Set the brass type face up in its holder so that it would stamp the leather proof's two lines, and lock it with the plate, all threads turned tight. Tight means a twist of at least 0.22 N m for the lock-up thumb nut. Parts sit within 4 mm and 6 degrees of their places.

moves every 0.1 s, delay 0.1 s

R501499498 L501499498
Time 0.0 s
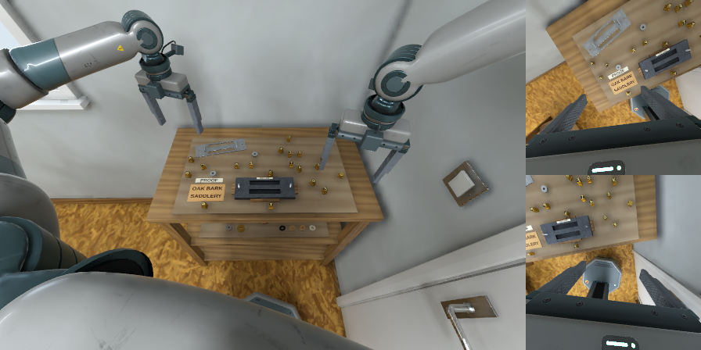C553 R557611334500600500595500470128e602485291 L433613380500600500595500470128e368554326

B501503501
B504510505
B509521510
B514532515
B518543519
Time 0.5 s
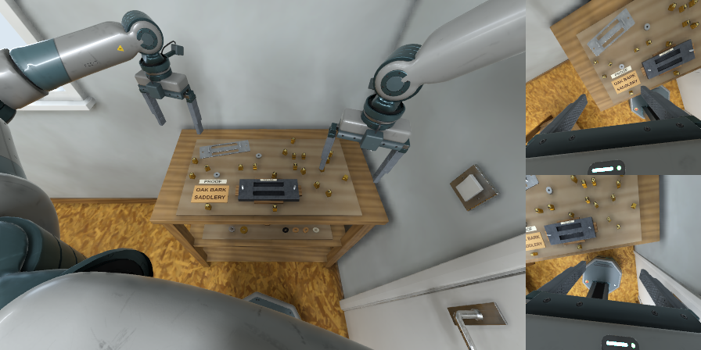C553 R557611334499600500595501470128e601485291 L432613381499600500595501470128e368554327

B521551523
B524557527
B525560529
B525563530
R501499497 B525563529
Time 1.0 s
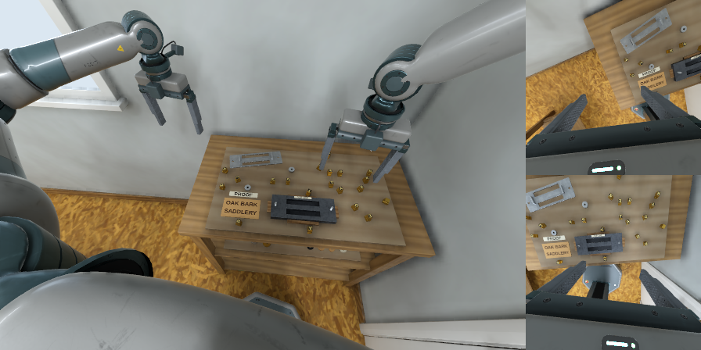C554 R557611333500600499595500470128e605485287 L433614380500600500595500470128e372554324

B525561529
B524557527
L502498499 B521552524
B518544520
B514534517
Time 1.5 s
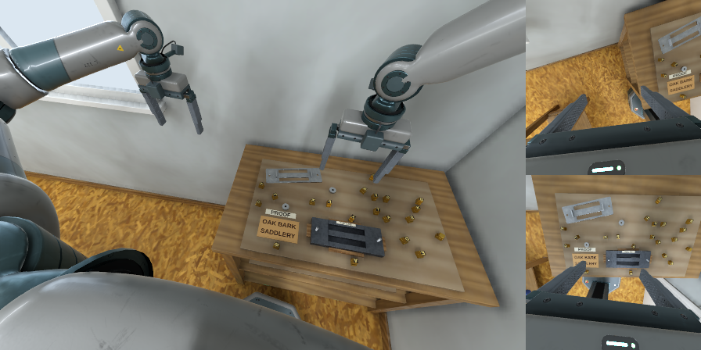C554 R558611333500600499595499470128e603484289 L434614379500600499595500470128e369554324

B511524512
B506513507
hold
hold
hold
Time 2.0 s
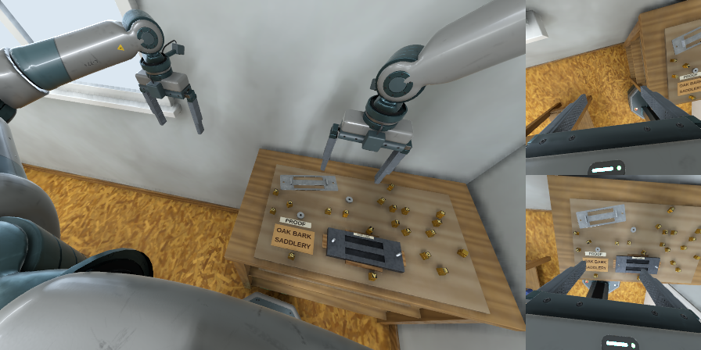C553 R558611333500600500595500470128e603484290 L434613380500600500595500470128e368554326

hold
hold
hold
hold
hold
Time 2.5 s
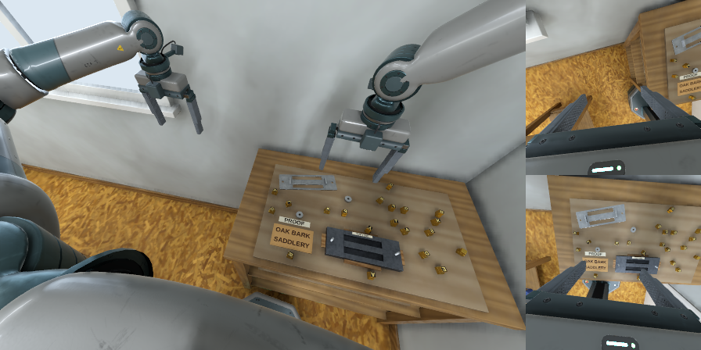C553 R557611334500600499595500470128e602485290 L433614380500600500595500470128e368554325

hold
hold
hold
hold
hold
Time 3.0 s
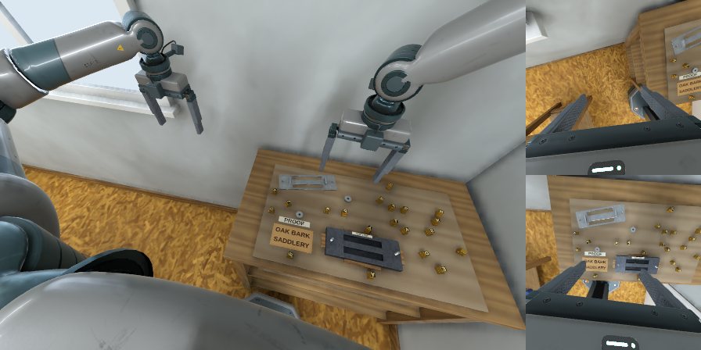C553 R557611334500600500595500470128e602485291 L433613380500600500595500470128e368554326

hold
R502501497
R504503495499499501500e511510502
R507506493499498502500e520516502
R509509492498497503500e530524501
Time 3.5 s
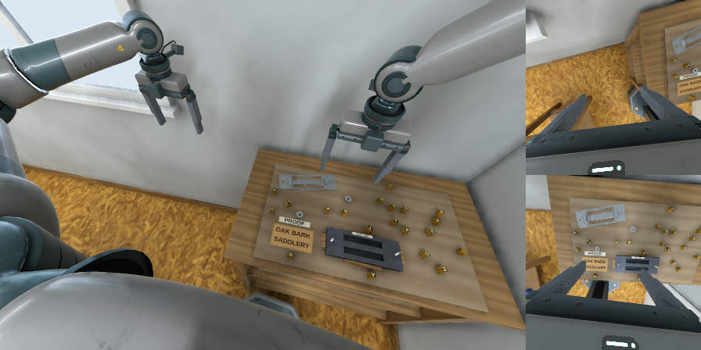C553 R558612333499600499596500471128e604486291 L433613380500600500595500470128e368554326

R513512490498496503500e536529500
R516516489498496503500e542536498
R519518487499496504500e547542495
R523521487499496504500e551548491
R528523486e554552486
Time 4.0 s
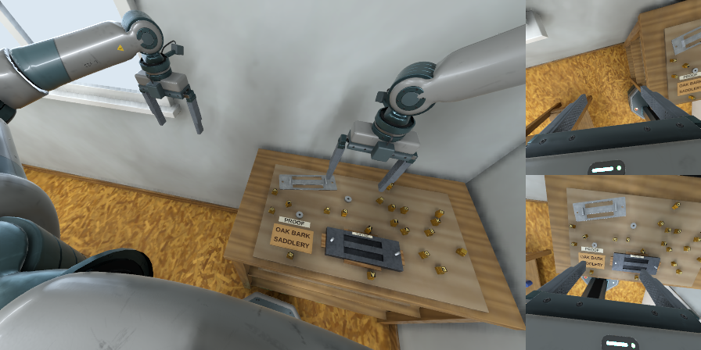C553 R563618329495600496597504476128e617496290 L433613380500600500595500470128e368554326

R533525485500498502500e554556481
R537526485501499502500e553557475
R540527484e551558470
R543527483502501500500e546555466
R545526482502502498500e542553463
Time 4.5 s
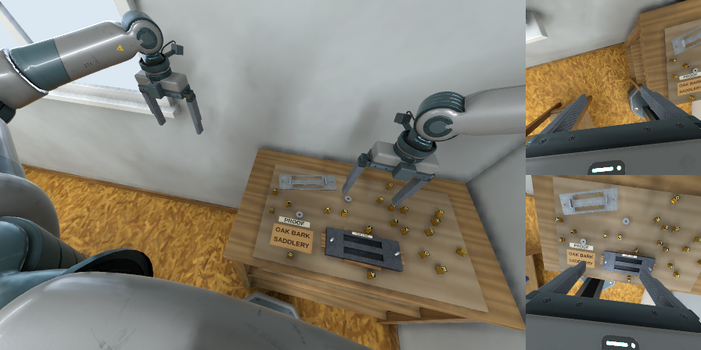C553 R577628324492600496597507478128e639518281 L433613380500600500595500470128e367554326

R546525481502503497500e537550461
R546524480502504496500e532544460
R544522480501504496500e527537461
R540518481501504496500e520531466
R534514483501504496500e516526470
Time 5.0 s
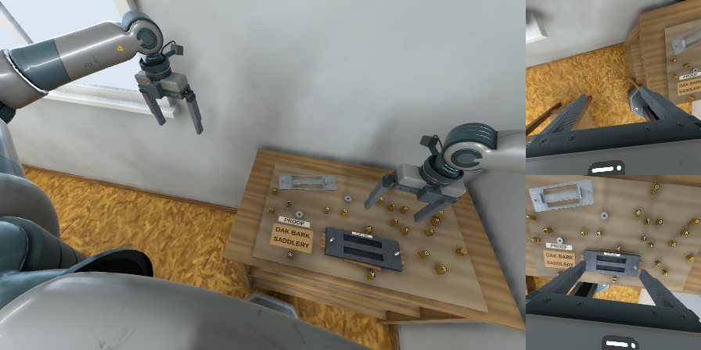C553 R595639317496600499596504474128e654537265 L433613380500600500595500470128e367554326

R527511486501504496500e512519476
R520508489
R512504493
hold
hold
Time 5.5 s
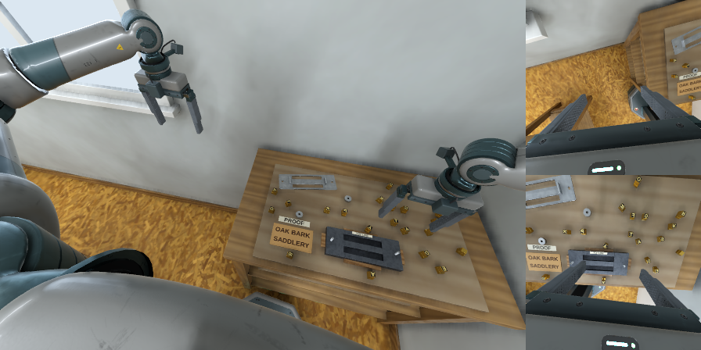C553 R605642313500600500595500470128e660544255 L433613380500600500595500470128e367554326

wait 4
R500499498
hold
hold
R504500499500503500500
R511503502501507499460
R527509507501518499460
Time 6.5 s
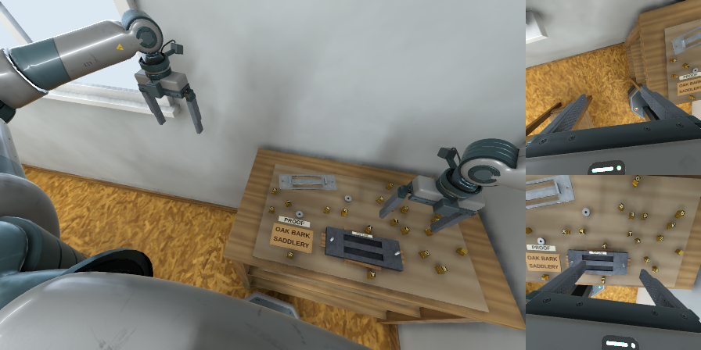C553 R606642313500600500595500469126e660544255 L433613380500600500595500470128e367554326

R544516512500528500460
R560523517500538500460
R569529520500544500460
R573534522501547500500e501516497
R574538522501548500500e498519505
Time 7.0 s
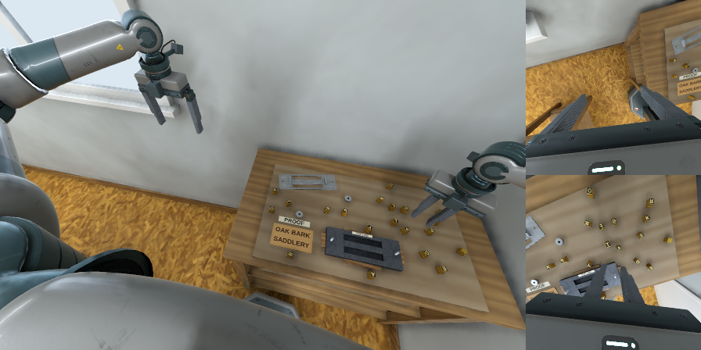C553 R625650319500600499572500431032e662549250 L433613380500600500595500470128e367554326

R574542521501548499500e496519511
R572544521501546499500
R565543519501541499500
R554537517501535499500
R538526511501524499500
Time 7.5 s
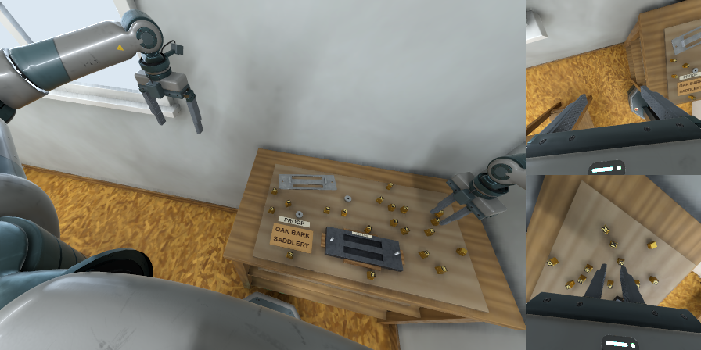C553 R654668328499600499516499401032e660557254 L433613380500600500595500470128e367554326

R522516506501515499500
R510507503
hold
hold
L500499499
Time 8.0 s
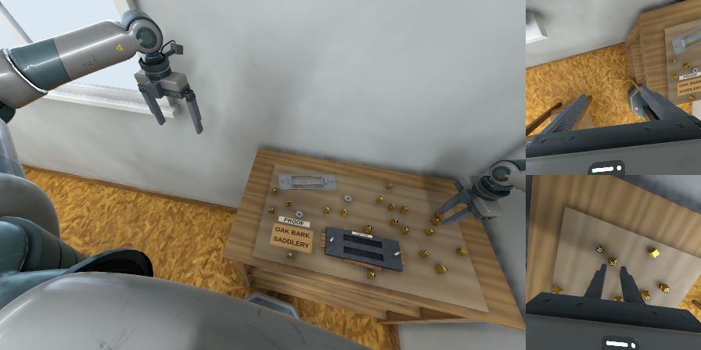C553 R662674331500600500498500400032e658563257 L433613380500600500595500470128e367554326

hold
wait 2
R500509500500502500500
R501520502500504500500
R501526502
R500524502500503500500
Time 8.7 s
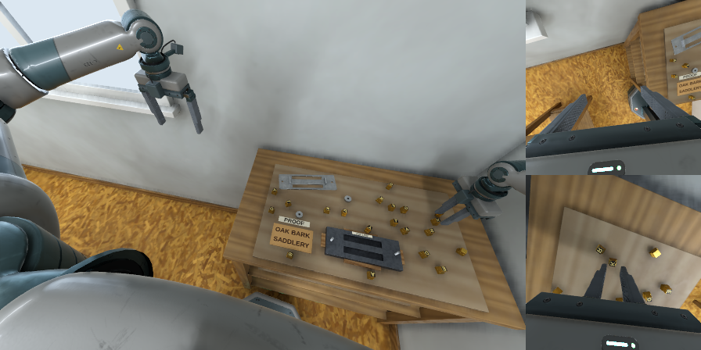C553 R662677332500600500496500400032e657566260 L433613380500600500595500470128e367554326

R500515500
R500507498500500500479
R500501498
hold
hold
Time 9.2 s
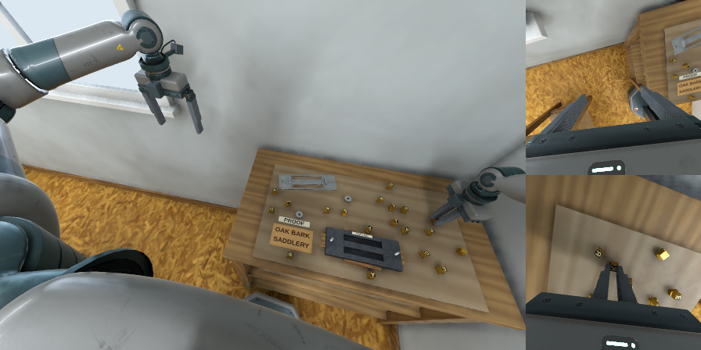C553 R662683332500600500495500400015e656568260 L433613380500600500595500470128e367554326

R500497499
R500483499e501488502
R499468499e505482495
R496459499500497500500e506476493
R490461497500491500500
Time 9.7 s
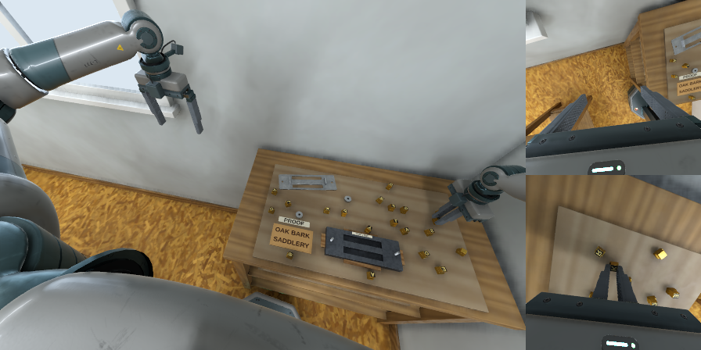C553 R662679332500600500495500400016e656566260 L433613380500600500595500470128e367554326

R478471495500478500500
R465480492500465500500
R452487490500453500500e502490498
R444489488500445500500
R440491487499442500500
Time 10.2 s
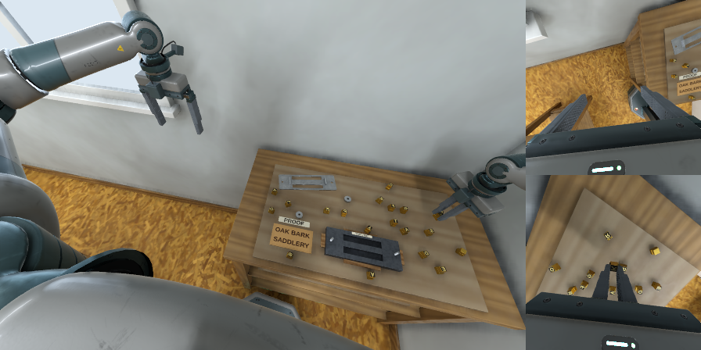C553 R653668330501600500528500404016e659559255 L433613380500600500595500470128e367554326

R439492487499440500500
R439493487499440500500e496496511
R440495487500440501500e494495516
R440497487500440501500
R440499487500440501500
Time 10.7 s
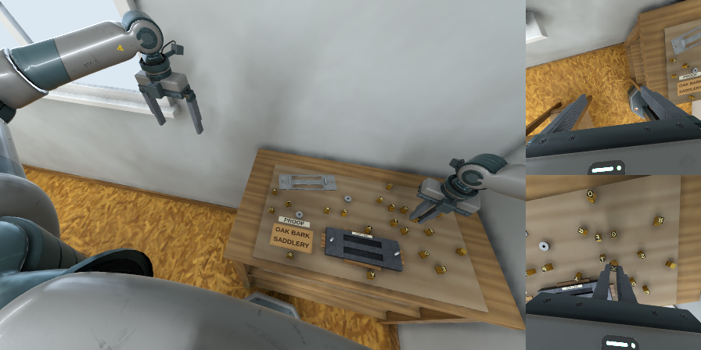C553 R626665325501600500593499465016e659555258 L433613380500600500595500470128e367554326

R439500487500440500500
R440502487500440500500e485499531
R439504487500440500500
R440506488499440500500
R440508487499440500500
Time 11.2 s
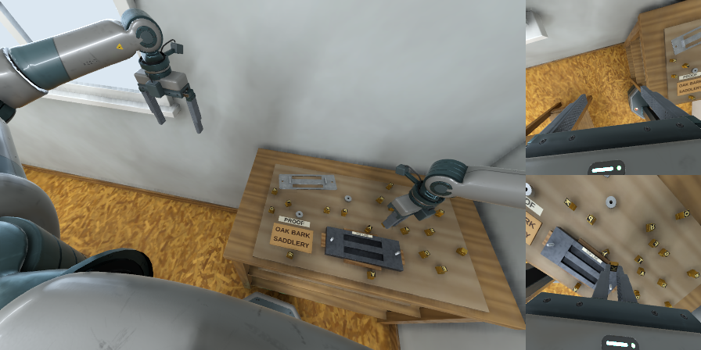C553 R604665320500600501592499540016e655555267 L433613380500600500595500470128e367554326

R442510487500442500500e473506541
R448510488500448501500e474503538
R457509490500457501500
R471507492500470501500
R482504495500482500500
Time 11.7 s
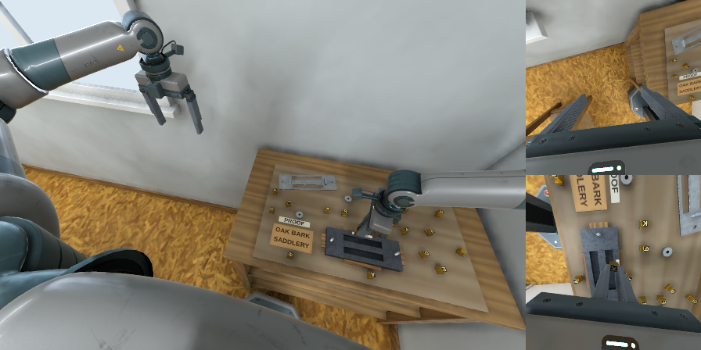C553 R582670315500600500537500593016e645557282 L433613380500600500595500470128e368554326

R492502497500491500500
hold
hold
hold
hold
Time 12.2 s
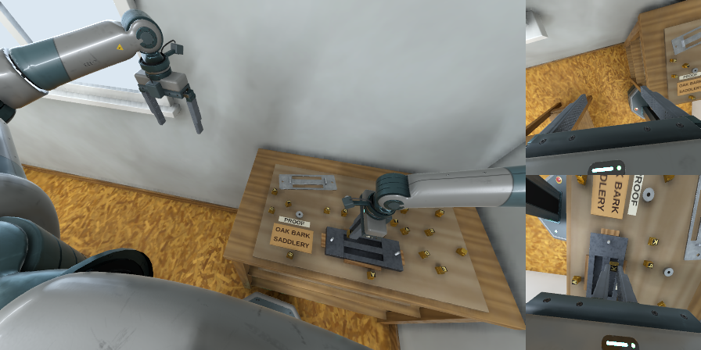C553 R577671314500600500521500598016e642557285 L433613380500600500595500470128e368554326

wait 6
R501499498
hold
hold
R502504499
R502508499
R502514499
R501517499e499519498
R500517499e501523495
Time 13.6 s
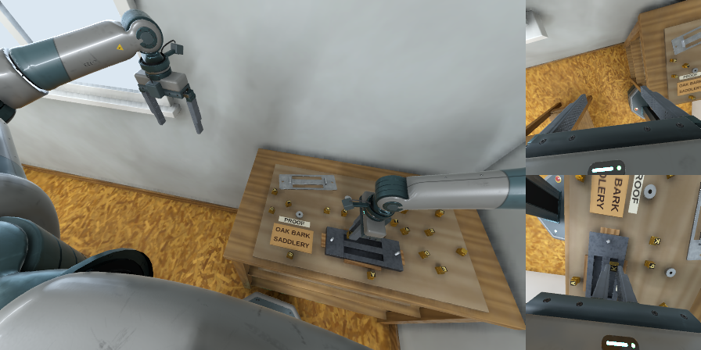C553 R577674314500600500521500598016e642559285 L433613380500600500595500470128e368554326

R500515499e501523494
R500512499
R499509499
R498506499
R497504500
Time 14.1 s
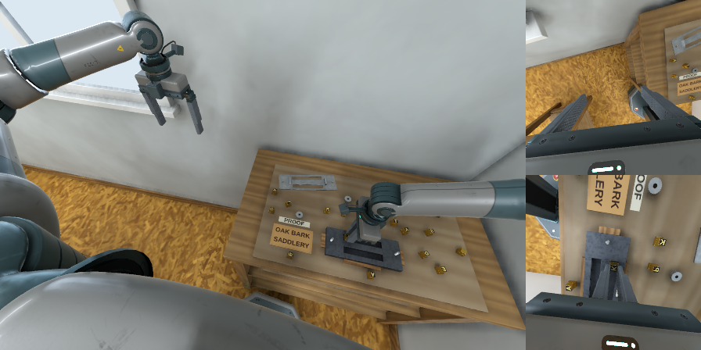C553 R577680314500600500521500598016e642567284 L433613380500600500595500470128e367554326

hold
R499502500
hold
hold
hold
R499500498500500500513
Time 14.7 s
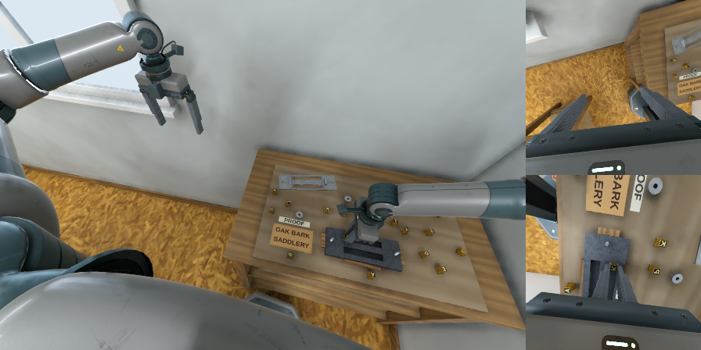C553 R577681315500600500521500598016e641568284 L433613380500600500595500470128e368554326

hold
hold
R501500499
R501495499
R502488499
R503480500501502501500
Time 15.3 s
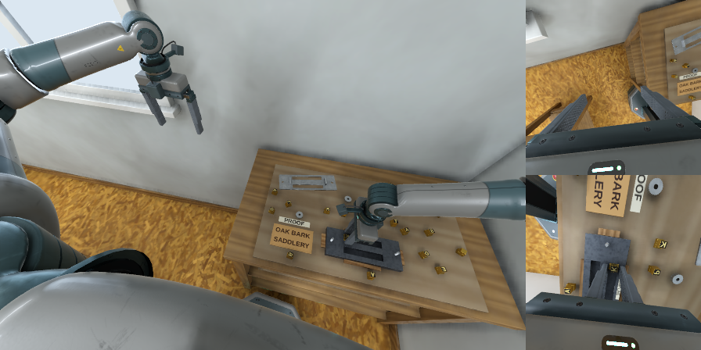C553 R576681315500600500521500598029e641568284 L433613380500600500595500470128e368554326

R506477502501506501500
R511479507500515501503
R519484514500528500500
R527489523500541500500e507497491
R534491529500551500500e508497490
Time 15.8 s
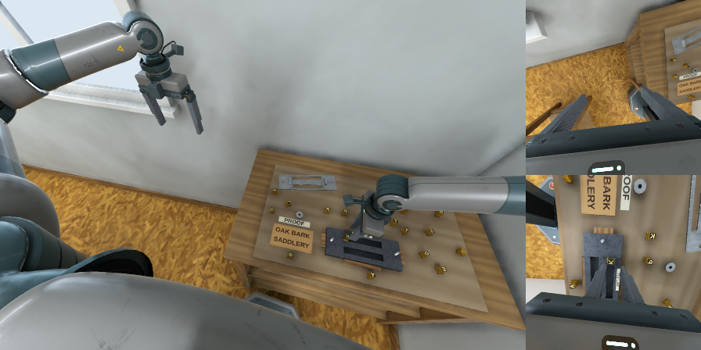C553 R579674317500600500534500594032e644564282 L433613380500600500595500470128e368554326

R537493533500557500500
R539494534500559500500
R539496534500559500500
R539497533500559500500e501505497
R538500533501559500500e499505500
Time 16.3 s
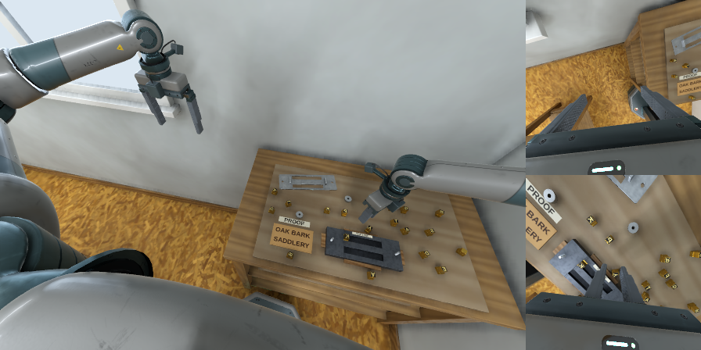C553 R593671330500600500590500543032e647564277 L433613380500600500595500470128e368554326

R538502533501559500500e496507504
R538504534501559499500e494510506
R538505533500559500500e492510509
R535506531500555500500e490509512
R531507526500548500500e490510511
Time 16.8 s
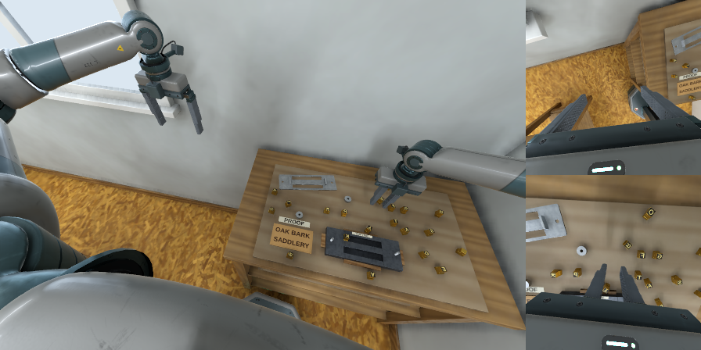C553 R609672345500600500592500461032e646567278 L433613380500600500595500470128e367554326

R523506520501536499500
R515504513501523499500
R508502506501512499500
hold
hold
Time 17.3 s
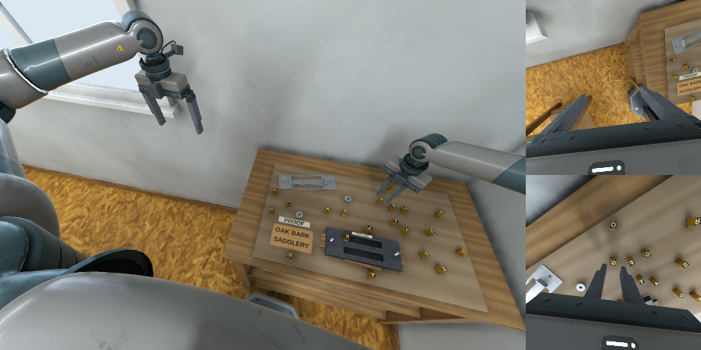C553 R618675353500600500563499422032e643569281 L433613380500600500595500470128e367554325

hold
R500499499500500500500
hold
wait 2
R500510499
R500521500500500501500
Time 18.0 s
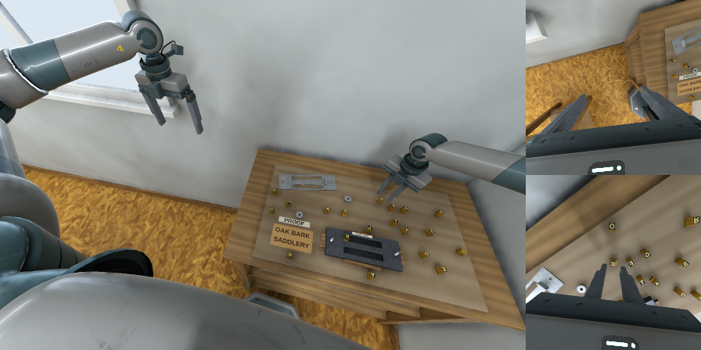C553 R618675353501600500562499421032e643570281 L433613380500600500595500470128e367554326

R500527499
R500524500
R500515499
R500507499501500500479
hold
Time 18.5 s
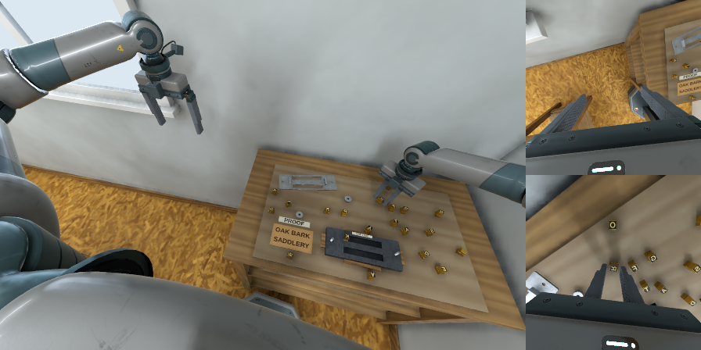C553 R618683354500600499562500421032e641575282 L433613380500600500595500470128e367554326

hold
hold
R500497499
R500484499
R500469498e506481499
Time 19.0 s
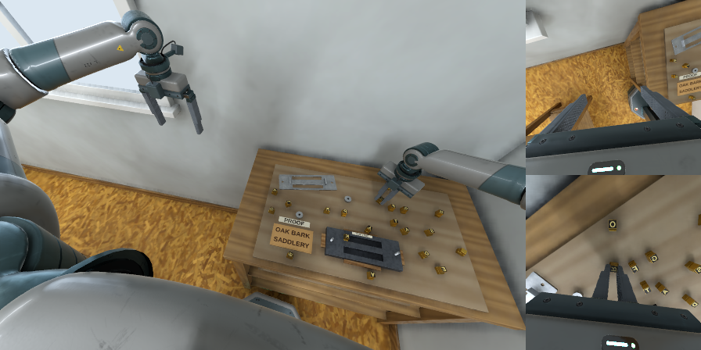C553 R618684354500600500562500421016e641575282 L433613380500600500595500470128e367554326

R499460496500497500500
R495461492500492500500
R487471485500479500500
R480481478500465500500
R473489471499453500500e507489493
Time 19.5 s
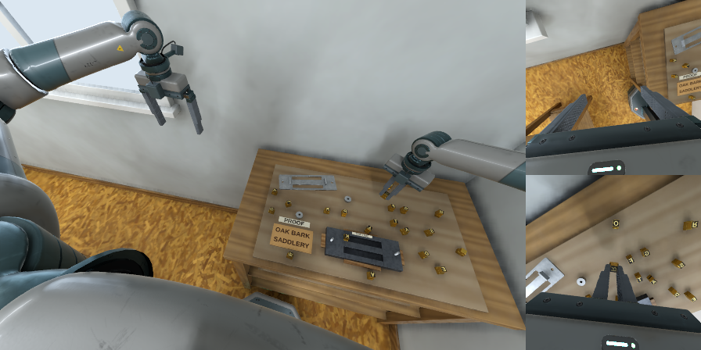C553 R616670351500600501571500430016e645567279 L433613380500600500595500470128e367554326

R470492466499446500500
R467494463499442500500
R466495462500441500500
R466497462500441500500e504494495
R466499462499441500500e501493500
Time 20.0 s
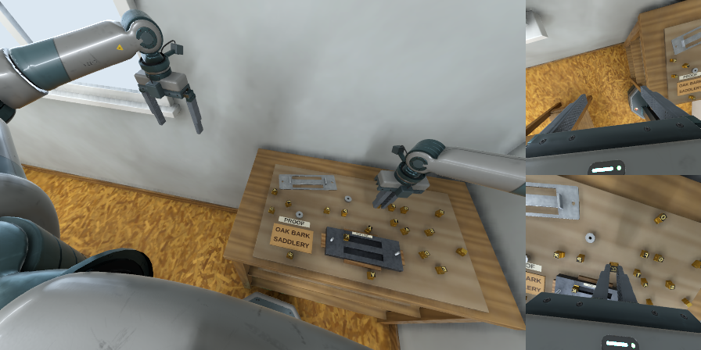C553 R603667338500600500600500500016e649563275 L433613380500600500595500470128e367554326

R466501462499441500500e499494503
R466503462499441500500e498497504
R467505463499441500500e496500506
R467507464500442500500e494500509
R471509467499448500500
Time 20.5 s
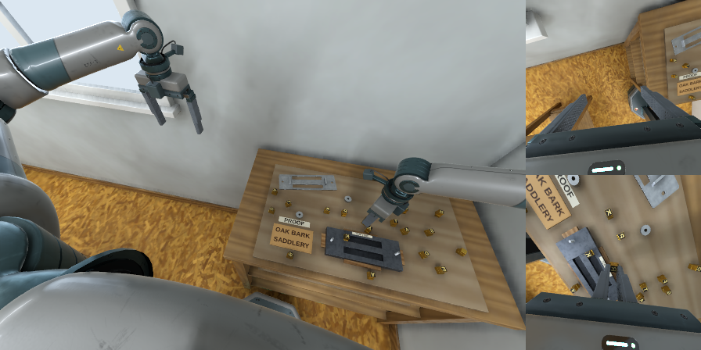C553 R589669323500600500567500574016e649562276 L433613380500600500595500470128e368554326

R476508472500457501500
R483506481499471501500
R490503488500482501500
R495502493
R499500496
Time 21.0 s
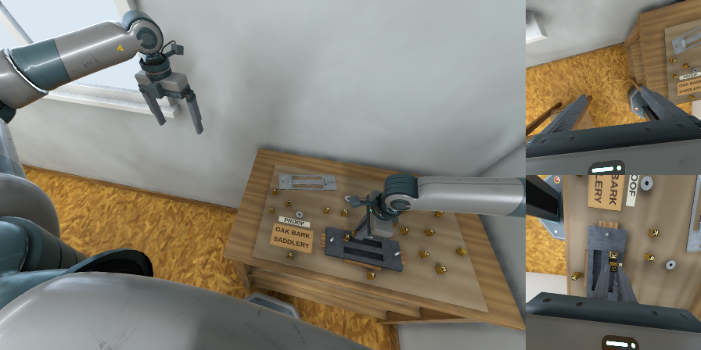C553 R581672314500600500523500597016e647562279 L433613380500600500595500470128e368554326

hold
hold
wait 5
R500504499
R500509500500499500500
R500515499
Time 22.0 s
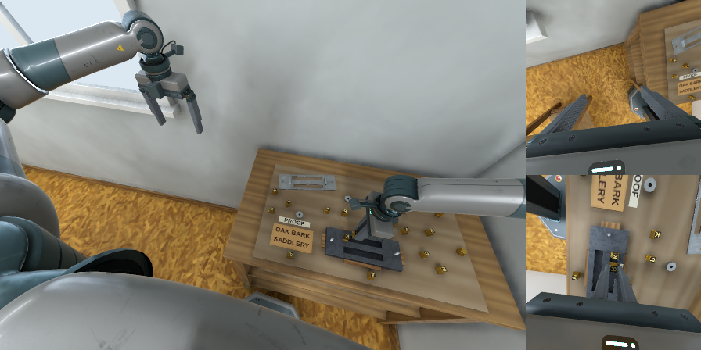C553 R581672314500600500522500598016e647563279 L433613380500600500595500470128e368554326

R500517499
R500517499
R500515499
R499512499
R498509499
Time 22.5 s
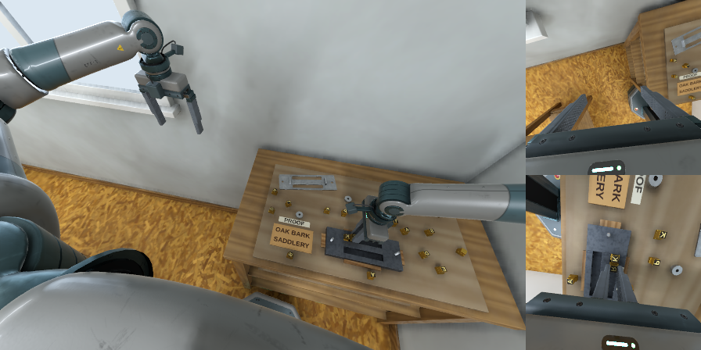C553 R581679314500600499521501598016e645567279 L433613380500600500595500470128e368554326

R497506499
R497503500
R498502500
hold
R499501499
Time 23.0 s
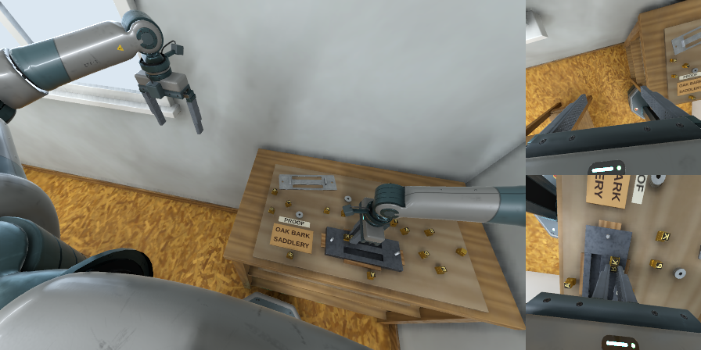C553 R580682314500600499521500598016e644569280 L433613380500600500595500470128e368554326

hold
hold
R499501499500500500514
hold
hold
hold
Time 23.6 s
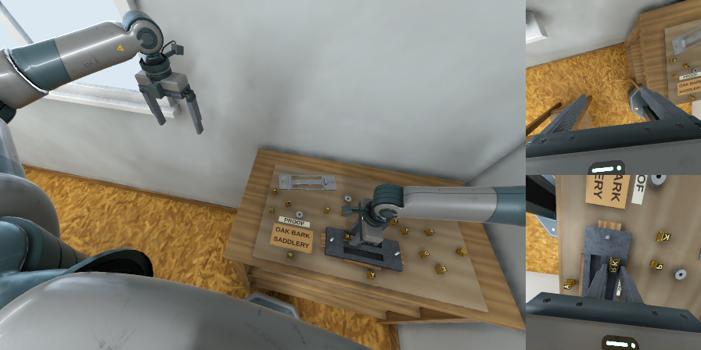C553 R580682314500600499521500598030e644570281 L433613380500600500595500470128e368554326

R501494498
R501486498e503488500
R504479499
R509476500501499501500
R523478502500496501503
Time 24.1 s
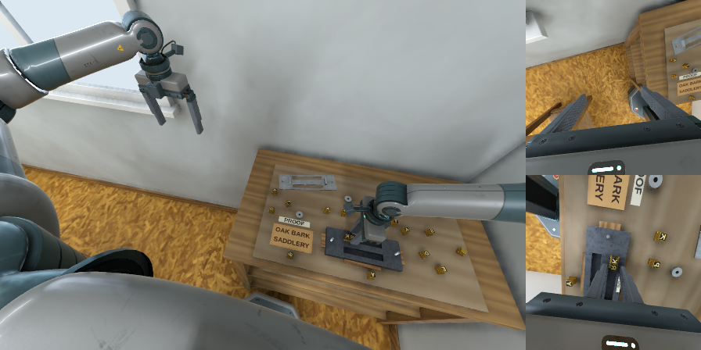C553 R580678314500600500521500598030e644567281 L433613380500600500595500470128e368554326

R542481506500491500500
R562486509500487500500
R576490511500484500500
R584496511500483500500e522483463
R586501512500482500500e519497463
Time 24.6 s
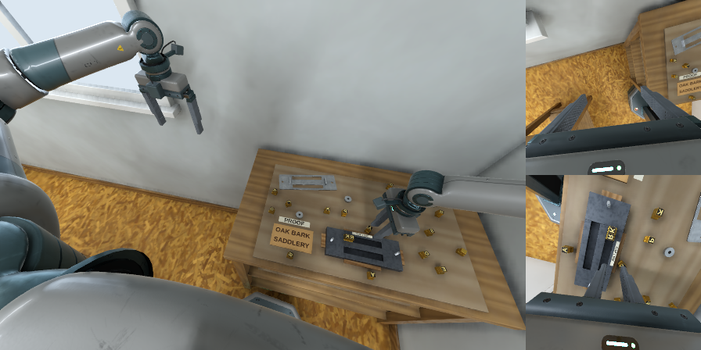C553 R601672318500600500506500600033e652559270 L433613380500600500595500470128e368554326

R580505511501483500500
R570508509501485499500
R554508507501488499500
R535506505500492499500
R518503502
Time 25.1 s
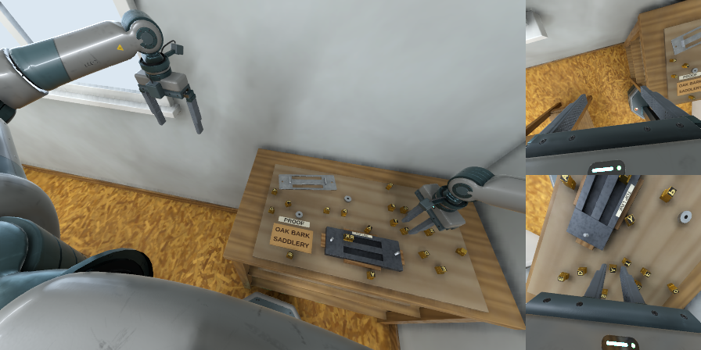C553 R630674322499600500485500599033e658558258 L433613380500600500595500470128e367554326

R507501500
hold
hold
hold
hold
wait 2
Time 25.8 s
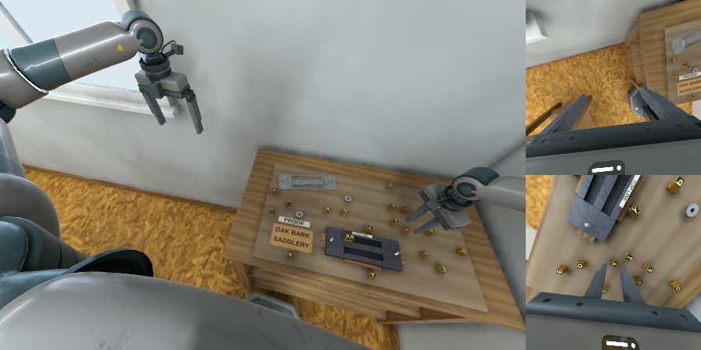C553 R633675323500600500483500599033e659559257 L433613380500600500595500470128e367554326

hold
hold
R499499500
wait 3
R499510499501500500500
R499520499
R500526498
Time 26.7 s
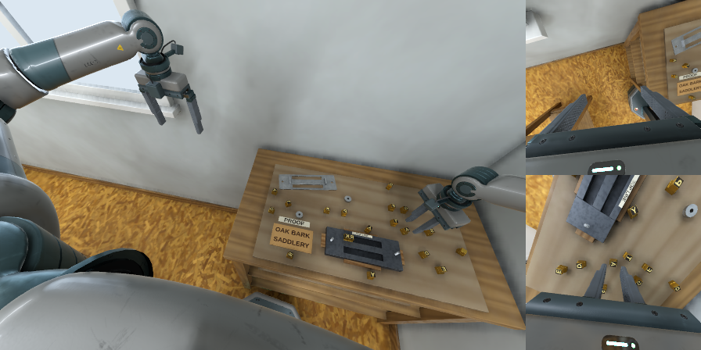C553 R632676323500600500483500599033e658560258 L433613380500600500595500470128e367554326

R501523499
R500515499
R500507499500499499478
hold
hold
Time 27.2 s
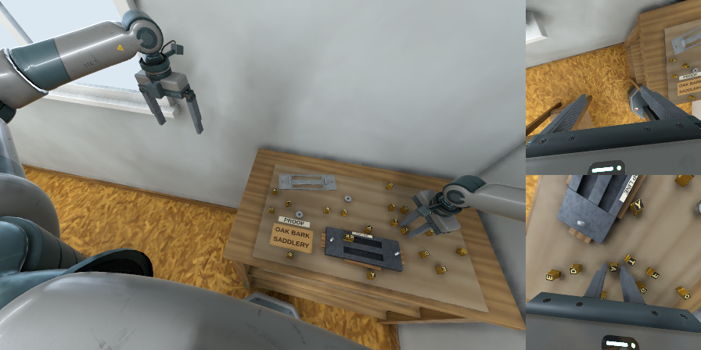C553 R633684323500600500482500598015e657564260 L433613380500600500595500470128e367554326

hold
R500496499
R500483499
R499468499e505481493
R495460498500501500500e505479493
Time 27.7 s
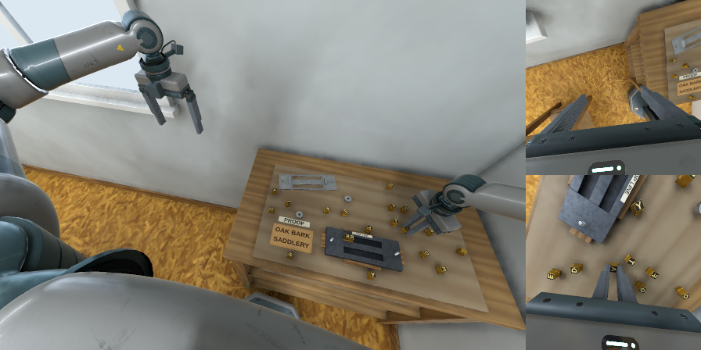C553 R633681323501600500482500598016e657563259 L433613380500600500595500470128e367554326

R488461496500503501500e504478495
R471471492500507501500
R453480490500511500500
R437488487500515500500
R427493485500517500500
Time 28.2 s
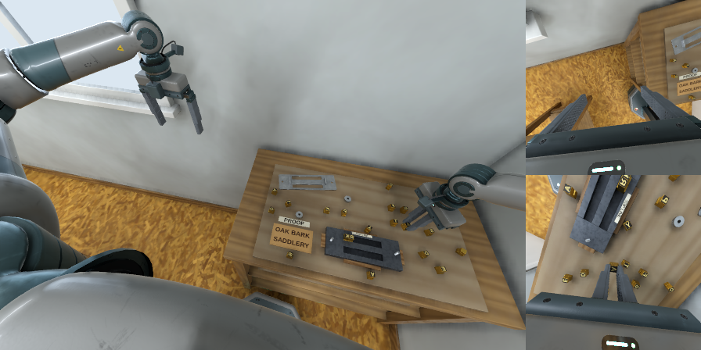C553 R620669321501600501493499600016e658556259 L433613380500600500595500470128e367554326

R423499483500518501500
R423504483500518501500e481514536
R431507485500516501500
R443510487499513501500
R461508490499509501500
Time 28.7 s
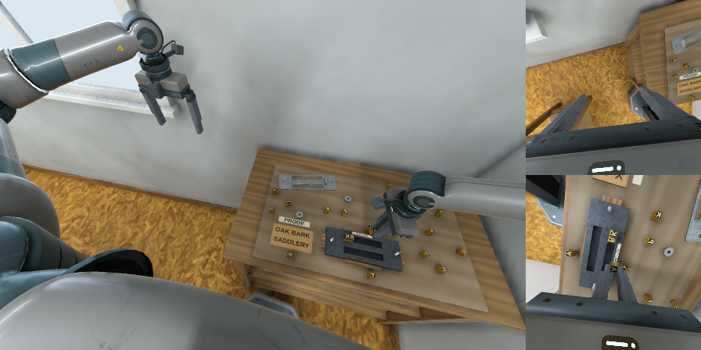C553 R591670314501600501516499599016e652561271 L433613380500600500595500470128e368554326

R476506494500506501500
hold
hold
R500500498
hold
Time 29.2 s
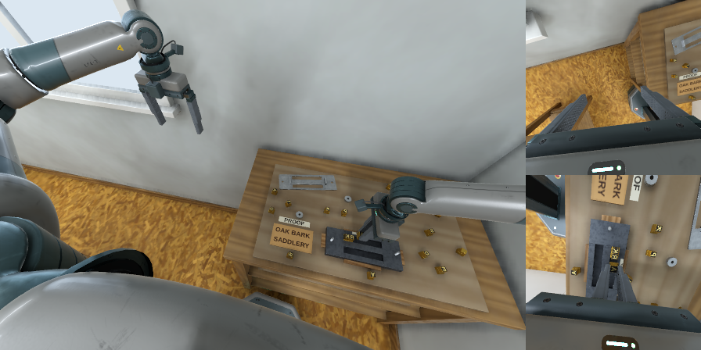C553 R585672313500600501521500598016e649564274 L433613380500600500595500470128e367554326

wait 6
R500503499
R500508498
R500514498
R500517499
R500517499
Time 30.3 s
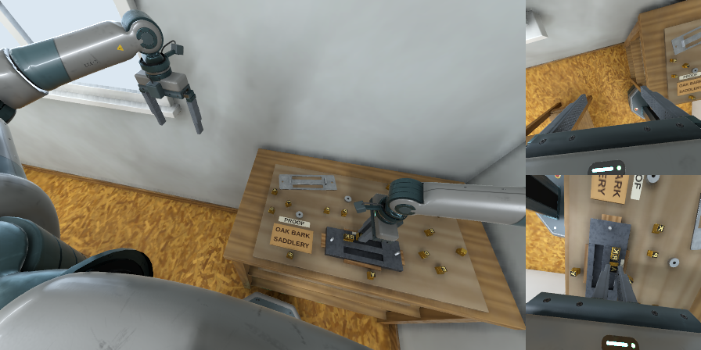C553 R585674313500600500521500598016e649566274 L433613380500600500595500470128e368554326

R500515499
R500512499
R499509499
R498506499
R497503499
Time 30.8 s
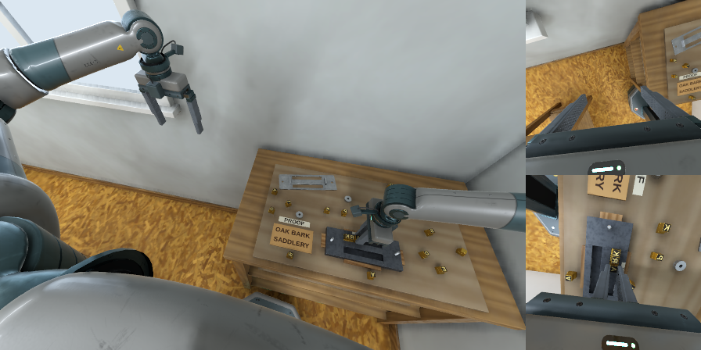C553 R585681313500600500521500598016e648570275 L433613380500600500595500470128e368554326

R498502499
R499502499
hold
R499500499500500500500
hold
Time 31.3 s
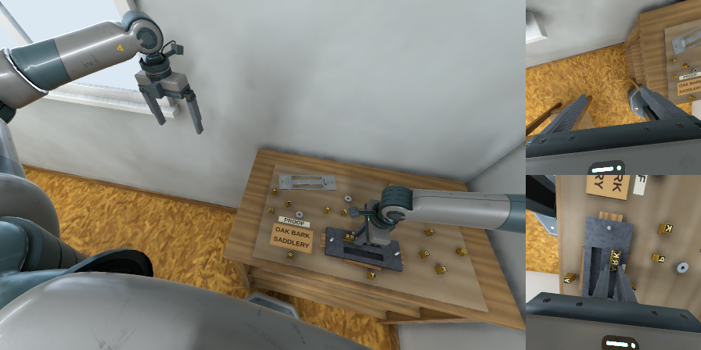C553 R584682313500600500521499598016e647571275 L433613380500600500595500470128e367554326

hold
R499499499500500500514
hold
hold
hold
R501498499
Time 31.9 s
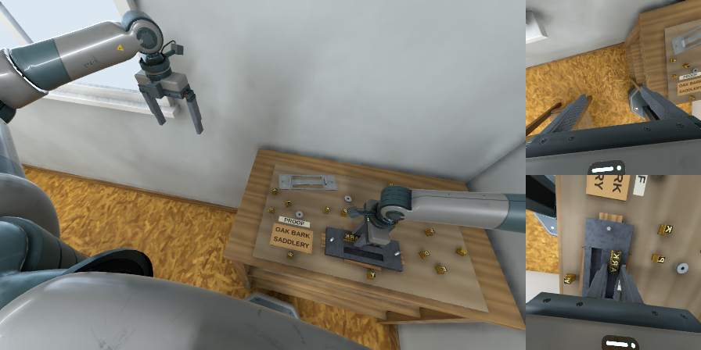C553 R584682313500600500521500598030e647571276 L433613380500600500595500470128e368554326

R501492498
R501484498
R497478497500503501500e502486501
R491476496500508501503
R477479493499519501500
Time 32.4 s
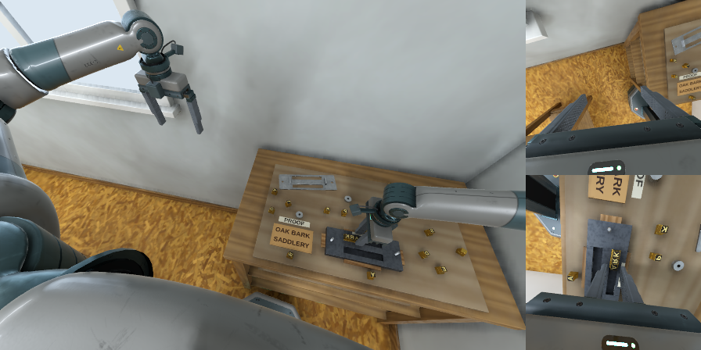C553 R583677313500600500523500597030e648569275 L433613380500600500595500470128e367554326

R462484490499531500500
R448488487499542500500
R440491485500549500500
R436493484500553500500
R435496483500554500500e462538529
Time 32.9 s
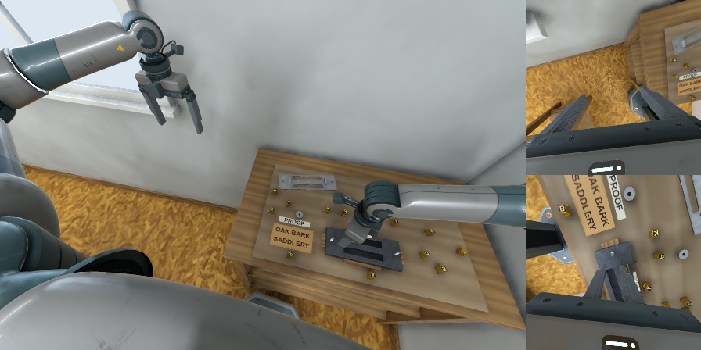C553 R563671308500600500572500570033e640576284 L433613380500600500595500470128e368554326

R435499483500555500500e457541529
R435502483500554500500e453544526
R435505483500554501500e450548521
R437507484500552501500
R444508485500547501500
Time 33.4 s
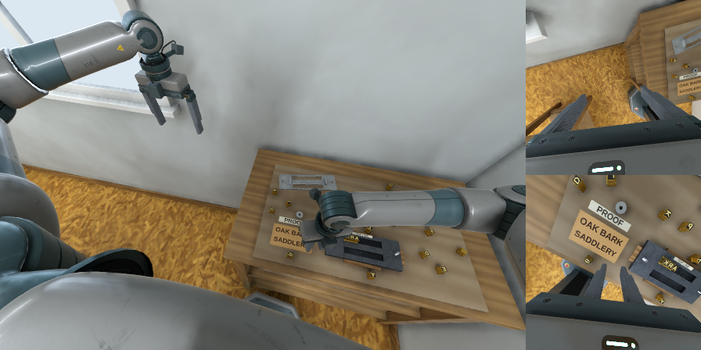C553 R539672302500600500600500508033e625590292 L433613380500600500595500470128e368554326

R453508487501540500500
R468506490501528500500
R481504494501517500500
R492502497
R498501498500503501500
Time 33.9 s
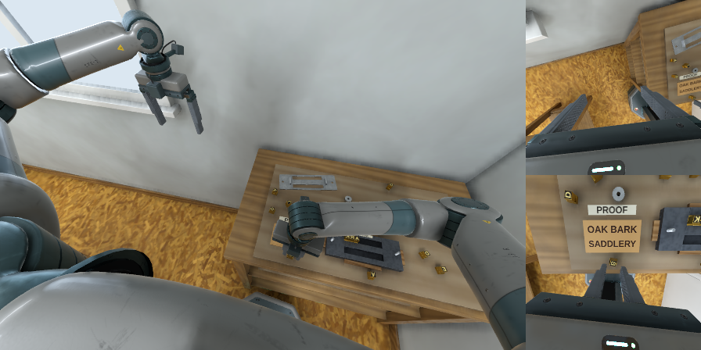C553 R524675298500600500593500463033e608606295 L433613380500600500595500470128e368554326

R500500499
hold
hold
hold
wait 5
R502499498
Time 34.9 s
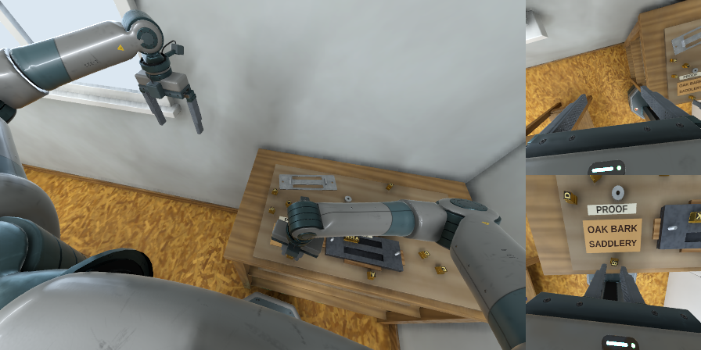C553 R523675298500600500593500462033e608606294 L433613380500600500595500470128e368554326

hold
hold
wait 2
R501510500500502499500
R501520501500503499500
R501526500e498511493
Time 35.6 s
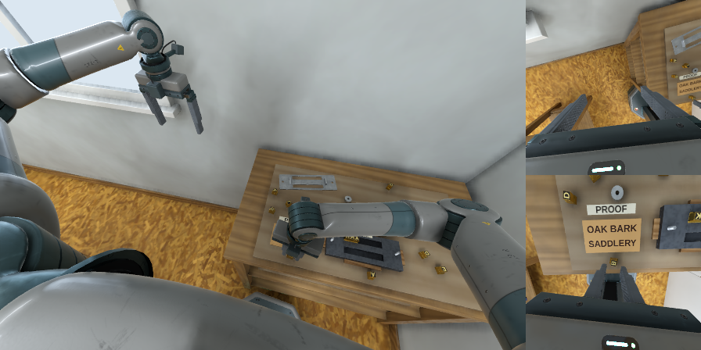C553 R524675298500600500592500462033e609606294 L433613380500600500595500470128e368554326

R501523499e500508494
R501515499
R501508499501500500478
hold
hold
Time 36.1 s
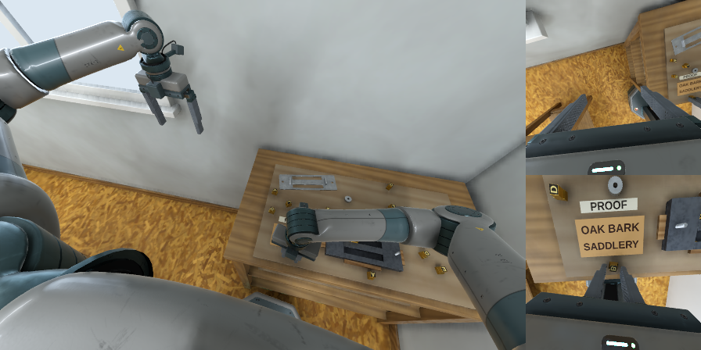C553 R524684298501600500592499460015e608610292 L433613380500600500595500470128e368554326

hold
R500497499
R501484499
R501469499
R505460499500497500500
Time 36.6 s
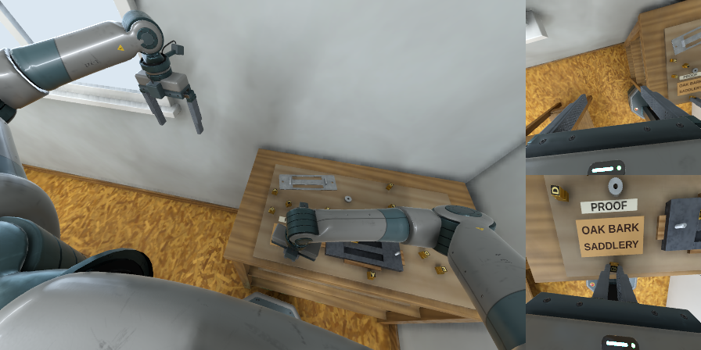C553 R524682298501600500592500460016e608610292 L433613380500600500595500470128e368554326

R511461500500492500500
R526470504500480500500e526466506
R542479508500468500500e540457499
R557486510499457500500e552450490
R565490511499451500500e557448482
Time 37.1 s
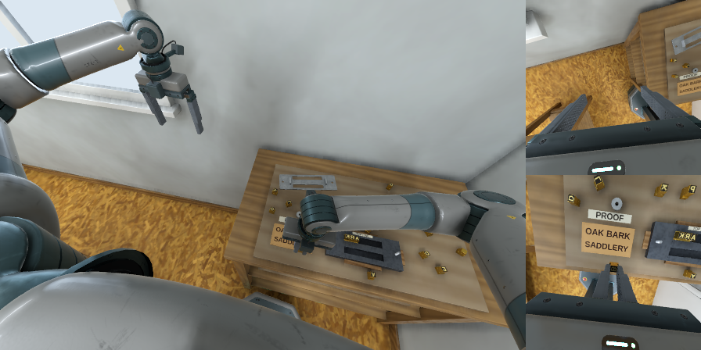C553 R533669300500600501598500483016e615599295 L433613380500600500595500470128e368554326

R569493512500447500500e556449475
R570495513500446500500e553451471
R570498513500445499500e548455468
R570501513500445499500e543459466
R570505513501445499500e537464465
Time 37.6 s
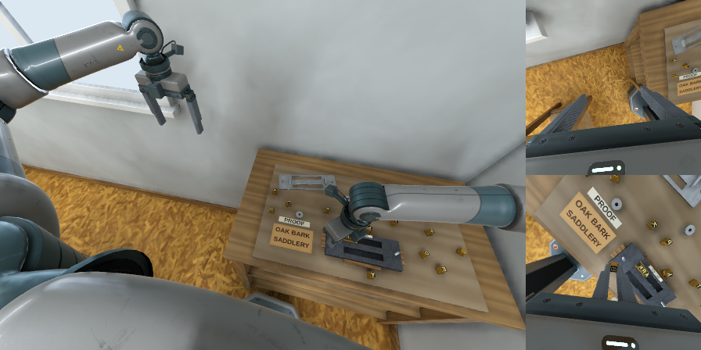C553 R560667306500600500584500554016e637579285 L433613380500600500595500470128e368554326

R569509513501447499500e532470466
R562510511501452500500e525476470
R552511509500460499500e519482477
R536508505500472499500
R521505503500483499500
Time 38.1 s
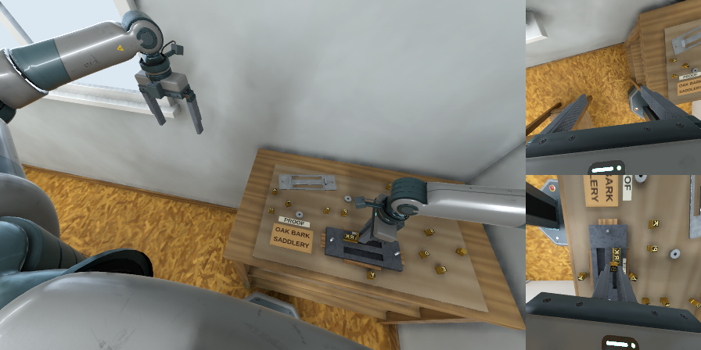C553 R585671311500600500532500595016e650567272 L433613380500600500595500470128e367554326

R509502501
R503500500500497500500
hold
hold
hold
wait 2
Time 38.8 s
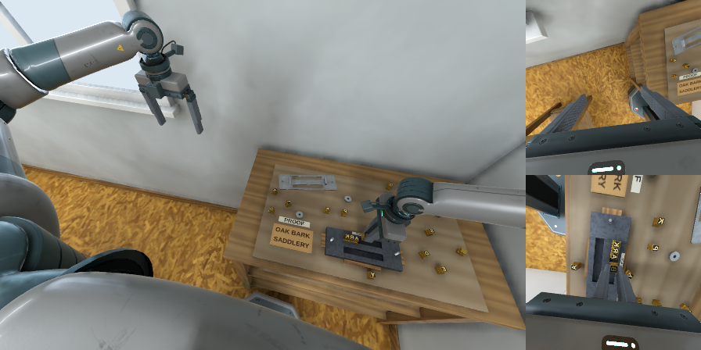C553 R589672312500600500522500598016e652565270 L433613380500600500595500470128e367554326

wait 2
R500503499500499500500
R500508499
R500513499
R500517498
R501517498
R501515499
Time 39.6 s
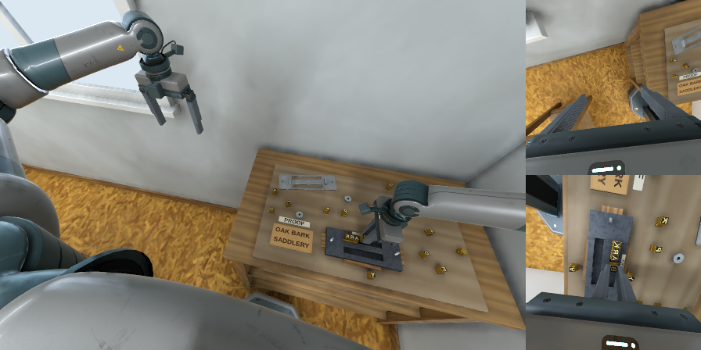C553 R589676312500600500521500598016e651567271 L433613380500600500595500470128e368554326

R499512499
R498509499
R497506500501500500500
R497504500
hold
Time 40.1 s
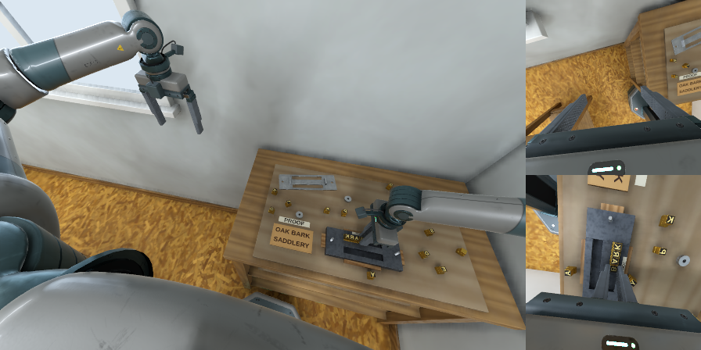C553 R588681312500600500521500598016e650571271 L433613380500600500595500470128e367554326

R499502499
hold
hold
hold
R499500499500500501514
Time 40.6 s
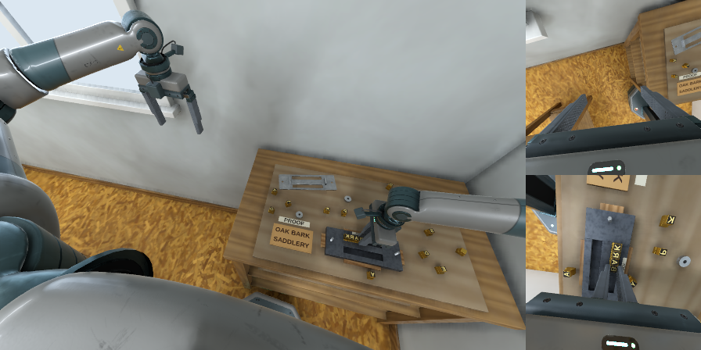C553 R588682312500600500521500598016e649572272 L433613380500600500595500470128e367554326

hold
hold
R500499498500500500500
R501498498
R501491498
R502483499
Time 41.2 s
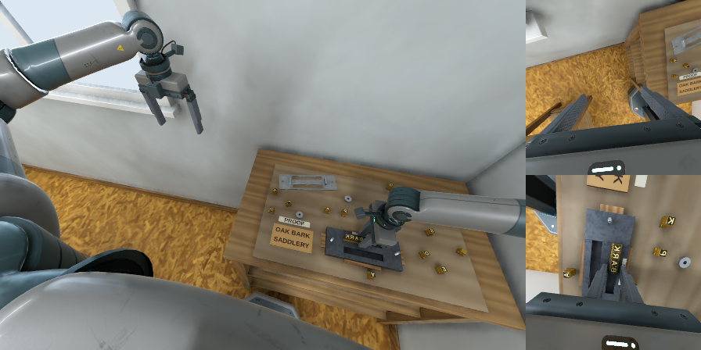C553 R588682312500600500521500598030e650572272 L433613380500600500595500470128e368554326

R506477499500498500500
R513476498500496500503
R529479496500490500500e514477482
R547483494500484500500e518475472
R564486493500478500500
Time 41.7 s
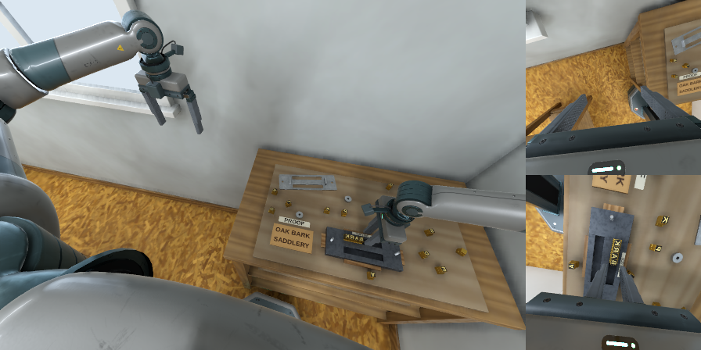C553 R591674312500600500517500599030e653566268 L433613380500600500595500470128e368554326

R573488493500475500500
R577491492500473500500
R579493492500472500500
R579496492500472500500e513488461
R579498492500472499500e510490466
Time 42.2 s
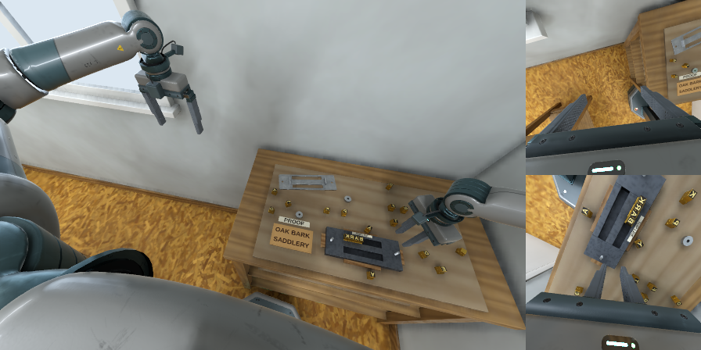C553 R619670310499600500483500598033e661557251 L433613380500600500595500470128e367554326

R579501493500472499500e507494473
R579504492500472499500e505497478
R579507492500472499500
R576509492500473499500
R568510493500476499500
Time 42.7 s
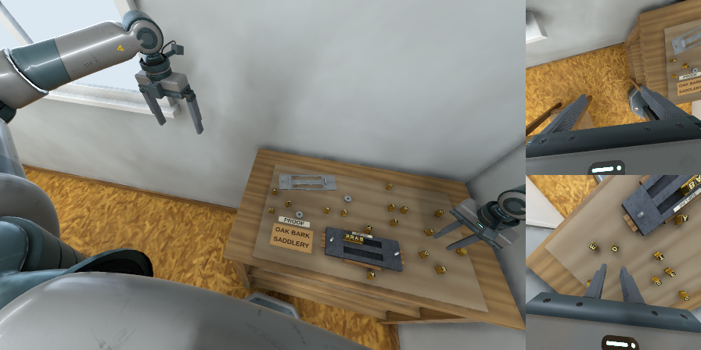C553 R655671307499600499443500582033e665556237 L433613380500600500595500470128e367554326

R556510495501480499500
R539507496501486499500
R523504497501491499500
R510501498
hold
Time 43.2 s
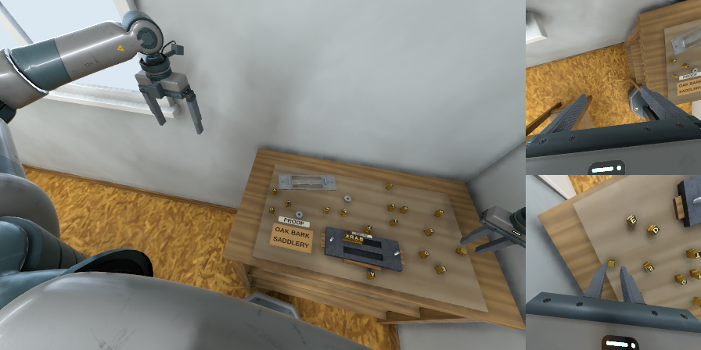C553 R673675306499600500426500568033e665558236 L433613380500600500595500470128e367554326

hold
R500499499500500500500
hold
hold
hold
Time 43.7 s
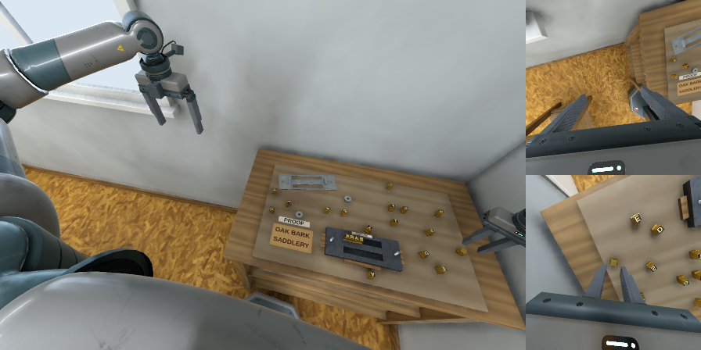C553 R675675306500600500425500566033e665558236 L433613380500600500595500470128e367554326

hold
hold
R498499499
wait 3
R499509499500501500500
R499519499e497509513
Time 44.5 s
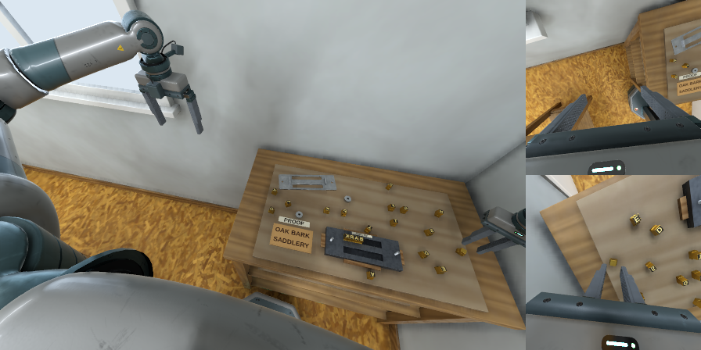C553 R674675306500600500425500567033e665559237 L433613380500600500595500470128e367554326

R499525499e496512516
R499523499500501499500e496510515
R499514499
R499507498500500499478
R499502499500500500500
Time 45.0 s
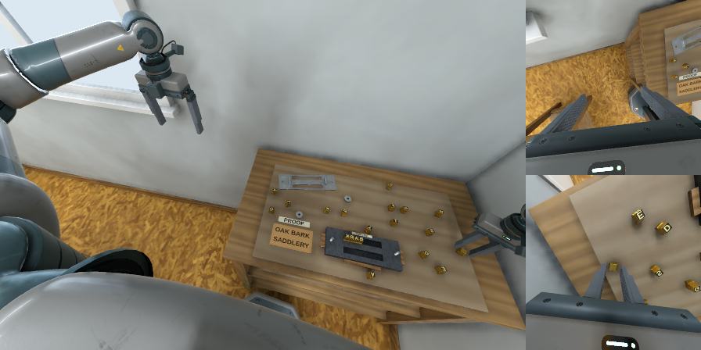C553 R674683306500600499426500568033e664562240 L433613380500600500595500470128e367554326

hold
hold
R499496499
R500483499
R499468499
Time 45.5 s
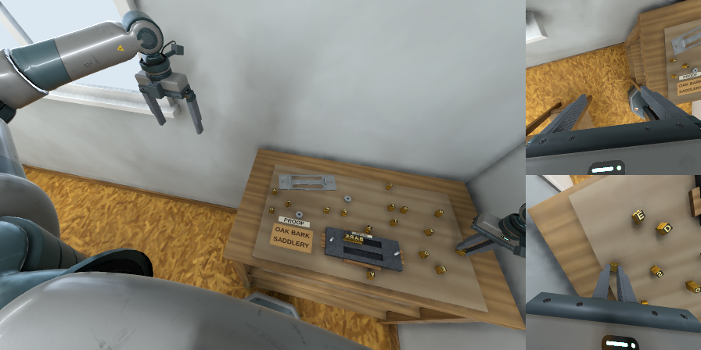C553 R674683306500600499426501567016e664562240 L433613380500600500595500470128e367554326

R495459500501502500500
R486460499500505500500
R467469501500512500500e502485495
R448477503500519500500e500487503
R430484506500525500500e499490510 Le502501502
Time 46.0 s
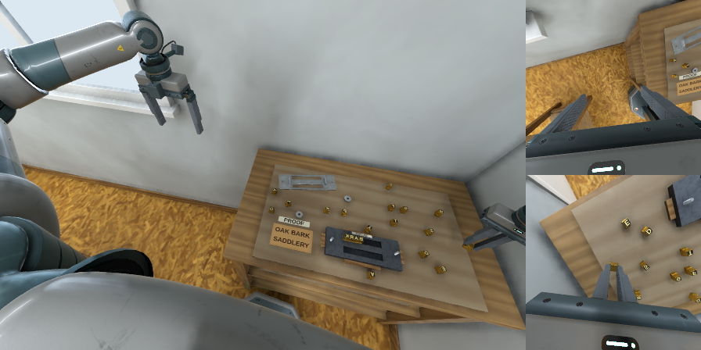C553 R668670306500600500432500573016e665556235 L433613380500600500595500470128e367554326

R419488506500529501500e497494518
R413492506500531501500
R412493505500532501500
R411497505500532501500
R412502505500533501500e487509546
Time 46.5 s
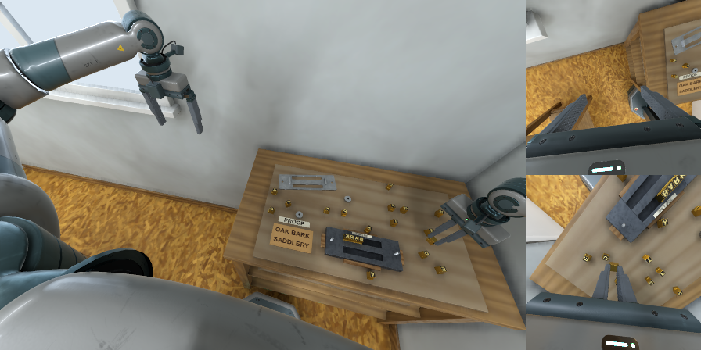C553 R632666309501600500470500596016e664554243 L433613380500600500595500470128e367554326

R412507506500532501500e483512553
R415511506500532501500
R424512505500528501500
R436512504500524501500
R456510501500517501500
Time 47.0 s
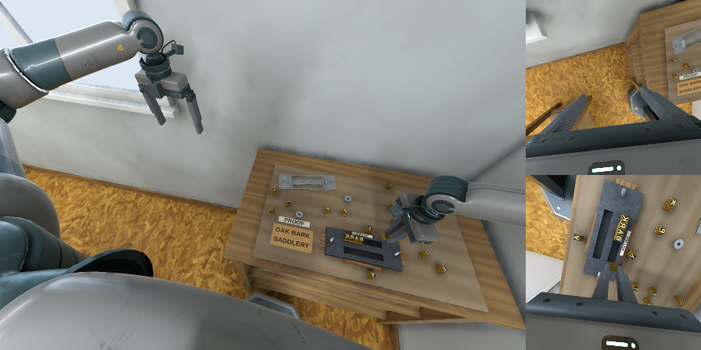C553 R599670311500600500512500599016e656560263 L433613380500600500595500470128e368554326

R474506500500510501500
R488503499500505501500
hold
hold
hold
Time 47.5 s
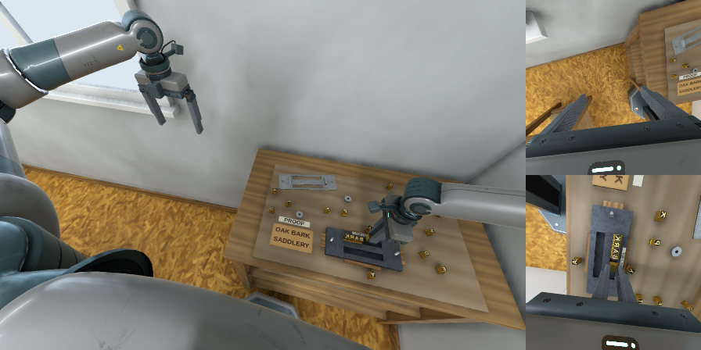C553 R592671311500600499521501598016e653563268 L433613380500600500595500470128e367554326

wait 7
R501499499
hold
hold
hold
R501504498
R501509498
R501515497
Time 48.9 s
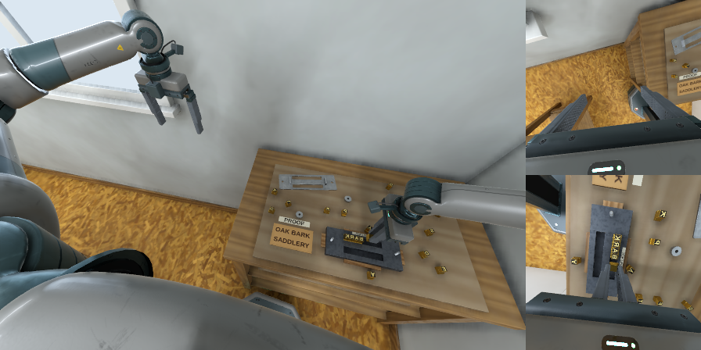C553 R593673311500600499521501598016e653564268 L433613380500600500595500470128e368554326

R501518498
R501517499
R500516499
R499512499
R498509499e495504507
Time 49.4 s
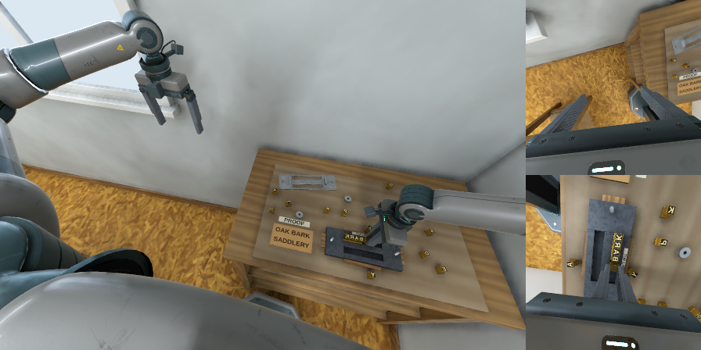C553 R593679311500600499521501598016e652568268 L433613380500600500595500470128e367554326

R497506499
R497503499
R498502499
R499502499
hold
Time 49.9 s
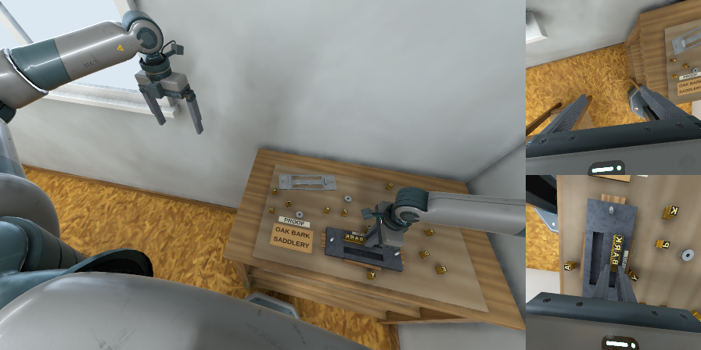C553 R592682311500600500521501598016e651569270 L433613380500600500595500470128e368554326

hold
R500501499500500500514
hold
hold
R500499499
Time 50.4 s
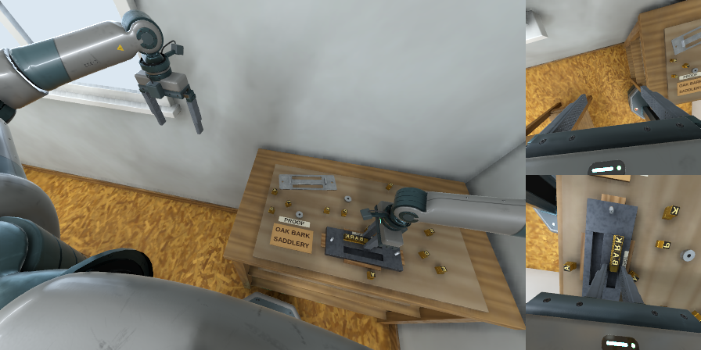C553 R592682311500600499521501598030e651569270 L433613380500600500595500470128e368554326

R500497499
R500490498
R501483499501500500500
R499478501501497499500
R496477505501492499503
R487481514500479500500
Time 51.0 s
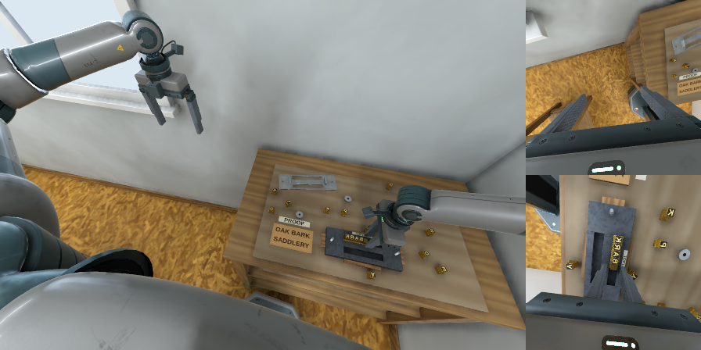C553 R592678311500600500520500598030e652567269 L433613380500600500595500470128e367554326

R479486524500466500500
R471490533500454500500
R467493538500448500500e467486549
R464495541500444500500
R464498542500443500500
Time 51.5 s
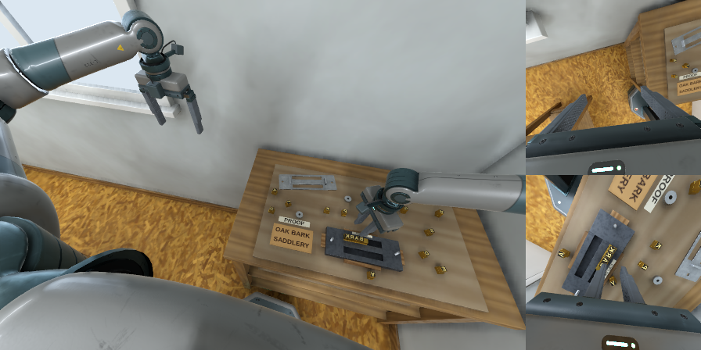C553 R583672321500600500474500597033e645562281 L433613380500600500595500470128e368554326

R464501541500443500500
R465504539501444500500
R469506535501450500500
R474506529501458500500
R483505520501471500500e476502519
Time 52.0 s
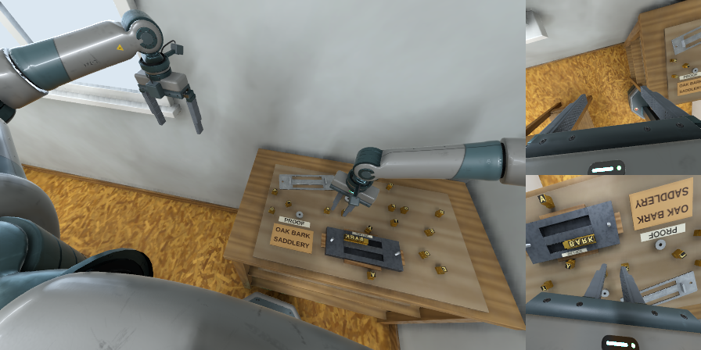C553 R569673338500600500413500550033e629560298 L433613380500600500595500470128e368554326

R490503511501482501500
R496501505
hold
hold
R501500498500500500500
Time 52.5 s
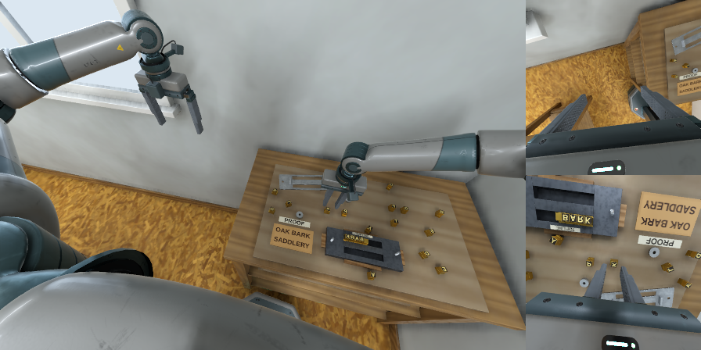C553 R564675343500600500403500524033e623560303 L433613380500600500595500470128e368554326

hold
hold
R500499499
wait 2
R500509499
R500519500
R500525500
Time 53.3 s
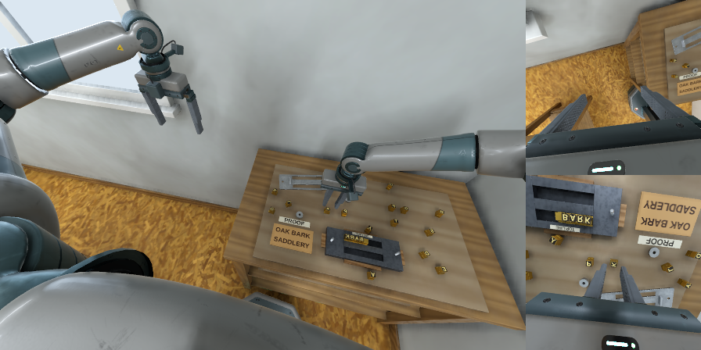C553 R564675344500600500403500524033e623561303 L433613380500600500595500470128e368554326

R501522500
R501515499
R500507498500500500479
hold
hold
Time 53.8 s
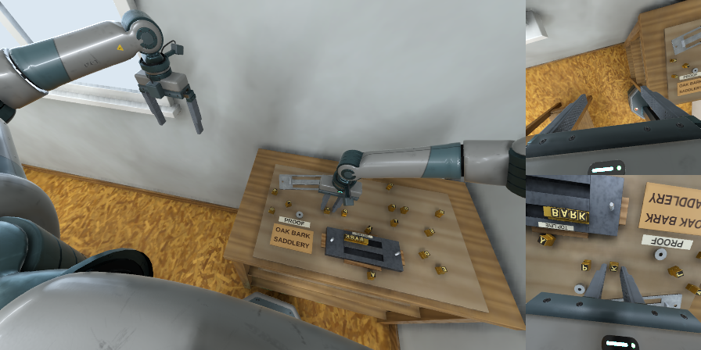C553 R564683344500600500403500524023e621567303 L433613380500600500595500470128e368554325

hold
R501497499
R501484499
R502469499500501500500
R503460496500504500500e508473498
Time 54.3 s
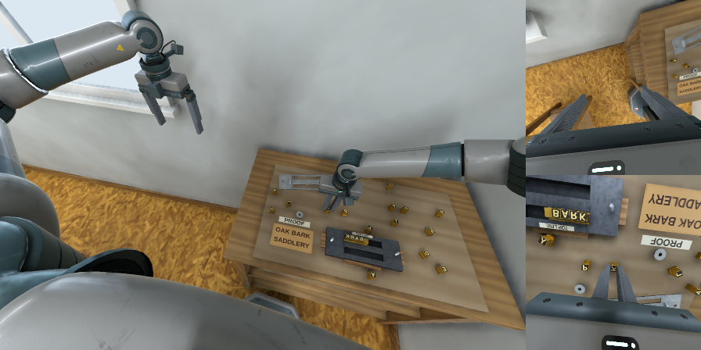C553 R564681344500600500403500524016e621566303 L433613380500600500595500470128e368554325

R506461492500509500500
R515471482500521500500
R526480473500533500500
R535488463500545500500
R541492458500552500500e540497462
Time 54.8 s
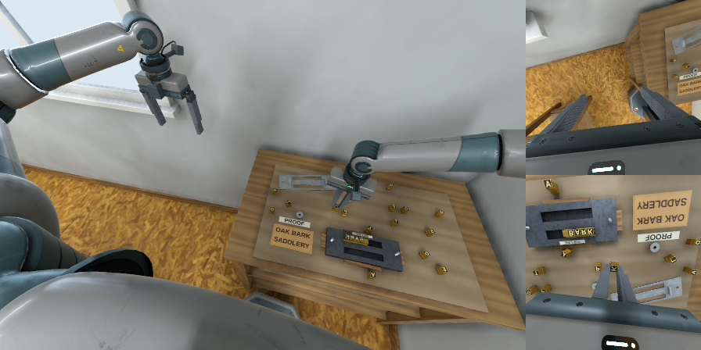C553 R571669337500600500416500554016e632557296 L433614380500600500595500470128e368554325

R542496455500556500500e539500459
R543499454499557500500
R542502454499557500500
R541506455499556500500
R536509460500550500500
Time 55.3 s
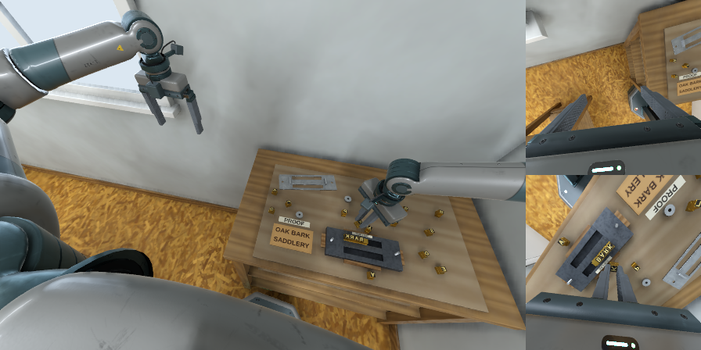C553 R586668321500600500472500596016e645557281 L433613380500600500595500470128e367554326

R531509467500542500500
R522508477500529500500
R513505486500518500500
R505502493
R501500497
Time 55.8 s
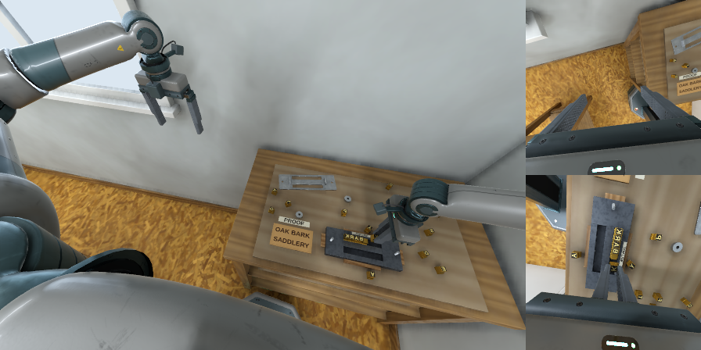C553 R596672310500600500521500598016e655562265 L433613380500600500595500470128e367554326

hold
hold
hold
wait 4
R500504499e497501505
R500509499e497504505
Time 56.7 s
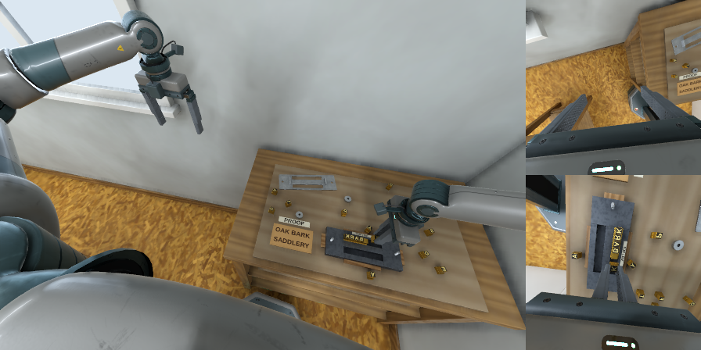C553 R597672310500600500521500598016e655562265 L433613380500600500595500470128e367554326

R500514499e496507506
R500517499e495511506
R500517499e496510505
R500516498
R500512499
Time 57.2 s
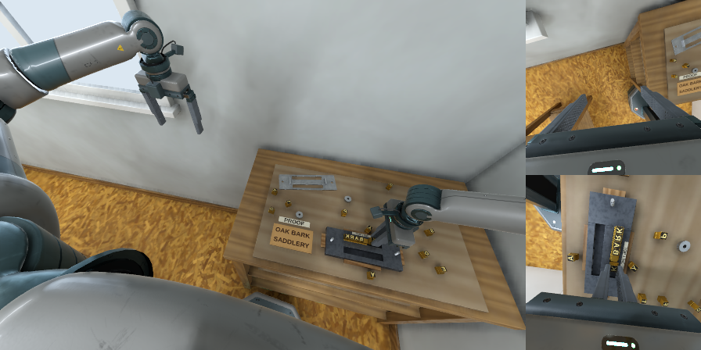C553 R597678310500600500521500598016e654565266 L433613380500600500595500470128e367554326

R499509499
R497506499
R497504499
R497502500
R499501500
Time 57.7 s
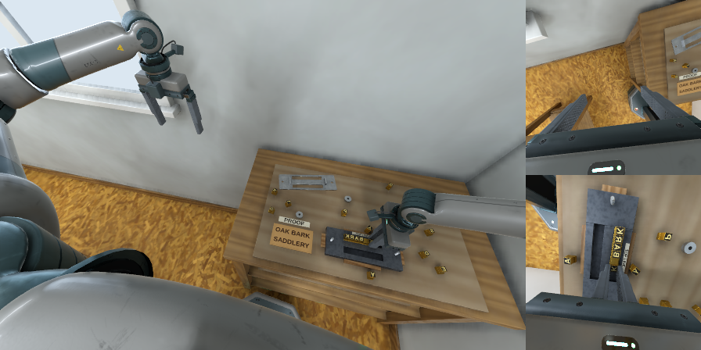C553 R596681310500600500521500598016e653567268 L433613380500600500595500470128e367554326

hold
hold
R499501499500500500513
hold
hold
hold
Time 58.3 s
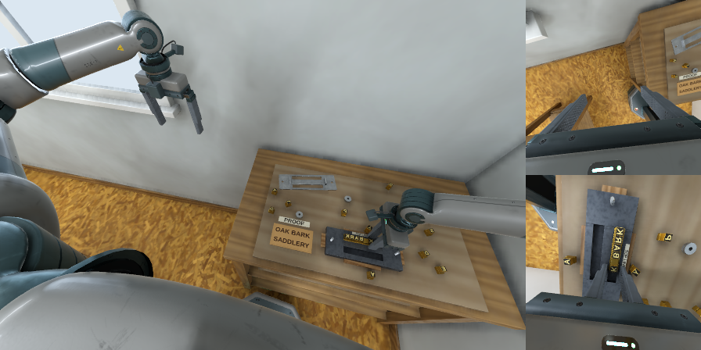C553 R596682311500600500521500598029e652568268 L433613380500600500595500470128e368554326

R501494499
R501486498
R501479496
R498476491
R493479476500499500503
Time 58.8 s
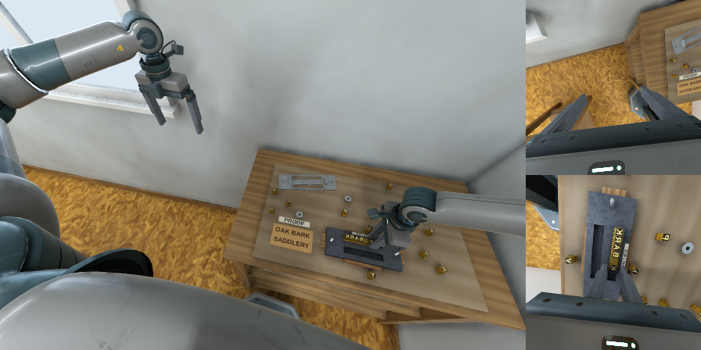C553 R596678310500600500521500598029e654565266 L433613380500600500595500470128e367554326

R486484456
R481492442500498500500e510503479
R480500437500498500500e508508481
R482504447500498501500e504512485
R488505463e501512490
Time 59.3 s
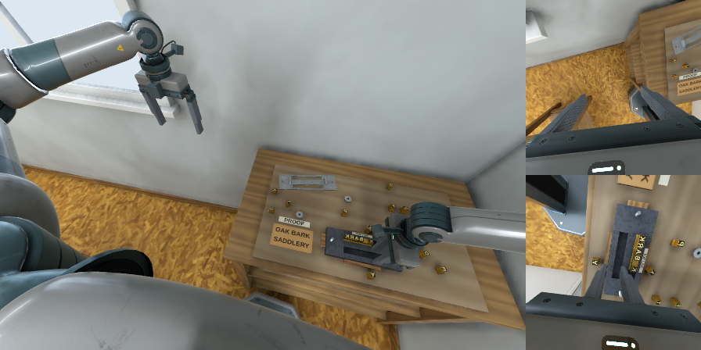C553 R591673294500600500519500598032e657565260 L433613380500600500595500470128e367554326

R493504480e500508495
hold
hold
hold
R500499498
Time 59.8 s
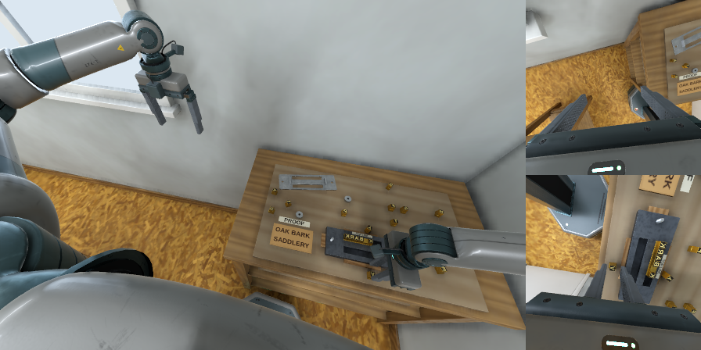C553 R588675285500600500518500598032e658568257 L433613380500600500595500470128e368554326

hold
hold
hold
R500511499
R500521498
R499526498500500499500
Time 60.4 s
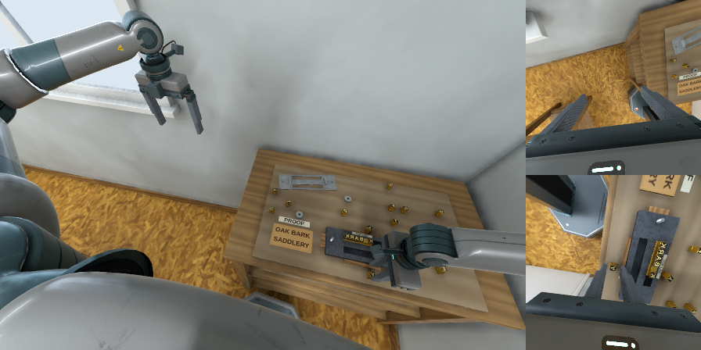C553 R588675285500600500518500598032e658568257 L433613380500600500595500470128e368554326

R500523498
R500515499
R500508498501500500479
hold
hold
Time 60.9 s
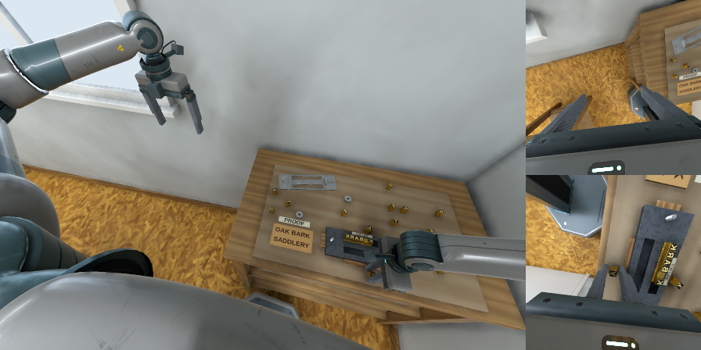C553 R588684285500600500518500598015e656574258 L433613380500600500595500470128e368554326

hold
R500498499
R500484499
R500469499
R501461500500503500500e505476498
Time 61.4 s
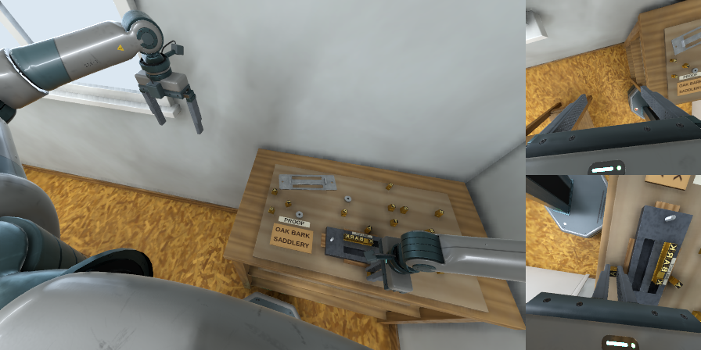C553 R587680285500600501518499598016e657572257 L433613380500600500595500470128e367554326

R501463501500508500500
R503474505499520500500
R505485509500533500500
R507493511500545500500
R508496513500552500500e501506494
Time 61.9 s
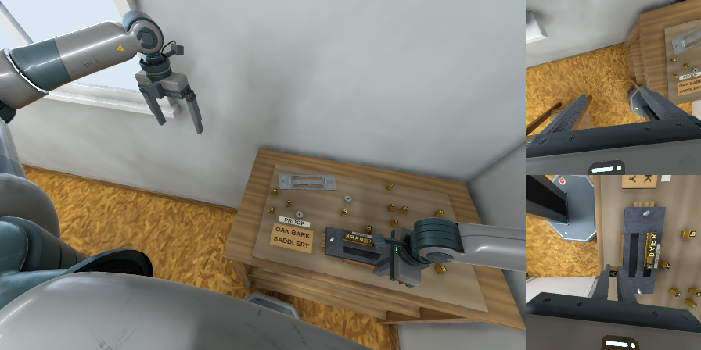C553 R588670287500600500542500591016e659567256 L433613380500600500595500470128e368554326

R509497514500556500500e501507494
R509497515500557500500e501505496
R509498514500558500500e500507496
R508498515501557500500e500506497
R508498514501557500500
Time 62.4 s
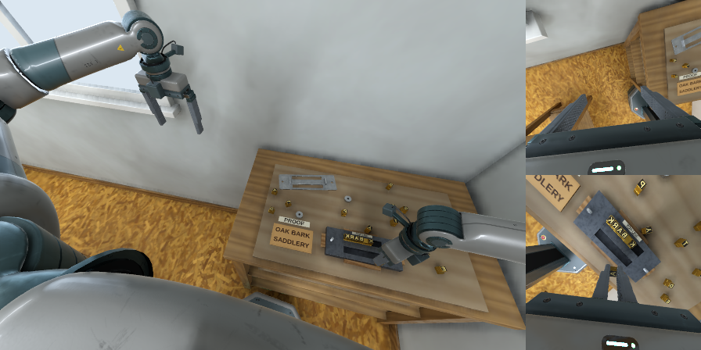C553 R592669293500600500594500534016e659569253 L433613380500600500595500470128e368554326

R509499514501557500500
R509499514500558500500
R508500514500558501500
R508500515500558500500e498508501
R508501515501557500500e498507501
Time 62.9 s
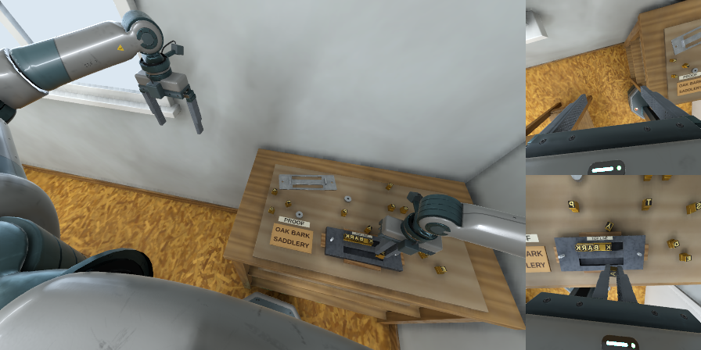C553 R595669299500600499589500455016e659573251 L433613380500600500595500470128e367554326

R508502515501557500500e497508502
R508503515501557500500e497510501
R508503514500557500500e498510500
R509504514500556500500e496510503
R508504512500550500500
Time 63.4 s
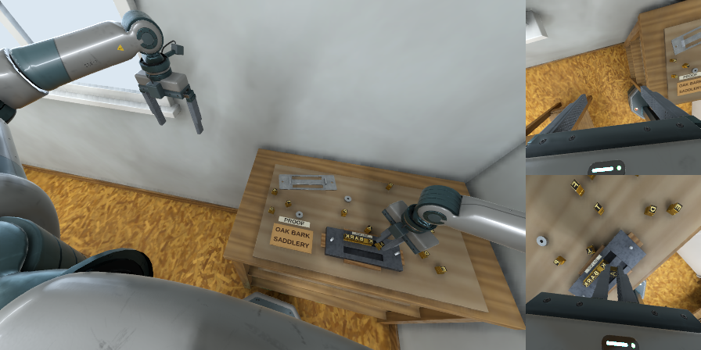C553 R598670306500600499529499404016e658577251 L433613380500600500595500470128e367554326

R506504510501542500500
R504502507501529500500
R502501503501517500500
R501500501500508500500
hold
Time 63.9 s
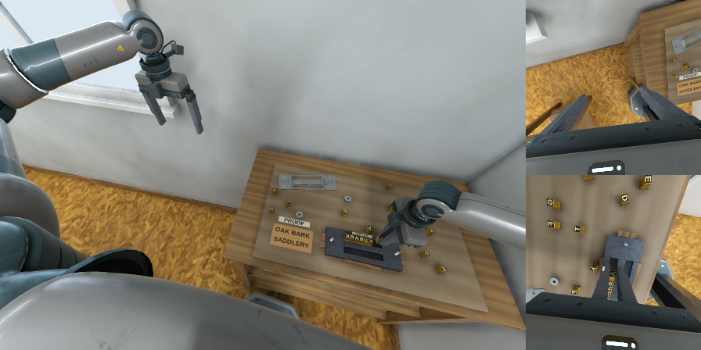C553 R600672309500600500481500402016e657580251 L433613380500600500595500470128e367554326

hold
hold
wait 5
R501503499500501500500
R501507499
R501513499
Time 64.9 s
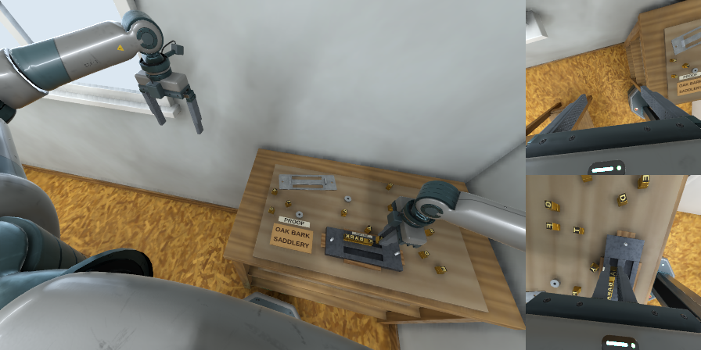C553 R601672310500600499479500402016e657580251 L433613380500600500595500470128e367554326

R500516499
R500516499
R500515499
R499512499
R497509500
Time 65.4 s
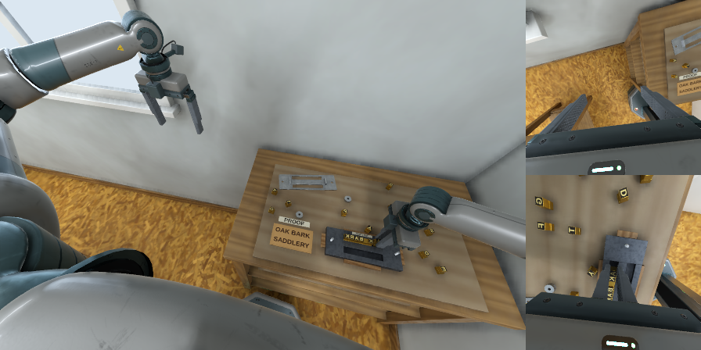C553 R601679310500600499479499402016e656584251 L433613380500600500595500470128e367554326

R496506500
R496504500
hold
R498502499
hold
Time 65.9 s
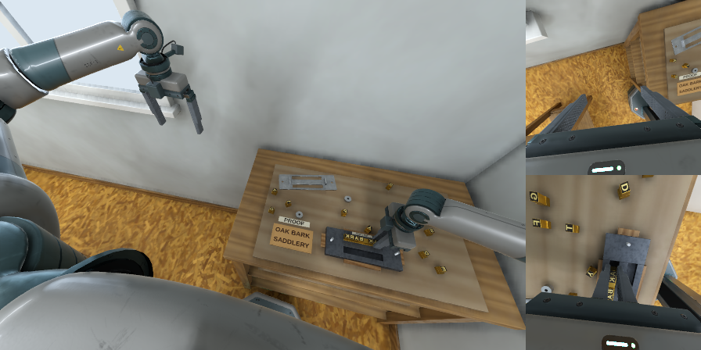C553 R600681310500600499479500402016e655585252 L433613380500600500595500470128e367554326

hold
hold
R499500499500500501514
hold
hold
hold
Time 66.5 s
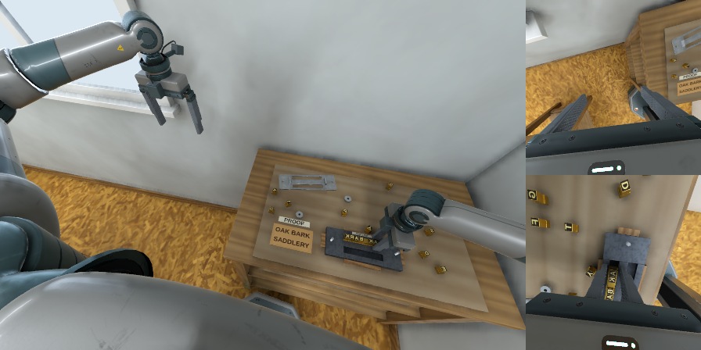C553 R599682310500600499479499402030e655586252 L433613380500600500595500470128e368554326

R500494499e501495503
R501486499501500500500e503491501
R503479501e504487501
R505476505501501500500
R510478515500504500503
R518482529500508500500
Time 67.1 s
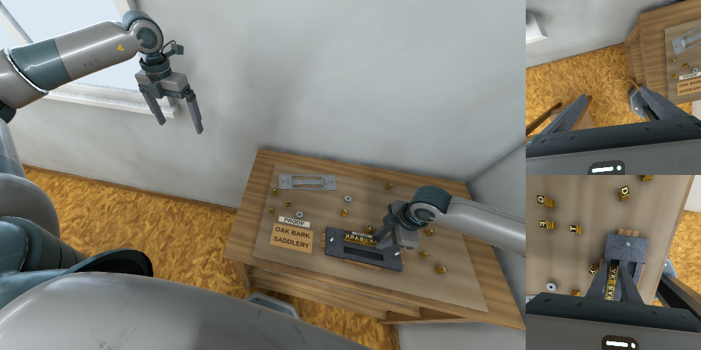C553 R600677310500600500478500402030e656582252 L433613380500600500595500470128e368554326

R528485545500512500500
R534488555500514500500
R538490561500516500500e489495530
R538493563501516500500e485496536
R539496564501516500500
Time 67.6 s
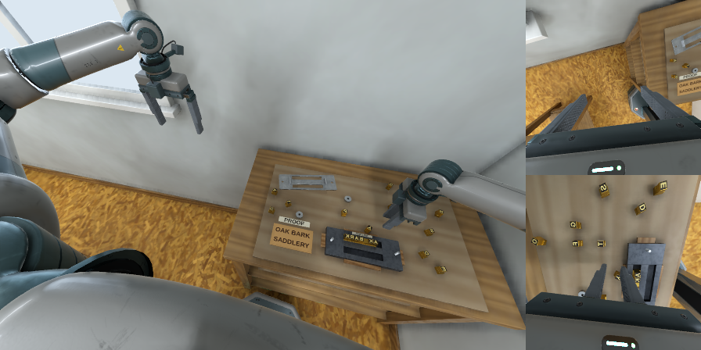C553 R610671328499600500464499407033e654579259 L433613380500600500595500470128e367554326

R539499564501516499500
R539503563501516499500
R539507563501516499500
R537509558501515499500
R532510551501514499500e461507547
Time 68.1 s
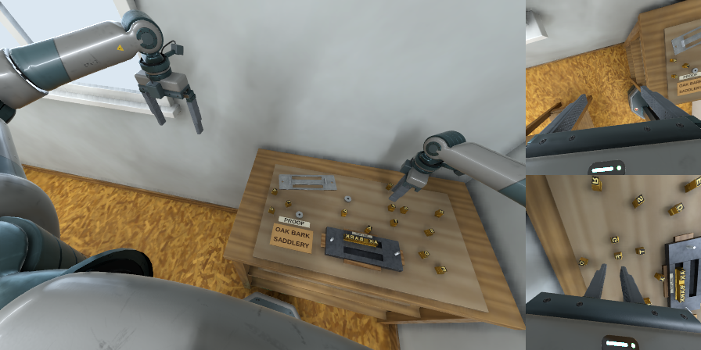C553 R626671355499600500443499418033e645580275 L433613380500600500595500470128e367554326

R524509538501510499500
R516506524501507499500
R509503512
hold
hold
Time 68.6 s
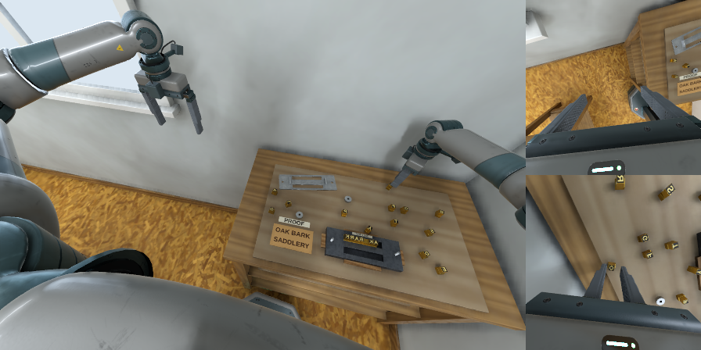C553 R635675370499600500432499427033e633582288 L433613380500600500595500470128e367554325

hold
hold
hold
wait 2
R500510498
R500520498500501499500
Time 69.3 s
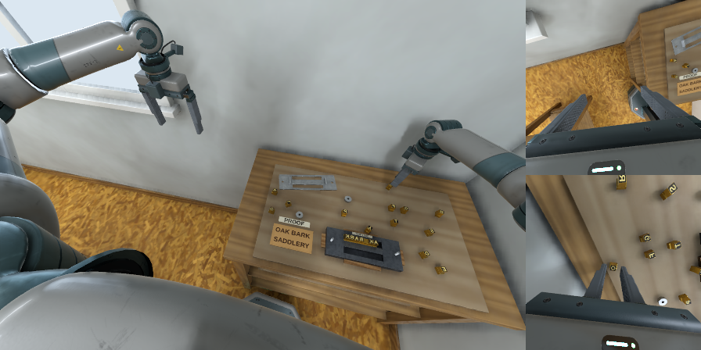C553 R636675371500600500432500427033e633582288 L433613380500600500595500470128e367554325

R499526498
R499523499
R500515499
hold
hold
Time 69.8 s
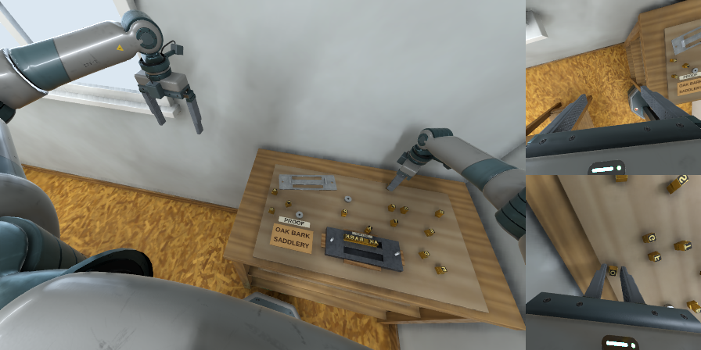C553 R635684371500600500432500427033e629587290 L433613380500600500595500470128e367554325

hold
R500499498500500500478
hold
hold
hold
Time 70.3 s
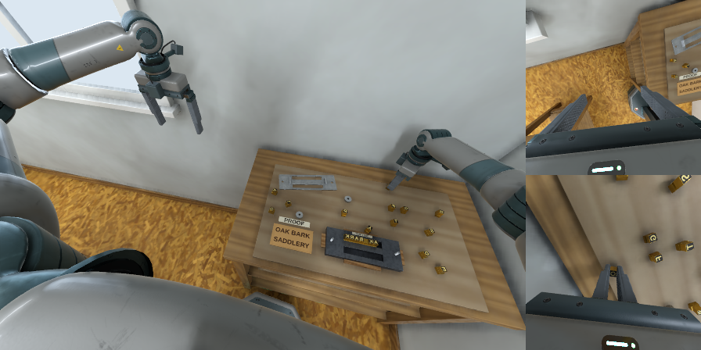C553 R635684371500600500432500427016e628587290 L433613380500600500595500470128e367554325

R500496499
R500483499
R500468498
R499459494501499500500e519478492
R495461488500497501500
R488470473500494501500
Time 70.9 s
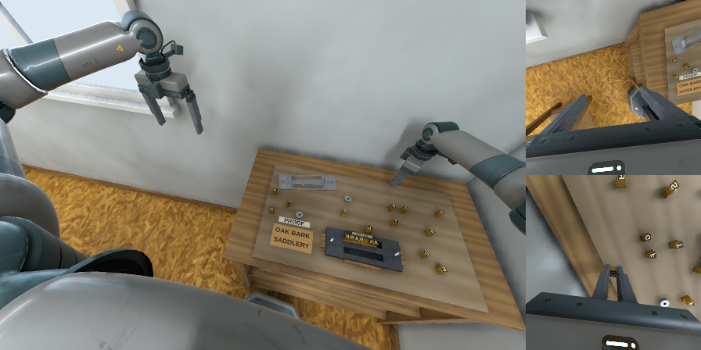C553 R635675370501600501432501427016e632584288 L433613380500600500595500470128e367554325

R480479459500490501500
R473486445500487500500
R468489437499485501500e533492456
R466492433499484501500e529493457
R465495432499483501500e525494459
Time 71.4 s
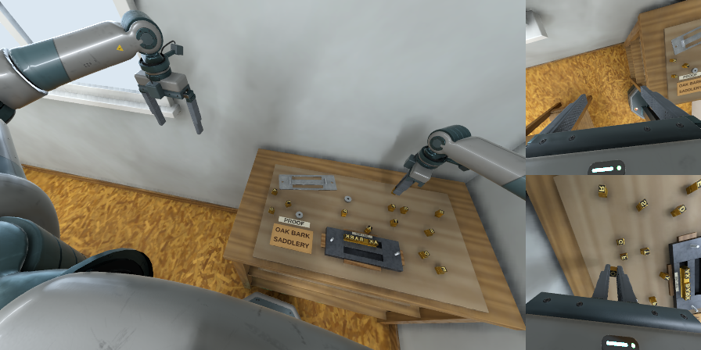C553 R625667350501600501446501416016e649577270 L433613380500600500595500470128e367554326

R465499432499483501500e521498460
R465503431499483501500e517500464
R465507432499484501500e514502466
R466510434499484501500e511504470
R469512441499486501500e508505475
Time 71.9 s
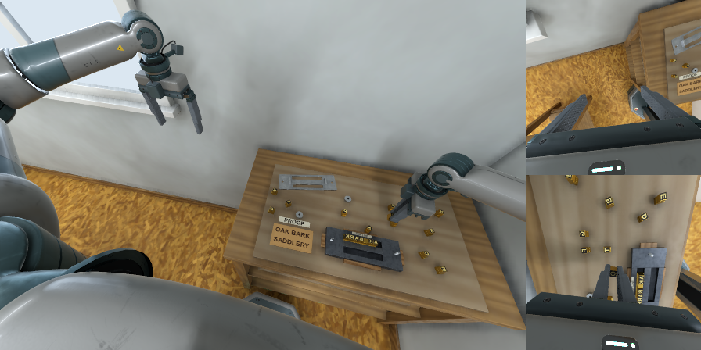C553 R611668323500600501467501406016e657577254 L433613380500600500595500470128e367554326

R475512450499488500500
R483509465499492500500
R489506478499495500500
hold
hold
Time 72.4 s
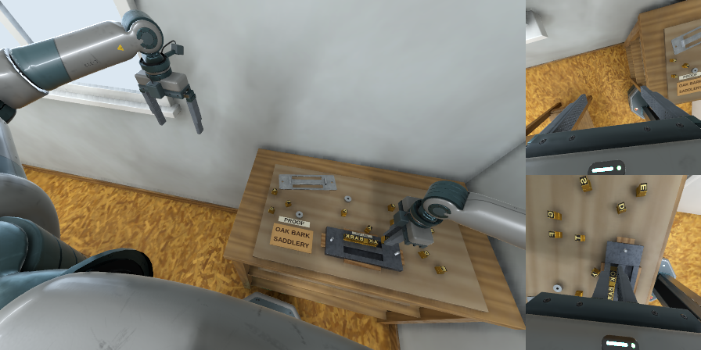C553 R604672309500600500478500402016e658578249 L433613380500600500595500470128e368554326

hold
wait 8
R500504499501499500500
R500509499
R500514499
R500517499
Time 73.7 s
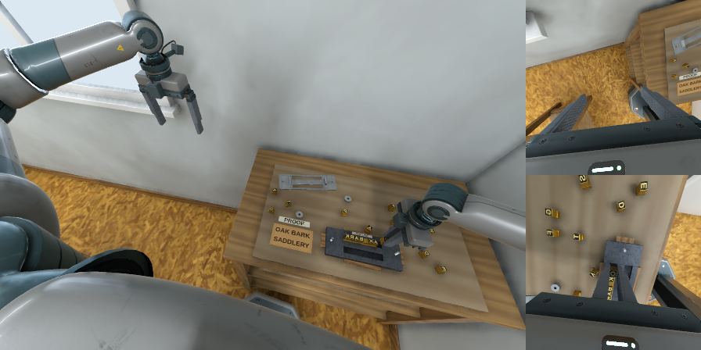C553 R604673309500600500479500402016e658579248 L433613380500600500595500470128e367554326

R500517500
R500515499
R499512499
R499509499
R499506499
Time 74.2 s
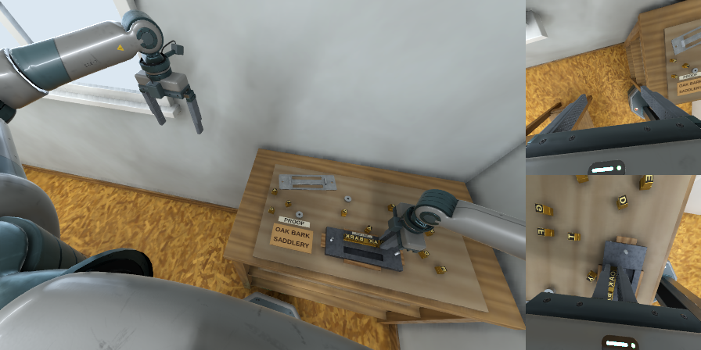C553 R604680309500600500479501402016e657583249 L433613380500600500595500470128e367554326

R499503499
R499502499
R499502499
hold
hold
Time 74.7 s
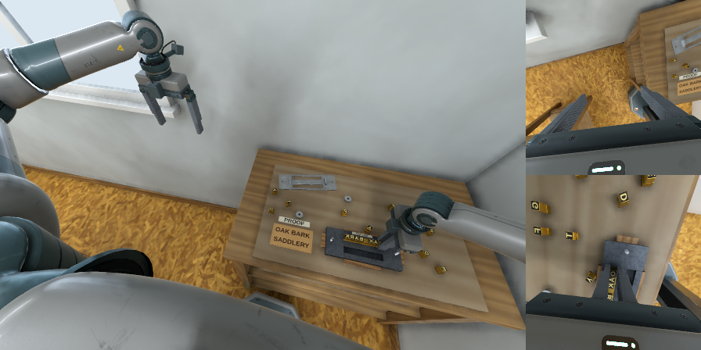C553 R604682309500600501479501402016e656584249 L433613380500600500595500470128e367554326

R500500499500500500514
hold
R500500499
hold
R500498499
R500491498
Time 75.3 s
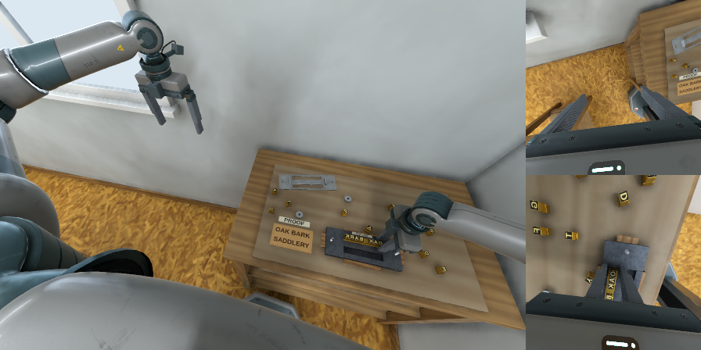C553 R604682309500600500479501402030e656584249 L433613380500600500595500470128e367554326

R500483498499499501500
R500478499499497501500
R500478501499491501503
R498483504500479500500e501487509
R497490507500465500500
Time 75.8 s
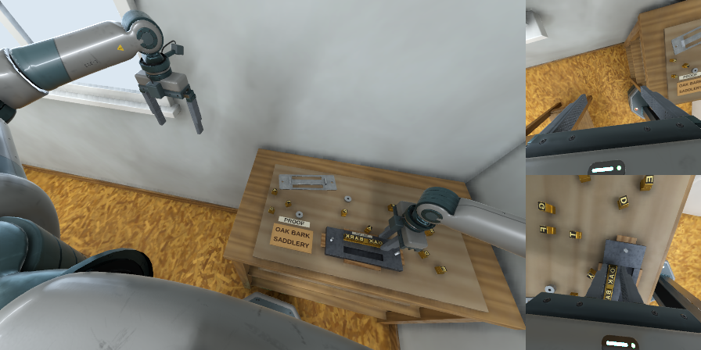C553 R603676309499600500482500402033e657581249 L433613380500600500595500470128e367554326

R496495509500453500500
R496497511500446500500
R496497512500442500500e495491520
R495498511500441500500e495490520
R495498512500441500500e495490520
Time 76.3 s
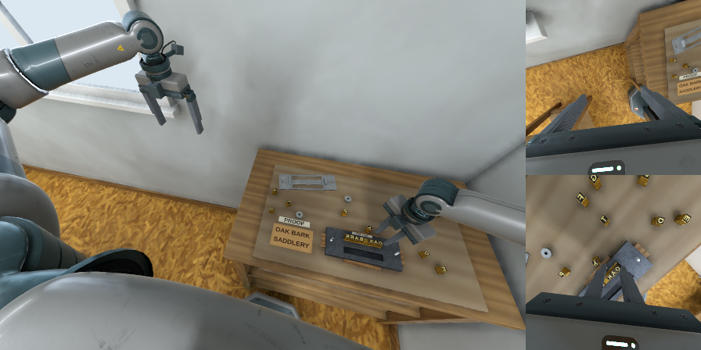C553 R602674313500600499543500410033e657577254 L433613380500600500595500470128e368554326

R495498511500441500500e494492519
R495499512500440500500e494492519
R495499512501440500500e493492519
R496501512501440500500e493491519
R495500512501440500500
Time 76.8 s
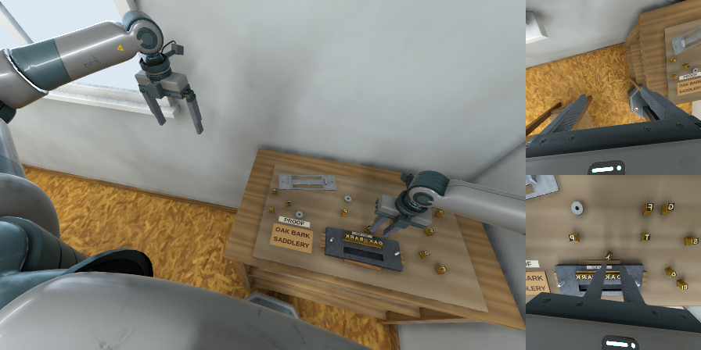C553 R600674318500600499598500480033e654573263 L433613380500600500595500470128e367554326

R496501511500441500500
R495502511500442499500
R496502510500449499500
R496502508500457500500
R498501506500470500500
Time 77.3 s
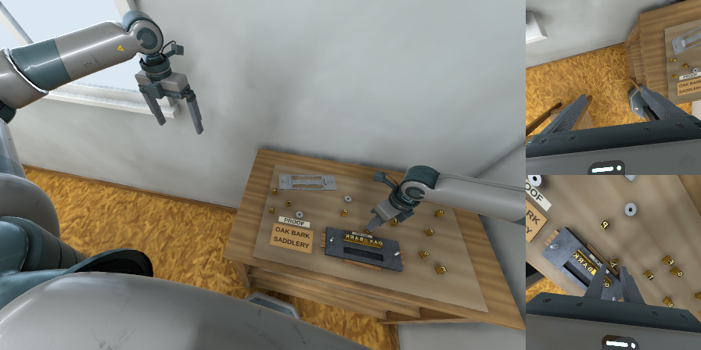C553 R598675323501600500582500557033e651571269 L433613380500600500595500470128e367554326

R499501503501482500500e497496507
R500500500501491500500
hold
hold
hold
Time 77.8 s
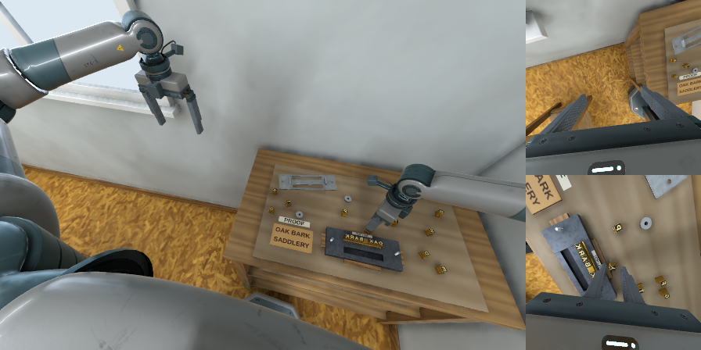C553 R597675325501600500568500573033e651569270 L433613380500600500595500470128e367554326

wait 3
R500510499500500500495
R499520499500499501500
R499526499
R500523499
R500515499500500500500
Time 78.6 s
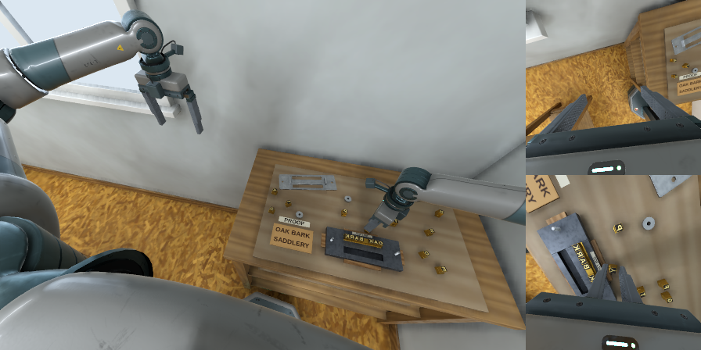C553 R597680325500600500567500574028e650572271 L433613380500600500595500470128e368554326

R501508499500500500483
hold
hold
hold
R500498499
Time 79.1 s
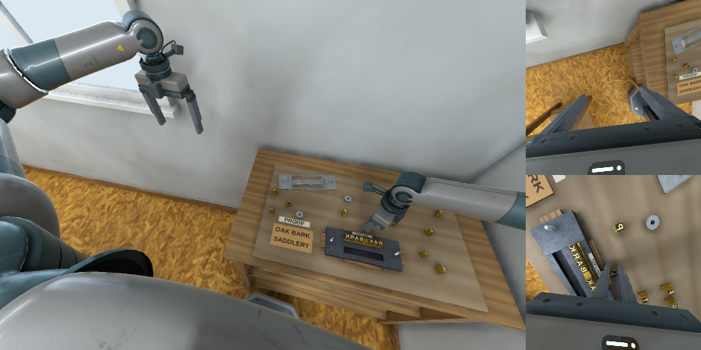C553 R597683325500600500567500574016e649574272 L433613380500600500595500470128e368554326

R500485499
R500470499
R500460498500503500500
R498462496500509500500
R494473492500522500500e503490498
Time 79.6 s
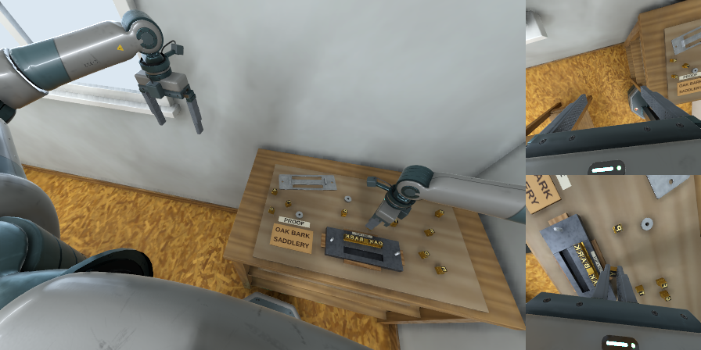C553 R597673325500600500569500572016e651569270 L433613380500600500595500470128e367554326

R489484489500535500500e501497499
R486492486500547500500e500505498
R484495484500554500500e499509498
R483497482500558500500e499512497
R482497482500560501500
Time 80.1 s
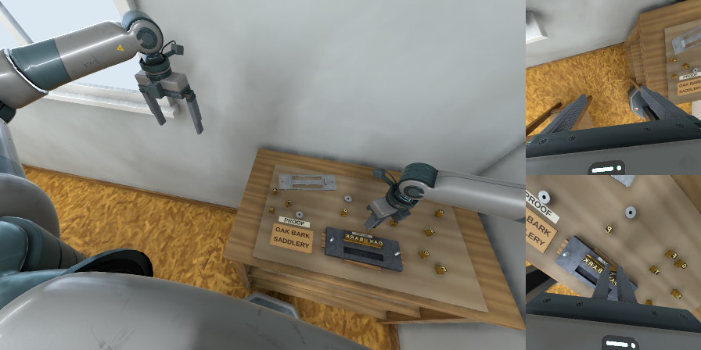C553 R592669320500600500596500526016e652570268 L433613380500600500595500470128e367554326

R482498482500560501500
R482498482500560501500
R482499483500560501500e497517497
R482500483500560500500e496518498
R482501483500560500500e495519498
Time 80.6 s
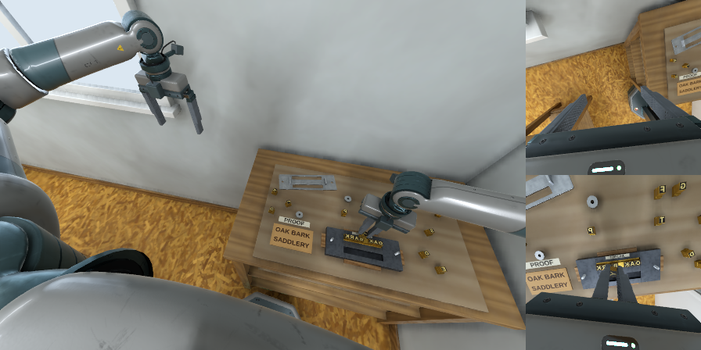C553 R585669314500600500583500445016e651576266 L433613380500600500595500470128e367554326

R482503482500560501500e494521497
R483504482500560501500
R483505482500558501500
R485505485500552500500
R487505487500544500500
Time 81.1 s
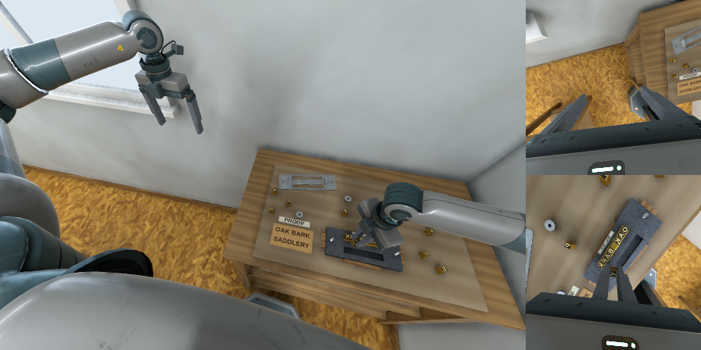C553 R578670307500600500515500401016e650584264 L433613380500600500595500470128e368554326

R491504491500531500500
R495502494500519500500e497506500
hold
hold
hold
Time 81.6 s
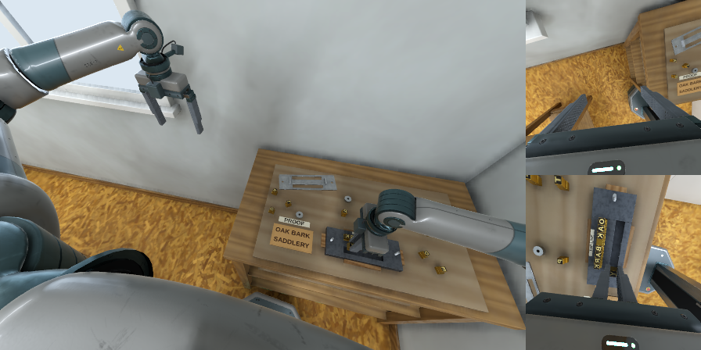C553 R575672304500600500479500402016e648590263 L433613380500600500595500470128e368554326

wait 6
R500504498500501500500
R501508498
R501514497
R501517498
R500517498
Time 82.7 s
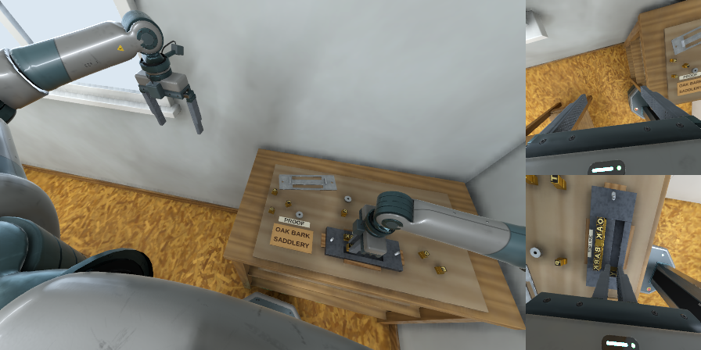C553 R575675304500600500478500402016e648591263 L433613380500600500595500470128e368554326

R500516499
R499512499
R498509499
R497506499
R497504500
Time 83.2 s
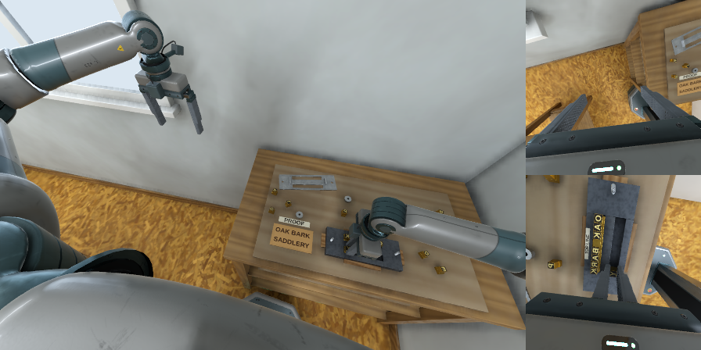C553 R574681304500600500478500402016e646595262 L433613380500600500595500470128e368554326

hold
R499502499
hold
hold
R499501499500500501514
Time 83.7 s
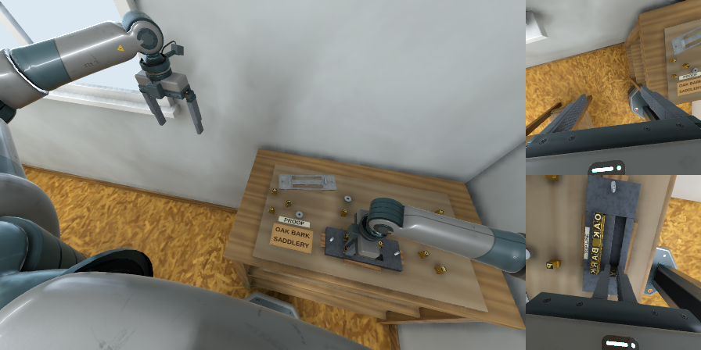C553 R574682304501600500478500402016e646596263 L433613380500600500595500470128e368554326

hold
hold
hold
R501498499
R501491499
R502483499
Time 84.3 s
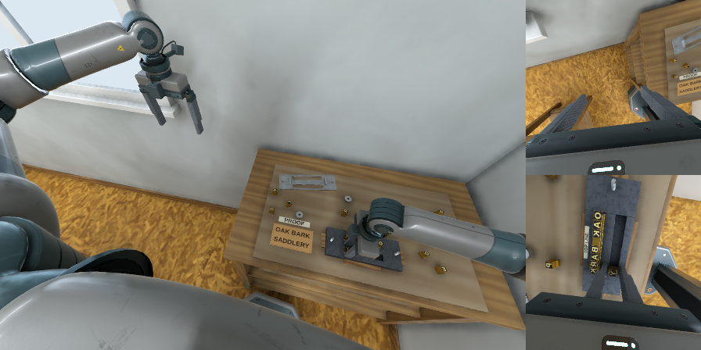C553 R574682304500600500478500402030e646596262 L433613380500600500595500470128e368554326

R506477500
R512476502501501501503e510482497
R528480509500503501500
R545484516500505500500
R562488522500507500500
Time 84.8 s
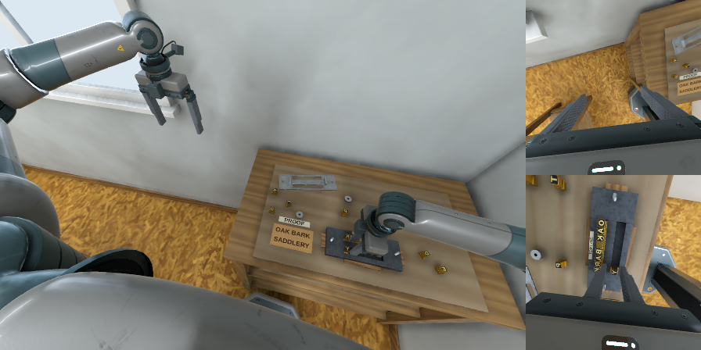C553 R577674305499600500478500403033e649591261 L433613380500600500595500470128e368554326

R572489525500508500500
R576491526500508500500e518475477
R577492527500508500500
R577494528501508500500
R577496528501509500500
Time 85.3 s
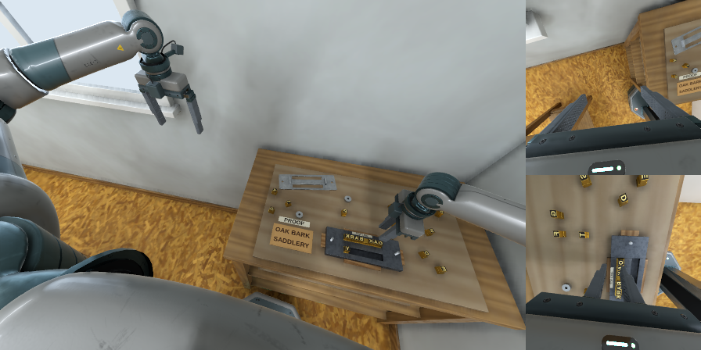C553 R604670316499600500468499405033e657580252 L433613380500600500595500470128e367554326

R578498528501509499500
R577501527500508499500
R578503528500508499500e498495509
R577505528501508499500
R576507528501508499500
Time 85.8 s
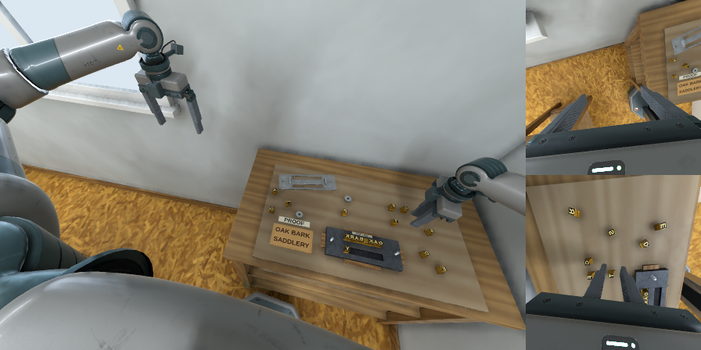C553 R636670328499600500456499410033e658577249 L433613380500600500595500470128e367554326

R574509527501508499500
R566510523501507499500
R555509520501506499500
R537507513500504499500
R522504508
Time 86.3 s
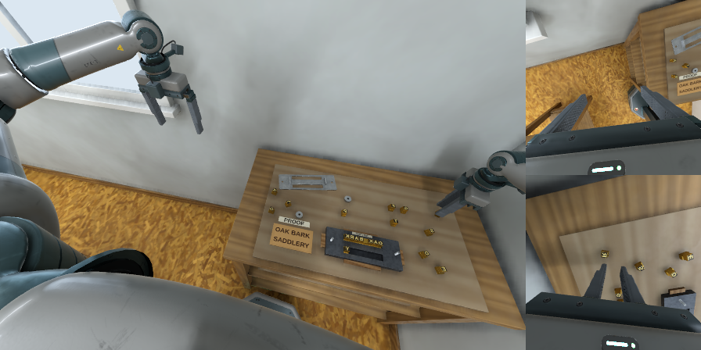C553 R665674339498600500447499415033e654579258 L433613380500600500595500470128e367554326

R509502503
hold
hold
hold
hold
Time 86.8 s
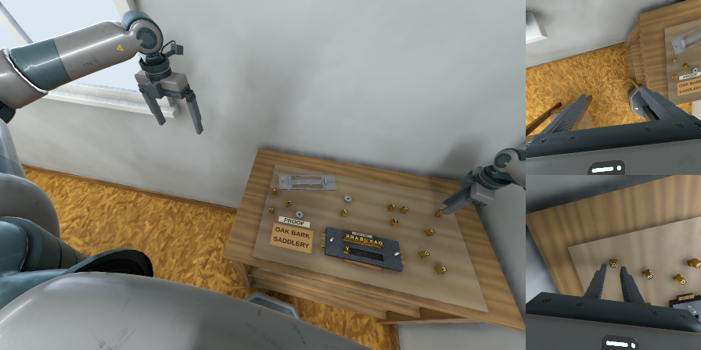C553 R671675341499600500445500416033e652580262 L433613380500600500595500470128e367554326

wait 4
R499498499
hold
hold
R499509500500499499500
R498519500500498499500
R498525500
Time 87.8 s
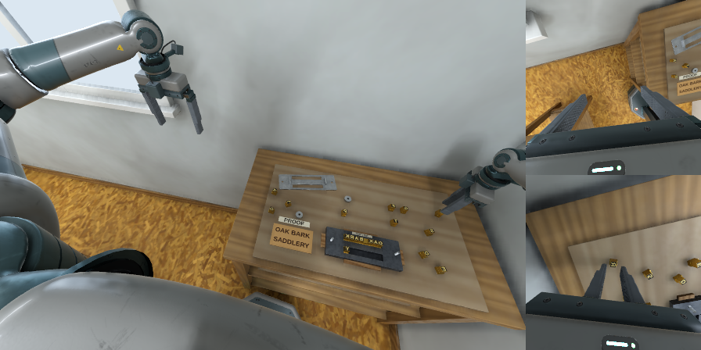C553 R670675341499600500446500416033e652580262 L433613380500600500595500470128e367554326

R499523499
R500515499
R500508499500500499478
R500501499
hold
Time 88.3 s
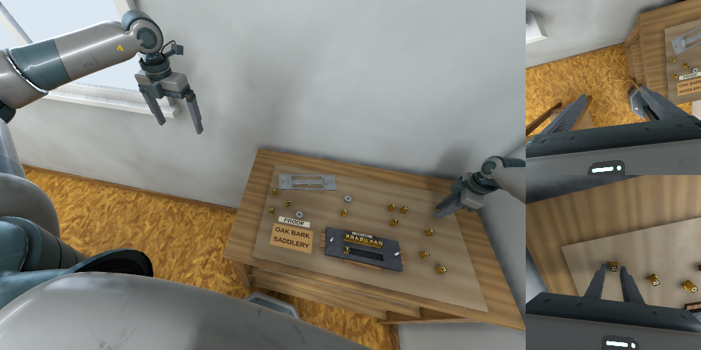C553 R670684342500600500447500415023e649585264 L433613380500600500595500470128e367554326

hold
R500496499e499495503
R500483499
R499468499501499500500
R496460497501496501500
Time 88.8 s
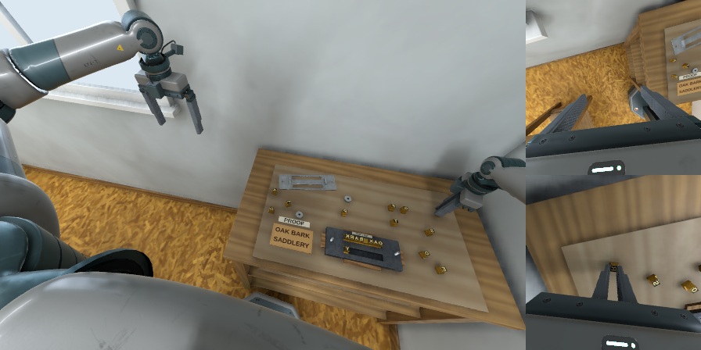C553 R670683342501600500447500415016e650584264 L433613380500600500595500470128e367554326

R490461494500491501500
R479471490500478500500
R466480485499463500500
R453487481500450500500e511489481
R446490477499443500500
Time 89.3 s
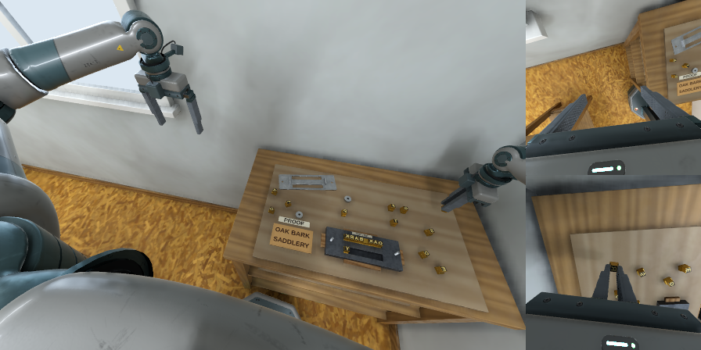C553 R663669339501600501472501404016e656576256 L433613380500600500595500470128e367554326

R442491475499439501500
R441492475499437501500
R441493475499437501500
R441495475500436501500e502497496
R441497475500437500500e501496499
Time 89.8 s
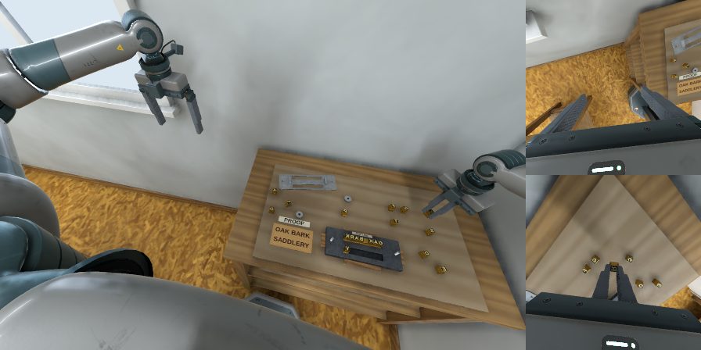C553 R640666329500600501555500416016e659573249 L433613380500600500595500470128e367554326

R442497475500437500500
R441499475499437500500
R441500475499437500500
R441502475499437501500
R442503475499437501500e494503516
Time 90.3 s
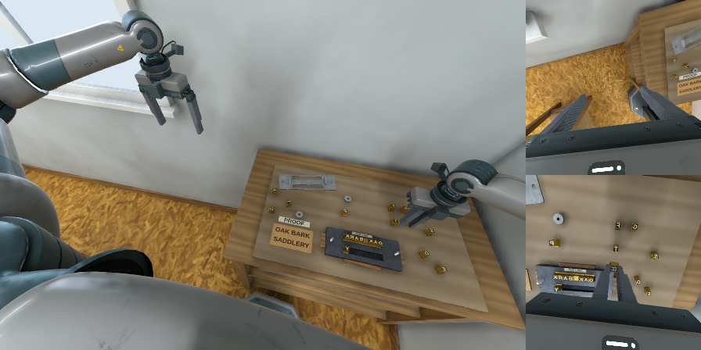C553 R619666320500600500598500482016e659573250 L433613380500600500595500470128e367554326

R442505475499437501500e492503521
R442506476500437500500e490504525
R442508476500438500500e487508528
R444509476500439500500e485509530
R450509478500446500500e485508529
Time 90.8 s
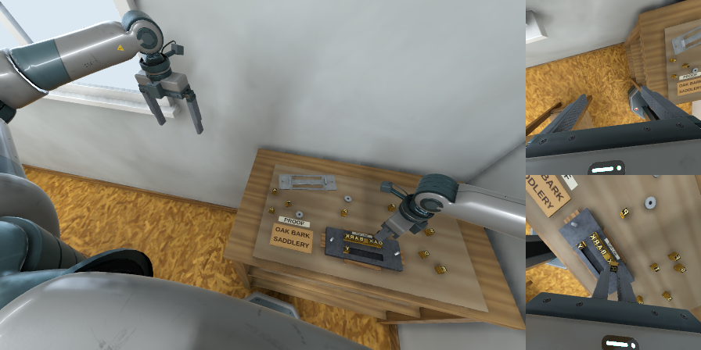C553 R595668310500600500575500566016e656574257 L433613380500600500595500470128e367554326

R458509481500454500500
R471506487500469501500
R483504491500481501500
R493501495500491501500
hold
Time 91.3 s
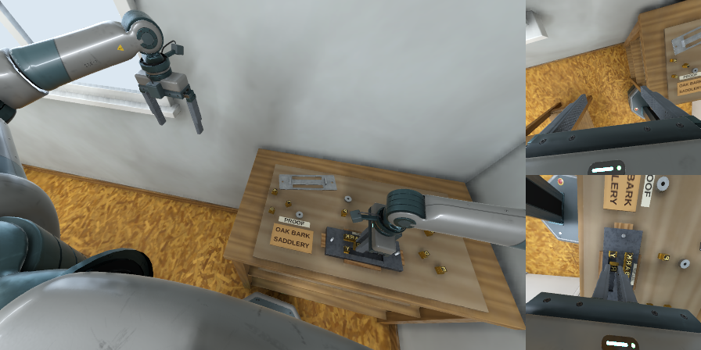C553 R579671303500600500525500597016e651577266 L433613380500600500595500470128e368554326

hold
R500499499
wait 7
R501500499
hold
hold
R502504499
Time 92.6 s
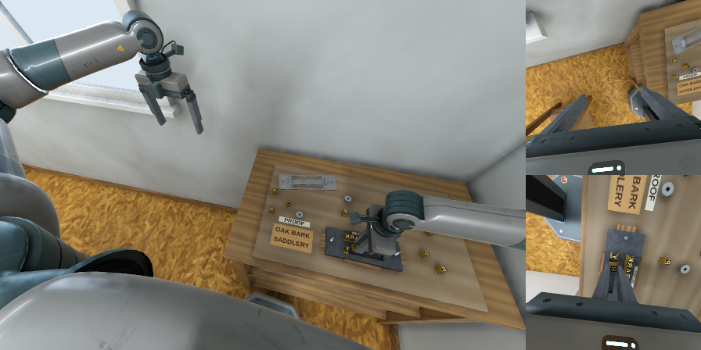C553 R579672303500600500522500598016e651578267 L433613380500600500595500470128e368554326

R502509498
R502515498
R501517499
R501517499
R500515499
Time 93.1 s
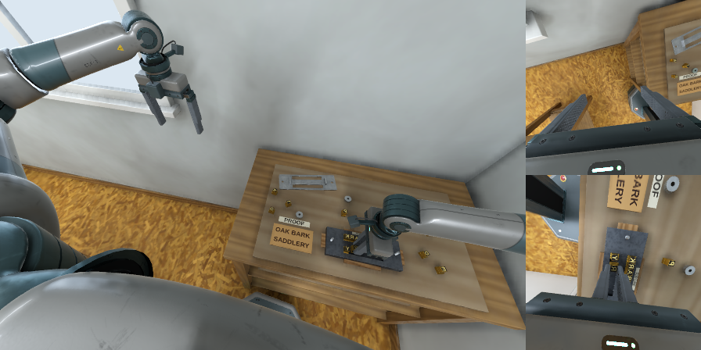C553 R579677303500600500522500598016e650580266 L433613380500600500595500470128e368554326

R499512499
R498509500
R497506500
R497504500
hold
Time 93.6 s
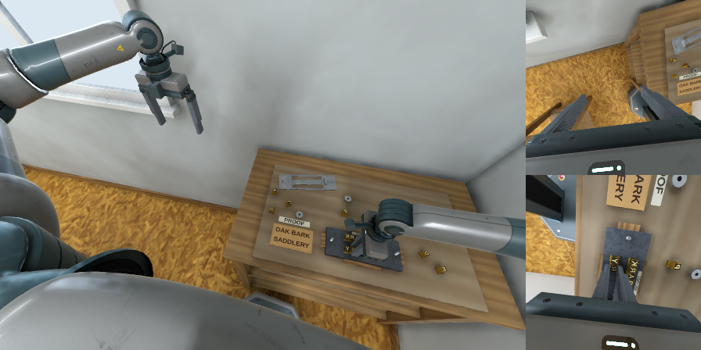C553 R578681303500600500522500598016e649583267 L433613380500600500595500470128e368554326

R499502499
hold
hold
R499501499500500500514
hold
hold
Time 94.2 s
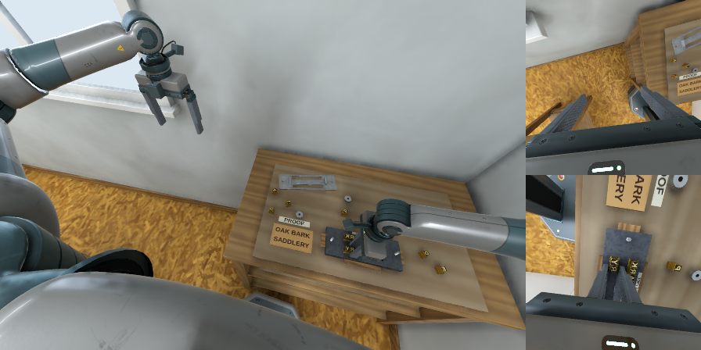C553 R578682303500600500522500598030e648584267 L433613380500600500595500470128e368554326

hold
R501498499
R502491499
R503483499
R506477498500499500500
R512476496500498500503
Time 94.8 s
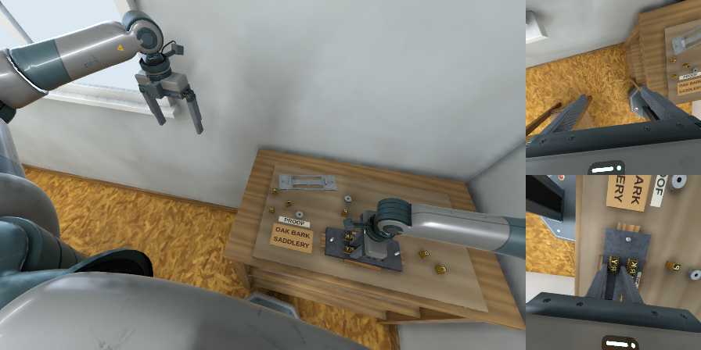C553 R578679303500600500522500598030e650582267 L433613380500600500595500470128e368554326

R528479493500497500500
R546483489500496500500
R562487486500495500500e529471450
R571490484500494500500e528470444
R575492483500493500500e524472442
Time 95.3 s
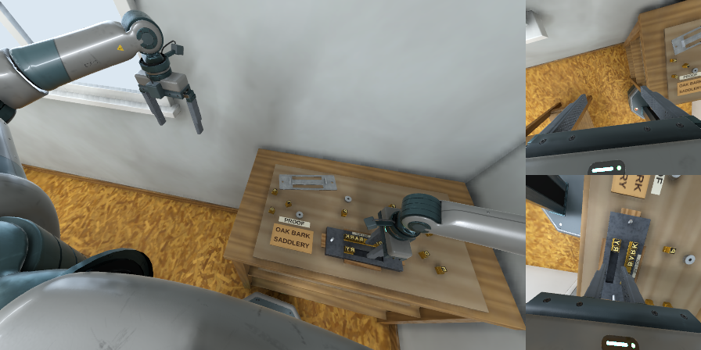C553 R591672301500600500517500598033e657574256 L433613380500600500595500470128e368554326

R576495483500493500500e520475442
R576498483500493500500
R576501484500493500500
R575505483500493499500
R573508484500493499500
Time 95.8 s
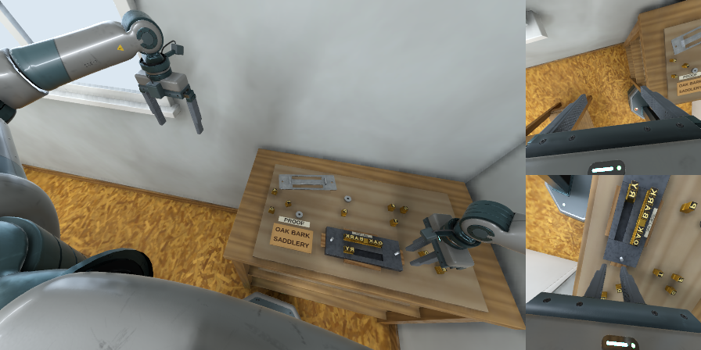C553 R624671295499600499507501600033e666563229 L433613380500600500595500470128e367554326

R566510485501494499500
R555510488501495499500
R538508491501496500500
R523505494
hold
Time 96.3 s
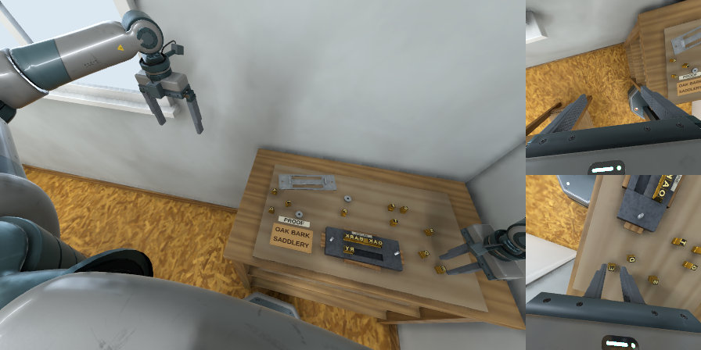C553 R647674290500600500499500600033e666562220 L433613381500600500595500470128e367554326

hold
R500499499500500499500
hold
hold
hold
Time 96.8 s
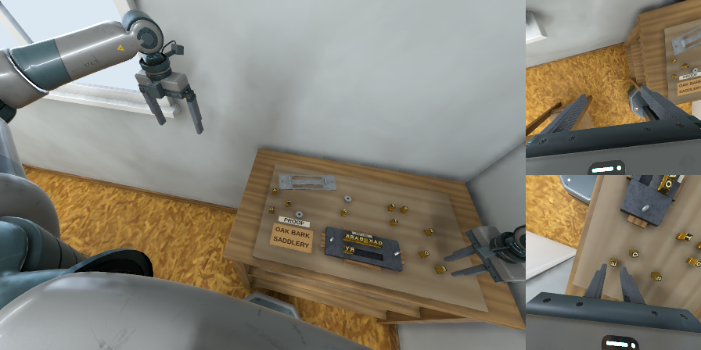C553 R649675290500600500498500600033e666562219 L433613380500600500595500470128e367554326

hold
hold
hold
R499499500
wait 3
R499509499
R498518499500499500500
R498524499e498509517
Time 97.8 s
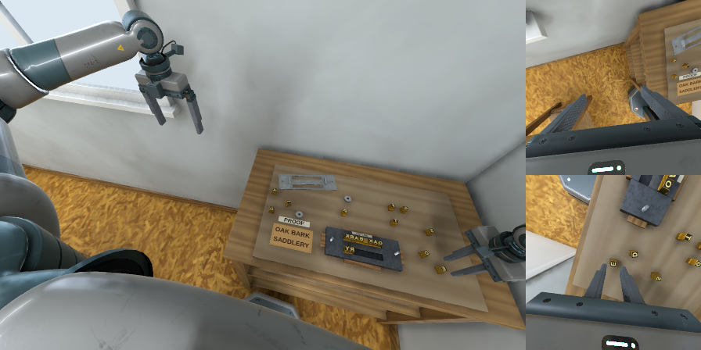C553 R649675290500600500498500600033e666562220 L433613380500600500595500470128e367554326

R498523500
R500515499
R500507499500500500478
hold
R499500499
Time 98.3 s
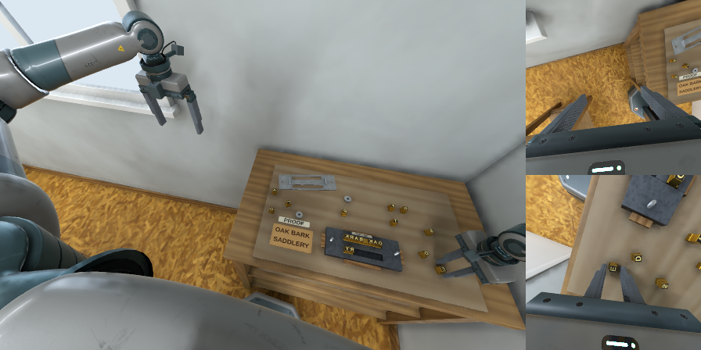C553 R649684290500600500498500600032e666565223 L433613380500600500595500470128e367554326

hold
R499497499
R499483499
R499468499
R495459500
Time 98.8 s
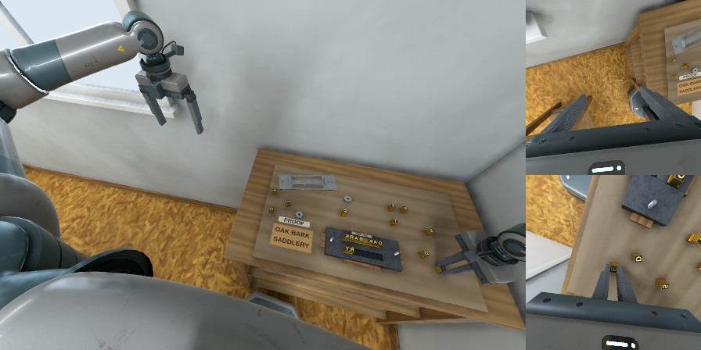C553 R649682290500600500498500600016e666564222 L433613380500600500595500470128e367554326

R487461501500501500500
R468469506500503500500
R449478510500505500500
R430485514500507500500e498503535
R420490516500508500500
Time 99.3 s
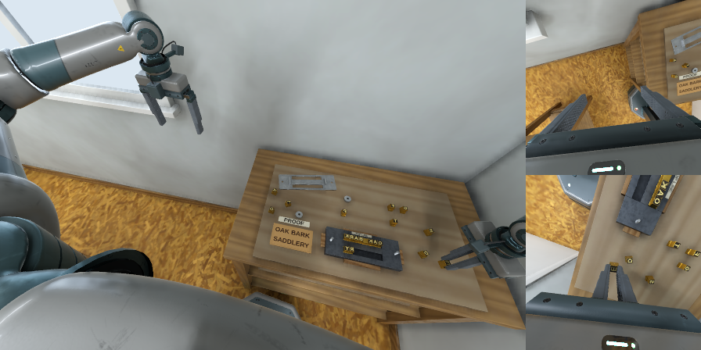C553 R641669292500600500500500600016e666561221 L433613381500600500595500470128e367554327

R415494516500509500500
R413498516500509501500
R413503515500509501500
R415508515500509501500e476525572
R424511513500508501500
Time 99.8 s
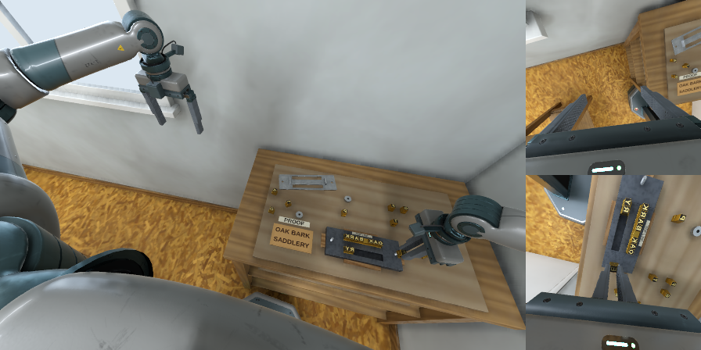C553 R608667298501600500512500599016e663567242 L433613380500600500595500470128e368554326

R437512511500506501500
R457509507500504501500
R474506504
R488502501500502500500
R496501499500501500500
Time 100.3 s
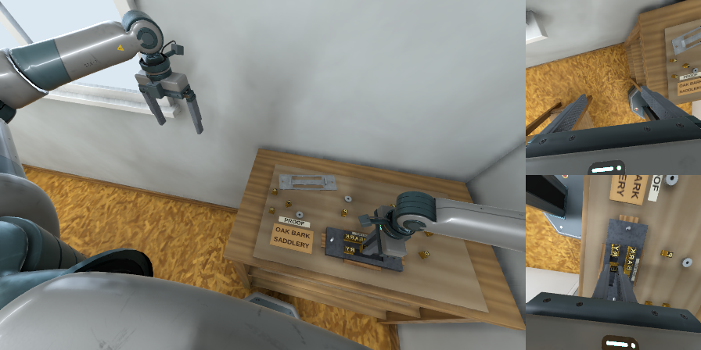C553 R584671302500600500520500598016e654575263 L433613380500600500595500470128e368554326

hold
hold
hold
hold
hold
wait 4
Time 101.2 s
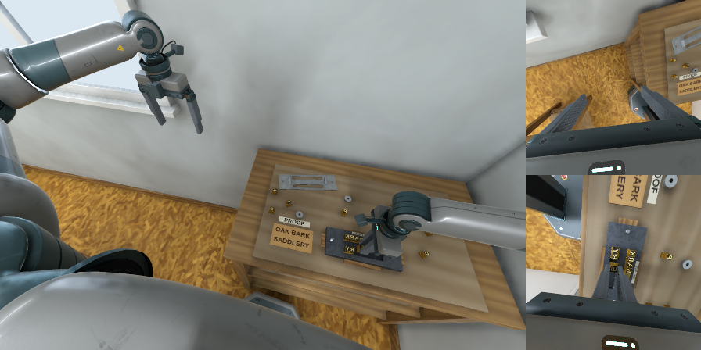C553 R583672302500600499521500598016e653576264 L433613380500600500595500470128e368554326

R501499499
hold
R501499498
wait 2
R500504499
R500509499
R500514499
R500517499
R501517499
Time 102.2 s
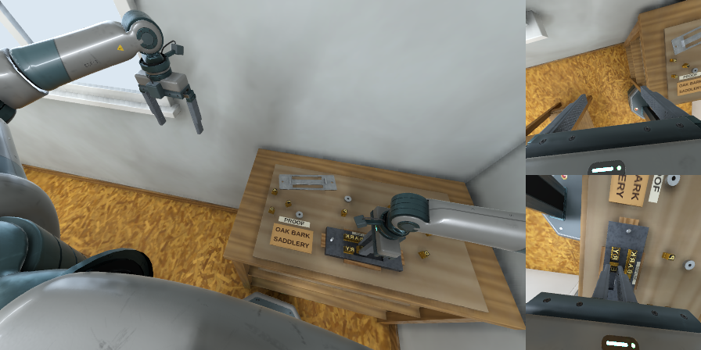C553 R582674302500600499521501598016e652578264 L433613380500600500595500470128e368554326

R500516498
R499512498
R498509499
R497506499
R497504499
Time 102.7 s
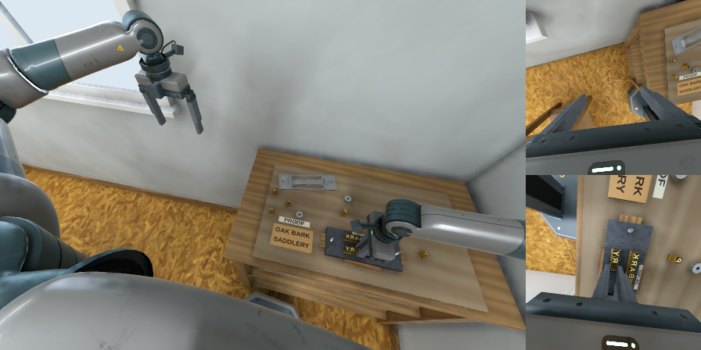C553 R582680302500600500521500598016e651581264 L433613380500600500595500470128e368554326

R498502499
R499502499
hold
hold
R499501499500500500514
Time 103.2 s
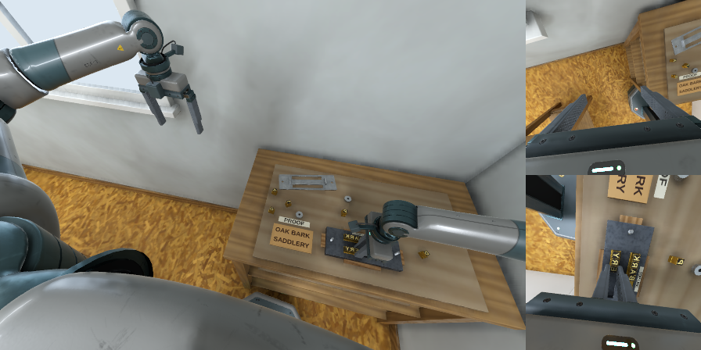C553 R582682302500600500521500598016e650582265 L433613380500600500595500470128e367554326

hold
R500500499
hold
R501497499
R501491499
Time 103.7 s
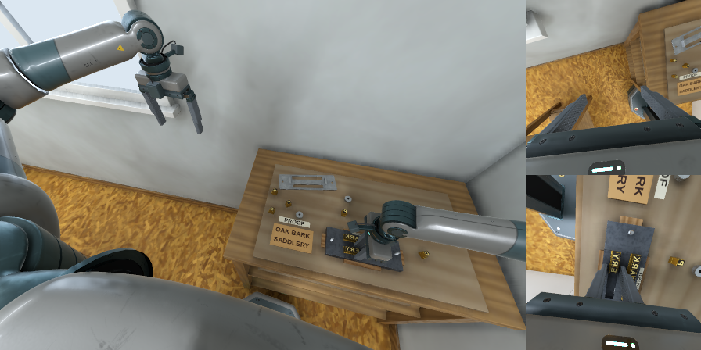C553 R581682302500600499521500598030e650583265 L433613380500600500595500470128e368554326

R501483499501500501500
R498477501501502501500
R492476506500504501503
R479479518500511500500e488495526
R465483531500518500500e475503541
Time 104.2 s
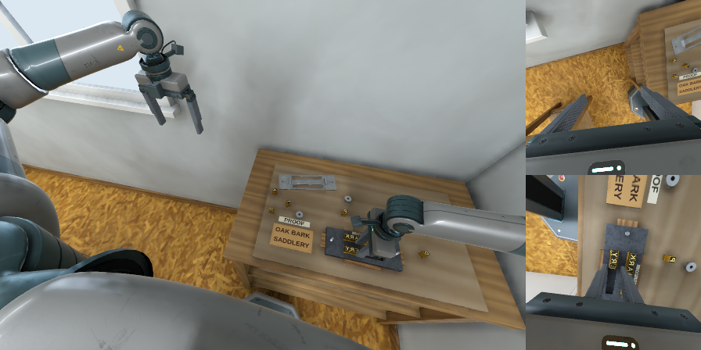C553 R580675304499600500524500597033e651580265 L433613380500600500595500470128e367554326

R452487542500525500500e464509552
R444489548500529500500e455513556
R441492550500530500500e449515556
R440494551500531500500e445516553
R441498551500531500500e442517549
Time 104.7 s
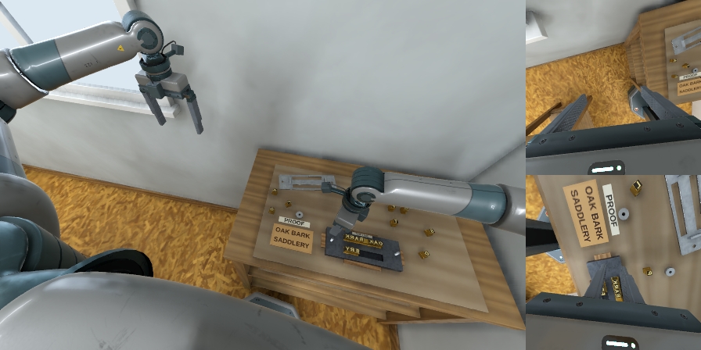C553 R560671321500600500557500582033e637583283 L433613380500600500595500470128e368554326

R441501551501531500500e440517545
R441505551501531500500e438517540
R442508550501530500500e436517535
R449509545501527500500e441515528
R458510536501522500500e449513521
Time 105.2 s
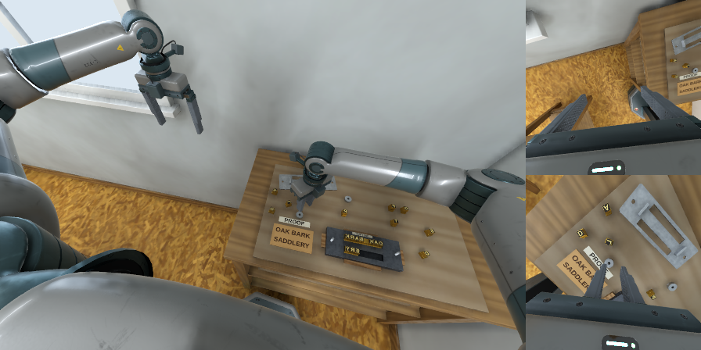C553 R536672342500600499586500551033e612589301 L433613380500600500595500470128e368554326

R471507525502515501500e465509513
R483505515502509501500
hold
R499501501501502500500
hold
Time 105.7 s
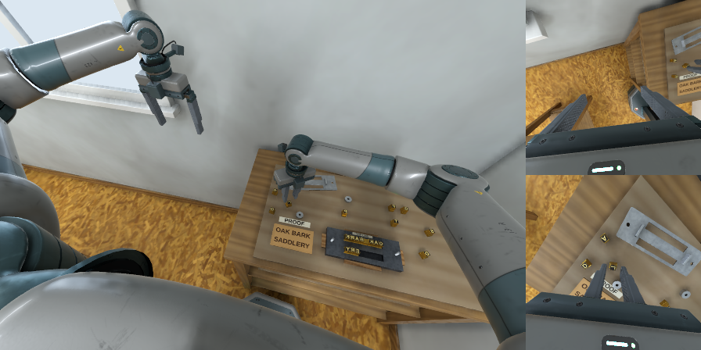C553 R526675351500600500594500534033e598593307 L433613380500600500595500470128e368554326

hold
R500499499
hold
hold
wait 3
R501509499
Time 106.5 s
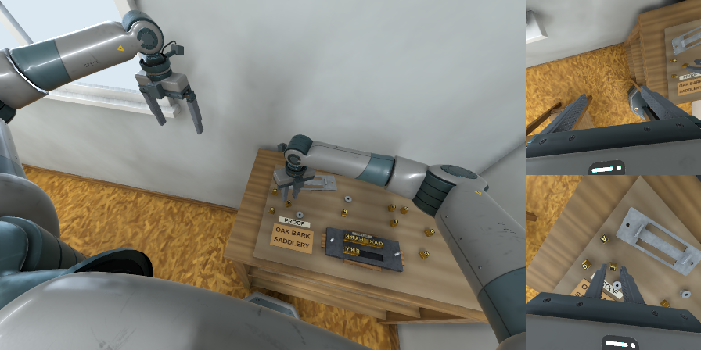C553 R526675351500600500594500534033e598593307 L433613380500600500595500470128e368554326

R501519499
R501525499499501500500
R500523499
R500515499
R500508499500500500478
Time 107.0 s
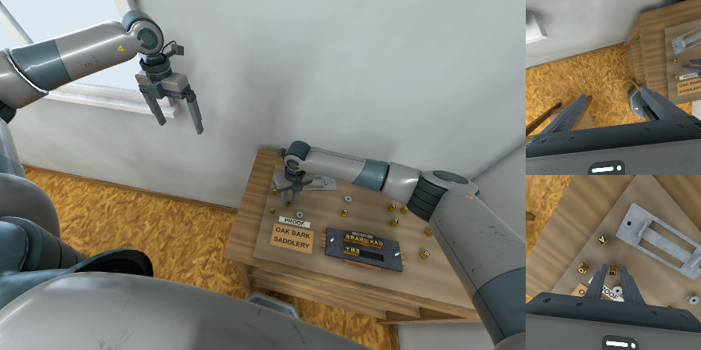C553 R526683351500600499594500533033e596598306 L433613380500600500595500470128e368554326

hold
hold
hold
R501497499
R501483499
R502468498
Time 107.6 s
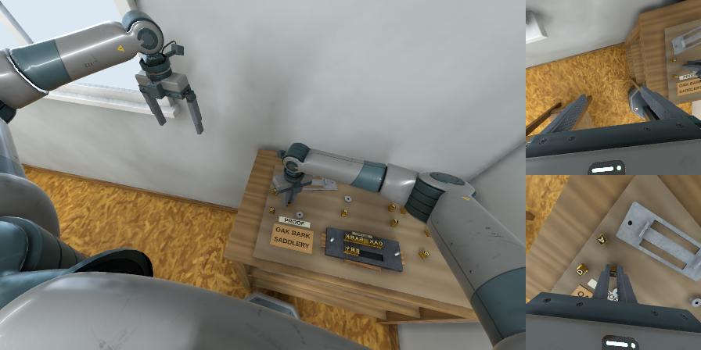C553 R526684351500600499594500533016e595598306 L433613380500600500595500470128e368554326

R504459496501503500500
R509461491500508500500e516482502
R520470482500520500500e527489493
R533478472500532501500e538497482
R545486461500544501500e548506470
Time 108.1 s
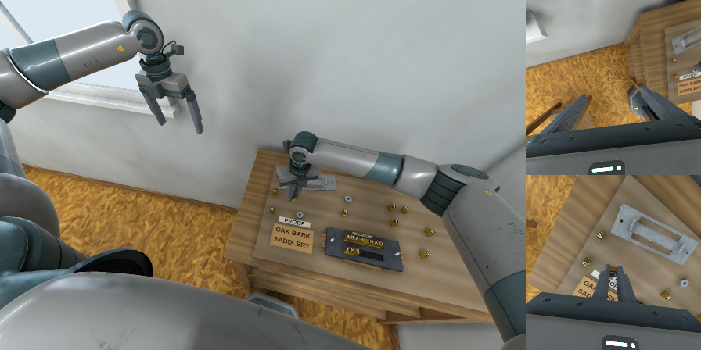C553 R530670348500600500598500521016e601592306 L433613380500600500595500470128e368554326

R552489456499551501500e553510462
R555492453499554500500e553511457
R556493453499556500500
R555496452499556500500
R556498453499556500500
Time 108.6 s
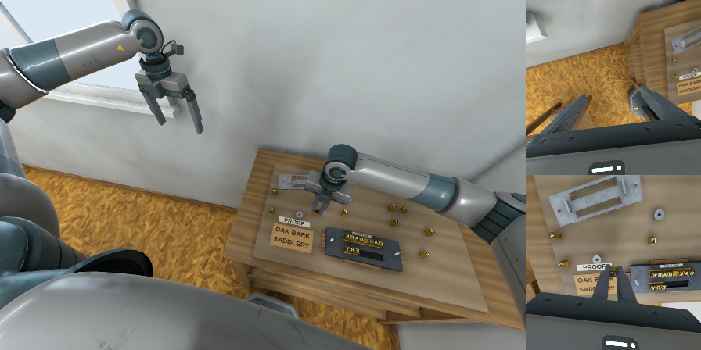C553 R550666331499600501587501451016e623595291 L433613380500600500595500470128e368554326

R556502453499556500500
R556505453499556500500e542507438
R555508453500555500500e538504436
R554510454500554500500e535501435
R548512458500548499500
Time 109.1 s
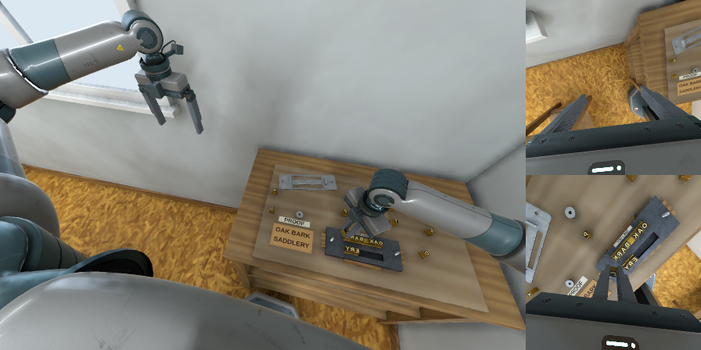C553 R573668313499600500527500404016e641599267 L433613380500600500595500470128e368554326

R540512465500540500500
R528509475500528500500
R517505486500517500500
R508502493
hold
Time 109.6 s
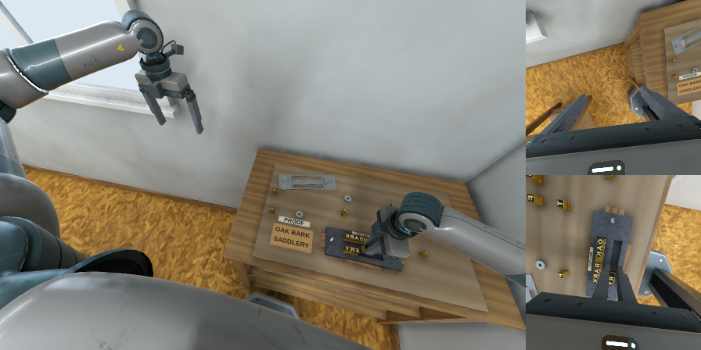C553 R586672302500600501480500402016e651599247 L433613380500600500595500470128e367554326

hold
hold
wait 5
R499503499500501500500
R499508499
R499514499
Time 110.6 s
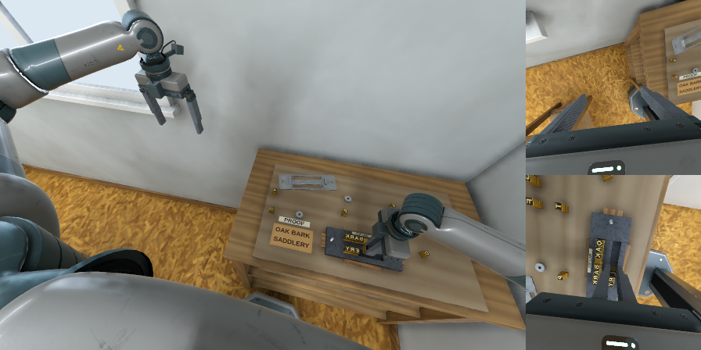C553 R587672301500600500479500402016e651599246 L433613380500600500595500470128e368554326

R499517499
R500517499
R499515499
R499512499
R498509499
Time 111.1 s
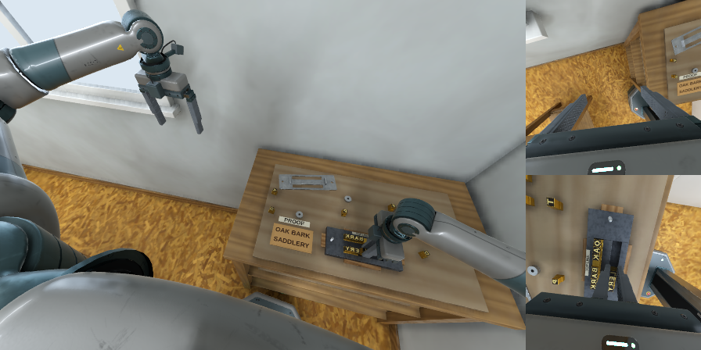C553 R586679301500600500478500402016e649603245 L433613380500600500595500470128e368554326

R497506499
R497504499
R498503499
hold
R499501499
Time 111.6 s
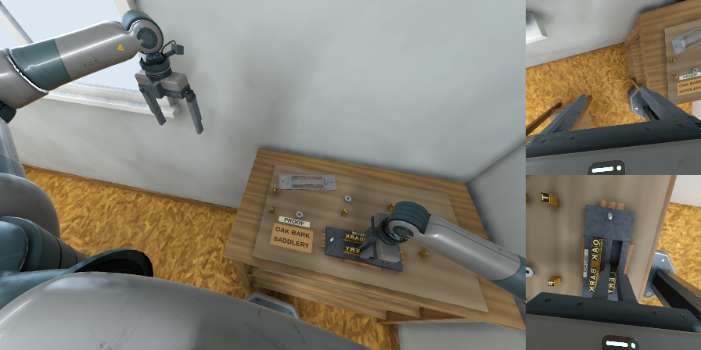C553 R586681301500600500478500402016e648604245 L433613380500600500595500470128e368554326

hold
hold
R499500499500500500514
hold
hold
hold
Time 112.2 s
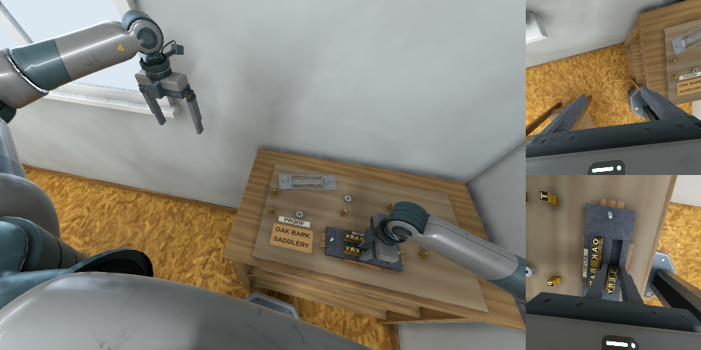C553 R585682301500600500479500402030e648604245 L433613380500600500595500470128e368554326

R501495499
R501487499e504492503
R504480499
R507476499500498500500
R519478499500496500503
R534482499500491500500
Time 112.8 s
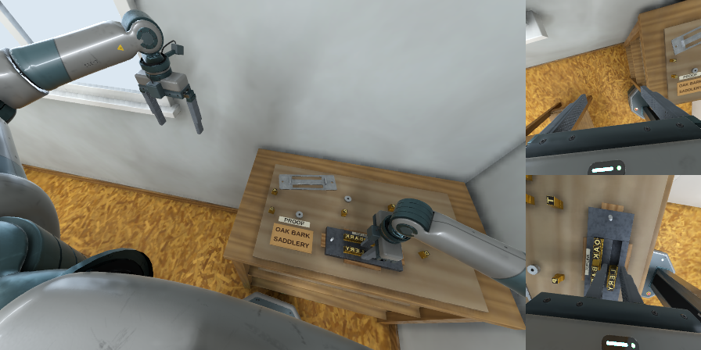C553 R586677302500600500479500402030e650601246 L433613380500600500595500470128e368554326

R551486499500488500500
R563490499500485500500
R569493499500483501500
R572496499500482500500e518467470
R572500499500482500500
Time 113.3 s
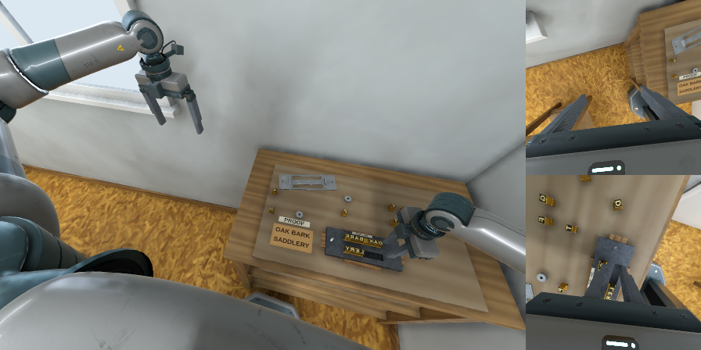C553 R605672302500600500495500400033e658590236 L433613380500600500595500470128e367554326

R571504499500483500500
R566507499500484500500
R558508499500486499500
R544507499501489499500
R528505499501493499500
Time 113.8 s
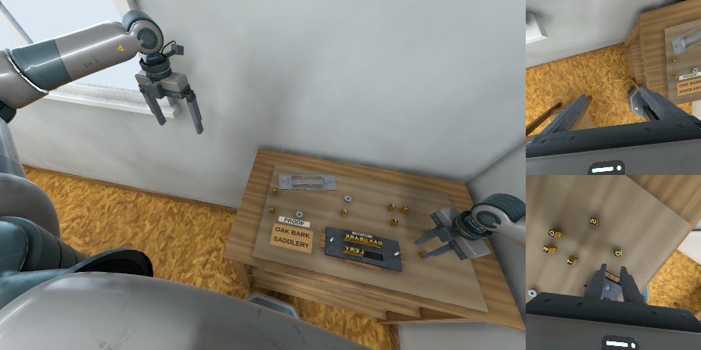C553 R635674302499600499521500402033e662580225 L433613380500600500595500470128e367554326

R515503499
R506501499500498499500
hold
hold
R500499499500500500500
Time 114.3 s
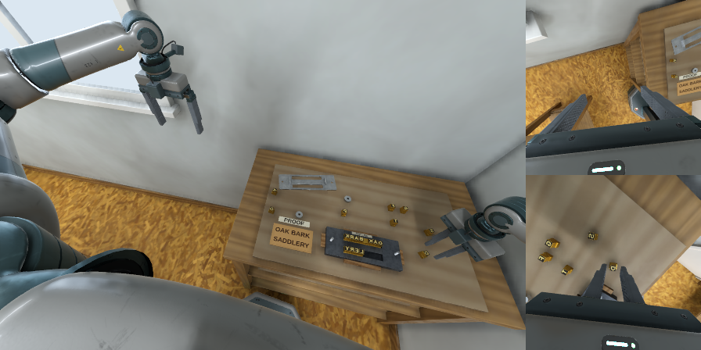C553 R641675302500600500526500403033e663580225 L433613380500600500595500470128e367554326

hold
hold
hold
R499510499
R499520499500501500500
R499526499
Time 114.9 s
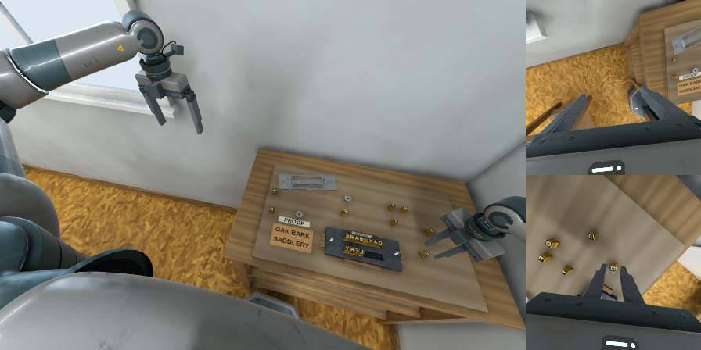C553 R641675302500600500526500403033e663580225 L433613380500600500595500470128e367554326

R499523499
R500515499
R500507499501500500478
hold
hold
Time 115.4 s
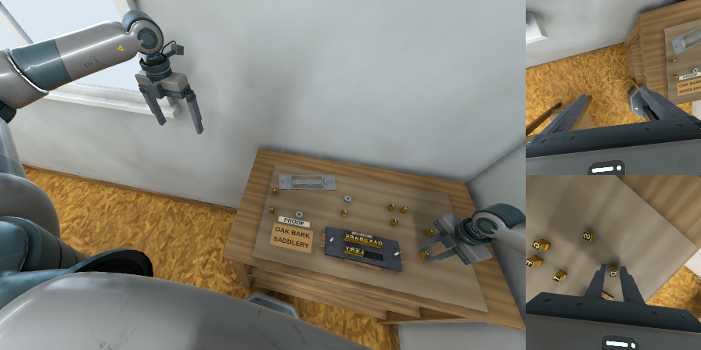C553 R641684302500600500525500403017e661584226 L433613380500600500595500470128e367554326

hold
R500496499
R500483499
R499468499
R495460499500501500500e506481498
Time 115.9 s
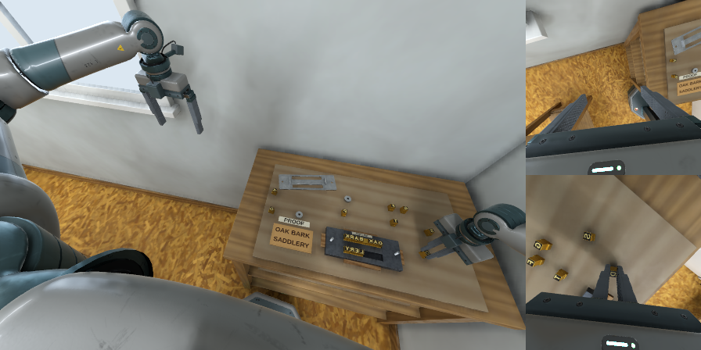C553 R641682302500600500525500403016e661583225 L433613380500600500595500470128e367554326

R486461499500503500500e504486501
R469470498500508500500e501494507
R450479498500513500500e497505514
R433488498500517500500
R422493498500520500500
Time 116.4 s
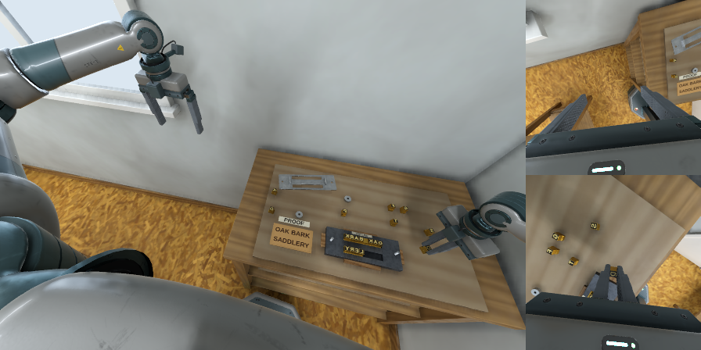C553 R628668302500600501513501401016e662580227 L433613380500600500595500470128e367554326

R418498497500521501500
R419503497500522501500
R428508497500519501500
R439510498500516501500e479532533
R458509498500511501500e484522525
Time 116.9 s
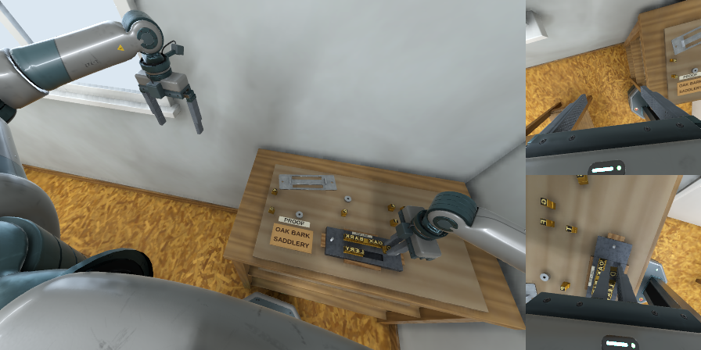C553 R599669301500600500487500401016e657590237 L433613380500600500595500470128e368554326

R474506498500507501500
hold
hold
hold
hold
hold
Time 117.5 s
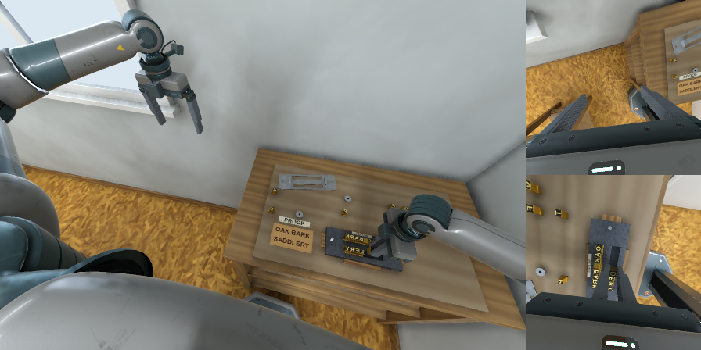C553 R590672300500600500479500402016e653596243 L433613380500600500595500470128e367554326

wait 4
R500504499
R500509499
R500515499
R500517499
R500517499
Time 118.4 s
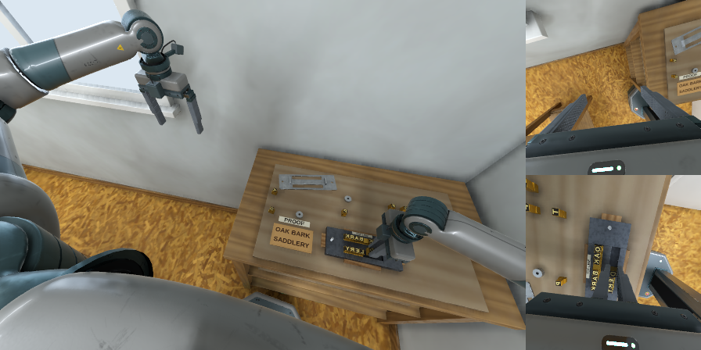C553 R590675300500600500479500402016e653597243 L433613380500600500595500470128e368554326

R500515499
R499512499
R498509500
R497506500
R497504500
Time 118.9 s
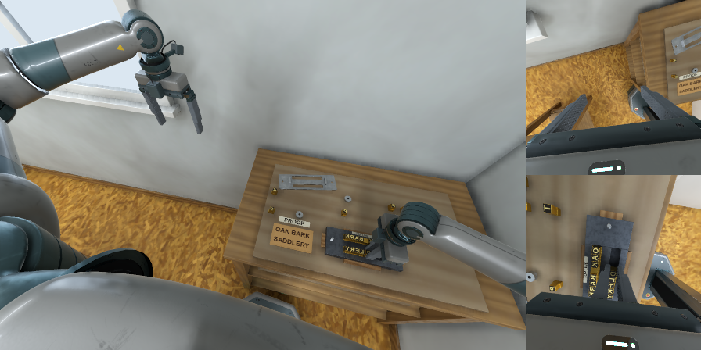C553 R590681301500600500479500402016e651601243 L433613380500600500595500470128e368554326

hold
R499502499
hold
hold
hold
R499500499500500500514
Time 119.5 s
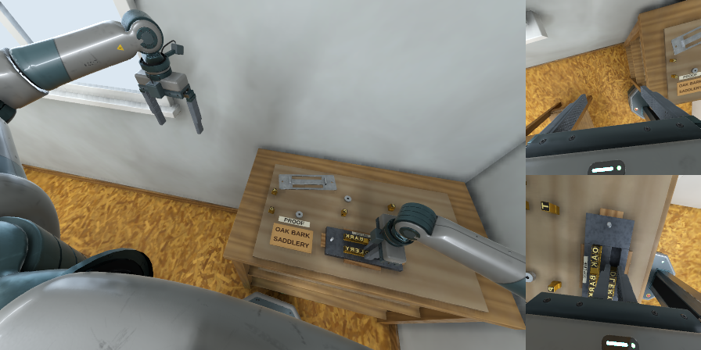C553 R589682301500600500479500402016e650601243 L433613380500600500595500470128e367554326

hold
hold
hold
R501495499
R501487499
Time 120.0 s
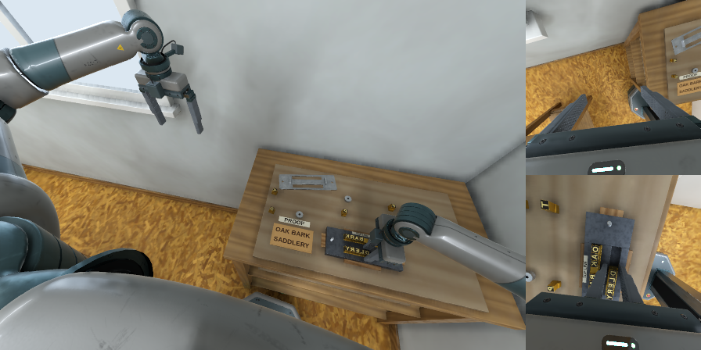C553 R589682301500600500479500402030e651601243 L433613380500600500595500470128e368554326

R499479500500499500500
R495475502500497500500
R482477508500492500503
R465481516500483500500e484503540
R448485525500475500500e472508558
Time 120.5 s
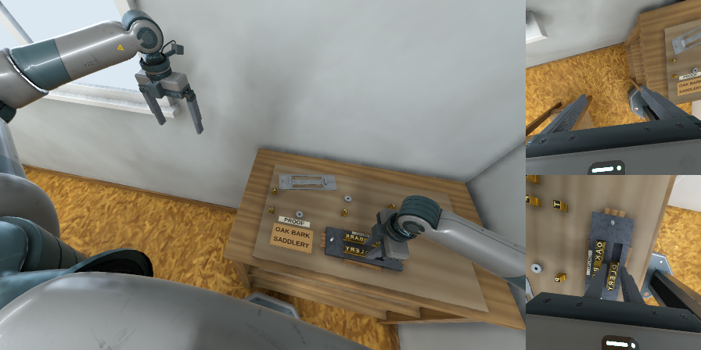C553 R586674302500600500484500401033e651600245 L433613380500600500595500470128e367554326

R436488532500468499500e462510569
R430490535500466499500e454510573
R427491536500464500500e448507573
R426494536500464500500
R427496536500464500500
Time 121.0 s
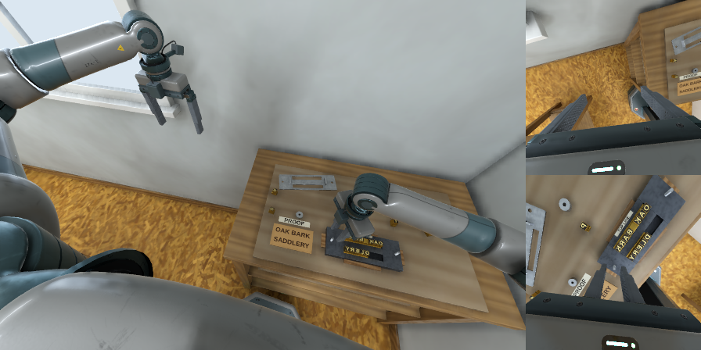C553 R560670315501600500528500404033e636603270 L433613380500600500595500470128e368554326

R427499536500464500500
R427502535500464500500e436496556
R427505536501464501500e435494551
R428508535501464501500e433493545
R433509533501467501500e435494538
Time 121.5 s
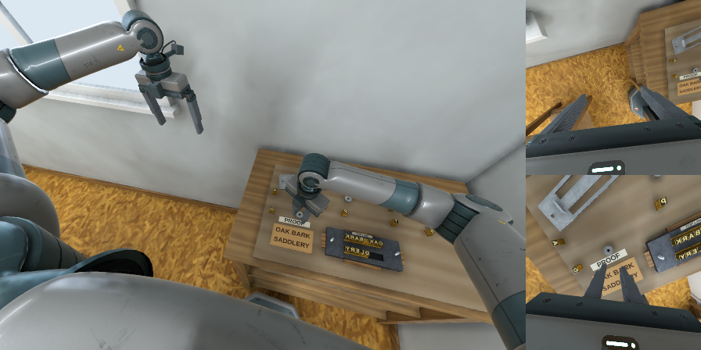C553 R527671331501600499576499434033e605603299 L433613380500600500595500470128e368554326

R441510528501471501500e441494530
R456508521501478501500e454496521
R472506513501485501500
R486503507
hold
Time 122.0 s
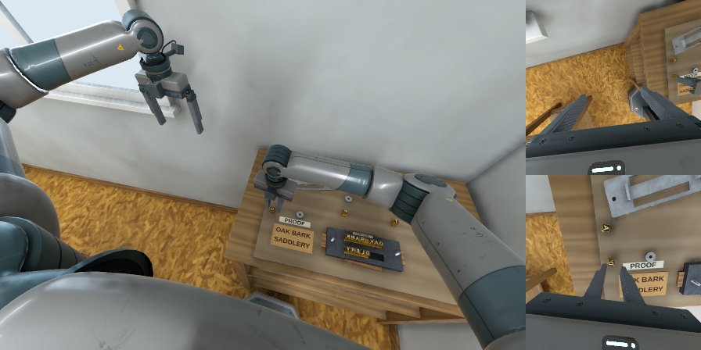C553 R510675340500600500592499460033e589601307 L433613380500600500595500470128e369554326

hold
R500499499
hold
hold
hold
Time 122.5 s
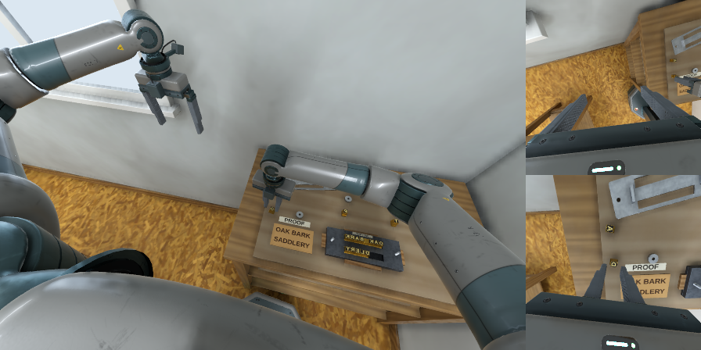C553 R509675340500600500592500461033e587601307 L433613380500600500595500470128e368554326

hold
R501509498
R501519498500499500500
R501525498
R500523499
R501515499
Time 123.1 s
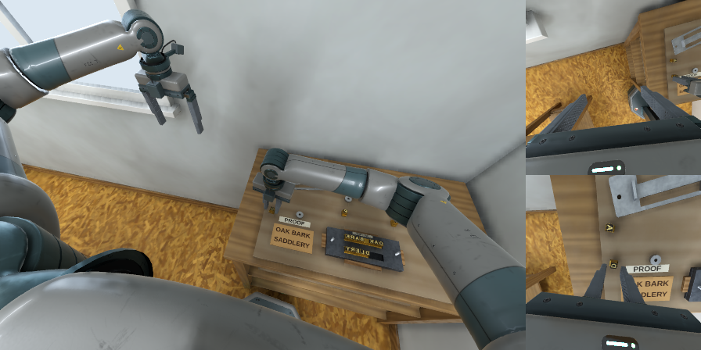C553 R509680340500600500592500461033e586603306 L433613380500600500595500470128e368554326

R500507499500500500478
R501502498
hold
hold
R501497499
R501483499
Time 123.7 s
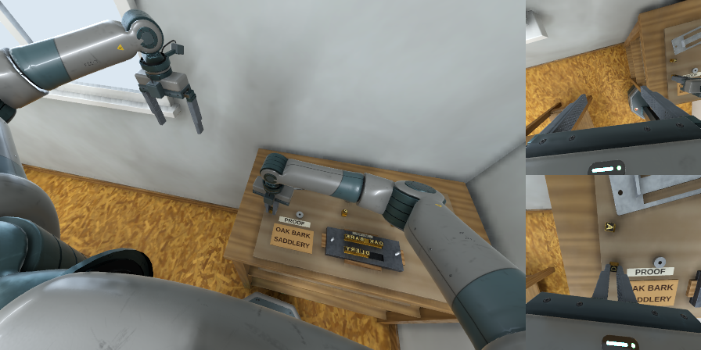C553 R509684340500600500592500462016e586605305 L433613380500600500595500470128e368554326

R502468499
R505459497500497500500e509478509
R512461493500493500500e515478507
R528470485500483500500e532477501
R546479476500473500500
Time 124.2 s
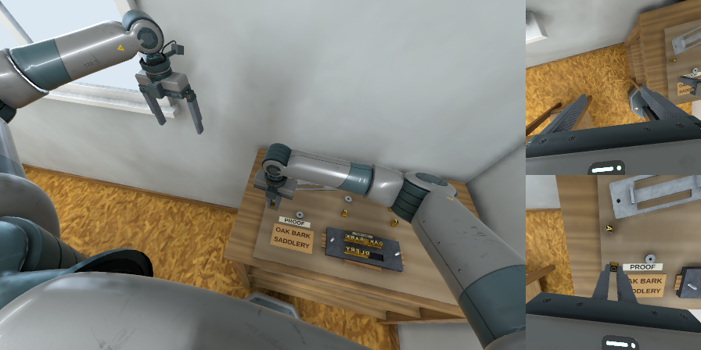C553 R511672339500600500594500465016e589600307 L433613380500600500595500470128e368554326

R564485468500464500500
R573487463500459500500
R578490460499456499500
R578493459499454499500e572472463
R579496459499453499500e569470458
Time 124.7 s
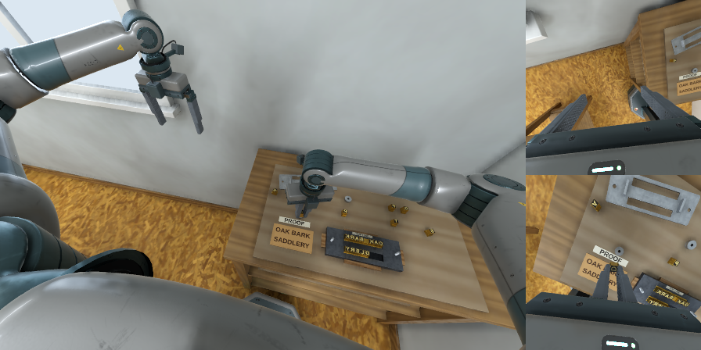C553 R540666326500600501597500523016e619589297 L433613380500600500595500470128e368554326

R578499460499453499500e568471451
R579502460499454500500e564471445
R579504460500454500500
R578508460500455500500
R576510461500455499500
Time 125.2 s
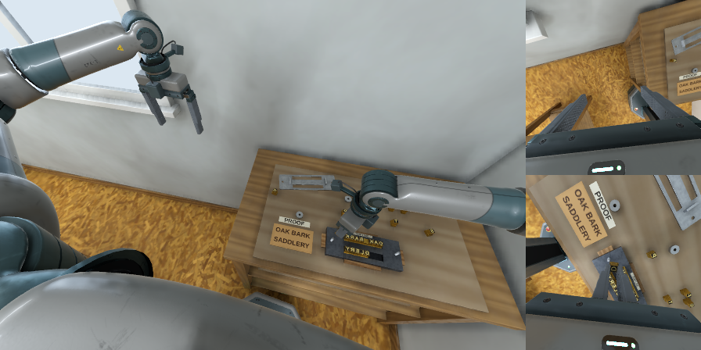C553 R569667312500600500567500574016e642580280 L433613380500600500595500470128e368554326

R567512465500460499500
R556512471500466499500
R539509480500477500500
R524505488500486500500
R511502494500493500500
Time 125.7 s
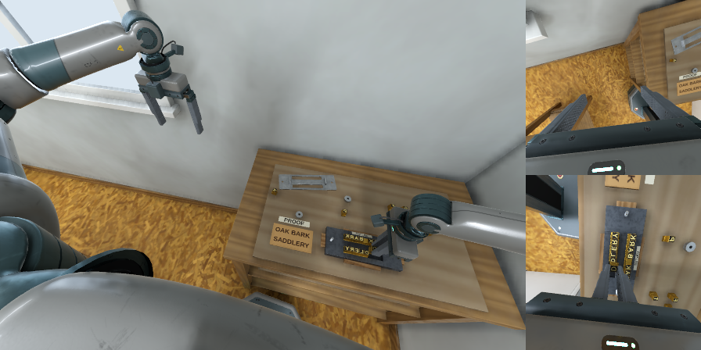C553 R593672300500600500523500597016e658572255 L433613380500600500595500470128e367554326

R504500497500497499500
hold
hold
hold
hold
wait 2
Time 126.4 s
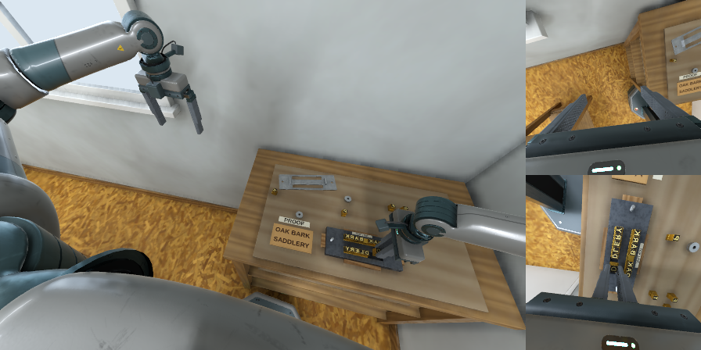C553 R595672299500600500521500598016e658572254 L433613380500600500595500470128e367554326

hold
R499504500
R498509500e497504506
R499515500e496506507
R499517499
R500517499
R500515499
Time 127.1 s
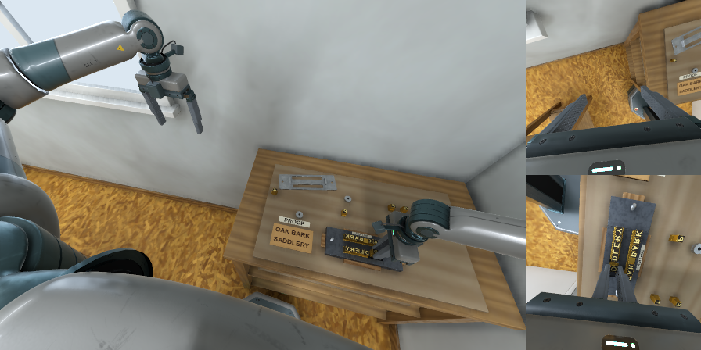C553 R594677300500600500521500598016e657574255 L433613380500600500595500470128e367554326

R499512499
R498509499
R497506500
R497503500
R498502499
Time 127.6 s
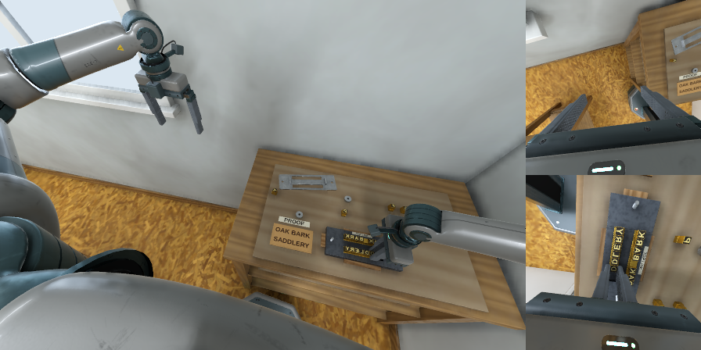C553 R594681300501600500521500598016e656576256 L433613380500600500595500470128e367554326

R498502499
hold
hold
R498501499500500501514
hold
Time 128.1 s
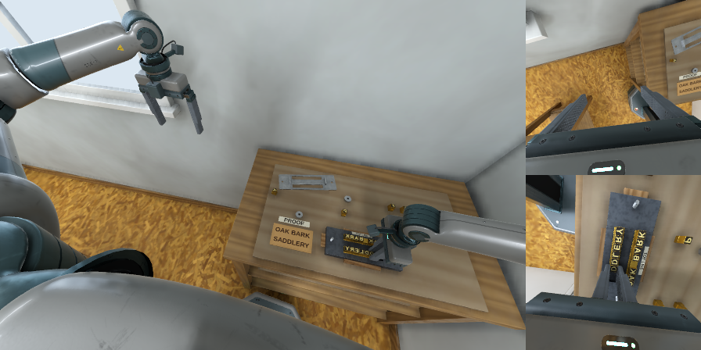C553 R594682300501600500521500598016e656577257 L433613380500600500595500470128e367554326

hold
hold
R500498499
R501491499
R501482499500501501500
R498477502500503501500
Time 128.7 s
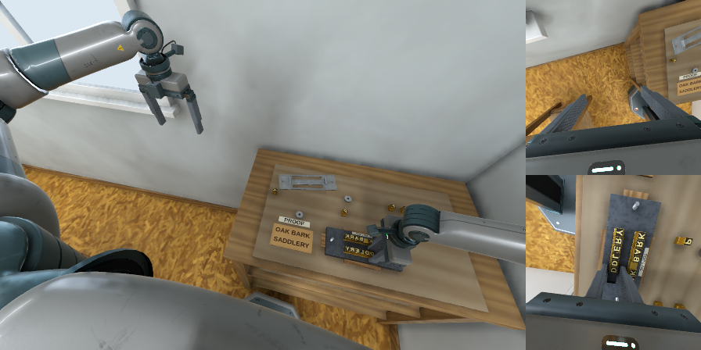C553 R593682300500600500521500598030e656577256 L433613380500600500595500470128e367554326

R492476506500506501503
R477480517500514500500
R462484529500523500500e479505543
R448487539500532500500
R441489546500537500500
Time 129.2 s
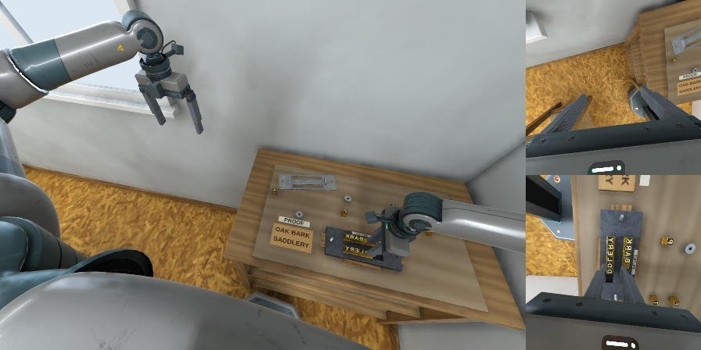C553 R585673306499600500538500593033e651576266 L433613380500600500595500470128e367554326

R436491548500540500500
R435492549500541500500
R435494548500541500500e445520557
R436496548500541500500e442518553
R436499548501541500500e439518548
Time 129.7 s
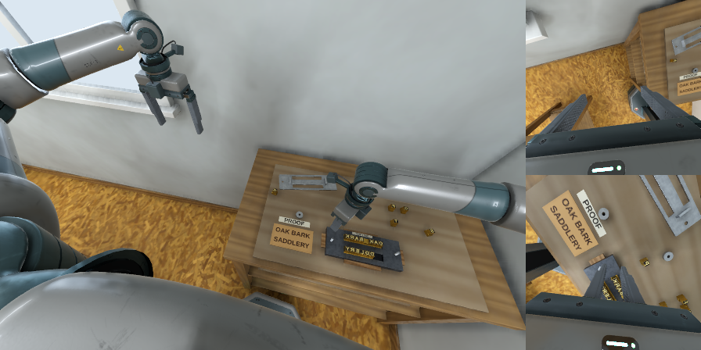C553 R562670324500600500578500563033e636583285 L433613380500600500595500470128e368554326

R436501549501541500500e435519544
R436503549501541500500e433519539
R436504549501541501500e430518536
R436507548501540501500e427517531
R439509547501539500500e426515527
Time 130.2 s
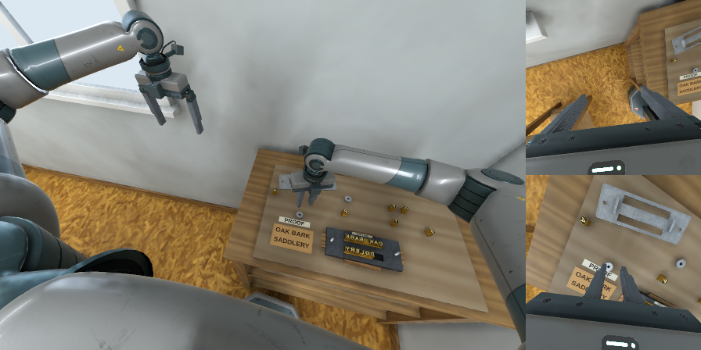C553 R536671344500600500600500509033e609590303 L433613380500600500595500470128e368554326

R446509542501535500500e430512521
R455509535502530500500
R469506524502521500500
R482504514502512500500
hold
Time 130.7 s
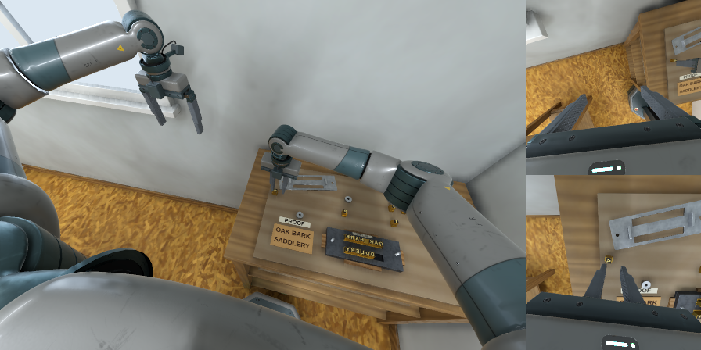C553 R514675360500600499593499463033e583595311 L433614380500600500595500470128e368554325

R498500502501502501500
hold
hold
hold
hold
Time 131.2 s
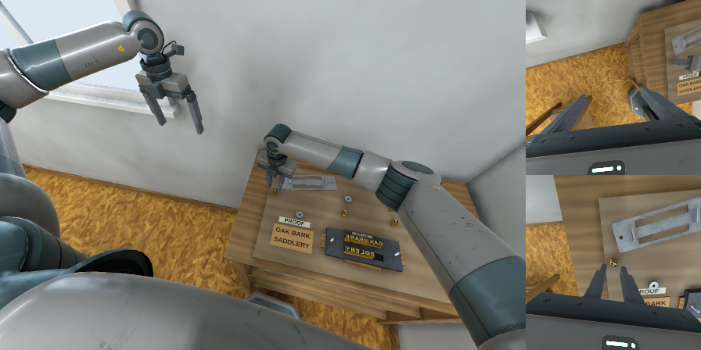C553 R512675362500600500591500458033e580596311 L433613380500600500595500470128e368554326

hold
hold
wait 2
R502509498500499500500
R503519498
R502525498
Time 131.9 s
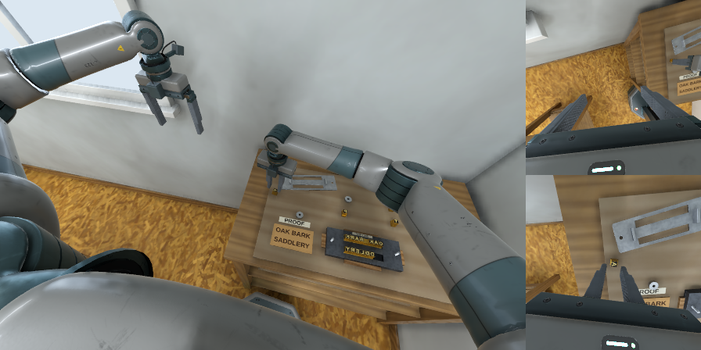C553 R512676362500600500591500458033e580596311 L433613380500600500595500470128e368554326

R501523499500499500500
R501515499
R501508498500500500478
hold
hold
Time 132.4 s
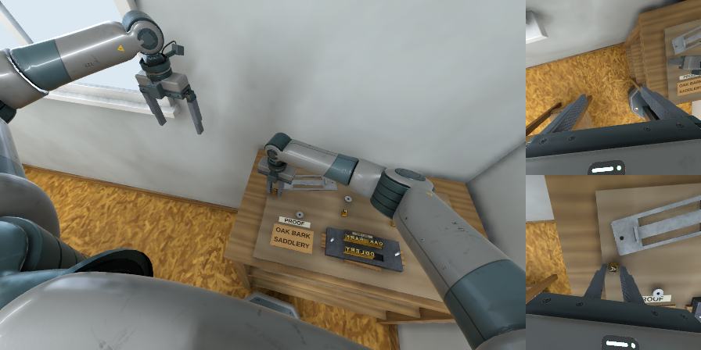C553 R512684362500600500591500459026e578600310 L433613380500600500595500470128e368554326

hold
R500496499
R500483499
R501468498500499500500e506483508
R505459496501497500500
R511461491500494500500
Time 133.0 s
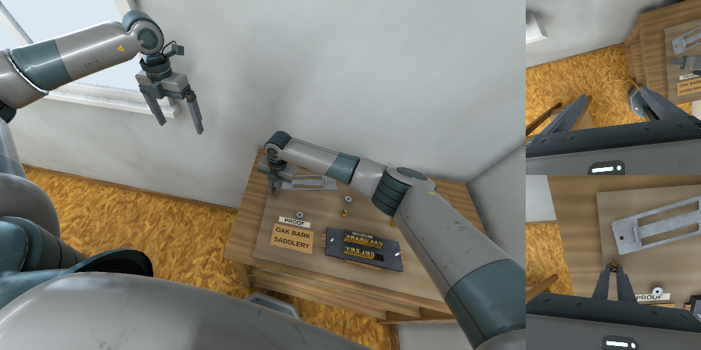C553 R512680362500600500591500459016e579598310 L433613380500600500595500470128e368554326

R526470480500486500500
R541479468499476500500
R556485458500468500500e565487482
R563489451499463500500
R567491448499461499500
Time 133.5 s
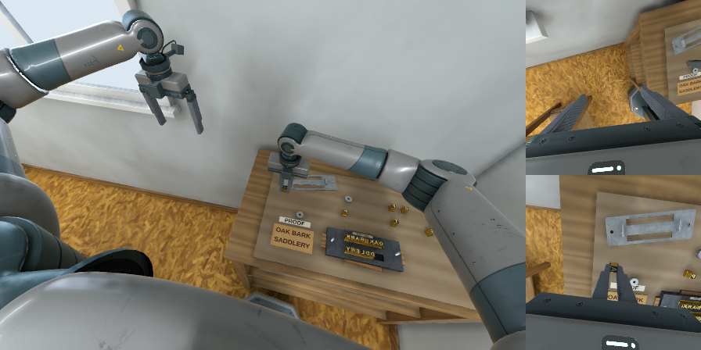C553 R523668354500600501598500481016e596592309 L434613380500600500595500470128e368554326

R568493447499460499500
R569495447499459499500
R569497446499459500500e567480455
R569499447499459500500e564478451
R569501447499459500500e560478447
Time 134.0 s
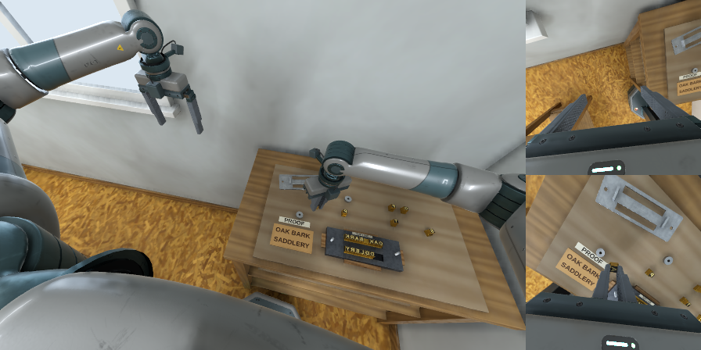C553 R554666332500600501591500542016e631583290 L433613380500600500595500470128e368554326

R569504446499459499500e557480442
R569506447500459499500e552480439
R568508447500460500500
R566510449500461500500
R559511454499465500500
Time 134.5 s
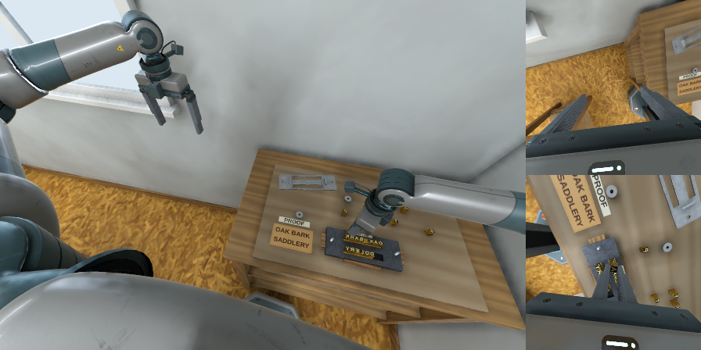C553 R581668311500600501553500585016e653575265 L433613380500600500595500470128e367554326

R549511461500471499500
R534508473500479499500
R520505484500487499500
R509502493
hold
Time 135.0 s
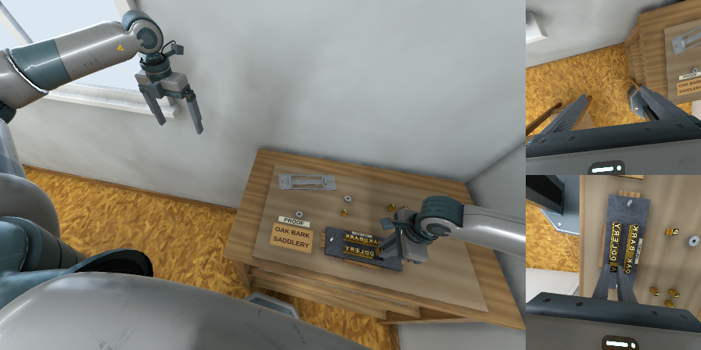C553 R597672299500600500523500597016e659572250 L433613380500600500595500470128e367554326

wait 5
R500499499
hold
hold
R500503499
R499508499
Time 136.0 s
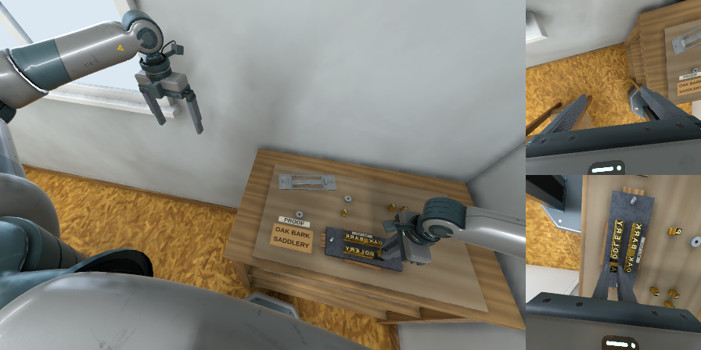C553 R598672299500600500521500598016e660572250 L433613380500600500595500470128e367554326

R499514499
R499517499
R500517498
R500515499
R499512499e497505505
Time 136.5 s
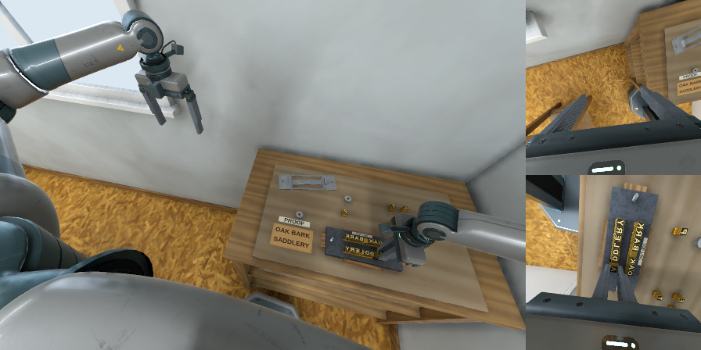C553 R598677299500600500521500598016e659575250 L433613380500600500595500470128e367554326

R497509499e497504506
R497506500e497502507
R496503500
R497502500
R498501500
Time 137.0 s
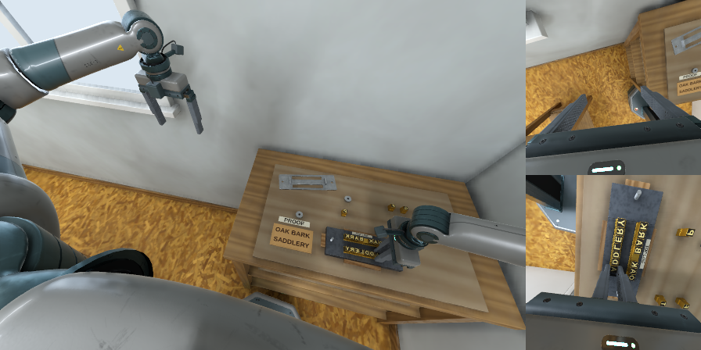C553 R597681299500600500521500598016e658577252 L433613380500600500595500470128e367554326

R498501499500500501500
hold
hold
hold
R498500499500500501514
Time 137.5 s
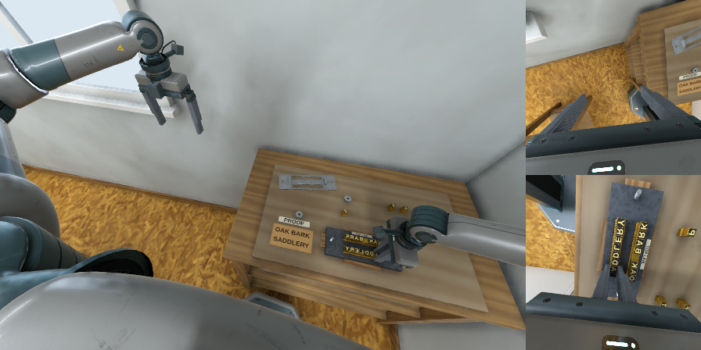C553 R597682299500600500521500598016e657577252 L433613380500600500595500470128e367554326

hold
hold
R500499499
R501494499
R502487499
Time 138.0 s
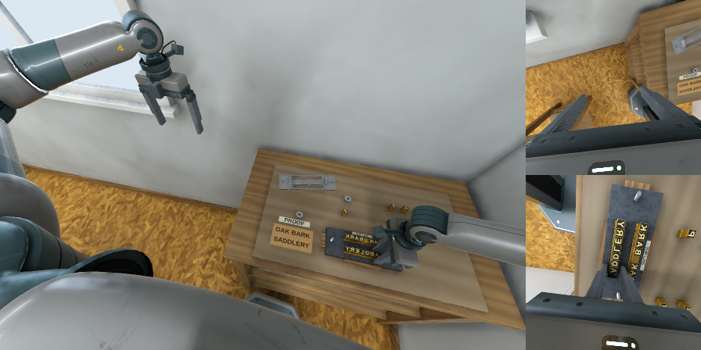C553 R597682299499600500521500598030e658577252 L433613380500600500595500470128e368554326

R504479500
R508476501501499500500
R519477506500497500503
R536481512500494500500
R553486519500491500500
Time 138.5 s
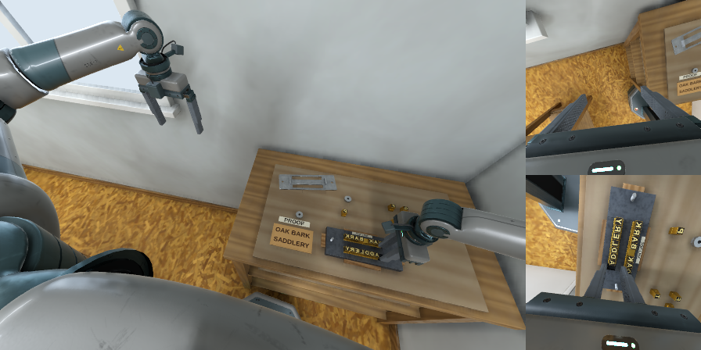C553 R600674300499600500519500598033e660573250 L433613380500600500595500470128e368554326

R566489524500489500500
R572493526500488500500
R575496528500487500500e504485494
R575500527500487499500
R574503529501487499500
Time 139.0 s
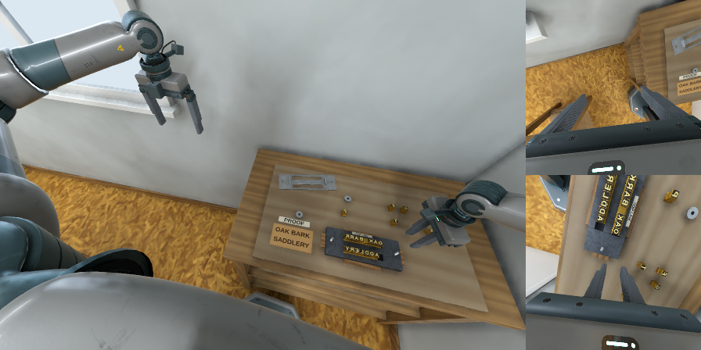C553 R627671311499600499504501600033e662566244 L433613380500600500595500470128e367554326

R568507526501488499500
R560509523501489499500
R545509516501492499500
R530506510501495499500
R515503505501497499500
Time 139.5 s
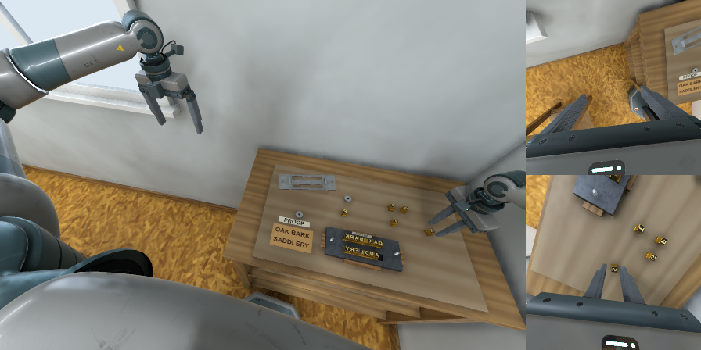C553 R652674321499600500489500599033e662565246 L433613380500600500595500470128e367554326

hold
hold
R500499499
R500499499500500500500
hold
hold
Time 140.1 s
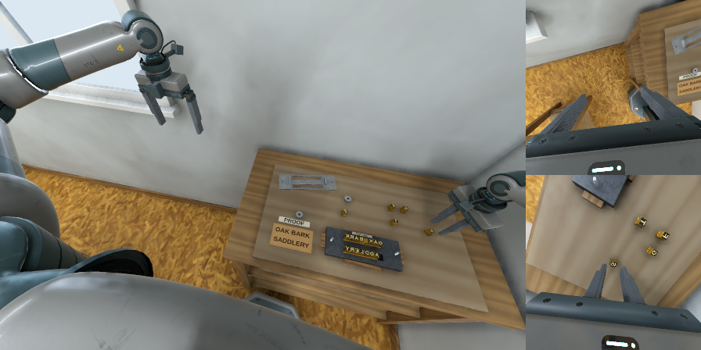C553 R655675322499600500487500599033e661566247 L433613380500600500595500470128e367554326

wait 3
R499499499
hold
hold
R499510499
R499520499500499499500
R499526499
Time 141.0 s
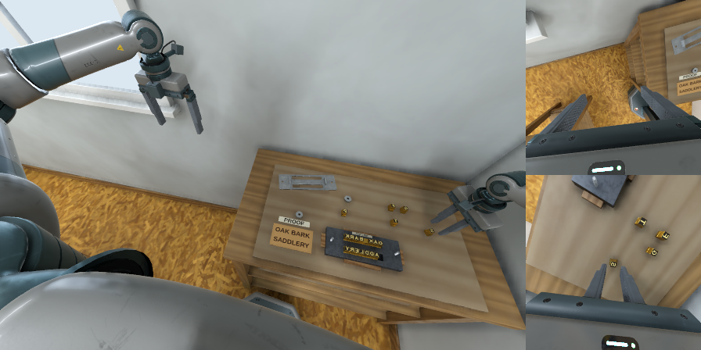C553 R655676322499600500487500599033e661566247 L433613380500600500595500470128e367554326

R499523499
R500515499
hold
R500502498
hold
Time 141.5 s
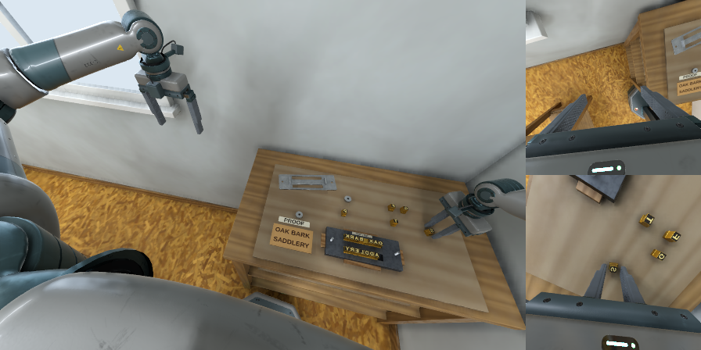C553 R654684322500600500486500599033e660571249 L433613380500600500595500470128e367554326

R500499499500500500478
hold
hold
hold
R500497499
R500483499e502490500
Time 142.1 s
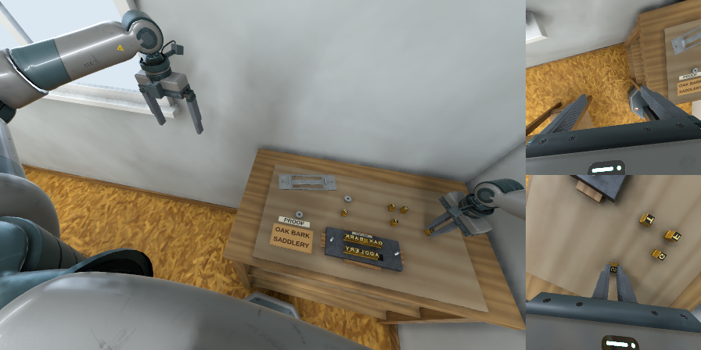C553 R654684322500600500486500599016e660571250 L433613380500600500595500470128e367554326

R499468498e505482495
R495459497500501500500
R488461494500502500500
R474470488500505500500
R459479482500508500500
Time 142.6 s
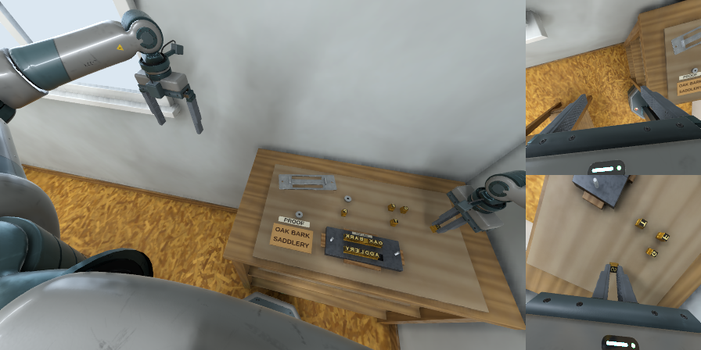C553 R653673321500600500487500599016e662565246 L433613380500600500595500470128e367554326

R445487475500511500500
R436491471500512501500
R432495469499513501500e500501499
R430498469499513501500e499503504
R430503469499513501500e496508511
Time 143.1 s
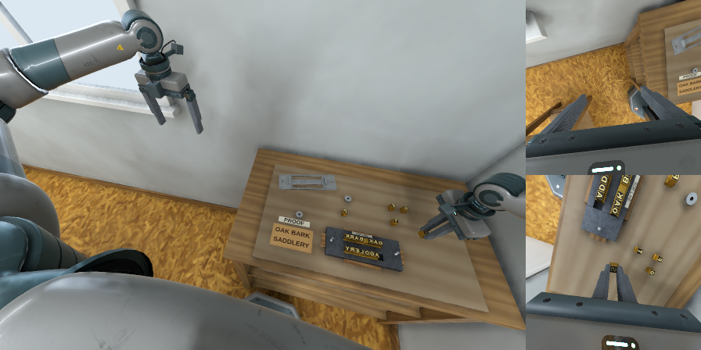C553 R630667311501600500503500600016e663563242 L433613380500600500595500470128e367554326

R432507469500512501500e495512513
R440510472500511501500e494516514
R449511477500509501500
R465509484500507501500
R479505490
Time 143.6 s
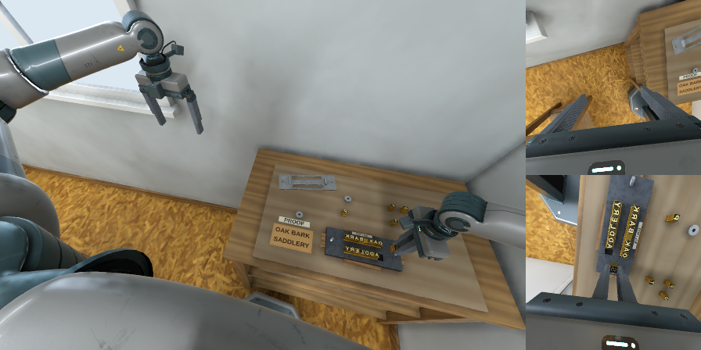C553 R607670300500600500517500598016e662568246 L433613380500600500595500470128e368554326

R490502495500502500500
R496500497
hold
hold
hold
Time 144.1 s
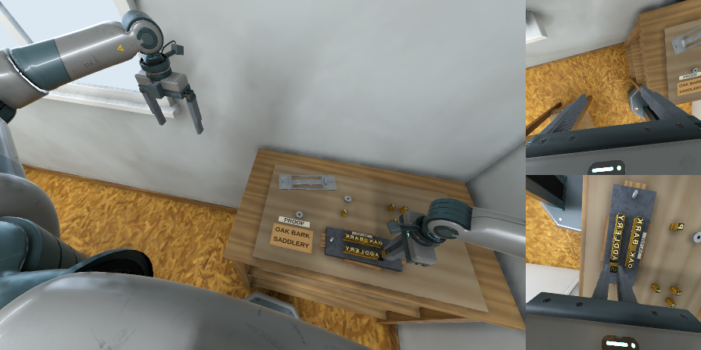C553 R601672298500600500521500598016e661570248 L433613380500600500595500470128e367554326

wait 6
R501504499
R501509499
R501514499
R500517499
R500517499
R500515498
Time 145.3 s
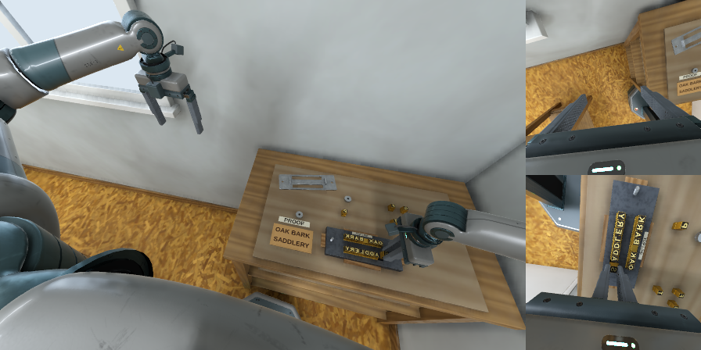C553 R602676298500600500521500598016e660572248 L433613380500600500595500470128e367554326

R500512499
R500509499
R499506499500501500500
R498504499
hold
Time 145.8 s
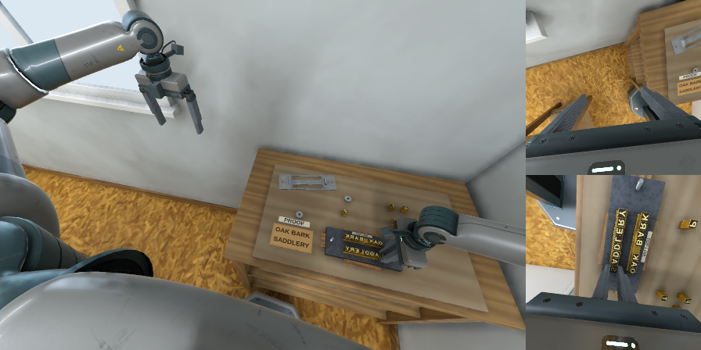C553 R601681298500600500521500598016e659575249 L433613380500600500595500470128e367554326

R499502499
hold
hold
hold
R500500499500500500514
hold
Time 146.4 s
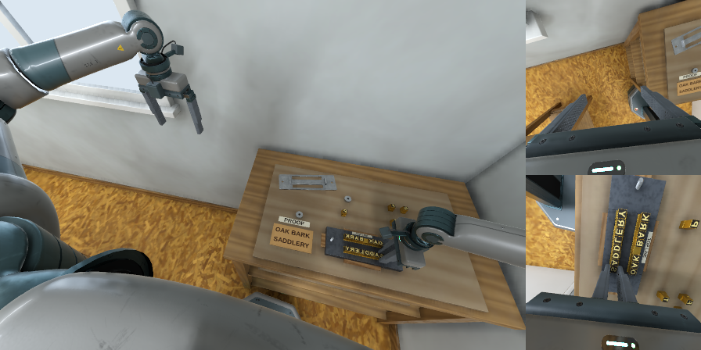C553 R601682298500600500522500598016e659576250 L433613380500600500595500470128e367554326

hold
hold
R500495499
R500487499
R499479501
R496476505500499501500
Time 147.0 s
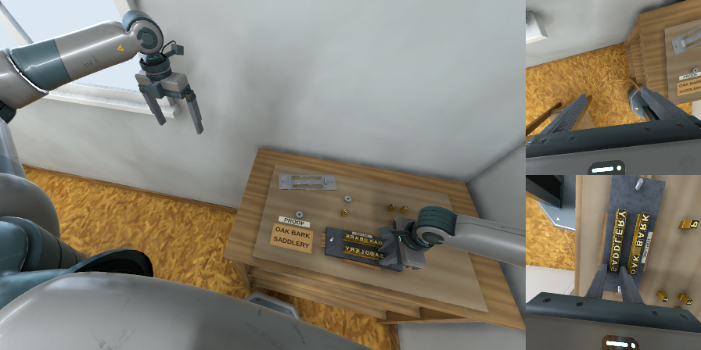C553 R601680298500600500522500598030e659574249 L433613380500600500595500470128e367554326

R488477517500498501540e496490519
R478481534500497500540e487494539
R467485551500496500540e478497557
R458487564500495500534
R454489569500495500500
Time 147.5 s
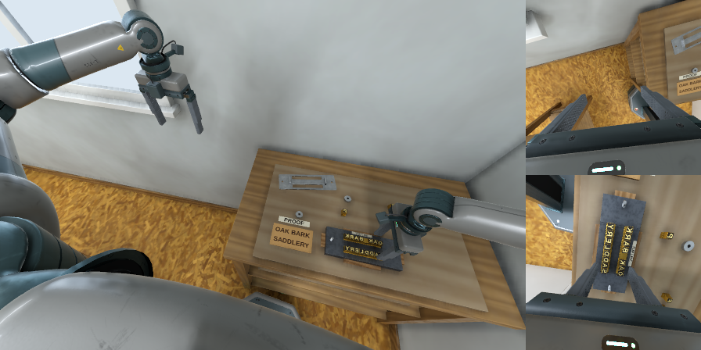C553 R595673308500600500519500598070e656572259 L433613381500600500595500470128e367554327

R452491571501495500500
R452494571501495500500
R452496571501494500500
R453499572501494500500e442505561
R453502572501494500500e438505557
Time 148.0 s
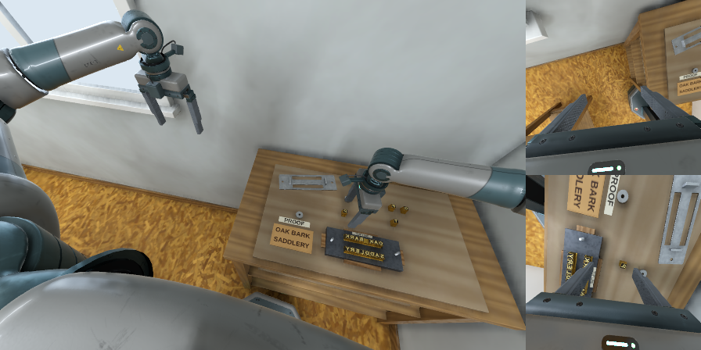C553 R574670339500600499511501599092e634574291 L433613380500600500595500470128e368554326

R453505572501495500500
R453508572501495500500
R457510566501495500500
R463510557502495500500
R472509543
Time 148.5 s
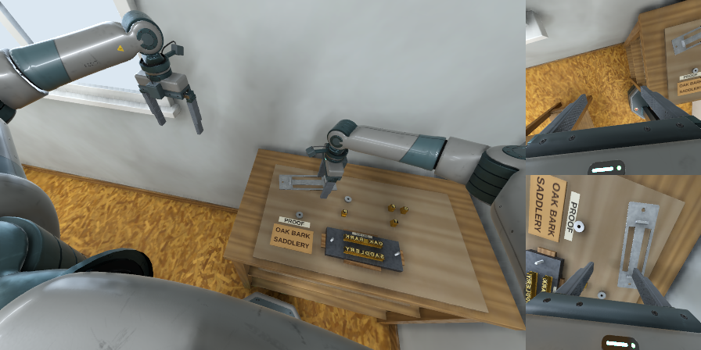C553 R556672365500600499504501600092e611577307 L433614380500600500595500470128e368554325

R483506527502498500500
R492504514
R498501505
hold
hold
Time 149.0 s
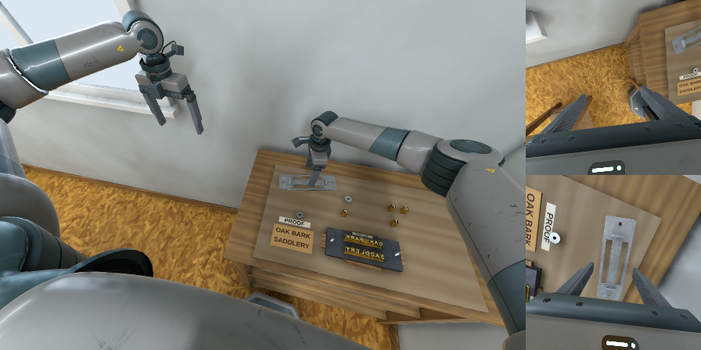C553 R548675377500600500501500600092e597580312 L433613380500600500595500470128e368554325

hold
hold
hold
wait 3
R502499498
hold
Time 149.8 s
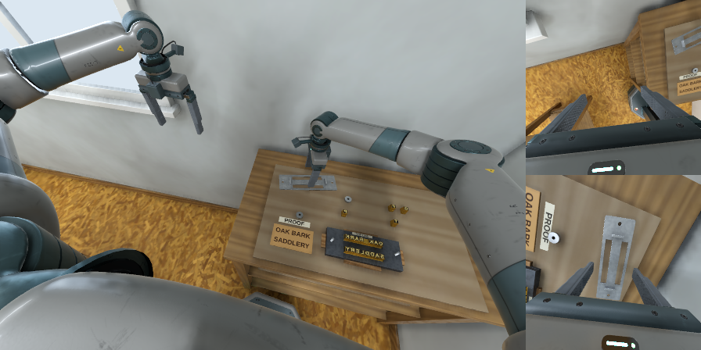C553 R548675377500600500501500600092e597580312 L433613380500600500595500470128e368554325

hold
hold
R502511499
R502523499
R502531499e485518500
R501529499
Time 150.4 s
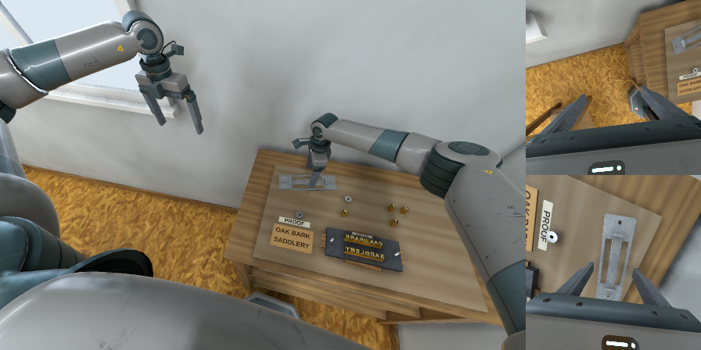C553 R549678378500600500500500600092e597582312 L433613380500600500595500470128e368554326

R501522499
R501516498
R501509498
hold
hold
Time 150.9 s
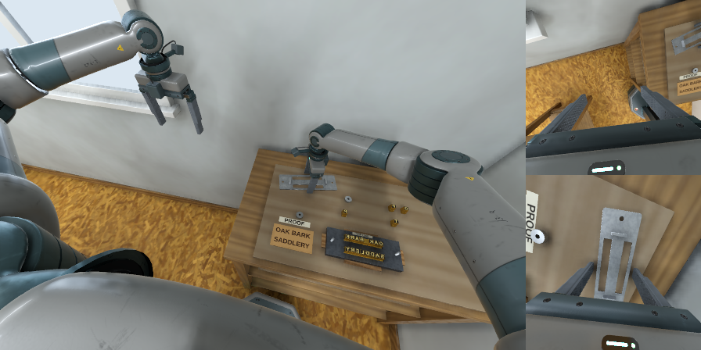C553 R549687377500600500501500600092e593587311 L433613380500600500595500470128e368554325

hold
R501500499500500500474
hold
hold
hold
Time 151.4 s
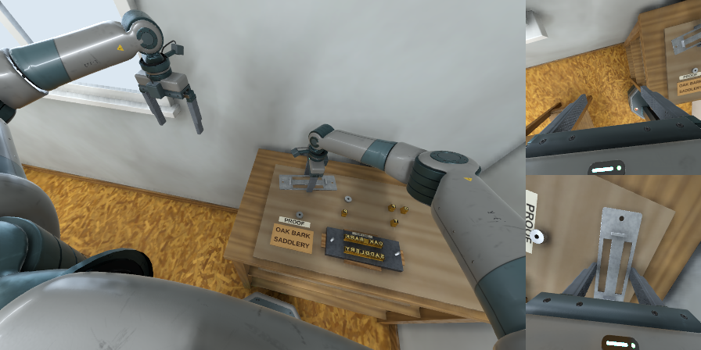C553 R549688378500600500501500600078e593587312 L433613380500600500595500470128e368554326

R500489499
R500471499
R501456497
R504451493e520471502
R510459481500501500500
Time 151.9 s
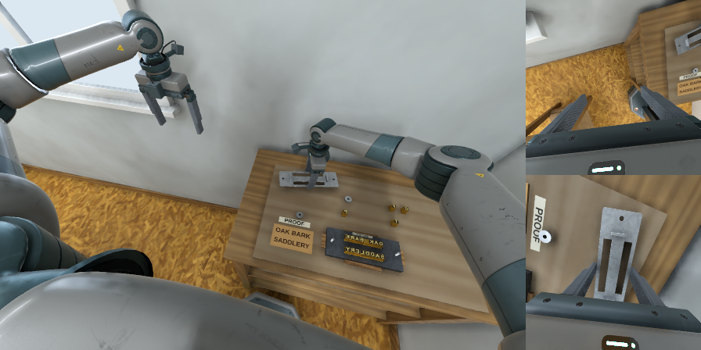C554 R549680377500600500501500600078e595584311 L433613380500600500595500470128e368554325

R517470467500503500500
R525479453499504500500
R531485442499505501500
R534488436499505501500
R535490433499505501500e555492463
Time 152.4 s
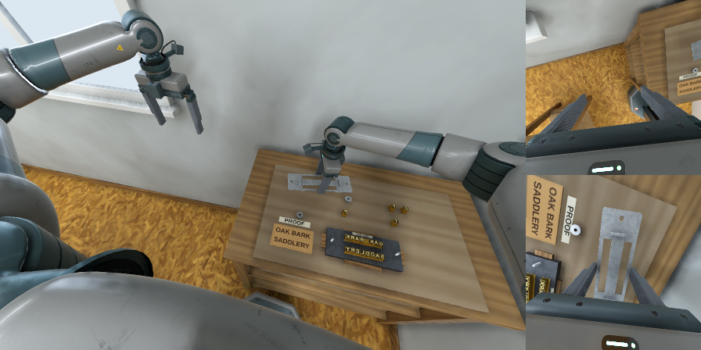C554 R559669360500600500506500600078e618575303 L433613380500600500595500470128e368554325

R535493432499505500500e552494460
R535496432499505500500e548494459
R535500432499505500500e545498456
R535503432499505500500e543499453
R535506433499506500500e541501450
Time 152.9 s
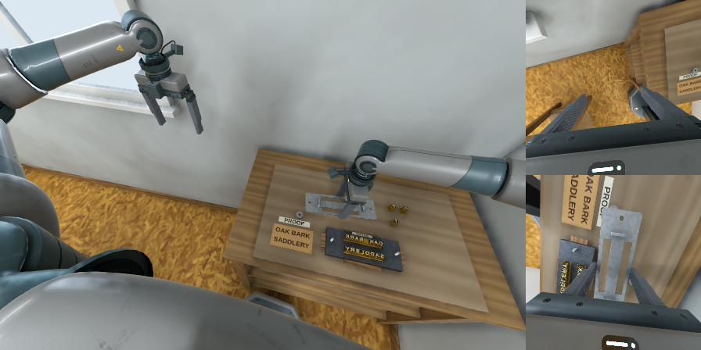C553 R572668336500600500512500599078e635573290 L433613380500600500595500470128e367554325

R535510433500506500500e537504448
R532512438500505500500e532505450
R528513446500504500500e526505455
R521510458499503500500e518502467
R514506473
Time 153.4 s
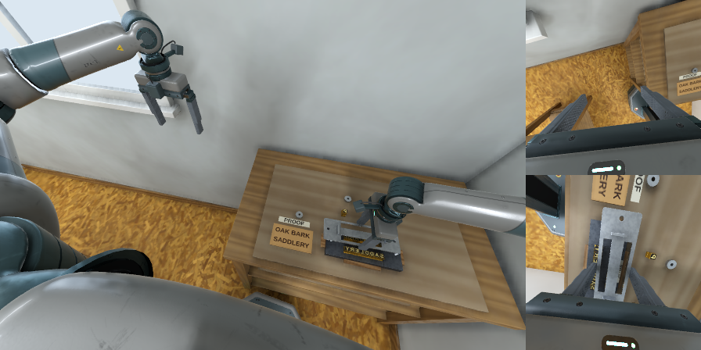C553 R586674310500600501520499598078e652575266 L433613380500600500595500470128e367554326

R507503485
hold
hold
hold
hold
hold
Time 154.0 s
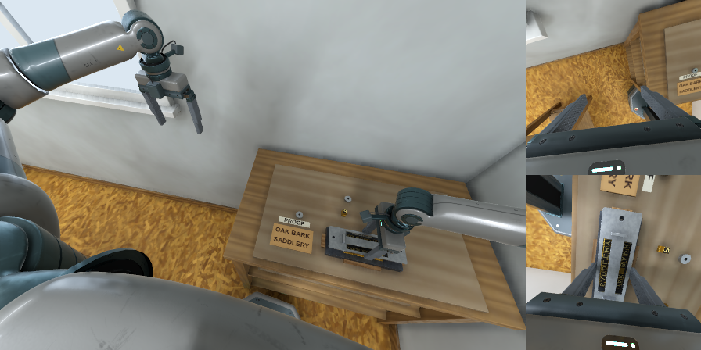C553 R588675306500600500520500598078e653575263 L433613380500600500595500470128e367554326

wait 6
R499498499
hold
hold
hold
R501499499
R502501498500501501500
R503504498
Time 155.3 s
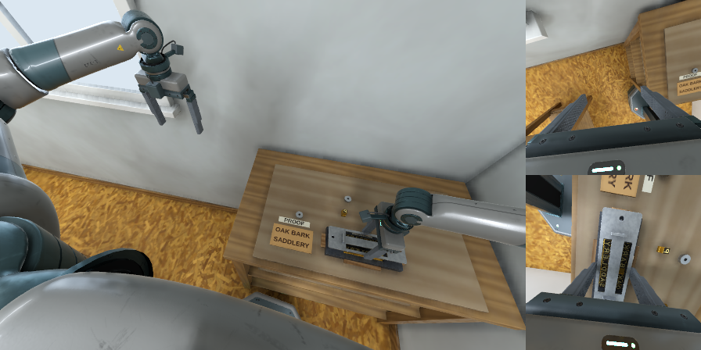C553 R588675307500600500520500598078e653575263 L433613380500600500595500470128e367554326

R502506498
R501507499
R500508499
R500508499
R500508499
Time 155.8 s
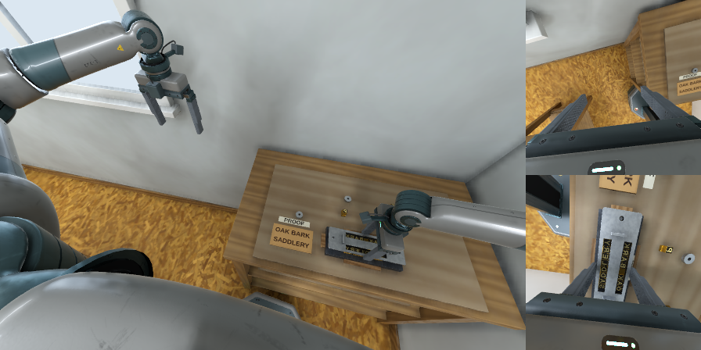C553 R588678307499600499521501598078e653577263 L433613380500600500595500470128e367554326

R500508499
R500507499
R500506499
R500504499
hold
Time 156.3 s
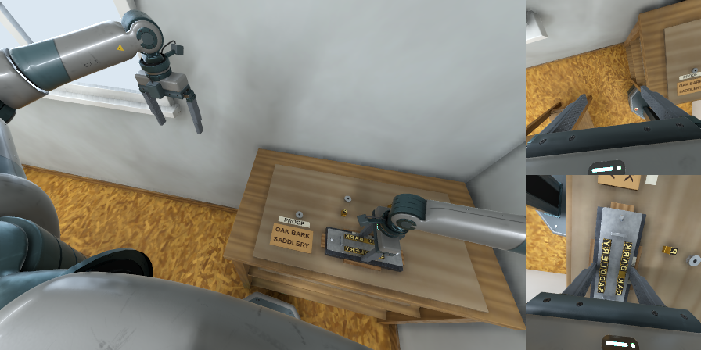C553 R588682307499600500521501598078e652579263 L433613380500600500595500470128e367554326

hold
hold
R500500498500500500510
hold
hold
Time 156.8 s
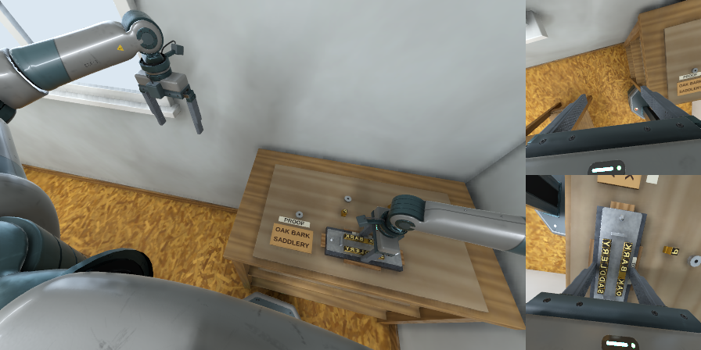C553 R588683307500600500521500598084e652579263 L433613380500600500595500470128e368554326

hold
R500495499
R500486499
R501478502501498500500
R501473505501496500500
R500476515500487500460
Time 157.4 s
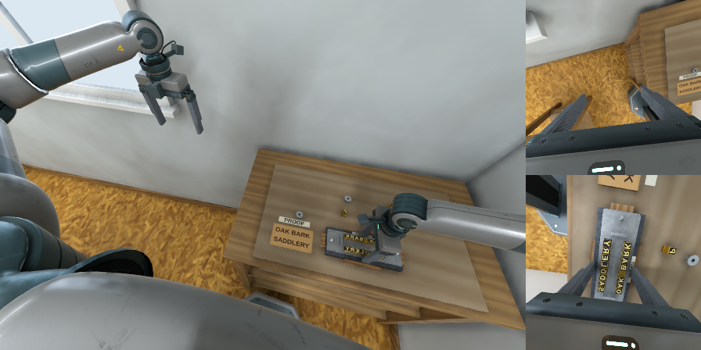C553 R588680307500600500521500598088e653578263 L433613380500600500595500470128e367554326

R499481529500476500460e492480525
R499487544500463500460e485480536
R499490555500455499500e480483541
R499493561500450500500e477485542
R499496562500448500500
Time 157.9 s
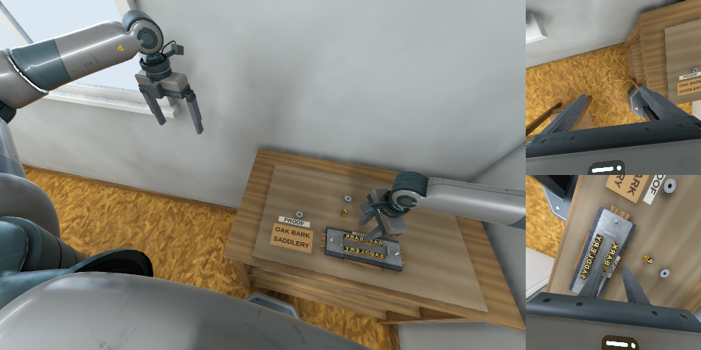C553 R588672320500600500485500599044e650570272 L433613380500600500595500470128e368554326

R499499562501448500500
R499503562501448500500
R499505558501451500500
R500507551501457500500
R499507538501467500500
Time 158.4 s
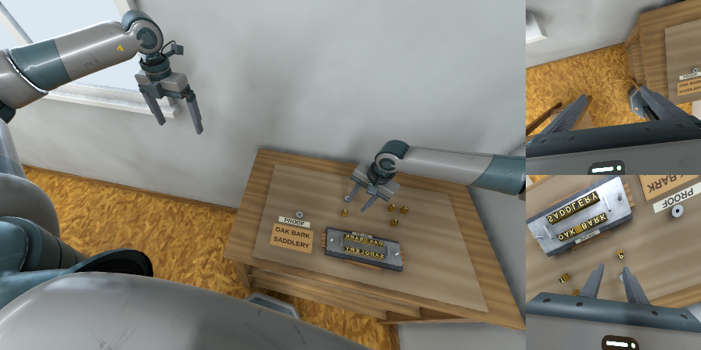C553 R587673345500600499423500564044e638568288 L433613380500600500595500470128e367554326

R500505524501479500500
R501502512501488500500
R501500504
hold
R500499499501500500500
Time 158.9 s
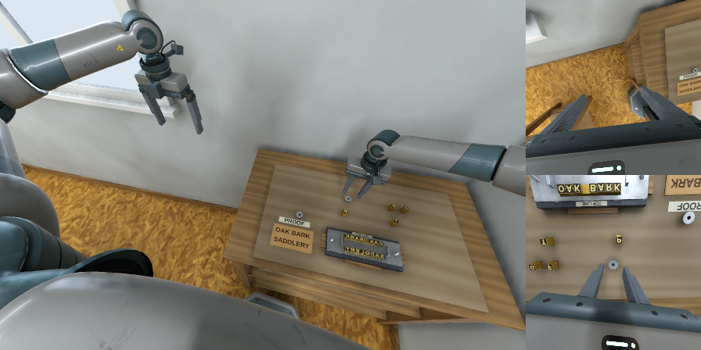C553 R587675356500600499407500537044e632569294 L433613380500600500595500470128e368554325

hold
hold
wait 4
R502499498
hold
hold
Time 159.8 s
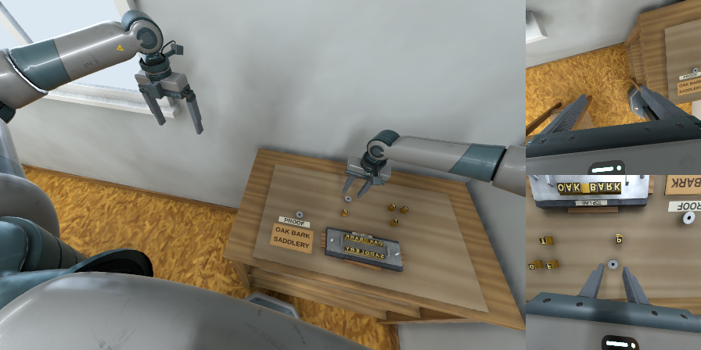C553 R587675356500600500407500537044e632569294 L433613380500600500595500470128e367554326

hold
hold
R501509498
R501519498e492510505
R501526498
R500526499
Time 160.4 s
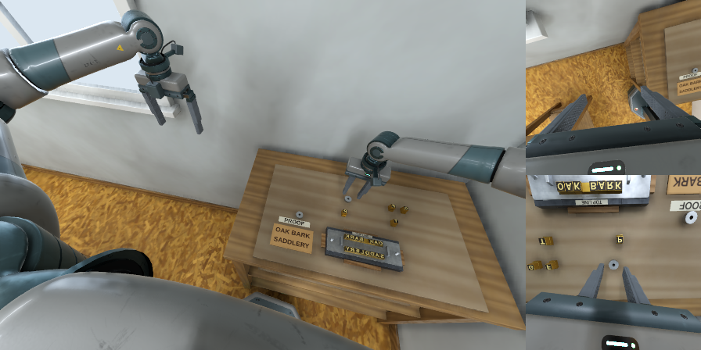C553 R587677356500600500407500537044e632571294 L433613380500600500595500470128e368554326

R500521499
R500516499
R501510498
R501505498500500500474
hold
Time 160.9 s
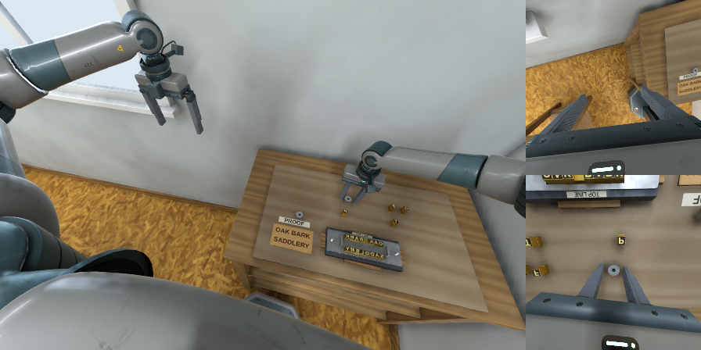C553 R587686356500600500407500537044e629576294 L433613380500600500595500470128e368554325

hold
R500499499
R500496499
R500481499
R500465498
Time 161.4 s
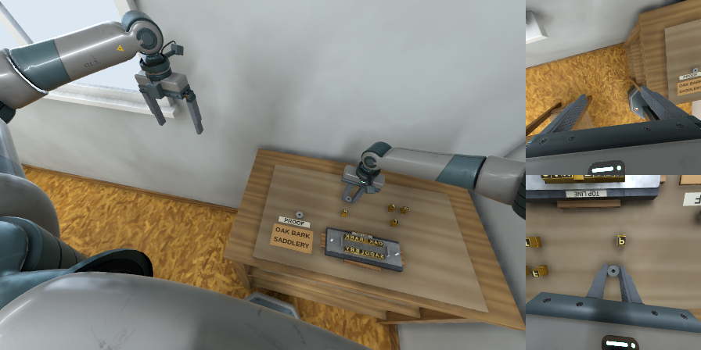C553 R587685356500600500407500537027e629575294 L433613380500600500595500470128e367554325

R498457495500496500500
R494460488500490500500
R485470473500475500500e510477496
R475479457500459500500
R466487441500445500500
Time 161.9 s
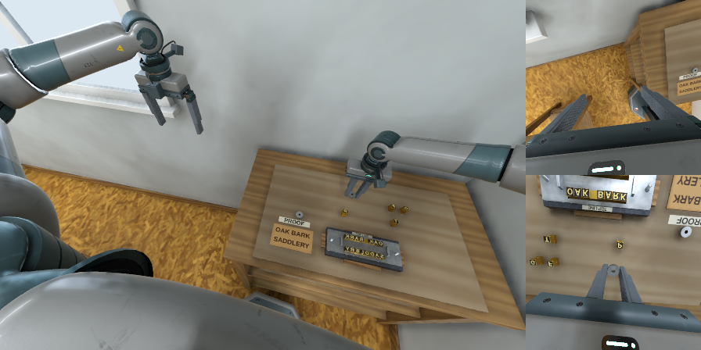C553 R584672351500600501402500522027e633567293 L433613380500600500595500470128e367554326

R461493432499437500500
R459499428499433500500
R459504429499433500500e496496505
R463509436499440500500e491501509
R469511447499449500500
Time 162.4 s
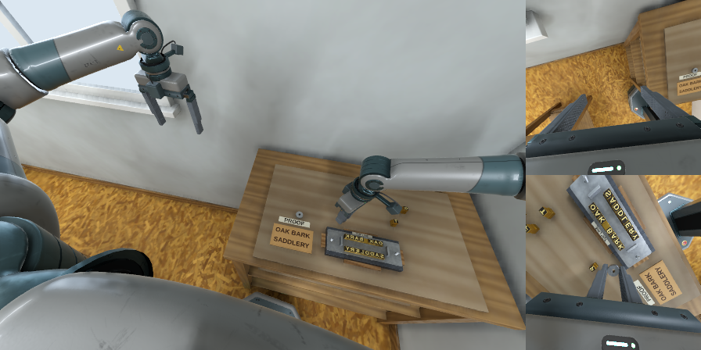C553 R569670325500600501422501438027e636563291 L433613380500600500595500470128e367554326

R478509463499465500500
R487506477499479501500
R494503488500490501500
hold
R500500497500499500500
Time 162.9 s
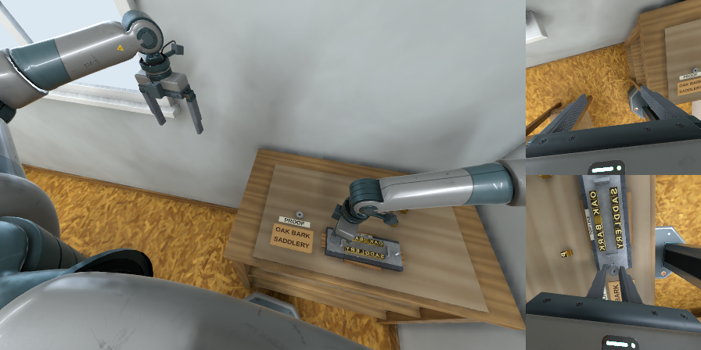C553 R562673312500600500453500412027e633564294 L433613380500600500595500470128e368554326

hold
hold
hold
hold
hold
hold
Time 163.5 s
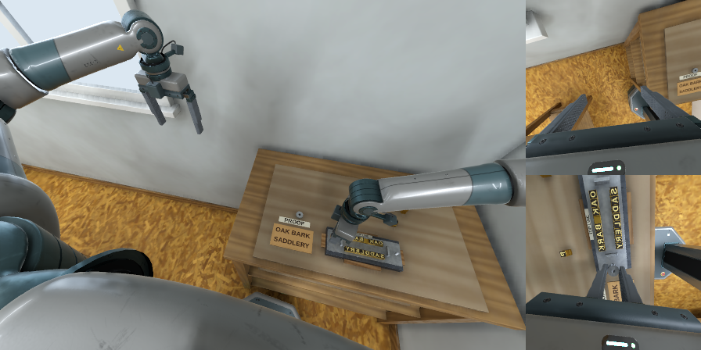C553 R561674312500600500454500411027e633564294 L433613380500600500595500470128e368554326

R501501499
R501503499
R500506499
R500507499
R500508499
R501508499
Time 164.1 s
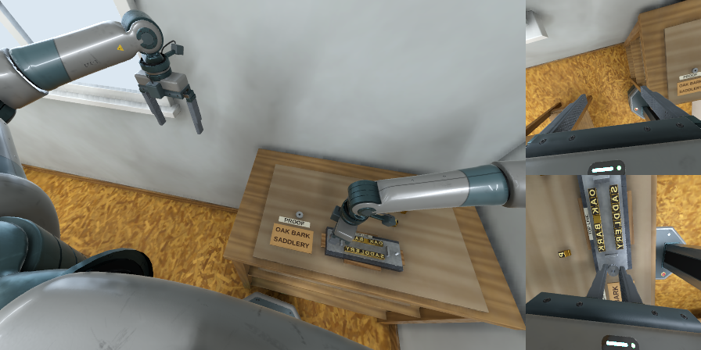C553 R561676312500600500453500411027e633566294 L433613380500600500595500470128e368554326

hold
hold
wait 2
R500503499
R500506499500502500500
R500506499500509500500
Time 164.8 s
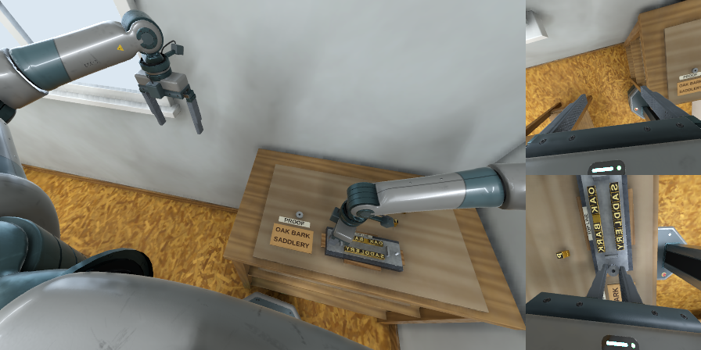C553 R562678312500600500453500411027e632567294 L433613380500600500595500470128e368554326

R500503499500521500500
R500500499501541500500
R501500499501559500500
R501500499501572500500
R501500499500577501500
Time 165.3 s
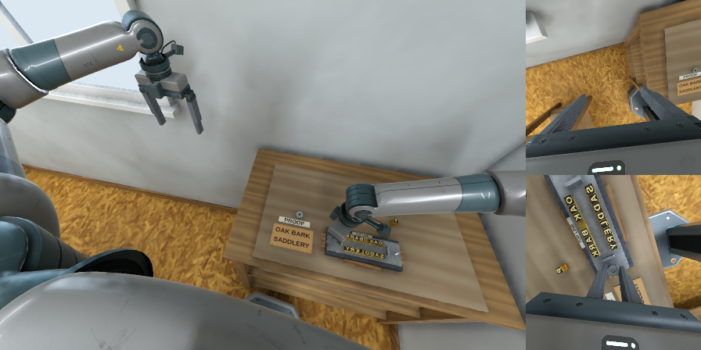C553 R561679312501600500425500434027e633572292 L433613380500600500595500470128e368554326

R501500499500579501500
R501500499501579501500
R501500499501579500500
R501500499500579500500
R501500499500579500500e501525484
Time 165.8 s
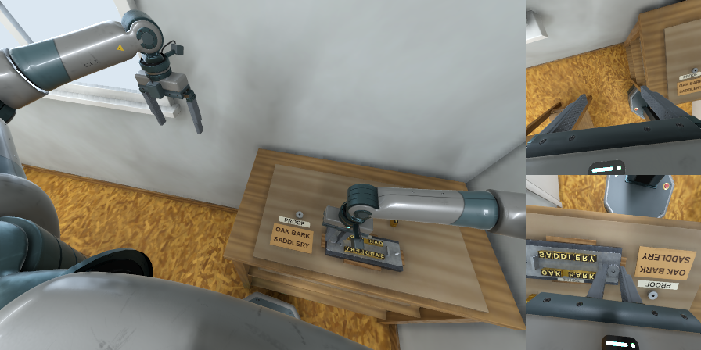C553 R562679312500600500407500537027e637584284 L433613380500600500595500470128e368554326

R501500499500579500500
R501500499500579500500
R501500499500579500500
R501500498500579500500
R501500498500579500500
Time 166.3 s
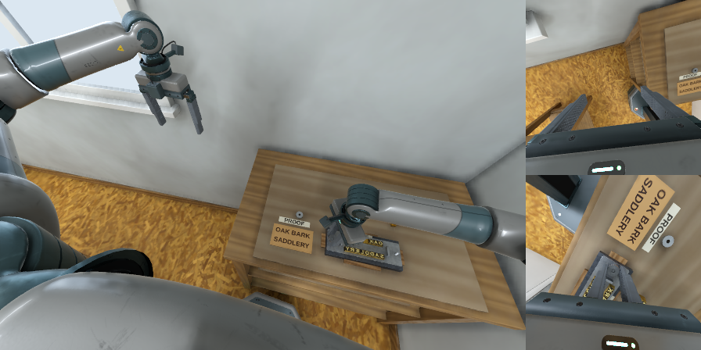C553 R562679312500600500493500600027e637595277 L433613380500600500595500470128e368554326

R501500498500579500500e495526484
R501500498500579500500
R501500498500579500500
R501500498500578500500
R501500498500578500500
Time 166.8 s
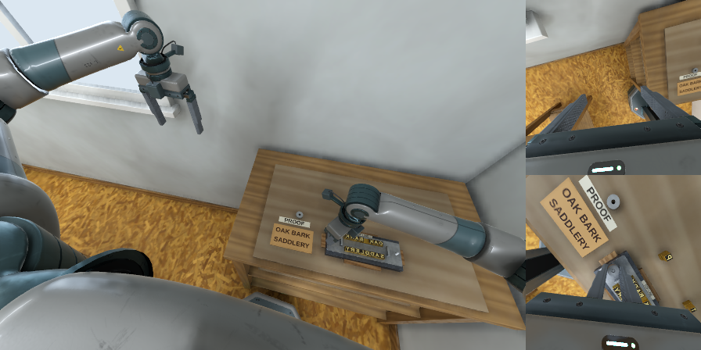C553 R562679312500600500591500541027e634609268 L433613380500600500595500470128e368554326

R500500498500579500500e488528483
R500500498500579500500
R500499499500579500500
R500499499500579500500
R500499499501576500500e481528483
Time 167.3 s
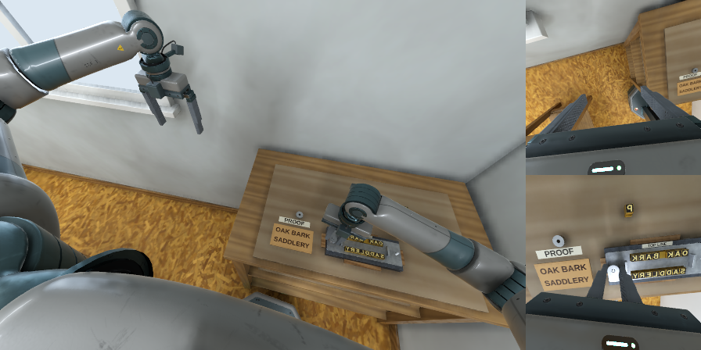C553 R561679312500600499577499436027e628621261 L433613380500600500595500470128e368554326

R500499499501563500500
R501499499501547500500
R501499499500527501500
R501499499500513501500
hold
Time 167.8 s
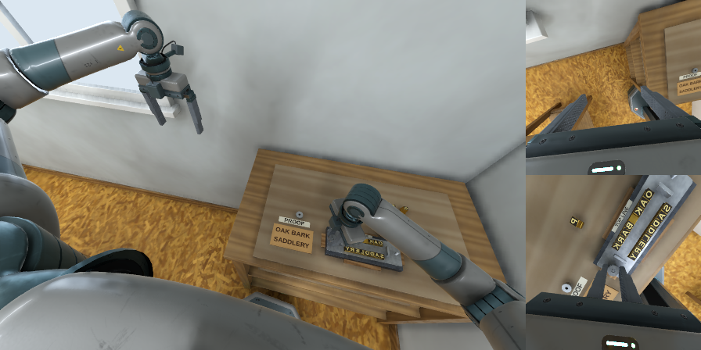C553 R562679312500600500514500401027e623628256 L433613380500600500595500470128e368554326

hold
hold
R500500499501500500510
hold
hold
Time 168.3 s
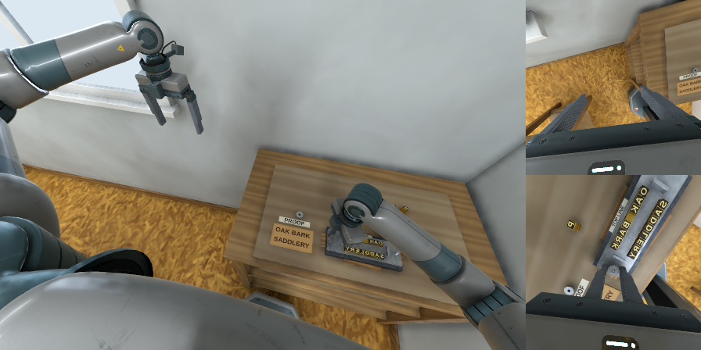C553 R562680312500600500512500401038e623628256 L433613380500600500595500470128e368554326

R500499498500500500500
R501498498500497500500
R501494499500482500500
R501491499500463500500
R501491499500445500500e518474519
R501495498500434500500e520470520
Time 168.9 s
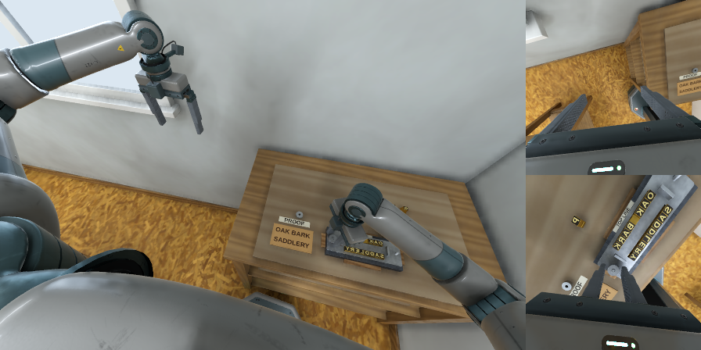C553 R561678313500600500528500404037e625626257 L433613380500600500595500470128e368554326

R501498499500429500500
R501499499500427500500
R501499499500426500500
R501499498500426500500
R501499498500426500500
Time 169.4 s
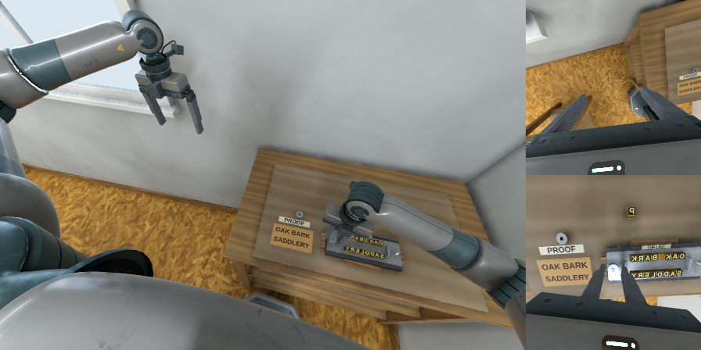C553 R562677312500600500595500469037e632614265 L433613380500600500595500470128e368554326

R501499499500426500500e510472518
R501499499500426500500
R501499499500426500500
R500499499500426500500
R500499498500426500500
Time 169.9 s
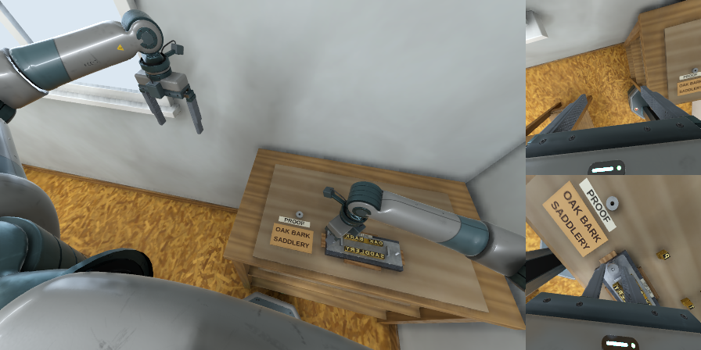C553 R562677312500600500567500574037e636601272 L433613380500600500595500470128e368554326

R500499499500426500500e503474517
R501499499500426500500
R501499499500426500500
R501499499500426500500
R501499499500426500500e500473517
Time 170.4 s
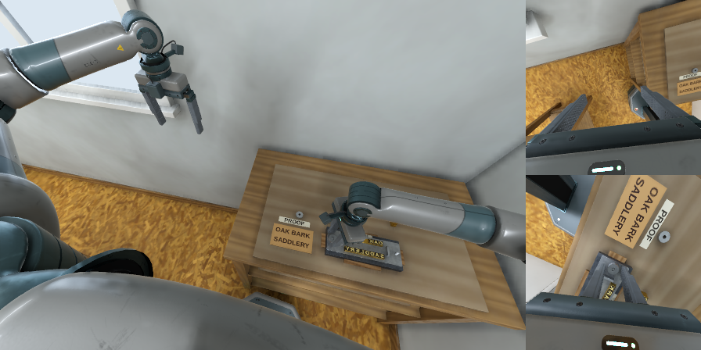C553 R562677312500600500469500595037e637591279 L433613380500600500595500470128e368554326

R500499498500426500500
R500499498500426500500
R500499499500426500500
R501499499500426500500
R501499499500426500500
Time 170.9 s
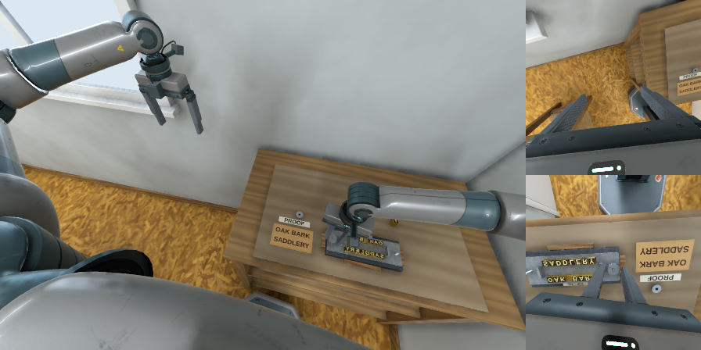C553 R561677312500600500405500531037e637583284 L433613380500600500595500470128e368554326

R501499498500426500500
R500500498500426500500
R500503499500425500500
R501507499500428500500
R501506499500447500500
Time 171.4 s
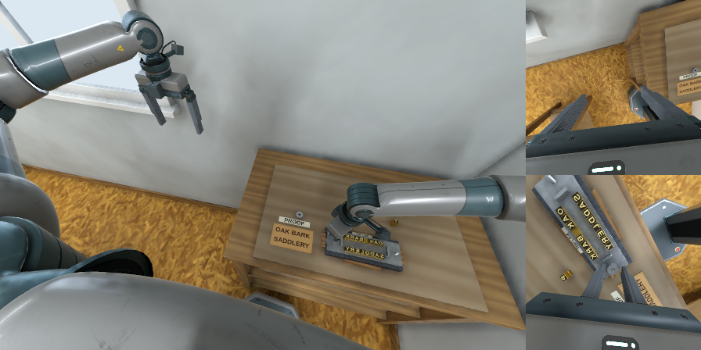C553 R561678312500600500434500425037e634571292 L433613380500600500595500470128e368554326

hold
hold
hold
hold
hold
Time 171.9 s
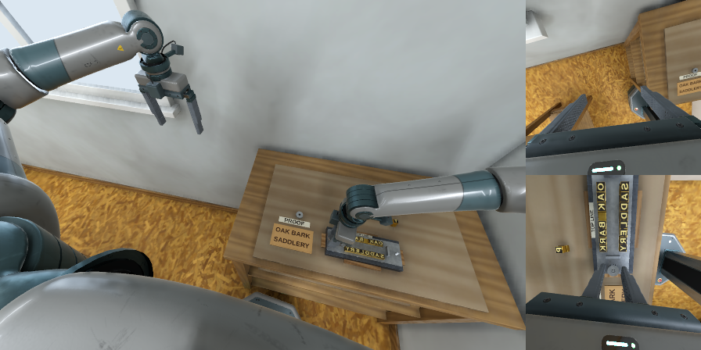C553 R562679312500600500464500407037e632569293 L433613380500600500595500470128e368554326

R500500499500500500479
hold
hold
hold
R501500499500506500500
R501500499500519500500
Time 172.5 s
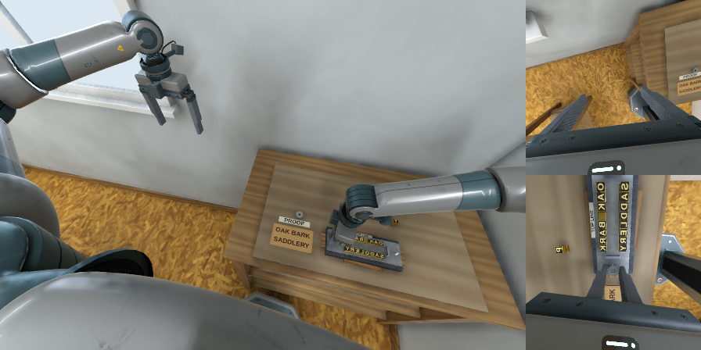C553 R562679312500600500464500407027e632569294 L433613380500600500595500470128e368554326

R501500499500537501500
R501500499500556501500
R501500499500569501500e507523485
R501500499500576500500
R501500499500578500500
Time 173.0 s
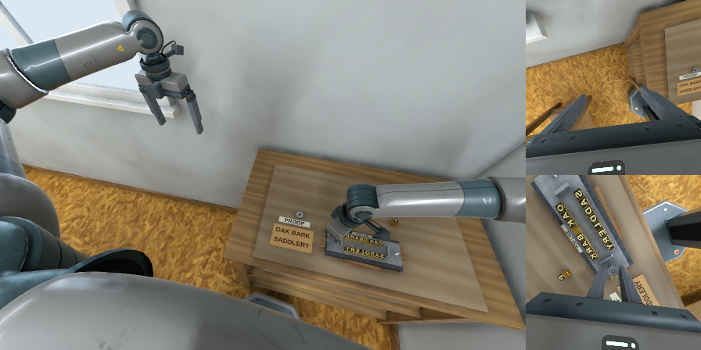C553 R562679312500600500410500456027e635576289 L433613380500600500595500470128e368554326

R501500499500579500500
R501500499500579500500
R501500499500579500500
R501500499500579500500
R501500499500579500500
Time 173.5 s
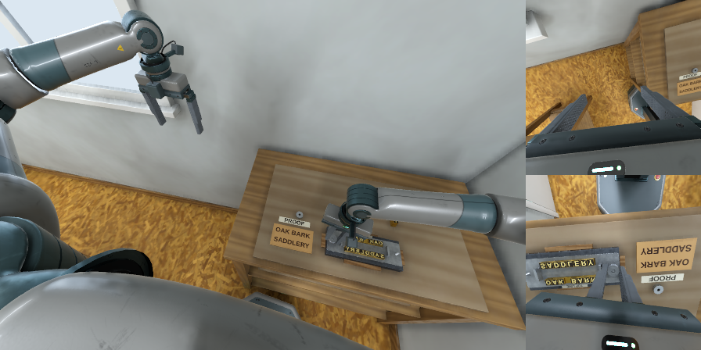C553 R562679312500600500415500552027e637586283 L433613380500600500595500470128e368554326

R501500499500579500500
R501500499501579500500e498526484
R501500499500579500500
R501500499500579500500
R501500499500578500500
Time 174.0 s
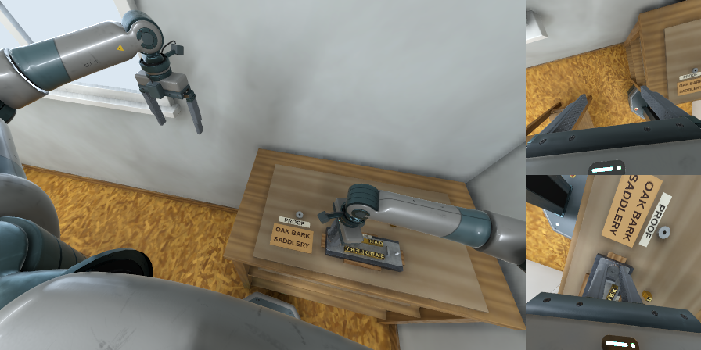C553 R562679312500600500520500598027e636599274 L433613380500600500595500470128e368554326

R501500499500578500500
R501500499500578500500e493526484
R501500499500579500500
R501500499500579500500
R501500499500579500500
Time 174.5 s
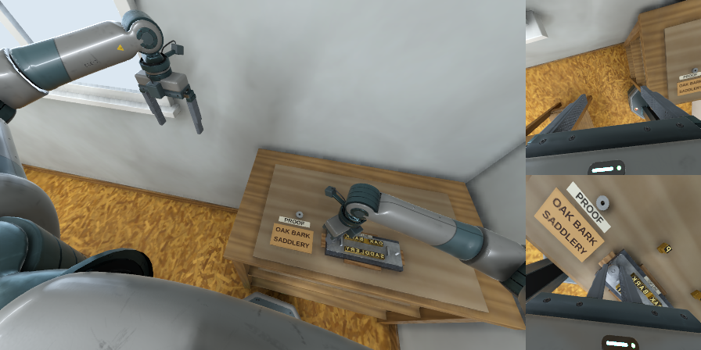C553 R562679312500600500597500526027e633610267 L433613380500600500595500470128e368554326

R501500499500579500500
R501500499500579500500e485528483
R501500499500579500500
R501500499500579500500
R501500499500572500500e485521487
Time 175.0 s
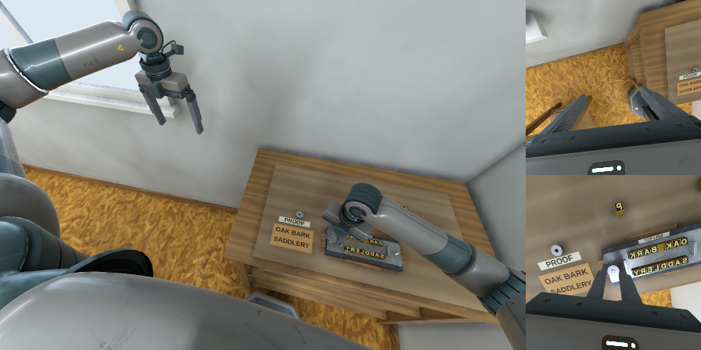C553 R562679312500600500574500432027e629620261 L433613380500600500595500470128e368554326

R501500499500561500500e492511493
R501500499500543500500
R501500499500525500500
hold
hold
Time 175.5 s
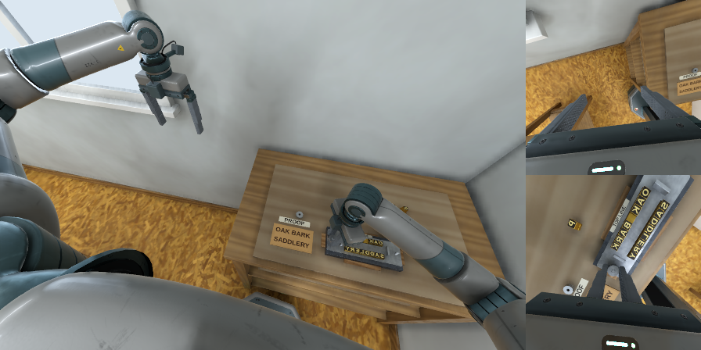C553 R562680312500600500513500401027e625626257 L433613380500600500595500470128e368554326

hold
hold
R501500499500499500510
hold
hold
R500499498
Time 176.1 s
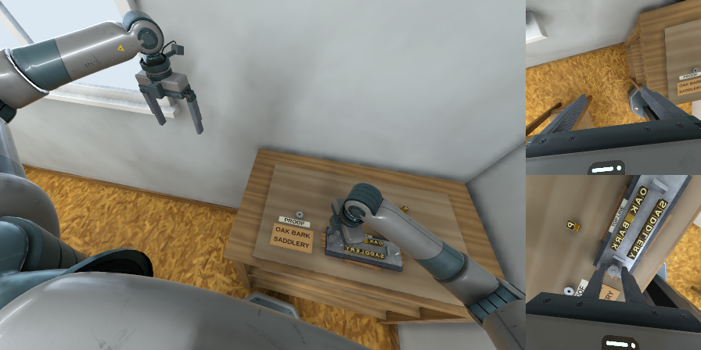C553 R562680313500600500512500401037e625626257 L433613380500600500595500470128e368554326

R500496498501490500500
R500492498501473500500
R500490499501453500500
R500493499500439500500e517472520
R500496499500431500500
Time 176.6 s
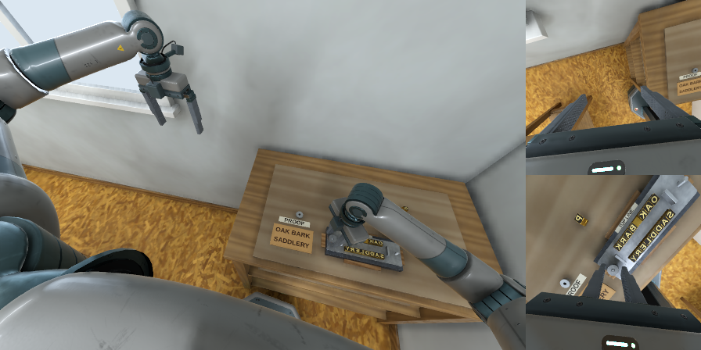C553 R562678312500600500535500406037e627623259 L433613380500600500595500470128e368554326

R501499499500428500500
R501499498500426500500
R501499498500426500500
R500499498500426500500
R501499499500426500500e509471519
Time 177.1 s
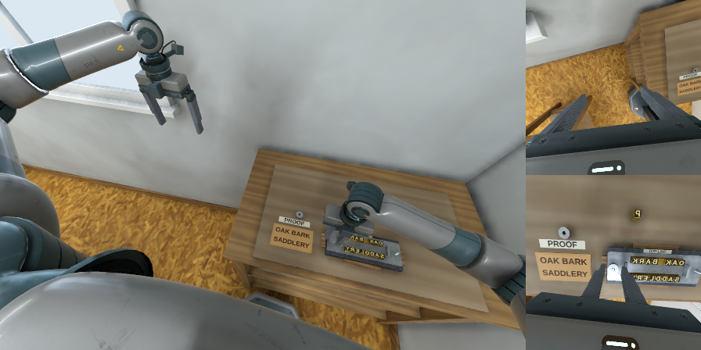C553 R561677312500600500599500490037e634610267 L433613380500600500595500470128e368554326

R501499499500426500500
R501499499500426500500
R500499499500426500500
R500499499500426500500
R500499499500426500500
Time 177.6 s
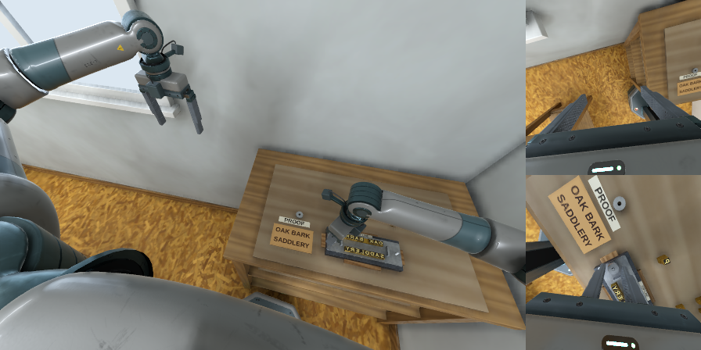C553 R562677312500600500567500574037e636601273 L433613380500600500595500470128e368554326

R501499499500426500500e502473518
R501499499500426500500
R501499499500426500500
R501499498500426500500
R500499498500426500500
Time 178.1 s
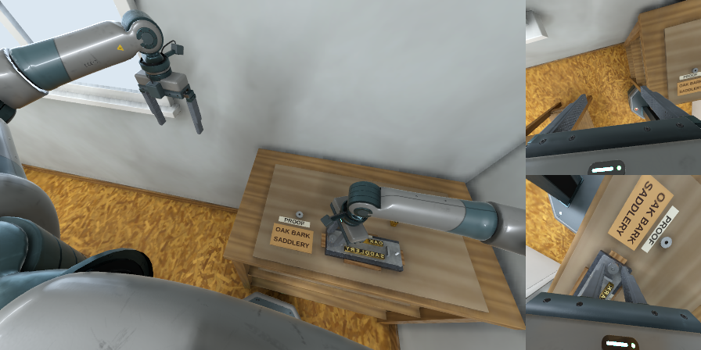C553 R562677312500600500459500591037e637588281 L433613380500600500595500470128e368554326

R501499499500426500500
R500499499500426500500e497473517
R500499499500426500500
R500499499500426500500
R501499498500426500500
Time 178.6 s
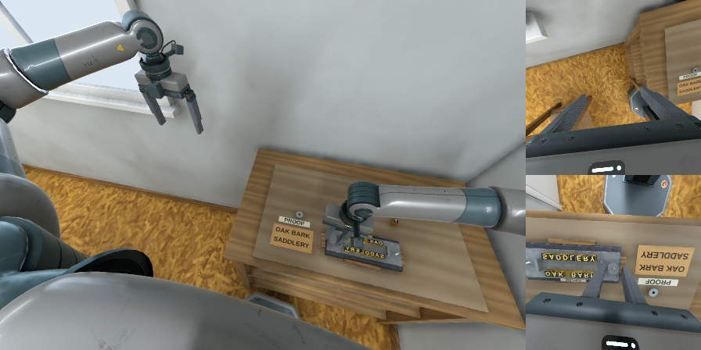C553 R561677312500600500402500520037e636580286 L433613380500600500595500470128e368554326

R501499498500426500500
R501502498500425500500
R501506499500424500500
R501508499500436500500
R501506499500459500500
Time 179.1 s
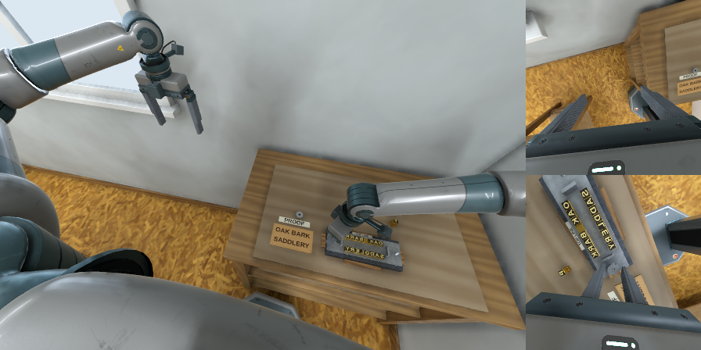C553 R562678312500600500434500425037e633570292 L433613380500600500595500470128e368554326

hold
R500500499
hold
hold
hold
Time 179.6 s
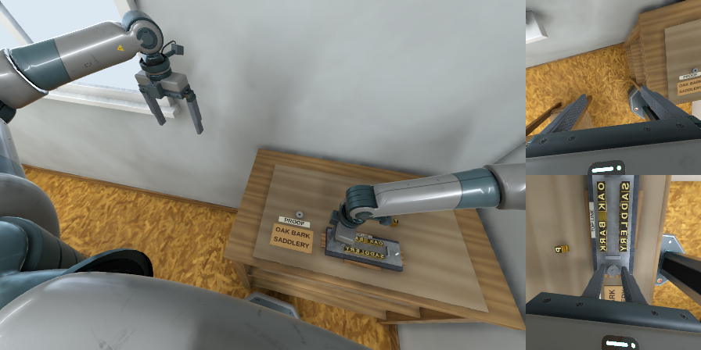C553 R562680312500600500465500406037e631567295 L433613380500600500595500470128e368554326

hold
R501499498500500500479
hold
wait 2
R501499499500507500500
R501499499500519500500
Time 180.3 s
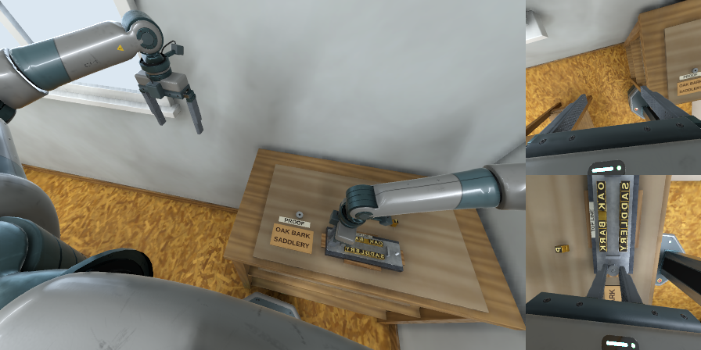C553 R562680312500600500465500406027e632567294 L433613380500600500595500470128e368554326

R501499499500537501500
R501499499500556501500
R501499499500569500500
R501499499500576500500
R501499499500578500500
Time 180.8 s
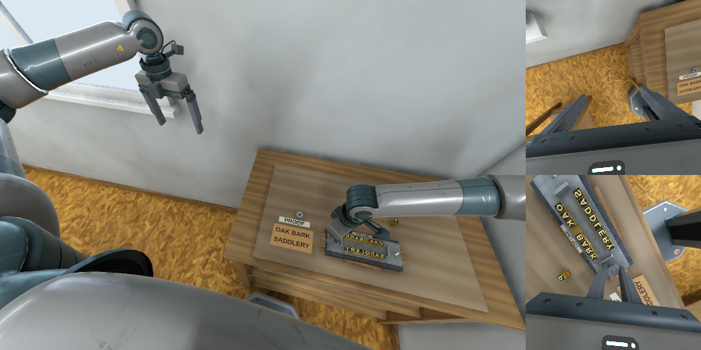C553 R562680312500600500415500447027e634573291 L433613380500600500595500470128e368554326

R501499499500579500500e506526483
R501499499500579500500
R501499499500579500500
R501499499501579500500
R501499499501578500500
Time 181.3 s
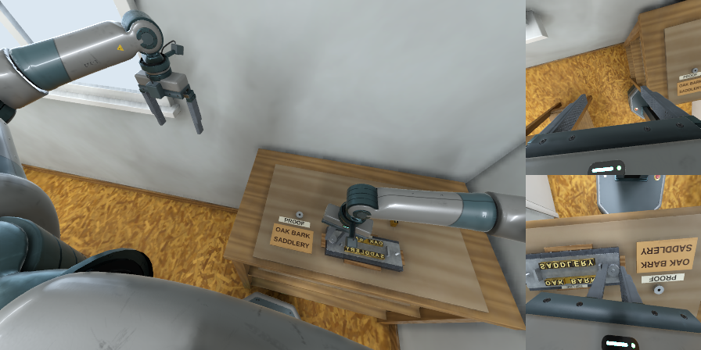C553 R562680312500600499415500552027e636585283 L433613380500600500595500470128e368554326

R501499499500578500500e500525484
R501499499500579500500
R501499499500579500500
R501499499500579500500
R501499499500579500500
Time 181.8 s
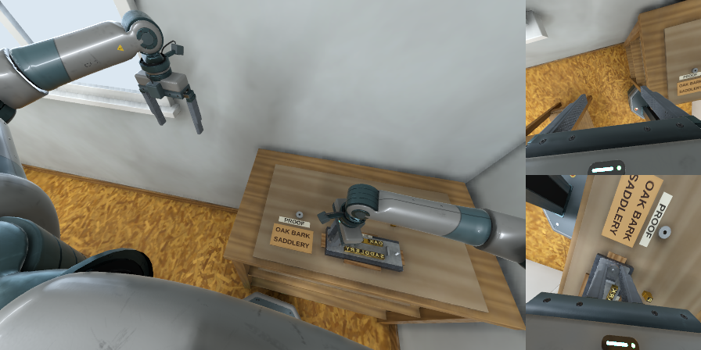C553 R562680312500600500509500600027e637596276 L433613380500600500595500470128e368554326

R501499499500579500500e495526484
R501499499500579500500
R501499499500579500500
R501499499500579500500
R501499499500578500500e489527483
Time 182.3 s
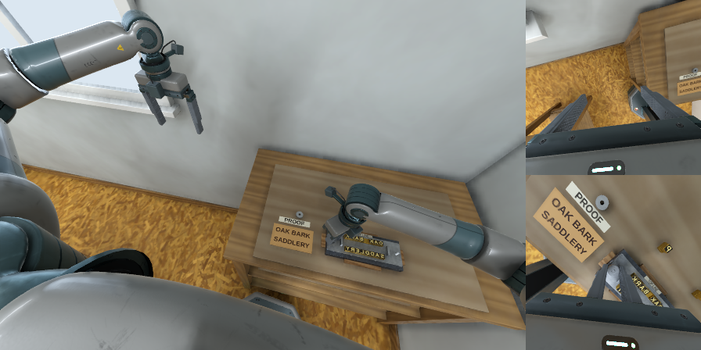C553 R562680312500600500597500525027e634609268 L433613380500600500595500470128e368554326

R501499499500578500500
R501499499500578500500
R501499499500579500500e484528483
R501499499501579500500
R501499499501573500500
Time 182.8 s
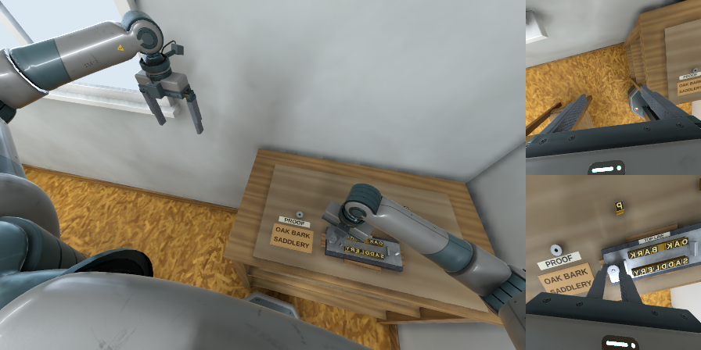C553 R562680312500600499574500433027e629619262 L433613380500600500595500470128e368554326

R501499499500561500500
R501499499500543500500
R501499499500524500500
hold
hold
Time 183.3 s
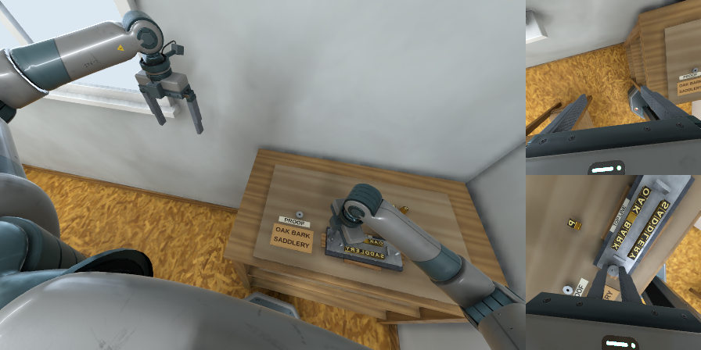C553 R562680312500600500513500401027e623628256 L433613380500600500595500470128e368554326

hold
hold
R501499499500500500510
hold
hold
R500500498
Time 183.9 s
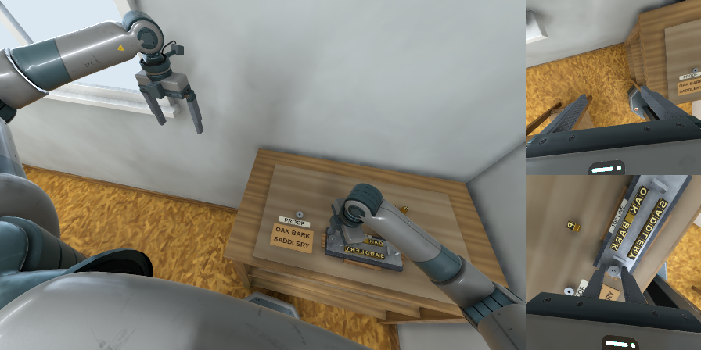C553 R562680313500600500511500401037e623628255 L433613380500600500595500470128e368554326

R499497498500490500500e505493506
R500492498501472500500
R500489499501453500500
R501492499500438500500
R501496499500431500500
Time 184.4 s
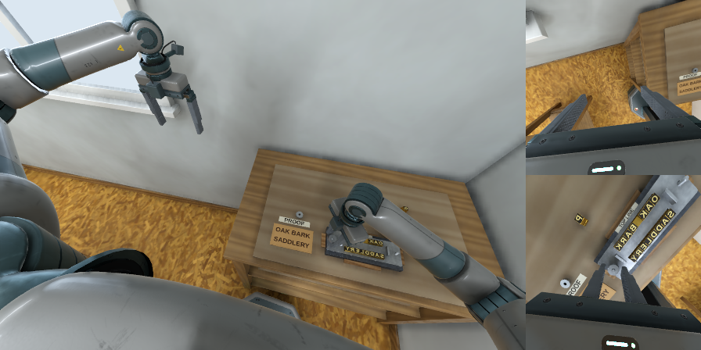C553 R562678312500600500535500406037e626625258 L433613380500600500595500470128e368554326

R501498499500427500500e517470520
R500499498500426500500
R500499498500426500500
R500499498500426500500
R501499499500426500500
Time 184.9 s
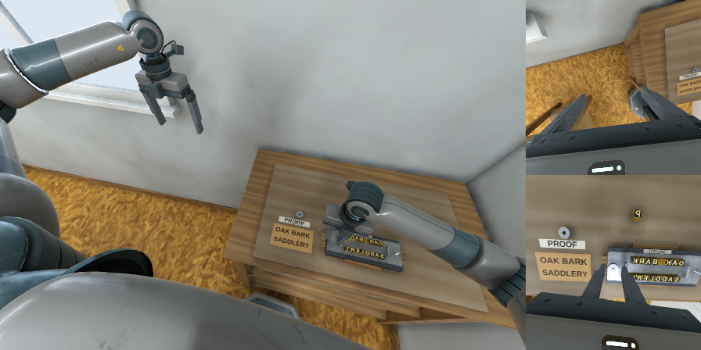C553 R561677312500600500599500490037e633611267 L433613380500600500595500470128e368554326

R501499499500426500500e509471518
R501499499500426500500
R501499499500426500500
R501499498500426500500
R500499498500426500500
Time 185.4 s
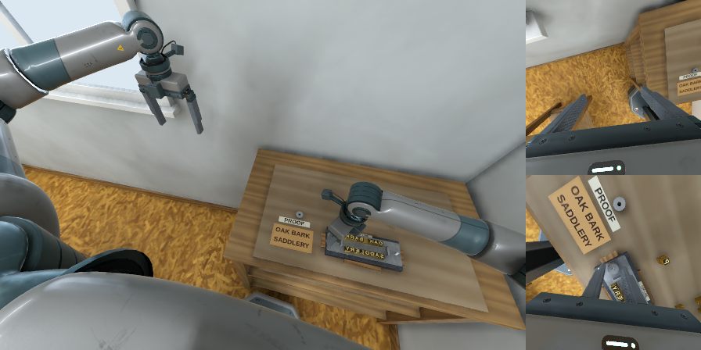C553 R562677312500600500567500575037e636602272 L433613380500600500595500470128e368554326

R500499499500426500500
R500499499500426500500e502473518
R501499499500426500500
R501499499500426500500
R501499498500426500500
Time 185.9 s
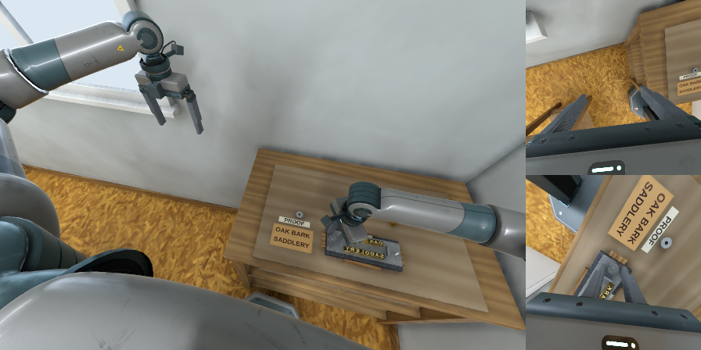C553 R561677312500600500459500591037e637590280 L433613380500600500595500470128e368554326

R500499498500426500500
R501499498500426500500
R501499499500426500500
R501499499500426500500e495474517
R500499499500426500500
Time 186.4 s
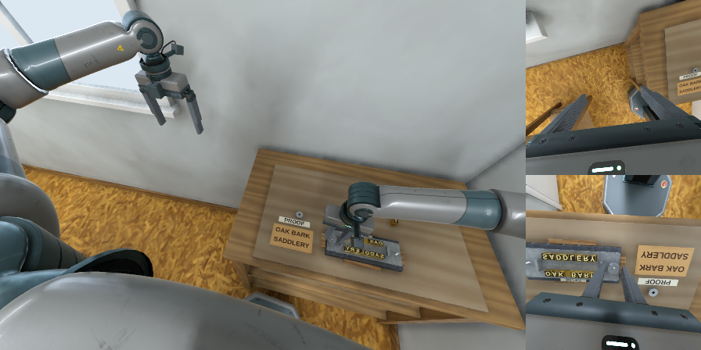C553 R562677312500600500402500520037e637582285 L433613380500600500595500470128e368554326

R500499499500426500500
R500502499500426500500
R501507499500425500500
R501509498500437500500
R501507498500459500500
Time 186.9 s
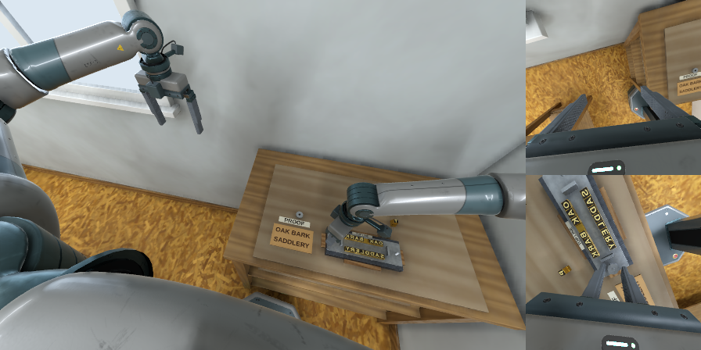C553 R562678312500600500442500419037e633570293 L433613380500600500595500470128e368554326

hold
hold
hold
hold
R500499499500500500479
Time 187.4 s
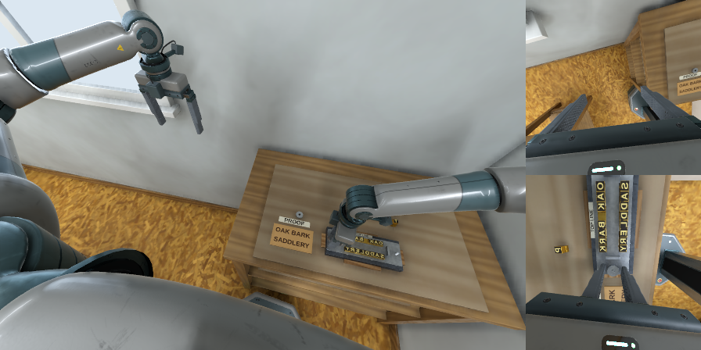C553 R562680312500600500464500407037e632569294 L433613380500600500595500470128e368554326

hold
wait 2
R500499499500502501500
R500499499500513501500
R500499499500527501500
R500499499500547500500
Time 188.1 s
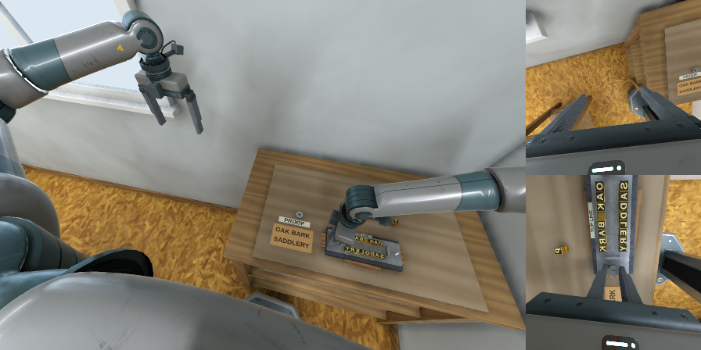C553 R562680312500600500458500409027e633570293 L433613380500600500595500470128e368554326

R500499499500562500500
R500499499500573500500
R500499499500577501500
R500499499501579501500e505526483
R501499499501579501500
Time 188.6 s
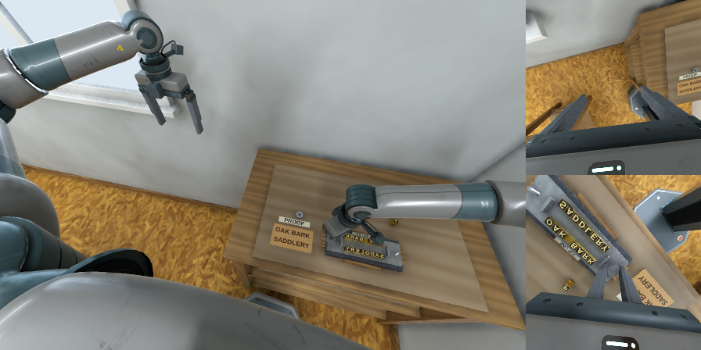C553 R561680312500600499403500477027e636581286 L433613380500600500595500470128e368554326

R501499499501579500500
R501499499500579500500
R501499499500579500500
R501499499500579500500
R501499499500579500500
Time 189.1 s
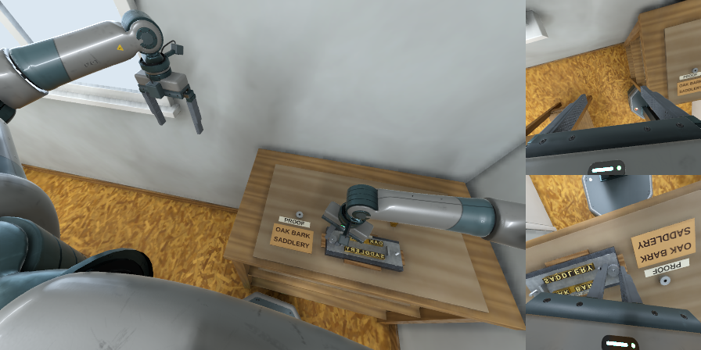C553 R561680312500600500436500577027e637592279 L433613380500600500595500470128e368554326

R501499499500579500500
R501499499500579500500e497525484
R501499499500578500500
R501499499500578500500
R501500499500578500500
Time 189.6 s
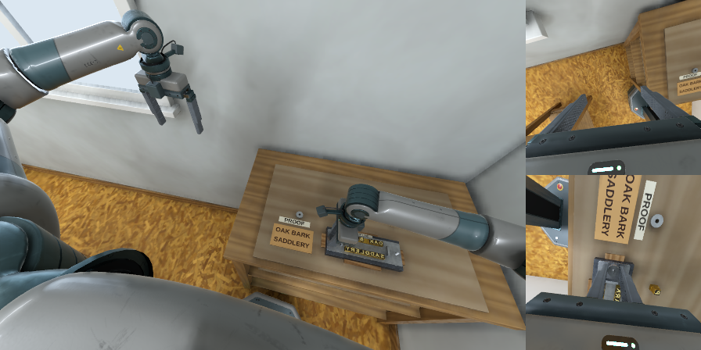C553 R561680312500600500531500595027e636601273 L433613380500600500595500470128e368554326

R501500499500579500500
R501500498500579500500e491526483
R501500498500579500500
R501500498500579500500
R501500498500579500500
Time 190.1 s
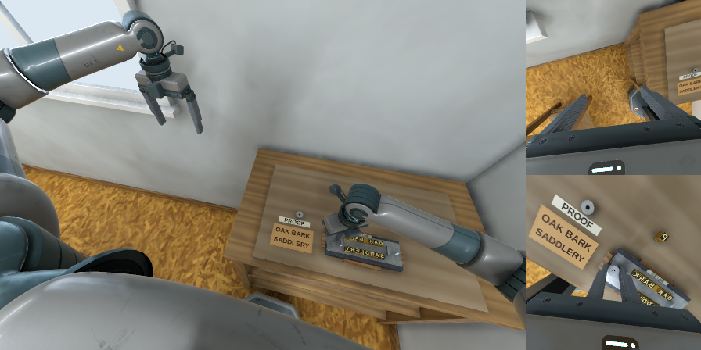C553 R562680312500600500599500515027e633612266 L433613380500600500595500470128e368554326

R501500498500579500500
R501500498500579500500e481529482
R501500498500577500500
R501500498500567500500e486518490
R501500498500553500500e493509496
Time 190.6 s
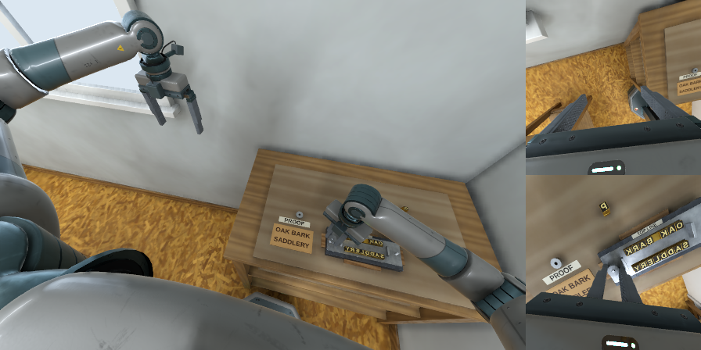C553 R562680312500600500548500412027e625626257 L433613380500600500595500470128e368554326

R500499499500533500500
hold
hold
hold
hold
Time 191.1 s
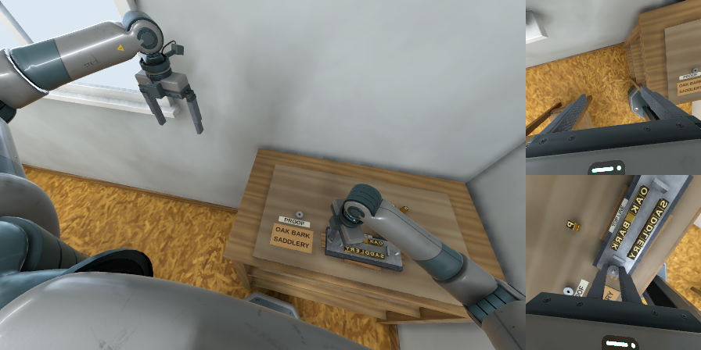C553 R562680312500600500512500401027e624627257 L433613380500600500595500470128e368554326

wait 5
R500499499500500500510
hold
hold
hold
R500497499500490500500
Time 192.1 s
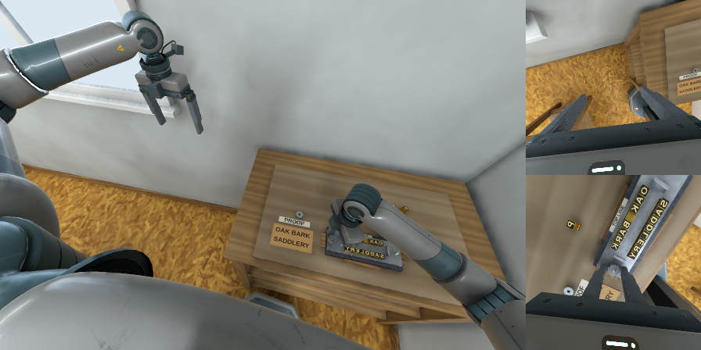C553 R561680312500600500512500401037e624627257 L433613380500600500595500470128e368554326

R500491499500473500500
R501489499500453500500
R501491499500439500500e518472518
R501495499500432500500e519470518
R500498498500429500500e517470518
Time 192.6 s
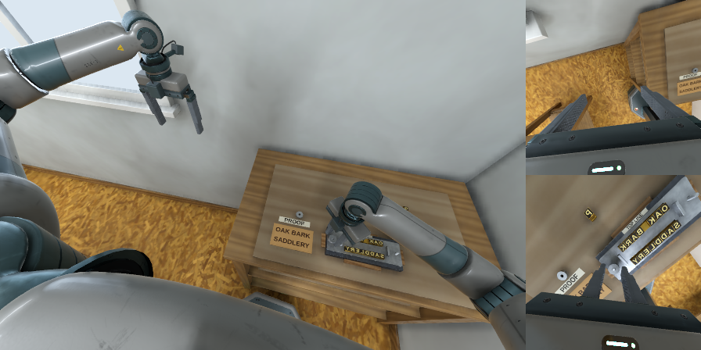C553 R561677313501600500559500419037e629619262 L433613380500600500595500470128e368554326

R501499498500427500500
R501499498500427500500
R501499499499427500500
R500499499499427500500
R501499499500427500500
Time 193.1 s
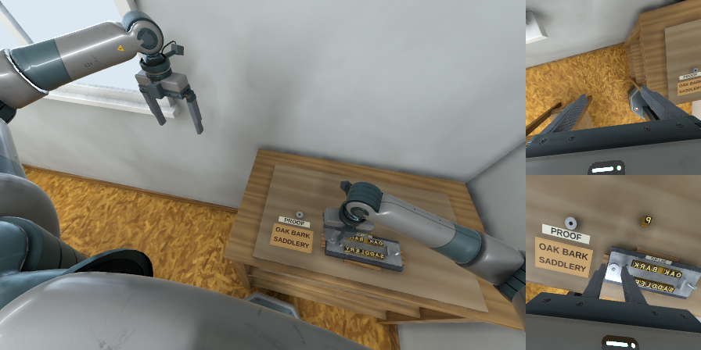C553 R561677312501600500600499499037e633610267 L433613380500600500595500470128e368554326

R501499499500427500500e508472517
R501499499500427500500
R501499499500427500500
R500499499500427500500
R500499499500427500500
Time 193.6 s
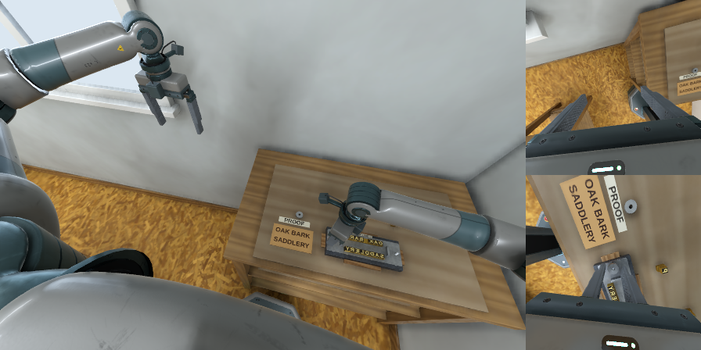C553 R561677312500600500552500585037e636599274 L433613380500600500595500470128e368554326

R500499499500427500500
R501499498500427500500
R501499499500427500500
R501499499500427500500e498473518
R500499499500427500500
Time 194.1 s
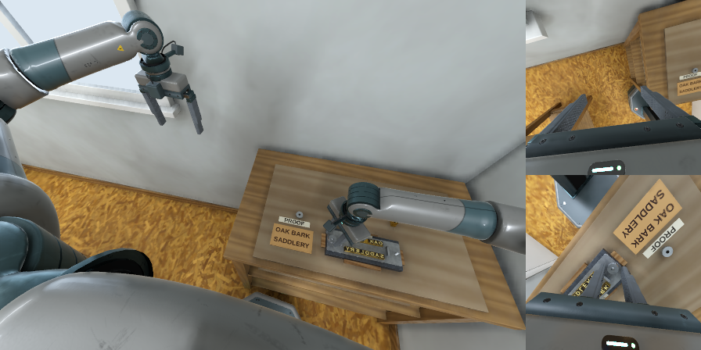C553 R561677312500600500445500583037e637588281 L433613380500600500595500470128e368554326

R500499499500427500500
R500499498500426500500
R501499498500426500500
R501499498500427500500
R501499499500427500500
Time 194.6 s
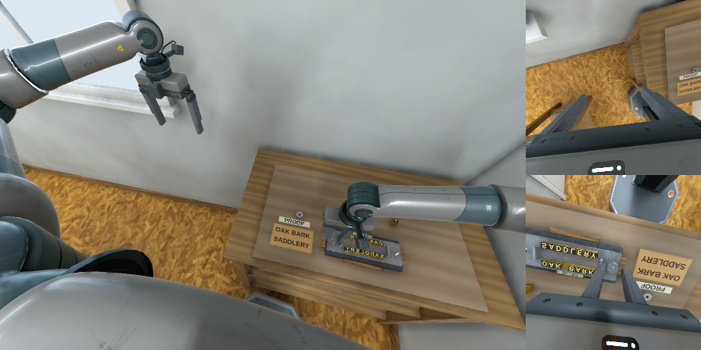C553 R561677312500600500400500505037e636579287 L433613380500600500595500470128e368554326

R500502499500426500500
R501508499500425500500
R501510499500437500500
R501508499500459500500
hold
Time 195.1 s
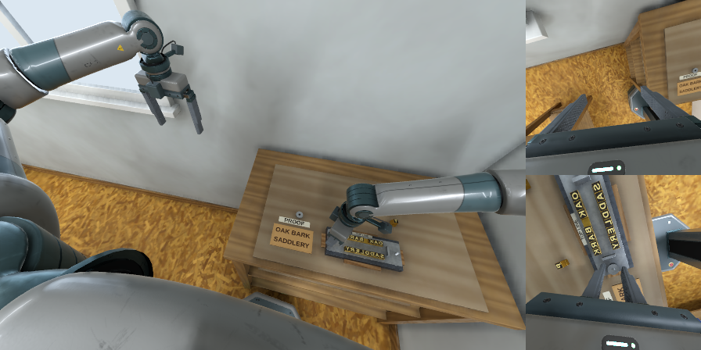C553 R561680312500600500450500413037e632569294 L433613380500600500595500470128e368554326

hold
R500499498
hold
R500499498500500500479
R500499499
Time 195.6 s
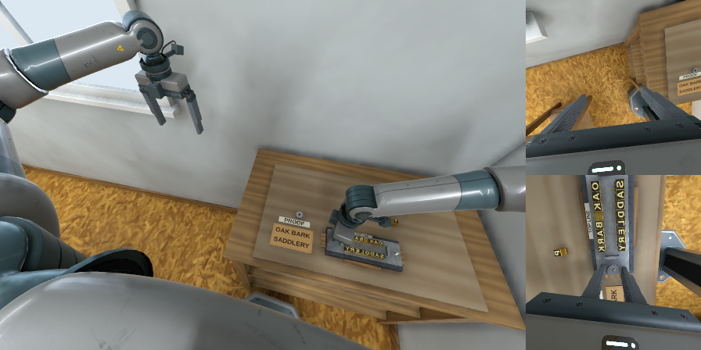C553 R561680312500600500459500409027e632569294 L433613380500600500595500470128e368554326

hold
hold
R500499499500503500500
R500499499500515500500
R500499499500532500500
R500499499500551500500
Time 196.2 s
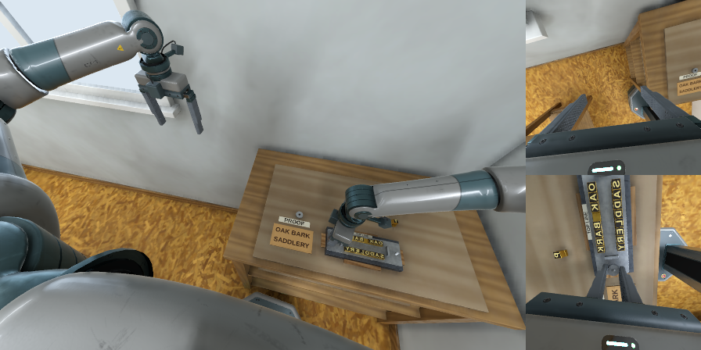C553 R561680312500600500447500415027e632570293 L433613380500600500595500470128e368554326

R500499499500566500500
R500499499501574500500
R500499499501578500500
R500499499501579501500e506526482
R500499499501579501500
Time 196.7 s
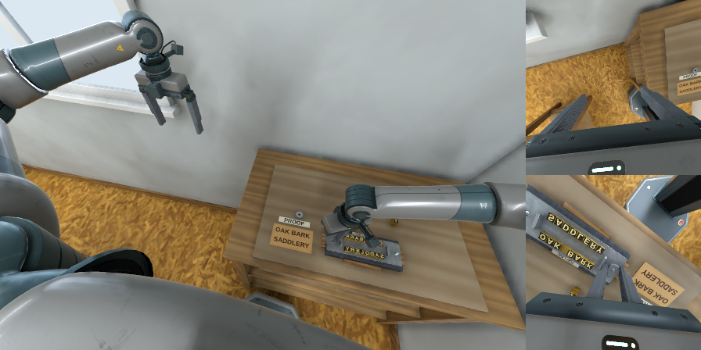C553 R561680312501600500400501498027e635581286 L433613380500600500595500470128e367554326

R500499499500579501500
R500499499500579501500
R500499499500579501500
R500499499501579500500
R500499499501579500500
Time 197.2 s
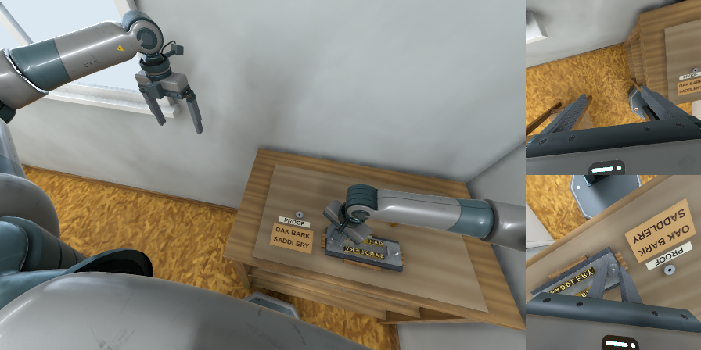C553 R561680312500600500445500583027e636590281 L433613380500600500595500470128e367554326

R500500499501578500500
R500500499500570500500e497523486
R500500499500558500500
R501500499500538500500
hold
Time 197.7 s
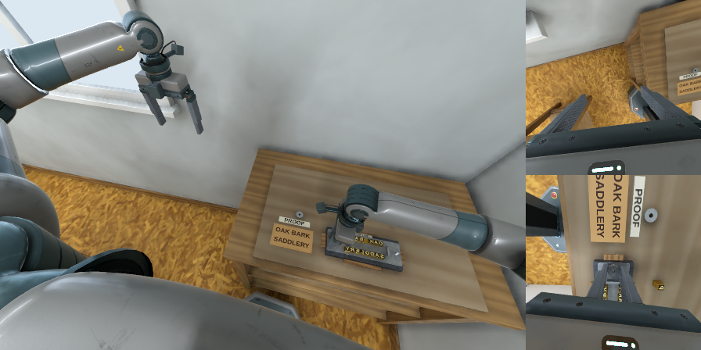C553 R561680312500600500542500591027e636601273 L433613380500600500595500470128e368554326

R501500499500508500500
hold
hold
hold
R501500499500510500500
R501500499500518500500
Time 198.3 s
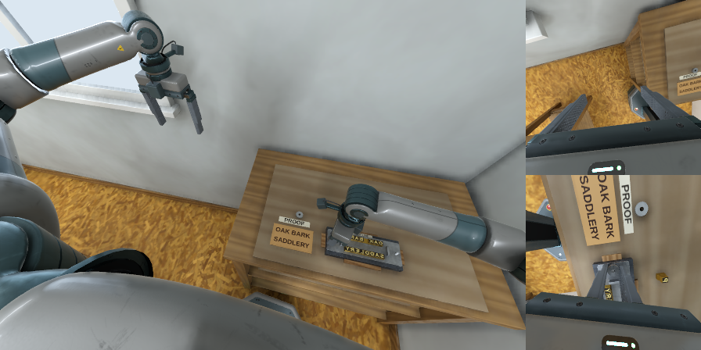C553 R561680313500600500548500588027e636601273 L433613380500600500595500470128e368554326

R501500499500518500500
R501500499501512500500
hold
hold
hold
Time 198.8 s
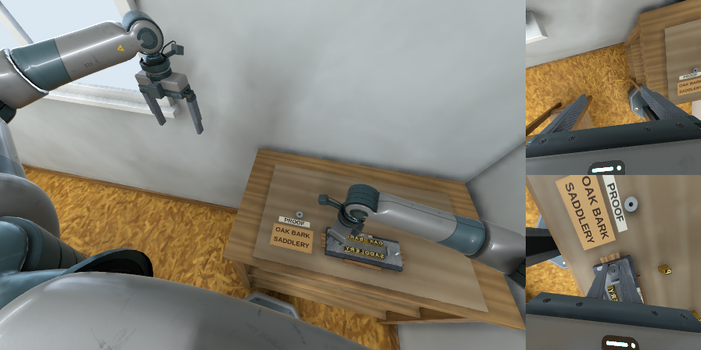C553 R561680312500600500563500578027e635603272 L433613380500600500595500470128e368554326

R500500499500500500500
R500500499500505500500
R500500499500515500500
R501500499500519500500
hold
hold
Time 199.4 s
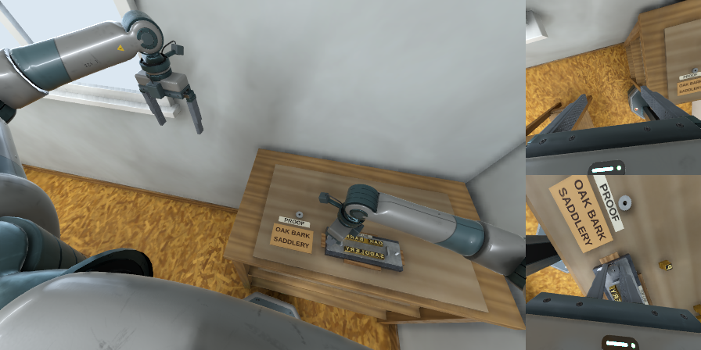C553 R561680312500600500571500570027e635605271 L433613380500600500595500470128e368554326

hold
hold
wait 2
R500500499500501500510
hold
hold
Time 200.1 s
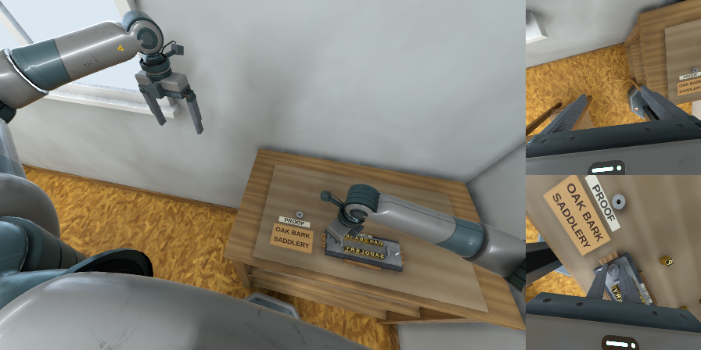C553 R561680312500600500575500566037e635605271 L433613380500600500595500470128e368554326

hold
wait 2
R501499499500475500500
R501499499500451500500
R501499499500430500500e506473517
R501499499500428500500
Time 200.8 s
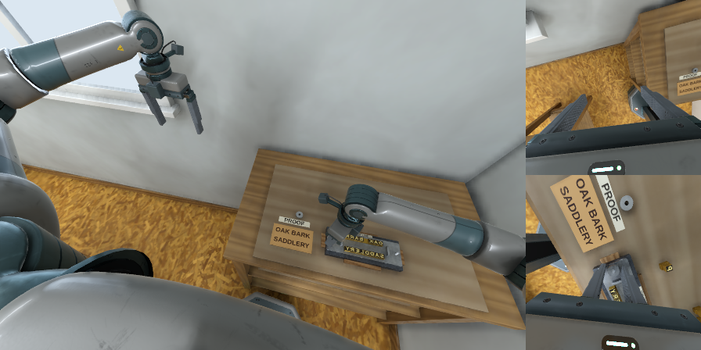C553 R561680313500600500560500580037e635604272 L433613380500600500595500470128e368554326

R501499498500447501500
R500499498500471501500
hold
hold
R501499499
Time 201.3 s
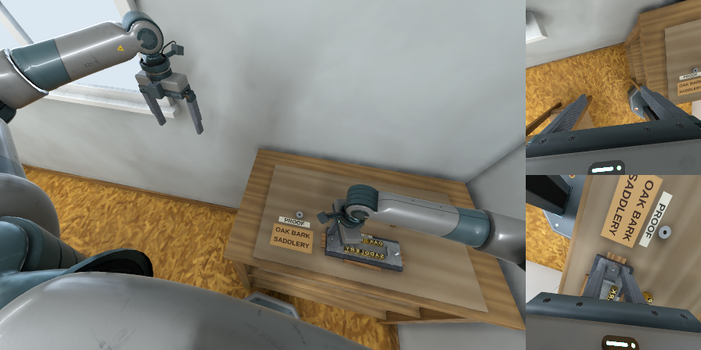C553 R561680312500600500498500600037e636596276 L433613380500600500595500470128e368554326

hold
R501499500500500500478
hold
hold
hold
R500499499501506500500
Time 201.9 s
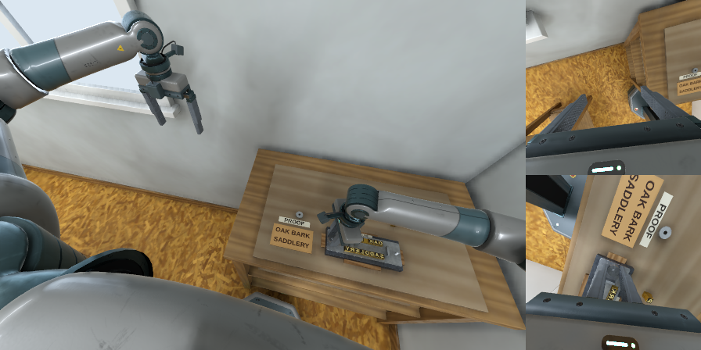C553 R561680312500600499497501600027e636596276 L433613380500600500595500470128e368554326

R500499499501517500500
R500499499501535500500
R501499499500554500500
R501500499500562500500
R501500499500556500500e496518490
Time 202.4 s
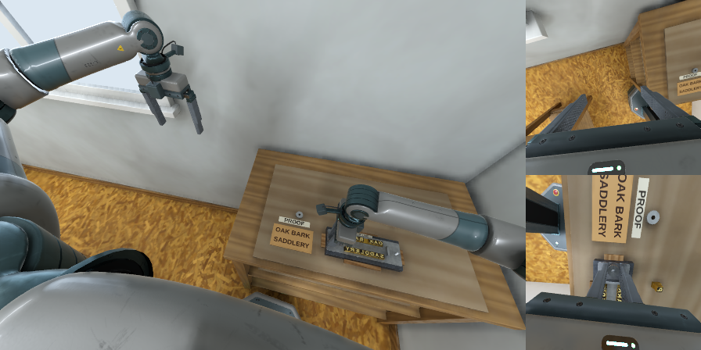C553 R561680312500600500545500589028e636602273 L433613380500600500595500470128e368554326

R501500499500541500500
R500500499500523500500
hold
hold
hold
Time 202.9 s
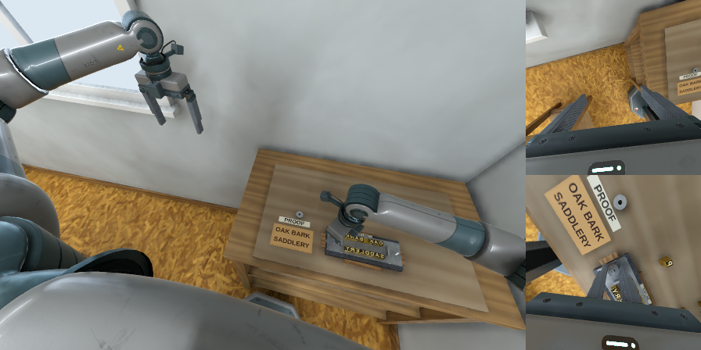C553 R561680313500600500574500567027e635605271 L433613380500600500595500470128e368554326

hold
R501500499500500500510
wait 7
R501499498
hold
hold
hold
R500500499500500500478
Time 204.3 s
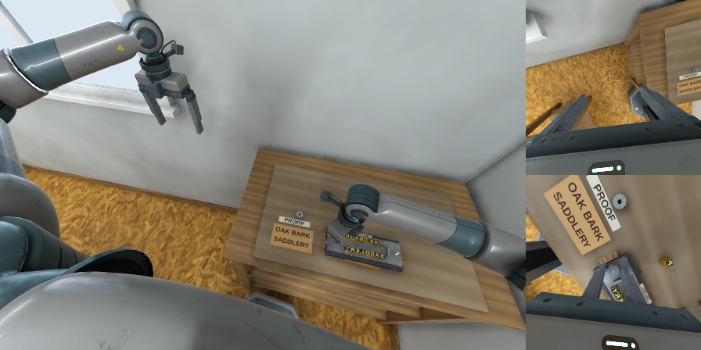C553 R562680312500600500574500567037e635605271 L433613380500600500595500470128e368554326

hold
hold
hold
R501499499500503500500
R501499499500517500500
R501499499500535500500
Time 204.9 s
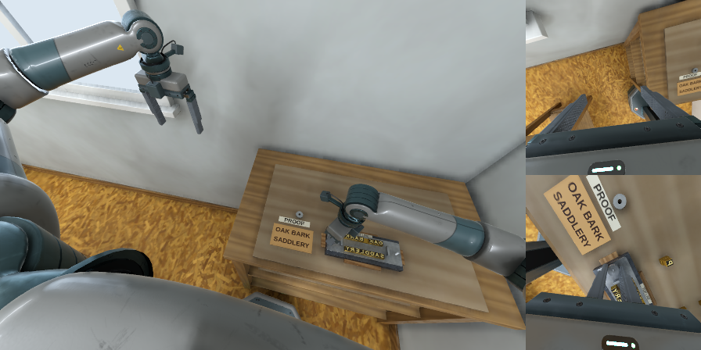C553 R561680312500600500575500566027e635605271 L433613380500600500595500470128e368554326

R501499499501555500500
R501500499501568500500
R501500499501575500500e489526483
R501500499500578500500
R501500499500579501500
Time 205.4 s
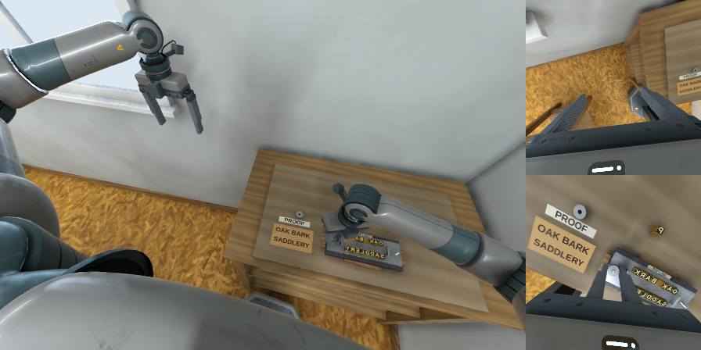C553 R562680312500600500600500502028e632612266 L433613380500600500595500470128e368554326

R501500499500578500500
R500500498500572500500
R500500498500562500500e484523486
R499500498500542500500
hold
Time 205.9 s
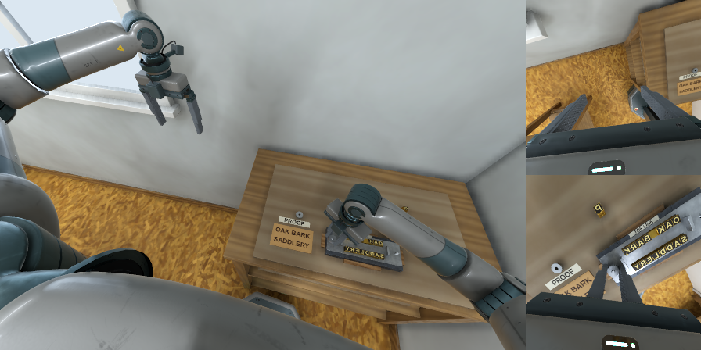C553 R562680312500600500552500415027e626624258 L433613380500600500595500470128e368554326

hold
R501500499
hold
hold
R501500499501508500500
R501500499501514500500
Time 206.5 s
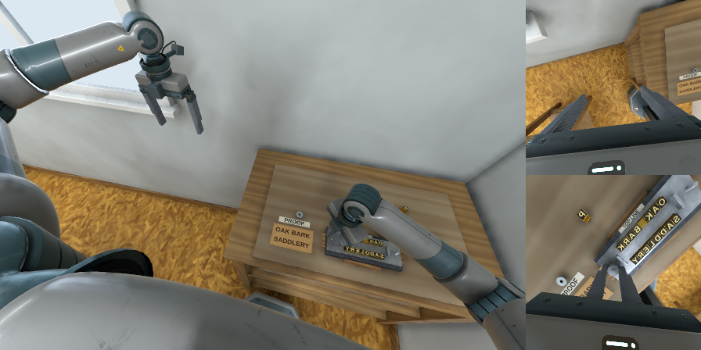C553 R562680312500600499535499406027e625626257 L433613380500600500595500470128e368554326

R501500499501514500500
hold
hold
hold
hold
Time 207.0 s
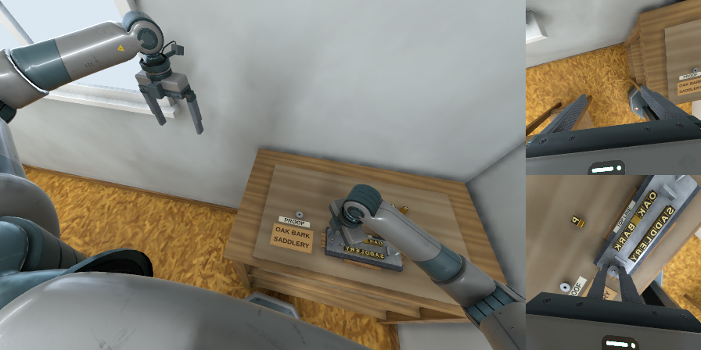C553 R562680313500600500523500403027e624627256 L433613380500600500595500470128e368554326

R500500499500500500510
hold
hold
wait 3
R500493499e507491507
R500487499500499501500e512484512
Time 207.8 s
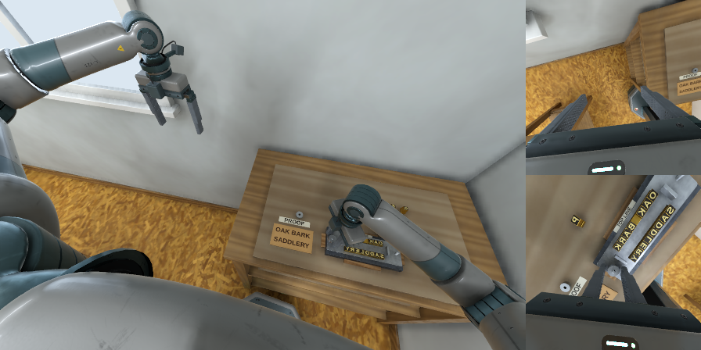C553 R562680313500600500523500403037e623627256 L433613380500600500595500470128e368554326

R499482500500496501500e514479517
R498481502500491501507e511479519
R492485507500478500500e505481524
R487489512500464500500e499481530
R481493517500451500500e494480535
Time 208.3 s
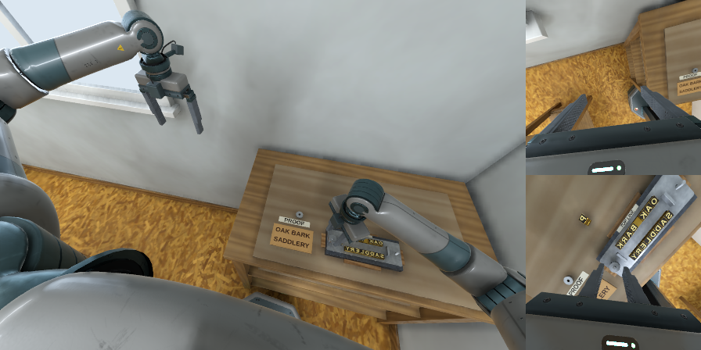C553 R561675313500600500531500405044e627620262 L433613380500600500595500470128e368554326

R480494521500443500500
R478495522500439500500
R478496522500438500500
R477498522500438500500
R477499522500437500500
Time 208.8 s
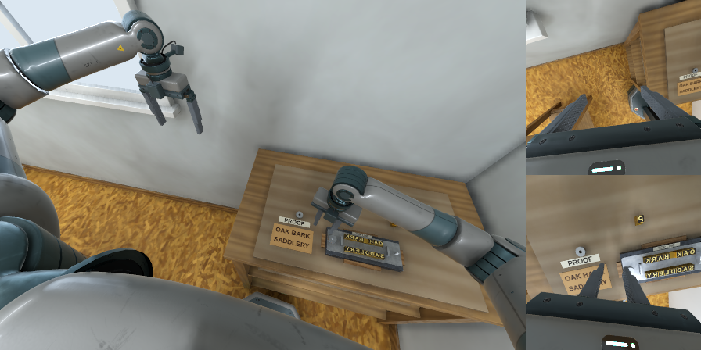C553 R552673322500600500589500454044e624612277 L433613380500600500595500470128e368554326

R477500522500437500500
R478501522500437500500e483476534
R478502522500438500500
R478503522500440501500
R481504519500446501500
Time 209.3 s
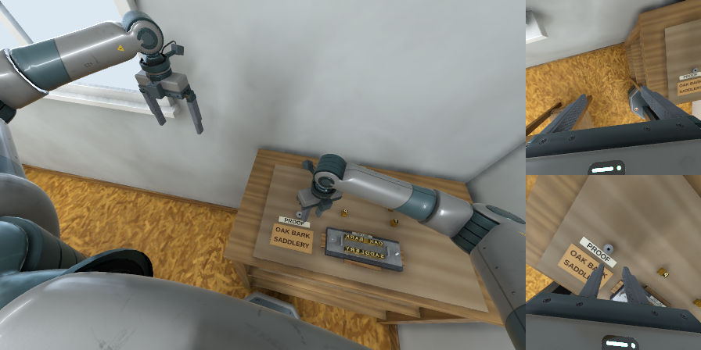C553 R542673332501600499588500548044e615601293 L433613380500600500595500470128e368554326

R484504515500455501500
R489503510501468500500
R494502505501481500500
R498500502501491500500
hold
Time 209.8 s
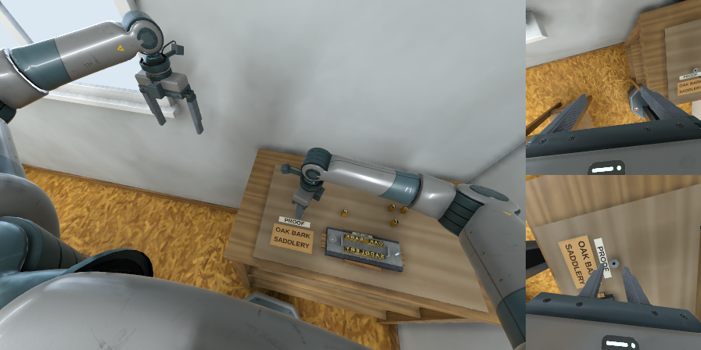C553 R536675337501600499552500585044e611598298 L433613380500600500595500470128e368554326

R500499499
hold
hold
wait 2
R500509499
R500518499
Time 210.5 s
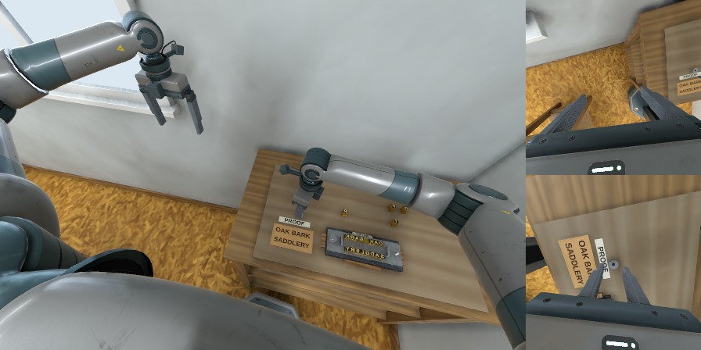C553 R536675338500600500551500586044e611598298 L433613380500600500595500470128e368554326

R501525499
R501525499
R501521499
R500517498
hold
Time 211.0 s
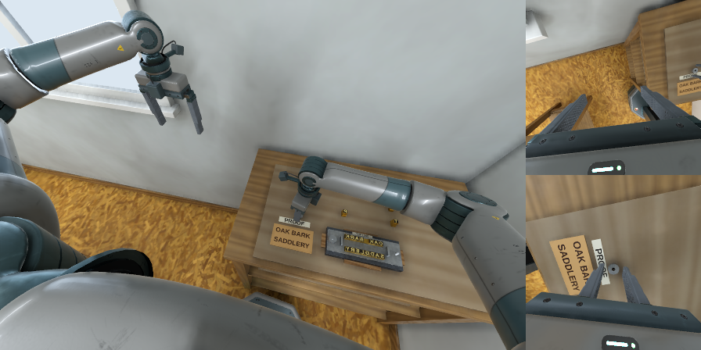C553 R536684338500600499551500586044e609602297 L433613380500600500595500470128e368554326

R500505498501500501475
hold
R501500499
R501500499500500500500
R501497499
R501482499
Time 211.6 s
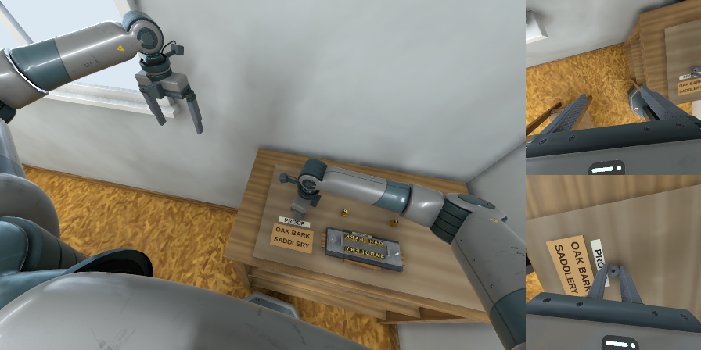C553 R536686338500600500551500586027e609604296 L433613380500600500595500470128e368554326

R501466498500499500500e506481509
R505457497500496500500
R512459493500490500500
R527469486500476500500
R542478479500461500500
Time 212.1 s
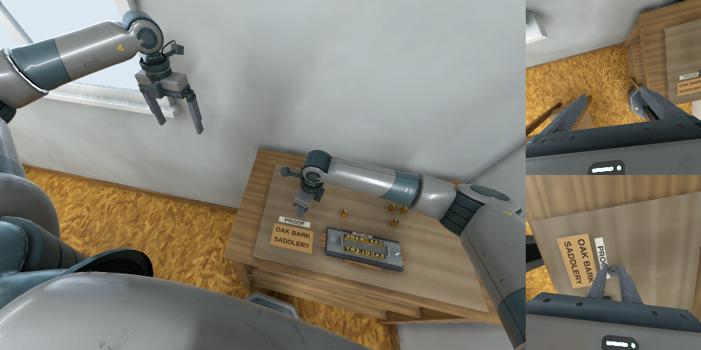C553 R537675337500600500548500588027e612597298 L433613380500600500595500470128e368554326

R558485472500447500500
R566489467499439500500
R570490464499435500500
R571493464500434499500
R570496464500434499500e551465453
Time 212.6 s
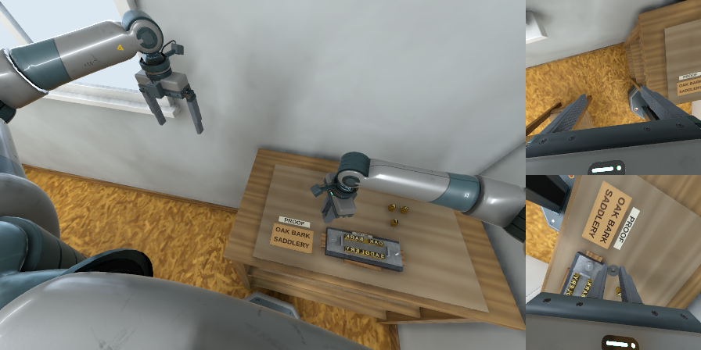C553 R559668327499600500480500598027e633585287 L433613380500600500595500470128e368554326

R569498465500435499500e546463453
R568501466499436500500e541462453
R567504466499437500500e536468451
R565506467500439500500e531473450
R563509468500441500500e527480449
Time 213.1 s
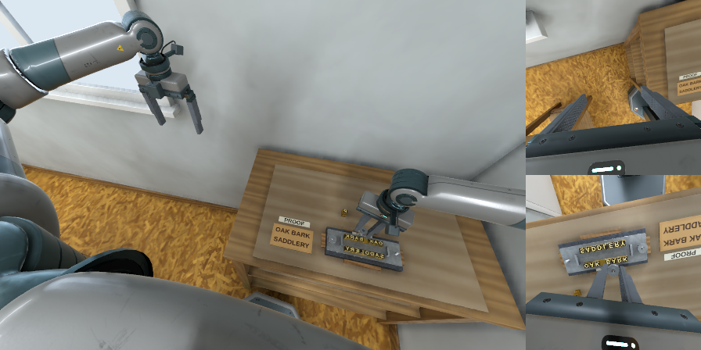C553 R587668314500600500410500544027e652571268 L433613380500600500595500470128e368554326

R559510470500445499500
R553511474500450499500
R543510479500459499500
R529507485500472500500
R516504491500484500500
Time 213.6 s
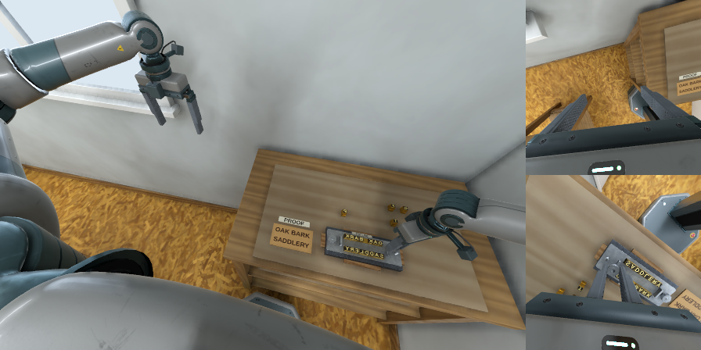C553 R610672303500600500405500470027e661564249 L433613380500600500595500470128e367554326

hold
hold
R500499499500499500500
R500499499
hold
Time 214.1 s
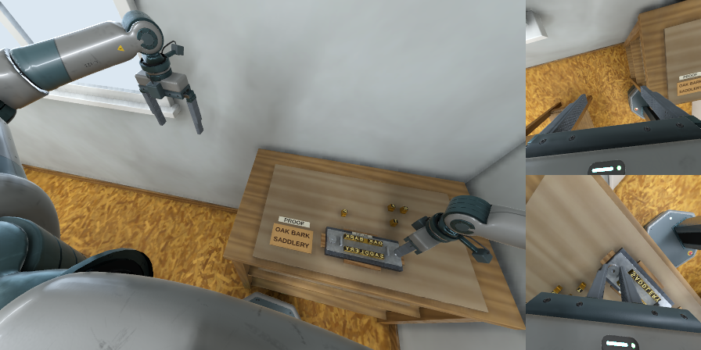C553 R614674301500600500410500457027e662563245 L433613380500600500595500470128e367554326

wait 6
R499499499
hold
hold
hold
R499501499
R499504499
R500506499
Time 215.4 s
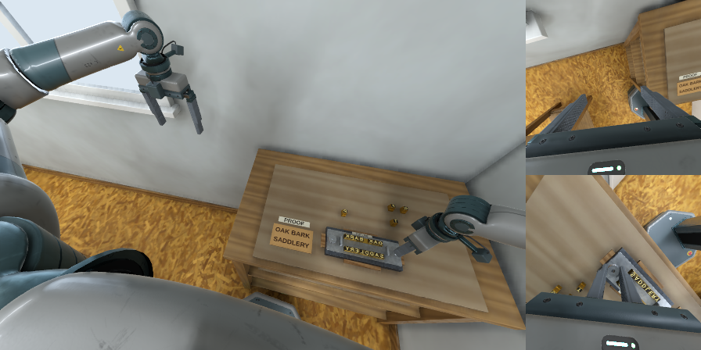C553 R614674301500600500410500457027e662564245 L433613380500600500595500470128e367554326

R500508499
R500508499
R499508498
hold
hold
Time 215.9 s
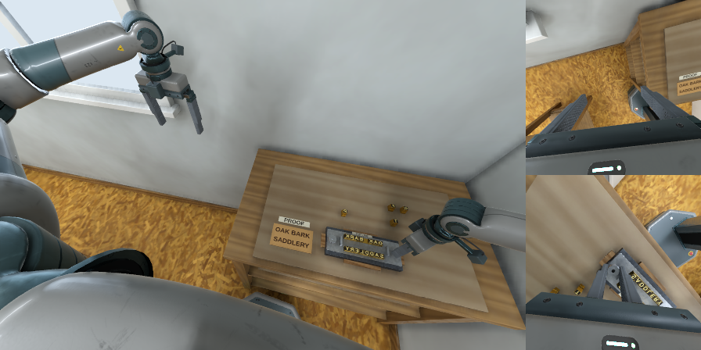C553 R614677301500600500410500457027e662565246 L433613380500600500595500470128e367554326

R500500499
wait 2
R500503499
R500506499500503500500
R500506499500520500500
R499503499500541500500
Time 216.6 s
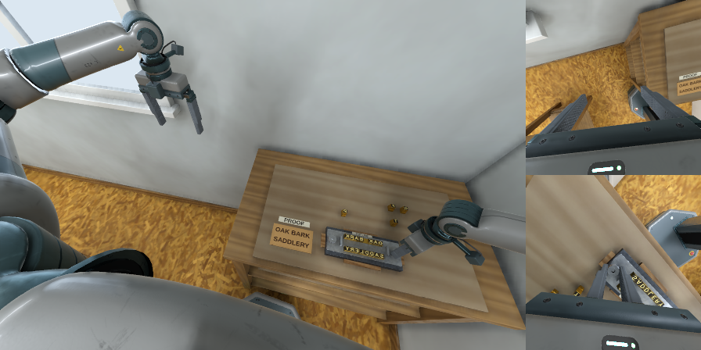C553 R614679301500600500408500461027e662567247 L433613380500600500595500470128e367554326

R499502499500561500500e499510497
R499502499500572500490
R499502499500576500500
R499502499500576500500
R499501499500576500500e499512495
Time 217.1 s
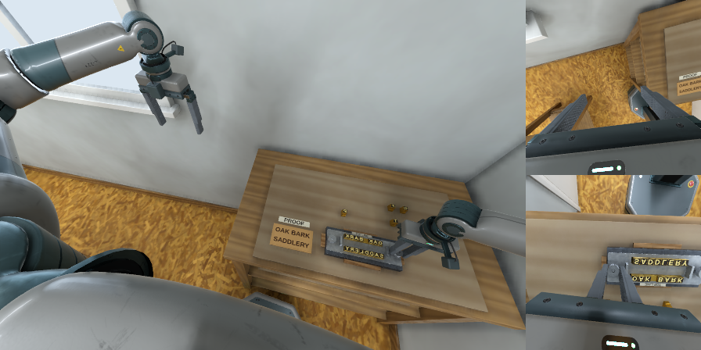C553 R614679301500600500409500542027e662570245 L433613380500600500595500470128e367554326

R499501499501576500500
R499501499501576500500
R499501499501576501500e499510494
R499501499500576501500
R499501499500576501500
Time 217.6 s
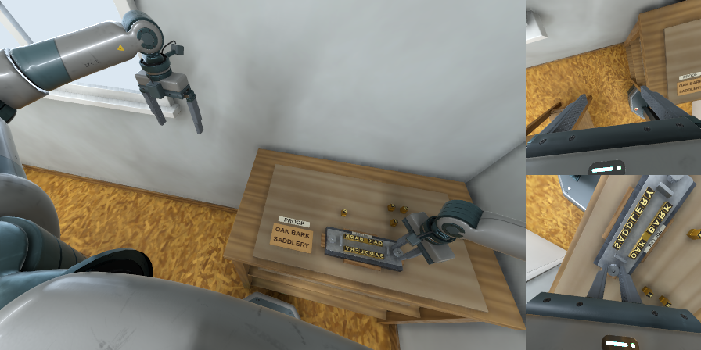C553 R614679301500600500492500600027e661574242 L433613380500600500595500470128e367554326

R499501499500576501500
R499501500500576500500
R499501500500576500500e499509496
R499501500500575500500
R499501500501575501500
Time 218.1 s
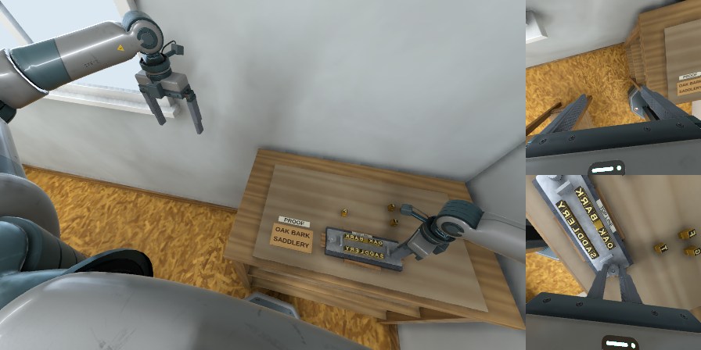C553 R614679301500600500589500546027e661579239 L433613380500600500595500470128e367554326

R499501499501575500500
R499501499501576500500
R500501499500576501500e498509496
R500501499500576501500
R500501499500576501500
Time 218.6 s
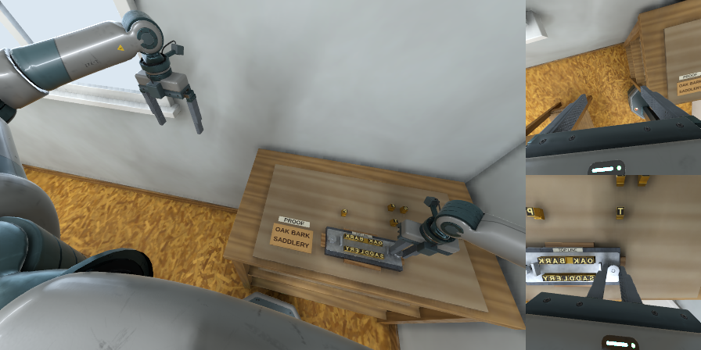C553 R614679301500600500589500455027e660582236 L433613380500600500595500470128e367554326

R500501499500576500500
R500501499501576500500
R500501499501575500500e497510496
R500501499501573500500
R500501499500567500500
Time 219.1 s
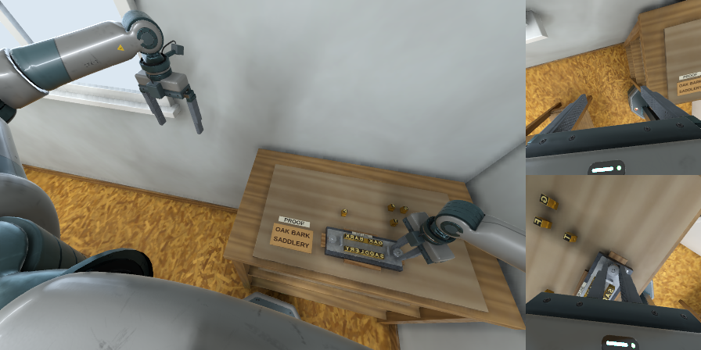C553 R614679301500600500494500400027e659587234 L433613380500600500595500470128e368554326

R500500499500547500500
R500500499500526500500
hold
hold
hold
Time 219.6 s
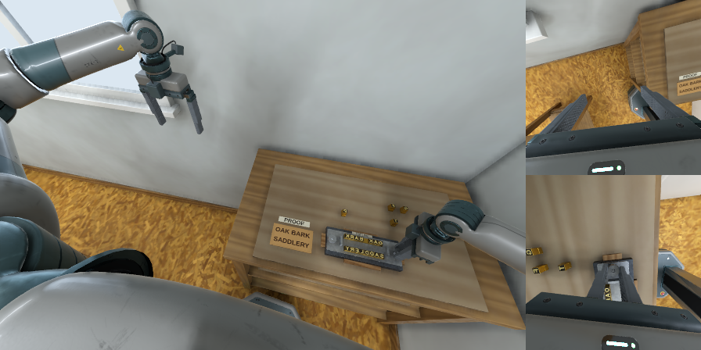C553 R614679301500600499455500411026e659589233 L433613380500600500595500470128e368554326

hold
R500501499500500500511
hold
hold
hold
R499496499501487500500
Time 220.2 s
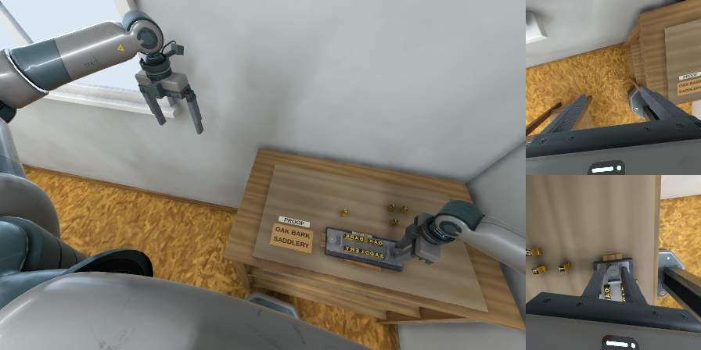C553 R614680301500600499455500411037e659589233 L433613380500600500595500470128e367554326

R499492499501464500500
R500490499500443500500e504487505
R500493499500432500500e504486507
R500496499500429500500
R499499499500429500500
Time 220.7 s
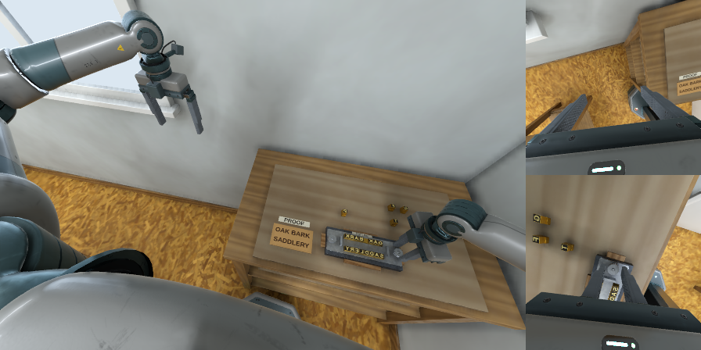C553 R614677301501600500503500400037e660586234 L433613380500600500595500470128e367554326

R500499499500430500500
R500499499500430500500
R500499499500430500500e502490507
R500499499500430500500
R500499499500430499500
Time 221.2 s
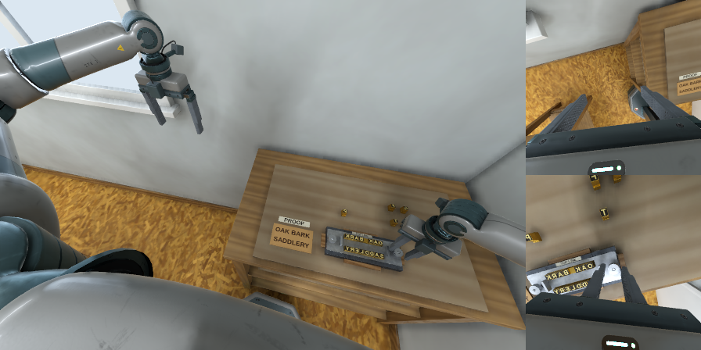C553 R614677301500600500586500448037e661582235 L433613380500600500595500470128e367554326

R500499499500430499500
R500499499500429500500
R500499499500429500500e501490508
R500500499500430500500
R500499499500430500500
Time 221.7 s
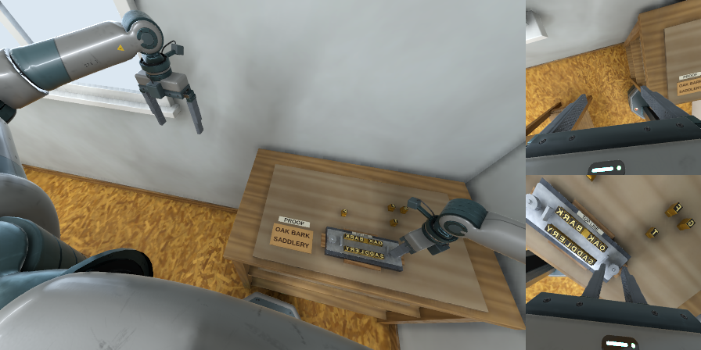C553 R614677301500600500590500544037e661579237 L433613380500600500595500470128e367554326

R500499499500430500500
R500499499500430500500
R500502499501428500500e500491509
R500506499501426500500
R500507499500437500500
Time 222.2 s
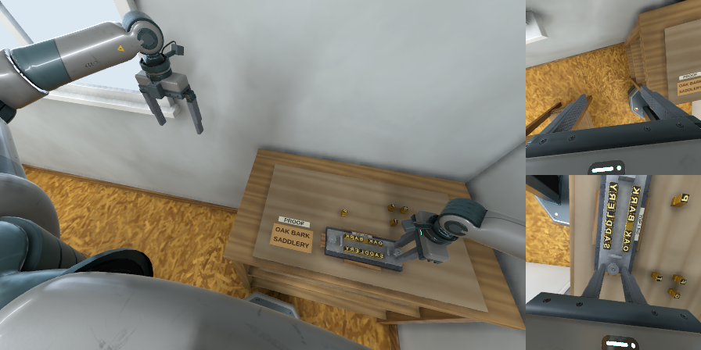C553 R614677301499600500512500599037e662575240 L433613380500600500595500470128e367554326

R500505499500459500500
hold
hold
hold
hold
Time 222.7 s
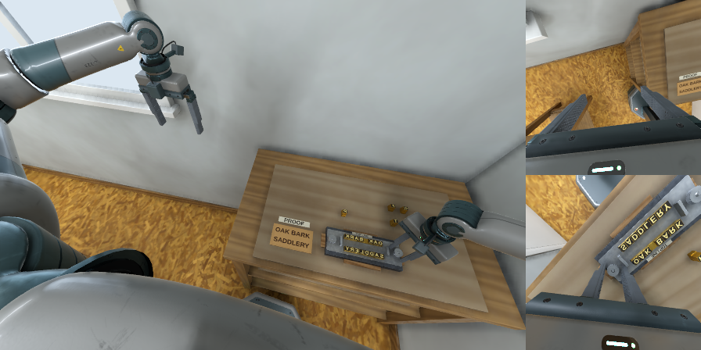C553 R614680301500600500457500590037e662574242 L433613380500600500595500470128e367554326

R500499499500500500479
hold
hold
hold
R500499499500503500500
R500499499500514500500
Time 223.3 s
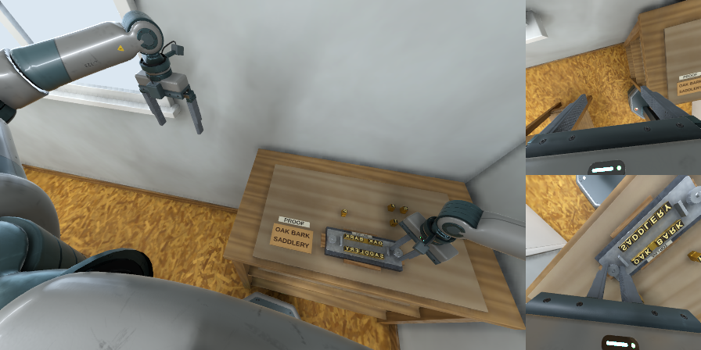C553 R614679301499600500457500590027e662574242 L433613380500600500595500470128e367554326

R500499499500529500500
R500499499500548500500
R500499499500562500500
R500499499500570500500e498509498
R500499499500574500500
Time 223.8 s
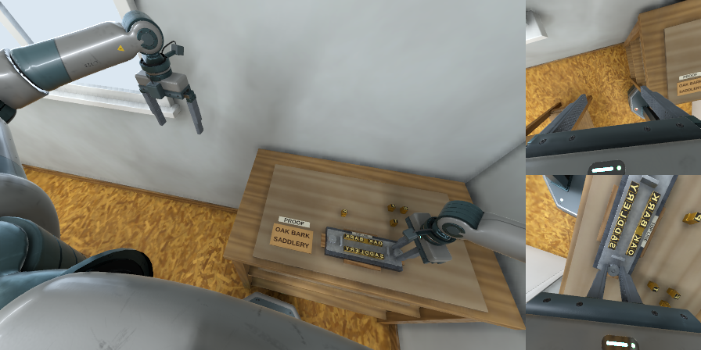C553 R614679301499600500520500598027e661576240 L433613380500600500595500470128e367554326

R500499499500575500500
R500499499500575500500
R500499499500575500500e498509497
R499499499500575500500
R499499499500575500500
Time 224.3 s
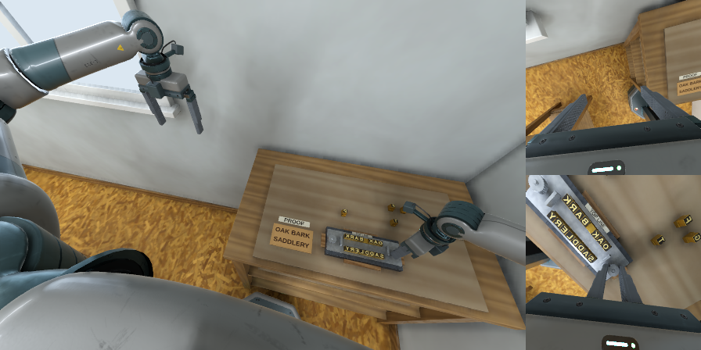C553 R614679301500600500595500531027e661580237 L433613380500600500595500470128e367554326

R499499499500575500500
R499499499500575501500e498509496
R499499499500575501500
R499499499500575501500
R499499499500575500500
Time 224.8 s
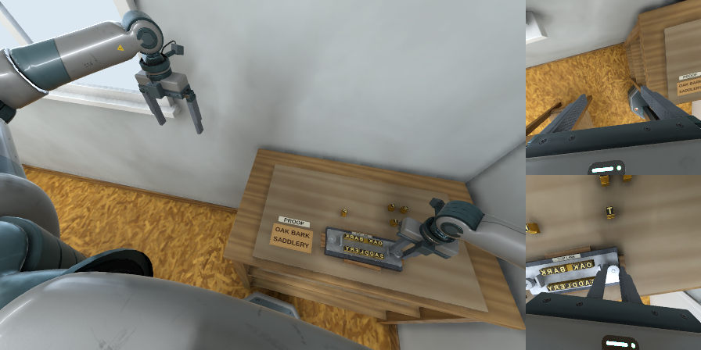C553 R614679301500600500573500432027e660584235 L433613380500600500595500470128e367554326

R499499499500575500500e498510495
R499499499500575500500
R499499499500572501500
R499499499500564500500
R499499499501550500500
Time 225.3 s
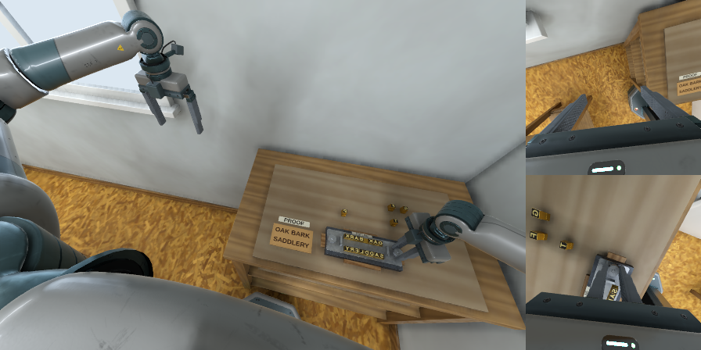C553 R614679301500600500489500401027e659587234 L433613380500600500595500470128e367554326

R499499499501531500500
Re500500501
hold
R499499499500501500500
hold
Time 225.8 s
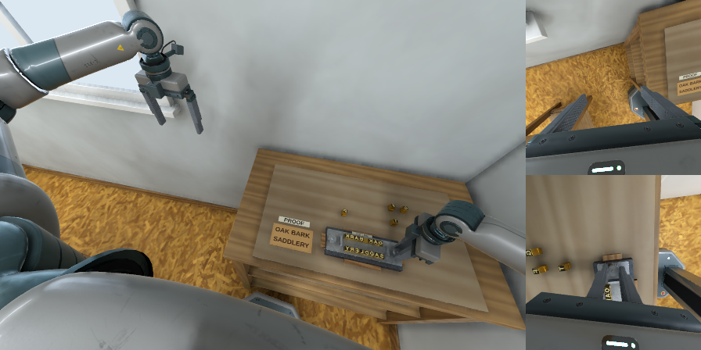C553 R614679301500600500454500411027e658589233 L433613380500600500595500470128e367554326

hold
R499499499500500500510
hold
hold
hold
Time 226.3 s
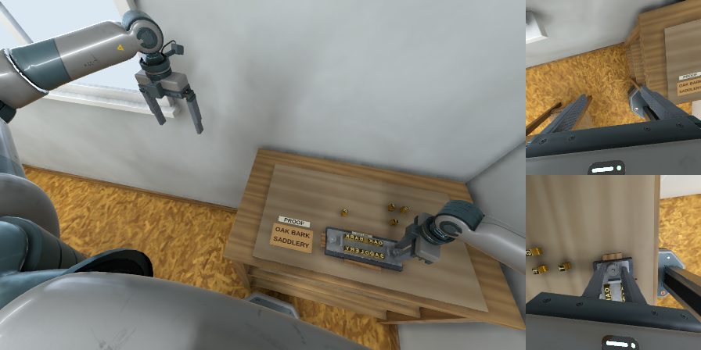C553 R614679301500600500454500411037e659589233 L433613380500600500595500470128e368554326

R501499499500499500500
R501497499500482500500
R501492499500459500500
R500491499500439500500
R500493499500431500500e504487506
R499497499500429500500e503488507
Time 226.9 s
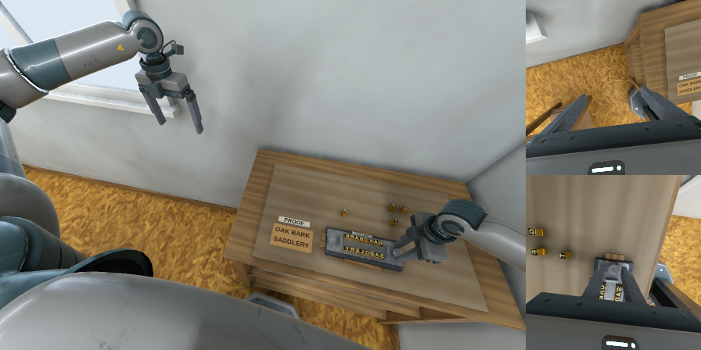C553 R614678301501600500487500401037e659587233 L433613380500600500595500470128e367554326

R500499499500429500500
R500499499500429500500
R500499499500430500500
R500499499500430500500
R500499499500430500500e502489508
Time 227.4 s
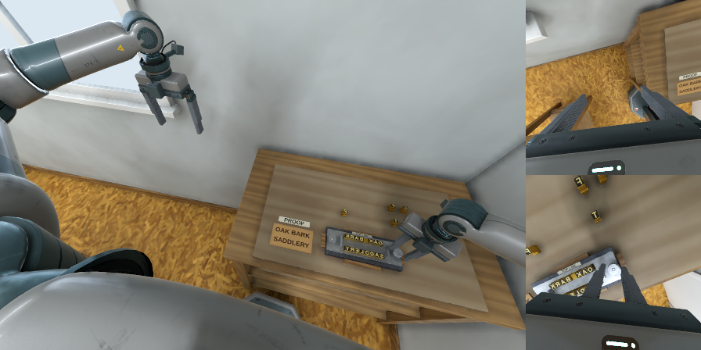C553 R614677301500600500582500443037e660582235 L433613380500600500595500470128e367554326

R500499499500430500500
R500499499500430500500
R500499499500430500500
R500499499500430500500
R500500498500429500500
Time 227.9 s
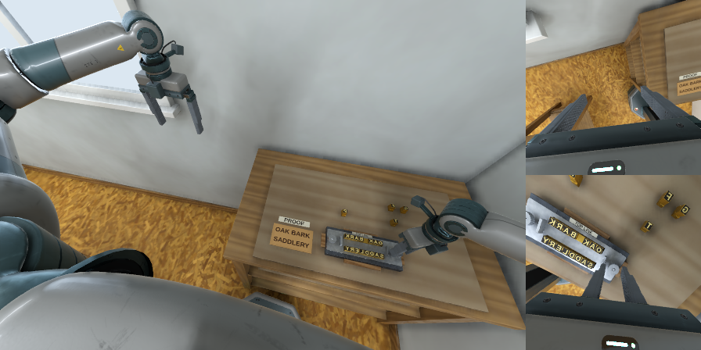C553 R614677301500600500593500538037e661579237 L433613380500600500595500470128e367554326

R500499499500429500500e501491508
R500500499500429500500
R500499500501430499500
R500502499501428500500
R499506499500427500500e500492510
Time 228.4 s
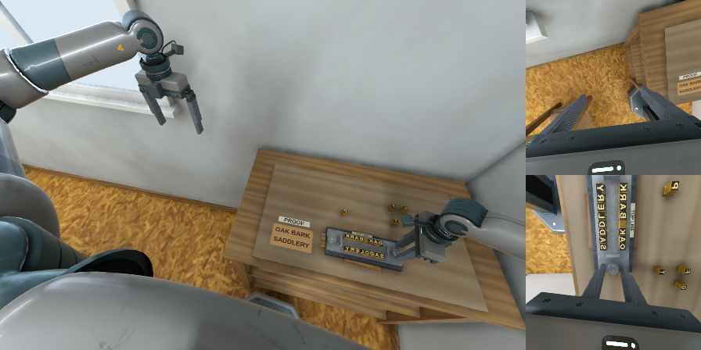C553 R614677301500600500528500596037e662576239 L433613380500600500595500470128e367554326

R500507499500441500500
R500505499500464500500
hold
hold
hold
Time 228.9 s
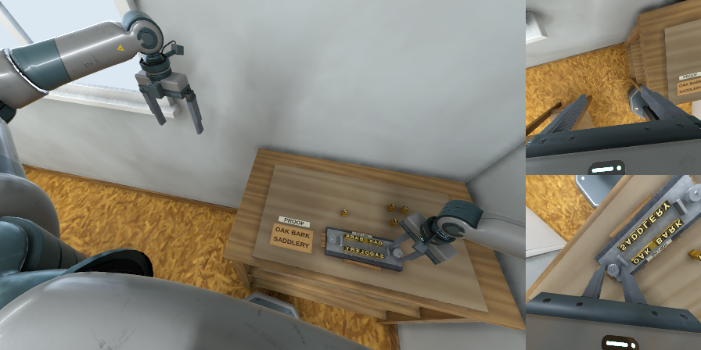C553 R614679301500600500457500590037e661574242 L433613380500600500595500470128e367554326

hold
R500499499500500500479
hold
hold
hold
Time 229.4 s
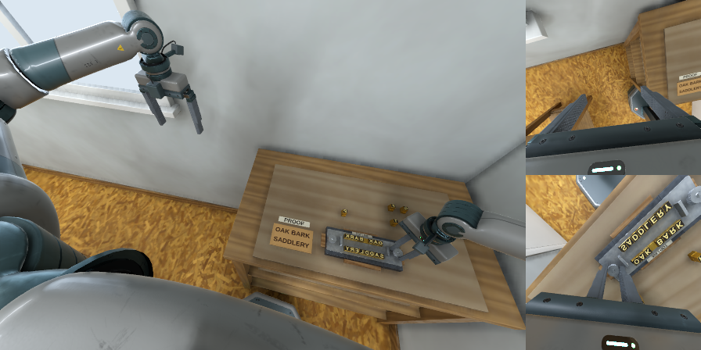C553 R614679301500600499457500590027e662574242 L433613380500600500595500470128e367554326

R500499499500504500500
R500499499500517500500
R500499499500533500500
R500499499500551500500
R500500499500564500500
R500500499500571500500
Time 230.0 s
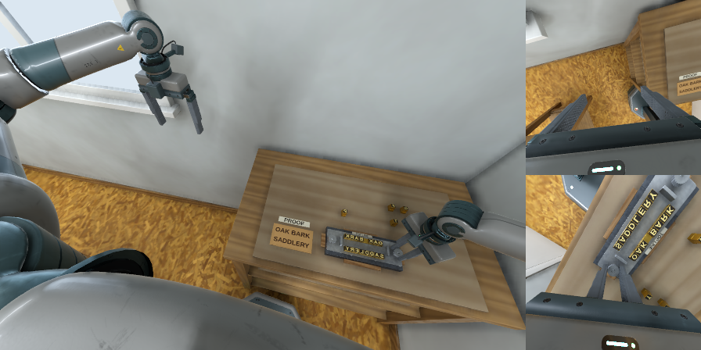C553 R614679301499600500494500600027e661576240 L433613380500600500595500470128e367554326

R500500499500574500500e498509497
R500500499500575500500
R500500499500575500500
R500500499500575500500
R500500499500575500500e498510497
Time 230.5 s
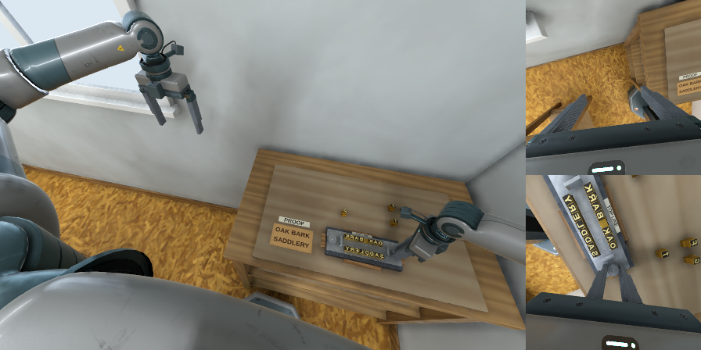C553 R614680301500600500577500564027e661579238 L433613380500600500595500470128e367554326

R500500499500575500500
R500500499500575500500
R499500499500575500500
R499500499500575500500e497510497
R499500499500575501500
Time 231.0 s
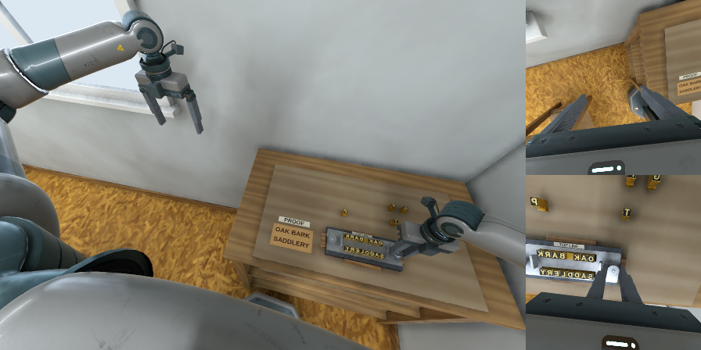C553 R614679301500600500589500455027e660584235 L433613380500600500595500470128e367554326

R499500499500575501500
R499500499500576501500
R499500499500577500500e497511496
R499500499500572500500
R499500499500562500500
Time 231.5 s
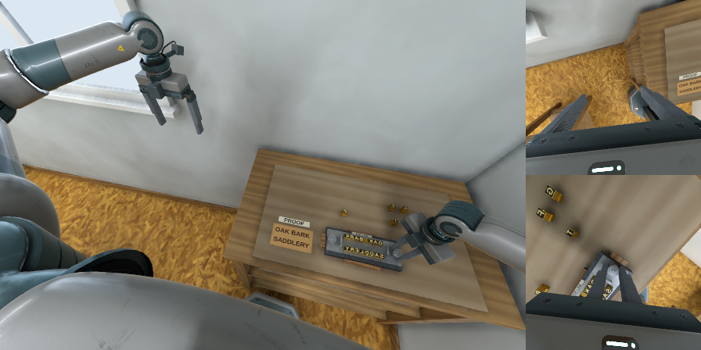C553 R614680301500600500514500401027e659588233 L433613380500600500595500470128e367554326

R499500499500545500500
R499499499500526500500
hold
hold
hold
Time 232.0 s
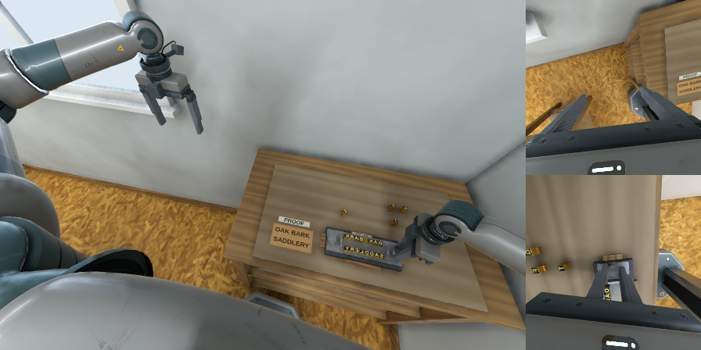C553 R614680301501600499455500411027e658590232 L433613380500600500595500470128e367554326

hold
R499499499501500501510
hold
hold
hold
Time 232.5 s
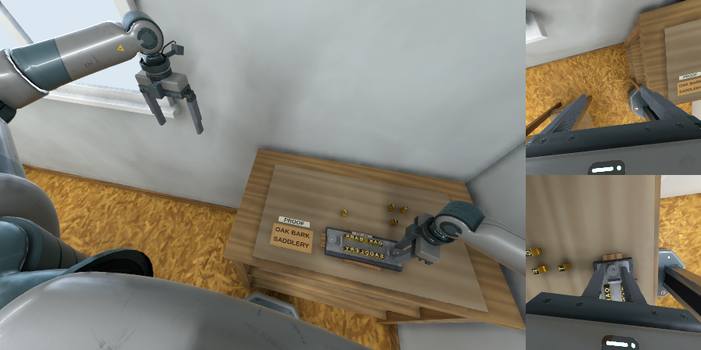C553 R614680301500600500454500411037e658590232 L433613380500600500595500470128e367554326

R500497499500486500500
R500493499500463499500
R500491500500442499500e504487508
R500492500500432499500
R500496499500430500500
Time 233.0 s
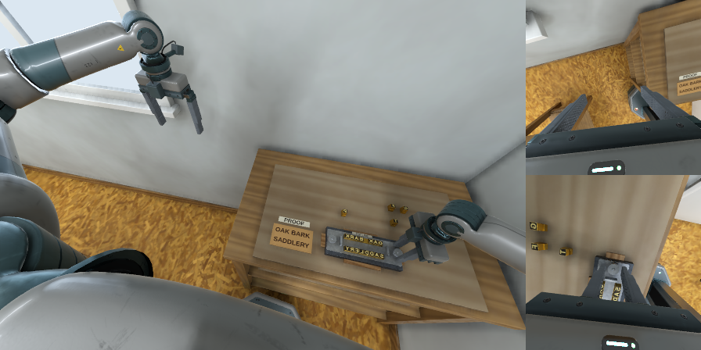C553 R614678301501600500503500400037e659587233 L433613380500600500595500470128e367554326

R500498498499430500500
R500499498500429500500
R500499499500429500500e502490508
R500499499500429500500
R500499499500430500500
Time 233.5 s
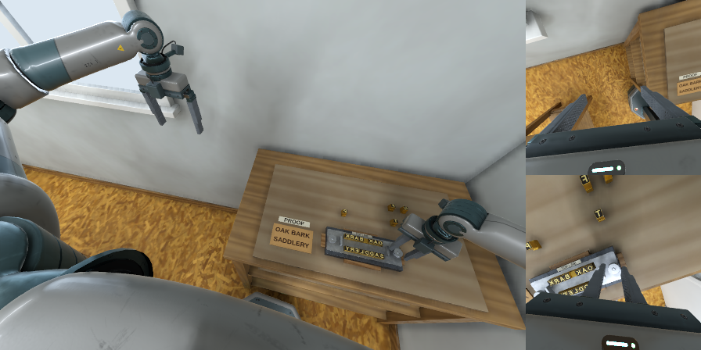C553 R614677301500600500586500449037e660583235 L433613380500600500595500470128e367554326

R500499499500430500500
R500499499500430500500
R500499499500430500500e501491508
R500499499500430500500
R500499499500430500500
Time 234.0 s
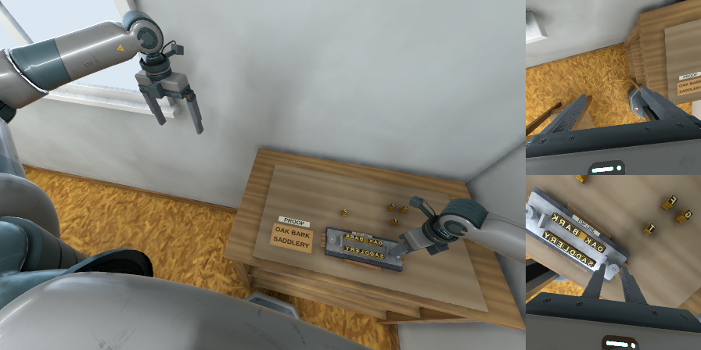C553 R614677301499600500590501544037e661579237 L433613380500600500595500470128e367554326

R500500499500430499500
R500500499501430499500e501491508
R500500499501429500500
R500501499500428500500
R500506499500426500500
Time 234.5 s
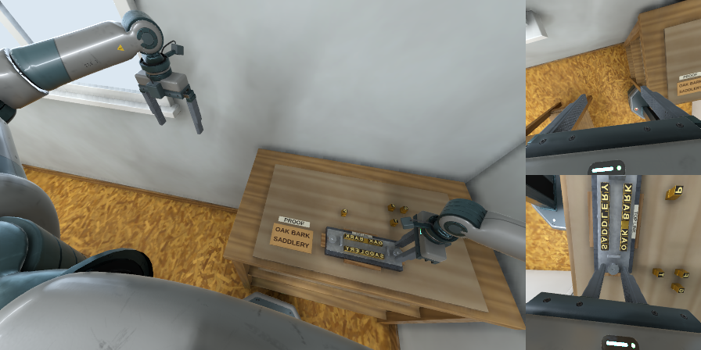C553 R614677301500600500522500598037e662576239 L433613380500600500595500470128e367554326

R500508499500437500500
R500506499500459500500
hold
hold
hold
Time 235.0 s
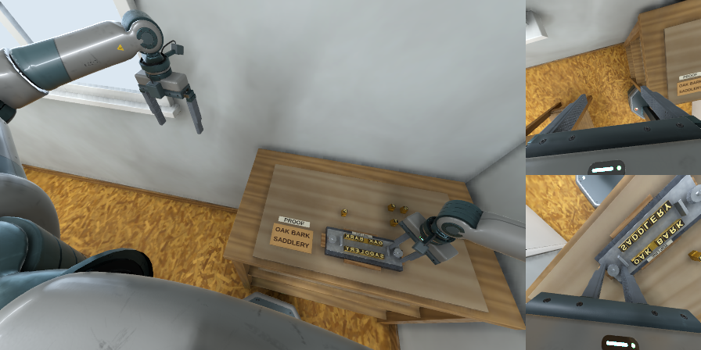C553 R614679301500600500457500590037e661575241 L433613380500600500595500470128e367554326

hold
R500500499500500500479
hold
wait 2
R500500499500503500500
R500500499500514500500
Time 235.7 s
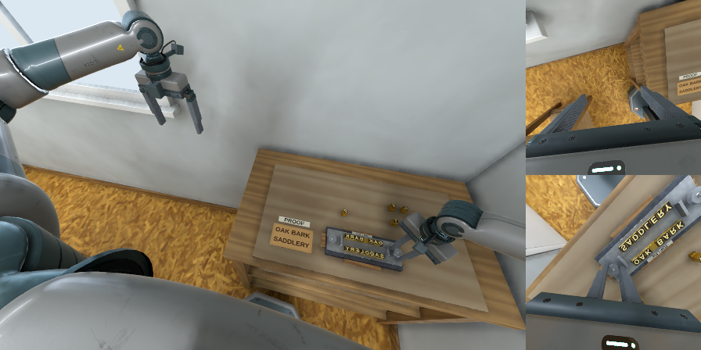C553 R614679301500600499457500590027e661575241 L433613380500600500595500470128e368554326

R500500499501529500500e499502500
R500500499500548500500
R500500499500562500500
R500500499500570500500
R500500499500574500500
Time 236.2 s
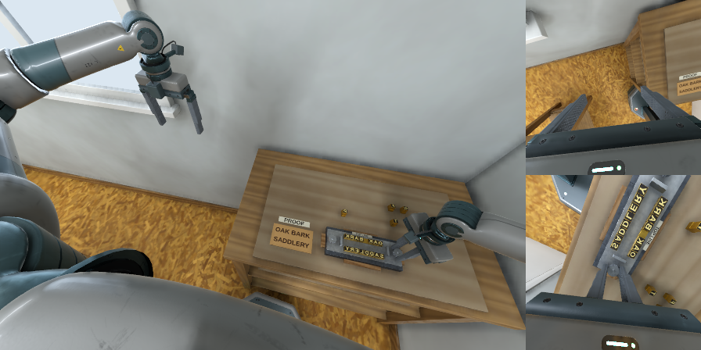C553 R614680301500600500500500600027e661576240 L433613380500600500595500470128e368554326

R500500499500575500500e498510497
R500500499500575500500
R500500499500575500500
R500500499500575500500
R500500499500575500500e498509496
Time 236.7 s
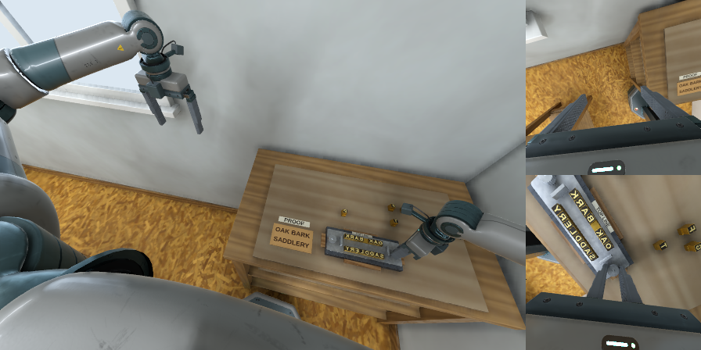C553 R614680301500600500591500541027e661581237 L433613380500600500595500470128e367554326

R500500499500575500500
R499500499500575500500
R499500499500575500500
R499500499500575500500
R499500499500575500500e497511496
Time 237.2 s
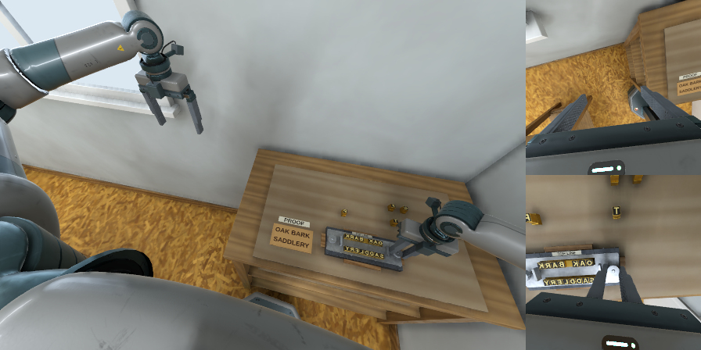C553 R614680301500600500586500449027e660585235 L433613380500600500595500470128e367554326

R499500499500575500500
R499500499500577500500
R499500499500574500500e497510496
R499500499501565500500
R499500499501549500500
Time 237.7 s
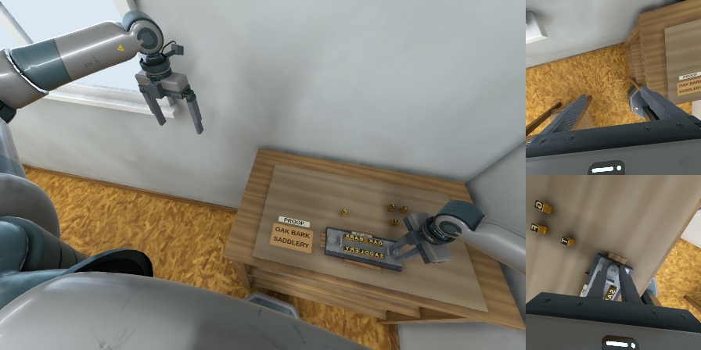C553 R614680301500600500497500400027e658589233 L433613380500600500595500470128e367554326

R499500499501529500500
R499500499500514500500
hold
hold
hold
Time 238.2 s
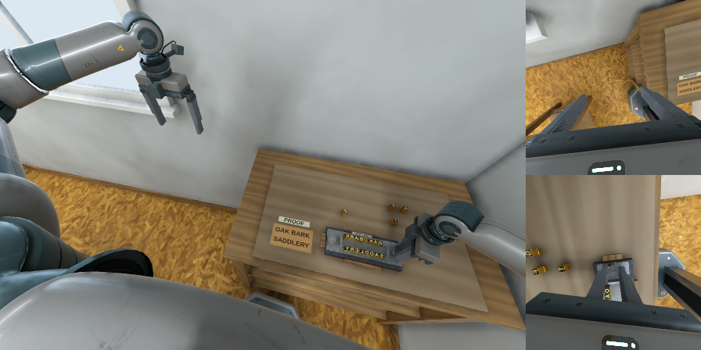C553 R614680301501600500454500411027e658591232 L433613380500600500595500470128e367554326

R499500499500499501510
hold
hold
hold
R500498499500498500500
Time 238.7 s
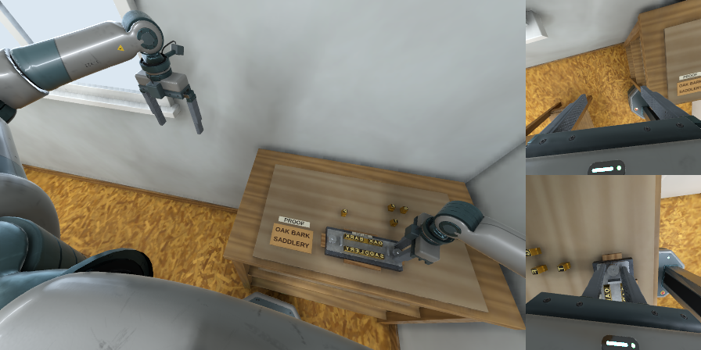C553 R614680301500600500454499411037e658591232 L433613380500600500595500470128e368554326

R500494499501480500500
R500490499501457500500
R500490499500438500500e505486507
R500493499500430499500e504486509
R500496500500429499500
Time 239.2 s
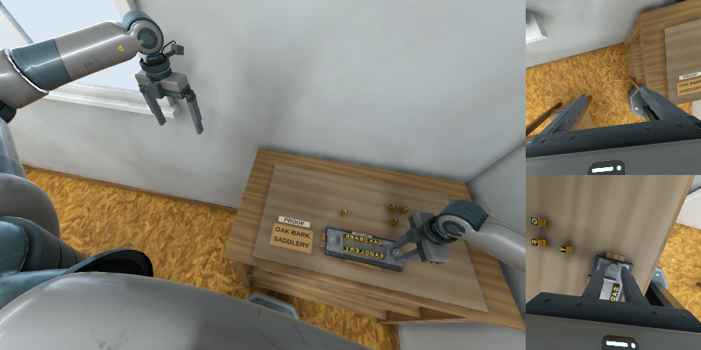C553 R614678301500600500499500400037e659588232 L433613380500600500595500470128e367554326

R500498499500430500500
R500499499500430500500
R500500499500430500500
R500500499500429500500e502490508
R500499499500430500500
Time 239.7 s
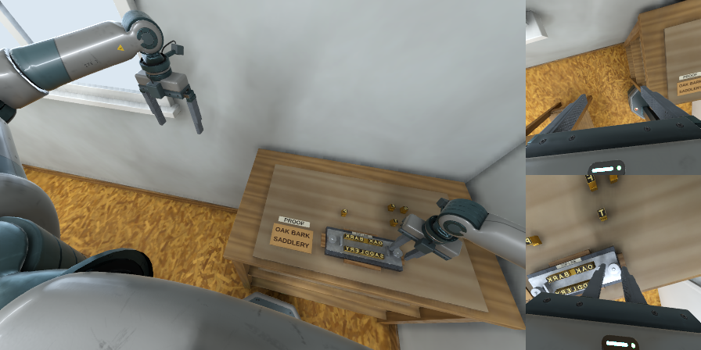C553 R614677301500600500584500445037e660584234 L433613380500600500595500470128e367554326

R500499500500430500500
R500499499500430500500
R500499499500430500500
R500499499500430500500
R500499499500430500500e501490509
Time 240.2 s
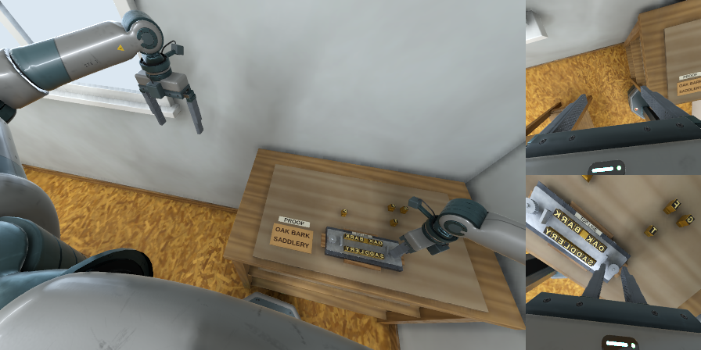C553 R614677301500600500587500549037e661580237 L433613380500600500595500470128e367554326

R500499499500429499500
R500499499501429499500
R500500499501429500500
R500504499500428500500
R500508498500427500500e499495510
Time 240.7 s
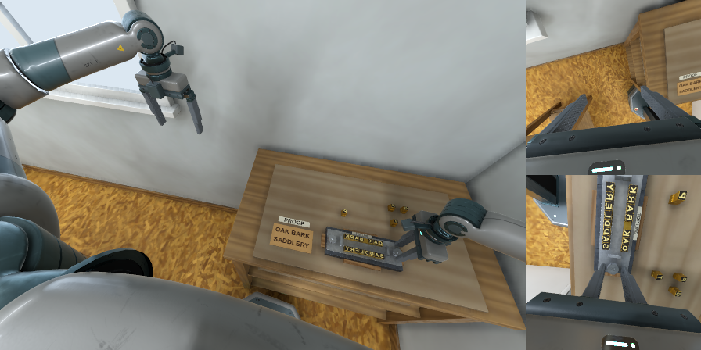C553 R614677301500600500516500599037e661577239 L433613380500600500595500470128e367554326

R500509499500443500500e499496510
hold
R500502500500487500500
R499499499
hold
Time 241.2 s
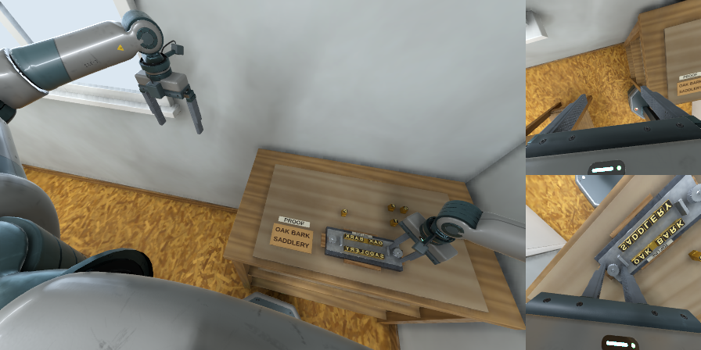C553 R614680301500600500457500590037e661575241 L433613380500600500595500470128e367554326

hold
hold
R500500499500500500479
hold
hold
hold
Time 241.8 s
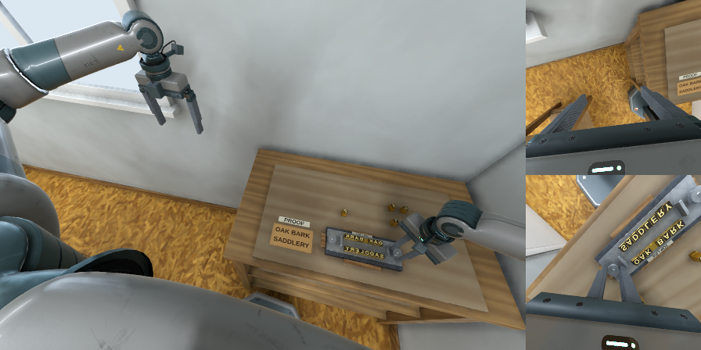C553 R614680301500600499457501590027e661575241 L433613380500600500595500470128e367554326

R500499499501501500500
R500499499501511500500
R500499499500525500500
R500500499500544500500
R500500499500560500500
R500500499500569500500
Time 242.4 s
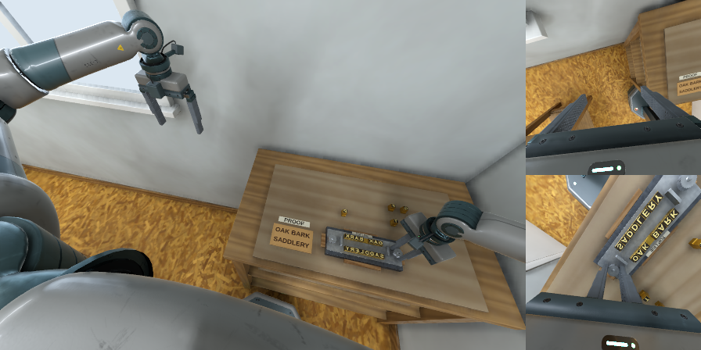C553 R614680301500600500486500599027e661577240 L433613380500600500595500470128e367554326

R500500499500573500500e498510496
R500500499500575500500
R500500499500575500500
R500500499500575500500e498509496
R500500499500575500500
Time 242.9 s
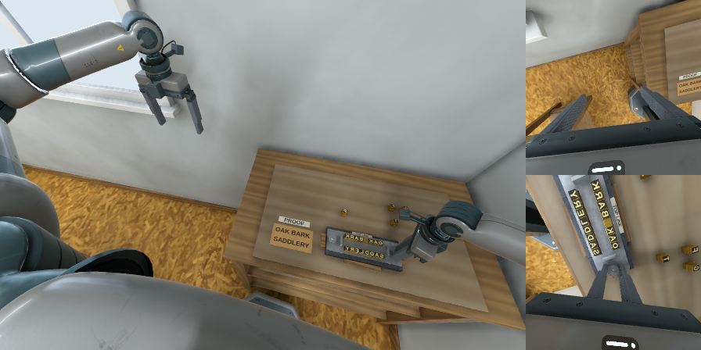C553 R614680301500600500571500570027e661580238 L433613380500600500595500470128e367554326

R500500499500575500500
R499500499500575500500
R499500499500575500500e498510496
R499500499500575500500
R499500499500575500500
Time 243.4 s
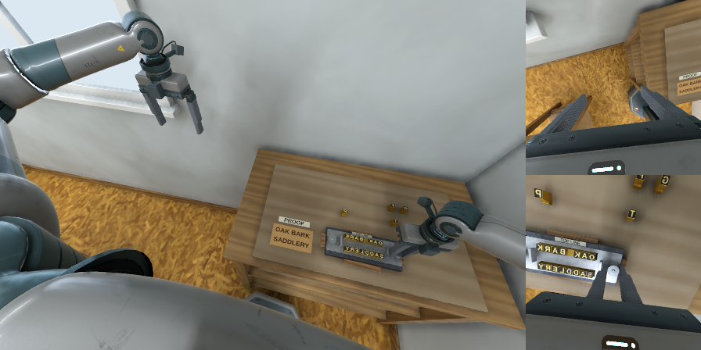C553 R614680301500600500596500473027e660585235 L433613380500600500595500470128e367554326

R499500499500575500500
R499500499500575500500e497510496
R499500499500577500500
R499500499500575500500
R499500499500567500500
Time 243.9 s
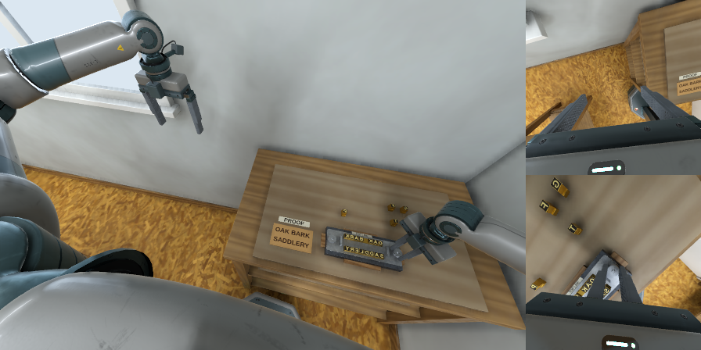C553 R614680301500600500512500401027e658589233 L433613380500600500595500470128e367554326

R499500499500553500500
R499500499500533500500
R499500499500517500500
hold
hold
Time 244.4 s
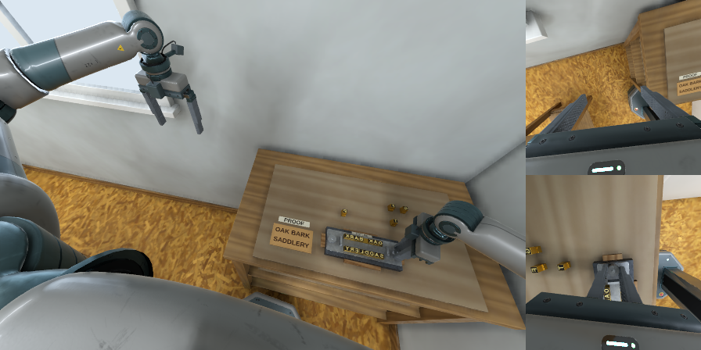C553 R614680301500600499455500411027e658592231 L433613380500600500595500470128e367554326

hold
R499500499501499500511
hold
hold
hold
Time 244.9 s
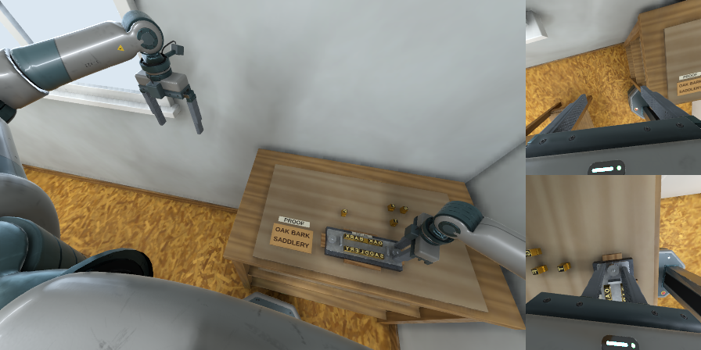C553 R614680301500600500454500411037e657592231 L433613380500600500595500470128e367554326

hold
R500495499500489500500e502494504
R500490499500473500500
R500488499500458500500
R501491500500450500500
R500499499500447500500
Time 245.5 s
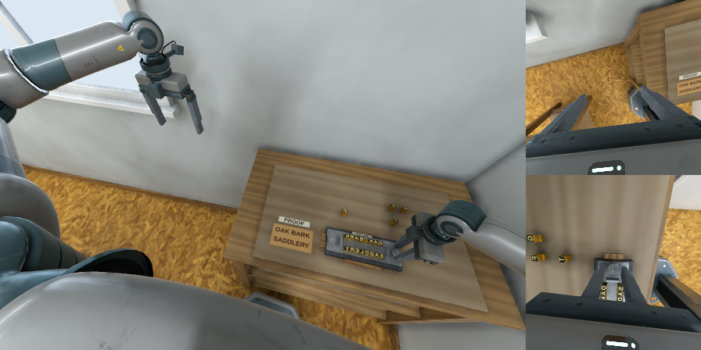C553 R614678301500600500476500403038e659590232 L433613380500600500595500470128e367554326

R500507500500446500500
R500510499500456500500
R500507499500473500500
R500503499
hold
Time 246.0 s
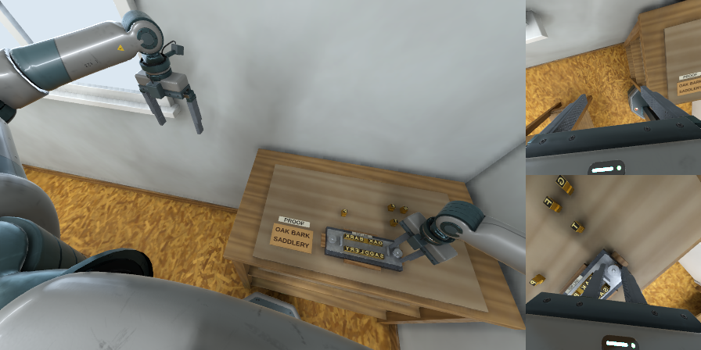C553 R614680301500600500542500409038e659588233 L433613380500600500595500470128e367554326

hold
R500499499500500500479
hold
hold
hold
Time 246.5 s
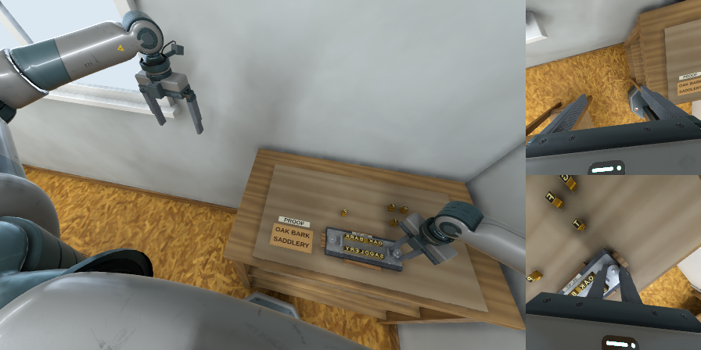C553 R614680301500600500543500410027e659588233 L433613380500600500595500470128e367554326

hold
R500499499500508500500e500499503
R500499499500521500500
R500499499500540500500
R500499499500558500500
R500499499500563500500
R500499499500558500500e497508498
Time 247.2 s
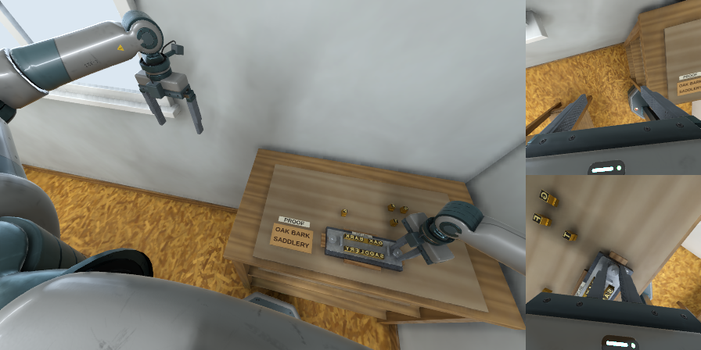C553 R614680301500600500509500400027e659589232 L433613380500600500595500470128e367554326

R500499499500541500500
R500499499500523500500
hold
hold
hold
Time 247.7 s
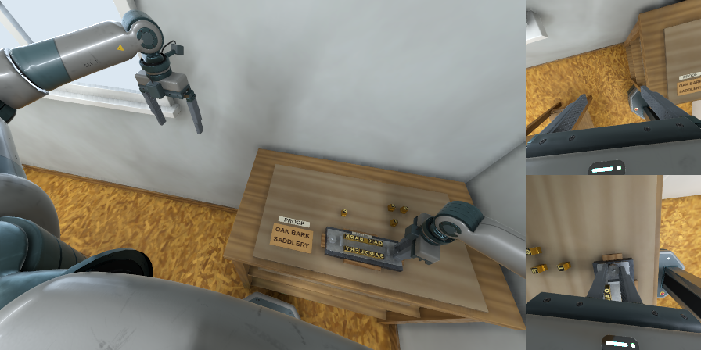C553 R614680301500600500455500411027e658591231 L433613380500600500595500470128e367554326

R500499499500500500510
hold
hold
hold
hold
R500496499500485500500
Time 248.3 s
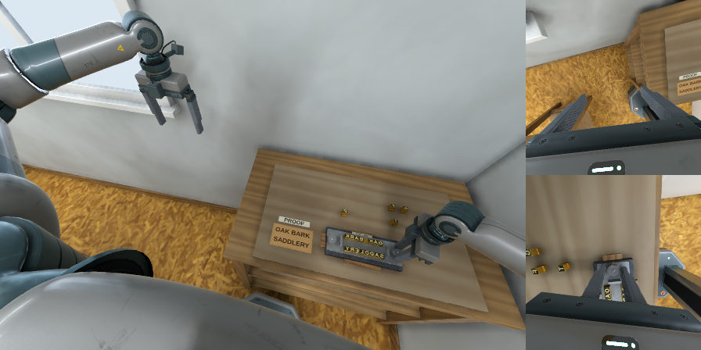C553 R614680301500600500455500411037e658591231 L433613380500600500595500470128e367554326

R500490499500461500500
R500488499500440500500
R500491499500429500500e504486507
R499496499500426500500e504487508
R499499499500425500500e503488508
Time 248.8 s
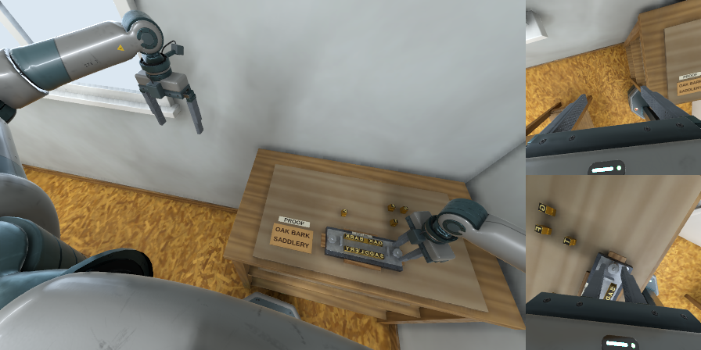C553 R614677301500600500516500401037e659588232 L433613380500600500595500470128e368554326

R500500499500424500500
R500499499500424500500
R500499499500425500500
R500499499500425500500
R500499499500425500500e502490508
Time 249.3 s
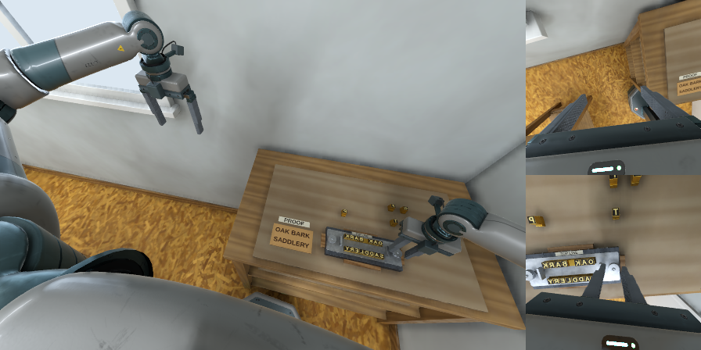C553 R614677301500600500597500477037e660584235 L433613380500600500595500470128e367554326

R500499499500425500500
R500499499500425500500
R500499498500425500500
R500499499501424500500e502489507
R500499499501424500500
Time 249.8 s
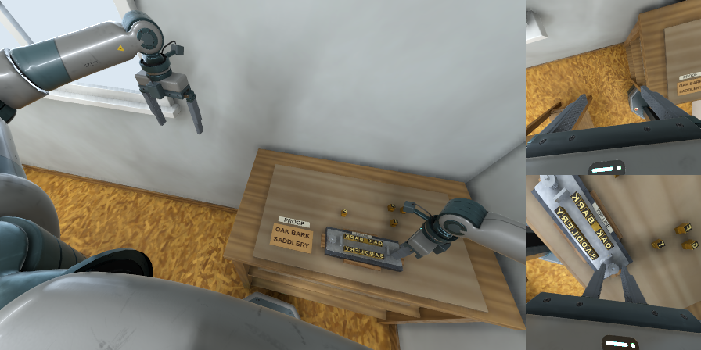C553 R614677301500600500575500566037e661580237 L433613380500600500595500470128e367554326

R500503499501424500500
R500508499500424500500
R500510499500438500500
R500507499500461500500
hold
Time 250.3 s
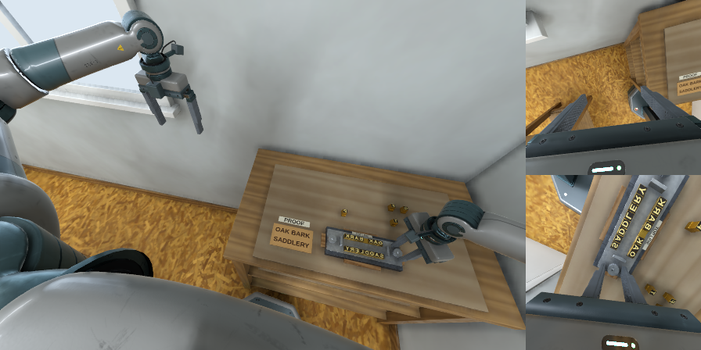C553 R614680301499600500484500599037e661577239 L433613380500600500595500470128e367554326

hold
hold
hold
R500499499500500500479
hold
hold
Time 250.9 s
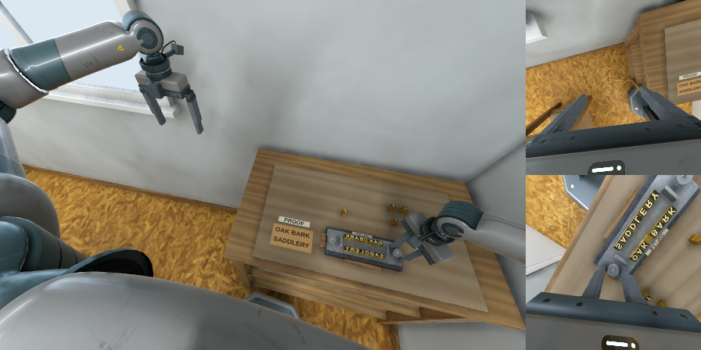C553 R614680301499600500476500597027e661577240 L433613380500600500595500470128e367554326

hold
R500500499500503499500
R500500499500512499500
R500500499500525500500
R500500499500544500500e499504499
R500500499500560500500
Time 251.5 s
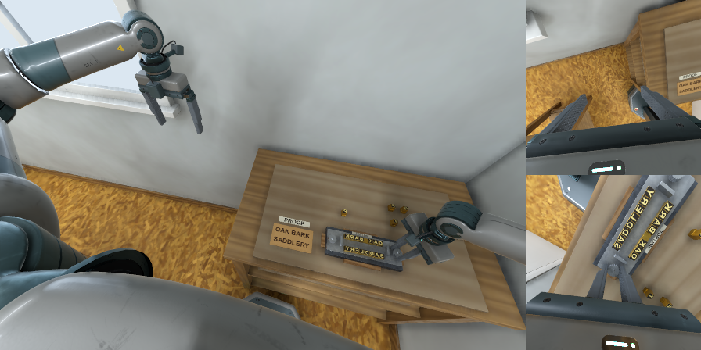C553 R614680301500600500486500599027e661578239 L433613380500600500595500470128e368554326

R500500499500570500500
R500500499500573500500
R500500499500574500500
R500500499500575500500e499508496
R500500499500575500500
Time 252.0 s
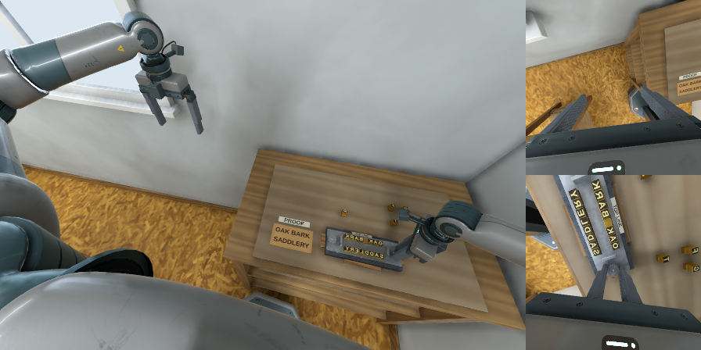C553 R614680301500600500578500563027e660582237 L433613380500600500595500470128e367554326

R500500499500575500500
R500500499500575500500
R499500499500575500500
R499500499500575500500
R499500499500575500500e497510496
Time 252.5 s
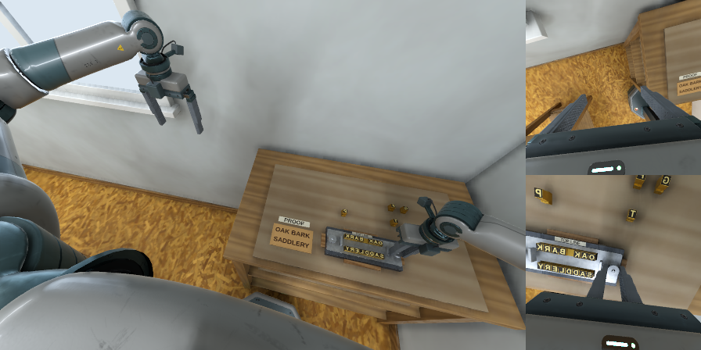C553 R614680301500600500596500473027e660585235 L433613380500600500595500470128e367554326

R499500499501576500500
R499500499501577500500
R500500499501571500500
R500500499500558500500e497509498
R500500499500540500500
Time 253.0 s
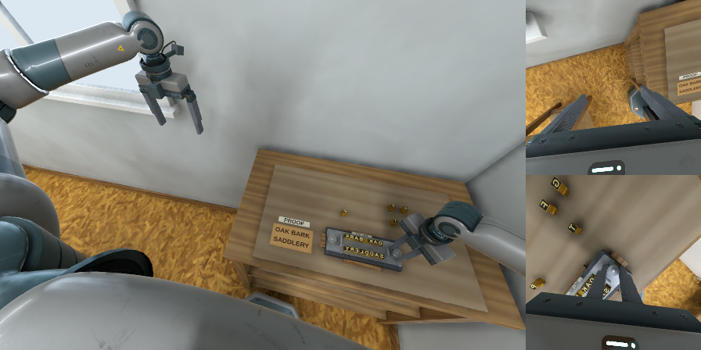C553 R614680301500600500515500401027e658591232 L433613380500600500595500470128e367554326

R500499499500522500500
hold
hold
hold
hold
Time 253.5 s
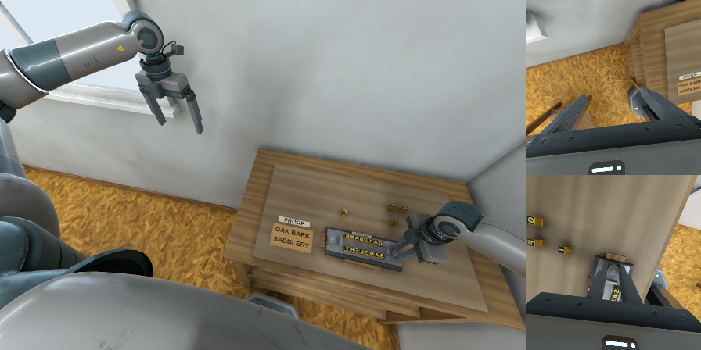C553 R614680301500600500489500401027e658591232 L433613380500600500595500470128e367554326

R500499499500501500510
hold
hold
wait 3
R500494499501500501500
R500487499501499501500
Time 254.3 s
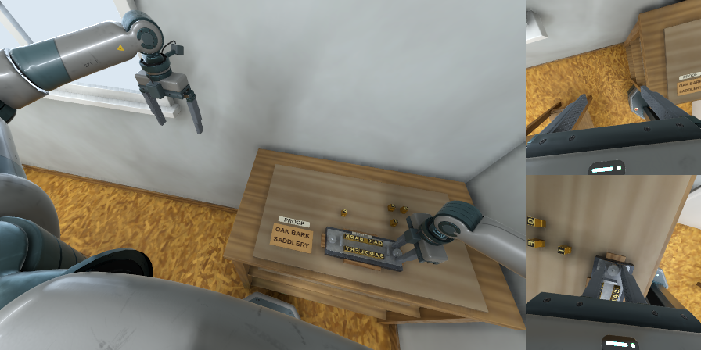C553 R614680301500600500488500401037e658591232 L433613380500600500595500470128e367554326

R500483498501496501500
R499483497500491500513
R498487493500478500500
R497487490500466500500
R498466488500460500500
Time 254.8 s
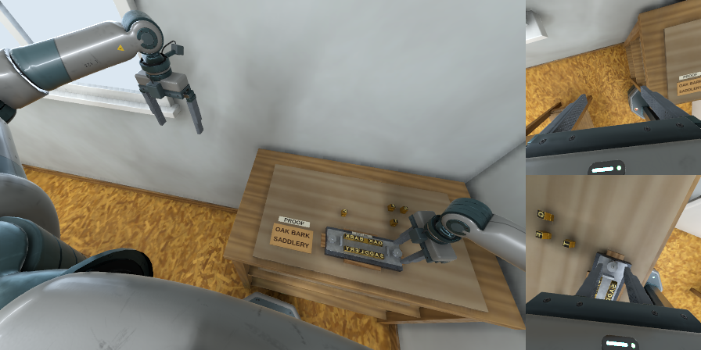C553 R613674300500600500508500400050e660587230 L433613380500600500595500470128e367554326

R498442487500461500500e511468494
R498435490500471500500e511466496
R498446492500481500500
R499468495
hold
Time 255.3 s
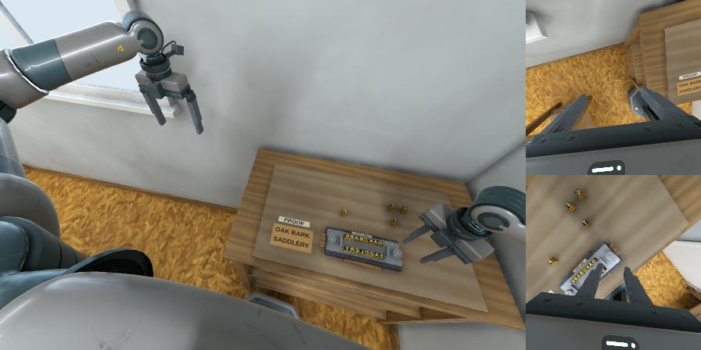C553 R613655296500600501545501411050e663577228 L433613380500600500595500470128e368554326

hold
hold
hold
R499499499
hold
hold
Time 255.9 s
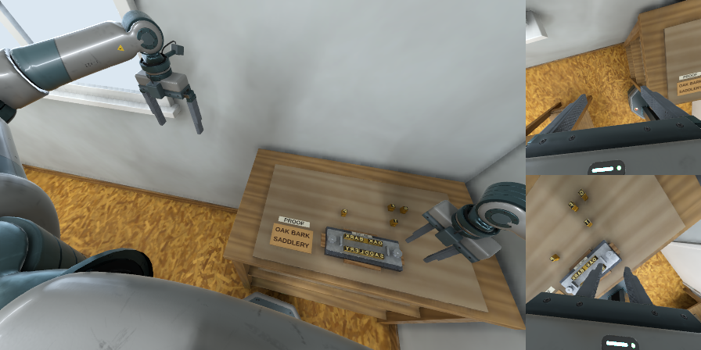C553 R613653296499600500546500411050e663576228 L433613380500600500595500470128e367554326

R499499500
hold
hold
hold
hold
hold
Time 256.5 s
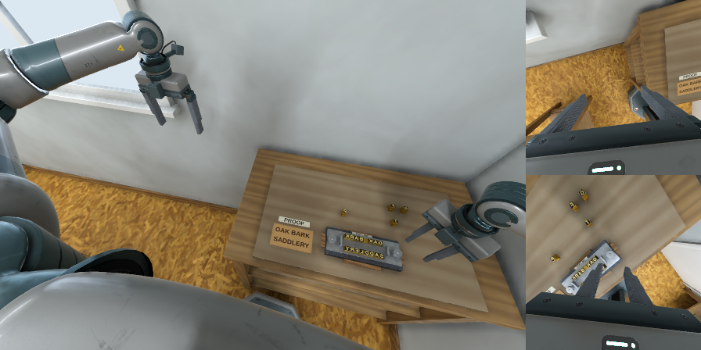C553 R613653296499600500546500411050e663576228 L433613380500600500595500470128e367554326

hold
hold
hold
hold
hold
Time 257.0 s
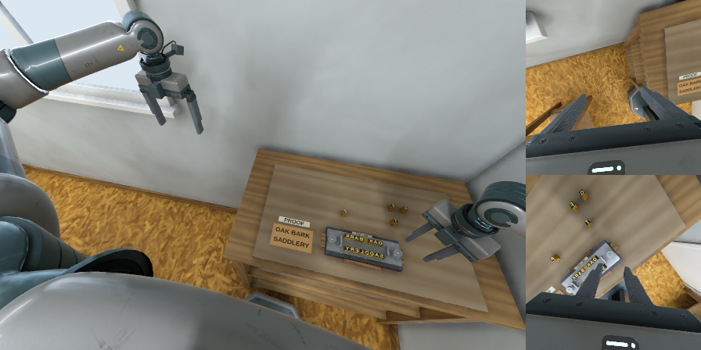C553 R613653296499600500546500411050e663576228 L433613380500600500595500470128e367554326

done
